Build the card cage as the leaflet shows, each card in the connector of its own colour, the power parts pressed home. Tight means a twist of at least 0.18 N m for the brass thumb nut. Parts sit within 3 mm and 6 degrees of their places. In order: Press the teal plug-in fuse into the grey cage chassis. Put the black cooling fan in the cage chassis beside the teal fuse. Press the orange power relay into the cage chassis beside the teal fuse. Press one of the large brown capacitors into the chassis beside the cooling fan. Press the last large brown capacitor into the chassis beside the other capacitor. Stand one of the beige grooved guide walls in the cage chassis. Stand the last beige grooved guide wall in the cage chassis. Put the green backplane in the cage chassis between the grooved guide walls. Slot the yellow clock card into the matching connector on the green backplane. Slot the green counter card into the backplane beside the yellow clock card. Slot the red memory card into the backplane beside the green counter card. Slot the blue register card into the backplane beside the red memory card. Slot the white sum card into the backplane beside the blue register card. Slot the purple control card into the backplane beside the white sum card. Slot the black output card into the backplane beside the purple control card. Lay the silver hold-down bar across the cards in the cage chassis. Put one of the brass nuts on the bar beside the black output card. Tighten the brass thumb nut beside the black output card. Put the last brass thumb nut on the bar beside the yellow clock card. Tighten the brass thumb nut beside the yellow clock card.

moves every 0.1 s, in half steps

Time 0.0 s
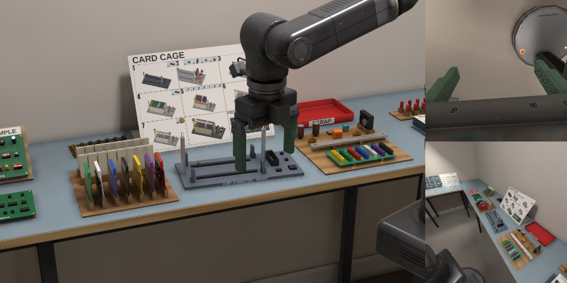C524 R526639534500600500578500562110e608545559

R502498501
B503502500
B513506500
R499500502 B525512500
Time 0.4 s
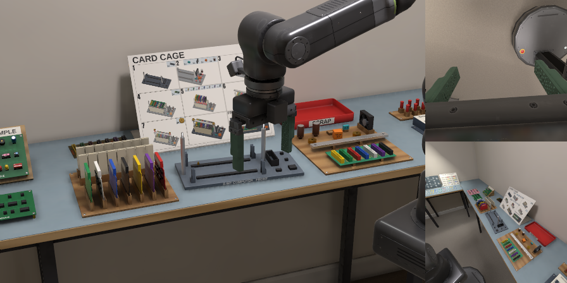C524 R523639535500600500578500562110e606545560

B537519500
B546524500
B553526500
B555527500
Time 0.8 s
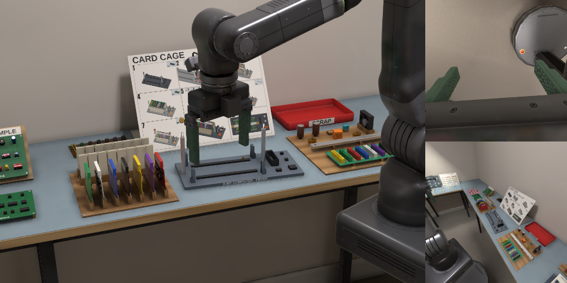C524 R502639545500600500578500562110e587545568

B555528500
B552526500
B546523501
B536518501
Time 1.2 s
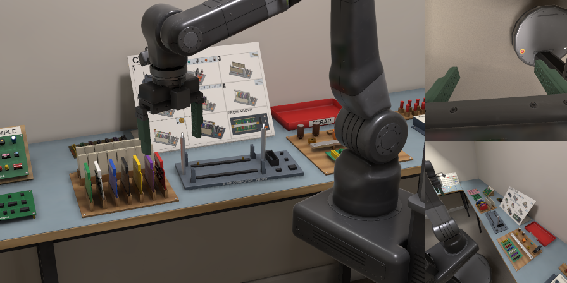C524 R480639555500600500578500563110e564545579

B525513500
B513507499
hold
hold
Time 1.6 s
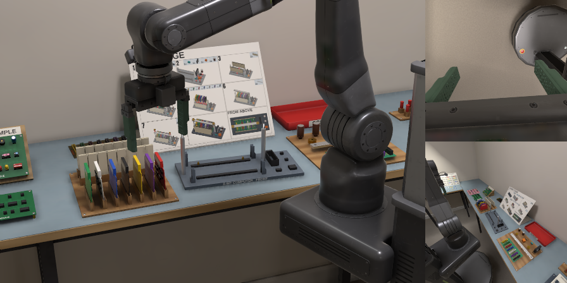C524 R475639557500600500578500562110e557545582

hold
hold
R502500506500500500460
R509504520500502500460
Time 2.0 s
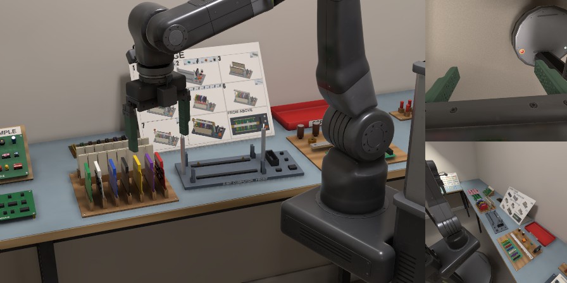C524 R476639557500600500578500562110e557545582

R517508543500502500460
R527514573500504500500
R536518598500508500460
R544522615500508500460
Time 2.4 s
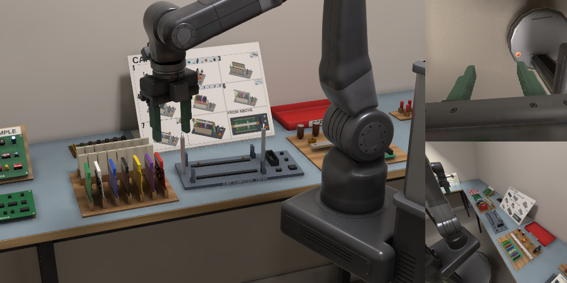C524 R482643574500600500581500559049e563543587

R546524620500508500472
R548526622500508500500
R552526619502508499500
R557526617502508499500
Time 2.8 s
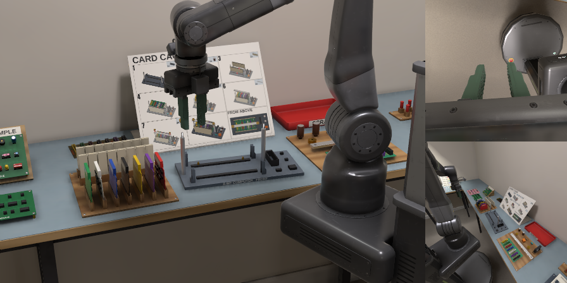C524 R492649599500600499584500554031e570542593

R561526616502510501500
R565526615502510499500
R568528610502508499500
R573530607502508499500
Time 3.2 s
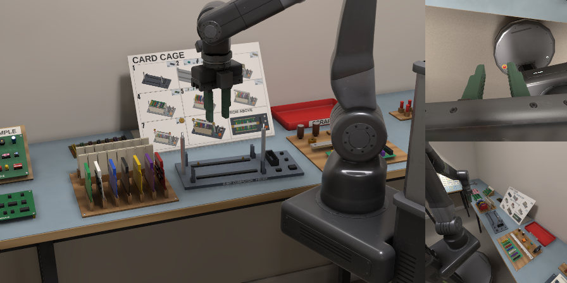C524 R507655623500600499587501549031e576542595

R579528604502508499500
R582528601502510499500
R585528598502510499500
R593530594502508499500
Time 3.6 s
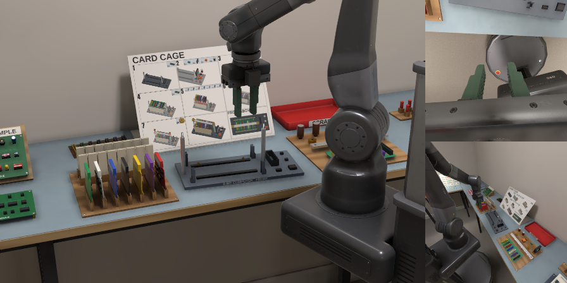C524 R524661644499600499591501542031e577542597

R595530589502508499500
R598530584501508498500
R602530581501508498500
R606530576501508498500
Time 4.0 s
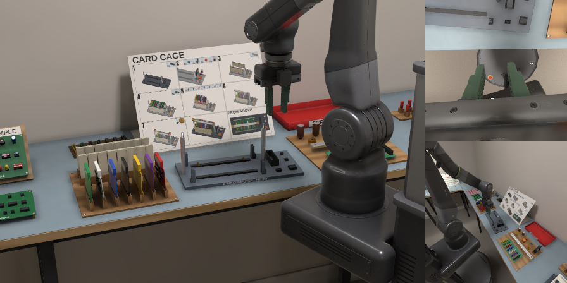C524 R546667661499600499593501537031e574542602

R609530571501508498500
R612530566502508499500
R616530563502510499500
R618530558501508498500
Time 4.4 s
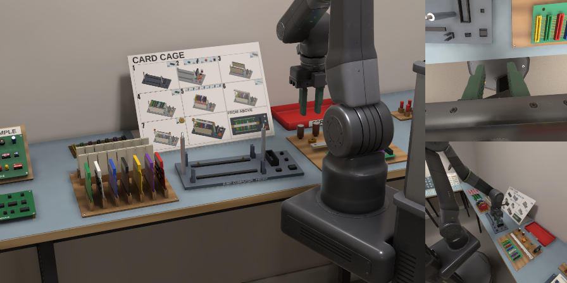C524 R570674674499600499595502531031e573544614

R617528554501508498500
R618528550501508498500
R618528548501508498500
R609526544501506498500
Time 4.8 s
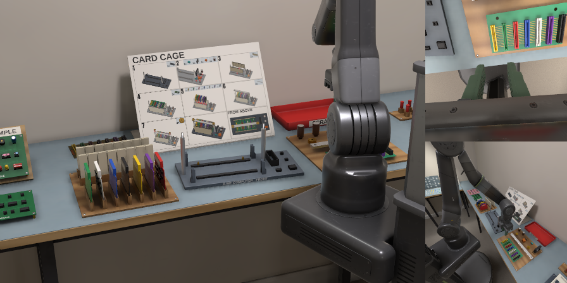C524 R595680685499600499597501525031e579547629

R595522539501506498500
R576518530501506498500
R560514524
R539510517
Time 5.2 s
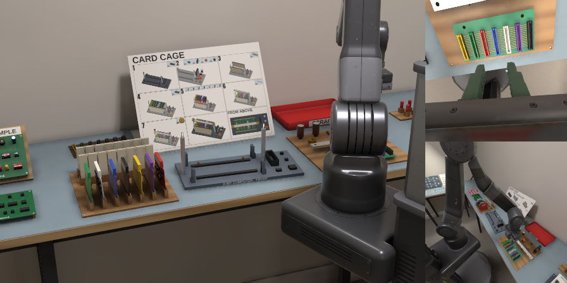C524 R610684691499600500598501522031e586551639

R523504510499502498500
R511502503
R502500499
hold
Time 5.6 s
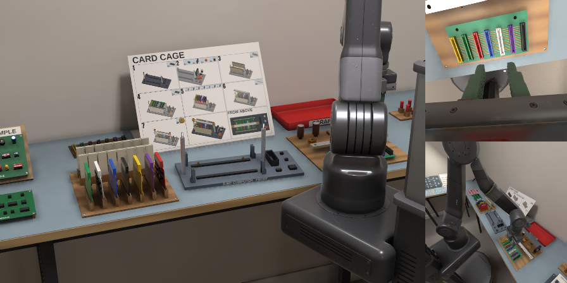C524 R612684692500600499598500521031e588552641

hold
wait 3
R499496496
hold
hold
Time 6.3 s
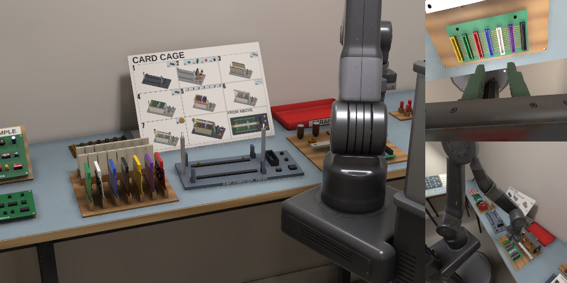C524 R612684691500600499598500521031e588552640

R498500499
hold
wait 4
R496502517502498499500
R494506541
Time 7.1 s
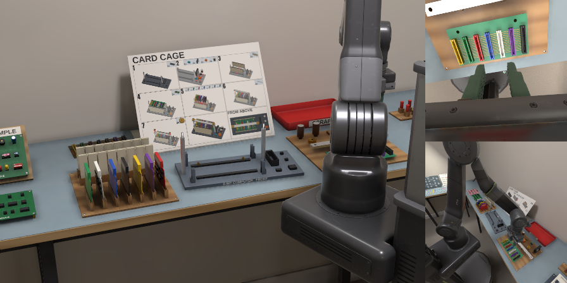C524 R612684694500600500598500522031e588552641

R489510569500496500500
R486512590500494500500
R484516607500494500500
R483518616500492500500
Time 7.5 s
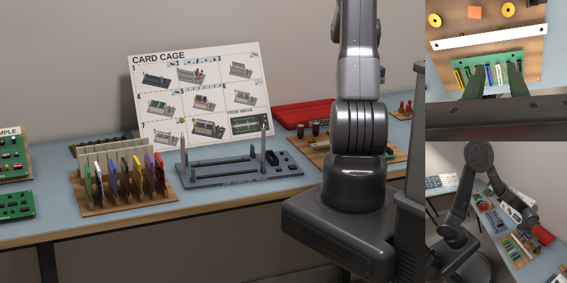C524 R609688714500600499597500526031e587559654

R483518618500492500500
R484518612502494499500
R485528595502494501500
R488540573
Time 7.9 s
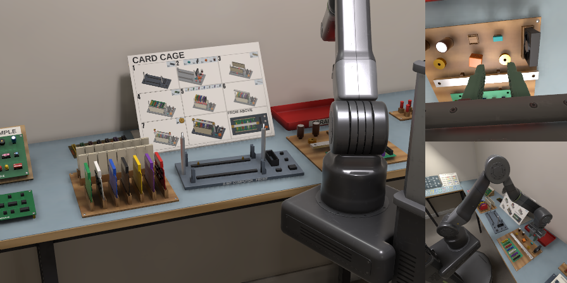C524 R606693737500600499595500531031e586572669

R493548545502498499500
R497546521502498499500
R499534504
R500520500
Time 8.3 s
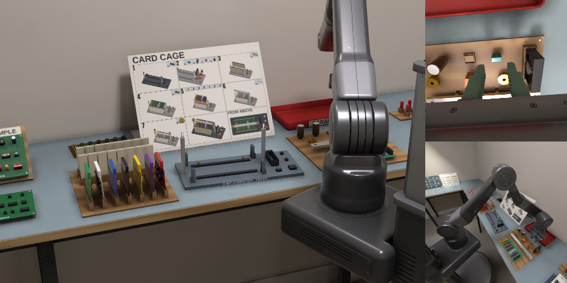C524 R605702742500600500595500532031e586580677

R499508498
hold
hold
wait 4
R501498496
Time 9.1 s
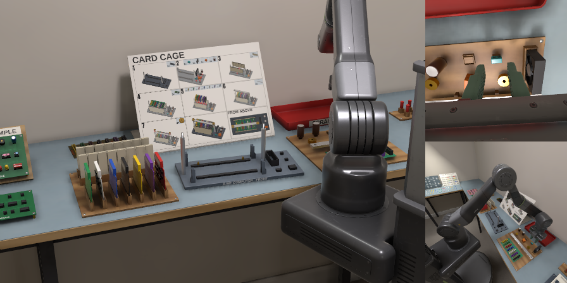C524 R605703742500600500595500532031e586580677

hold
hold
hold
R499514498
R499532498
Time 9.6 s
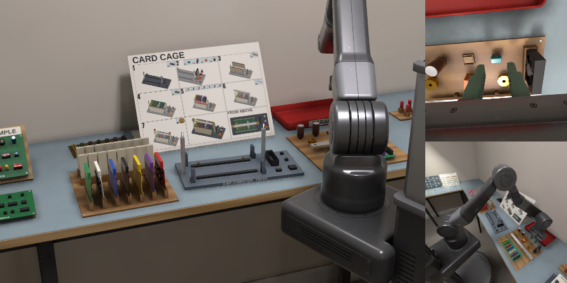C524 R606704742500600500595500532031e586581678

R499544498
R499542498
R499532498
R499518498
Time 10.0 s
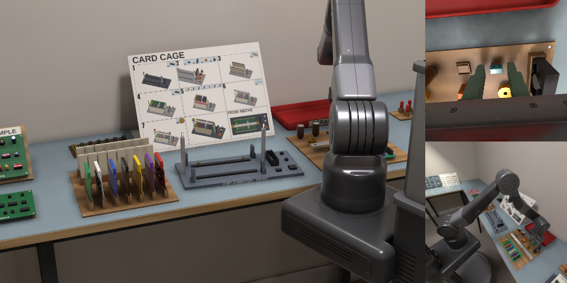C524 R605713742500600500595500532031e586586682

hold
R501500496
R501498498500500500468
R499498498
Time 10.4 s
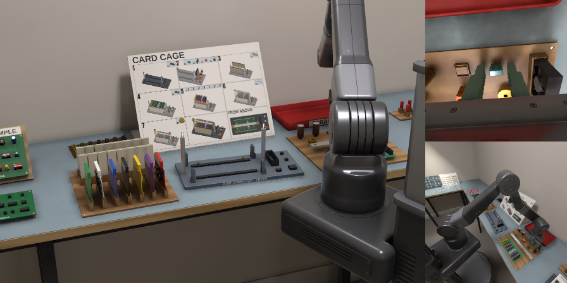C524 R606714742500600500595500532031e586587682

hold
hold
hold
hold
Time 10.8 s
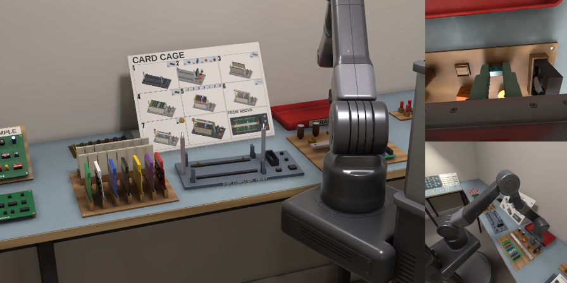C524 R606714742500600500595500532018e586587682

hold
hold
R499478498
R498456494
R490438484
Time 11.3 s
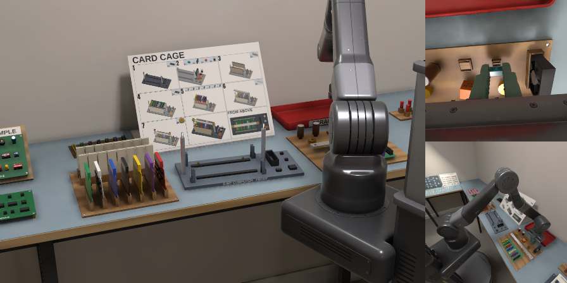C524 R605708741500600500595500532018e586584680

R475434469500502500500
R455446446
R439464425500504500500
R429478411
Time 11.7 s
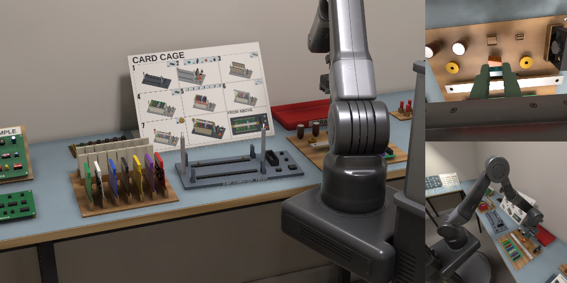C524 R595698729500600500596500530018e581572670

R423484404500504500500
R421488403
R421488403498504501500
R421486403
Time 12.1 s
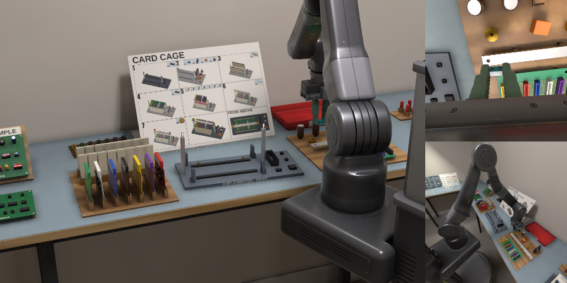C524 R578696709500600500596500527018e571562658

R421486403500504500500
R421488403500504500500
R421488403
R424488406499502502500
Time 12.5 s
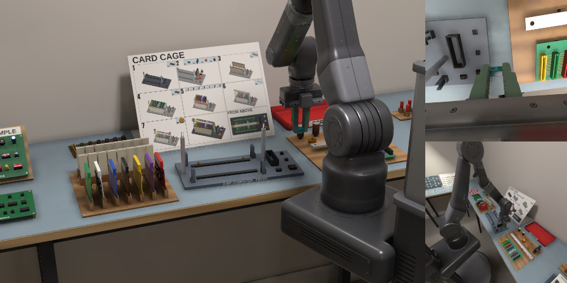C524 R561693689501600500597499525018e563555644

R427490411499504502500
R437504423
R449522439
R467538461498502501500
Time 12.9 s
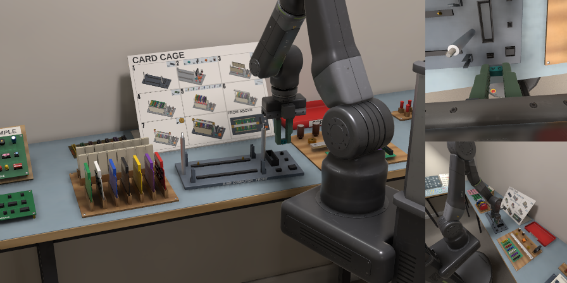C524 R548696674500600500597500523018e555553635

R482544480
R494536491
R499522496
hold
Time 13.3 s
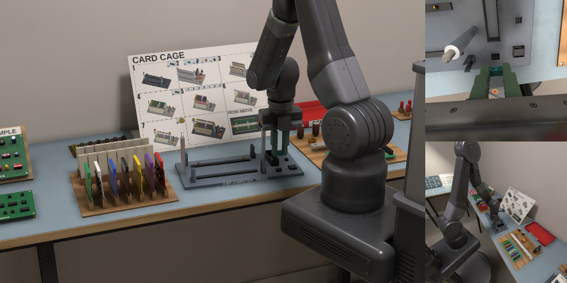C524 R547703672500600499597500522018e549557640

R500502500
hold
hold
hold
hold
hold
R502500499
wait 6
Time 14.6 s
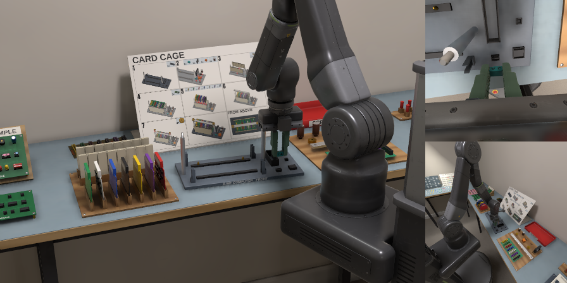C524 R547703672500600499597500523018e549557641

R499514498
R499530498
R498538501
R498538501502500501500
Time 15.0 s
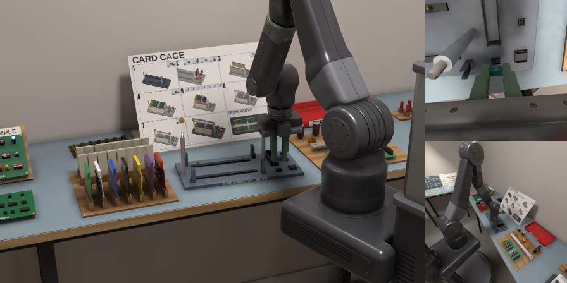C524 R547708672500600499597500523018e546561645

R499530498
R501518498
hold
R500502500
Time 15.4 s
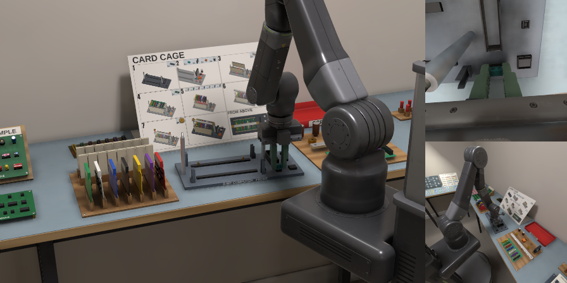C524 R547713672500600500597500523018e543564649

hold
hold
R500510500
R500518500
R500522500
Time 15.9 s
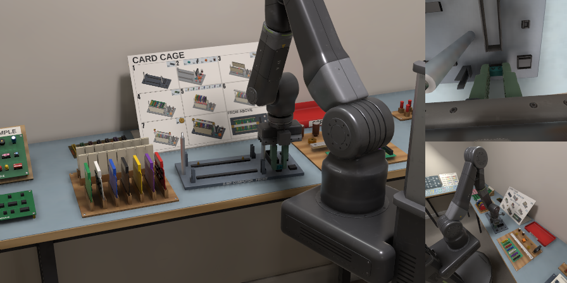C524 R547713672500600500597500523018e543565649

R500528500
hold
R500526500
R500514500
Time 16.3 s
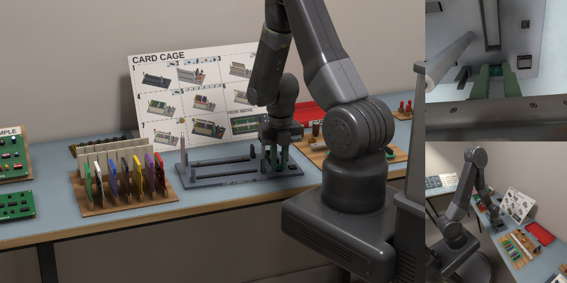C524 R547713672500600501597500522018e543565650

R500504500
R500498500
R500494500
R500494500500500500500
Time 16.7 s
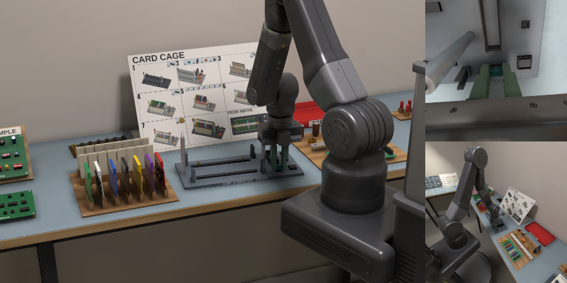C524 R547713672500600500597500522018e543565649

hold
hold
R500494500500500500510
hold
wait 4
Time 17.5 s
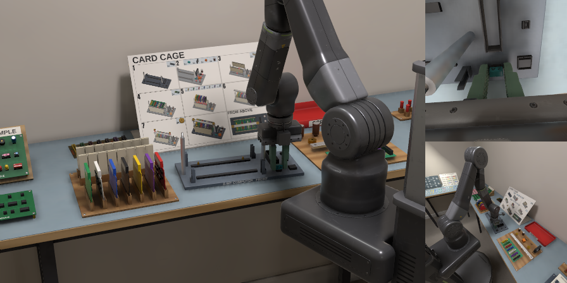C524 R547713673500600500597500522028e543565649

hold
hold
R501488498
R501470498
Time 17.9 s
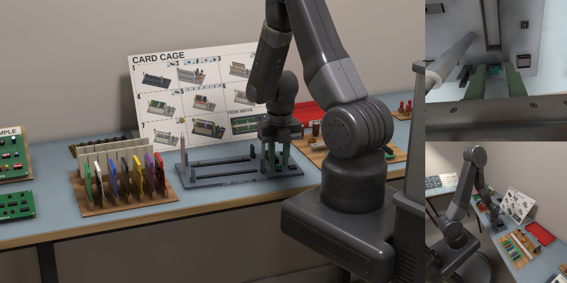C524 R547711673500600500597500522028e544564648

R505448503
R513428511
R532428529
R554444550500498500500
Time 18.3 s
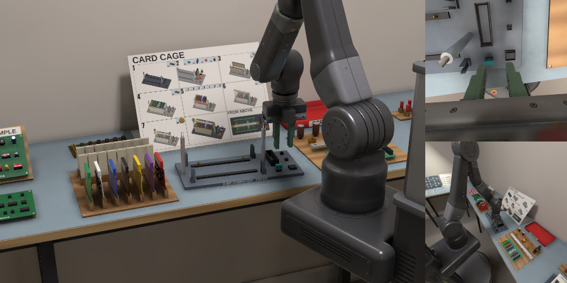C524 R551697677500600500597500523028e554555639

R572464570
R583478582500496500500
R589484587
R591484586501496498500
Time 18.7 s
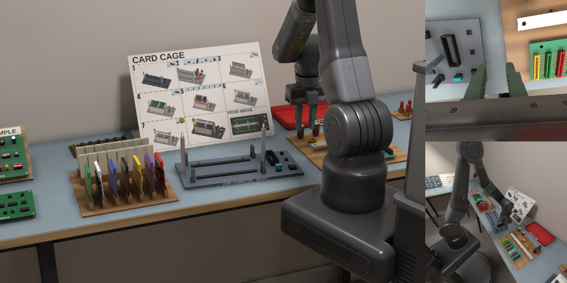C524 R569692694499600500597501525028e565555644

R591484586
R589484587
R589484588500496500500
R589482588
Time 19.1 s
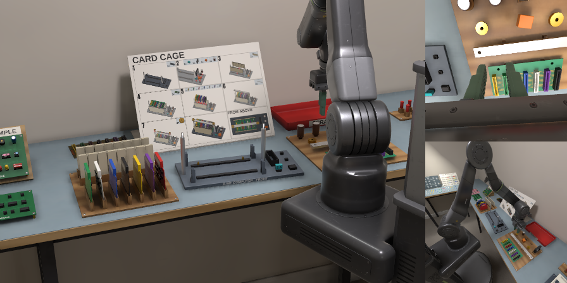C524 R588688713499600500596501528028e575559653

R591484586501496498500
R588484585
R586482585502498499500
R583482582500498500500
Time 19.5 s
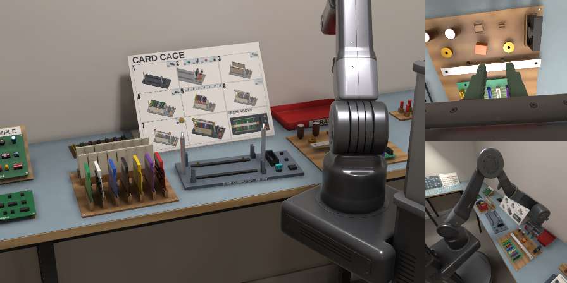C524 R607685732499600500596501529028e585566663

R577492573500498500500
R564508562502498499500
R546524544501498498500
R527538524
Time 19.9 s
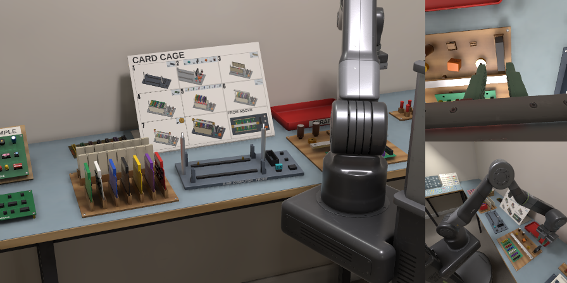C524 R620688744500600499595500531028e592575672

R513540509
R505528503
R500516500
hold
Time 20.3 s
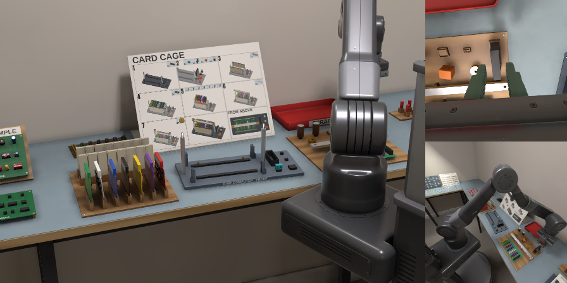C524 R621694745500600500595500531028e593579676

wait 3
R499498496
hold
R499496496
hold
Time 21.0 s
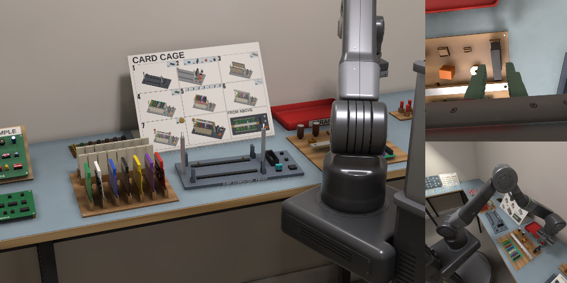C524 R621694745500600500595500531028e593579676

hold
hold
R499516498
R499534498
R499544496
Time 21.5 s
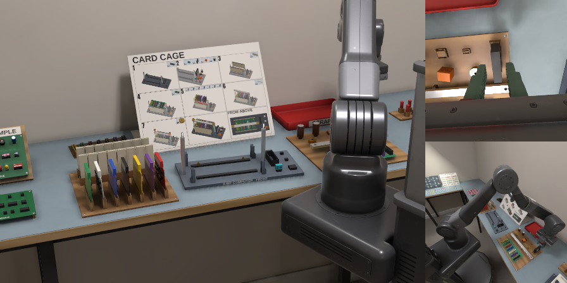C524 R621697745500600500595500531028e594581677

R501542496
R501532498
R499520498
R499506498
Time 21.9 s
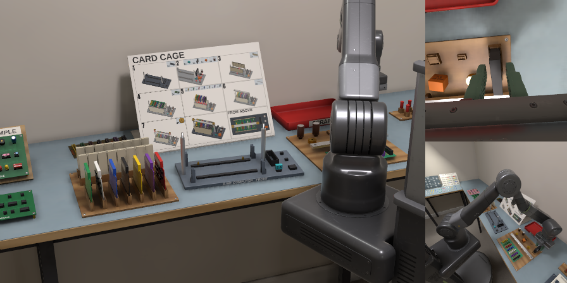C524 R621705745500600500595500531028e594585680

hold
hold
R499498498501502502472
hold
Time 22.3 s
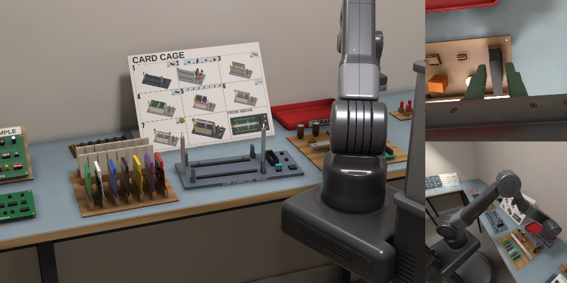C524 R621705745500600500595500530028e594585680

R499498498500500500500
hold
hold
hold
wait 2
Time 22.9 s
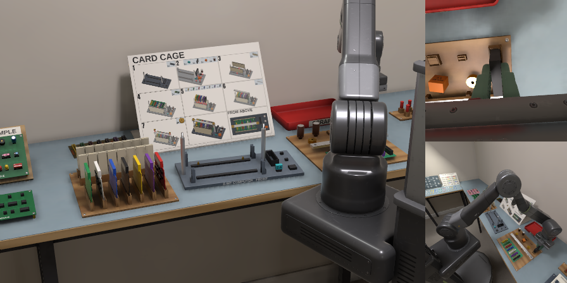C524 R621705745500600500595500530014e594585680

R499478496
R499454496
R491430490
R477420481
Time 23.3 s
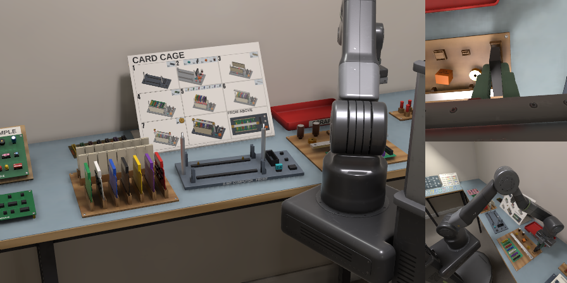C524 R620697744500600500595500530014e593580676

R452428465500502500500
R429446448
R411462436500502500500
R401470429500504500500
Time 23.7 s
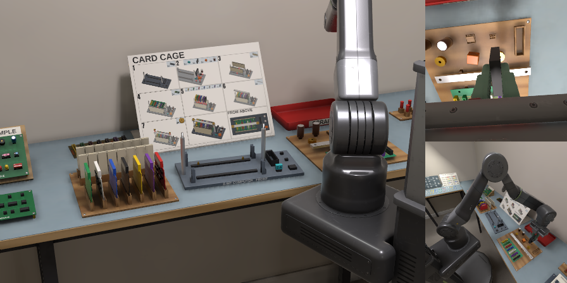C524 R606685735500600500596500529014e585568665

R398474425
R398474425
R398474427501502502500
R398474427501504502500
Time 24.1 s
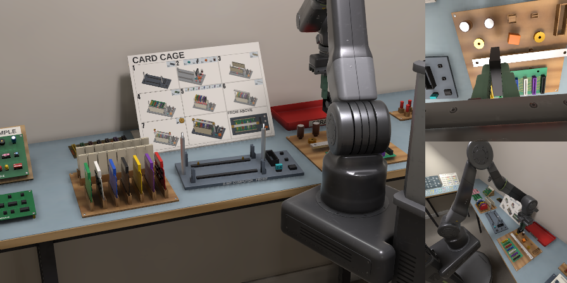C524 R584680720500600501596500527014e575558651

R398474427498504501500
R398474425498504501500
R398474427
R401476429501502502500
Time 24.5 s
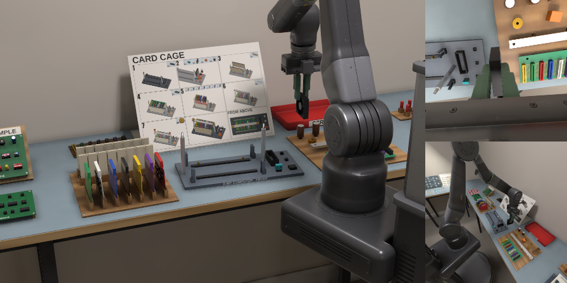C524 R562674704500600500597499524014e567551637

R409482435501502502500
R421492444
R439518458498502501500
R457546470
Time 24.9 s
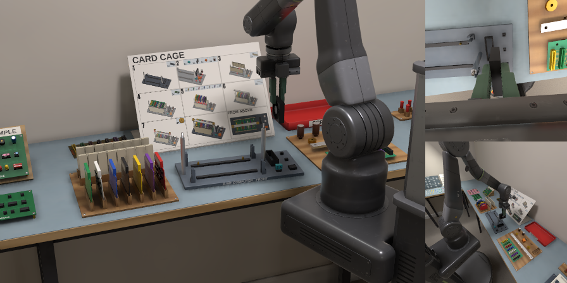C524 R545674692500600500597500523014e562549629

R478570485
R492578494
R499572498
R499558498
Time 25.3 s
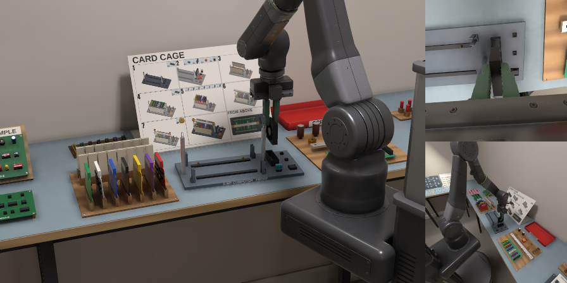C524 R542687691500600500597500523014e554555639

R501540498
R501522498
R502508499
hold
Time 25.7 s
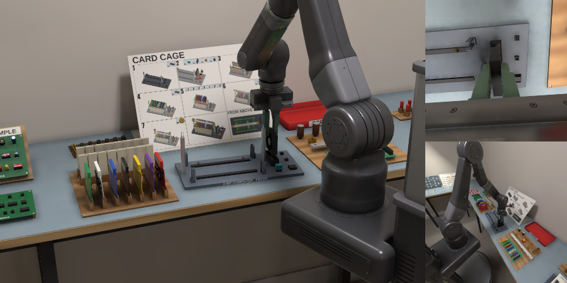C524 R542695691500600500597500523014e552558643

hold
R499498498
R499500498
R499512498
R501522498
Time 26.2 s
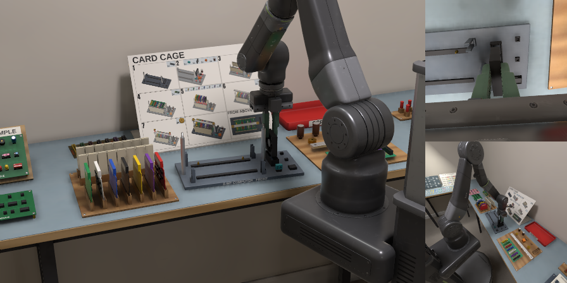C524 R542697691500600500597500523014e551558644

R501528498
R501528498
R499526498
R499518498
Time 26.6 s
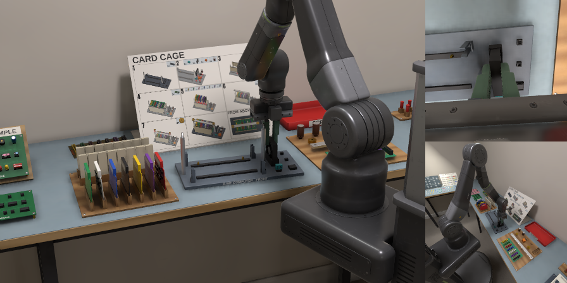C524 R542703691500600500597500523014e549562648

R499508498
hold
hold
R499500498501500502510
hold
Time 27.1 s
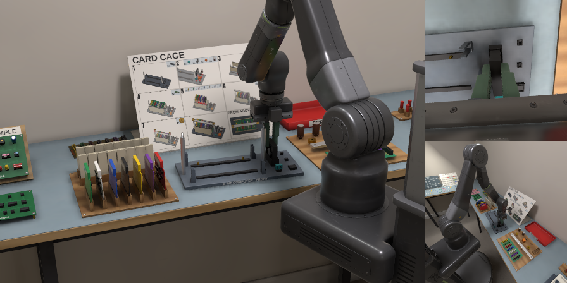C524 R542704691500600500597500523014e548562649

hold
hold
R501488498
R501466498
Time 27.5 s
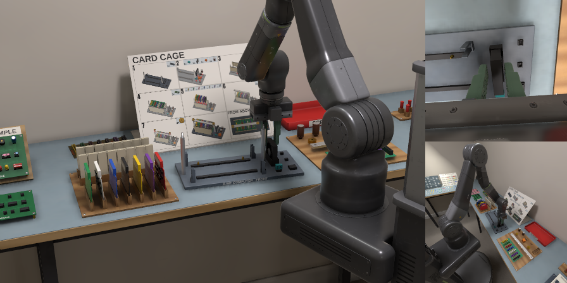C524 R542702691500600500597500523024e549562648

R501440498
R501414498
R507406502
R517416510500502500500
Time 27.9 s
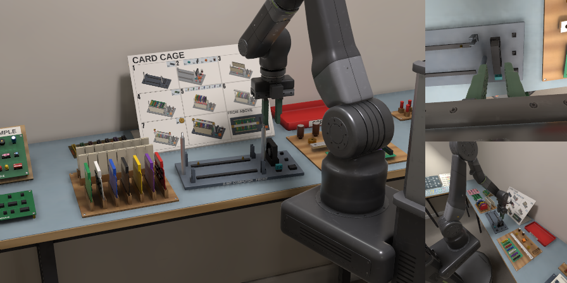C524 R543685691499600500597501523024e556554637

R538442525500504500516
R562474542499504498500
R582502555499504498500
R596518566500506500500
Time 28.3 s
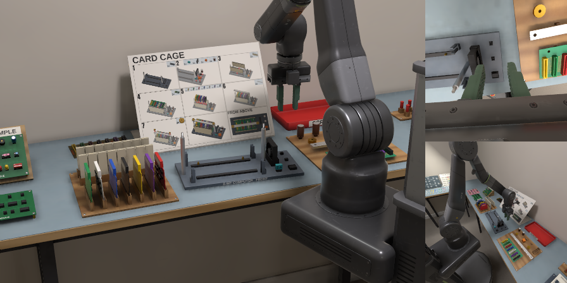C524 R557680701500600500598500519039e563552638

R605524570500506500500
R607526569502506499500
R605526570502506499500
R604526568501506498500
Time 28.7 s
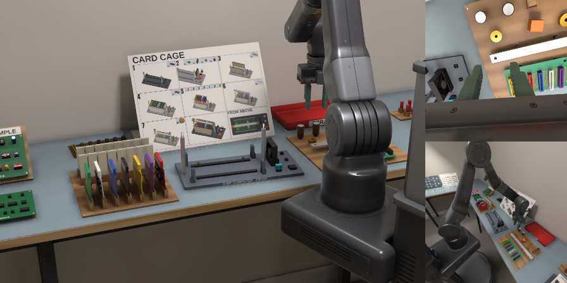C524 R580686716499600500599501515040e571558651

R595532562499504498500
R580540552500504500500
R557548537502504499500
R532552521
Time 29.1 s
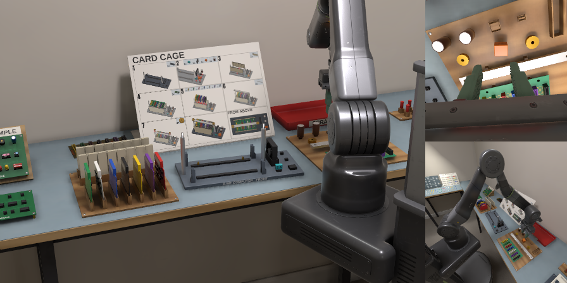C524 R595695726499600500599501512040e580567664

R513544509
R504530501
R501516498
hold
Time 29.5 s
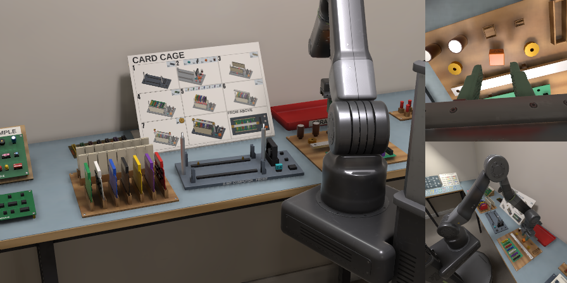C524 R596702727500600500599500512040e581572669

hold
hold
R500518500500504500500
R500538500500508500500
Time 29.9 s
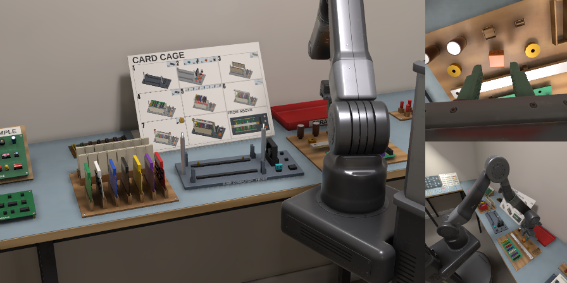C524 R596704727500600500599500510040e581572670

R500548500500508500500
R500544500
R499534498
R501522498
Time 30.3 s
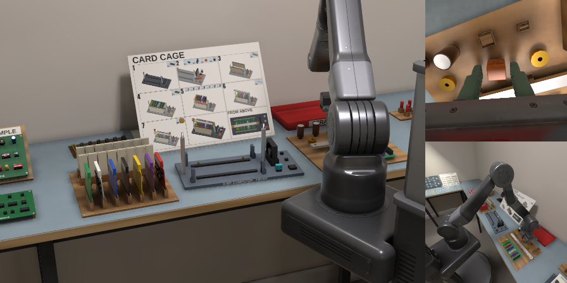C524 R596713727500600500600500508040e581578676

hold
R499502498
hold
R499498496500500500460
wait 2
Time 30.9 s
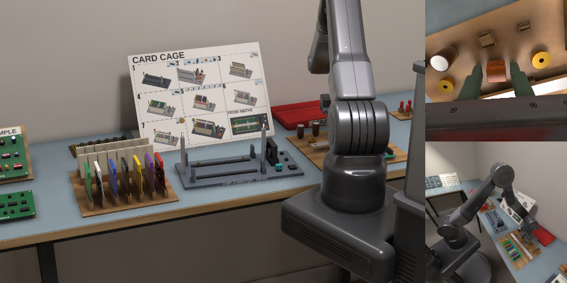C524 R597714727500600500600500508040e581579676

hold
hold
hold
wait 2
R499478498
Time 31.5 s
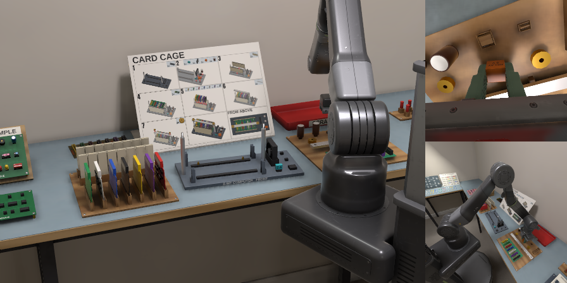C524 R597714727500600500600500508025e581579676

R497456497
R490438484
R477434467500498500500
R459448445500494500500
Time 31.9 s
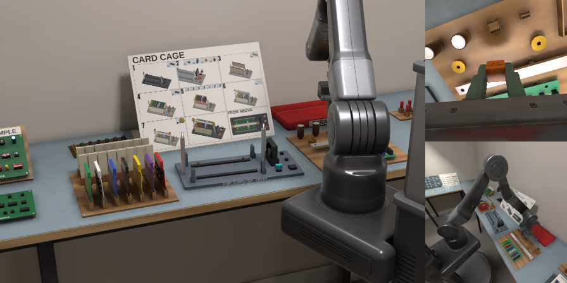C524 R593701723500600501600500509025e579571669

R443468422500492500500
R431482408500492500500
R425488402500492500500
R422492398498492501500
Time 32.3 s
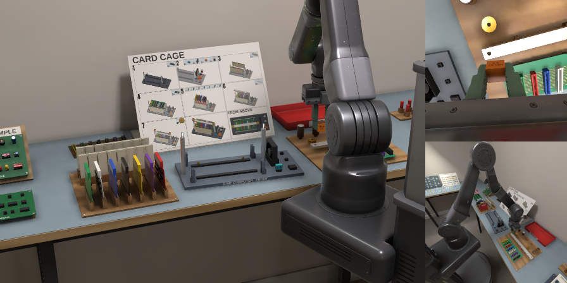C524 R578698704500600501599500515025e571561656

R424492398498492501500
R427492401500492500500
R430494407500494500500
R440508419499494502500
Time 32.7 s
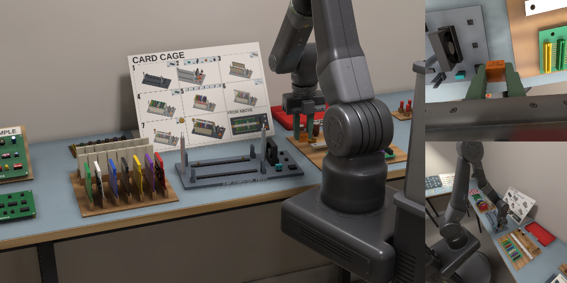C524 R563697684501600501598499520025e562555644

R450524436499494502500
R469538459
R482544478500498500500
R494536491
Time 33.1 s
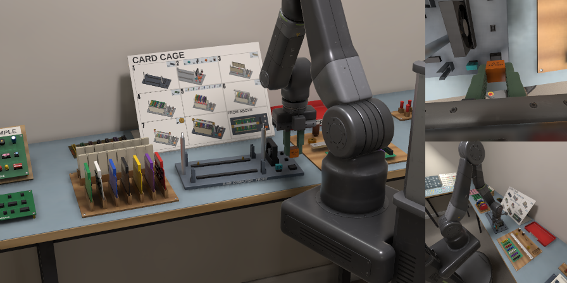C524 R556705676500600500597500522025e554558645

R499522496
R501508498
hold
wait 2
R500500500
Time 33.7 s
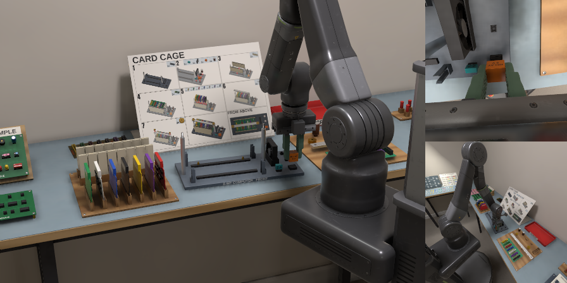C524 R556707676500600500597500522025e553560648

hold
R502500499
hold
hold
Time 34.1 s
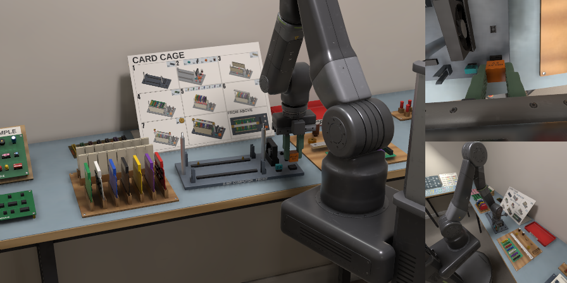C524 R557707676500600500597500522025e553560648

hold
R500512500
R500522500
R499522498
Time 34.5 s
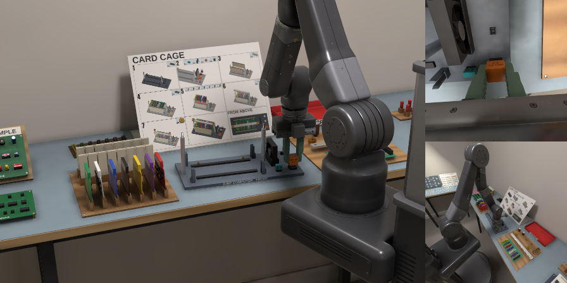C524 R556710676500600500597500522025e552562650

R499514498
hold
hold
R500510500
R500518500
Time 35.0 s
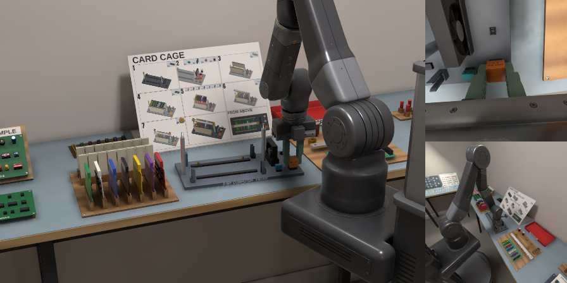C524 R556711676500600500597500522025e551563652

R500524500
R500528500
R500530500
R500526500
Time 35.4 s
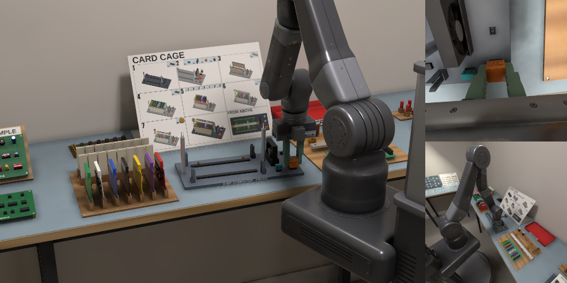C524 R557712676500600500597500522025e550564653

R500516500
R500506500
R500500500
R500496500
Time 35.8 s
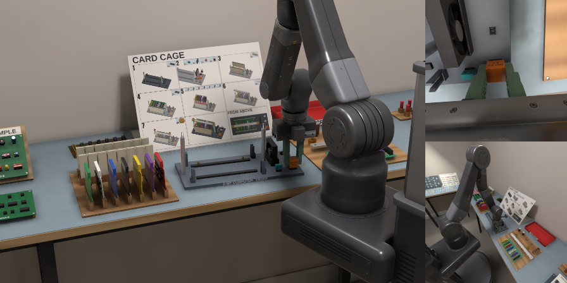C524 R557712676500600500597500522025e551564652

hold
hold
R500496500500500500510
R500496500500500500509
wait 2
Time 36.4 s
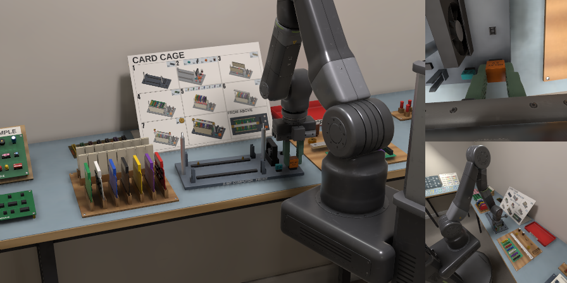C524 R557712676500600500597500522031e551564652

hold
hold
R499496498
R499480498
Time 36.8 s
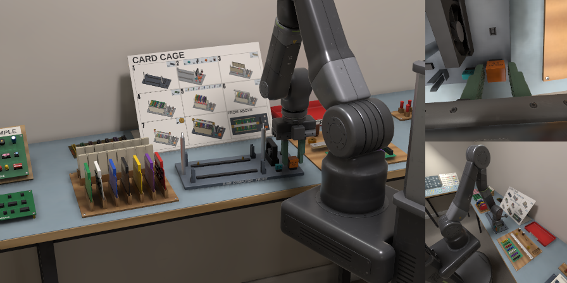C524 R556711676500600500597500522034e551563652

R500462500
R503440505
R506426515500500500503
R510432539500498500500
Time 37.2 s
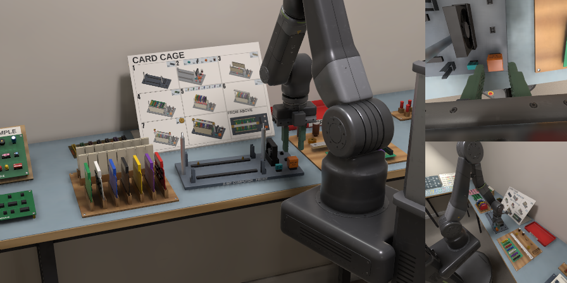C524 R557699678500600500597500522034e557555642

R515450564500496500500
R519468590500496500500
R523480606500496500500
R525488613500494500500
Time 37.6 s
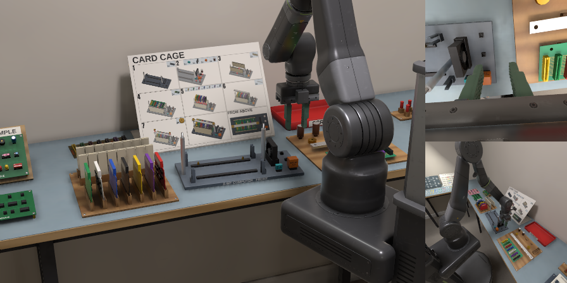C524 R561691696499600500597501525037e563556644

R525488613500494500500
R524488609502494499500
R524492599
R520508584501496498500
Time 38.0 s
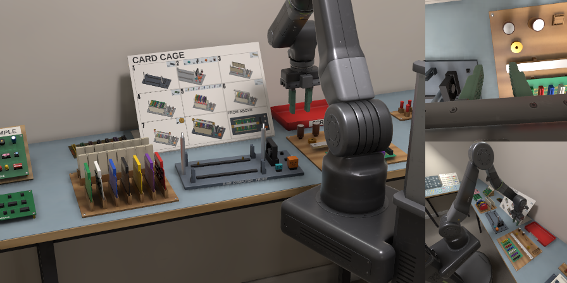C524 R566689719499600500596501529037e566562656

R515524564
R508536539500498500500
R505540519
R502532506
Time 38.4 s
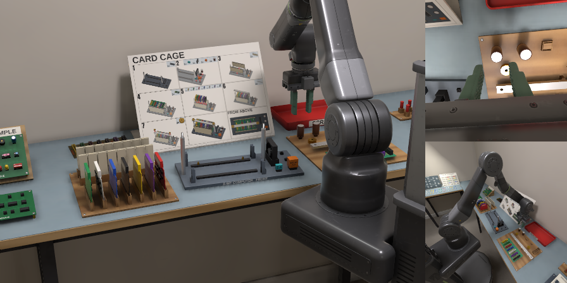C524 R569696729500600499595500531037e566570666

R500520500
R499508496502500499500
hold
hold
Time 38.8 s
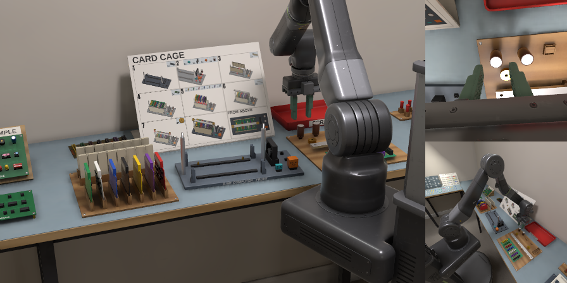C524 R569699730500600500595500531037e565572668

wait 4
R499498496
hold
hold
hold
R501516498
R501534498
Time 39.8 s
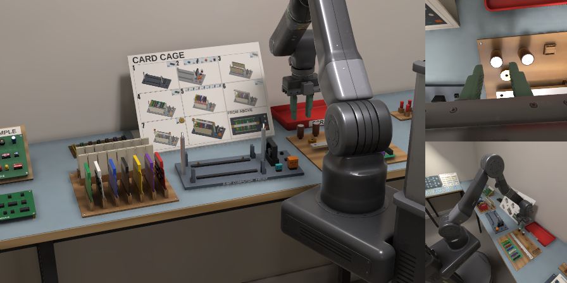C524 R569700730500600500595500531037e565572668

R499544498
R499540498
R499530496
R499520496
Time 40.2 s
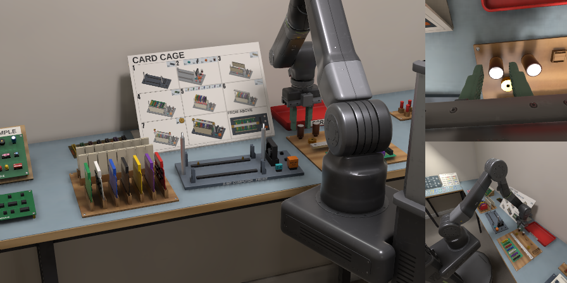C524 R569709730500600500595500531037e564577673

R499508498
hold
hold
R501498496500500500463
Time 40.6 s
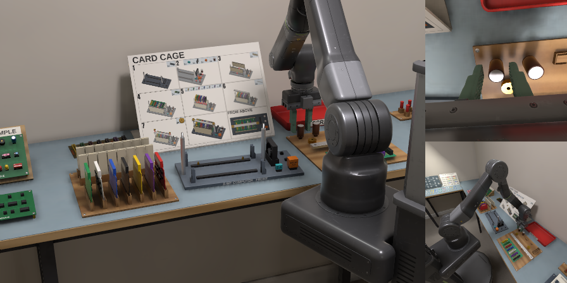C524 R568710730500600500595500531037e564578673

hold
R499498498
hold
hold
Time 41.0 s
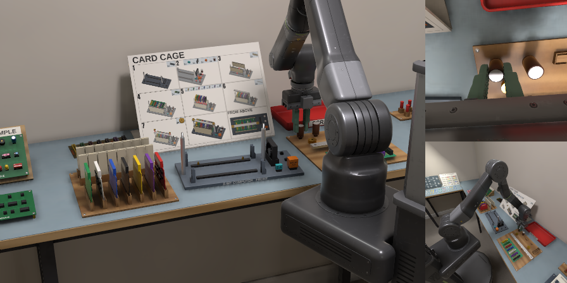C524 R569710730500600500595500531020e564578673

hold
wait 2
R499480498
R498460494
R494440483
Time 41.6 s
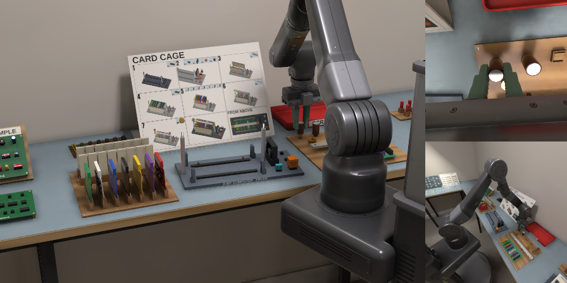C524 R568706729500600500595500531020e564575671

R484432469500502500500
R469444444500504500500
R455464421500506500500
R449480408500508500500
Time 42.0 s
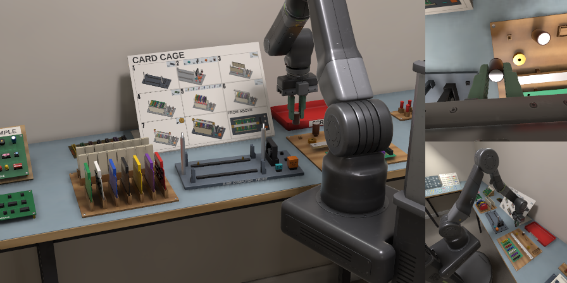C524 R562695719500600500596500528020e562565659

R449490406500508500500
R456508418498508501500
R464524435498506501500
R477536458
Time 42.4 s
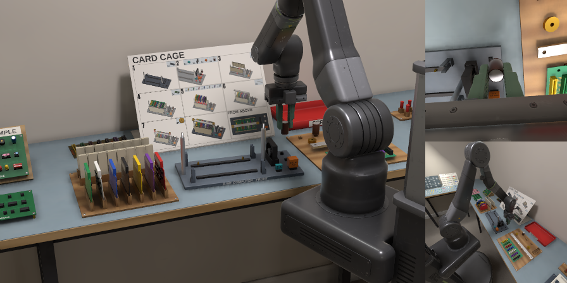C524 R553697702500600500597500523020e557561651

R488540478
R497534490
R501522496
R501508498
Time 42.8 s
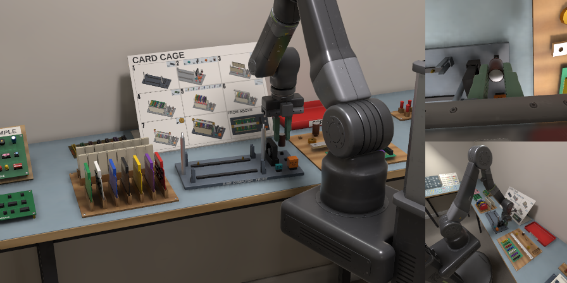C524 R551704699500600499597500523020e554564654

hold
hold
R499512498
R499522498
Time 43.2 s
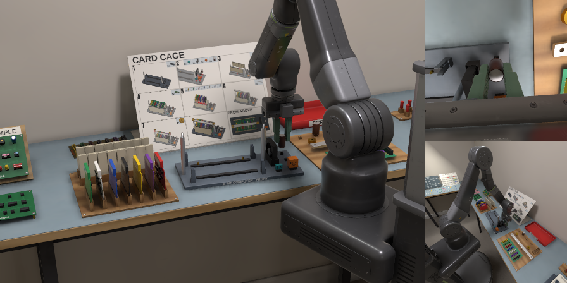C524 R551705699500600499597500523020e553565655

R500522500
R501514498
R501506498
hold
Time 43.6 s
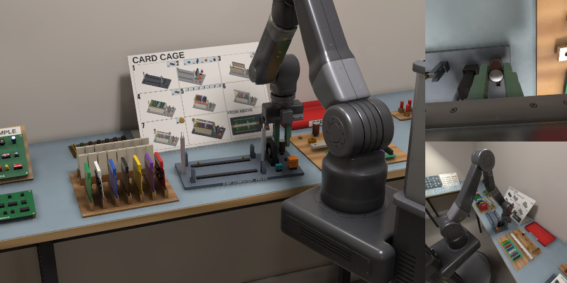C524 R551709699500600500597500523020e552567658

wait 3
R499508498
R499516498
R499522498
R499528498
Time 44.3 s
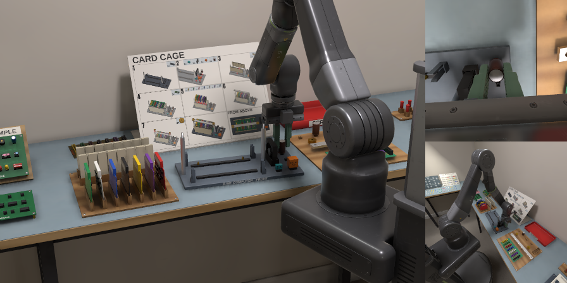C524 R551709699500600500597500523020e552567658

R499528498500502500500
R499526498
R499516498
R499506498500500500500
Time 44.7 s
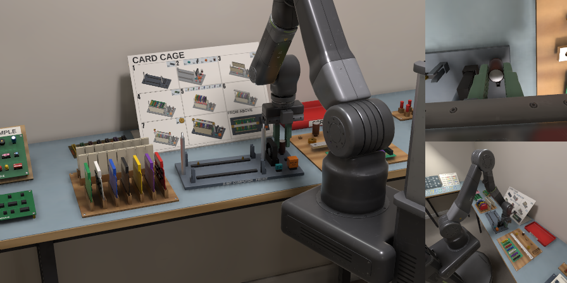C524 R551709699500600500598500522020e552567658

R499500498
R499496498
hold
R499494498
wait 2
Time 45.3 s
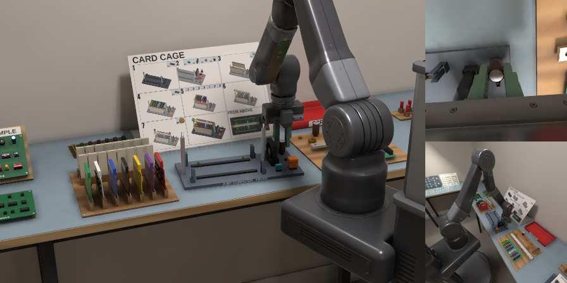C524 R551709699500600500598500522020e552567658

R499494498500500500511
hold
hold
hold
hold
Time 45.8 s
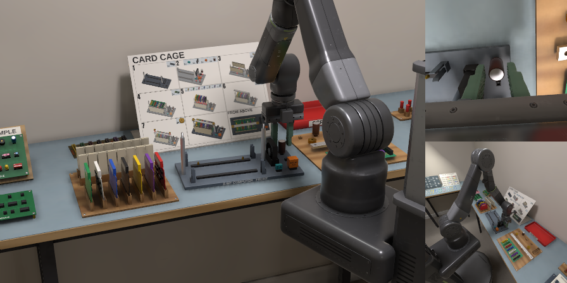C524 R551708699500600500598500522031e552567657

hold
R499490498
R499472498
R504448501
R510428506
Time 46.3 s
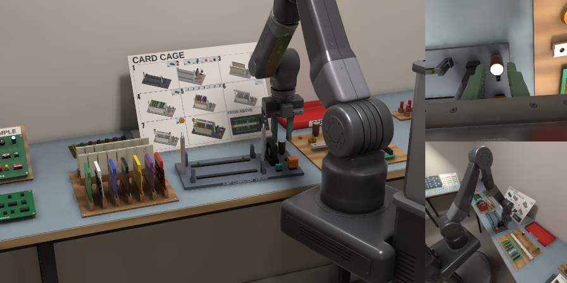C524 R551703699500600500598500522031e554563654

R523428523500498500505
R538444544500496500500
R556464566500496500500
R571478581500494500500
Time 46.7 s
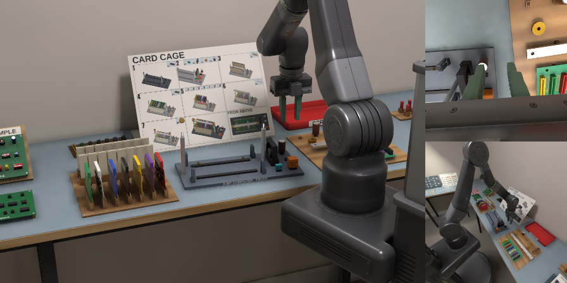C524 R559690708500600500597500524031e562559650

R576488588500492500500
R576494588500492500500
R568502577502494499500
R556516564502496499500
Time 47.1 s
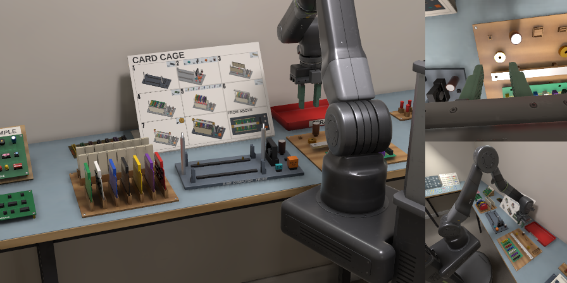C524 R575689727499600500596501529036e570565661

R540530543
R523542525501498498500
R509538510
R502526501
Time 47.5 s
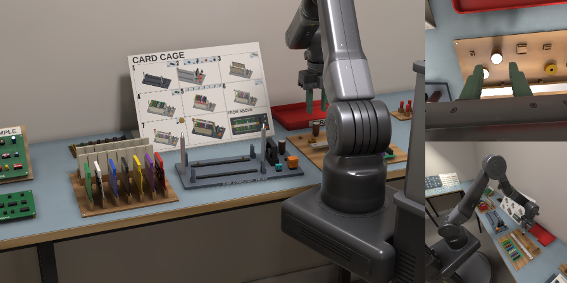C524 R581697734500600500595500531036e572572669

R501514498
hold
hold
hold
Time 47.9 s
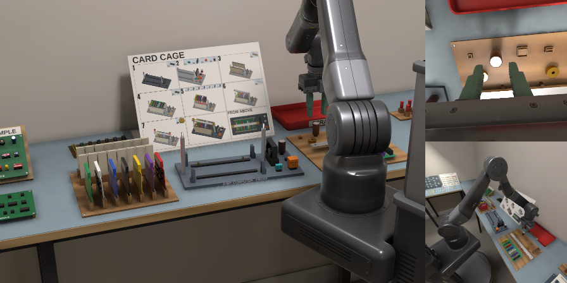C524 R581699734500600500595500531036e572573670

R499516496
R499534498
R499544498
R499540498
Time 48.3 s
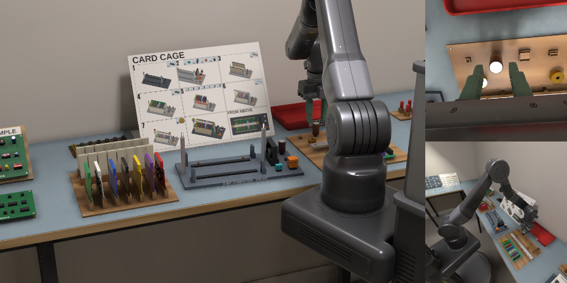C524 R581705734500600500595500531036e572576673

R499530496
R499518498
R499508498
hold
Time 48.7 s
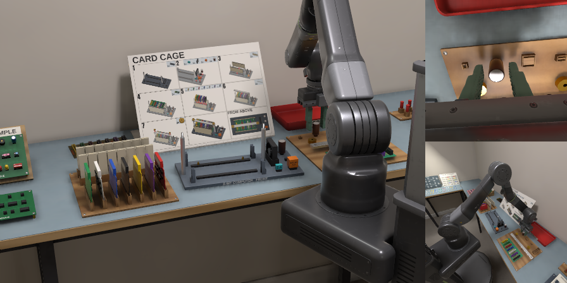C524 R581710734500600500595500531036e571579676

hold
R501498498501500502464
hold
R499498498500500500500
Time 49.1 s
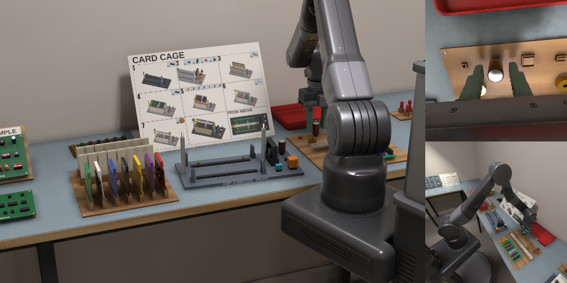C524 R581710734500600500595500531036e572579676

hold
hold
hold
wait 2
R499478496
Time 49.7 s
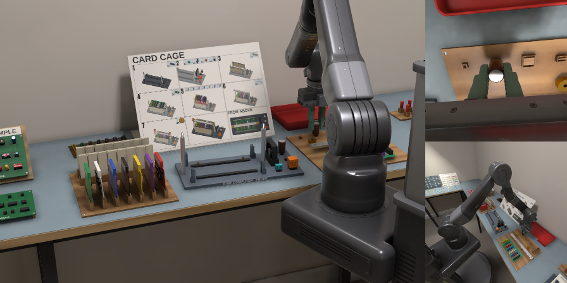C524 R581710734500600500595500531020e571579676

R498456494
R491436482
R480432462500502500500
R463446435500504500500
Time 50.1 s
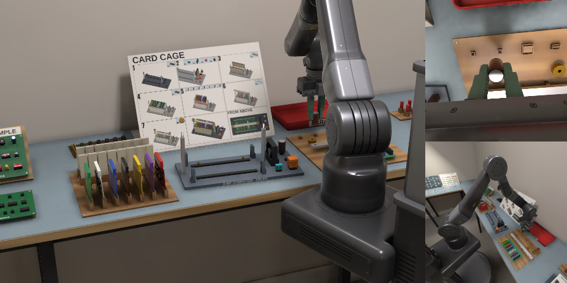C524 R579699730500600500595500530020e571571668

R446466411500506500500
R438480396500506500500
R435486391498506501500
R437490392498506501500
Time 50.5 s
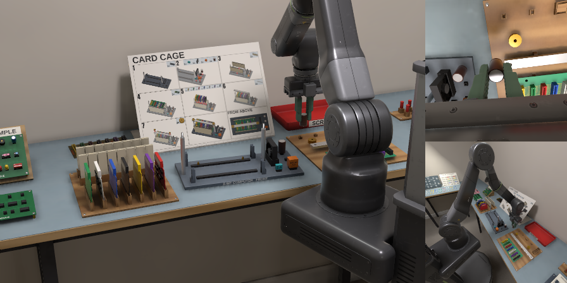C524 R566694710500600500597500526020e565561654

R440494398498506501500
R450510412
R460528432501504502500
R475542459
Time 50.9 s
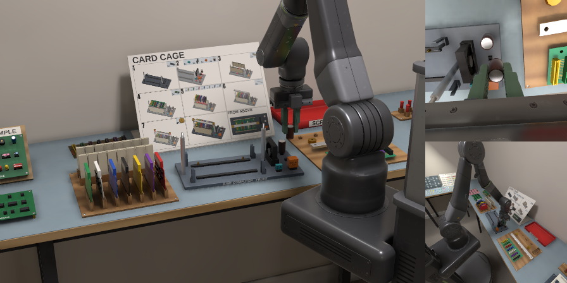C524 R555696691500600500597500523020e558557645

R488546478
R496538491
R499524496
R501510498
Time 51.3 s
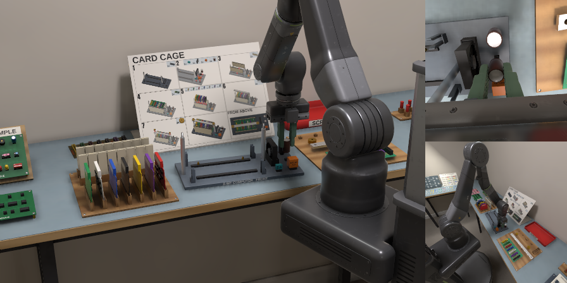C524 R553704689500600500598500522020e554561650

R502502499
hold
hold
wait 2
R499510498
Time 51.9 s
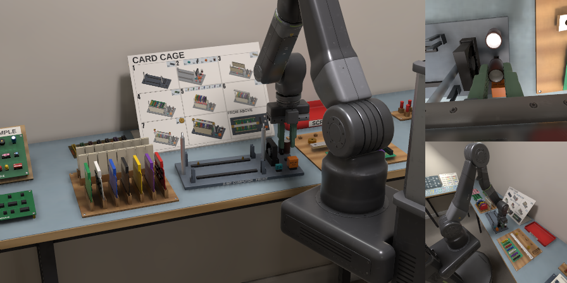C524 R553704689500600500597500522020e554561651

R499522498
R499522498
R501514498
R501506498
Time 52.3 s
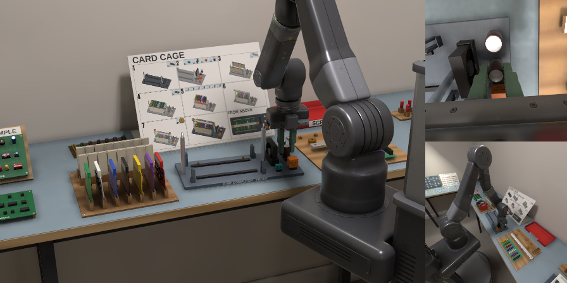C524 R554709689500600500597500522020e552564654

R499502498500500500500
hold
hold
R499508498
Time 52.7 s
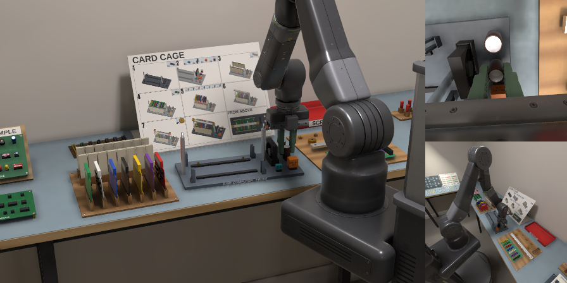C524 R554709689500600500597500522020e552564654

R499516498
R499522498
R499528498
hold
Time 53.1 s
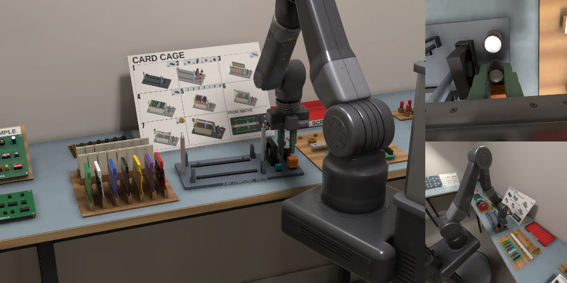C524 R554709689500600500597500522020e552565655

R499526498
R499516498
R499506498
R499500498
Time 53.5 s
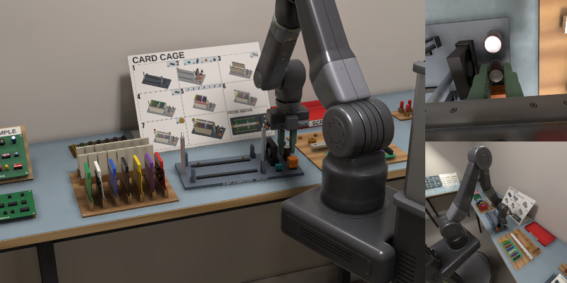C524 R554709689500600500597500522020e552564654

R499496498
hold
hold
R499494498500500500511
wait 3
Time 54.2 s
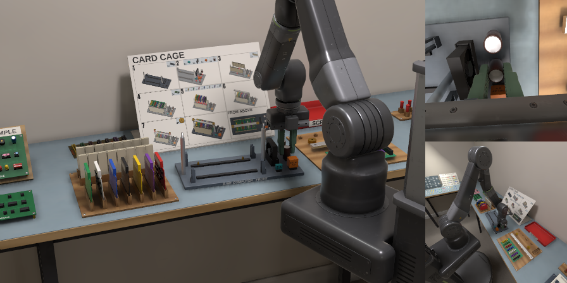C524 R554709689500600500597500522020e552564654

hold
hold
R499490498
R499468498
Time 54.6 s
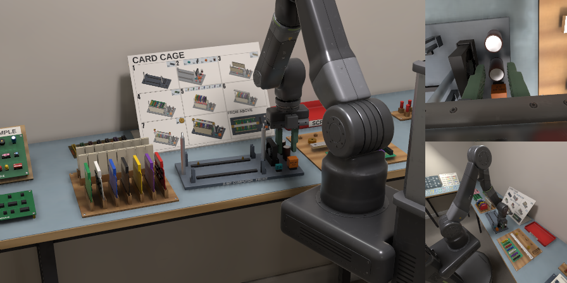C524 R553708689500600500597500522031e553563653

R501438498
R501410498
R497396497500498500500
R489398497500496500500
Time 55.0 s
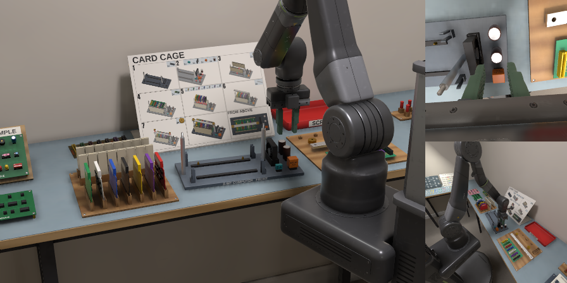C524 R553691689500600500597500523031e559554639

R466416496500486500495
R436444494500474500500
R405470492500464500500
R383490489498456501500
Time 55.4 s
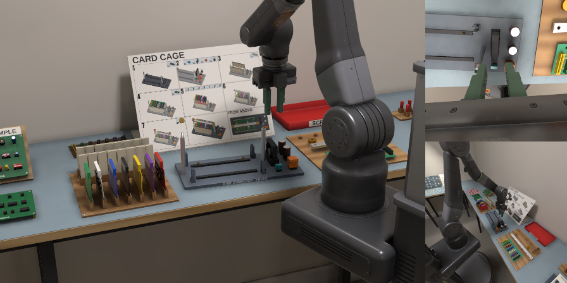C524 R541677688500600501592500539026e559550629

R373498488498450501500
R369502489500448500500
R368502487500448500500
R368502487501448502500
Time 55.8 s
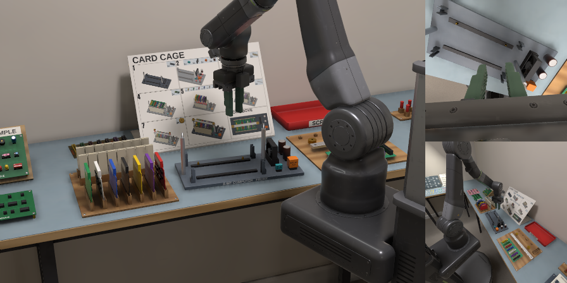C524 R513677685501600500571499570026e546553629

R371502488501448502500
R371502488501448502500
R371502488499448502500
R371502488498448501500
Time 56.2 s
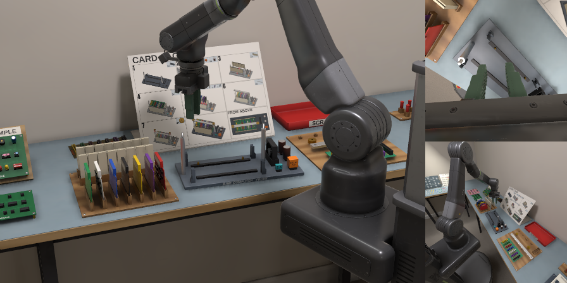C524 R485678683500600500539500592026e532560629

R371502488500450500500
R371500488501450502500
R373500488501450502500
R373500489501450502500
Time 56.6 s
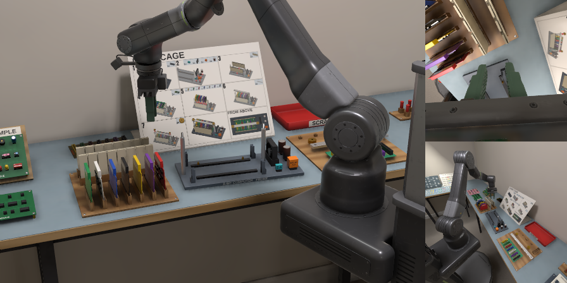C524 R457678681501600500503500600026e516570630

R383508489501452502500
R400520491501458502500
R426534492501470502500
R458544496501482502500
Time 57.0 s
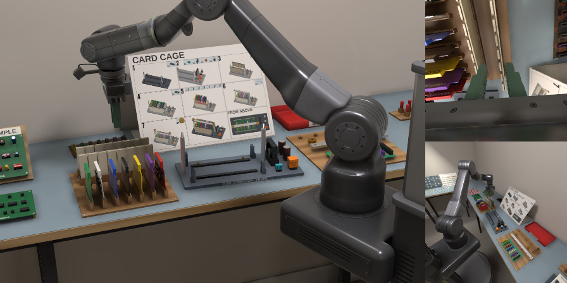C524 R435682679501600500472500596026e503584630

R483542498
R496530501500498500500
R500516500
hold
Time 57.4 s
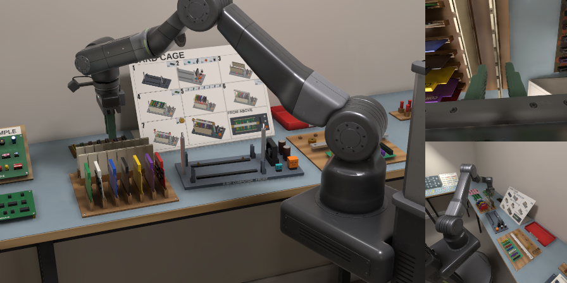C524 R432690679501600500469500595026e499589631

hold
R504498501
hold
hold
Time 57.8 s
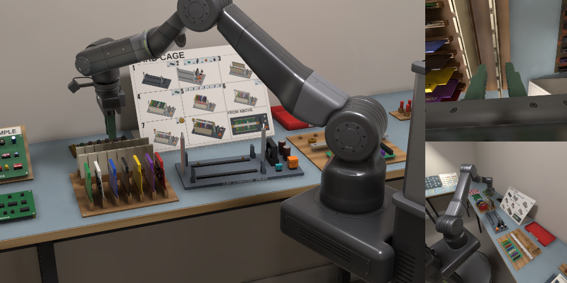C524 R432690679501600500469500595026e499589631

hold
R504498501
hold
R504498501
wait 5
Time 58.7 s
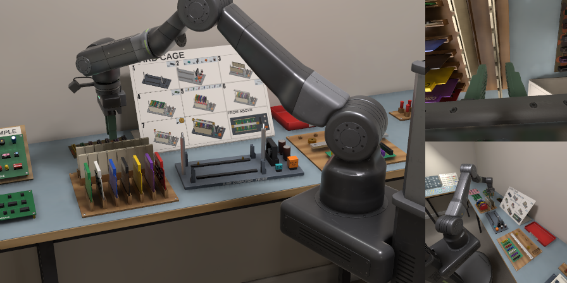C524 R432690679501600500469500595026e499589631

R502516501
R503534503
R503542503
R502538501
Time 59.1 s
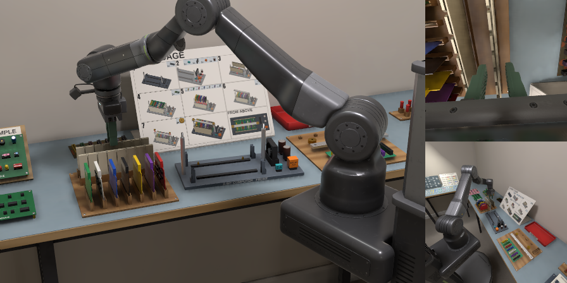C524 R432696680501600500469500595026e498592632

R504530499
R504520499
R502510499
R502502499
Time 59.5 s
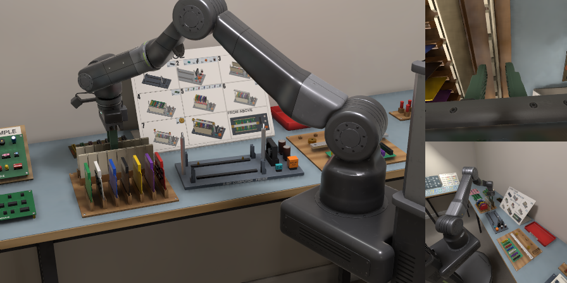C524 R432701680501600500469500595026e496594633

hold
R502496499499500502474
hold
R504498499500500500500
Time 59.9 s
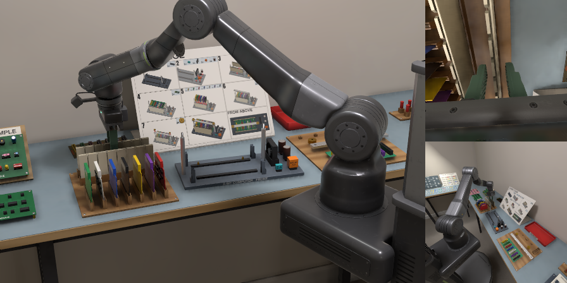C524 R432701680500600500469500595026e497594633

hold
R502498499
hold
hold
hold
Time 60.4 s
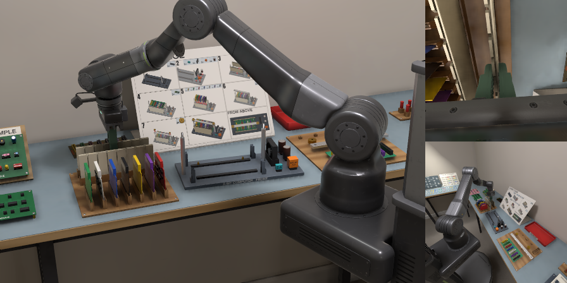C524 R432701680500600500469500595007e497594633

R502478499
R502454499
R502424499
R506404500
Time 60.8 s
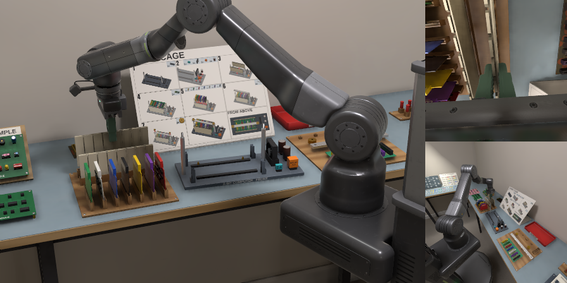C524 R432690680500600500469500595007e499590632

R515400502
R532412504
R560440507500502500500
R587464510500504500500
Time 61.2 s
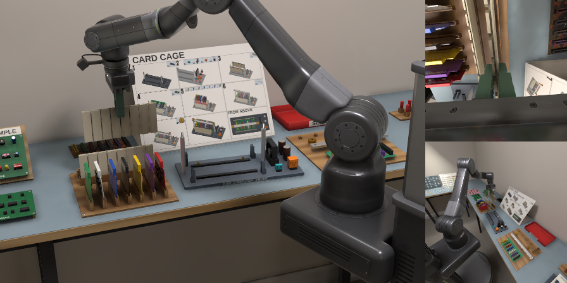C524 R441675681500600500470500595007e507579630

R611482515500504500500
R622492516500504500500
R628498516500504500500
R628498516499506498500
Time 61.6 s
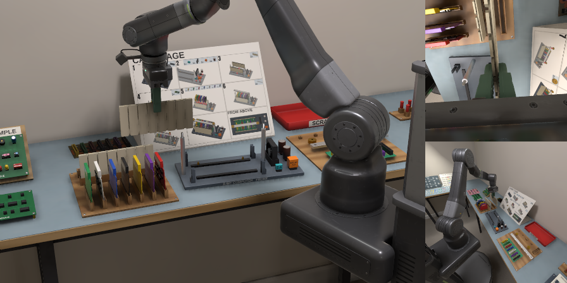C524 R467673684500600500473500596007e522566630

R628496516
R626498515500504500500
R621498514500504500500
R613502514499504498500
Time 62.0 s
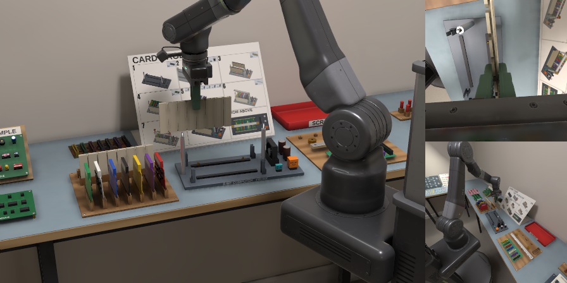C524 R493673687500600500476500597007e536558630

R594520511499504498500
R570538509
R540550504
R519548501502502499500
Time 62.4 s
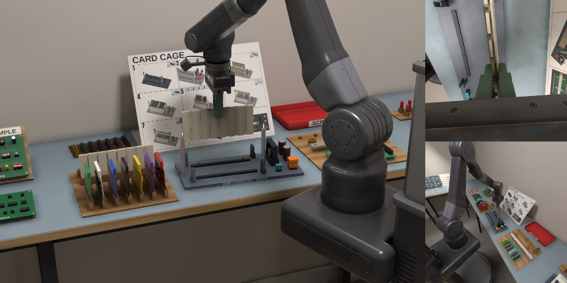C524 R506682689500600500478501597007e541557633

R506536498
R503522497500500500500
hold
R502500499
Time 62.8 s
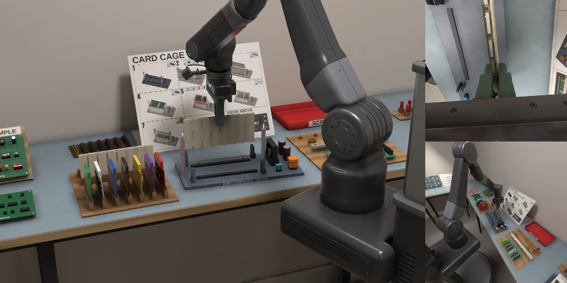C524 R506686689500600500478500598007e538559635

hold
R500498500
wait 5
R501498498
hold
R499498498
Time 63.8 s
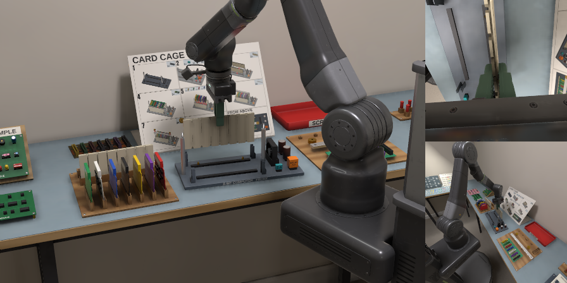C524 R506686689500600500478500598007e538559635

R499498498
hold
hold
R502510499500500500505
R504522499
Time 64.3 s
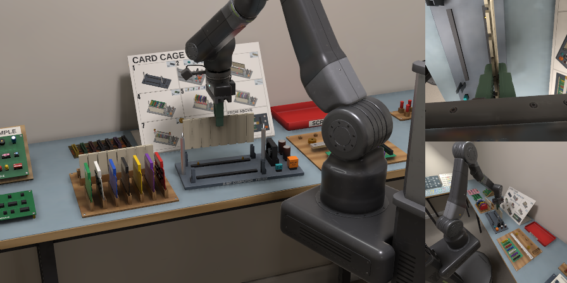C524 R506687689500600500478500598007e538560636

R504524499
R501516498
R499506498
R501502498
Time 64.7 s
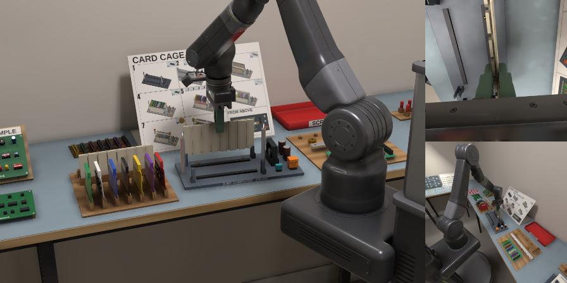C524 R506691689500600500478500598007e536561638

hold
hold
hold
hold
R502512499
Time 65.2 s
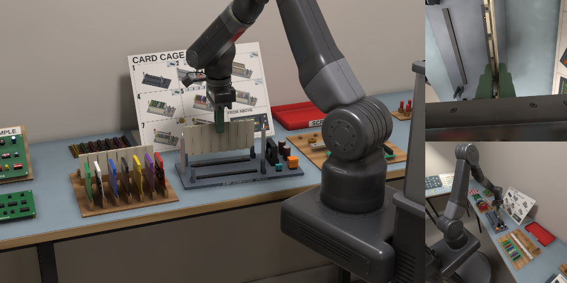C524 R506692689500600500478500597007e536561638

R502526499
R501532498
R499528498
R501520498
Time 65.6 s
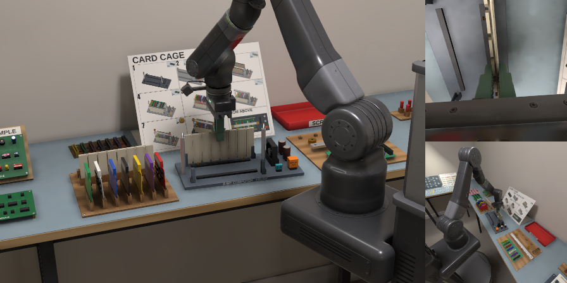C524 R506698689500600500478500598007e533565641

R502512499
R502504499
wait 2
R501502498500500500513
hold
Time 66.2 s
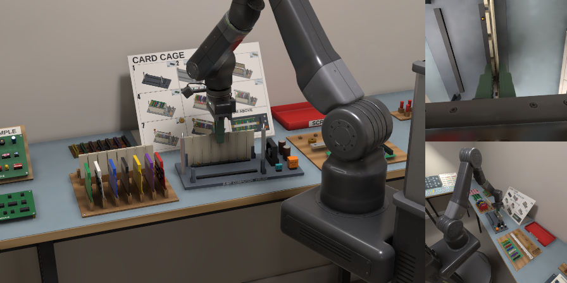C524 R506700689500600500478500598007e532566641

hold
hold
R502486499
R502466499
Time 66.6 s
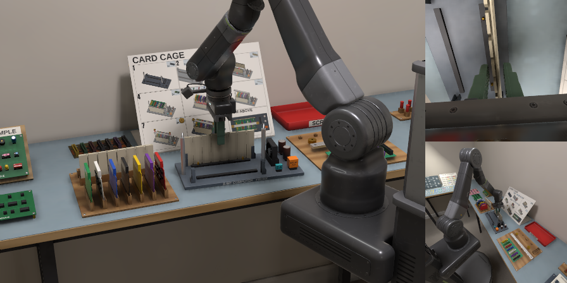C524 R506699689500600500478500598020e532565641

R499440498
R495416497
R481412492500500500506
R457428486500498500500
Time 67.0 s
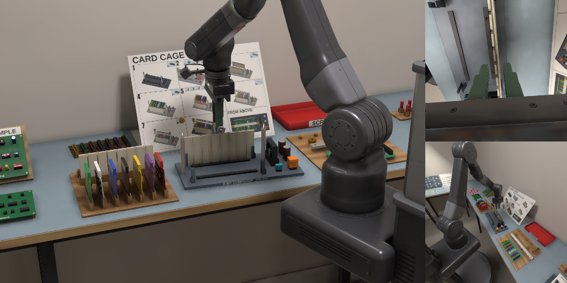C524 R504684688500600500478500598020e539558634

R428454477
R399480468500496500500
R383494462500494500500
R378498461
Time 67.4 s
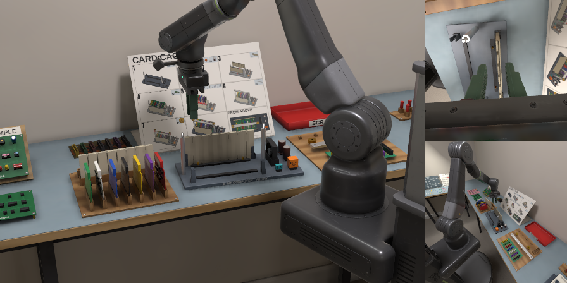C524 R484678682501600500475500597026e532560629

R378498461501496502500
R378498459501494502500
R378498461
R381498463501496502500
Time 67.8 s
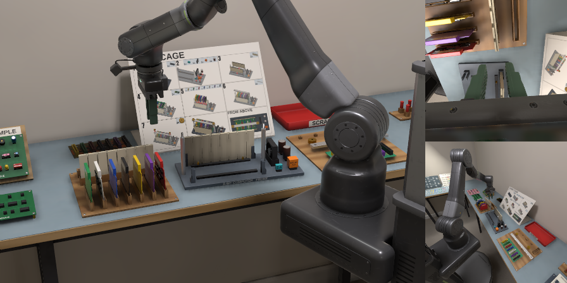C524 R458678674501600500472500596026e518568626

R394508466501496502500
R412524471499496502500
R437538481
R466548490500498500500
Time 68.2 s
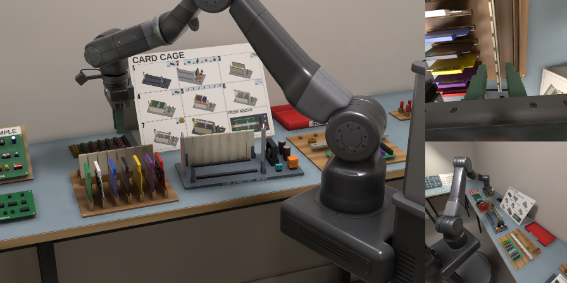C524 R438682668500600500470500595026e506578624

R488544495
R498530499
R502514499
hold
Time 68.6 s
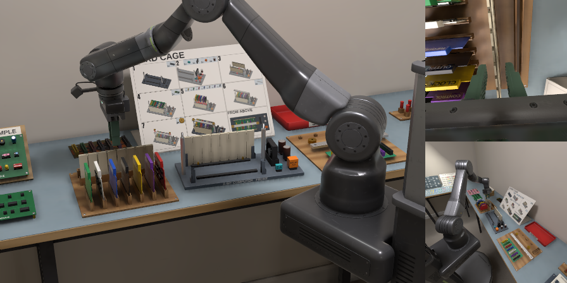C524 R436690668501600500469500595026e502582625

R504500499
hold
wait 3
R502498501
hold
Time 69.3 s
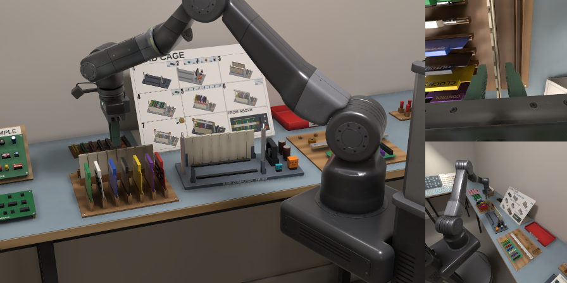C524 R436690668501600500469500595026e502582625

hold
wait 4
R504514499
R504534499
R504544499
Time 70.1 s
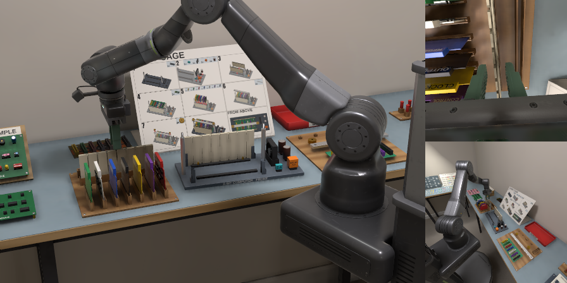C524 R436694668501600500469500595026e501584625

R502540499
R502530499
R504520499
R502508499
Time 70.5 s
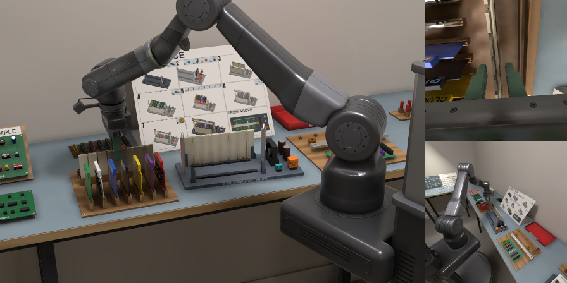C524 R436701668501600500469500595026e499587626

hold
hold
R504498499501500502474
hold
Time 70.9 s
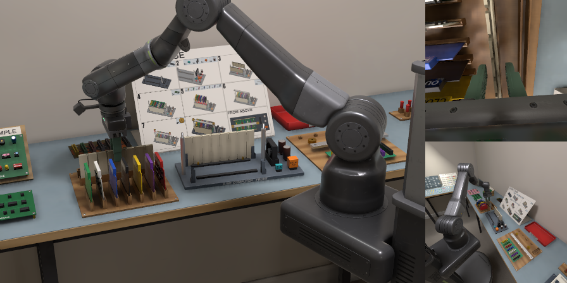C524 R436701668500600500469500595026e499587626

hold
hold
hold
hold
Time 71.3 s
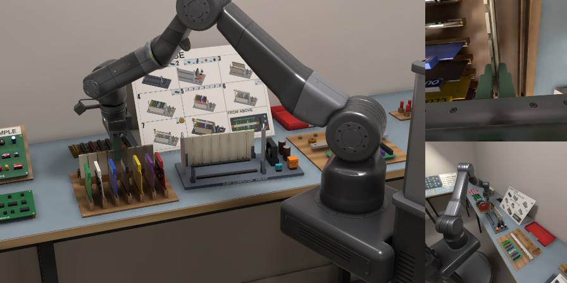C524 R436701668500600500469500595007e499587626

hold
hold
R502476499
R502452499
R502420499
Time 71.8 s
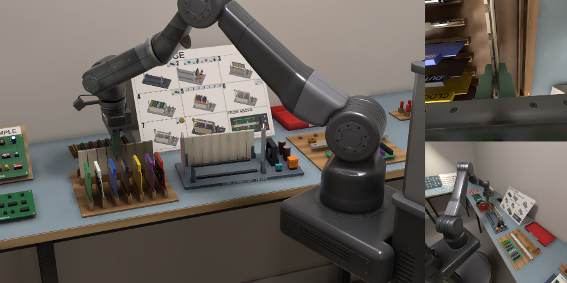C524 R436697668500600500469500595007e500585625

R502400499
R504388501500502500500
R508392500500506500500
R520410499498522501500
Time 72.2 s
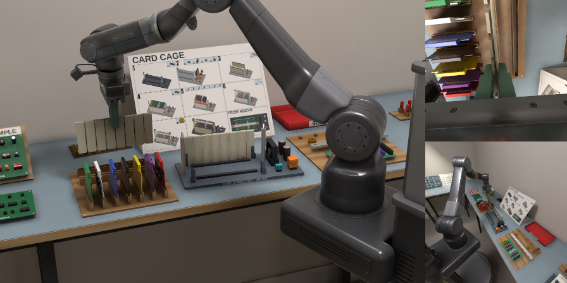C524 R437675668500600500471500596007e508576623

R535432499498542501500
R555458498500564500500
R569478496500580500500
R575488495500588500500
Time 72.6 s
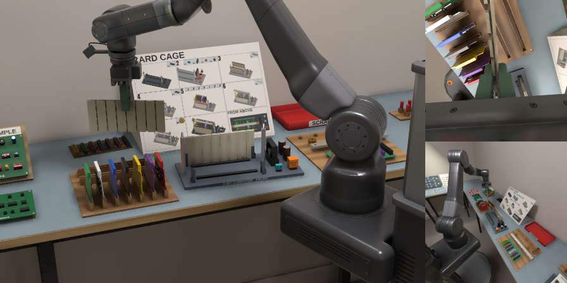C524 R447665667499600500514500599007e517566621

R576490497499590498500
R576490497499592498500
R576492497500592500500
R575490495500592500500
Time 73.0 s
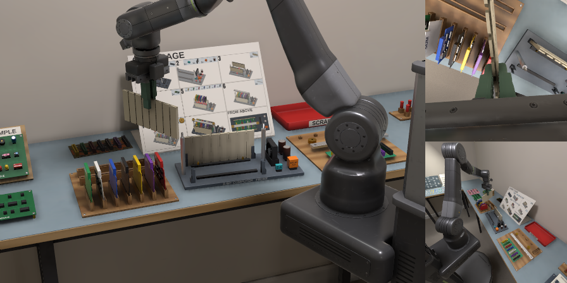C524 R463664667500600500573500568007e528559619

R575490495500590500500
R576490497500590500500
R576492497500592500500
R575490495500592500500
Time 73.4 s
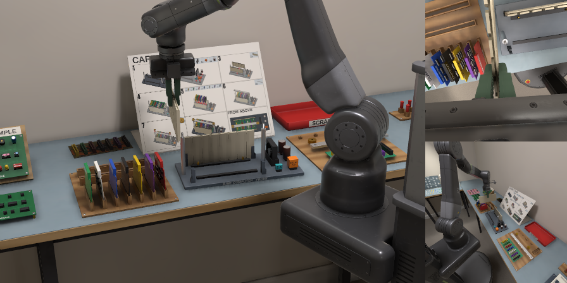C524 R478662666500600500600500507007e539553616

R576490497500592500500
R576490497500590500500
R575492495500590500500
R575490495500590500500
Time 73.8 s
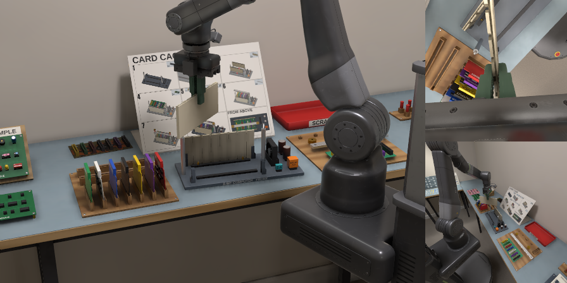C524 R494661665500600500583500444007e549548613

R573492495500588500500
R565498497500580500500
R555510498500568500500
R541538498500550500500
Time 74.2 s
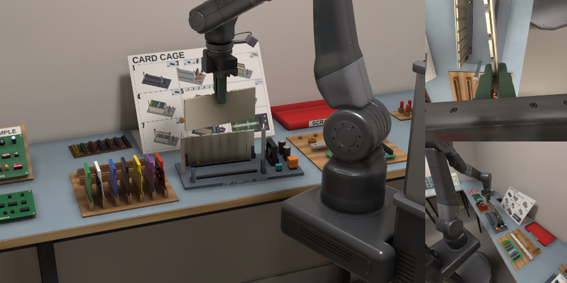C524 R508661664500600500537500407007e558545610

R529564499500534500500
R514580498500518500500
R504580499
R501572498
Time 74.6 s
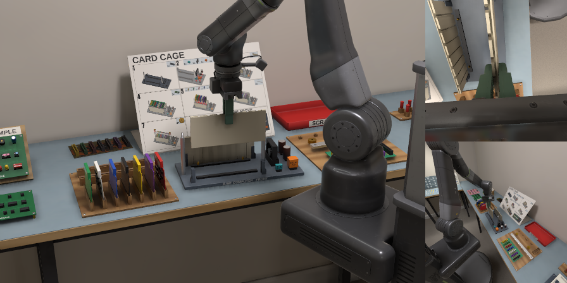C524 R512677664500600500521500402007e550548616

R502558499
R502538499
R502520499
R501508498
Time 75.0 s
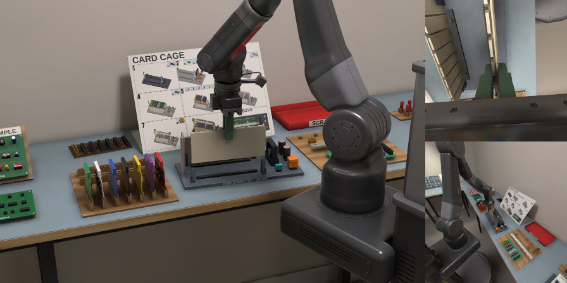C524 R512686664500600500522500402007e544552621

hold
hold
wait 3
R499498498
hold
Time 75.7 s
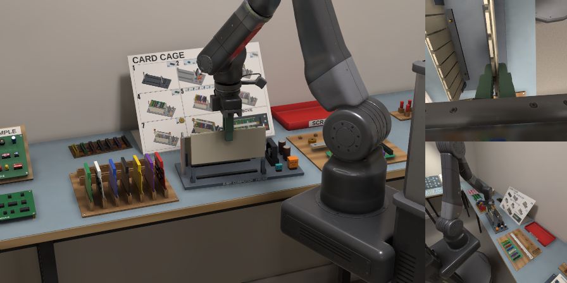C524 R511687664500600500522500402007e543552621

hold
hold
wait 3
R502510499500500500505
R502522499
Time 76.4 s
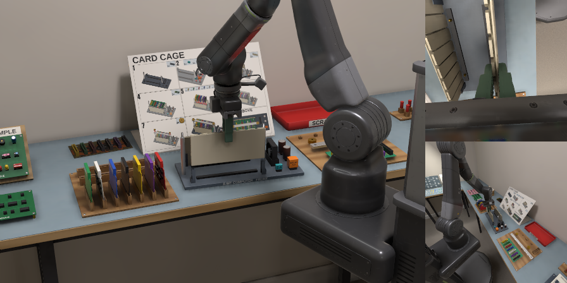C524 R511688664500600500522500402007e543552622

R502524499
R502518499
hold
hold
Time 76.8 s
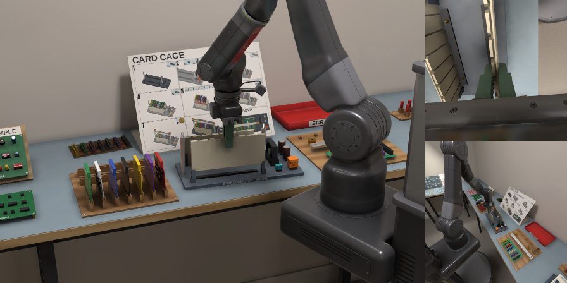C524 R512692664500600500522500402007e540554624

hold
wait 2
R500512500
R500526500
R502532499
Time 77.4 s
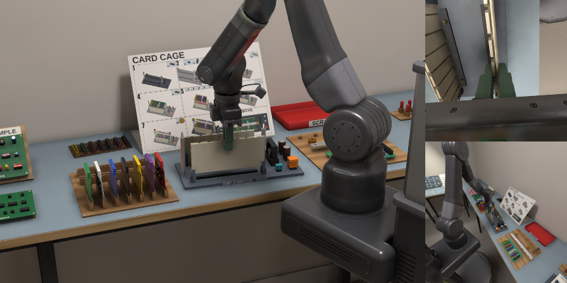C524 R511694664500600500522500402007e538556625

R502528499
R502522499
R502514499
R502506499
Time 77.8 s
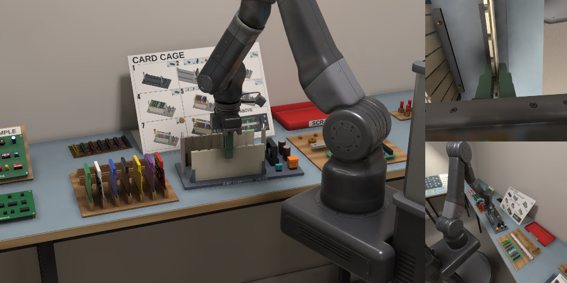C524 R511700664500600500522500402007e534558628

hold
hold
R501500498500500500513
hold
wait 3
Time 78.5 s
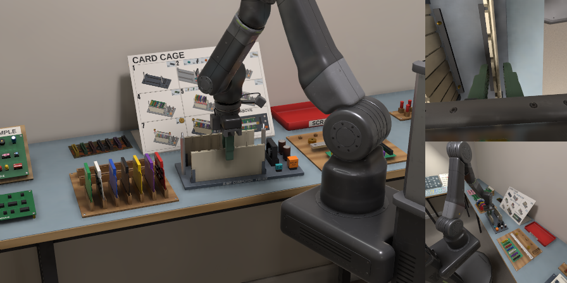C524 R512700664500600500522500402020e534558628

R500500500
R500488500
R502468499
R502442499
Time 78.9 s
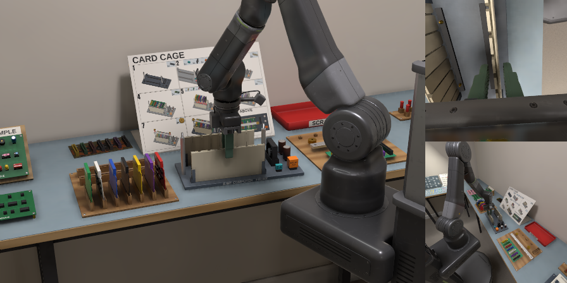C524 R511697664500600500522500402020e536557627

R502418499
R506406500500498500500
R517412502500492500500
R537434509500482500495
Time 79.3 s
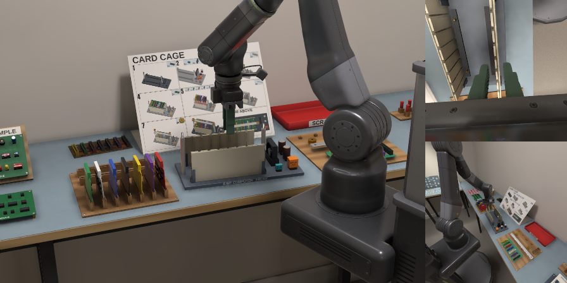C524 R513679664500600500525500403020e549549618

R563462521500470500500
R588490529500458500500
R608510534499448498500
R617520536501442498500
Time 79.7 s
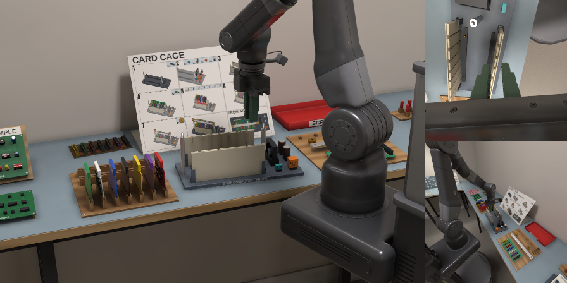C524 R530675670499600500551500414015e559546617

R619522537502440499500
R621522537500440500500
R621522537499442498500
R619524537501442498500
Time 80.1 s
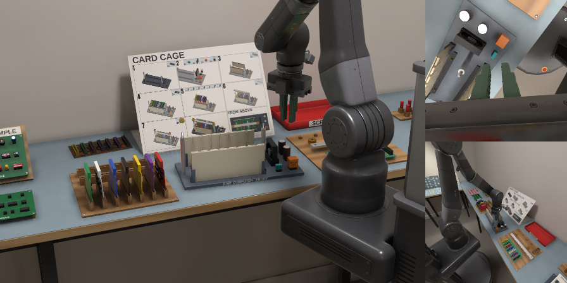C524 R555680677499600499583500444015e566547624

R619524537501440498500
R622522539501440498500
R622522539502440499500
R619522537502440499500
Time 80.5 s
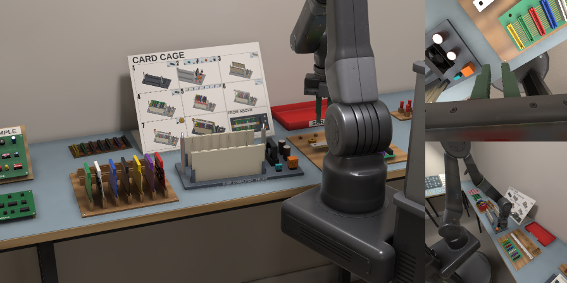C524 R581685685499600500599501485015e574549634

R617524538501442498500
R606530533501448498500
R588542527501456498500
R561550519501470498500
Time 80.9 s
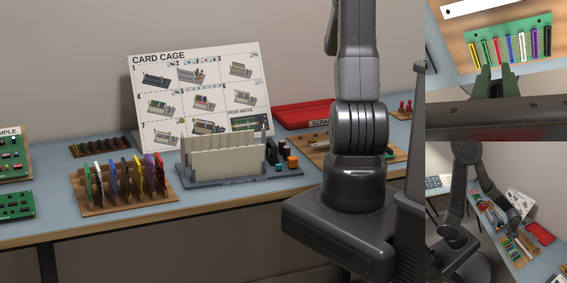C524 R603691692499600500597501523015e584555646

R534554510499484498500
R514546505499492498500
R504532501
R499516498
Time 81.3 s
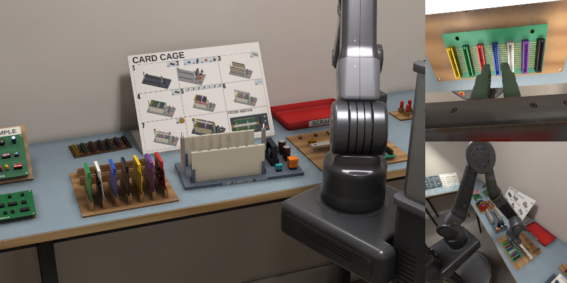C524 R608701694500600499595501531015e588561655

hold
hold
hold
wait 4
R499516498
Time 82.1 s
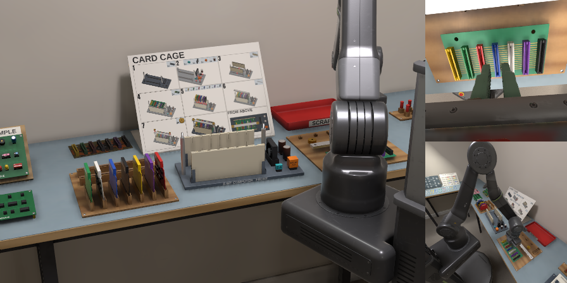C524 R608702694500600500595500530015e588561656

R499536498
R499546498
R499544498
R499532498502498499500
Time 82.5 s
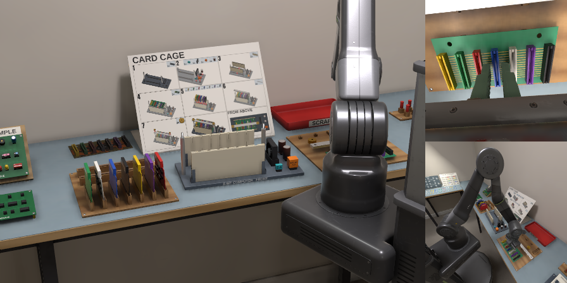C524 R608710694500600499595500530015e588567663

R499518498
R499508496
hold
hold
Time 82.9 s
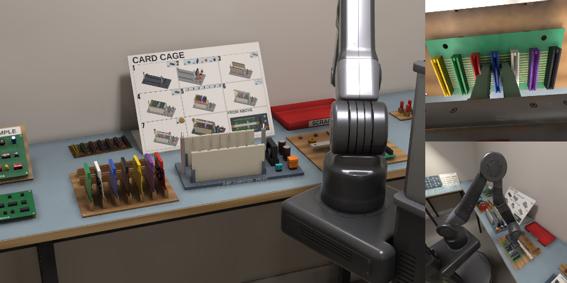C524 R608713694500600500595500531015e589568665

R500498500500500500485
hold
R499498498
hold
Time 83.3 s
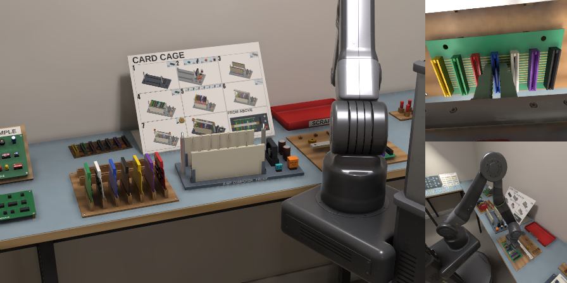C524 R608713694500600500595500531009e589568665

hold
hold
R499476498
R499450498
R499418498
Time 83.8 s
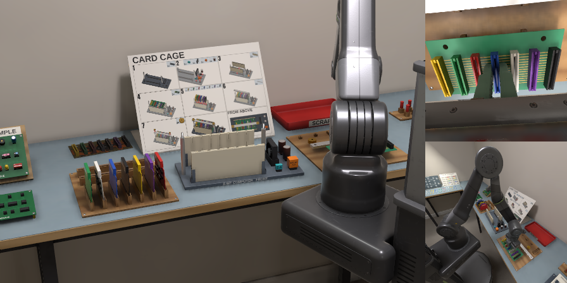C524 R608706694500600500595500531009e588565661

R498396499
R495384497
R491388496
R469410492500502500500
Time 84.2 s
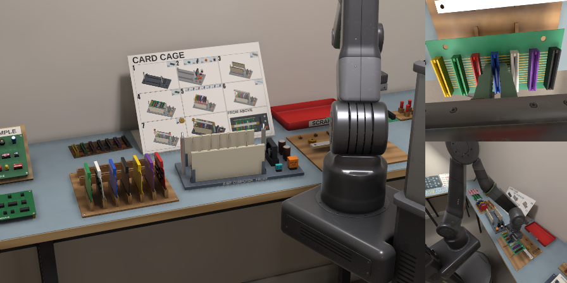C524 R606683693500600500595500531009e586553642

R441436488
R409466482500502500500
R385486478
R374496475500504500500
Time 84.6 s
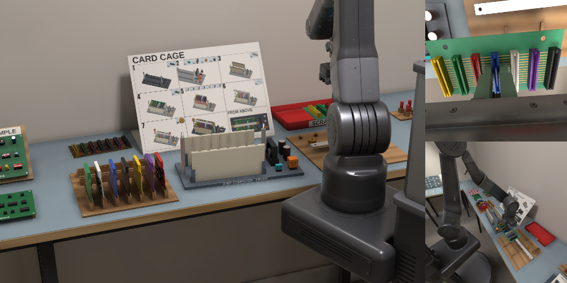C524 R586677690501600500596499529009e578548631

R369498474
R369500474499502502500
R369500474499502502500
R369500474501504502500
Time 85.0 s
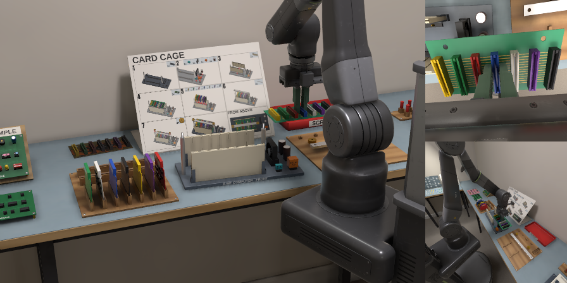C524 R558677685501600500596499527009e568547626

R369498474501504502500
R369498474501504502500
R370500476
R372500475501502502500
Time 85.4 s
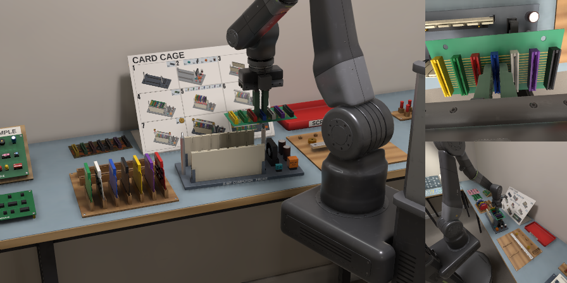C524 R531676680501600500597499525009e558548624

R378502476501502502500
R397518479501502502500
R420536486499502502500
R450550492499502502500
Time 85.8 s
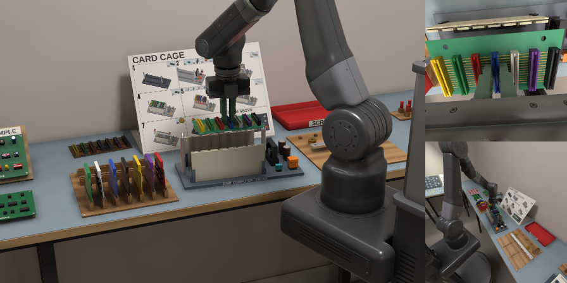C524 R510681676500600500597500523009e546552625

R476552496
R493540498
R499524498
R502510499
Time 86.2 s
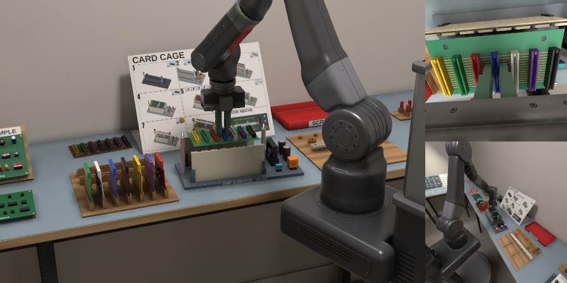C524 R508689675500600500597500523009e539556629

hold
R502500499
hold
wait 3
R504498499
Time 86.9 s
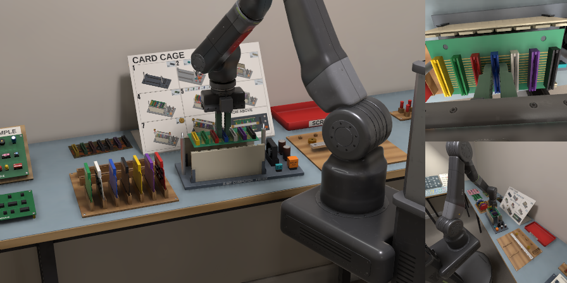C524 R509690676500600500597500523009e539556629

hold
hold
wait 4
R502506499500500500505
R502516499
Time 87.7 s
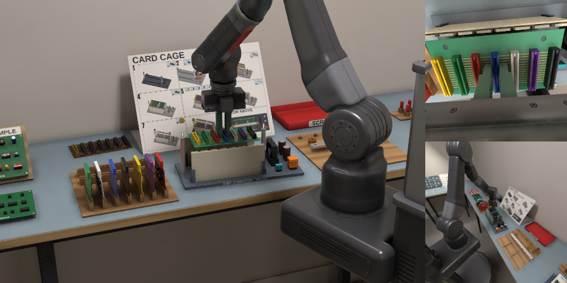C524 R509690676500600500597500523009e539557630

R502518499
R500512500
R501506498
hold
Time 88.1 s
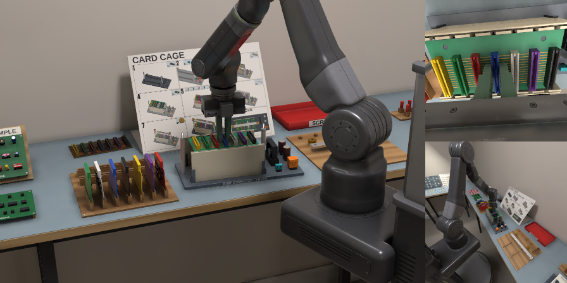C524 R509694676500600500597500523010e537558631

hold
hold
hold
hold
R502514499
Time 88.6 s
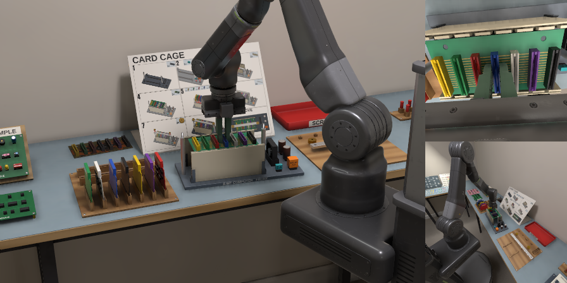C524 R509694676500600500597500523010e537558631

R502532499
R502546499
R502550499
R501550498
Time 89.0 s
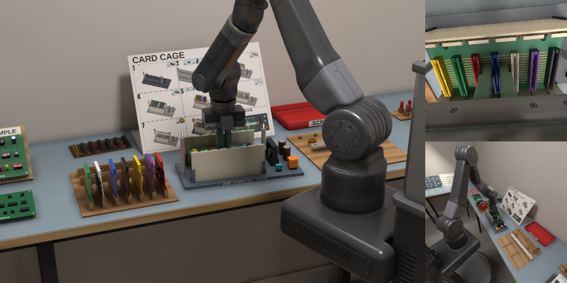C524 R509704676500600500597500523010e531563636

R501546498
R501536498
R502524499
R502516499
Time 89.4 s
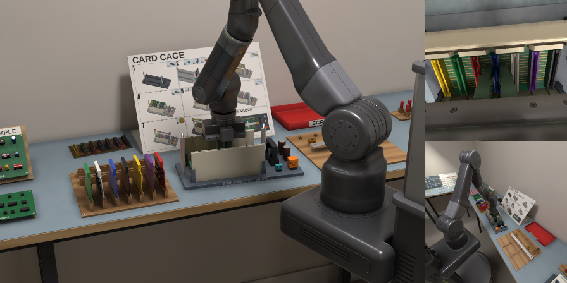C524 R509711676500600500597500523010e526568640

R502512499
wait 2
R501500498500500500510
R501500498500500500506
hold
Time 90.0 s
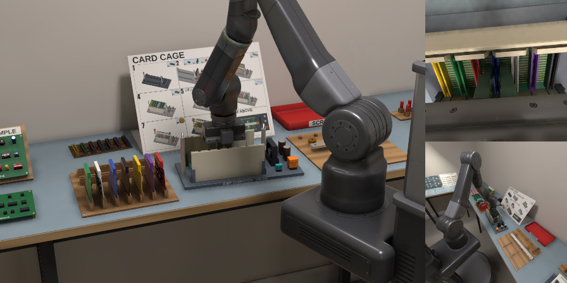C524 R509713676500600500597500523010e525570641

hold
hold
hold
R502494499
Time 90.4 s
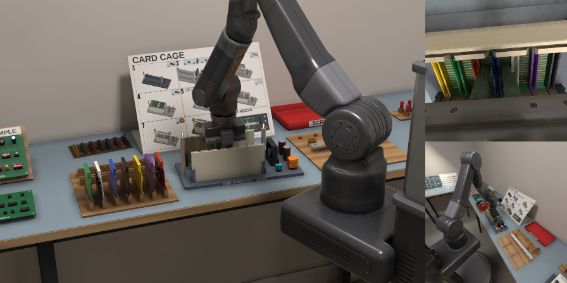C524 R509713676500600500597500523016e525570641

R502476499
R502452499
R502422499
R499398498
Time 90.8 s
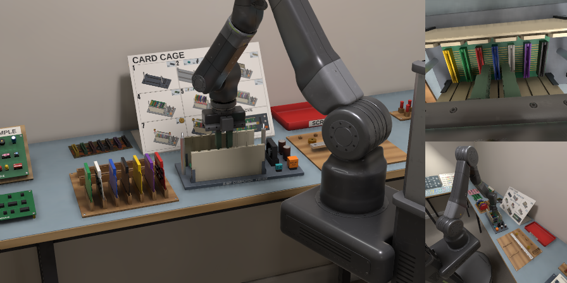C524 R509701676500600500597500523016e531564636

R495388495
R485392491500500500505
R461416479500498500500
R435444463
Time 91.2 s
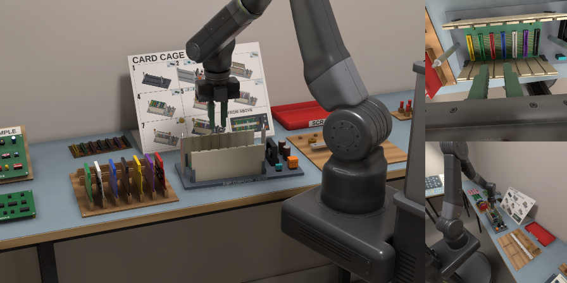C524 R503680673500600500597500523021e542553624

R407468452500496500500
R390482444500494500500
R385490439500494500500
R384490437500496500500
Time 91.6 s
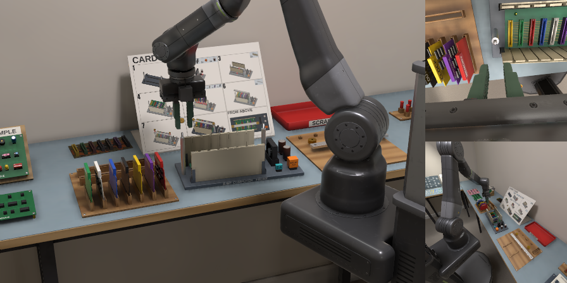C524 R480677661500600501596499527021e534555618

R387488438498496501500
R392490441498494501500
R406502448
R423518458501496502500
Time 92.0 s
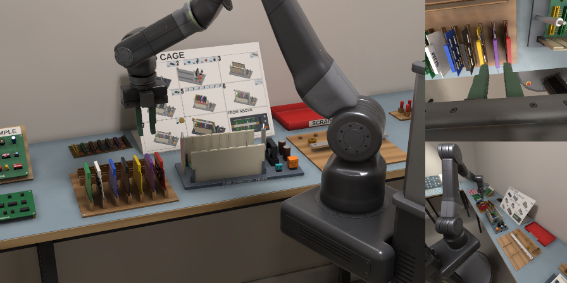C524 R457676649501600500595499530021e523561613

R449534472
R473544484
R490536494
R500524500
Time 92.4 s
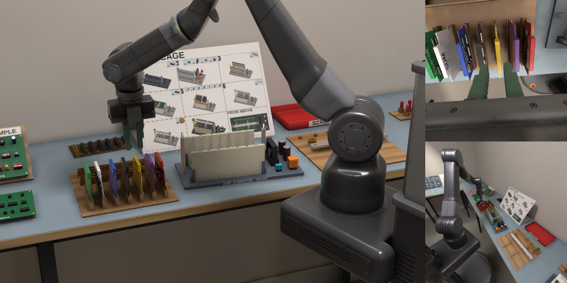C524 R451684646500600500595500531021e515566612

hold
R504502499
hold
hold
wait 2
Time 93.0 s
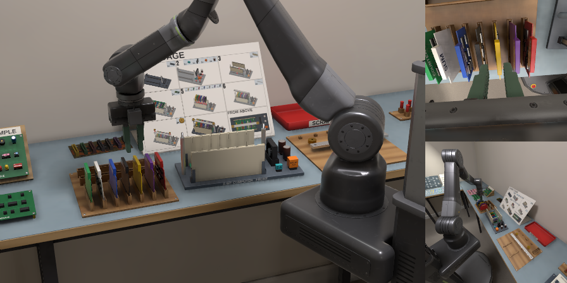C524 R451685646500600500595500531021e514567612

R504498501
R505498503
hold
hold
hold
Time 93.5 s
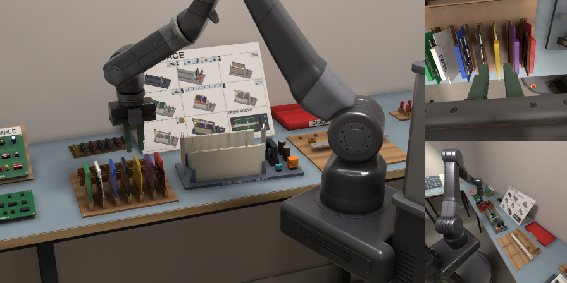C524 R452685646500600500595500531021e514567612

R502516499
R501538502
R501548502
R502546499
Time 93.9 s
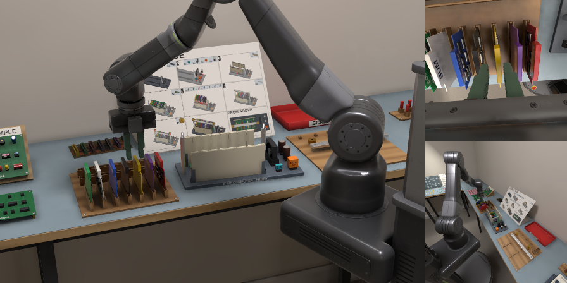C524 R451692647500600500595500531021e511570614

R504534499
R504522499
hold
R502502499
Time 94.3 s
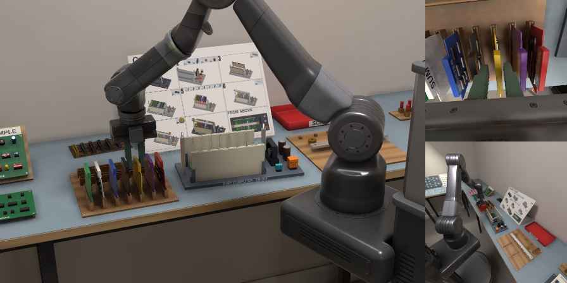C524 R451698647500600500595500531021e508572614

R502500499498500501479
hold
hold
hold
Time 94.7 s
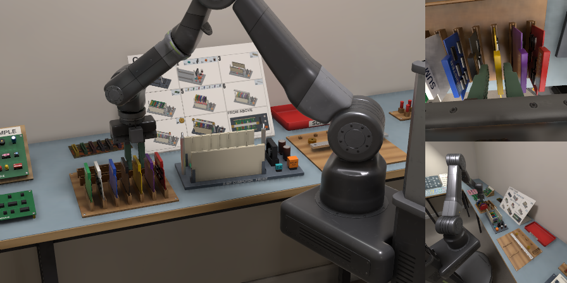C524 R451698647500600500595500531021e508573615

hold
hold
hold
hold
R504478499
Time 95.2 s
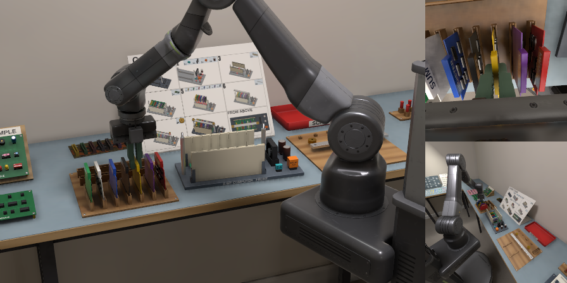C524 R451698647500600499595500531007e508573614

R504456499
R502428499
R502408501
R510396506
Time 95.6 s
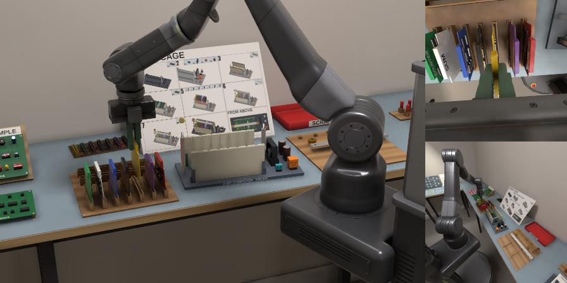C524 R452681647500600500595500531007e515566613

R520398511
R542414526500502500500
R562434542500504500500
R582452555500506500500
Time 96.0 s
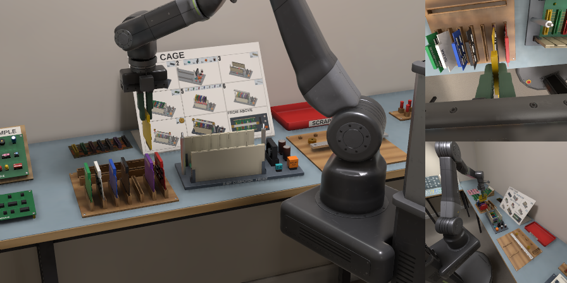C524 R461665653499600499596501529007e527558612

R595462562499506498500
R597468562499506498500
R590472559500506500500
R580484552502506499500
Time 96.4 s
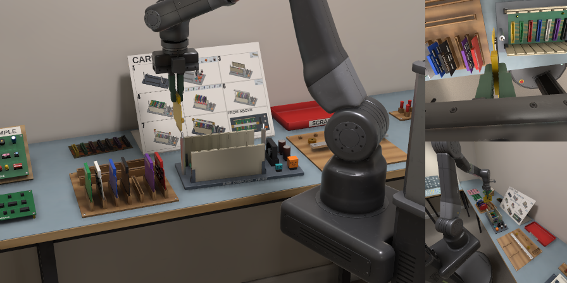C524 R481659666499600499597501525007e540552616

R567500543502506499500
R547528529
R530550519
R515556509
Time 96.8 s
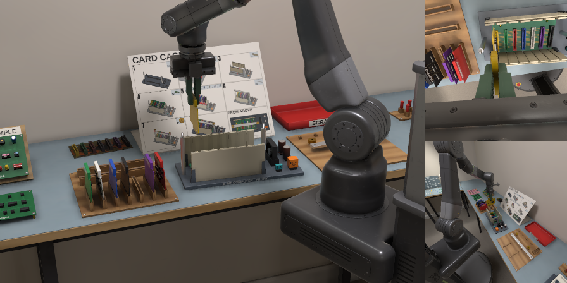C524 R490666672500600499597500523007e543552619

R505550503
R502534499
R501520498
R501508498
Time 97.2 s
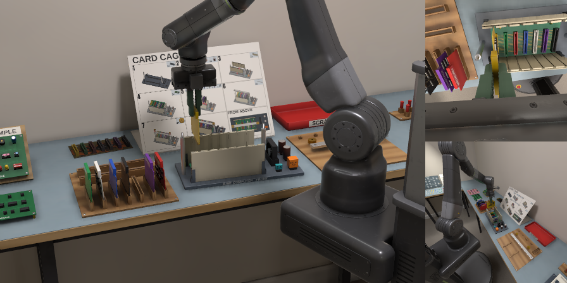C524 R490673672500600500597500523007e539554621

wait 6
R501498498
hold
hold
hold
R504512499500500500505
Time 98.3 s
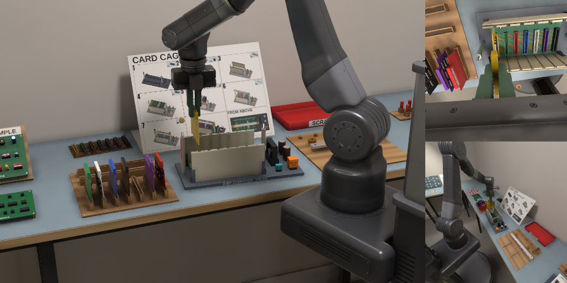C524 R490673672500600500597500523007e539554622

R504528499
R502542499
R502548499
R501552498
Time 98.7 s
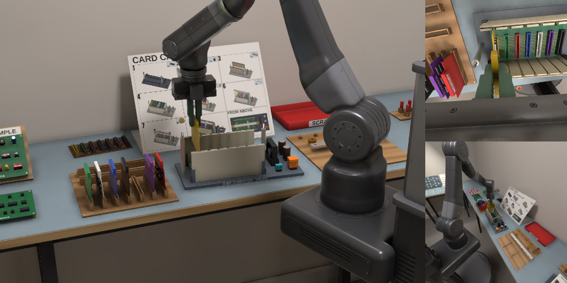C524 R490681672500600500597500523007e534557624

R501554498
R502544499
R502532499
R502522499
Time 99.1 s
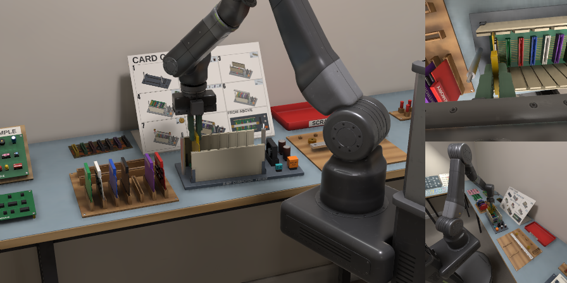C524 R490691672500600500597500523007e529561628

R501516498
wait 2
R502500499
hold
R502500499500500500510
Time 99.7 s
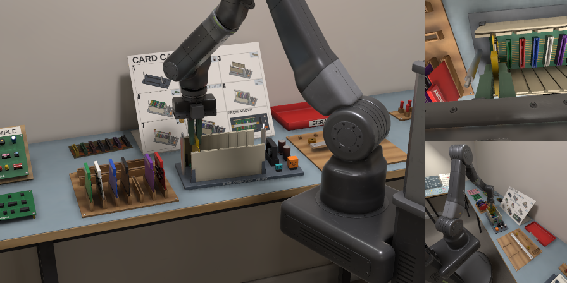C524 R490693672500600500597500523007e528562628

R502500499500500500509
hold
hold
R502496499
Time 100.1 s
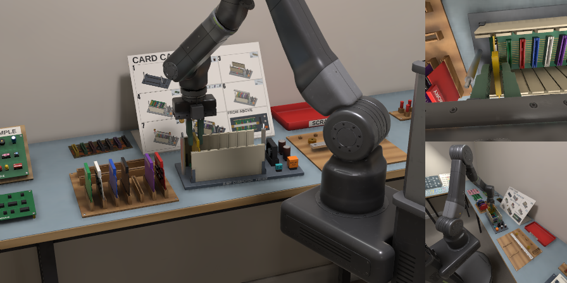C524 R490693672500600499597500523016e528562629

R502478499
R501456498
R494434493
R478424487500500500505
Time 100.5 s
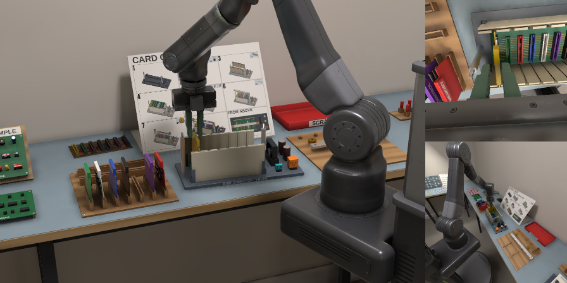C524 R489685672500600500597500523016e532558625

R452438475
R428462461500498500500
R406480448500496500500
R394490441500496500500
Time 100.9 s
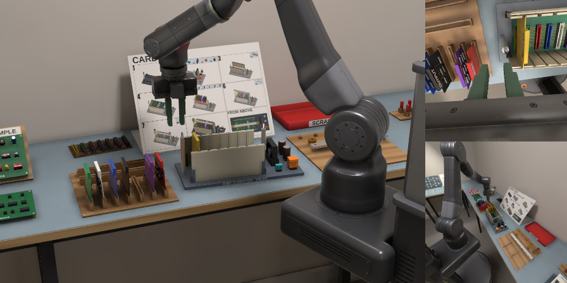C524 R474676664500600500597500524021e530558619

R391496439500496500500
R391496439500496500500
R389494440499494502500
R389494440
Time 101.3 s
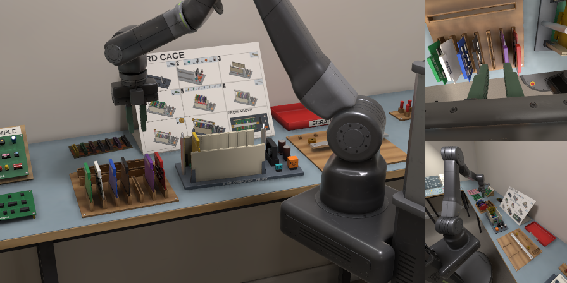C524 R450675651501600500596499527021e517565614

R394496441501496502500
R399498444500496500500
R411510451500496500500
R428524461
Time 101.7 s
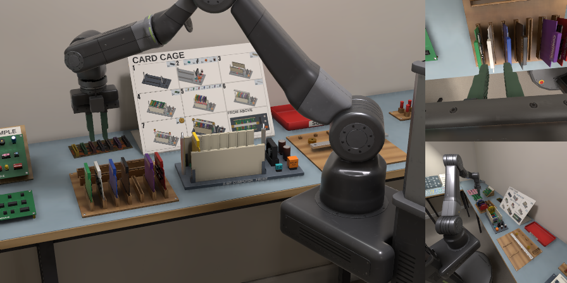C524 R428675640501600500595499530021e504575609

R457538476499498502500
R478542487
R493534496
R499522498501500502500
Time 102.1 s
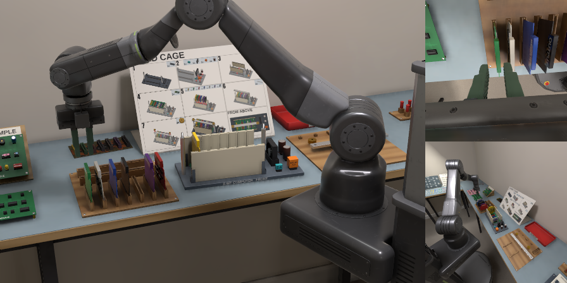C524 R421684636501600499595500531021e498582608

R504510499
hold
R502498501
hold
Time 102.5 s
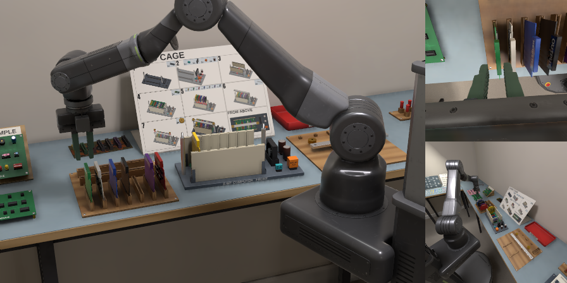C524 R421685636500600500595500531021e498582608

hold
hold
R502518499
R502538501
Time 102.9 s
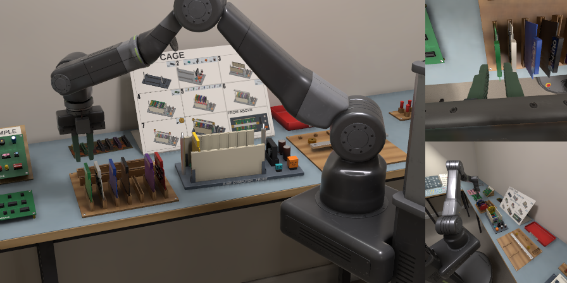C524 R421688636500600500595500531021e497583608

R502548501
R502544499
R502534499
R502522499
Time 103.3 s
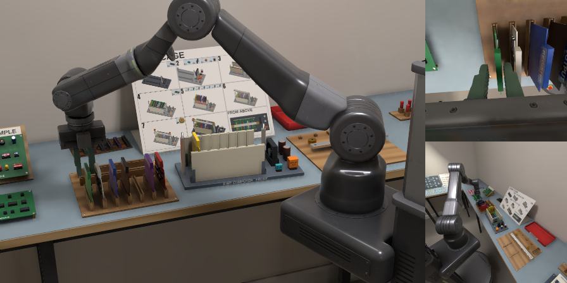C524 R421697636500600500595500531021e494587608

R502508501
hold
hold
R504498499500500500479
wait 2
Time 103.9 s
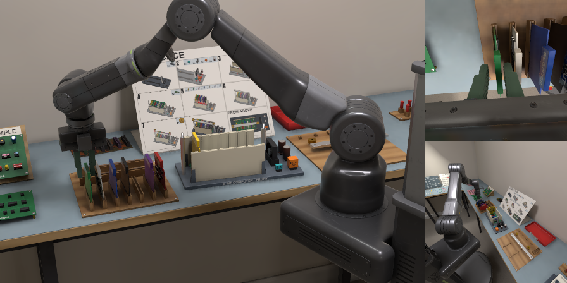C524 R421698636500600500595500531021e494588609

R502498499
hold
hold
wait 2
R502478499
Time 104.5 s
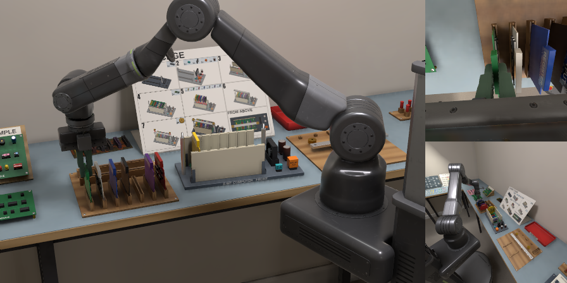C524 R421698636500600500595500531007e493588609

R502452499
R502418499
R504398501
R514392505
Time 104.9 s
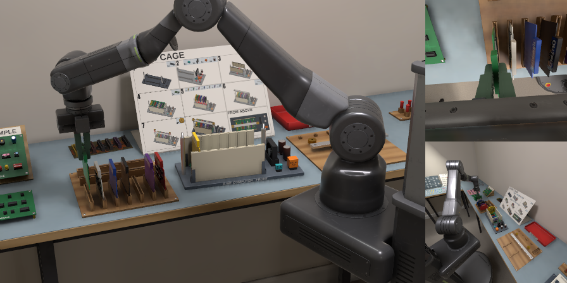C524 R421683636500600500595500531007e499581608

R528402511
R555426527
R583450540500502500500
R604466550500504500500
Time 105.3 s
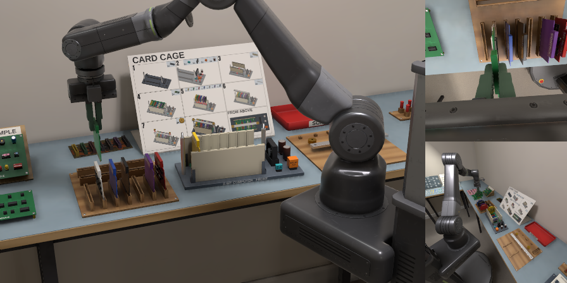C524 R432667642500600500595500530007e510570609

R613476553500504500500
R616480557499504498500
R616480557501504498500
R616480557502504499500
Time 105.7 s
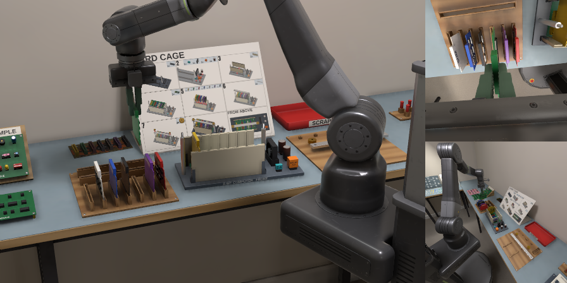C524 R456662654500600500596500527007e526559613

R616480557500504500500
R616480557499504498500
R614482555499504498500
R606488549500504500500
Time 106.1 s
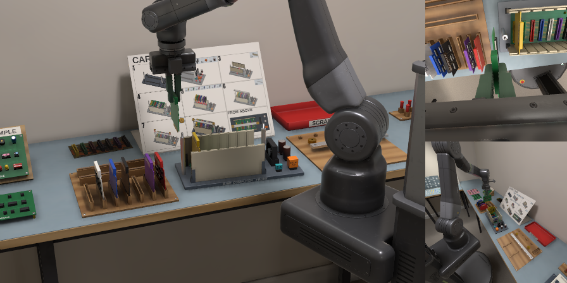C524 R480659665500600499597500525007e541551615

R592498544502504499500
R569522534
R545546521499502498500
R523558510
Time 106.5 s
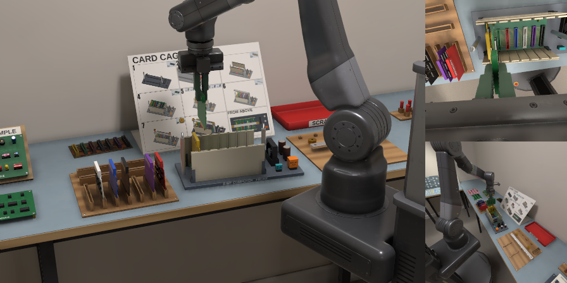C524 R495663673500600499597500523007e546550618

R509556504
R502540499
R501524498
R501508498
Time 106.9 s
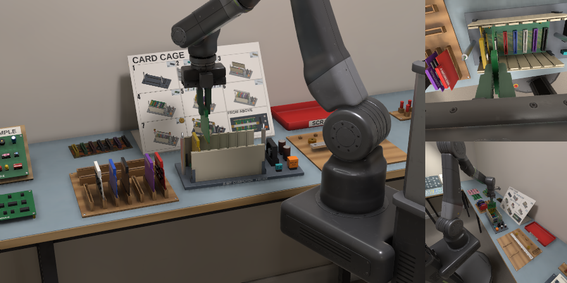C524 R496672673500600499597500522007e542552622

hold
hold
R502512499500500500505
R502528499
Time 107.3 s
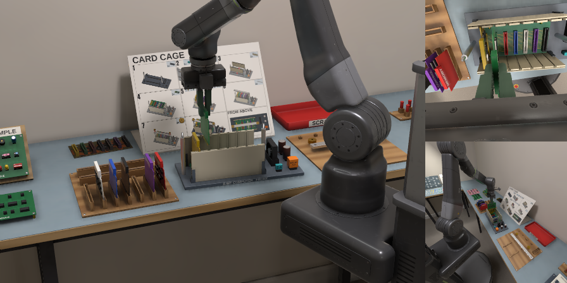C524 R496674673500600499597500522007e542553622

R502542499
R501548498502500501500
R501552498
R501554498
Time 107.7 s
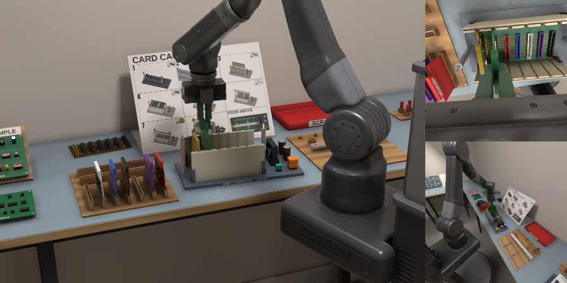C524 R496682673500600500597500522007e536556626

R502546499
R502532499
R502520499
R502514499
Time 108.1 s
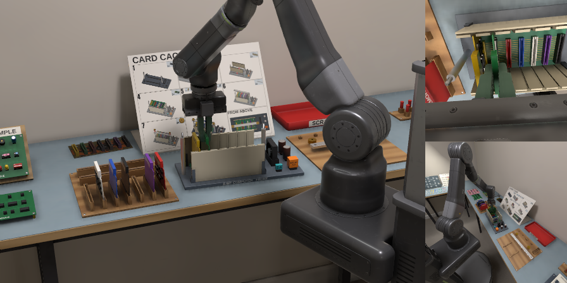C524 R496692673500600500597500522007e532560629

R502508499
hold
hold
R502500499500500500510
R501500498500500500509
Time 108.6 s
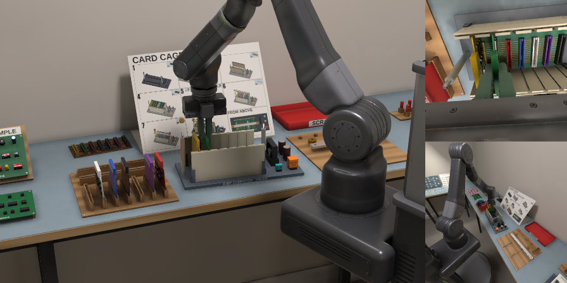C524 R496693673500600500597500522007e531560629

hold
hold
R502488499
R502468499
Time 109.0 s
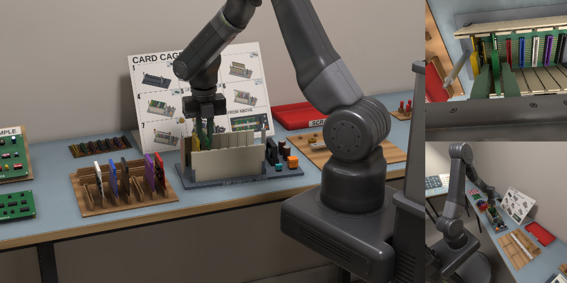C524 R496692673500600500597500522016e531560629

R500446500500496500500
R499428496500488500500
R494430491500472500505
R486450487500452500500
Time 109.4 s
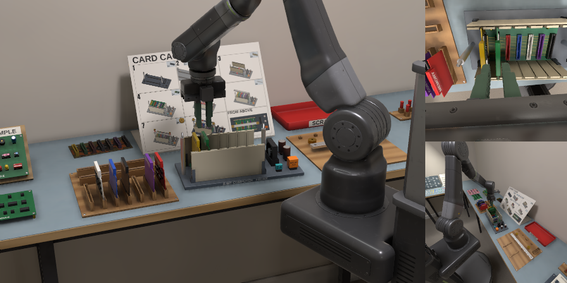C524 R495679673500600500595500532016e538555624

R479472483500432500500
R474488480500418500500
R474494478500412500500
R476498477500410500500
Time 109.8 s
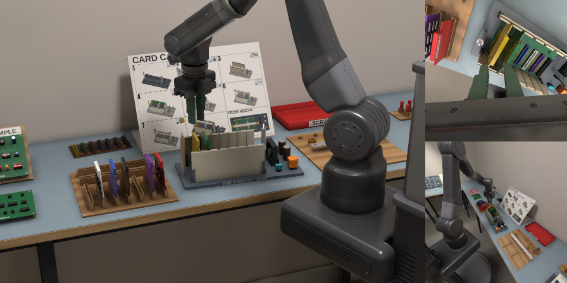C524 R490676669500600500563500578021e538554621

R474496478500410500500
R474496478500410500500
R474496478500410500500
R476498477500410500500
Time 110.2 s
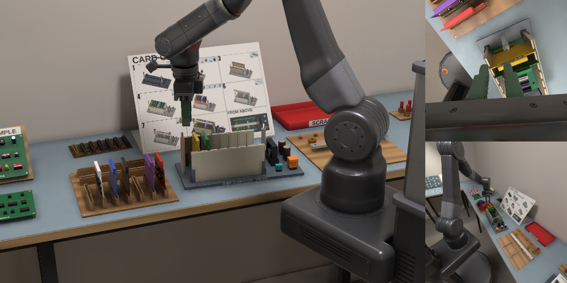C524 R485675665500600500509500600021e536555618

R476498477500410500500
R474496478500410500500
R474496478500410500500
R474496480500410500500
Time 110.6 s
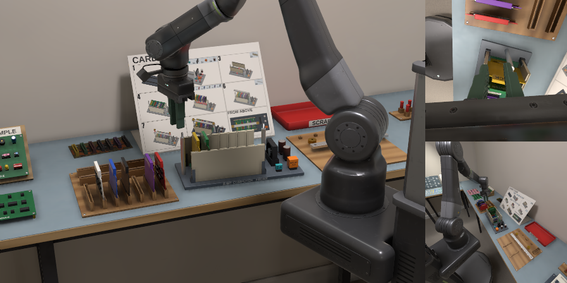C524 R478675660501600500439500579021e533555616

R474496480500410500500
R474496478500410500500
R476498477498410501500
R476496479498414501500
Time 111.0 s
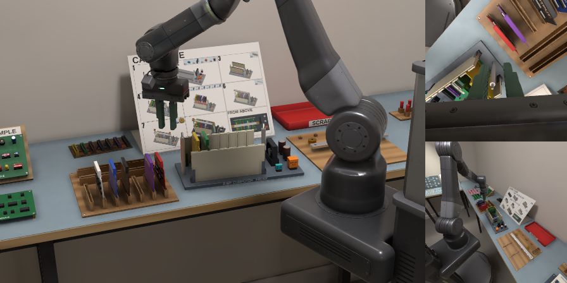C524 R472674655501600500403501524021e530556614

R479504483501422502500
R481518484501434502500
R488532487500450500500
R494544491500470500500
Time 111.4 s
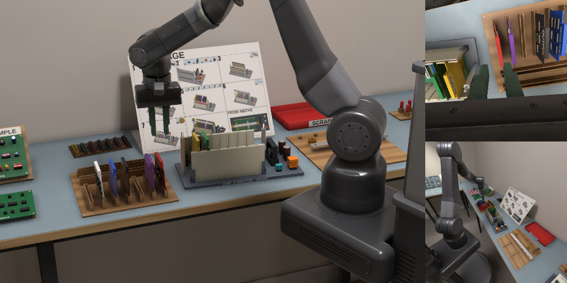C524 R467678652500600500403500475021e526559614

R497542497500486500500
R500530500
R502514499
R504504499501500502500
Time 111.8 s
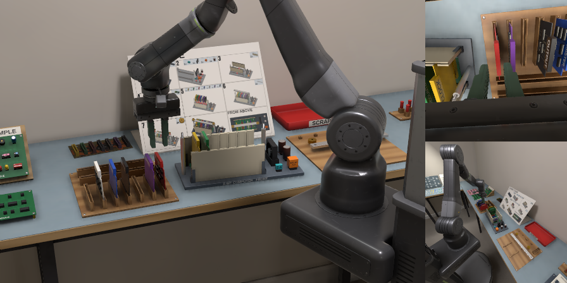C524 R467685652501600500405501469021e522561615

hold
hold
hold
R502518499
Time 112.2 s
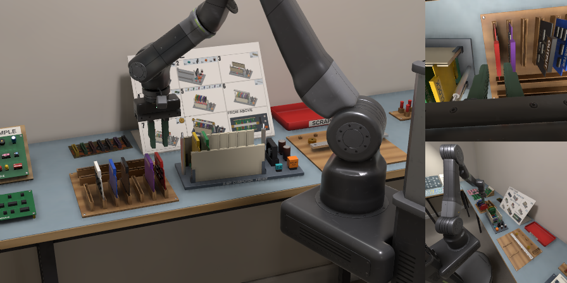C524 R467685652500600500405500469021e522561615

R502538499
R502548499
R502544501
R504536501
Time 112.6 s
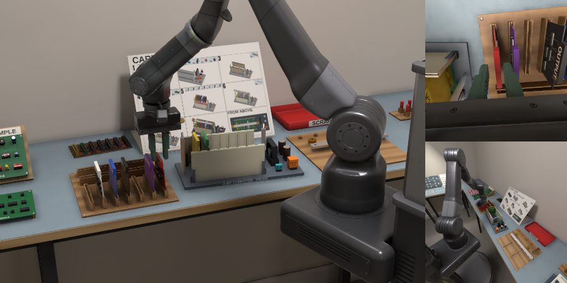C524 R467695652500600500405500469021e517566617

R504522499
R504510499
hold
R502498499
R502498499500500500479
hold
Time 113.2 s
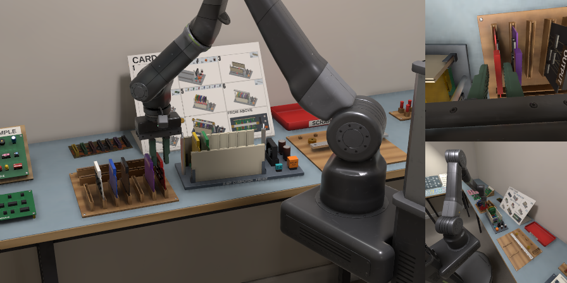C524 R467698652500600500405500469021e515567617

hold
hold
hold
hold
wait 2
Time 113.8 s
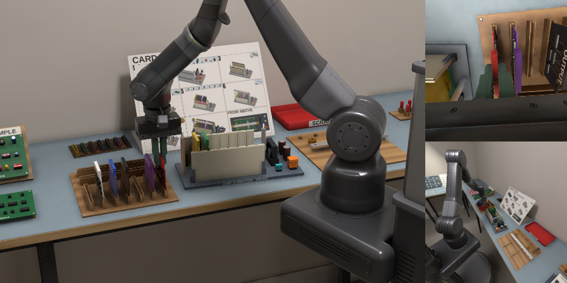C524 R467698652500600500405500469007e515567617

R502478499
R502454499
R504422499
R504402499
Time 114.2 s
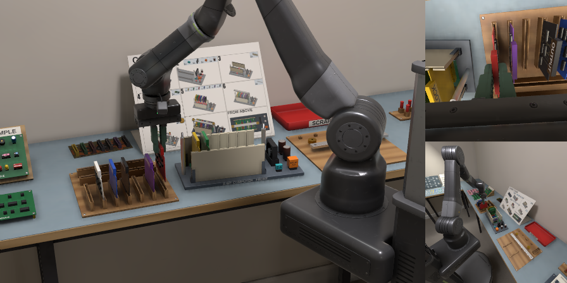C524 R467686652500600500405500469008e520563616

R502388499
R502388501500502500500
R507400502500512500500
R512418507500528500500
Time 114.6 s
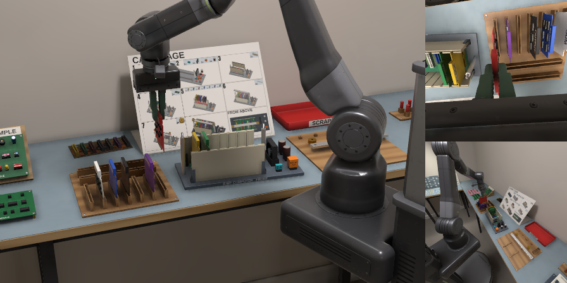C524 R468664652500600501403500475007e532555611

R522448513498550501500
R529474517498568501500
R534490520499582498500
R537496522499588498500
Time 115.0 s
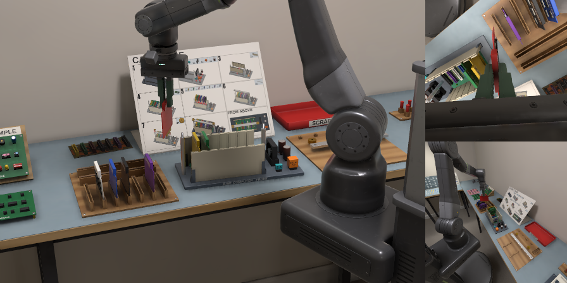C524 R473659656500600500404500527007e538552611

R537498523500590500500
R537498523500592500500
R537498522502592499500
R537498522502590499500
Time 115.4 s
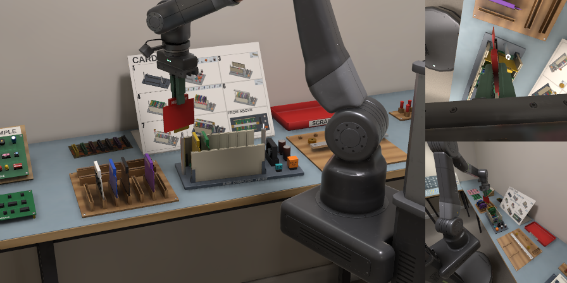C524 R481659661500600500442500581007e542550613

R537498522500590500500
R537498522500590500500
R537498522500592500500
R537498522500592500500
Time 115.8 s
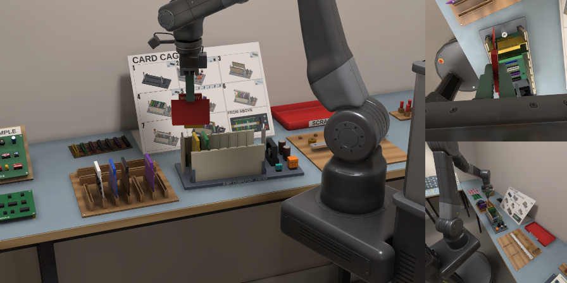C524 R488659665500600500505500600007e546549614

R537498522500590500500
R535498522500590500500
R535498522500592500500
R535500522500590500500
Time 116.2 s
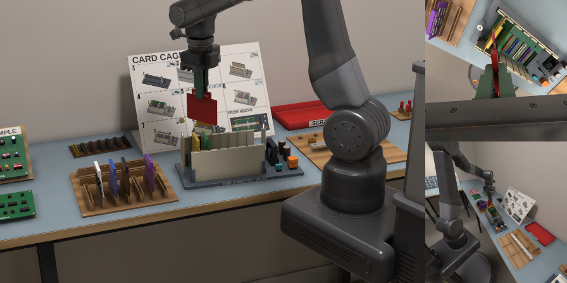C524 R496659670500600500566500575007e549548615

R534500520500584500500
R532504519500576500500
R527524516500564500500
R520544511500550500500
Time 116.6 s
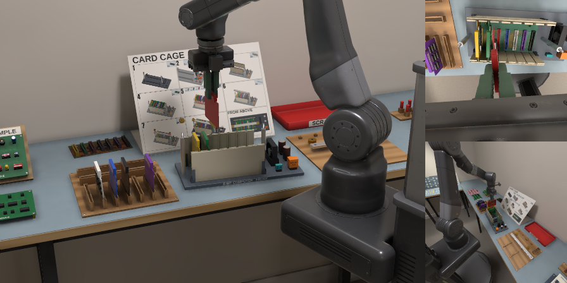C524 R502662674500600499595500531007e551548617

R512554505502528499500
R504552501502512499500
R502538499
R502524499
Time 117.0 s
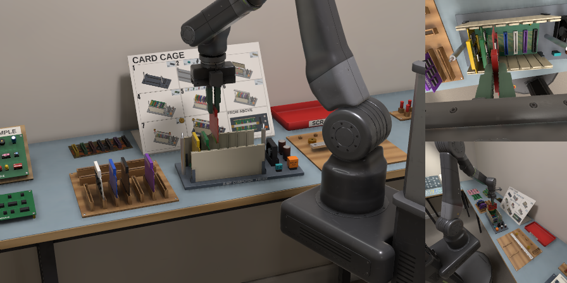C524 R502672675500600500597500522007e546551621

hold
R501502498
hold
hold
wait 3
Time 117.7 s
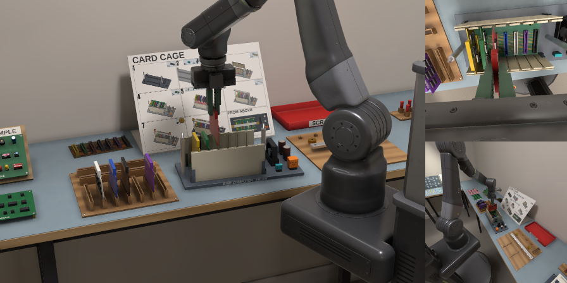C524 R502673675500600500597500522007e545551622

R502510499498500501505
R502524499
R502540499
R502548499
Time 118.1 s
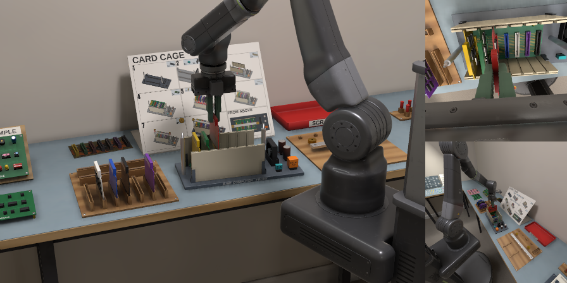C524 R502679675500600499597500523007e543553624

R501552498
R501550498
R502542499
R502530499
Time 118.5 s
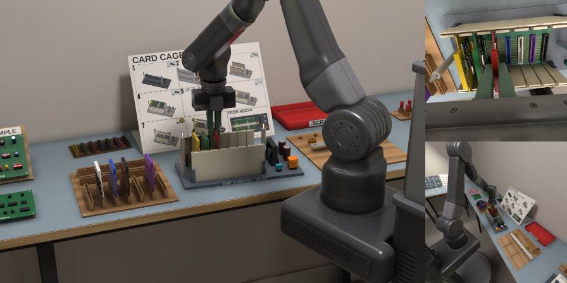C524 R502690675500600499597500522007e536557629

R502520499
R501514498
hold
R502500499500500500505
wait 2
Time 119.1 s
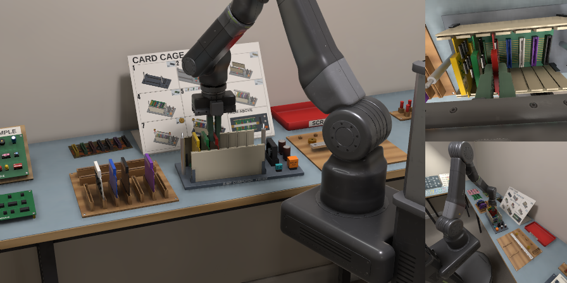C524 R502692675500600499597500523007e535559630

hold
hold
R502500499500500500510
R502500499500500500509
hold
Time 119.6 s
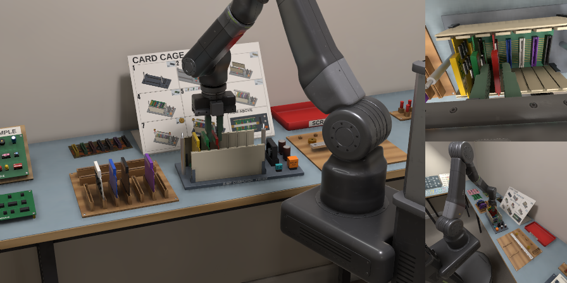C524 R502692675500600499597500523017e534559630

hold
R501488498
R501470498
R497448497
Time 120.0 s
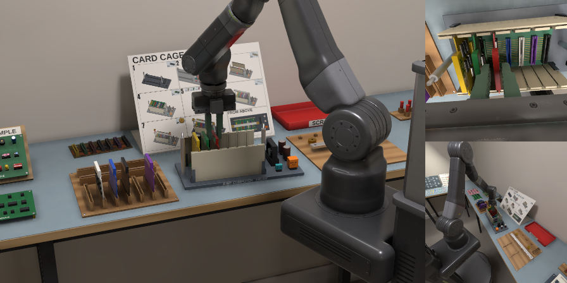C524 R502689675500600499597500522016e536558629

R490430492
R469430483500498500505
R444448469
R419470459500498500500
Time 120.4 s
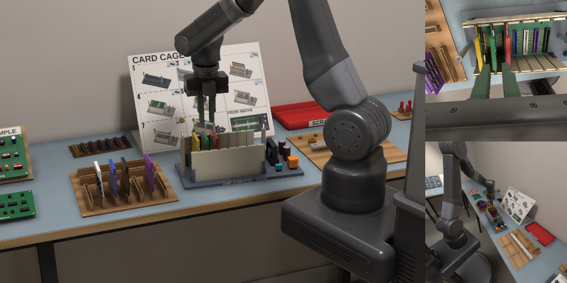C524 R496676671500600499597500523016e540553622

R402486449500496500500
R392496443500496500500
R392498441500496500500
R392498443501496502500
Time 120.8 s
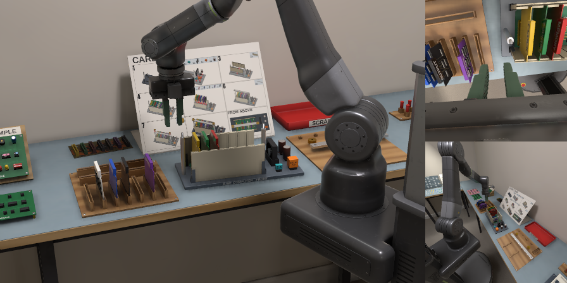C524 R473675660501600500597499526021e530557617

R392496443501496502500
R392496443500496500500
R395496447498494501500
R407506452
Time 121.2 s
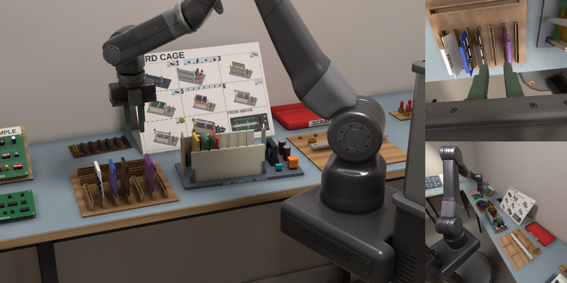C524 R450674648501600500596499529021e518564612

R423520460501498502500
R447534470501498502500
R471542483
R488538493
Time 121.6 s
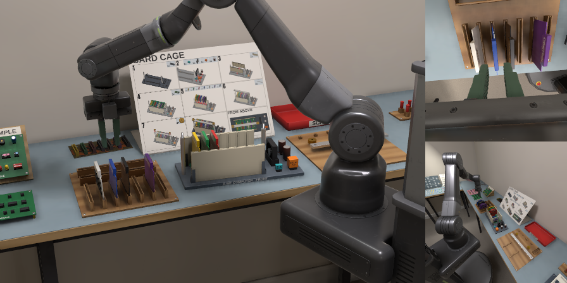C524 R437681642501600500595499531021e508572610

R497528497
R502514499
hold
R504500499
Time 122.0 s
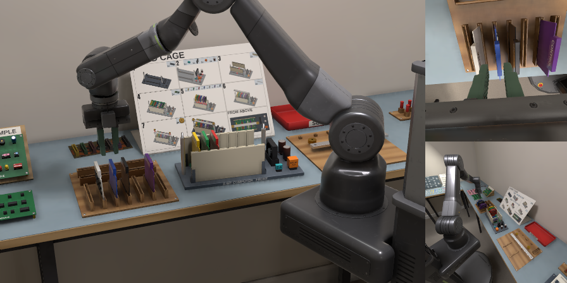C524 R436685642500600500595500531021e506574610

hold
R502498499
R502508499
R504528499
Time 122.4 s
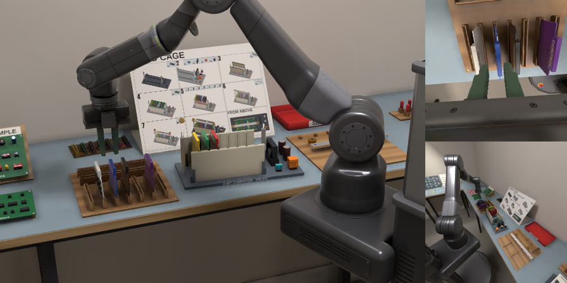C524 R436686642500600500595500531021e505574610

R504542499
R502546499
R502540499
R502528499
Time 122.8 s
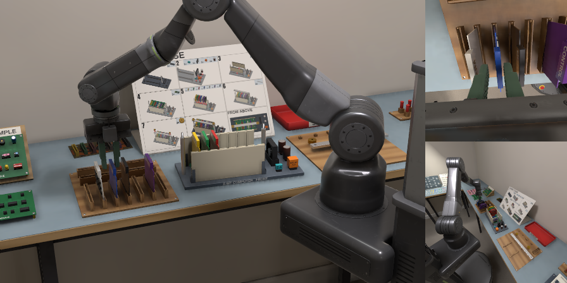C524 R436694641500600500595500531021e502578611

R502516499
R502504499501498502500
hold
R504498499500500500500
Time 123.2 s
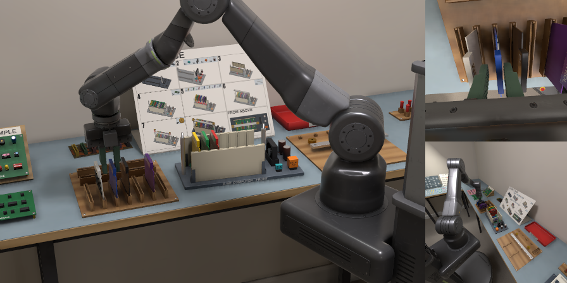C524 R436698641500600500595500531021e501579611

R504498499500500500479
R502498499
hold
hold
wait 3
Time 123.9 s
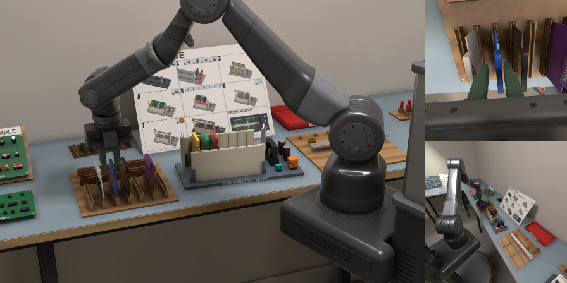C524 R436698641500600500595500531017e501579611

hold
hold
hold
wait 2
R502478499
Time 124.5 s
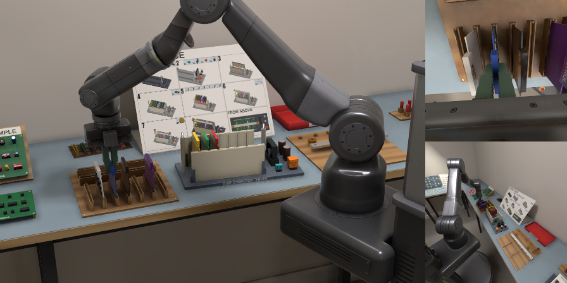C524 R436698641500600500595500531007e501579611

R502452499
R502418499
R504398501
R514390507
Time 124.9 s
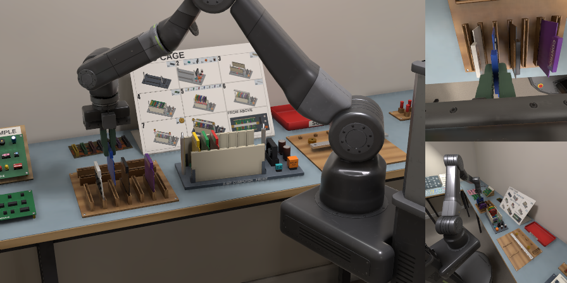C524 R436683641500600500595500531007e507572610

R530400513500502500500
R558424526
R587448541499504498500
R606464551499504498500
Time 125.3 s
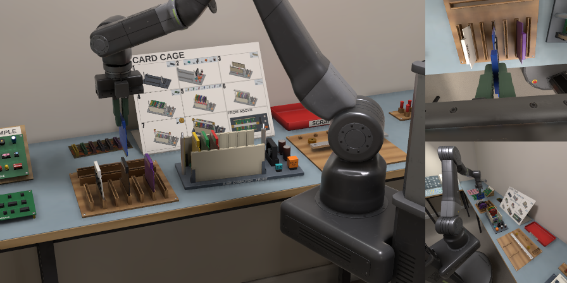C524 R445667645499600500595501530007e520562611

R614470555500504500500
R618474556500504500500
R618474556500504500500
R618474556501504498500
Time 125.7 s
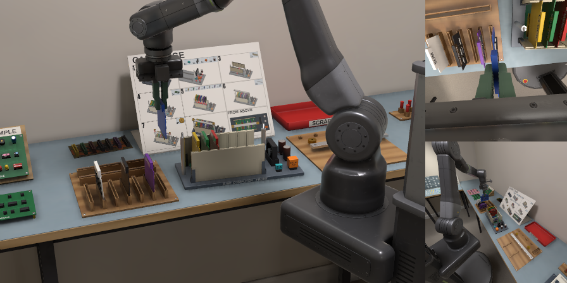C524 R472660659499600499596501527007e537553614

R618474556501504498500
R615476555500504500500
R609478552500504500500
R596490545501504498500
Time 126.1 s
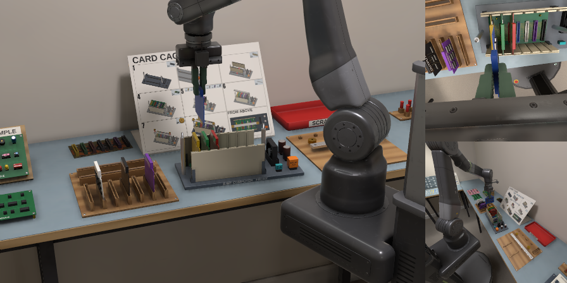C524 R496655670499600499597501524007e551548614

R580508537
R552538526502502499500
R531562515500502500500
R514568507
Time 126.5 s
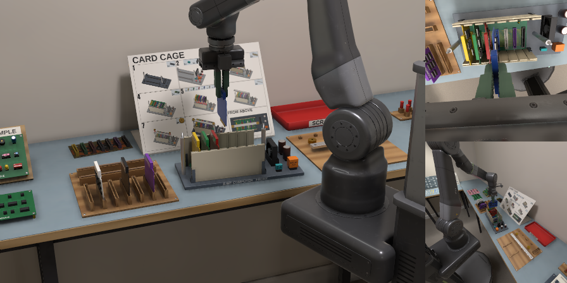C524 R508663676500600500597500523007e553548618

R505558503
R502540499
R501524498
R501510498
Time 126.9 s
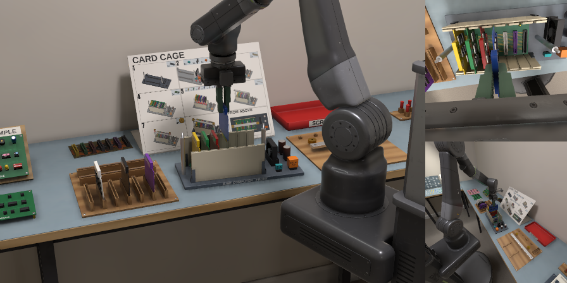C524 R509672676500600500597500522007e549550622

hold
hold
R501512498500500500505
R501528498
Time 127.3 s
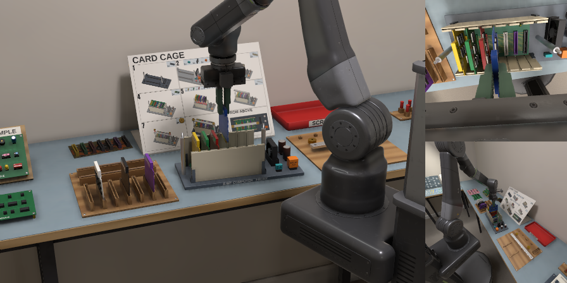C524 R509673676500600500597500522007e548551622

R500542500
R500548500
R502552499
R501554498
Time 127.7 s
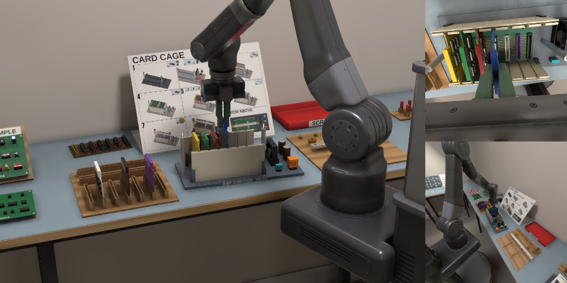C524 R509684676500600499597500522007e542554627

R502544499
R502532499
R502522499
R501516498
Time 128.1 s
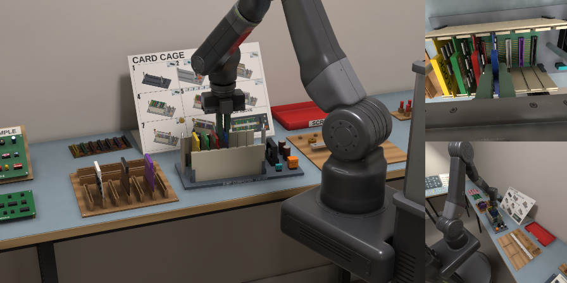C524 R509692676500600500597500522007e538558631

R501508498
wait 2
R502500499500500500510
R502500499500500500509
hold
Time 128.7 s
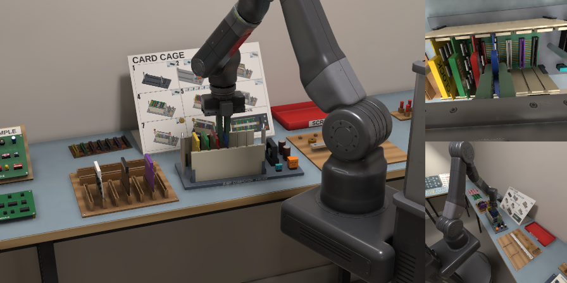C524 R509693676500600500597500523007e537558631

hold
hold
hold
R501488498
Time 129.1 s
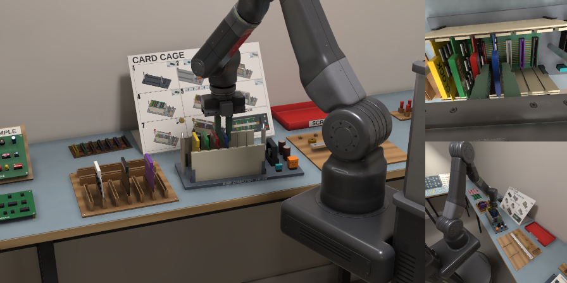C524 R509693676500600500597500522016e537558632

R501470498
R499446496500496500500
R493428496500490500500
R479430489500474500505
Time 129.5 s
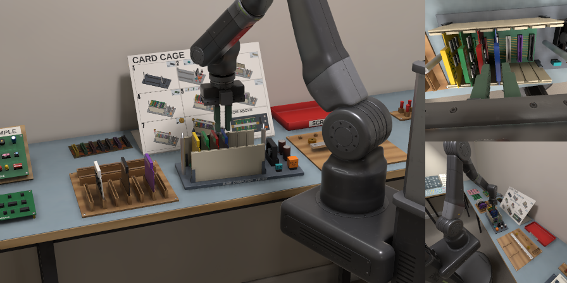C524 R508683676500600500597500526016e542554626

R460450480500452500500
R442472469500432500500
R431486464500418500500
R426494461500412500500
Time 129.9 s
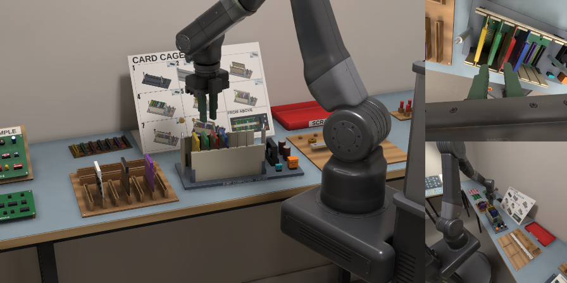C524 R497676670500600500575500566021e541553621

R424498462500410500500
R424498464500410500500
R424496464498410501500
R426496463498410501500
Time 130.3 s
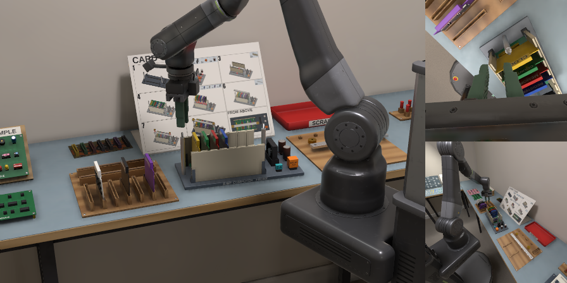C524 R480675663501600500518500598021e533556618

R426498461501410502500
R426498461501410502500
R426496463500410500500
R426496463500410500500
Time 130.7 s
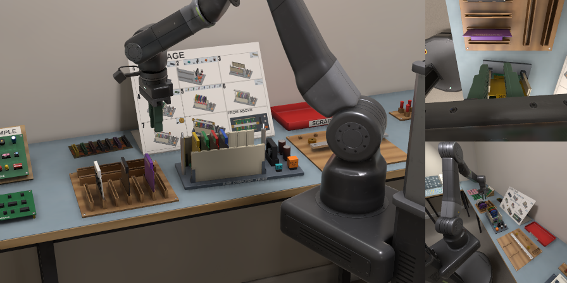C524 R463675655501600500453500588021e525560615

R426496463498410501500
R426496463498410501500
R426496463501410502500
R426496463501412502500
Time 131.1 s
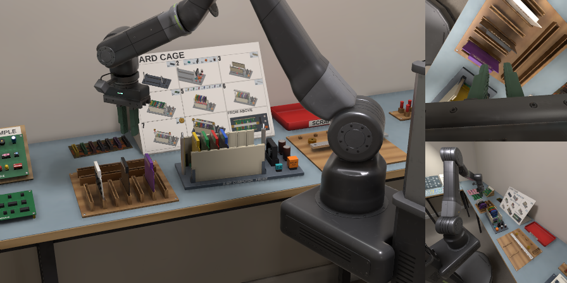C524 R447674647501600500408501540021e516565612

R429496465501414502500
R436504469498422501500
R445518473498432501500
R460532480501450502500
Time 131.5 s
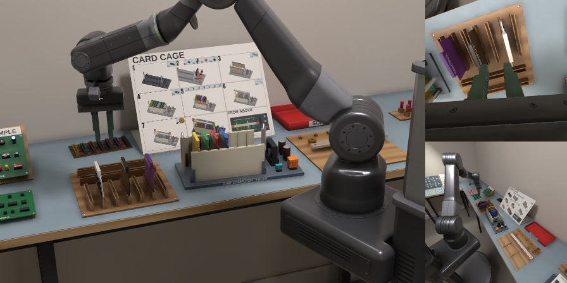C524 R432676640501600500401501483021e507572609

R478544487501470502500
R493540496500486500500
R499528498
R502514499
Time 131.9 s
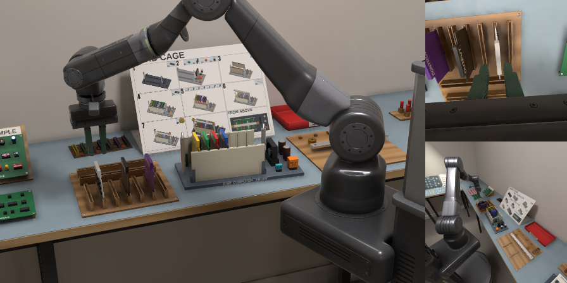C524 R429684639501600500405501469021e502577609

R504504499501500502500
hold
R502498499
hold
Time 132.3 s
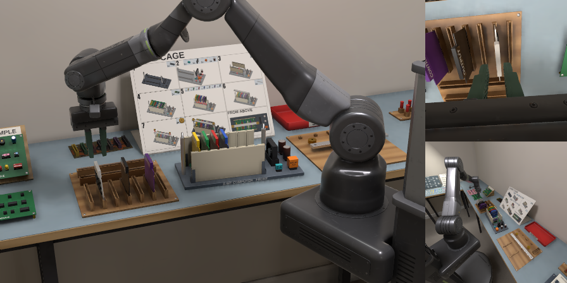C524 R429685639500600500405500469021e502577609

R502510501
R502528501
R502542501
R502546501
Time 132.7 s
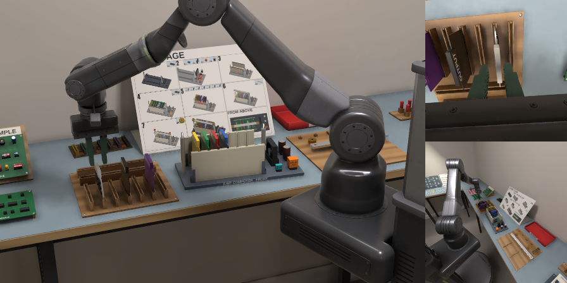C524 R429692639500600500405500469021e500580609

R502540501
R502528499
R502514499
R504506499
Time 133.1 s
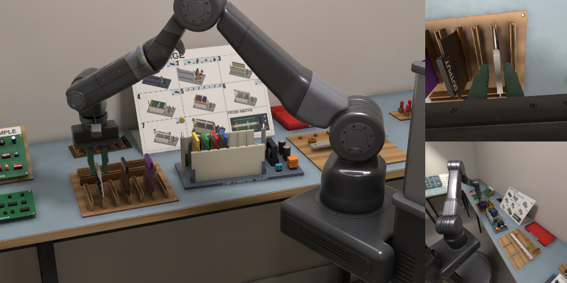C524 R429698639500600500405500469021e497583610

hold
hold
R502496499500500500479
hold
hold
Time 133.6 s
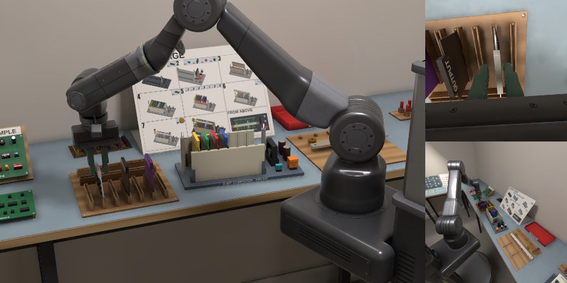C524 R429698639500600500405500469021e497583610

hold
hold
hold
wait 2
R502478499
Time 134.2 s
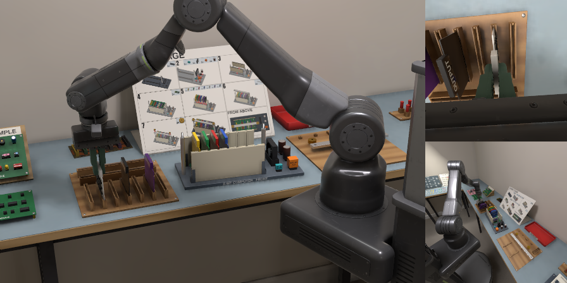C524 R429697639500600500405500469007e497583610

R502456499
R504424499
R504404501
R509398502500506500500
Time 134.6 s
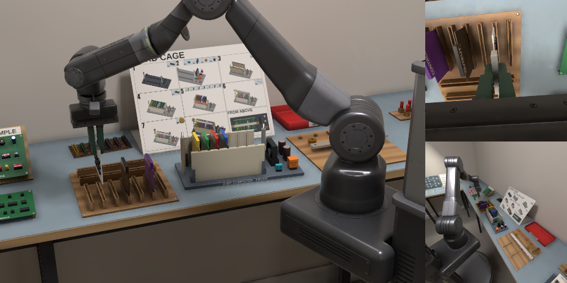C524 R429681639500600501405500470007e503577609

R516406506498514501500
R535424516498536501500
R556446525500558500500
R573466533499576498500
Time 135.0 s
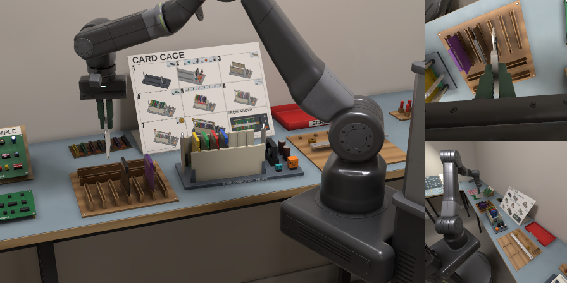C524 R438667643500600500400500501007e512567609

R582478537499584498500
R586484538500588500500
R586484538500590500500
R586484538499590498500
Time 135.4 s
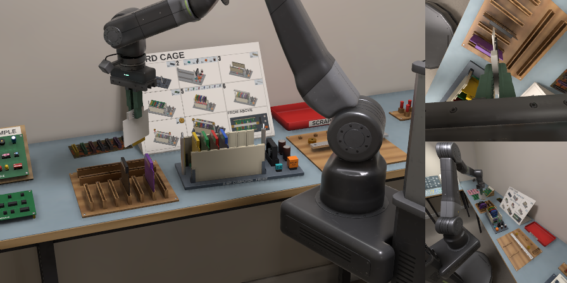C524 R455663651500600499422500562007e524559612

R586486538499590498500
R586484536502590499500
R586484536502590499500
R584484538499590498500
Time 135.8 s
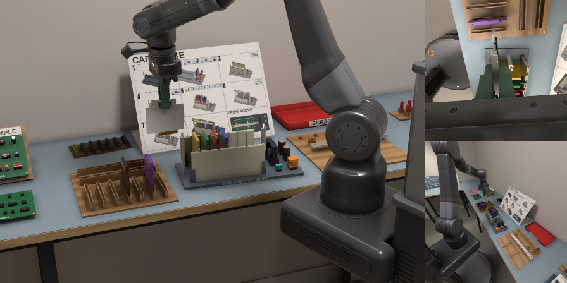C524 R473660659500600500477500597007e536553613

R584484538499590498500
R584484538500590500500
R586484538500590500500
R586484538499590498500
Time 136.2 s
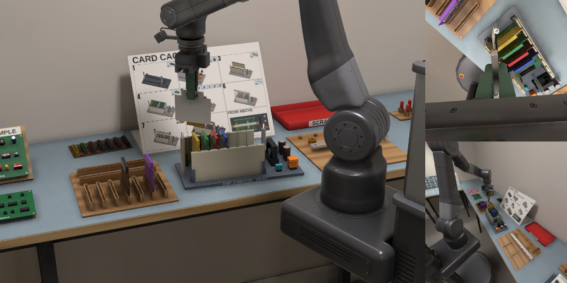C524 R489658666500600499535501594007e547549614

R584484536499590498500
R581486535500588500500
R577488534502584499500
R570500531501574498500
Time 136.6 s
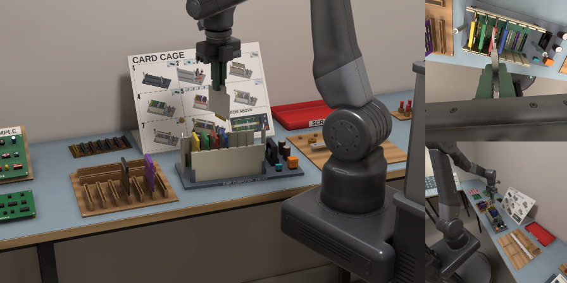C524 R508655675500600500588501548007e556546614

R557516527499560498500
R539542517500540500500
R521562509500524500500
R509566502
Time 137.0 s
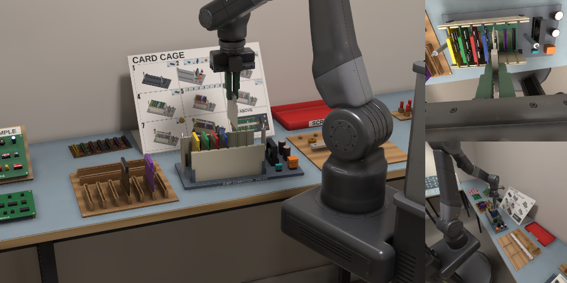C524 R515665678500600499597500523007e556547618

R502556499
R501538498
R501522498
hold
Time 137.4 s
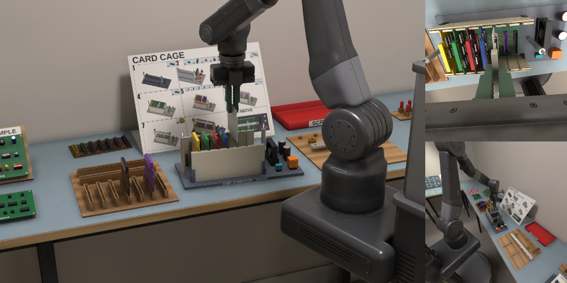C524 R515673678500600499597500523007e551550622

R502502499
hold
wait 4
R501510498500500500505
R501524498
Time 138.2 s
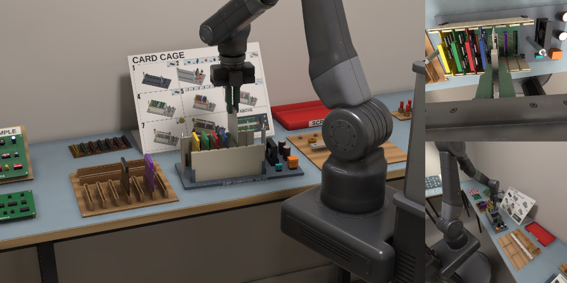C524 R515674678500600499597500523007e551550623

R501540498
R501548498
R502552499
R502550499
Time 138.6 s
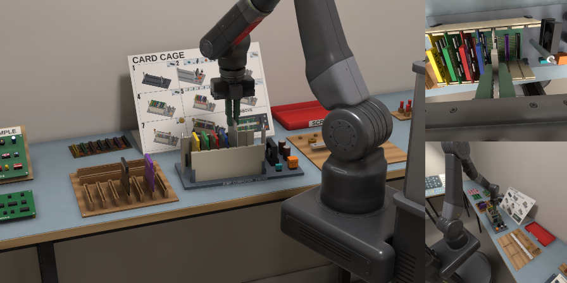C524 R515684678500600499597500523007e545553628

R500540500
R499528498
R501520498
R503514497
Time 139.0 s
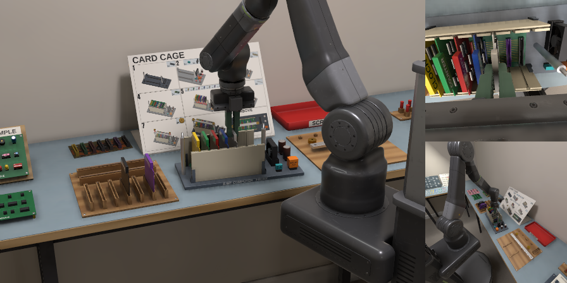C524 R515691678500600499597500523007e541556632

R502508499
hold
hold
R502502499502502499510
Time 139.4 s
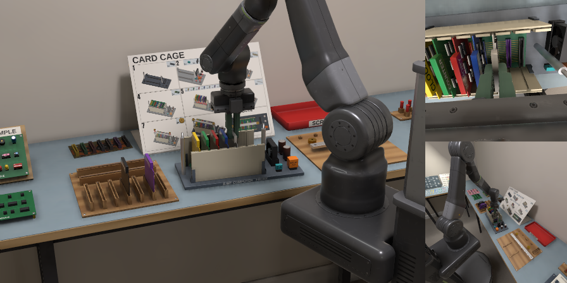C524 R515692678500600499597500523007e541557632

R502502499502502499509
R502502499500500500500
hold
hold
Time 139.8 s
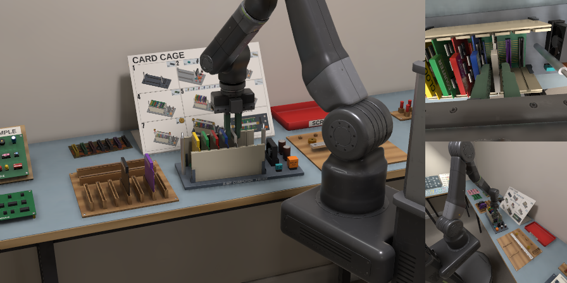C524 R515692678500600499597500522016e540557632

hold
R501486498
R501468498
R495446495
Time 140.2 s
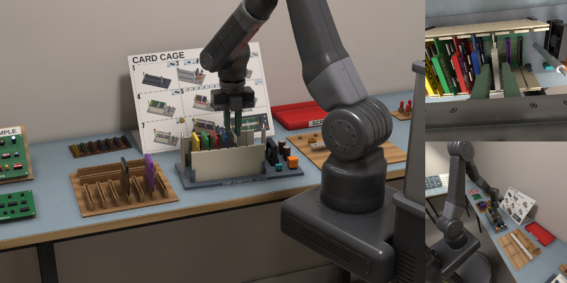C524 R515689678500600499597500522016e542556631

R487428491
R468430481500498500505
R442450468500496500500
R416472456500496500500
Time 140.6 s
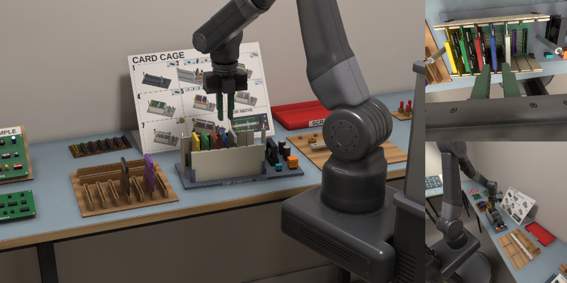C524 R508676674500600499597500524021e546551622

R399488446500496500500
R390496442500496500500
R389498440501494502500
R390496442501494502500
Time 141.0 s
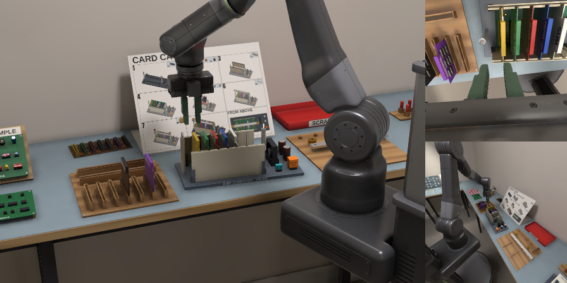C524 R485674663501600500596499527021e537554617

R394496441
R403506447499496502500
R418520455499496502500
R441534470
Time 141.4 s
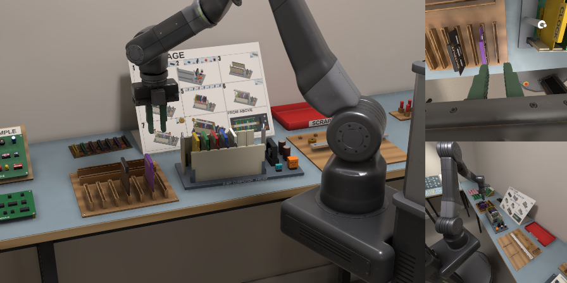C524 R464676651500600500595500530021e525559613

R466544482500498500500
R488540493
R499528496
R502514499
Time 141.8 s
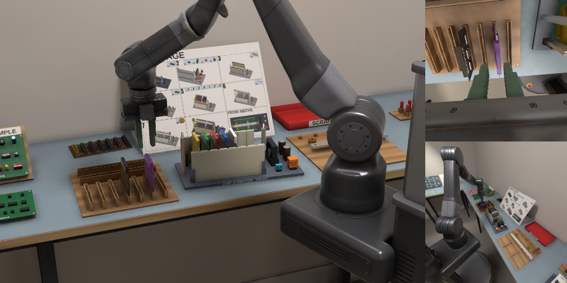C524 R459684649501600500595499531021e518564614

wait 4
R504498499
hold
R504498501
hold
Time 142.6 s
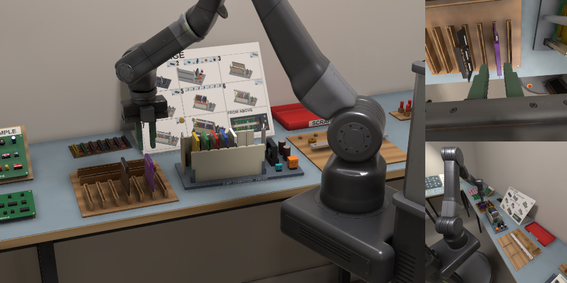C524 R459685649500600500595500531021e518564614

hold
hold
R503518497
R503538497
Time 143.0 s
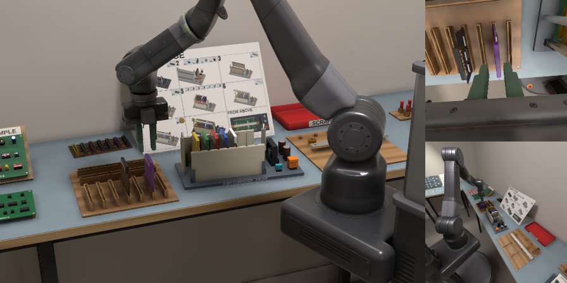C524 R459688649500600500595500531021e517565614

R502548499
R502546499
R502536499
R502522499
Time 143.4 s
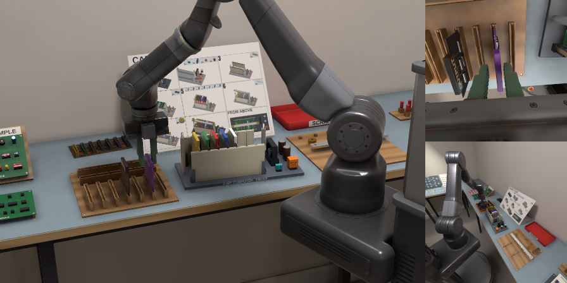C524 R459697649501600500595499531021e512569616

R504508499
hold
R502498499
R502498501501500502479
hold
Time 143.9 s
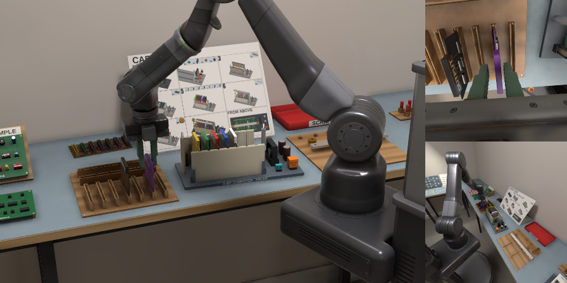C524 R459698649500600500595500531021e512570616

R502498499
hold
hold
hold
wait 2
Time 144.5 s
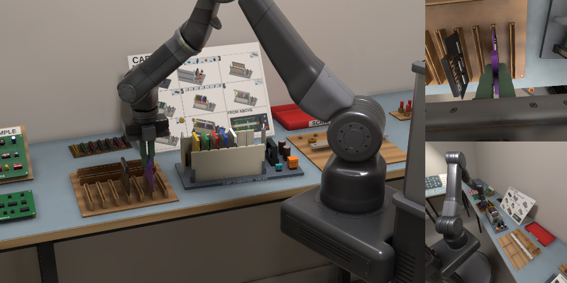C524 R459698649500600500595500531007e512570616

R502476499
R502450499
R502418499
R504396499
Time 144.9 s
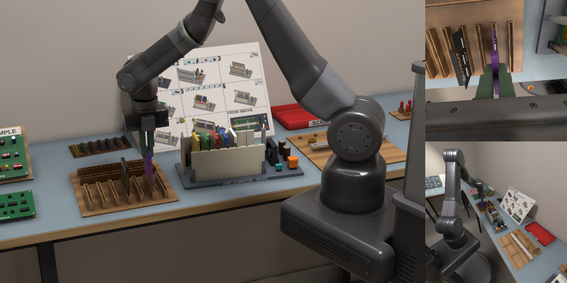C524 R459688649500600500595500531007e517565614

R504380501
R507380502
R517396508
R536420518
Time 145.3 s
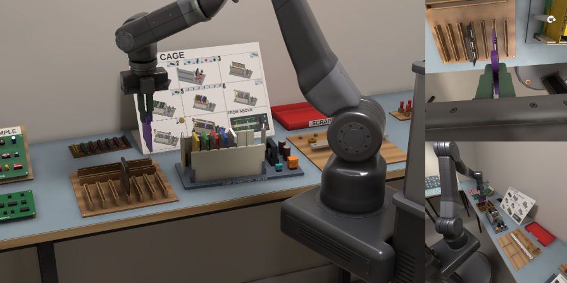C524 R460664650499600500595500531007e529556611

R566452530499502498500
R594480544500504500500
R609496554500504500500
R618502556500506500500
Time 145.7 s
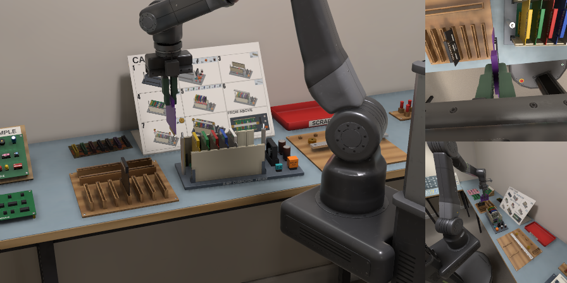C524 R478658658500600500596501529007e542550612

R620506558
R620506558502504499500
R618506558501506498500
R615510555501506498500
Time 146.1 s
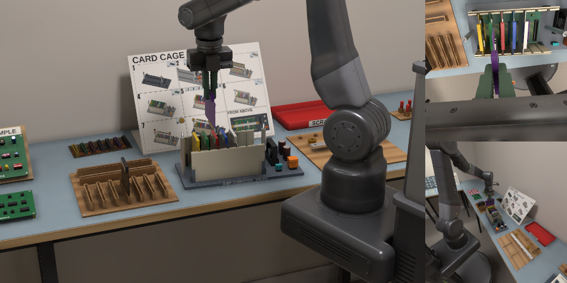C524 R503659670499600500597501525007e554547614

R599522549
R580534539500502500500
R552546526500502500500
R528550513
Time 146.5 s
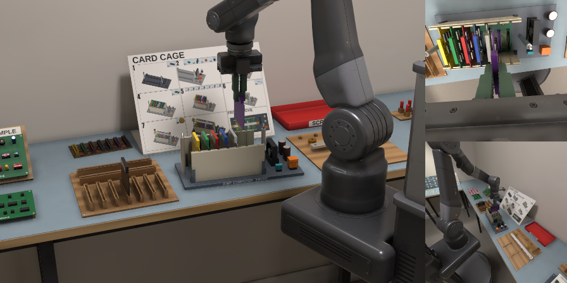C524 R521666679499600499597501523007e557547619

R509540504
R502526499
hold
R501502498
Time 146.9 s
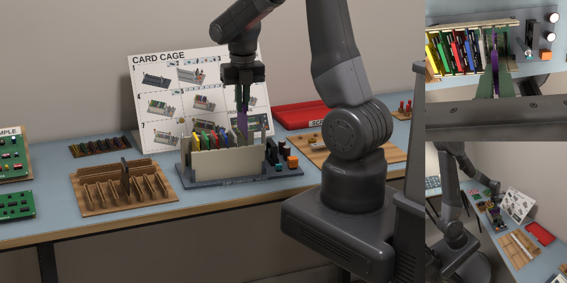C524 R522673679500600500597500523007e554549622

hold
hold
R500498500
hold
R500506500500500500505
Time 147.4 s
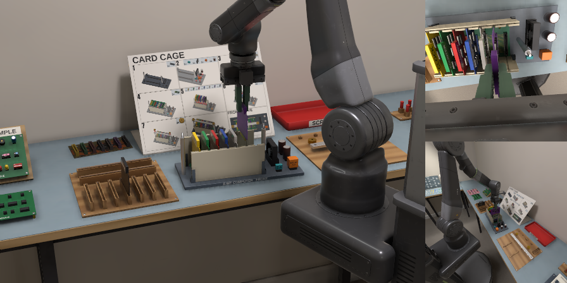C524 R522673679500600500597500523007e554549622

R502520499
R501534498
R499544498
R499552498
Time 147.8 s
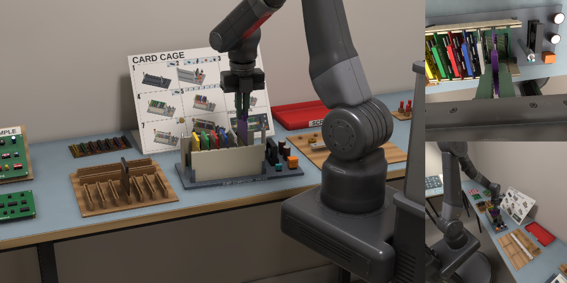C524 R522679679500600500597500523007e551551626

R502556499
R502550499
R501538498
R501526498
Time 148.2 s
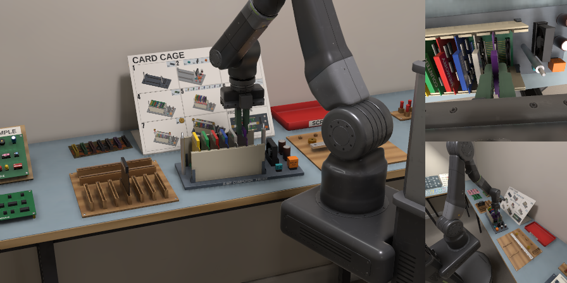C524 R522690680500600500597500523007e545555632

R501518498
R502512499
hold
R502500499500502500505
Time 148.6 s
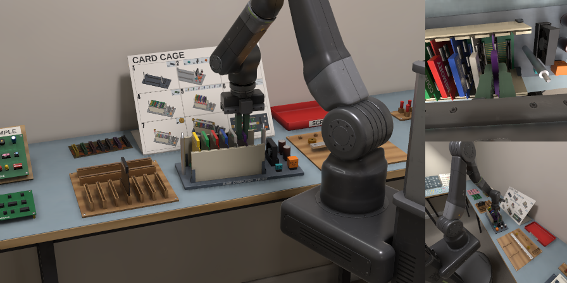C524 R522693679499600500597501523007e543556634

hold
hold
hold
hold
R501500498502500499510
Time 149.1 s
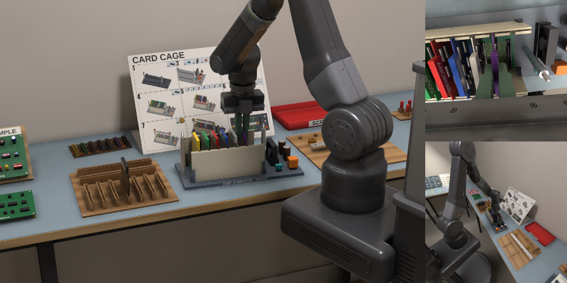C524 R522693679499600500598501522007e543556634

R501500498502500499509
hold
hold
R500488500
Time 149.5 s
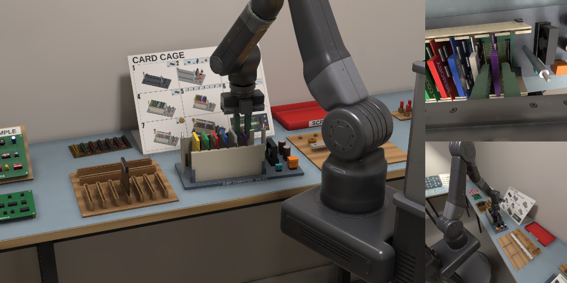C524 R522693679500600501598500522016e543556634

R500470500
R497448497
R490430492500498500500
R471432485500498500505
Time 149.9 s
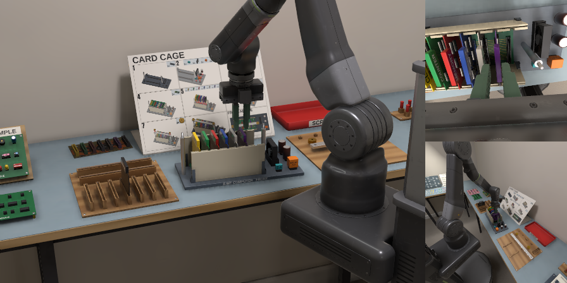C524 R520683679500600501597500523016e548552628

R445448473
R422468460498498499500
R403484453498496501500
R392496450500496500500
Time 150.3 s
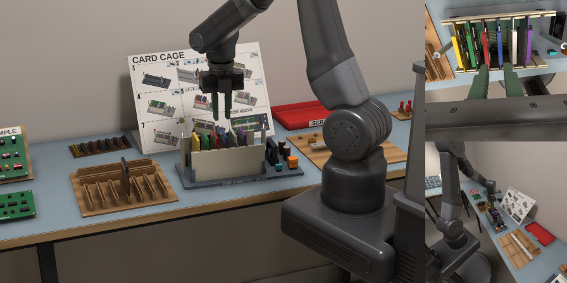C524 R505675672500600500597500524021e546551621

R389498448500496500500
R391496446
R391496448499496502500
R391496448
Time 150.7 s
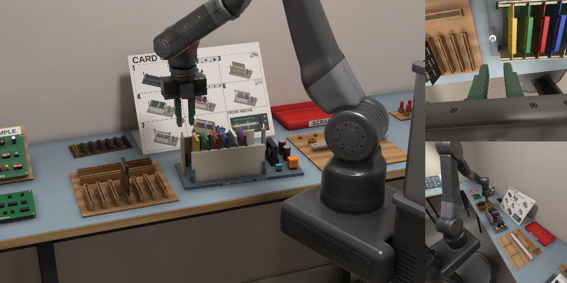C524 R481675661500600500596500527021e534555617

R391496448500496500500
R393496447500496500500
R396496450499496502500
R408504456499496502500
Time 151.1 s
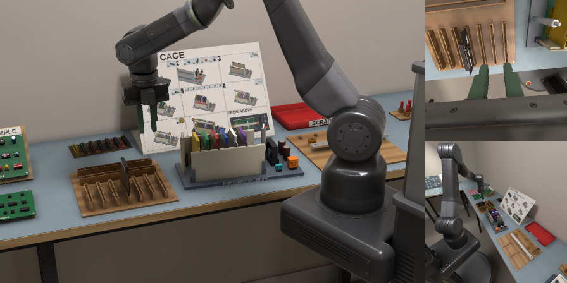C524 R457674650501600500596499529021e522561613

R424520464
R448534474
R471542485
R488538493501498502500
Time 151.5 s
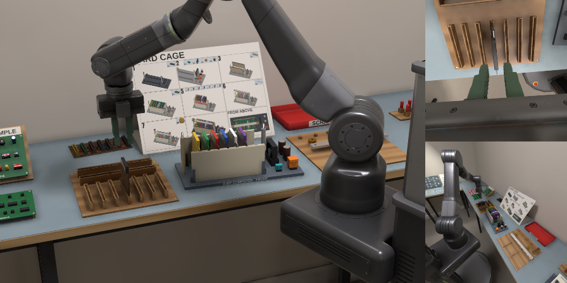C524 R445681644501600500595499530021e512568611

R498528499
R502514499
R504504501
hold
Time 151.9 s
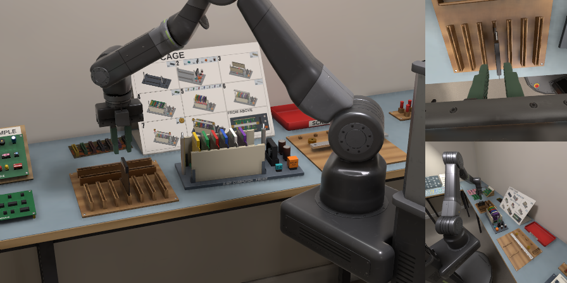C524 R444685644500600500595500531021e510570611

hold
R502498499
R502508499
R500528500
R501544502
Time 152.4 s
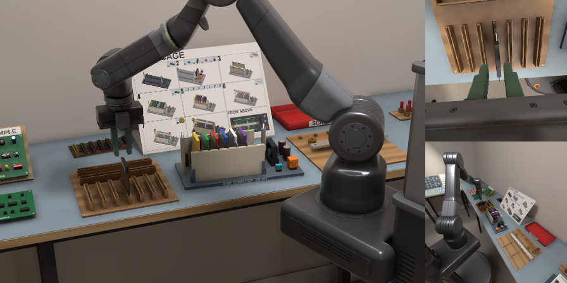C524 R444688644500600500595500531021e509571612

R501548502
R504538501
R504528499
R504516499
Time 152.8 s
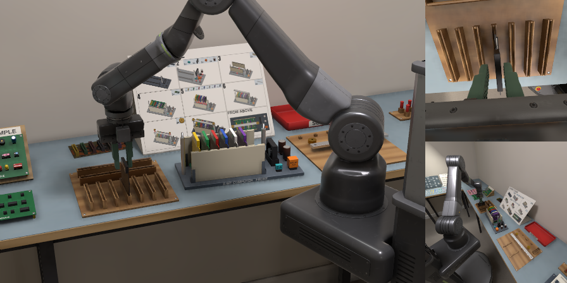C524 R444697644500600500595500531021e505575613

hold
hold
R502496499500500500479
R502498499
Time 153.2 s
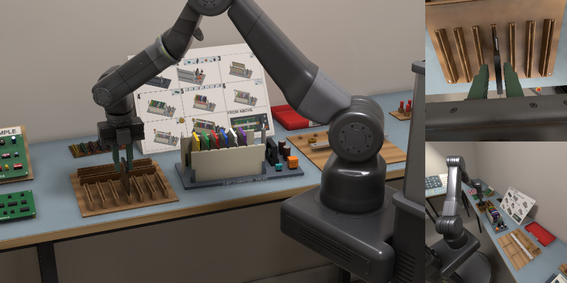C524 R444698644500600500595500531021e504576613

hold
hold
hold
hold
R502478499
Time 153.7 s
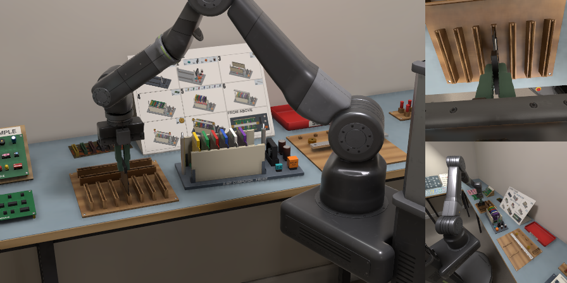C524 R444698644500600500595500531007e504576613

R502452499
R502420499
R504398499
R504384501
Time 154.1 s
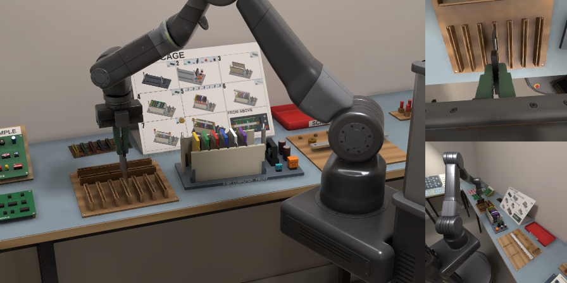C524 R444683644500600500595500531007e511569611

R507384502
R521400509
R539422517500502500500
R570452529
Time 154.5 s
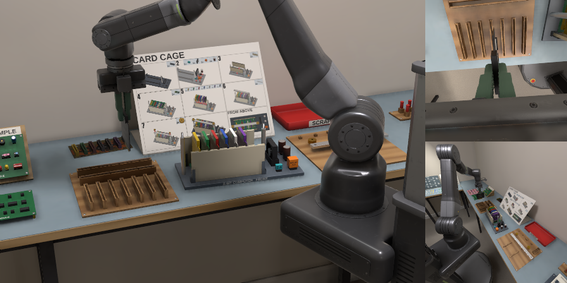C524 R448662646500600500595500531007e522560610

R595476541500504500500
R612490549
R617496552500504500500
R619498552499504498500
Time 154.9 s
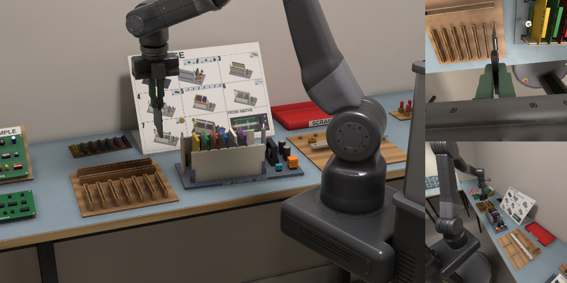C524 R470659656499600500596501528007e537553612

R621498551499504498500
R621498551
R621498551502504499500
R619498552502504499500
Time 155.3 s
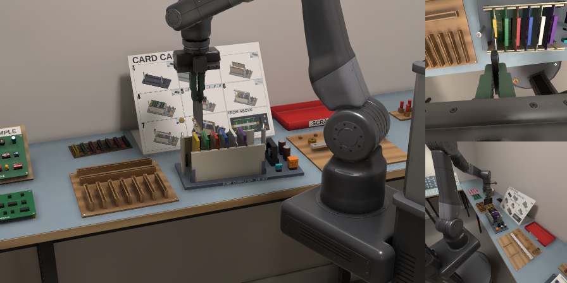C524 R495659667499600499597501526007e550548614

R616498550
R612500549499504498500
R605506547
R586522538
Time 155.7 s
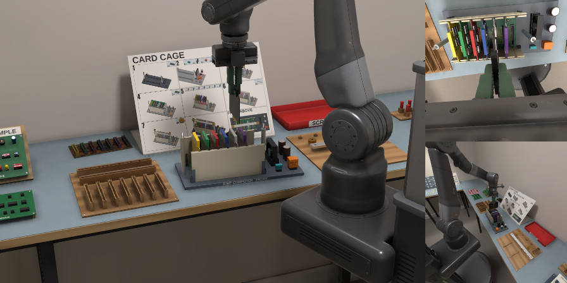C524 R519659677499600499597501523007e560546615

R563542527502502499500
R535554516
R517552508
R504538501
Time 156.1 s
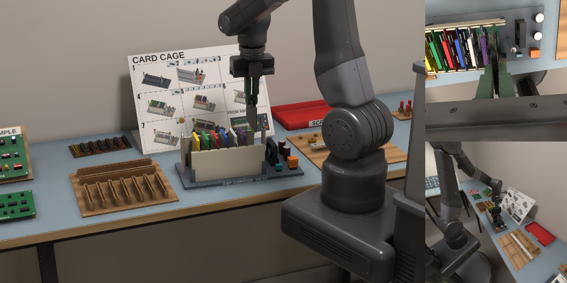C524 R528669681500600500597500522007e559547621

R500524500
R499510498
R501502498
hold
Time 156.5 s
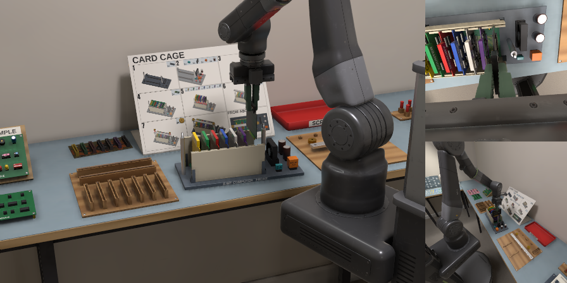C524 R528673681500600500597500522007e557548623

hold
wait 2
R499500498
R498500499
hold
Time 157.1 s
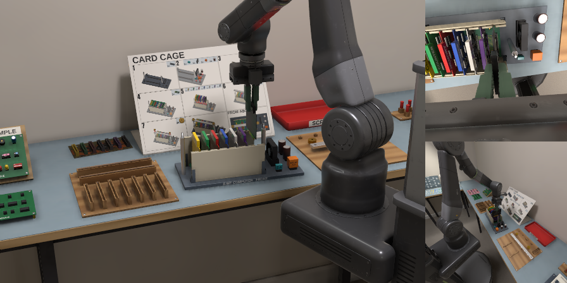C524 R528673681500600500597500522007e557548623

hold
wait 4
R499512498500500500505
R499528498
R500542500
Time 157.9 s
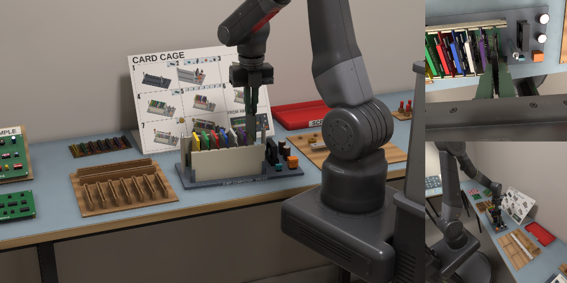C524 R528676681500600500597500522007e555549624

R502548499
R501552498
R501554498
R501546498
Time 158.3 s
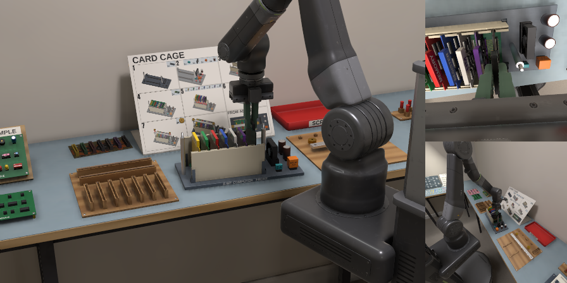C524 R528687681500600500597500522007e549553631

R501532498
R501522498
R502516499
R500508500
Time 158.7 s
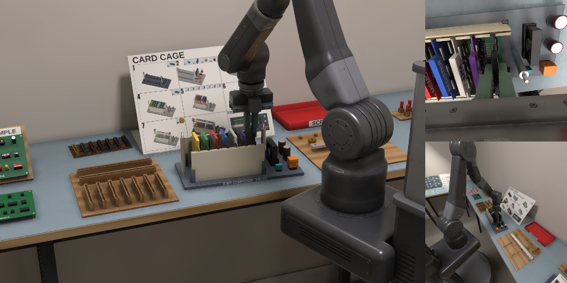C524 R528693681500600500597500522007e546556635

hold
hold
R501502498500500500510
R501502498500500500509
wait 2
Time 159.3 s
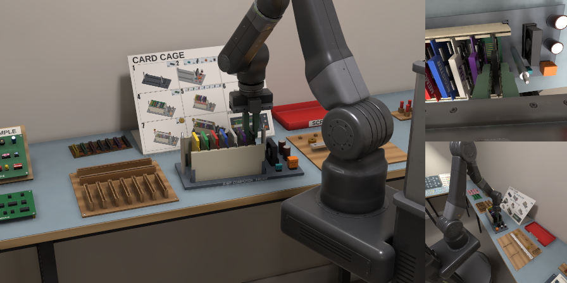C524 R528693681500600500597500522017e546556635

hold
hold
R500486500
R500468500
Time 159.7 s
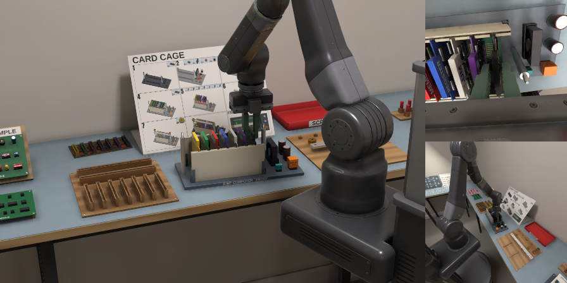C524 R528692681500600500597500522016e546556635

R504446499500502500500
R506428500500504500500
R519430508500512500515
R538446519500526500500
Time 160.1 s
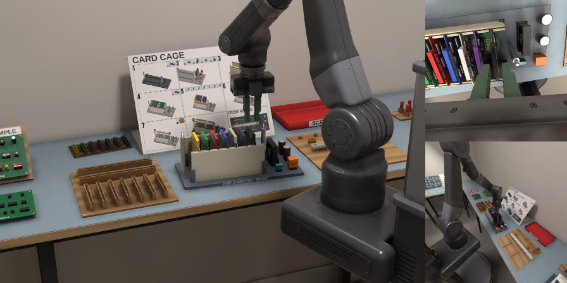C524 R529679682500600500598500518016e554550627

R564476531500544500500
R588504543500562500500
R602524550500572500500
R607530555500576500500
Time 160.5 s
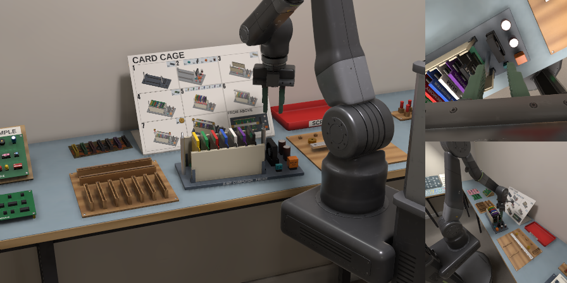C524 R546679690499600499597501477031e561550631

R607532555499576498500
R607532555501576498500
R607532553501576498500
R607532553501576498500
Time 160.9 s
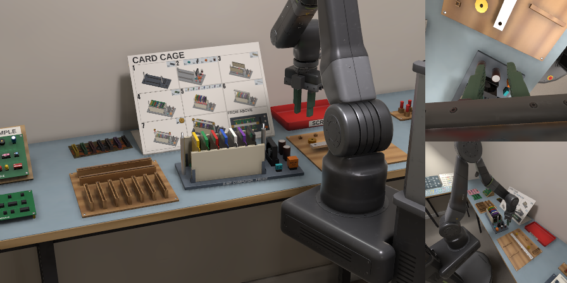C524 R569685702500600499570500428031e568554644

R595538548502568499500
R576546538502554499500
R552552526501538498500
R531552515501522498500
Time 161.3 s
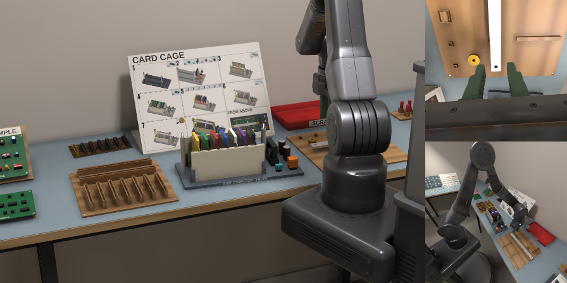C524 R586695710500600500535500406031e575562657

R512544505
R504528499500502500500
R499514498
R499504498
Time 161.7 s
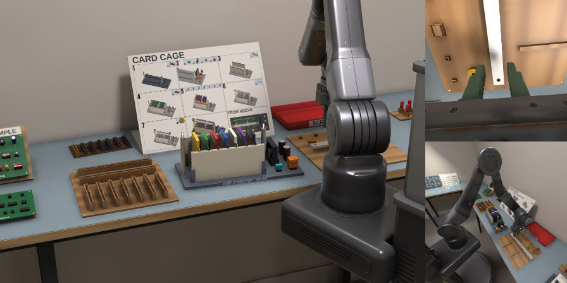C524 R588702711500600499531499405031e575566662

hold
hold
hold
hold
hold
hold
R499498496
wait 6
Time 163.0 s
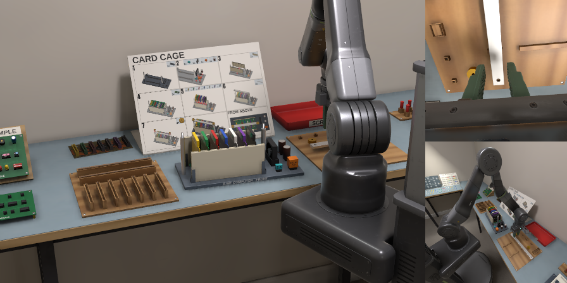C524 R587702711500600500531500405031e575566662

R519506503
R540514510
R556522516
R563526519
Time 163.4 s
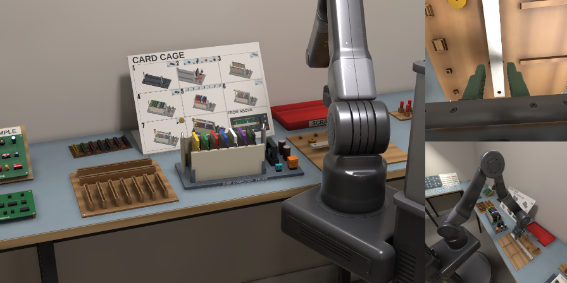C524 R595705713500600499531500405031e580568666

R556532516
R540532510
R520528505502500499500
R506520500
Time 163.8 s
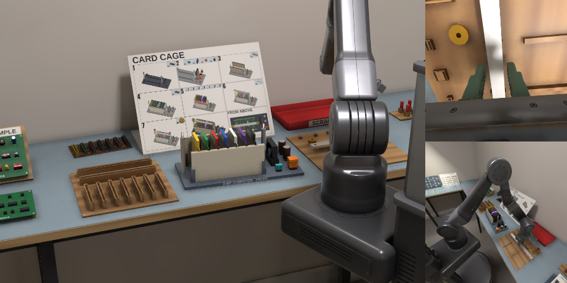C524 R604712716500600500531500405031e585574672

R499510498
hold
hold
R499498498500500500469
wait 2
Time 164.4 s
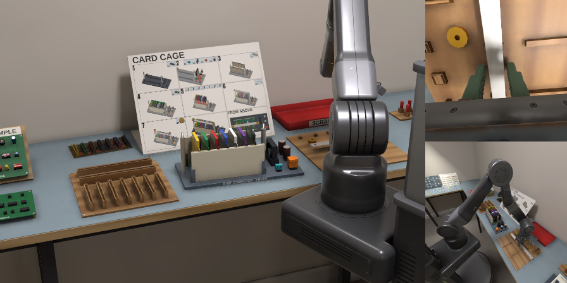C524 R604714716500600500531500405031e585575673

hold
hold
hold
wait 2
R499478498
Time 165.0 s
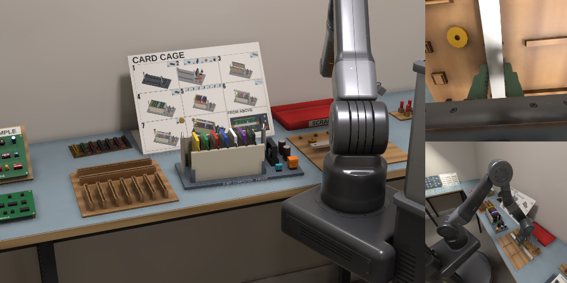C524 R604714716500600500531500405021e585575673

R499454498
R501422496
R499402496
R490394494
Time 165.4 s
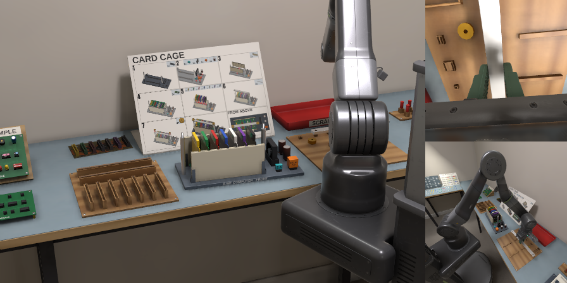C524 R604699716500600500531500405021e585566663

R474404488
R446426477500502500500
R420450463
R399468454500502500500
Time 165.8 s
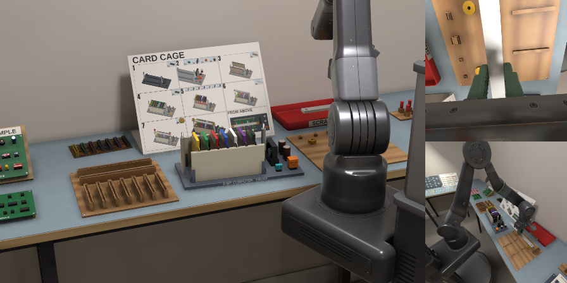C524 R593683712500600500530500405021e579557650

R390478450500504500500
R386482449
R384482450501502502500
R384482450501504502500
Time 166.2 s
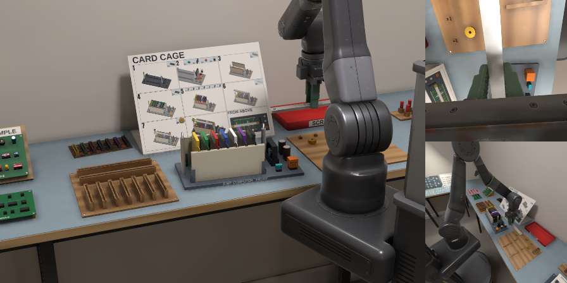C524 R569679702500600500528500404021e569552639

R384482450
R385482447498502501500
R384480450499504502500
R384482450
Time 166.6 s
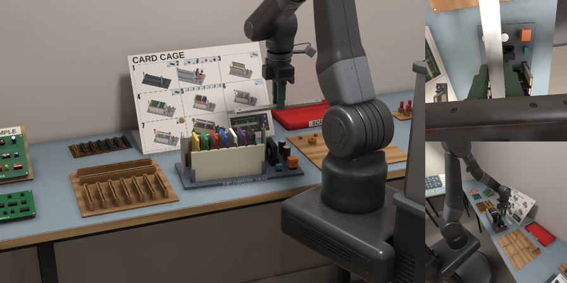C524 R544675691500600500525500403021e561549630

R384482450501502502500
R388482451500502500500
R393484453500504500500
R407500460
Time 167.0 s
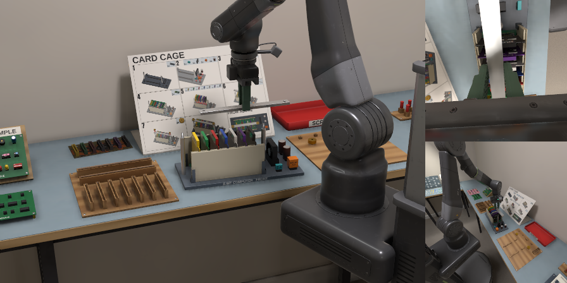C524 R521672681501600500523500403021e554549623

R425516468499502502500
R451532480
R475542490
R491536496
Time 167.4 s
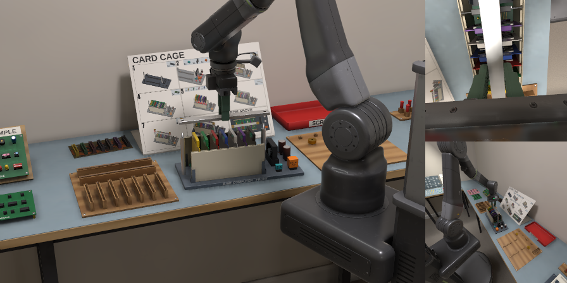C524 R509678676500600500523500403021e546552624

R498524499
hold
R501502498
hold
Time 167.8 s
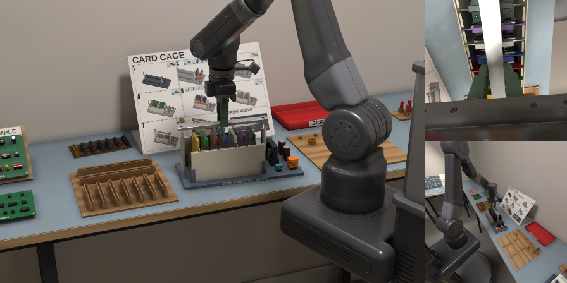C524 R508681676500600500522500403021e544553626

R502498499
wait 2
R502498499
R504498501
hold
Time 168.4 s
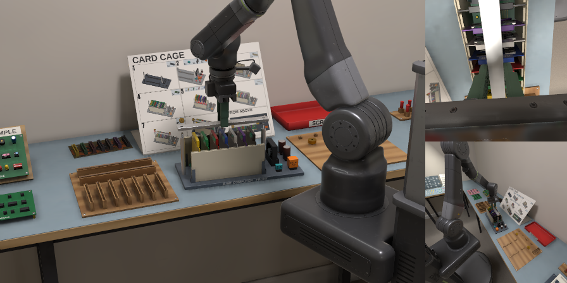C524 R509681676500600500522500403021e544553626

hold
hold
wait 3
R501510498
R501520498
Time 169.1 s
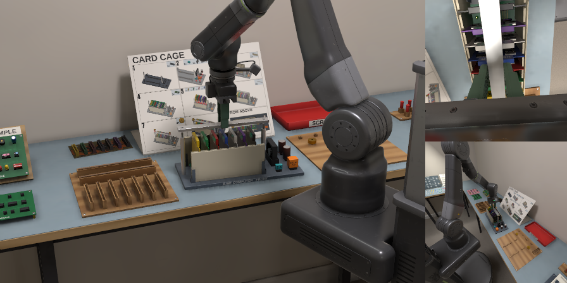C524 R509683676500600500522500403021e543553626

R502522499
R500516500
R502514499
R501512498
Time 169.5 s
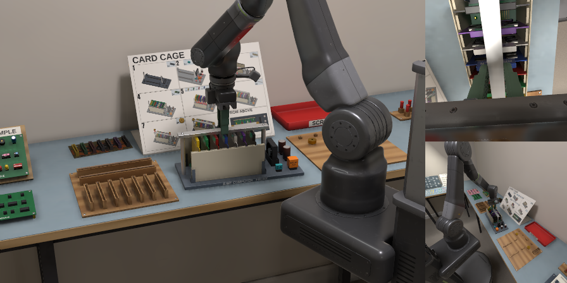C524 R509687676500600500522500403021e541555628

R501506498
hold
R502500499
hold
R502500499500500500510
R502500499500500500509
hold
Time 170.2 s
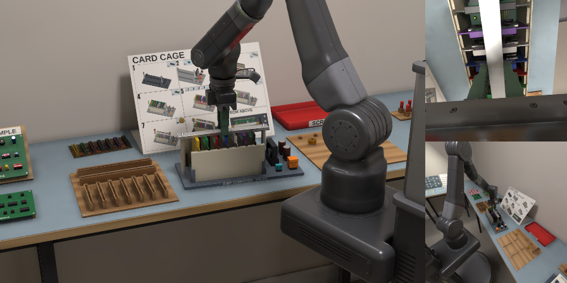C524 R509687676500600500522500403021e540556629

hold
hold
hold
R501496498
R501478498
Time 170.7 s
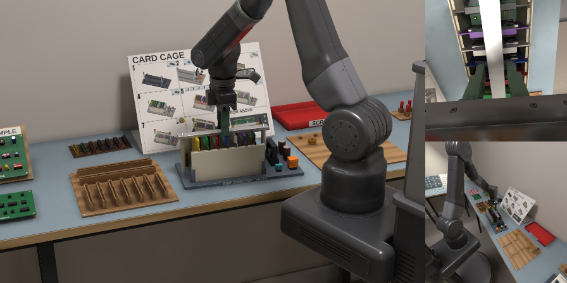C524 R509687676500600500522500403030e540556629

R504458499
R512440505502496501500
R526436514500488500507
R552456526500476500500
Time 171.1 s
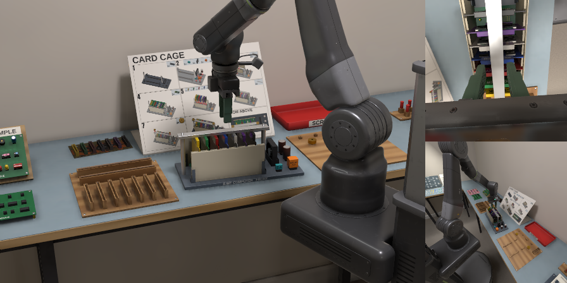C524 R511676678500600500526500404030e548551624

R577482540500466500500
R598504551500456500500
R608516557499450498500
R612522558499448498500
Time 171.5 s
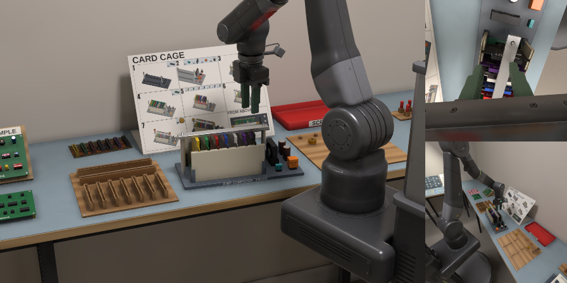C524 R530676688499600500554500416037e555550629

R612522558502448499500
R613522560502448499500
R615522559501448498500
R613522560501448498500
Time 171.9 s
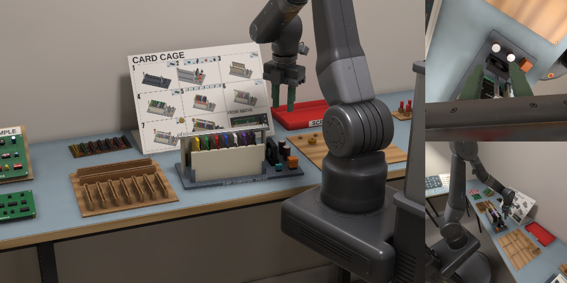C524 R554680701500600500582500442037e563553639

R612522558502448499500
R612522558500448500500
R613522560499448498500
R611522560501448498500
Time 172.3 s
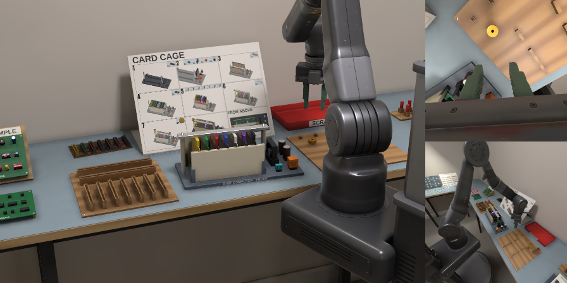C524 R578685713499600499597501477037e572558651

R610522558502448499500
R610522558502450499500
R607524555501452498500
R591536547501458498500
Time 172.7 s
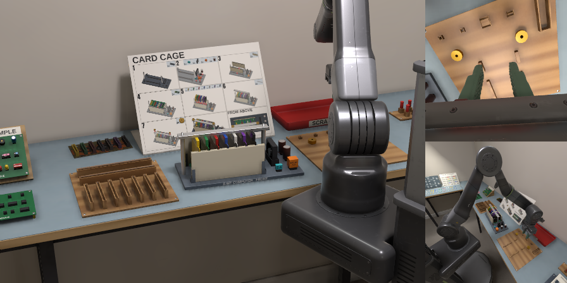C524 R602690726499600500599501514037e584566663

R569548534501466498500
R540554520502480499500
R519550510500490500500
R505538503
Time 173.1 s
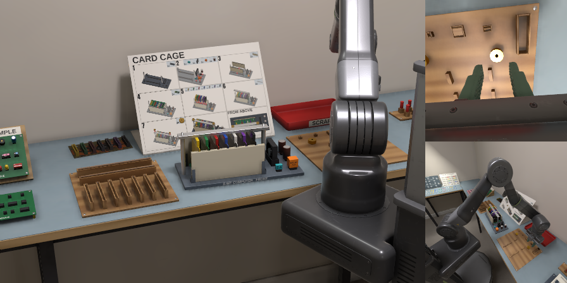C524 R612701731499600499595501530037e590575672

R499524498
hold
R499500498502500499500
hold
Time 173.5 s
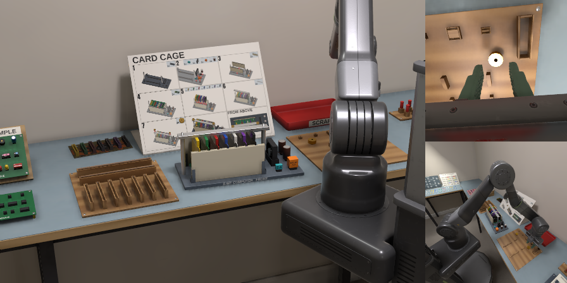C524 R612705731500600500595500531037e590577674

hold
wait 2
R497498497
hold
R499498496
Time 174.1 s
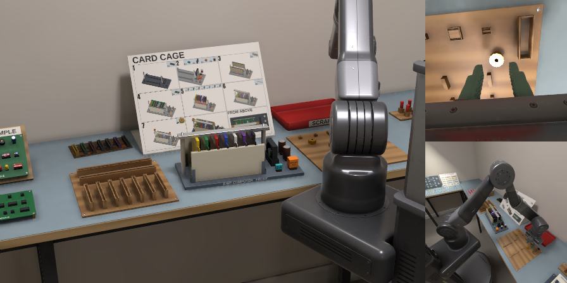C524 R612705731500600500595500531037e589576674

hold
hold
R499516496500508500500
R499534496500516500500
R499544498500516500500
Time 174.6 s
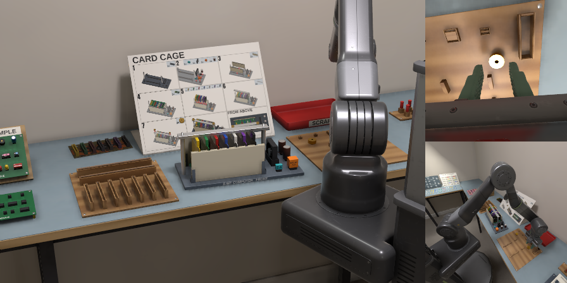C524 R612708731500600500597500525037e590578675

R499542498500510500500
R499532498
R499518498
R501506498
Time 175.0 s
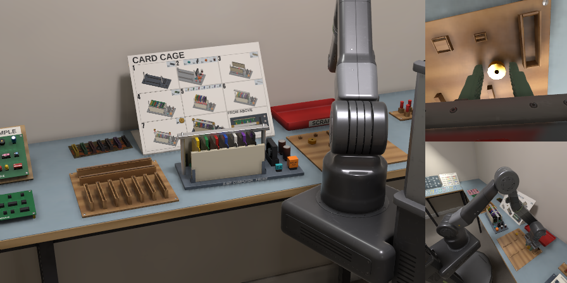C524 R612715731500600500598500521037e590583679

hold
R499500498
R499498498500500500481
R499498498
hold
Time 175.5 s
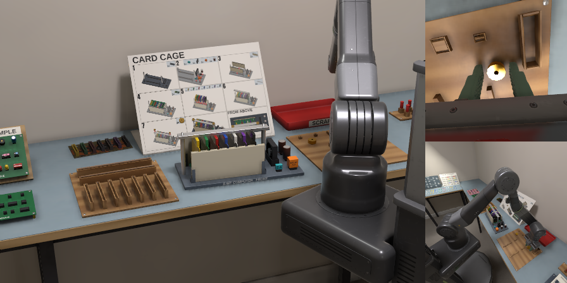C524 R612716731500600499598500521037e590583679

hold
hold
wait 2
R499498498502500499490
hold
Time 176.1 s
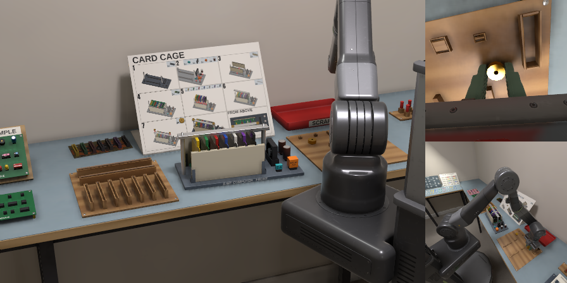C524 R612716731500600500598500521025e590583679

hold
R499478496
R497456495500496500500
R487436489500484500500
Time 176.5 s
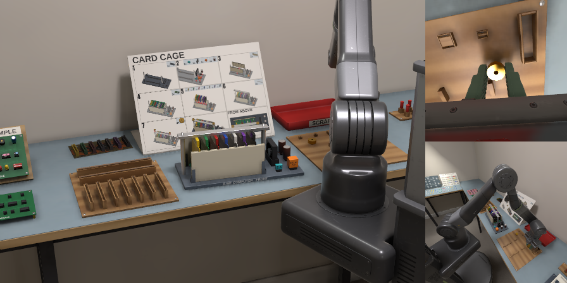C524 R612710730500600500597500524025e590580677

R475426482500468500500
R455434470500446500500
R439450458498426501500
R432462454498414501500
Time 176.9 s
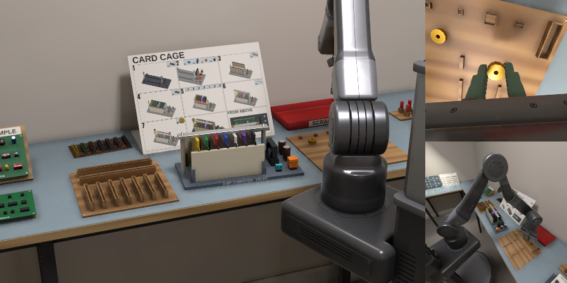C524 R601698724500600500578500563025e584570667

R430464454500412500500
R430466452500412500500
R430466452500410500500
R430466452500410500500
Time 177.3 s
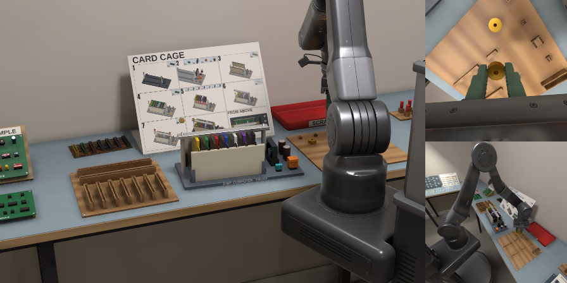C524 R586691714501600500522500597025e576562657

R430466452498412501500
R430466452498412501500
R430466452500410500500
R430466452501410502500
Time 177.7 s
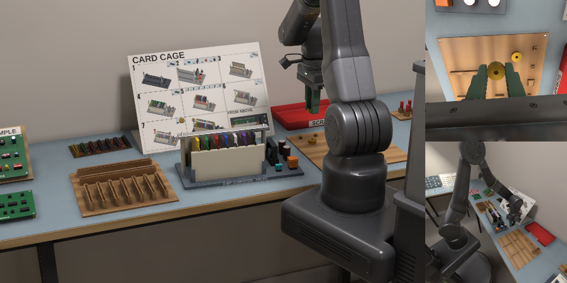C524 R571684705501600500458500591025e569555646

R430466454499412502500
R430466454498412501500
R430466452500410500500
R430466452501410502500
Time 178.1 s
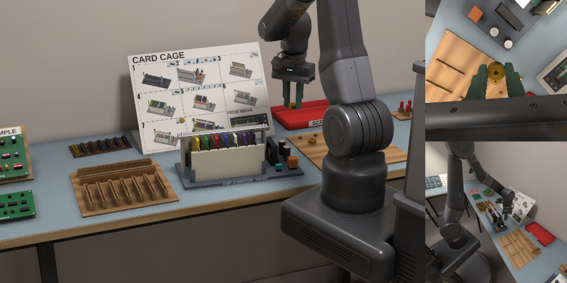C524 R556677695501600500411501545025e565550634

R432466454499412502500
R435468457498416501500
R438474460500422500500
R445488465500432500500
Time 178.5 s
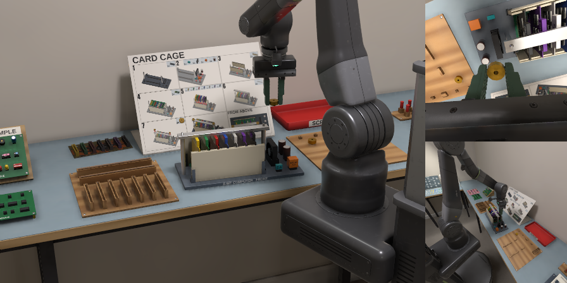C524 R542671686501600500401501487025e563547624

R457506470499444502500
R472526480499464502500
R485540489500480500500
R495536495
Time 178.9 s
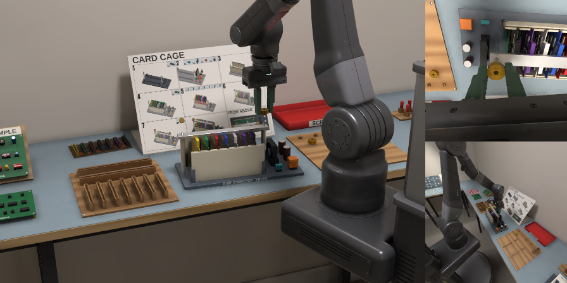C524 R536677683501600500407501463025e559548625

R498522499
R501510498501500502500
hold
hold
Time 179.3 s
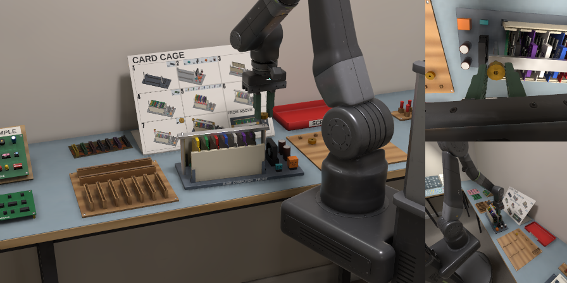C524 R536679683500600500407500463025e557549627

hold
hold
hold
hold
R502500499
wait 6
R499510498
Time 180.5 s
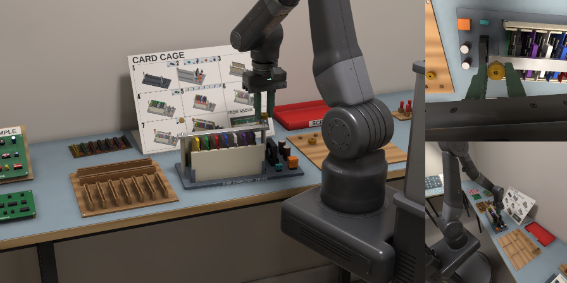C524 R537679683500600500407500463025e557549627

R499522498
R499522498
R502516499
hold
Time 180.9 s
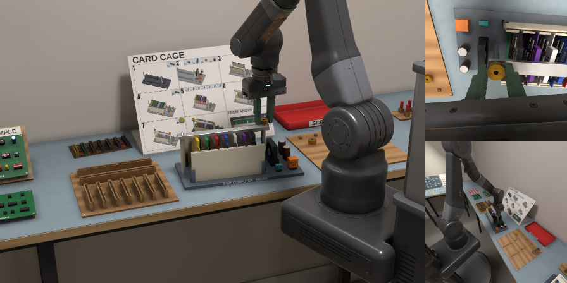C524 R537684683500600500407500463025e555551630

hold
hold
R501500498500550500500
R501500498500598500500
R501500498500620500500
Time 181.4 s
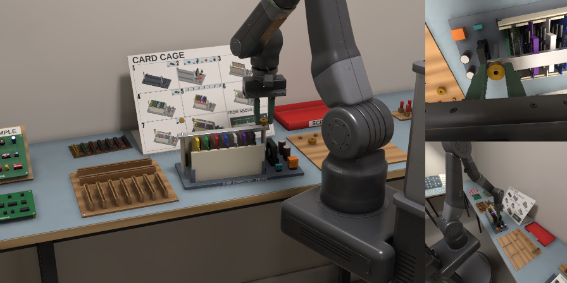C524 R537684683500600500400500497025e555551630

R501500498500622500500
R501500498500622500500
R499500498500622500500
R499500498500622500500
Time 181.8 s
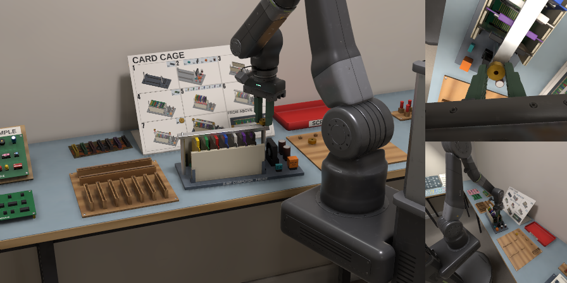C524 R537684683500600500435500576025e555551630

R499500498500620500500
R499500498500622500500
R499500498500622500500
R499500498500622500500
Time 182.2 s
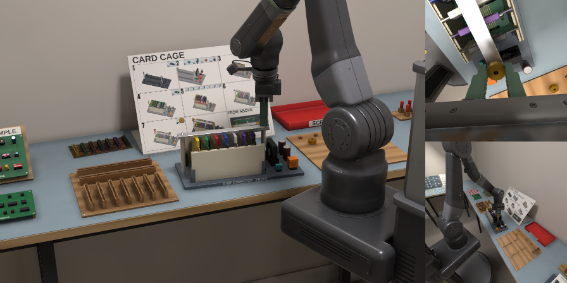C524 R537684683500600500519500598025e555551630

R499500498500622500500
R499500498500622500500
R500500500500622500500
R500500500500622500500
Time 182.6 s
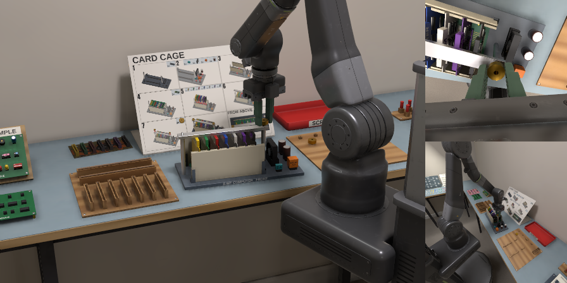C524 R537684683500600500589500546025e555551630

R500500500500622500500
R500500500500622500500
R500500500500622500500
R500500500500622500500
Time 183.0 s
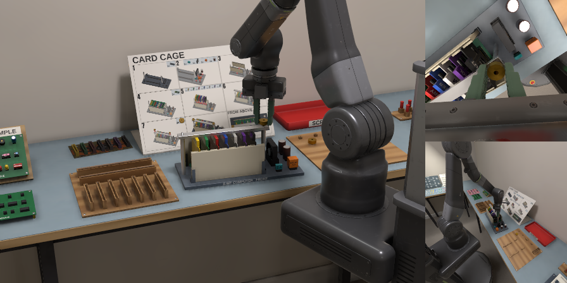C524 R537684683500600500591500460025e555551630

R500500500500622500500
R500500500500620500500
R500500500500620500500
R500500500500622500500
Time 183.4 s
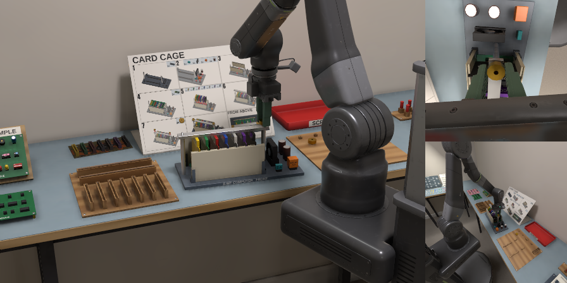C524 R536684683500600500526500403025e555551630

R500500500500622500500
R502500499500622500500
R502500499500614500500
R502500499500572500500
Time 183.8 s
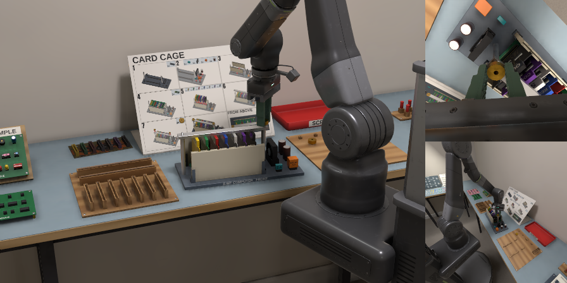C524 R536684683500600500442500418025e555551630

R502500499500528500500
hold
hold
R500500500500500500510
R500500500500500500506
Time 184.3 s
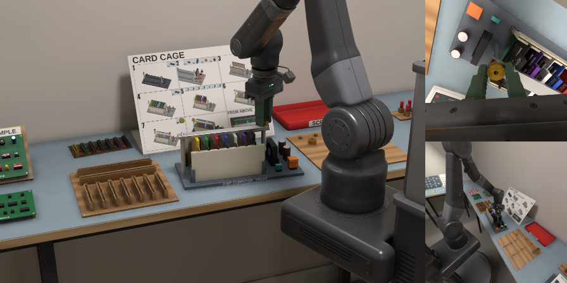C524 R536684683500600500433500426025e555551630

hold
hold
R501500498500492500500
R501500498500452500500
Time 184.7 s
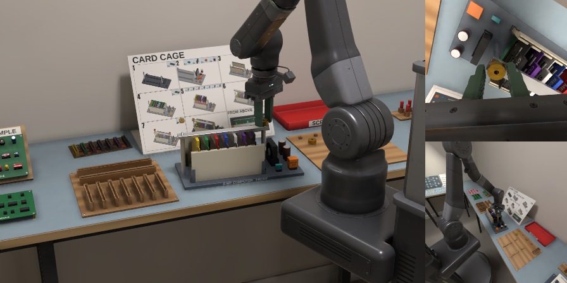C524 R536684683500600500434500425031e555551630

R501498498500410500500
R501498498500390500500
R499498498500386500500
R499500498500386500500
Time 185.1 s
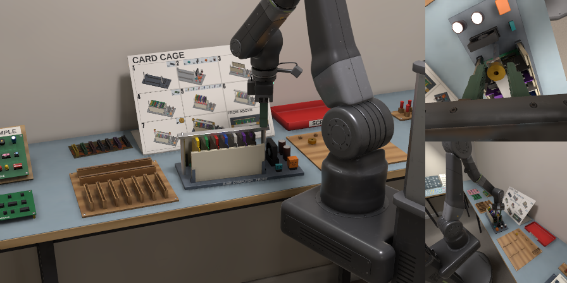C524 R537684683500600500502500400031e555551630

R500500500500386500500
R502500499500386500500
R501498498500386500500
R501498498500386500500
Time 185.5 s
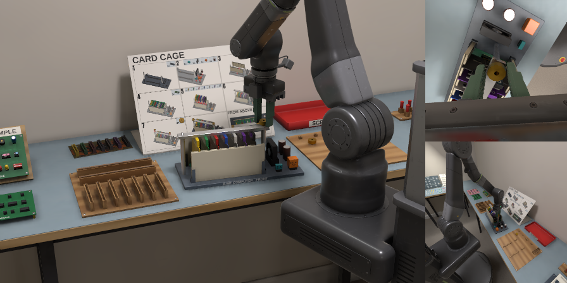C524 R536684683500600500576500435031e555551630

R499498498500386500500
R500500500500386500500
R501500498500386500500
R501498498500386500500
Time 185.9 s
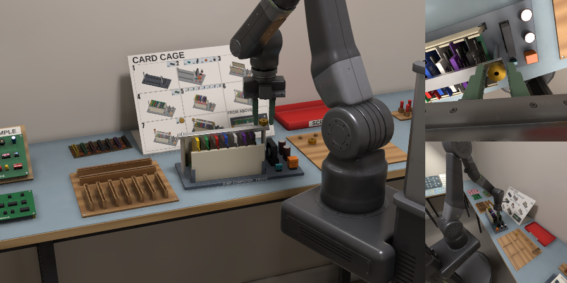C524 R536684683500600500599500513031e555551630

R501498498500386500500
R500500500500386500500
R502500499500386500500
R501498498500386500500
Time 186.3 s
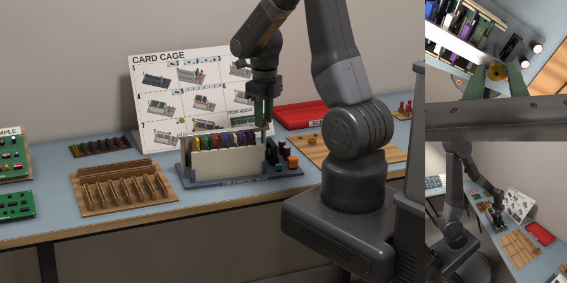C524 R536684683500600500557500582031e555551630

R501498498500386500500
R499500498500386500500
R500500500500386500500
R502498499500386500500
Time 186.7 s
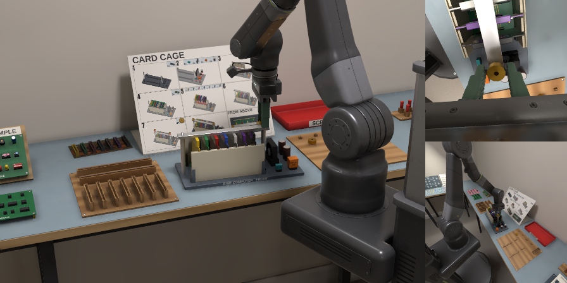C524 R536684683500600500487500599031e555551630

R502498499500386500500
R501498498502386499500
R499500498502386499500
R499500498500386500500
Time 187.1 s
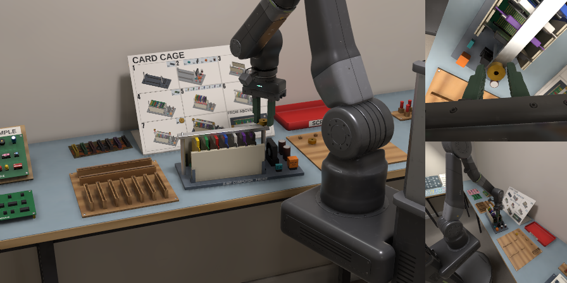C524 R537684683500600500412500547031e555551630

R502500499500386500500
R502498499500386500500
R501498498500394500487
R499498498500432500500
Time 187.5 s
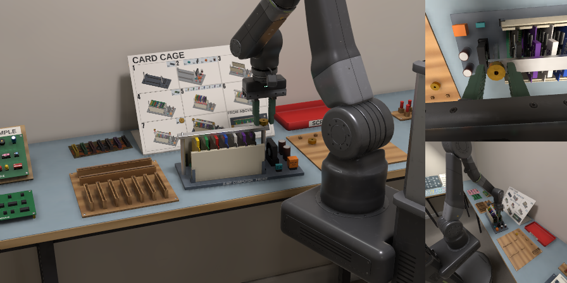C524 R537684683500600500405500468031e555551630

R500500500500474500500
hold
hold
hold
R501500498500508500493
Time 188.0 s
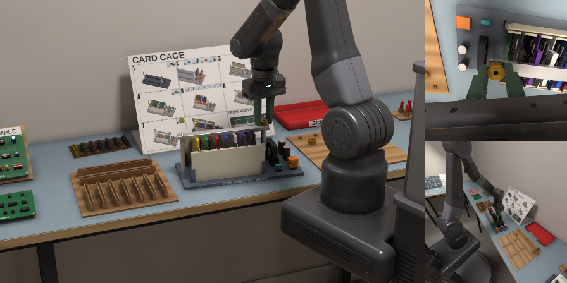C524 R537684683500600500410500457023e555551630

R501500498500546500504
R501500498500590500500
R501500498500610500500
R501500498500614500500
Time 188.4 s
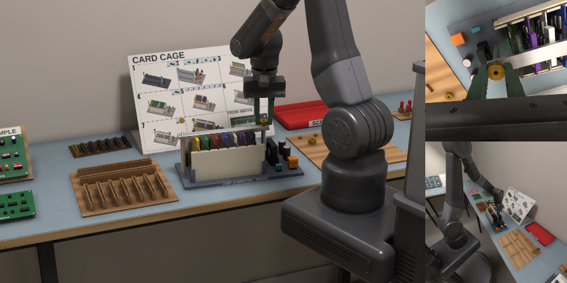C524 R537684683500600500400500510023e555551630

R501500498500614500500
R499500498500614500500
R499500498500614500500
R499500498500614500500
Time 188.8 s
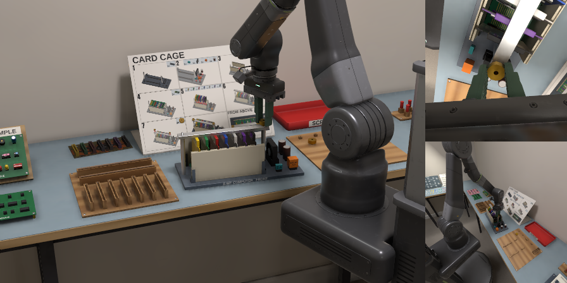C524 R537684683500600500441500580023e555551630

R499500498500614500500
R499500498500614500500
R499500498500614500500
R499500498500614500500
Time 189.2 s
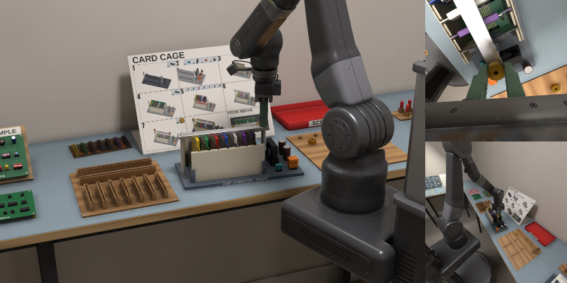C524 R537684683500600500520500598023e555551630

R499500498500614500500
R499500498500616500500
R499500498500616500500
R500500500500614500500
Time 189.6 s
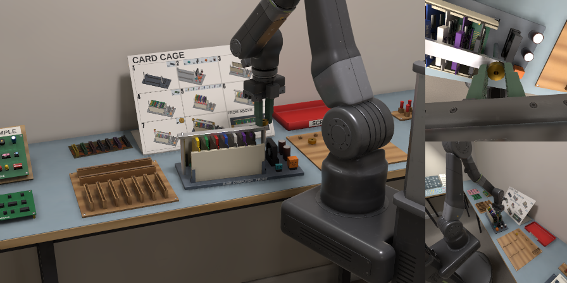C524 R537684683500600500587500550023e555551630

R500500500500614500500
R500500500500614500500
R500500500500614500500
R500500500500614500500
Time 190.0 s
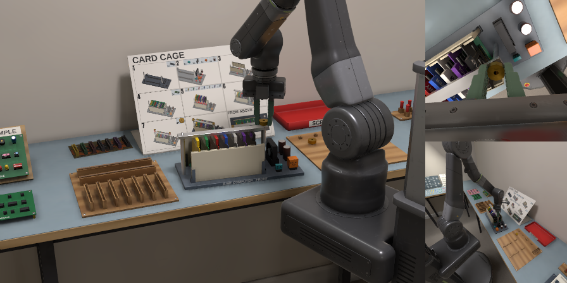C524 R537684683500600500595500469023e555551630

R500500500500614500500
R500500500500614500500
R500500500500614500500
R500500500500614500500
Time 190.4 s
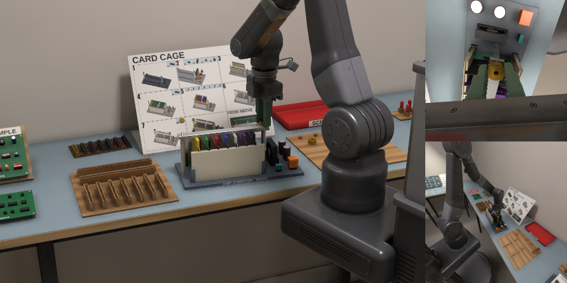C524 R536684683500600500540500408023e555551631

R500500500500614500500
R502500499500614500500
R502500499500614500500
R502500499500608500500
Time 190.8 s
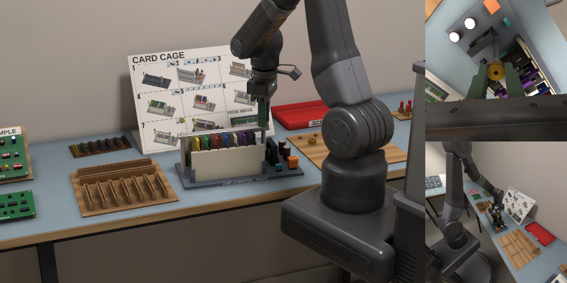C524 R536684683500600500458500409023e555551630

R502500499500568500500
R502500499500526500500
hold
hold
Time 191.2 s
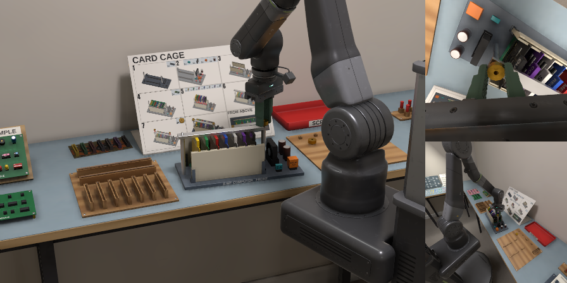C524 R536684683500600500433500426023e555551630

R502500499500498500510
R502500499500498500508
hold
hold
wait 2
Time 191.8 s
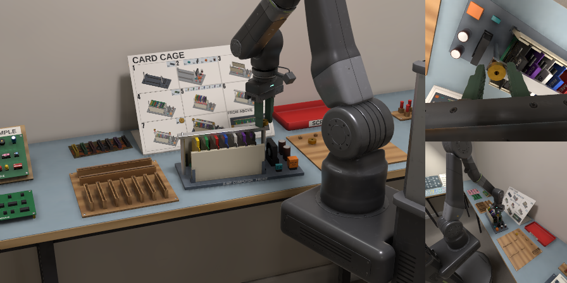C524 R537684683500600500433500426031e555551631

R499498498500492500500
R499498498500454500500
R499498498500412500500
R501500498500390500500
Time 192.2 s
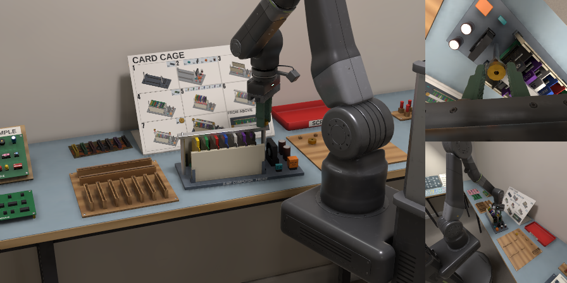C524 R537684683500600500461500408031e555551631

R501500498500386500500
R499500498500384500500
R500498500500384500500
R500498500500386500500
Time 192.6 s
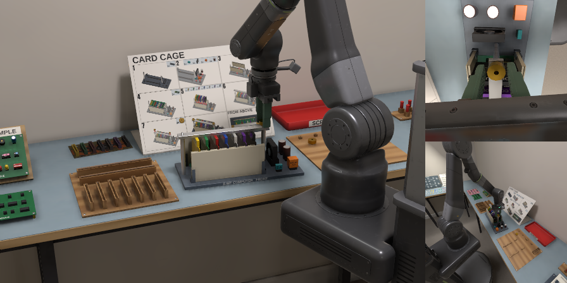C524 R536684683500600500543500410031e555551631

R501498498500386500500
R501500498500386500500
R501500498500384500500
R499500498500384500500
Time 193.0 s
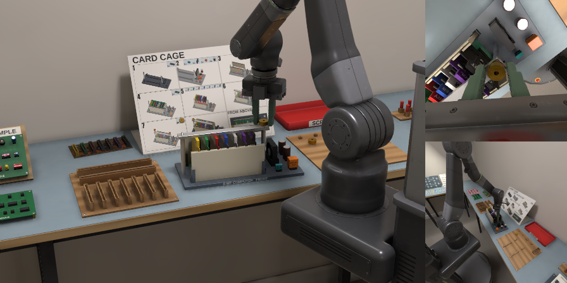C524 R536684683500600500596500472031e555551631

R499498498500386500500
R502498499500386500500
R502498499500386500500
R501500498500386500500
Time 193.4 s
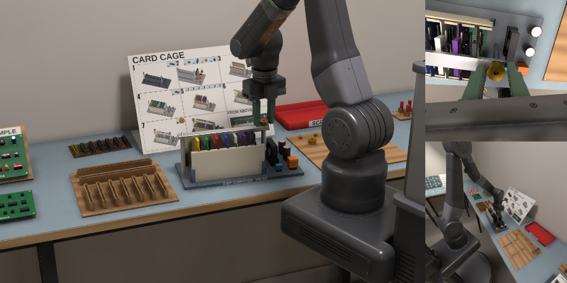C524 R537684683500600500585500553031e555551630

R499500498500384500500
R499498498500384500500
R502498499500386500500
R502500499500386500500
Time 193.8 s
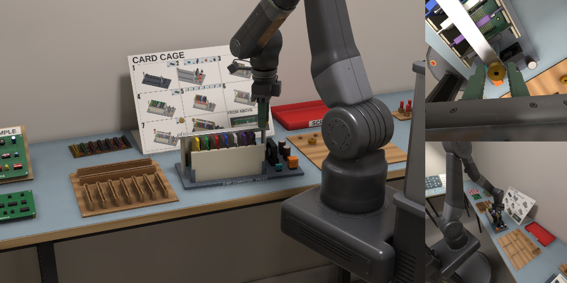C524 R536684683500600500516500599031e555551630

R501500498500386500500
R499498498500386500500
R501498498500384500500
R502500499500384500500
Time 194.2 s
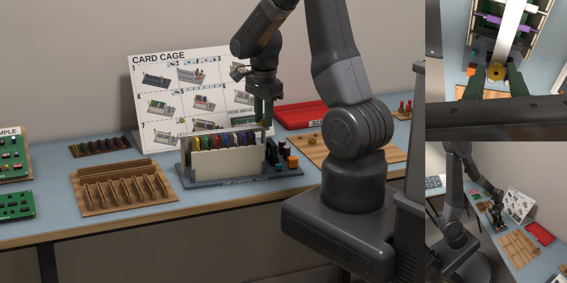C524 R536684683500600500437501577031e555551630

R502500499500386500500
R500498500500386500500
R499498498500394500487
R499498498501432502500
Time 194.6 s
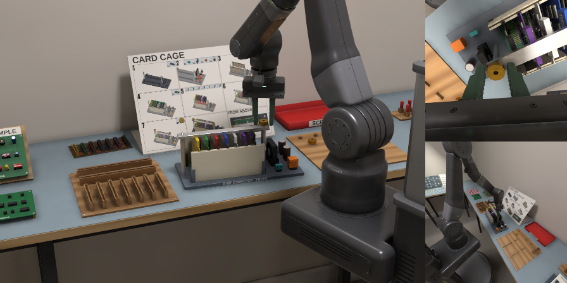C524 R536684683501600500400501506031e554551631

R502500499501474502500
hold
hold
hold
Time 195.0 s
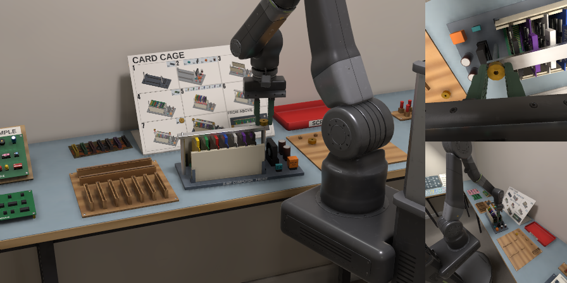C524 R537684683500600500400500495023e555551631

R501500498500508500500
R501500498500548500493
R501500498500590500504
R501500498500610500500
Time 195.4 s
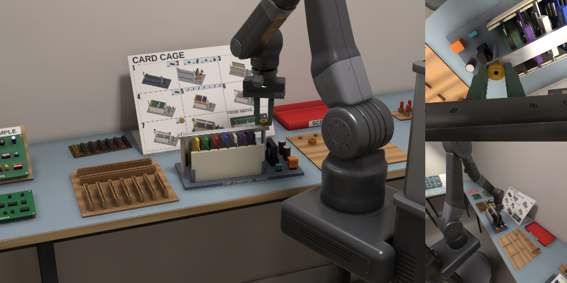C524 R537684683500600500404500528023e555551630

R499500498500614500500
R499500498500614500500
R499500498500614500500
R499500498500616500500
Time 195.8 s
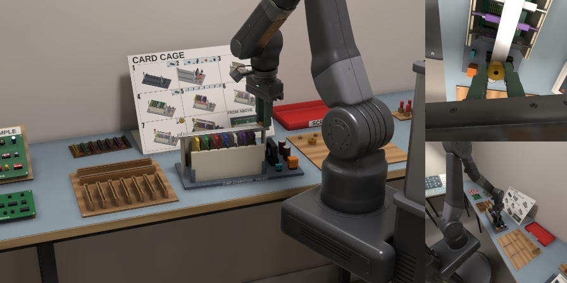C524 R537684683500600500457500590023e555551630

R499500498500616500500
R499500498500614500500
R499500498500614500500
R499500498500614500500
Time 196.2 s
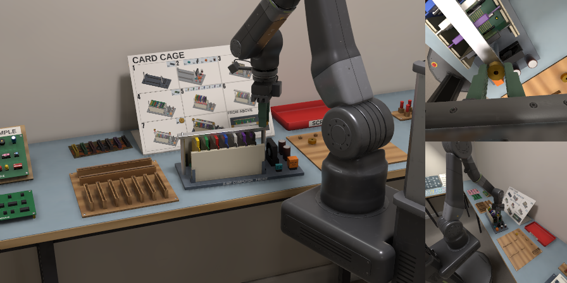C524 R537684683500600500539500592023e555551630

R499500498500614500500
R500500500500616500500
R500500500500616500500
R500500500500614500500
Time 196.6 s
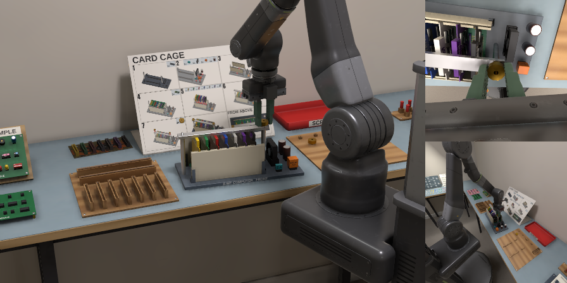C524 R537684683500600500595500532023e555551631

R500500500500614500500
R500500500500616500500
R500500500501616502500
R500500500501614502500
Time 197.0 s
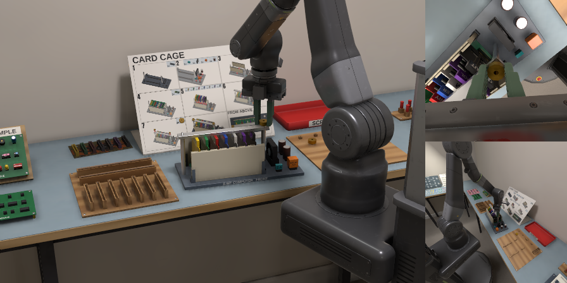C524 R536684683500600500587500450023e554551631

R500500500502614499500
R500500500502616499500
R500500500502616499500
R502500499502614499500
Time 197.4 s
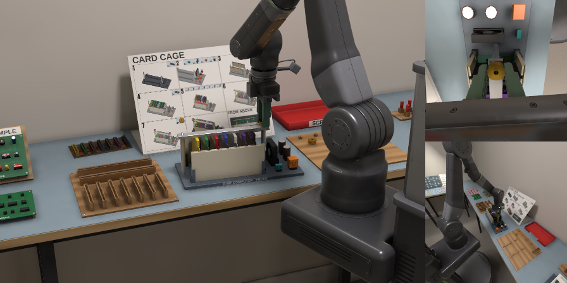C524 R536684683500600500530500405023e554551631

R502500499502614499500
R502500499502614499500
R502500499502608499500
R502500499502568499500
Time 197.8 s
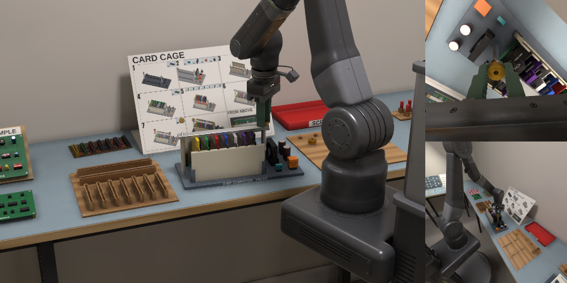C524 R536684683500600500442500419023e555551631

R502500499502526499500
hold
hold
R502500499502500499510
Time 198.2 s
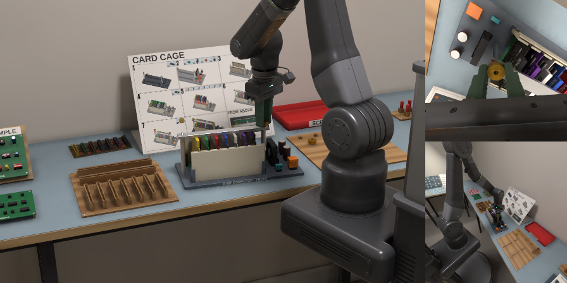C524 R536684683500600500433500426023e555551631

R502500499502500499508
hold
hold
R499498498500492500500
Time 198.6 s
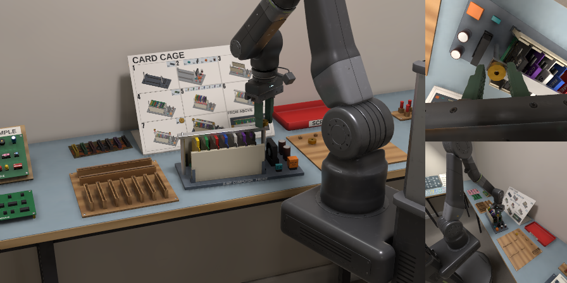C524 R537685683500600500433500426031e554551631

R499498498500452500500
R499498498500410500500
R501498498500390500500
R502498499500386500500
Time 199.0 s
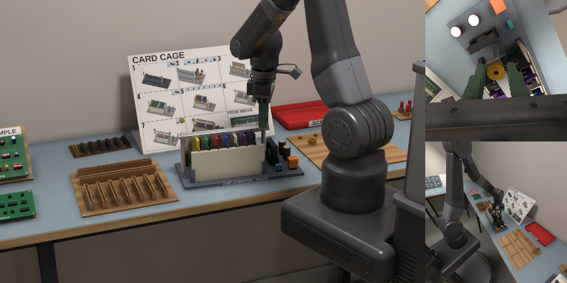C524 R537684683500600500491500400031e555551631

R500500500500386500500
R499500498500384500500
R499500498500384500500
R501498498500386500500
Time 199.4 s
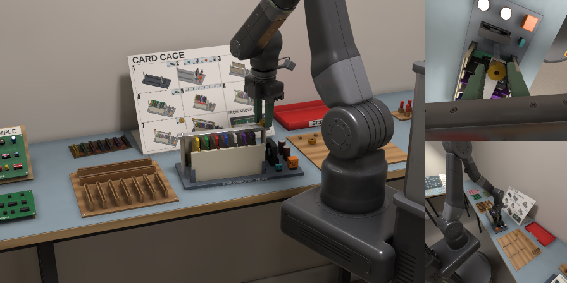C524 R536684683500600500569500428031e554551631

R502498499500386500500
R501498498500386500500
R499500498500386500500
R499500498500384500500
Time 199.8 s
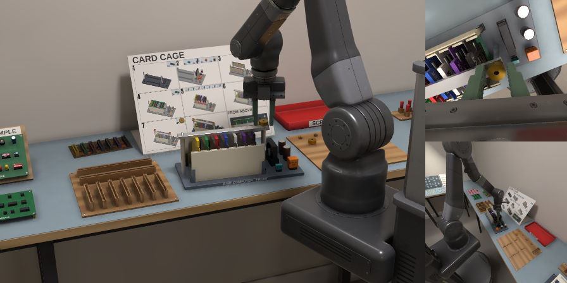C524 R536684683500600500600500503031e555551630

R502500499500384500500
R502498499499386498500
R501498498499386498500
R499500498500386500500
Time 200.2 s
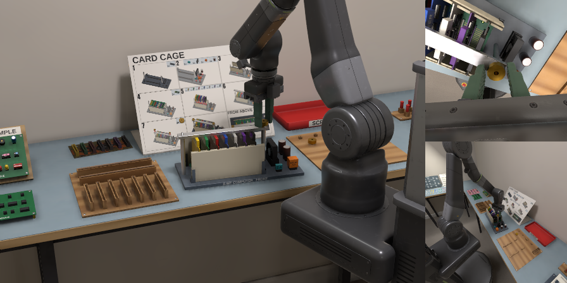C524 R536684683500600500564500577031e554551631

R501500498500386500500
R502498499500384500500
R501498498500384500500
R499500498500386500500
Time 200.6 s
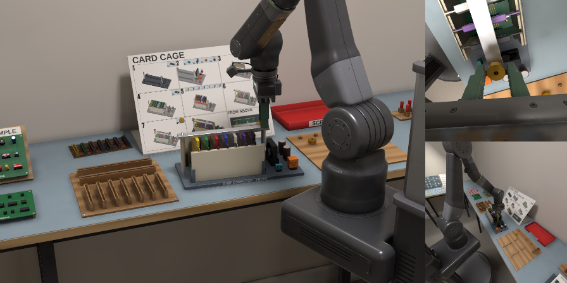C524 R537684683500600500484500599031e555551631

R499500498500386500500
R502498499500386500500
R502498499500386500500
R502498499500384500500
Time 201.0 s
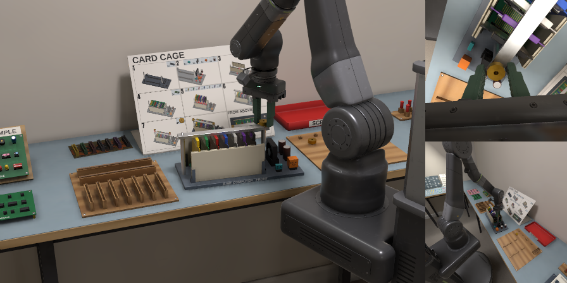C524 R537684683500600500416500554031e555551631

R500500500500384500500
R499500498500394500487
R501500498500432500500
hold
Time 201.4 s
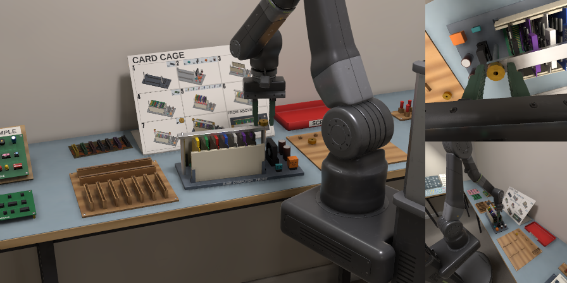C524 R537685683500600500400500495025e554551631

R502498499
hold
hold
R500498500500508500493
R500498500500546500504
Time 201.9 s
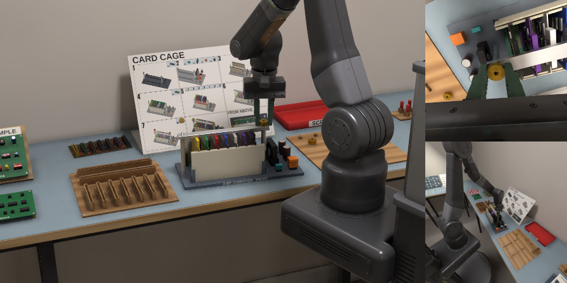C524 R537685683500600500400500501023e554551631

R500498500500588500500
R499498498500610500500
R499498498500616500500
R499498498502616499500
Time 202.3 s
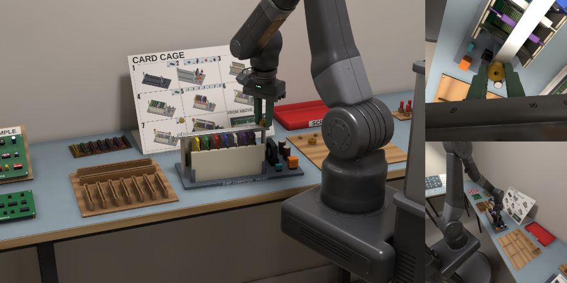C524 R537685683500600500431501573023e554551631

R499498498502614499500
R499498498500614500500
R499498498500614500500
R499498498500616500500
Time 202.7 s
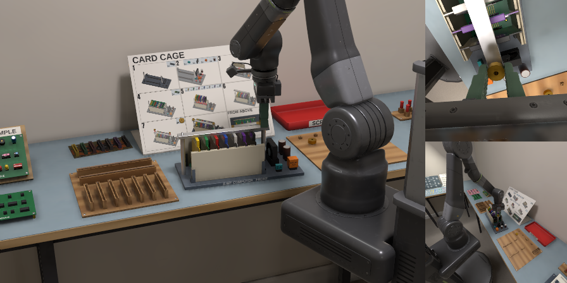C524 R537685683500600500508500600023e554551631

R499498498500616500500
R499498498500614500500
R499498498502614499500
R500498500502616499500
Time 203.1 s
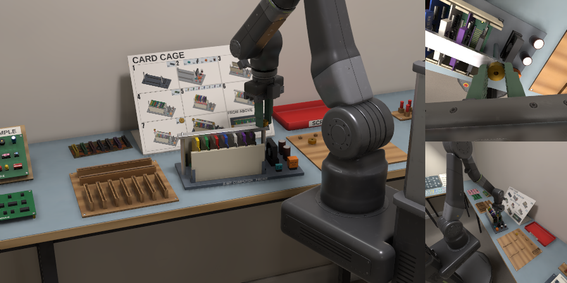C524 R537685683500600500580500560023e554551631

R500498500500616500500
R500498500502614499500
R500498500502614499500
R500498500500616500500
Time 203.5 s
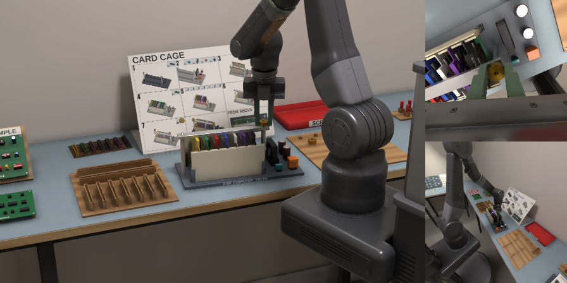C524 R537685683500600500598500480023e554551631

R500498500500616500500
R500498500502614499500
R500498500502614499500
R500498500500614500500
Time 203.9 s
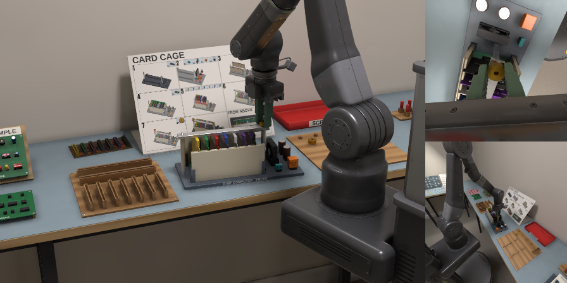C524 R537685683500600500550500413023e554551631

R500498500500616500500
R500498500500616500500
R500498500500614500500
R500498500500614500500
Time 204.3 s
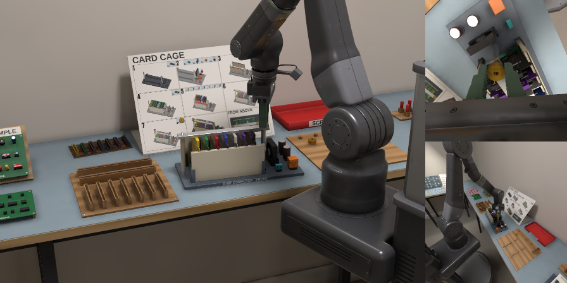C524 R537685683500600500468500405023e554551631

R500498500500608500500
R500498500500568500500
hold
R500498500500504500500
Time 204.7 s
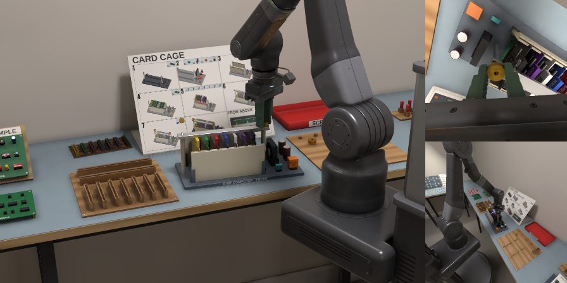C524 R537685683500600500433500426023e554551631

hold
hold
R500498500500498500510
R500498500500498500508
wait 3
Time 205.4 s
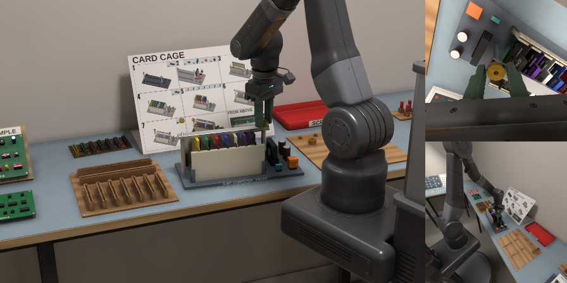C524 R536685683500600500433500426033e554551631

hold
R501500498500492500500
R501500498500452500500
R501500498500408500500
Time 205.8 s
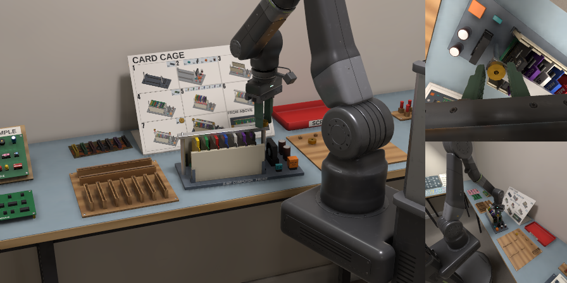C524 R536685683500600500444500417031e554551631

R501498498500386500500
R501498498500382500500
R501498498500382500500
R499500498500382500500
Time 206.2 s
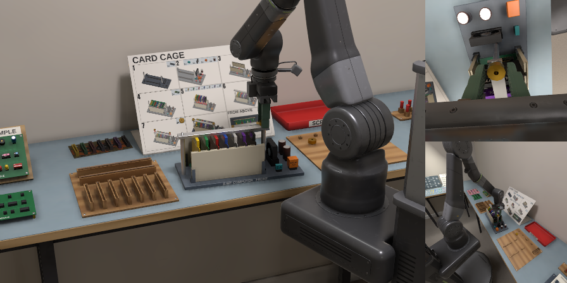C524 R537685683500600500526500403031e554551631

R500500500500382500500
R500498500500382500500
R501498498500382500500
R501498498500380500500
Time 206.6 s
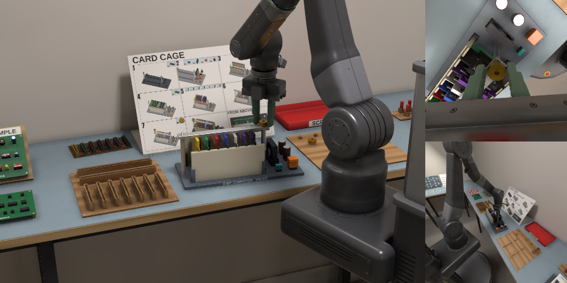C524 R536685683500600500590500457031e554551631

R501500498500380500500
R500500500500382500500
R499500498500382500500
R501498498500382500500
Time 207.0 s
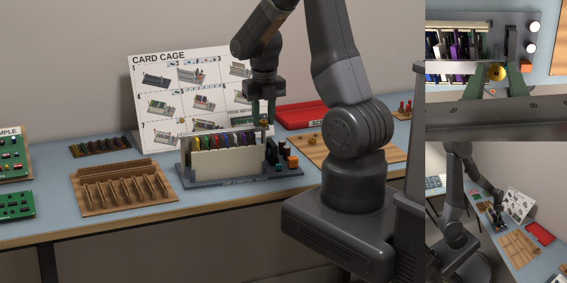C524 R536685683500600500591500542031e554551631

R501498498500382500500
R502498499500382500500
R502500499500382500500
R501500498500390500487
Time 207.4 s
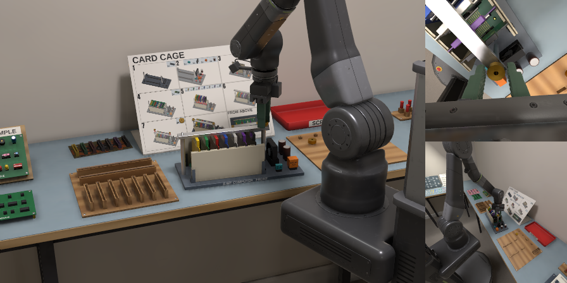C524 R537685683500600500526500597031e554551631

R501500498500430500500
R499498498500474500500
hold
hold
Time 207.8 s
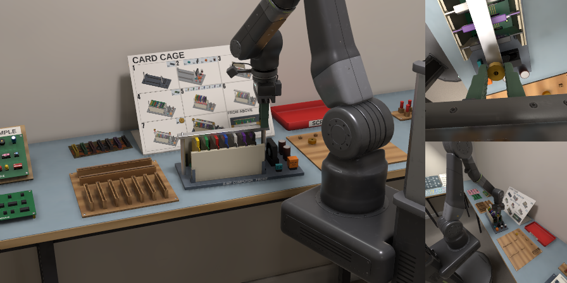C524 R537685683500600500495500600023e554551631

R501498498500500500500
R501498498500506500493
R499498498500544500504
R499498498500584500500
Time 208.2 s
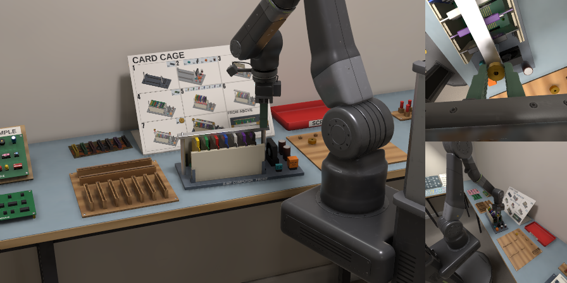C524 R537685683500600500516500599023e554551631

R499498498500604500500
R499498498500608500500
R499498498500608500500
R499498498500608500500
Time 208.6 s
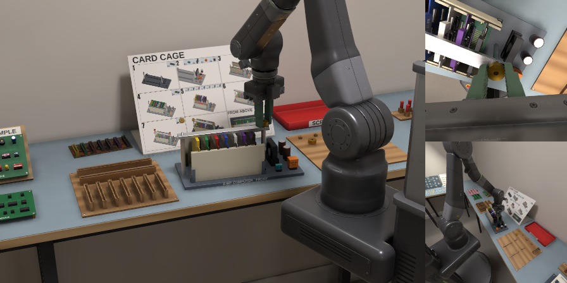C524 R537685683500600500582500558023e554551631

R499498498500608500500
R500498500500608500500
R500498500500608500500
R500498500500608500500
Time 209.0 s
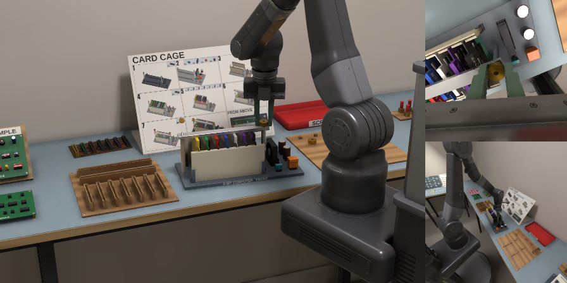C524 R537685683500600500598500482023e554551631

R500498500500608500500
R500498500500608500500
R500498500500608500500
R500498500500600500500
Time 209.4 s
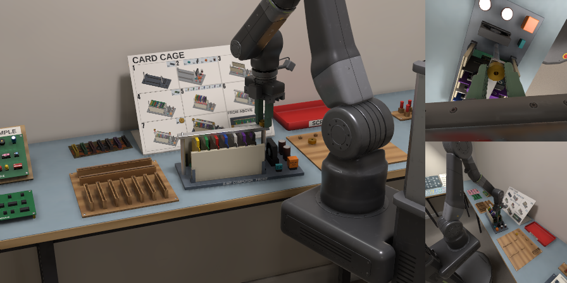C524 R537685683500600500557500418023e554551631

R500498500500564500500
R500498500500526500500
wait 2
R499498498500502500510
R499498498500502500508
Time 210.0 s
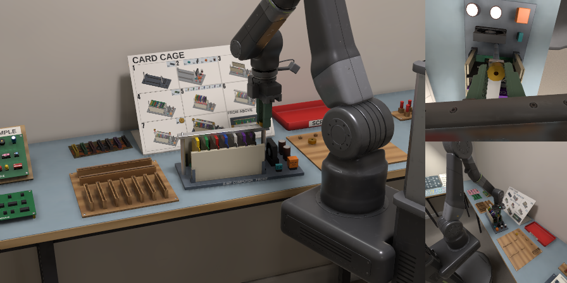C524 R537685683500600500541500409023e554551631

hold
hold
R500496500
R502480499
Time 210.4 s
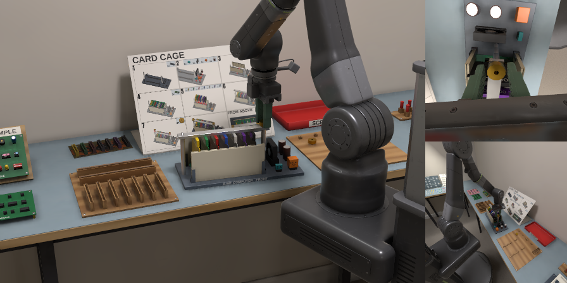C524 R536684683500600500540500408031e554551631

R502462499
R510448506500492500500
R521448515500480500506
R538470534500460500500
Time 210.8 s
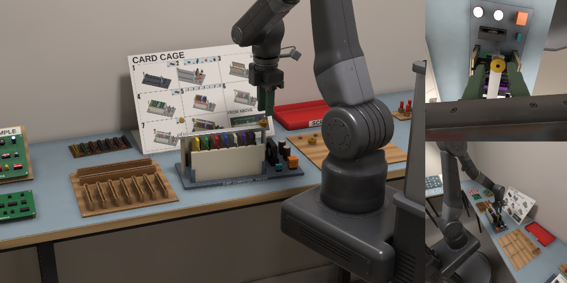C524 R538675685500600500546500411031e560548625

R554500550500442500500
R568526565500428500500
R579542573500418500500
R584548575500412500500
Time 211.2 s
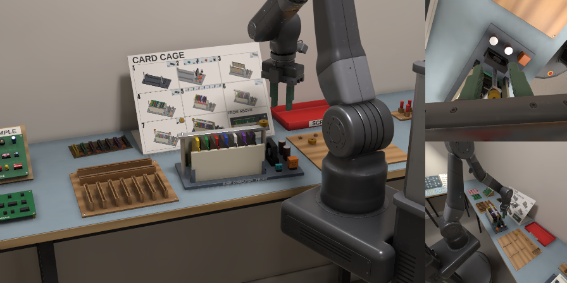C524 R552679697500600499583500444037e562552636

R582550576502410499500
R579548574502412499500
R576548569501418498500
R564554556502432499500
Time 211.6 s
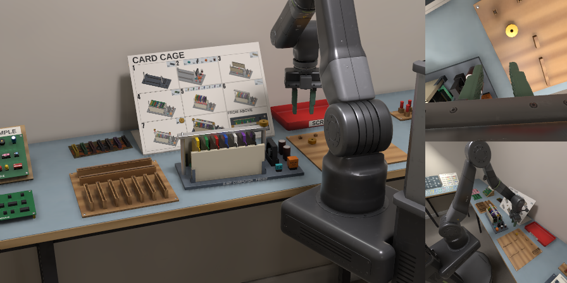C524 R569690713500600499600500505037e567560654

R545560540502450499500
R527556524502470499500
R513548511501484498500
R504534501
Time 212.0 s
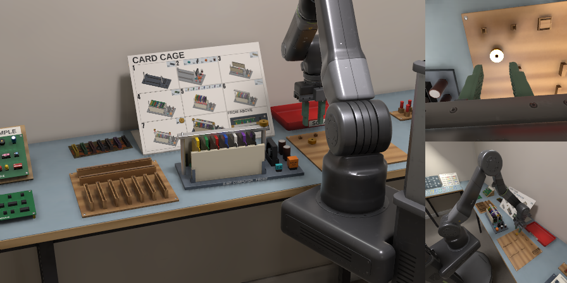C524 R576702720500600500595500530037e569569665

R499522498500498500500
hold
hold
hold
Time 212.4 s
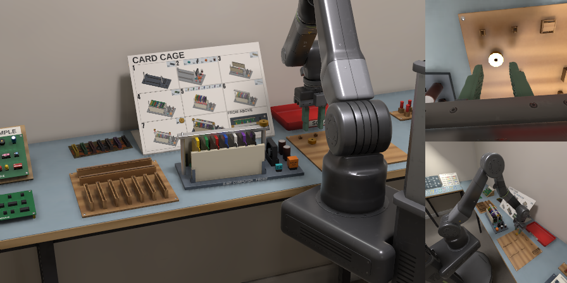C524 R576705720500600499595500531037e569570667

hold
hold
R499498496
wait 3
R499516498502504499500
R499534498502508499500
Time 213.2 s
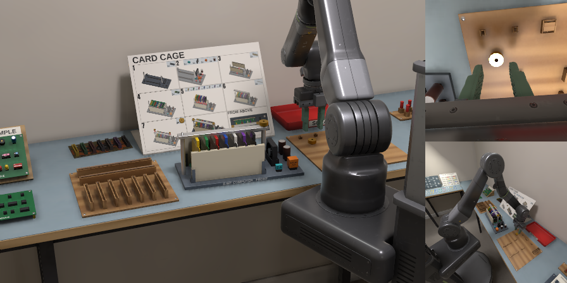C524 R576706720500600500595500530037e569571668

R499544498500508500500
R499542498
R501532496500502500500
R501518496
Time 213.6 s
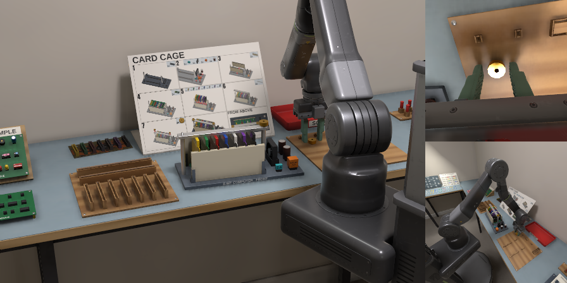C524 R576715720500600500596500526037e568577673

R499506498
hold
hold
R501498498500500500481
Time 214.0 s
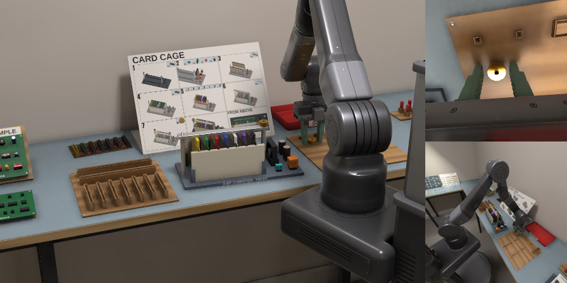C524 R576716720500600500596500526037e567577674

hold
hold
hold
hold
hold
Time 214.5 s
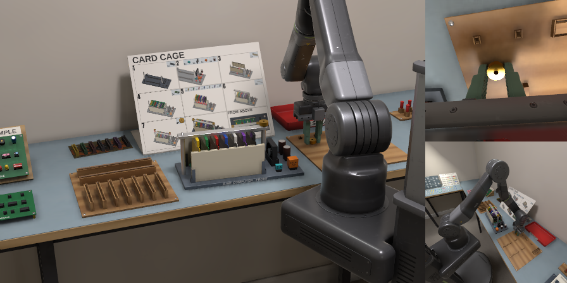C524 R576716720500600500597500526024e568577674

R499478498500500500492
R499452498
R499420496
R499400496
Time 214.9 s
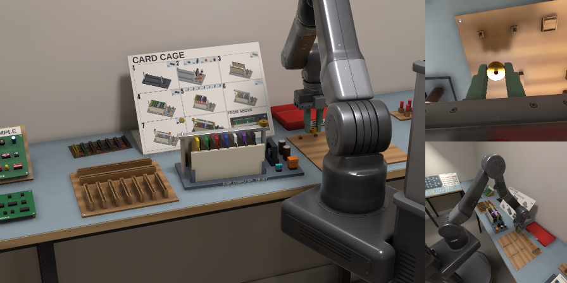C524 R576704720500600500597500526024e569571668

R495394495500494500500
R485402491500484500500
R466422480500464500500
R446444468500442500500
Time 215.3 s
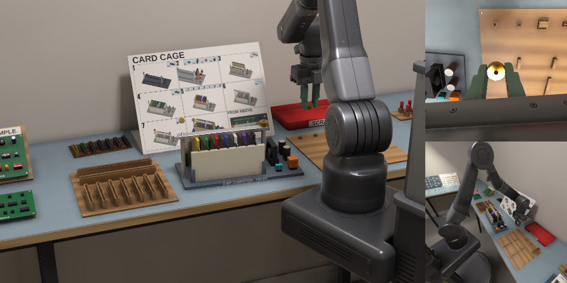C524 R571685717500600500590500544024e569560654

R429466458500422500500
R421478457500412500500
R418484453500408500500
R416484454500408500500
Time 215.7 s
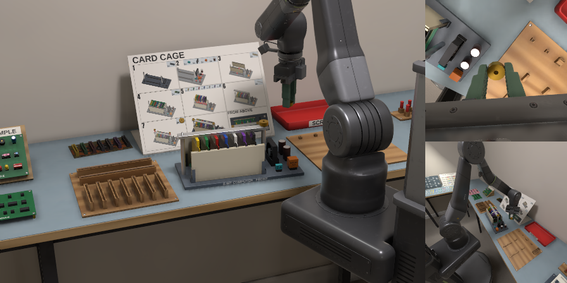C524 R554681708501600500545500590024e563556645

R418484453500408500500
R418482453498406501500
R418484453498406501500
R418484453501408502500
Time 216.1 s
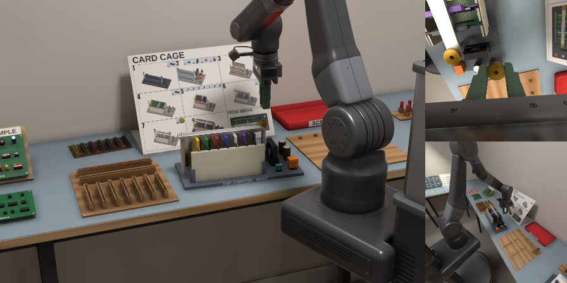C524 R536678699501600500477500597024e556553637

R418484453501408502500
R418482453500406500500
R418484455498406501500
R418484455498408501500
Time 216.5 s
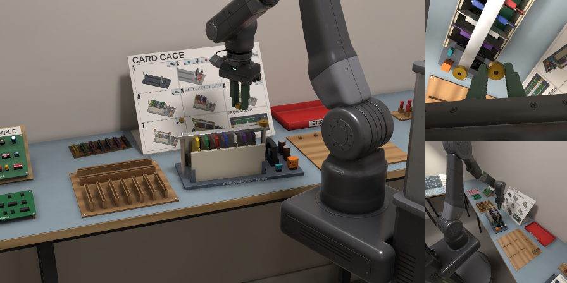C524 R518674689501600500420501560024e550552630

R418484455501408502500
R418482455501408502500
R418482455500408500500
R418484455498408501500
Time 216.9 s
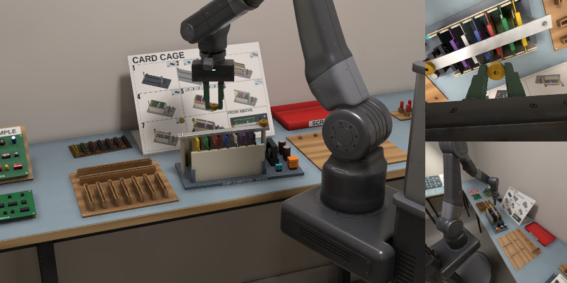C524 R500671680501600501400501496024e545552624

R420484455498408501500
R425488457500412500500
R435500463501424502500
R446516468499438502500
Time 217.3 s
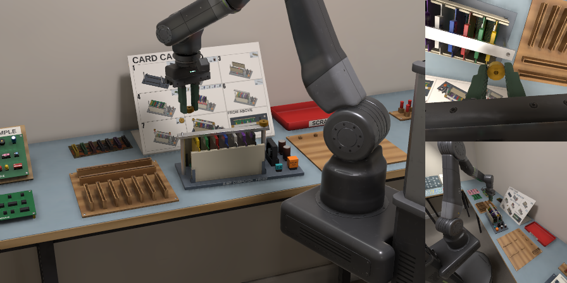C524 R485670672500600501420501440024e538554621

R465534478498458501500
R480544489500478500500
R493536496501490502500
R501522498
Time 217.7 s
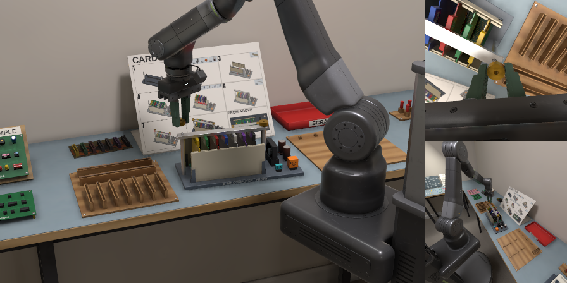C524 R480678669500600500431500428024e532558622

R504510499
hold
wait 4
R504498501
hold
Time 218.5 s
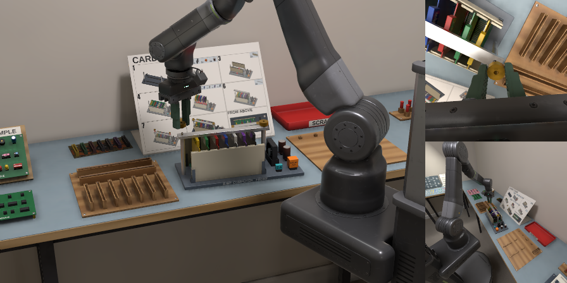C524 R481679670500600500431500428024e531558623

R504498501
hold
hold
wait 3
R501510498
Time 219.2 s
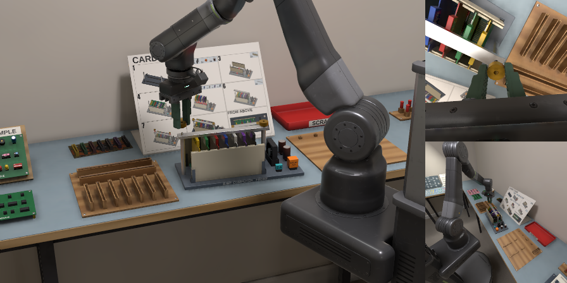C524 R481679670500600500431500428024e531558623

R501522498
R502524499
R502514499
R502506499
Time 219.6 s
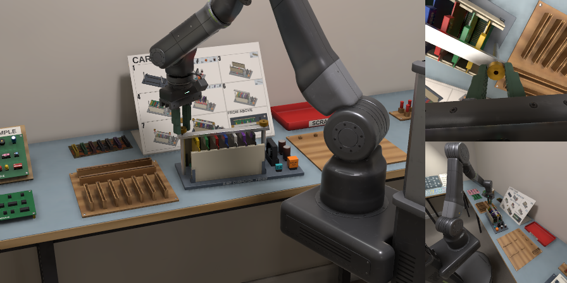C524 R481683670500600500431500428024e529560624

hold
R501500498
hold
R501500498500508500500
R503500497500550500500
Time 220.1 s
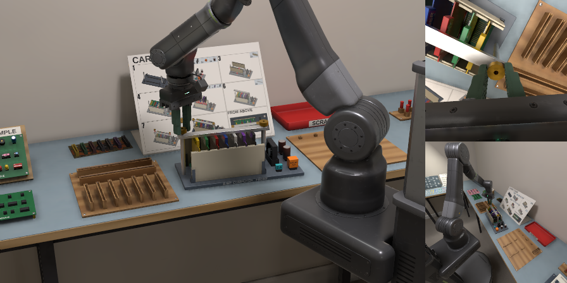C524 R481684670500600500429500430023e529560624

R504500499500594500500
R504500499500618500504
R504500499500622500500
R504500499500622500500
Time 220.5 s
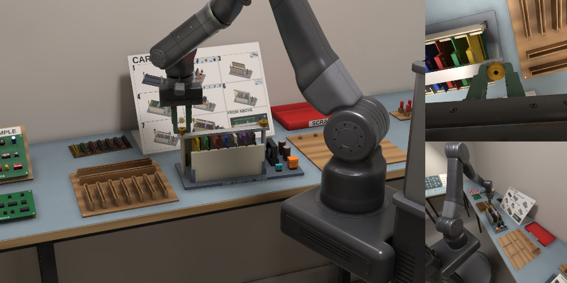C524 R481684670500600501400500499023e529560624

R503500497500622500500
R503500497500622500500
R501500498500622500500
R501500498500622500500
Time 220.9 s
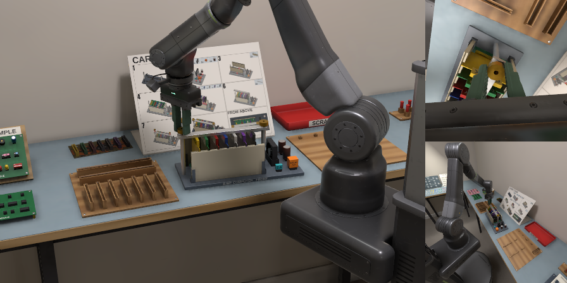C524 R481684670501600500437500578023e529560624

R501500498501622502500
R502500499501622502500
R502500499500622500500
R502500499500622500500
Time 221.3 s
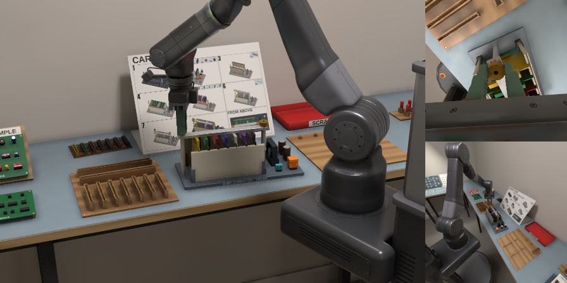C524 R481684670501600500522500598023e529560624

R502500499501622502500
R502500499501622502500
R502500499500622500500
R502500499500622500500
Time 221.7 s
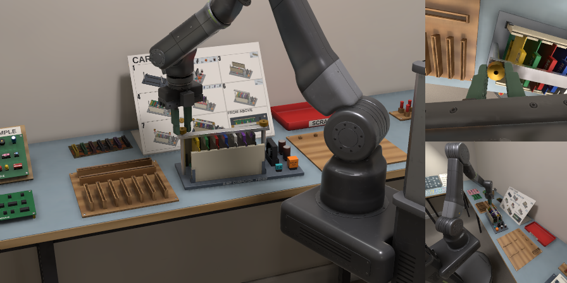C524 R481684670500600500590500544023e529560624

R502500499500622500500
R502500499500622500500
R502500499502622499500
R502500499502622499500
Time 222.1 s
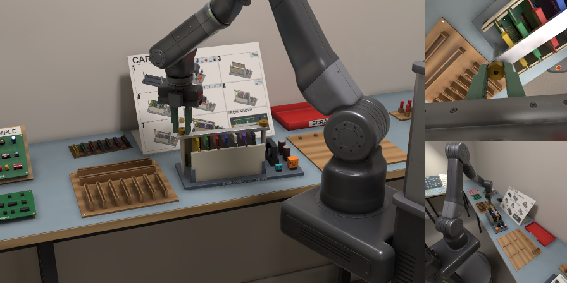C524 R481684670500600500590500457023e529560624

R502500499500620500500
R502500499500620500500
R502500499502622499500
R502500499502622499500
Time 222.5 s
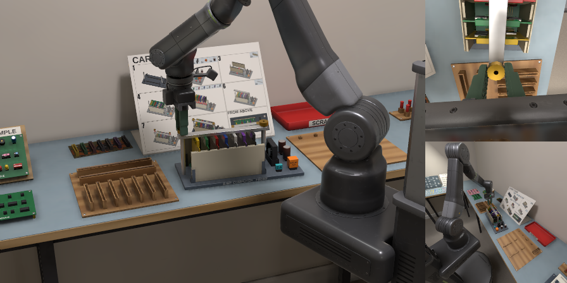C524 R481684670500600500523500403023e529560624

R504500499500614500500
R504500499501572502500
R504500499500528500500
hold
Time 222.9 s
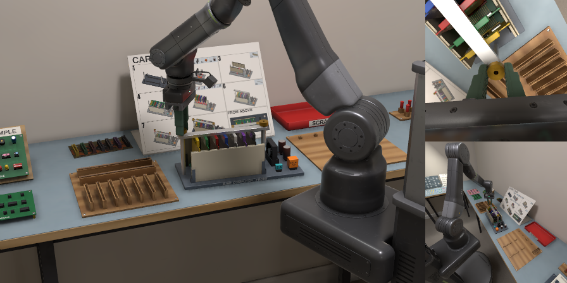C524 R481684670500600500469500405023e529560624

hold
R504500499500498500510
R504500499500500500508
hold
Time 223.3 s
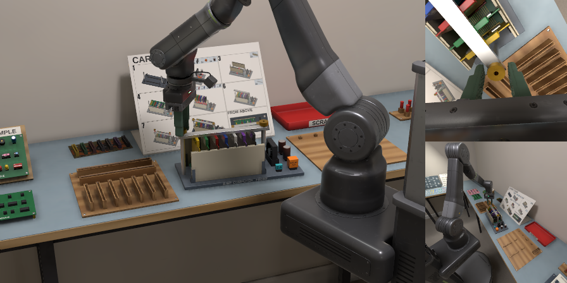C524 R481684670500600500469500405033e529560624

hold
R500498500500490500500
R500498500500452500500
R502498499500410500500
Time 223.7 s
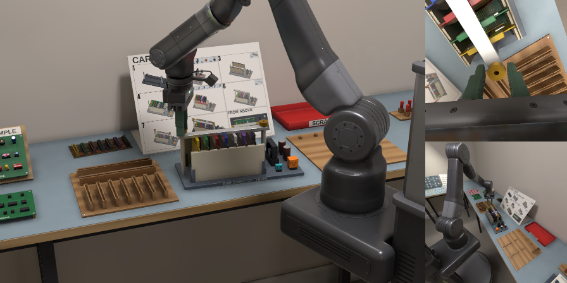C524 R481684670500600500492500400031e528560624

R501498498500390500500
R501498498501386502500
R502498499501386502500
R504498499500386500500
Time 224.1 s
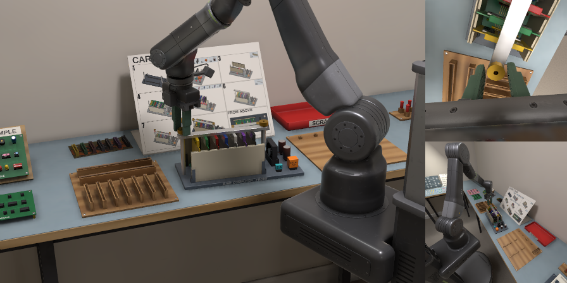C524 R481684670500600500569500427031e529560624

R502498499500386500500
R502500499500384500500
R502500499500384500500
R502498499500386500500
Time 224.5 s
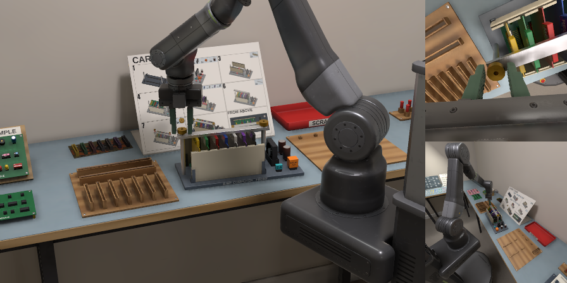C524 R481684670500600500600500503031e529560624

R502498499500386500500
R502498499500386500500
R501498498500384500500
R501498498500384500500
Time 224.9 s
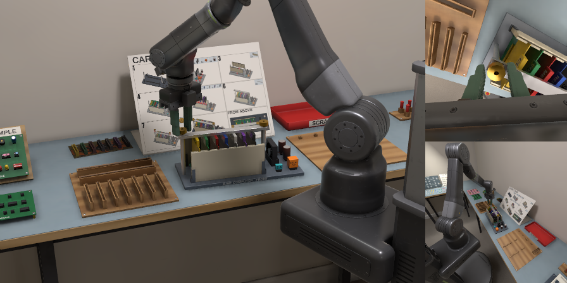C524 R481684670500600500564500577031e529560624

R504498499500386500500
R504500499500386500500
R502500499500386500500
R502498499500386500500
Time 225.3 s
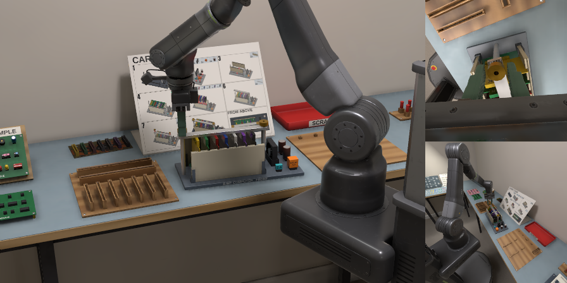C524 R481684670500600500485500599031e528560624

R502498499500384500500
R502498499500384500500
R502498499500386500500
R502498499500386500500
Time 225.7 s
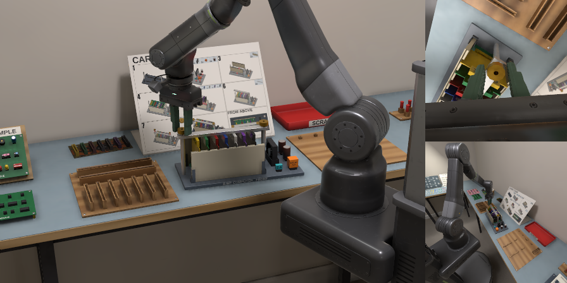C524 R481684670501600500416501554031e528560624

R502498499501386502500
R502500499501386502500
R504498499500386500500
R504498499500392500487
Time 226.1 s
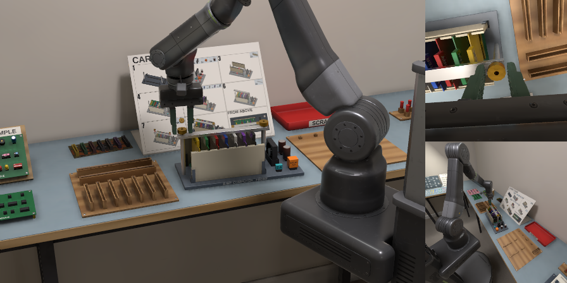C524 R481684670500600500404500474031e529560624

R502498499500432500500
R502498499500474500500
hold
hold
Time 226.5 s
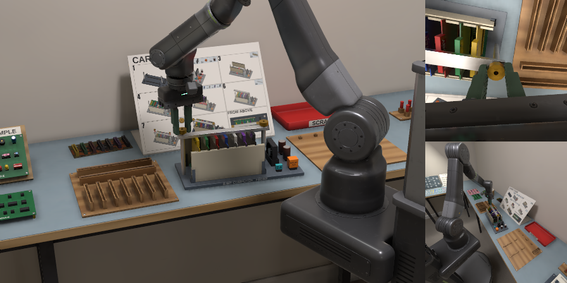C524 R481684670500600500411500454023e529560624

hold
R502500499500508500500
R502500499500548500493
R502500499500590500504
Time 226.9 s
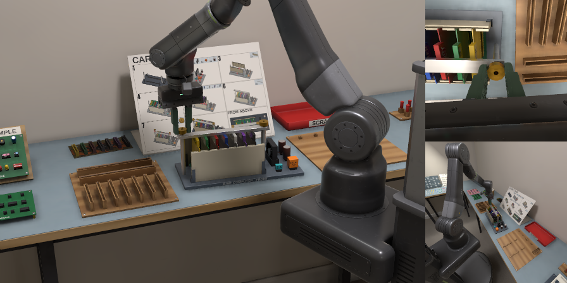C524 R481684670500600500403500476023e528560624

R502500499500610500500
R502500499500614500500
R502500499500616500500
R502500499502616499500
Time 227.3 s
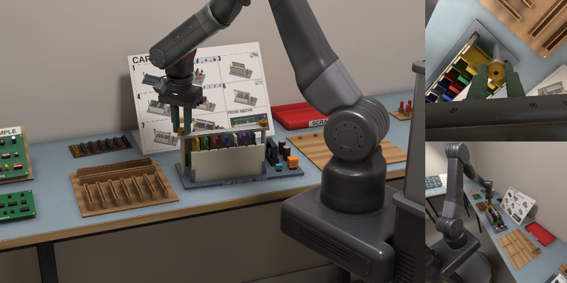C524 R481684670500600500412501548023e528560624

R502500499502614499500
R502500499500614500500
R502500499500614500500
R502500499500614500500
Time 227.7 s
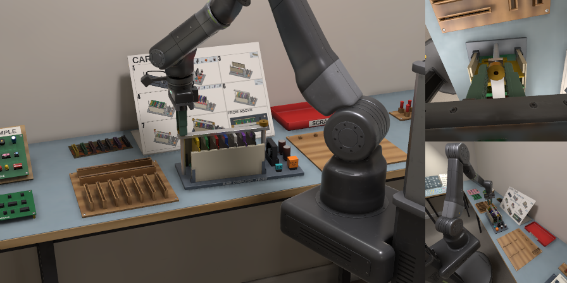C524 R481684670500600500487500599023e528560624

R502500499500616500500
R502500499502616499500
R502500499502614499500
R502500499500614500500
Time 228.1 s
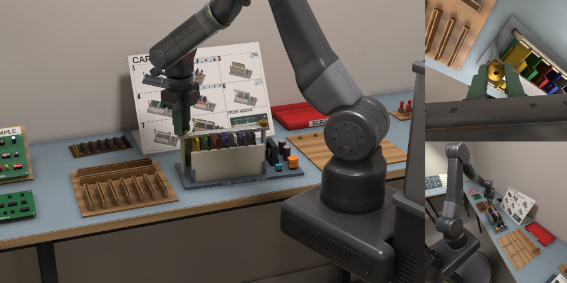C524 R481684670500600500566500575023e528560624

R502500499500616500500
R502500499502616499500
R502500499502614499500
R502500499500614500500
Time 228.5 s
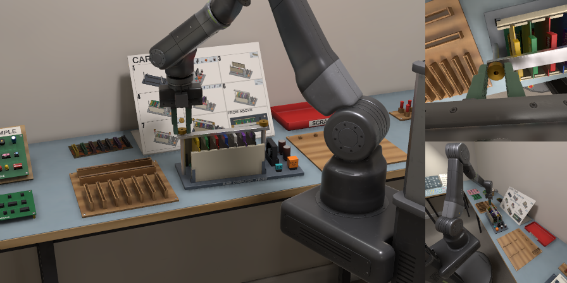C524 R481684670500600500600500501023e528560624

R502500499500614500500
R502500499502616499500
R502500499502616499500
R502500499500614500500
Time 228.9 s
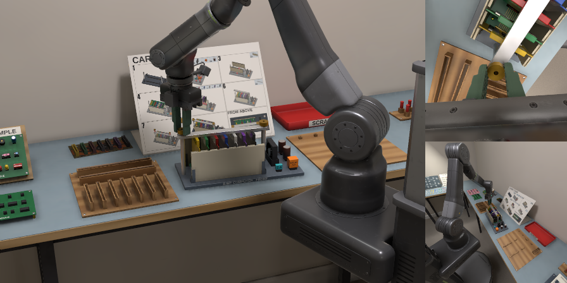C524 R481684670500600500567500425023e528560624

R502500499500614500500
R502500499502614499500
R502500499500616500500
R502500499500608500500
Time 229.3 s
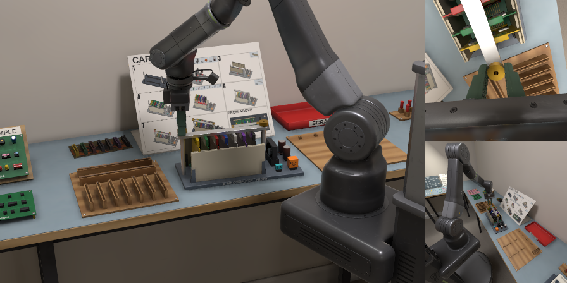C524 R481684670500600500489500401023e528560624

R502500499502568499500
R502500499500526500500
hold
hold
R502500499500498500510
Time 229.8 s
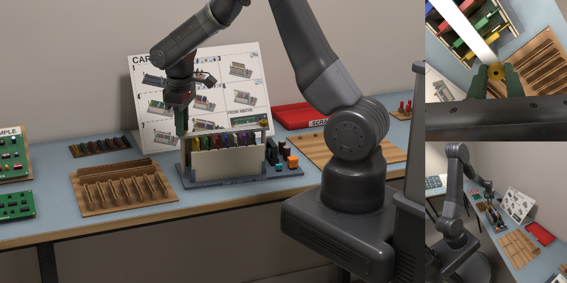C524 R481684670500600500469500405023e528560624

R502500499500498500508
hold
hold
R502498499500492500500
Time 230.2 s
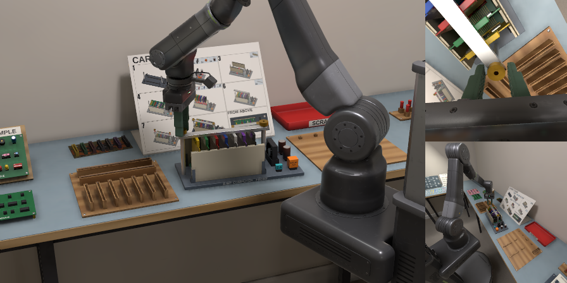C524 R481684670500600500469500405031e528560624

R502498499500454500500
R502498499500412500500
R501498498501390502500
R501498498501386502500
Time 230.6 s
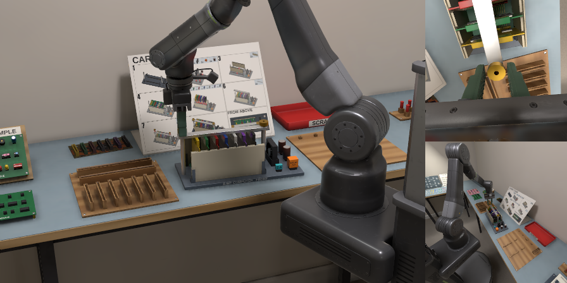C524 R481684670500600500523500403031e528560624

R504498499500384500500
R502498499500384500500
R502500499500386500500
R502498499500386500500
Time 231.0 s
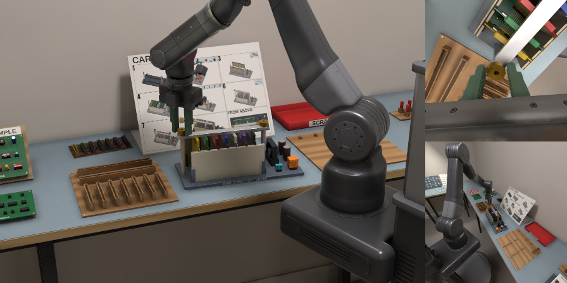C524 R481684670500600500588500452031e529560624

R502498499500386500500
R502498499500386500500
R502500499500386500500
R502500499500384500500
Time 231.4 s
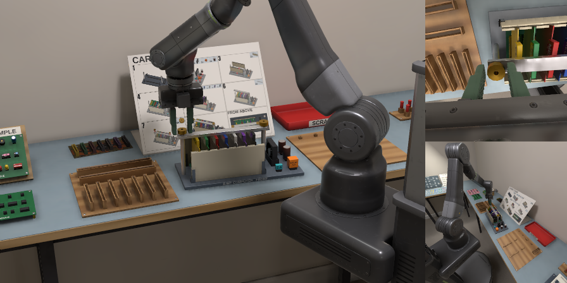C524 R481684670500600500594500534031e528560624

R502498499500384500500
R503498497500386500500
R503498497500386500500
R502498499500386500500
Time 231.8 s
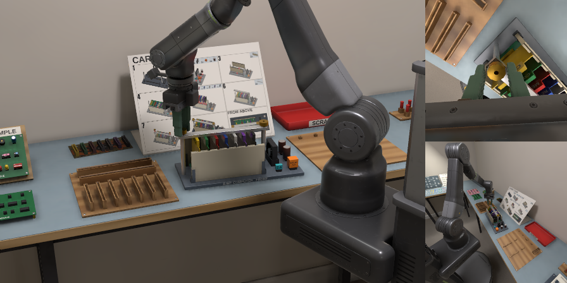C524 R481684670500600500537500593031e528560624

R502498499500384500500
R502500499500384500500
R502498499500386500500
R502498499500386500500
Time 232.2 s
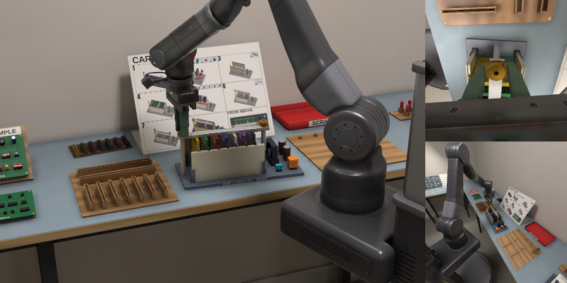C524 R481684670500600500455501589031e528560624

R502498499500386500500
R502500499500386500500
R502498499501386502500
R504498499501384502500
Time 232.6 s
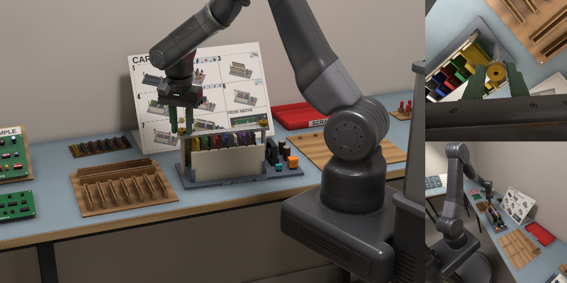C524 R481684670500600500403500526031e528560624

R504498499500384500500
R502500499500394500487
R500500500500432500500
R502498499
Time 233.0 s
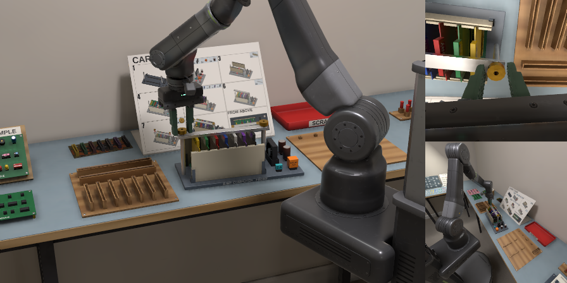C524 R481684670500600500410500456030e528560624

hold
hold
hold
R503498497500508500493
R503498497500546500504
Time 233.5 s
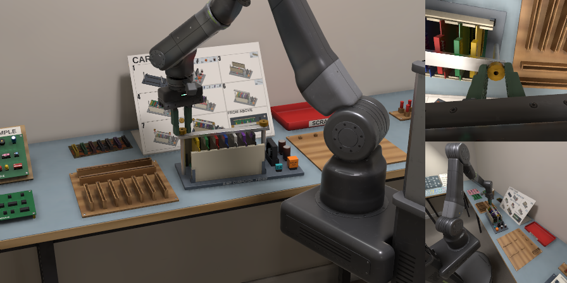C524 R481684670500600500410500457023e528560624

R503498497500588500500
R503498497500612500500
R503498497500616500500
R501498498500616500500
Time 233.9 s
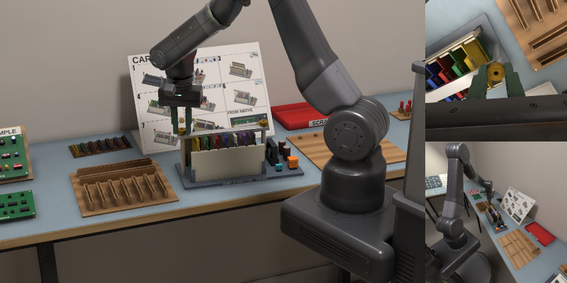C524 R481684670500600500404500527023e528560624

R501498498500616500500
R501498498500616500500
R501498498500616500500
R501498498500616500500
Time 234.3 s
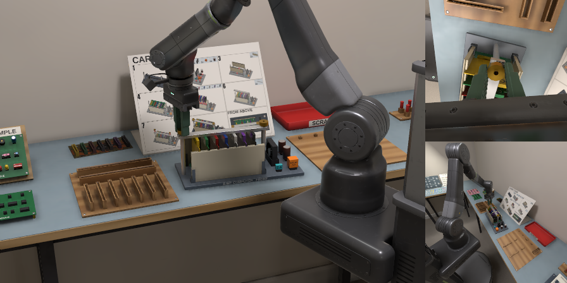C524 R481684670500600500456500590023e528560624

R501498498500616500500
R502498499500616500500
R502498499500616500500
R502498499500616500500
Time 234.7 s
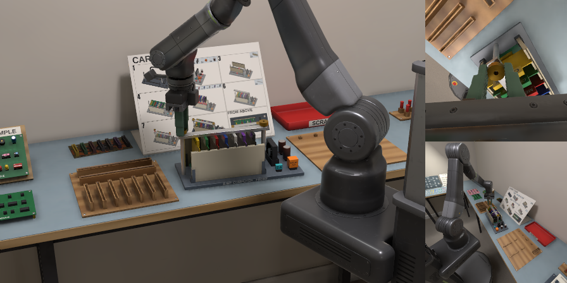C524 R481684670500600500539500592023e528560624

R502498499500614500500
R502498499500614500500
R502498499500616500500
R502498499500616500500
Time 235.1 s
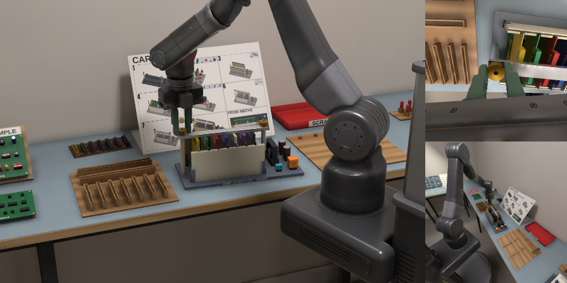C524 R481684670500600500595500531023e528560624

R502498499500614500500
R502498499500614500500
R502498499500614500500
R502498499500616500500
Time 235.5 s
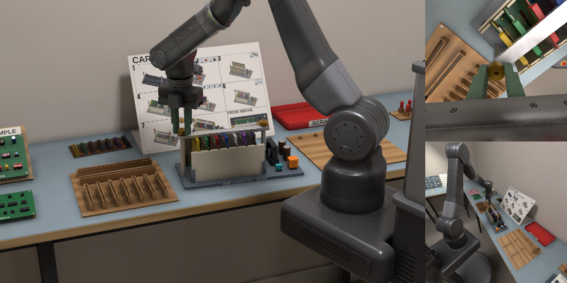C524 R481685670500600500587500450023e528560624

R502498499500616500500
R502498499500614500500
R502498499500614500500
R504498499500616500500
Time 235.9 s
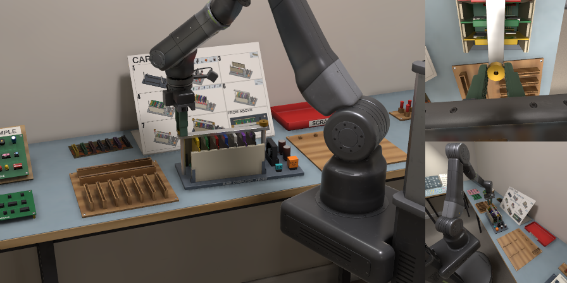C524 R481685670500600500520500402023e528560624

R504498499500608500500
R504498499500568500500
hold
R504498499500504500500
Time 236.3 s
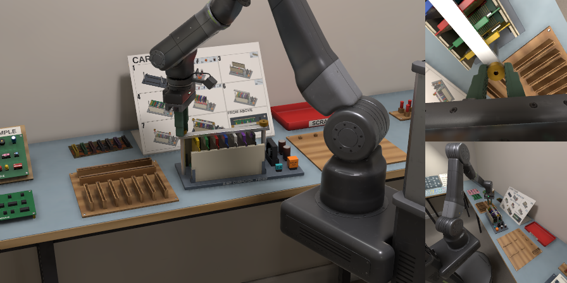C524 R481685670500600500469500405023e528560624

hold
hold
R504498499500500500510
R504498499500500500508
hold
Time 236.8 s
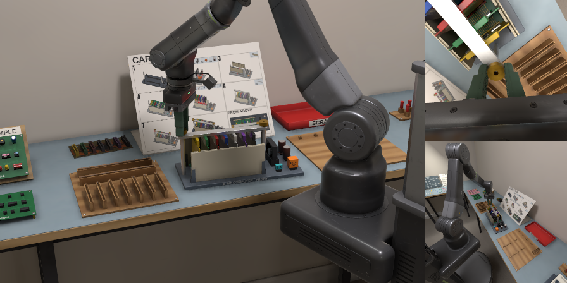C524 R481685670500600500468500405031e528560624

hold
R502498499500490500500
R500498500500452500500
R500498500500410500500
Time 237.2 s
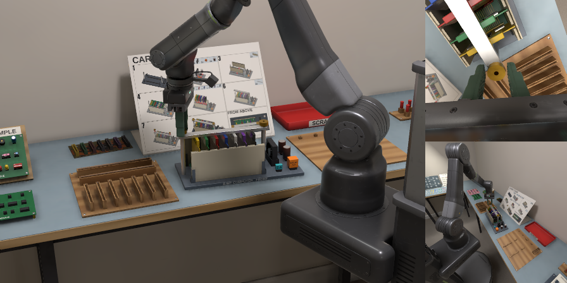C524 R481684670500600500492500400031e528560624

R502498499500390500500
R502498499500386500500
R502498499500386500500
R502500499500384500500
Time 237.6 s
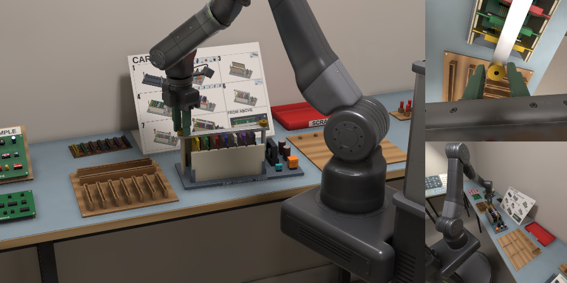C524 R481684670500600500568500427031e528560624

R501500498500384500500
R501498498500386500500
R502498499500386500500
R502498499500386500500
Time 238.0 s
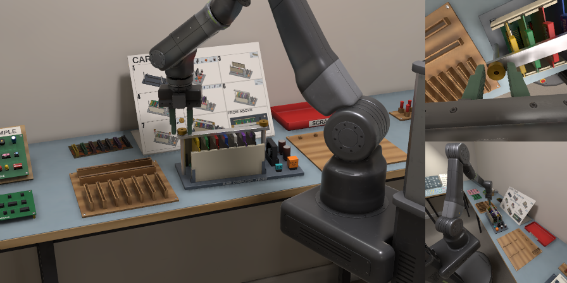C524 R481684670500600500600500503031e528560624

R502498499500386500500
R502498499500384500500
R504498499500384500500
R504500499500386500500
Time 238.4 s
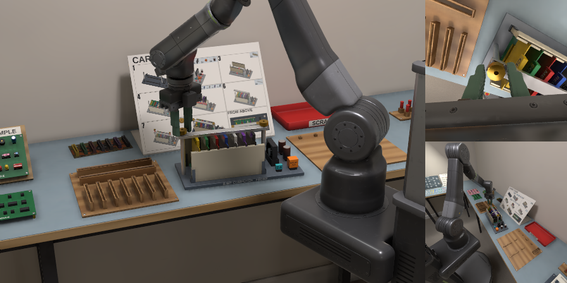C524 R481684670500600500564500577031e528560624

R502498499500386500500
R502498499500386500500
R502498499500386500500
R501500498500384500500
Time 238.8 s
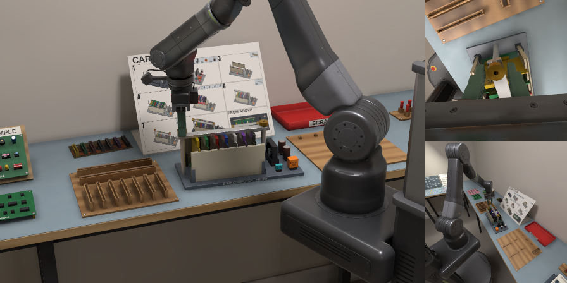C524 R481684670500600500485500599031e528560624

R501498498500384500500
R502498499500386500500
R502498499500386500500
R502500499500386500500
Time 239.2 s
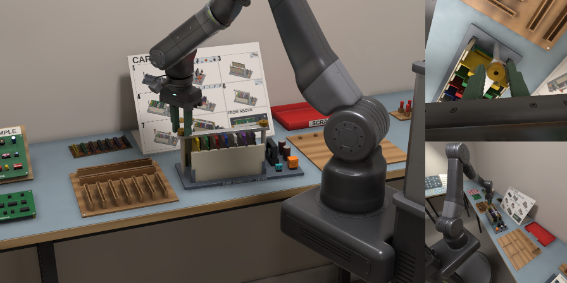C524 R481684670500600500416500554031e528560624

R502498499500386500500
R504498499500384500500
R504498499500384500500
R502498499500394500487
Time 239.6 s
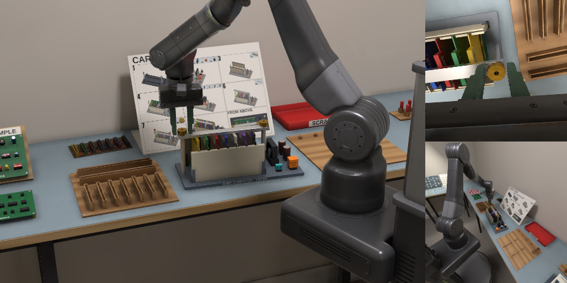C524 R481684670501600500404501473031e528560624

R502498499501432502500
hold
hold
hold
hold
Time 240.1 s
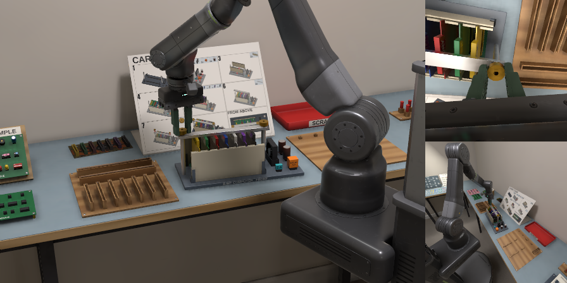C524 R481684670500600500411500455023e528560624

R502500499500508500493
R502500499500546500504
R502500499500590500500
R502500499500610500500
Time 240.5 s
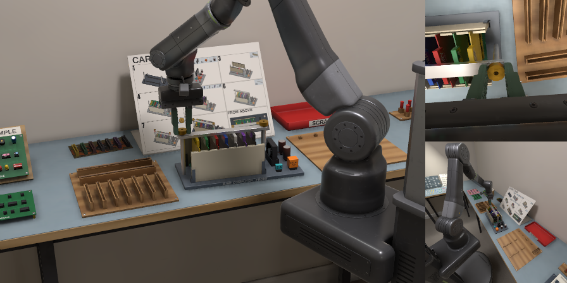C524 R481684670500600500401500486023e528560624

R502500499500614500500
R502500499500614500500
R502500499500614500500
R502500499500616500500
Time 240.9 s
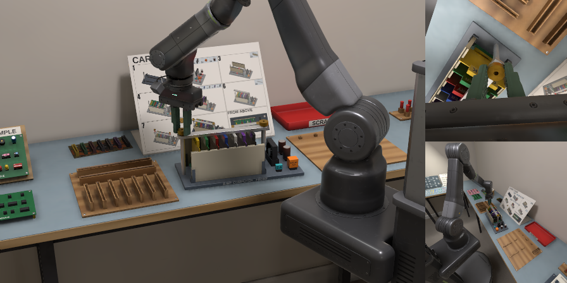C524 R481684670500600500424500565023e528560624

R502500499500616500500
R502500499500614500500
R502500499500614500500
R502500499500616500500
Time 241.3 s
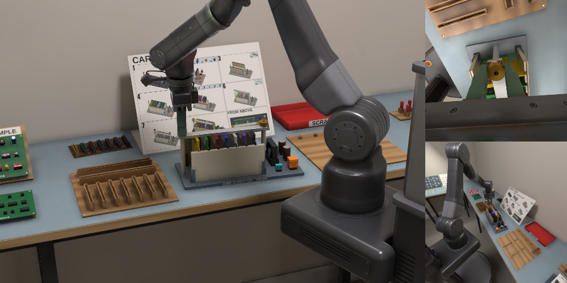C524 R481684670500600500498500600023e528560624

R502500499500616500500
R502500499500614500500
R502500499500614500500
R502500499500616500500
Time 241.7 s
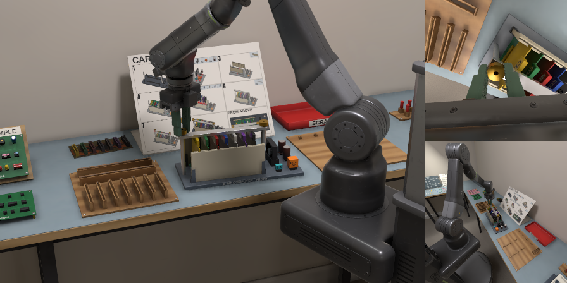C524 R481684670500600500573500568023e528560624

R502500499500616500500
R502500499500614500500
R501500498500614500500
R501500498500614500500
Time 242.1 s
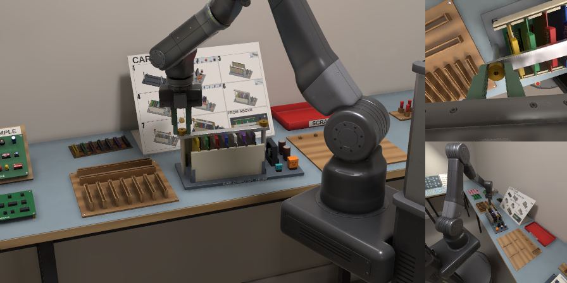C524 R481684670500600500599500490023e528560625

R501500498500614500500
R502500499500616500500
R502500499500616500500
R502500499500614500500
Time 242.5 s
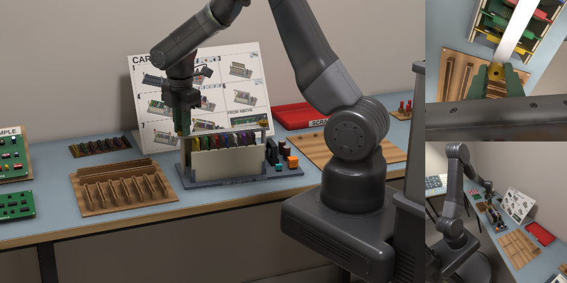C524 R481685670500600500558500419023e528560625

R502500499502614499500
R502500499502616499500
R502500499500608500500
R502500499500568500500
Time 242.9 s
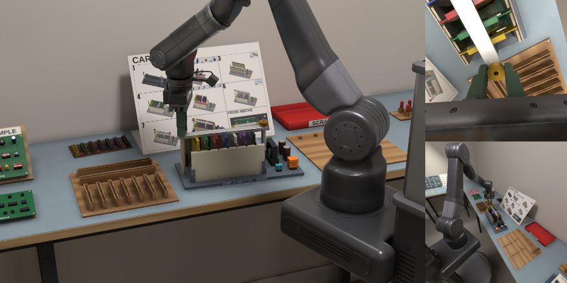C524 R481685670500600500480500402023e528560624

hold
R502500499500504500500
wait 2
R502500499500500500510
R502500499500500500508
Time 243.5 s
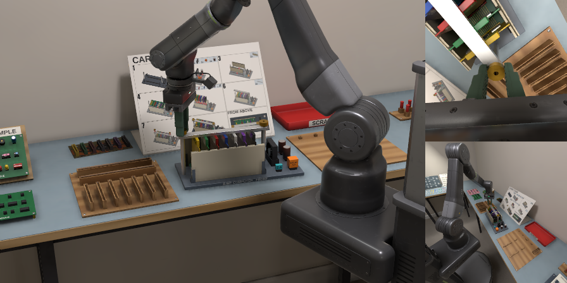C524 R481685670500600500469500405023e528560624

hold
hold
R502498499500492500500
R502496499500452500500
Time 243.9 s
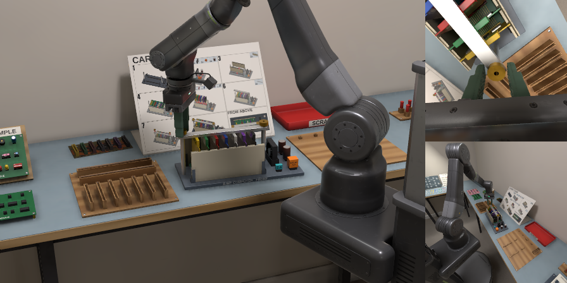C524 R481685670500600500471500404031e528560625

R502498499500408500500
R501498498500386500500
R501498498500382500500
R502498499500382500500
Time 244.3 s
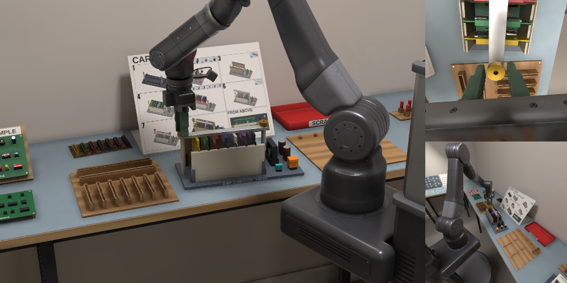C524 R481685670500600500545500410031e528560624

R502500499500382500500
R502500499498382501500
R502498499498380501500
R502498499500380500500
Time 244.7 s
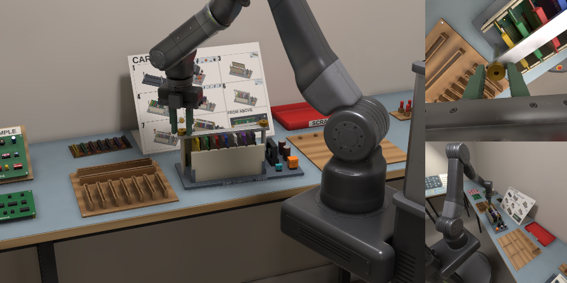C524 R481685670500600500597500477031e528560625

R504498499500382500500
R503498497500382500500
R502498499500382500500
R502498499500382500500
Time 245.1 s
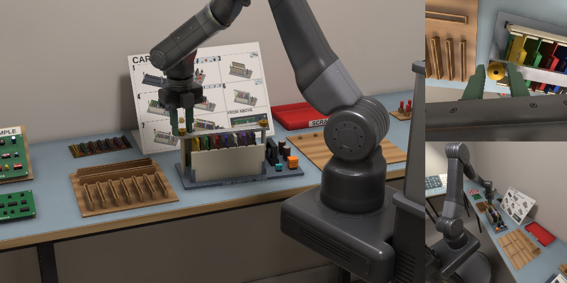C524 R481685670500600500580500560031e528560624

R502500499500382500500
R502500499500382500500
R501498498500382500500
R502498499500382500500
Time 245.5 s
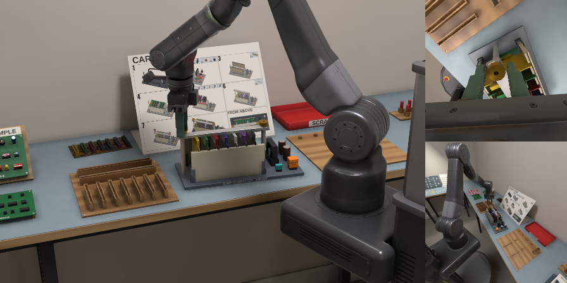C524 R481685670500600500506500600031e528560624

R502498499500390500487
R502498499500430500500
R502498499500472500500
hold
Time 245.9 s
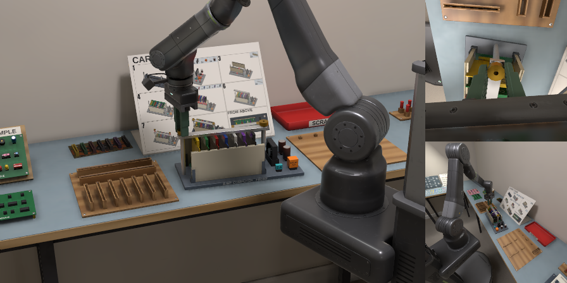C524 R481685670500600500454500589023e528560624

R504498499500508500500
R504498499500546500493
R502498499500584500504
R502498499500604500500
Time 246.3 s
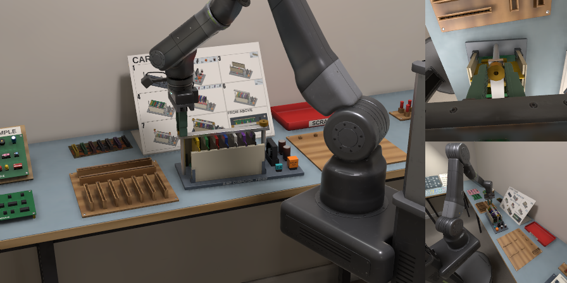C524 R481685670500600500484500599023e528560624

R502498499500608500500
R502498499500608500500
R502498499500608500500
R502498499500608500500
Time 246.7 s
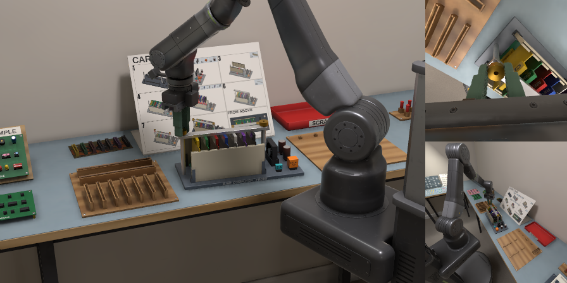C524 R481685670500600500559500580023e528560625

R502498499500608500500
R502498499500608500500
R502498499500608500500
R502498499500608500500
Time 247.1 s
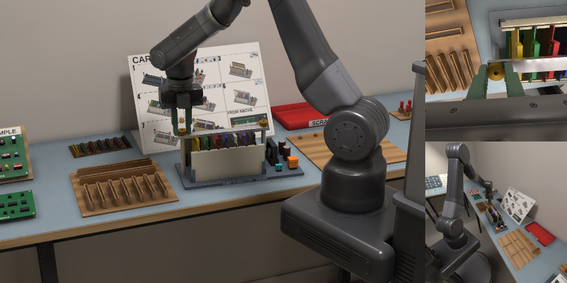C524 R481685670500600500599500514023e528560625

R502498499500606500500
R502498499500606500500
R502498499500608500500
R502498499500608500500
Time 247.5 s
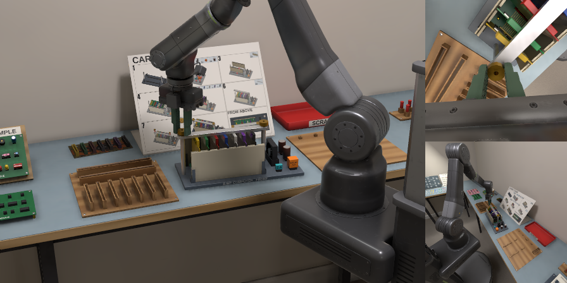C524 R481685670500600500580500439023e528560625

R502498499500600500500
R502498499500564500500
R502498499500526500500
hold
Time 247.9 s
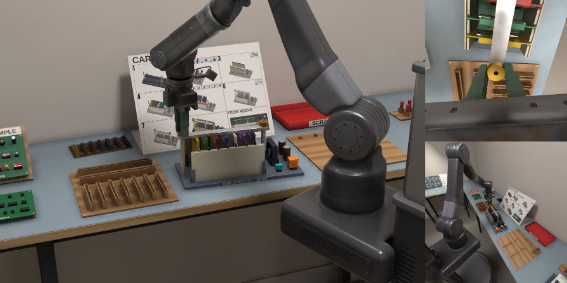C524 R481685670500600500543500410023e528560625

hold
R502498499500502500510
R502498499500502500508
hold
hold
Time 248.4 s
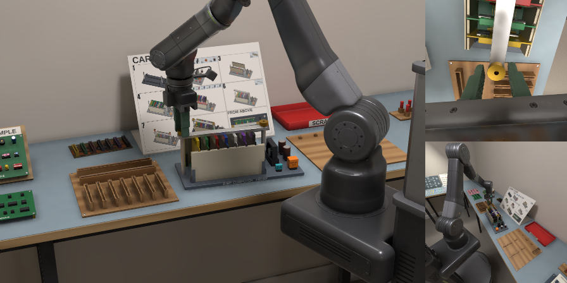C524 R481685670500600500542500409033e528560625

R503496497
R503476497
R503454495
R506432484
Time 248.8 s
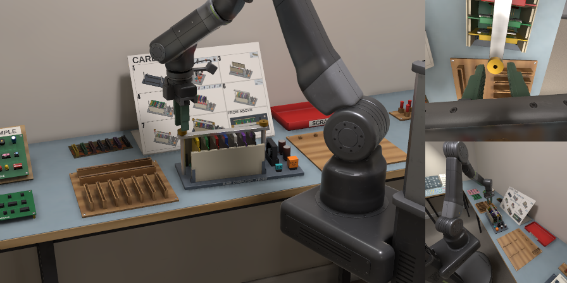C524 R481678669500600500542500409031e531558623

R511422464500500500519
R517430431
R525446405
R527462398
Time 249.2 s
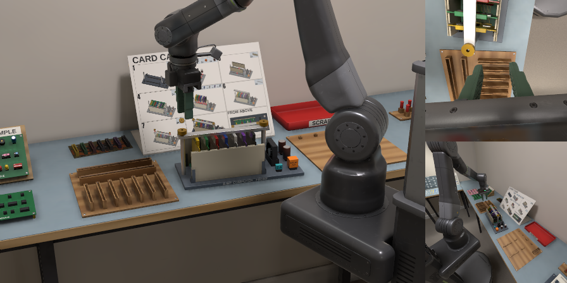C524 R485665654500600500542500409048e543550612

R525470405
R521476420
R517482438
R512488460
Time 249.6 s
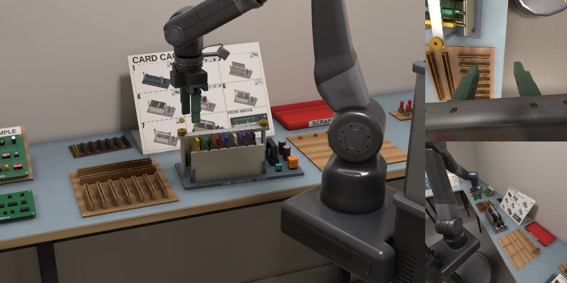C524 R489660638500600500542500409050e553546603

R508492475
R503496489
hold
hold
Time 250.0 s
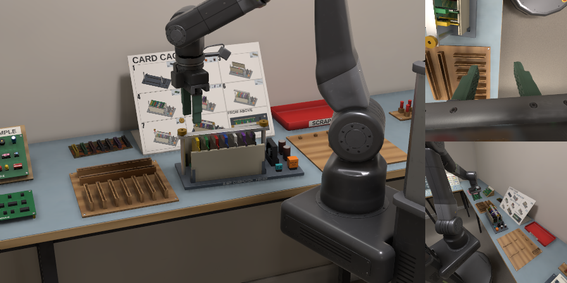C524 R489660636500600500542500409050e555545601

hold
hold
hold
hold
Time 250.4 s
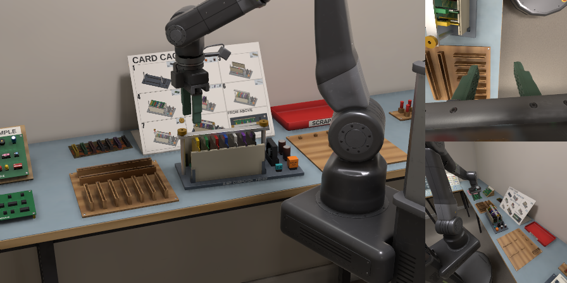C524 R489660636500600500542500409050e555545602

hold
hold
hold
hold
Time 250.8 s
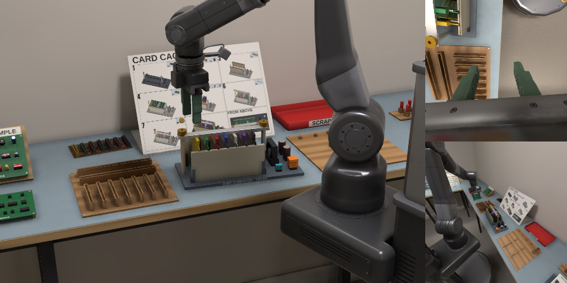C524 R489660636500600500542500409050e555545602

done
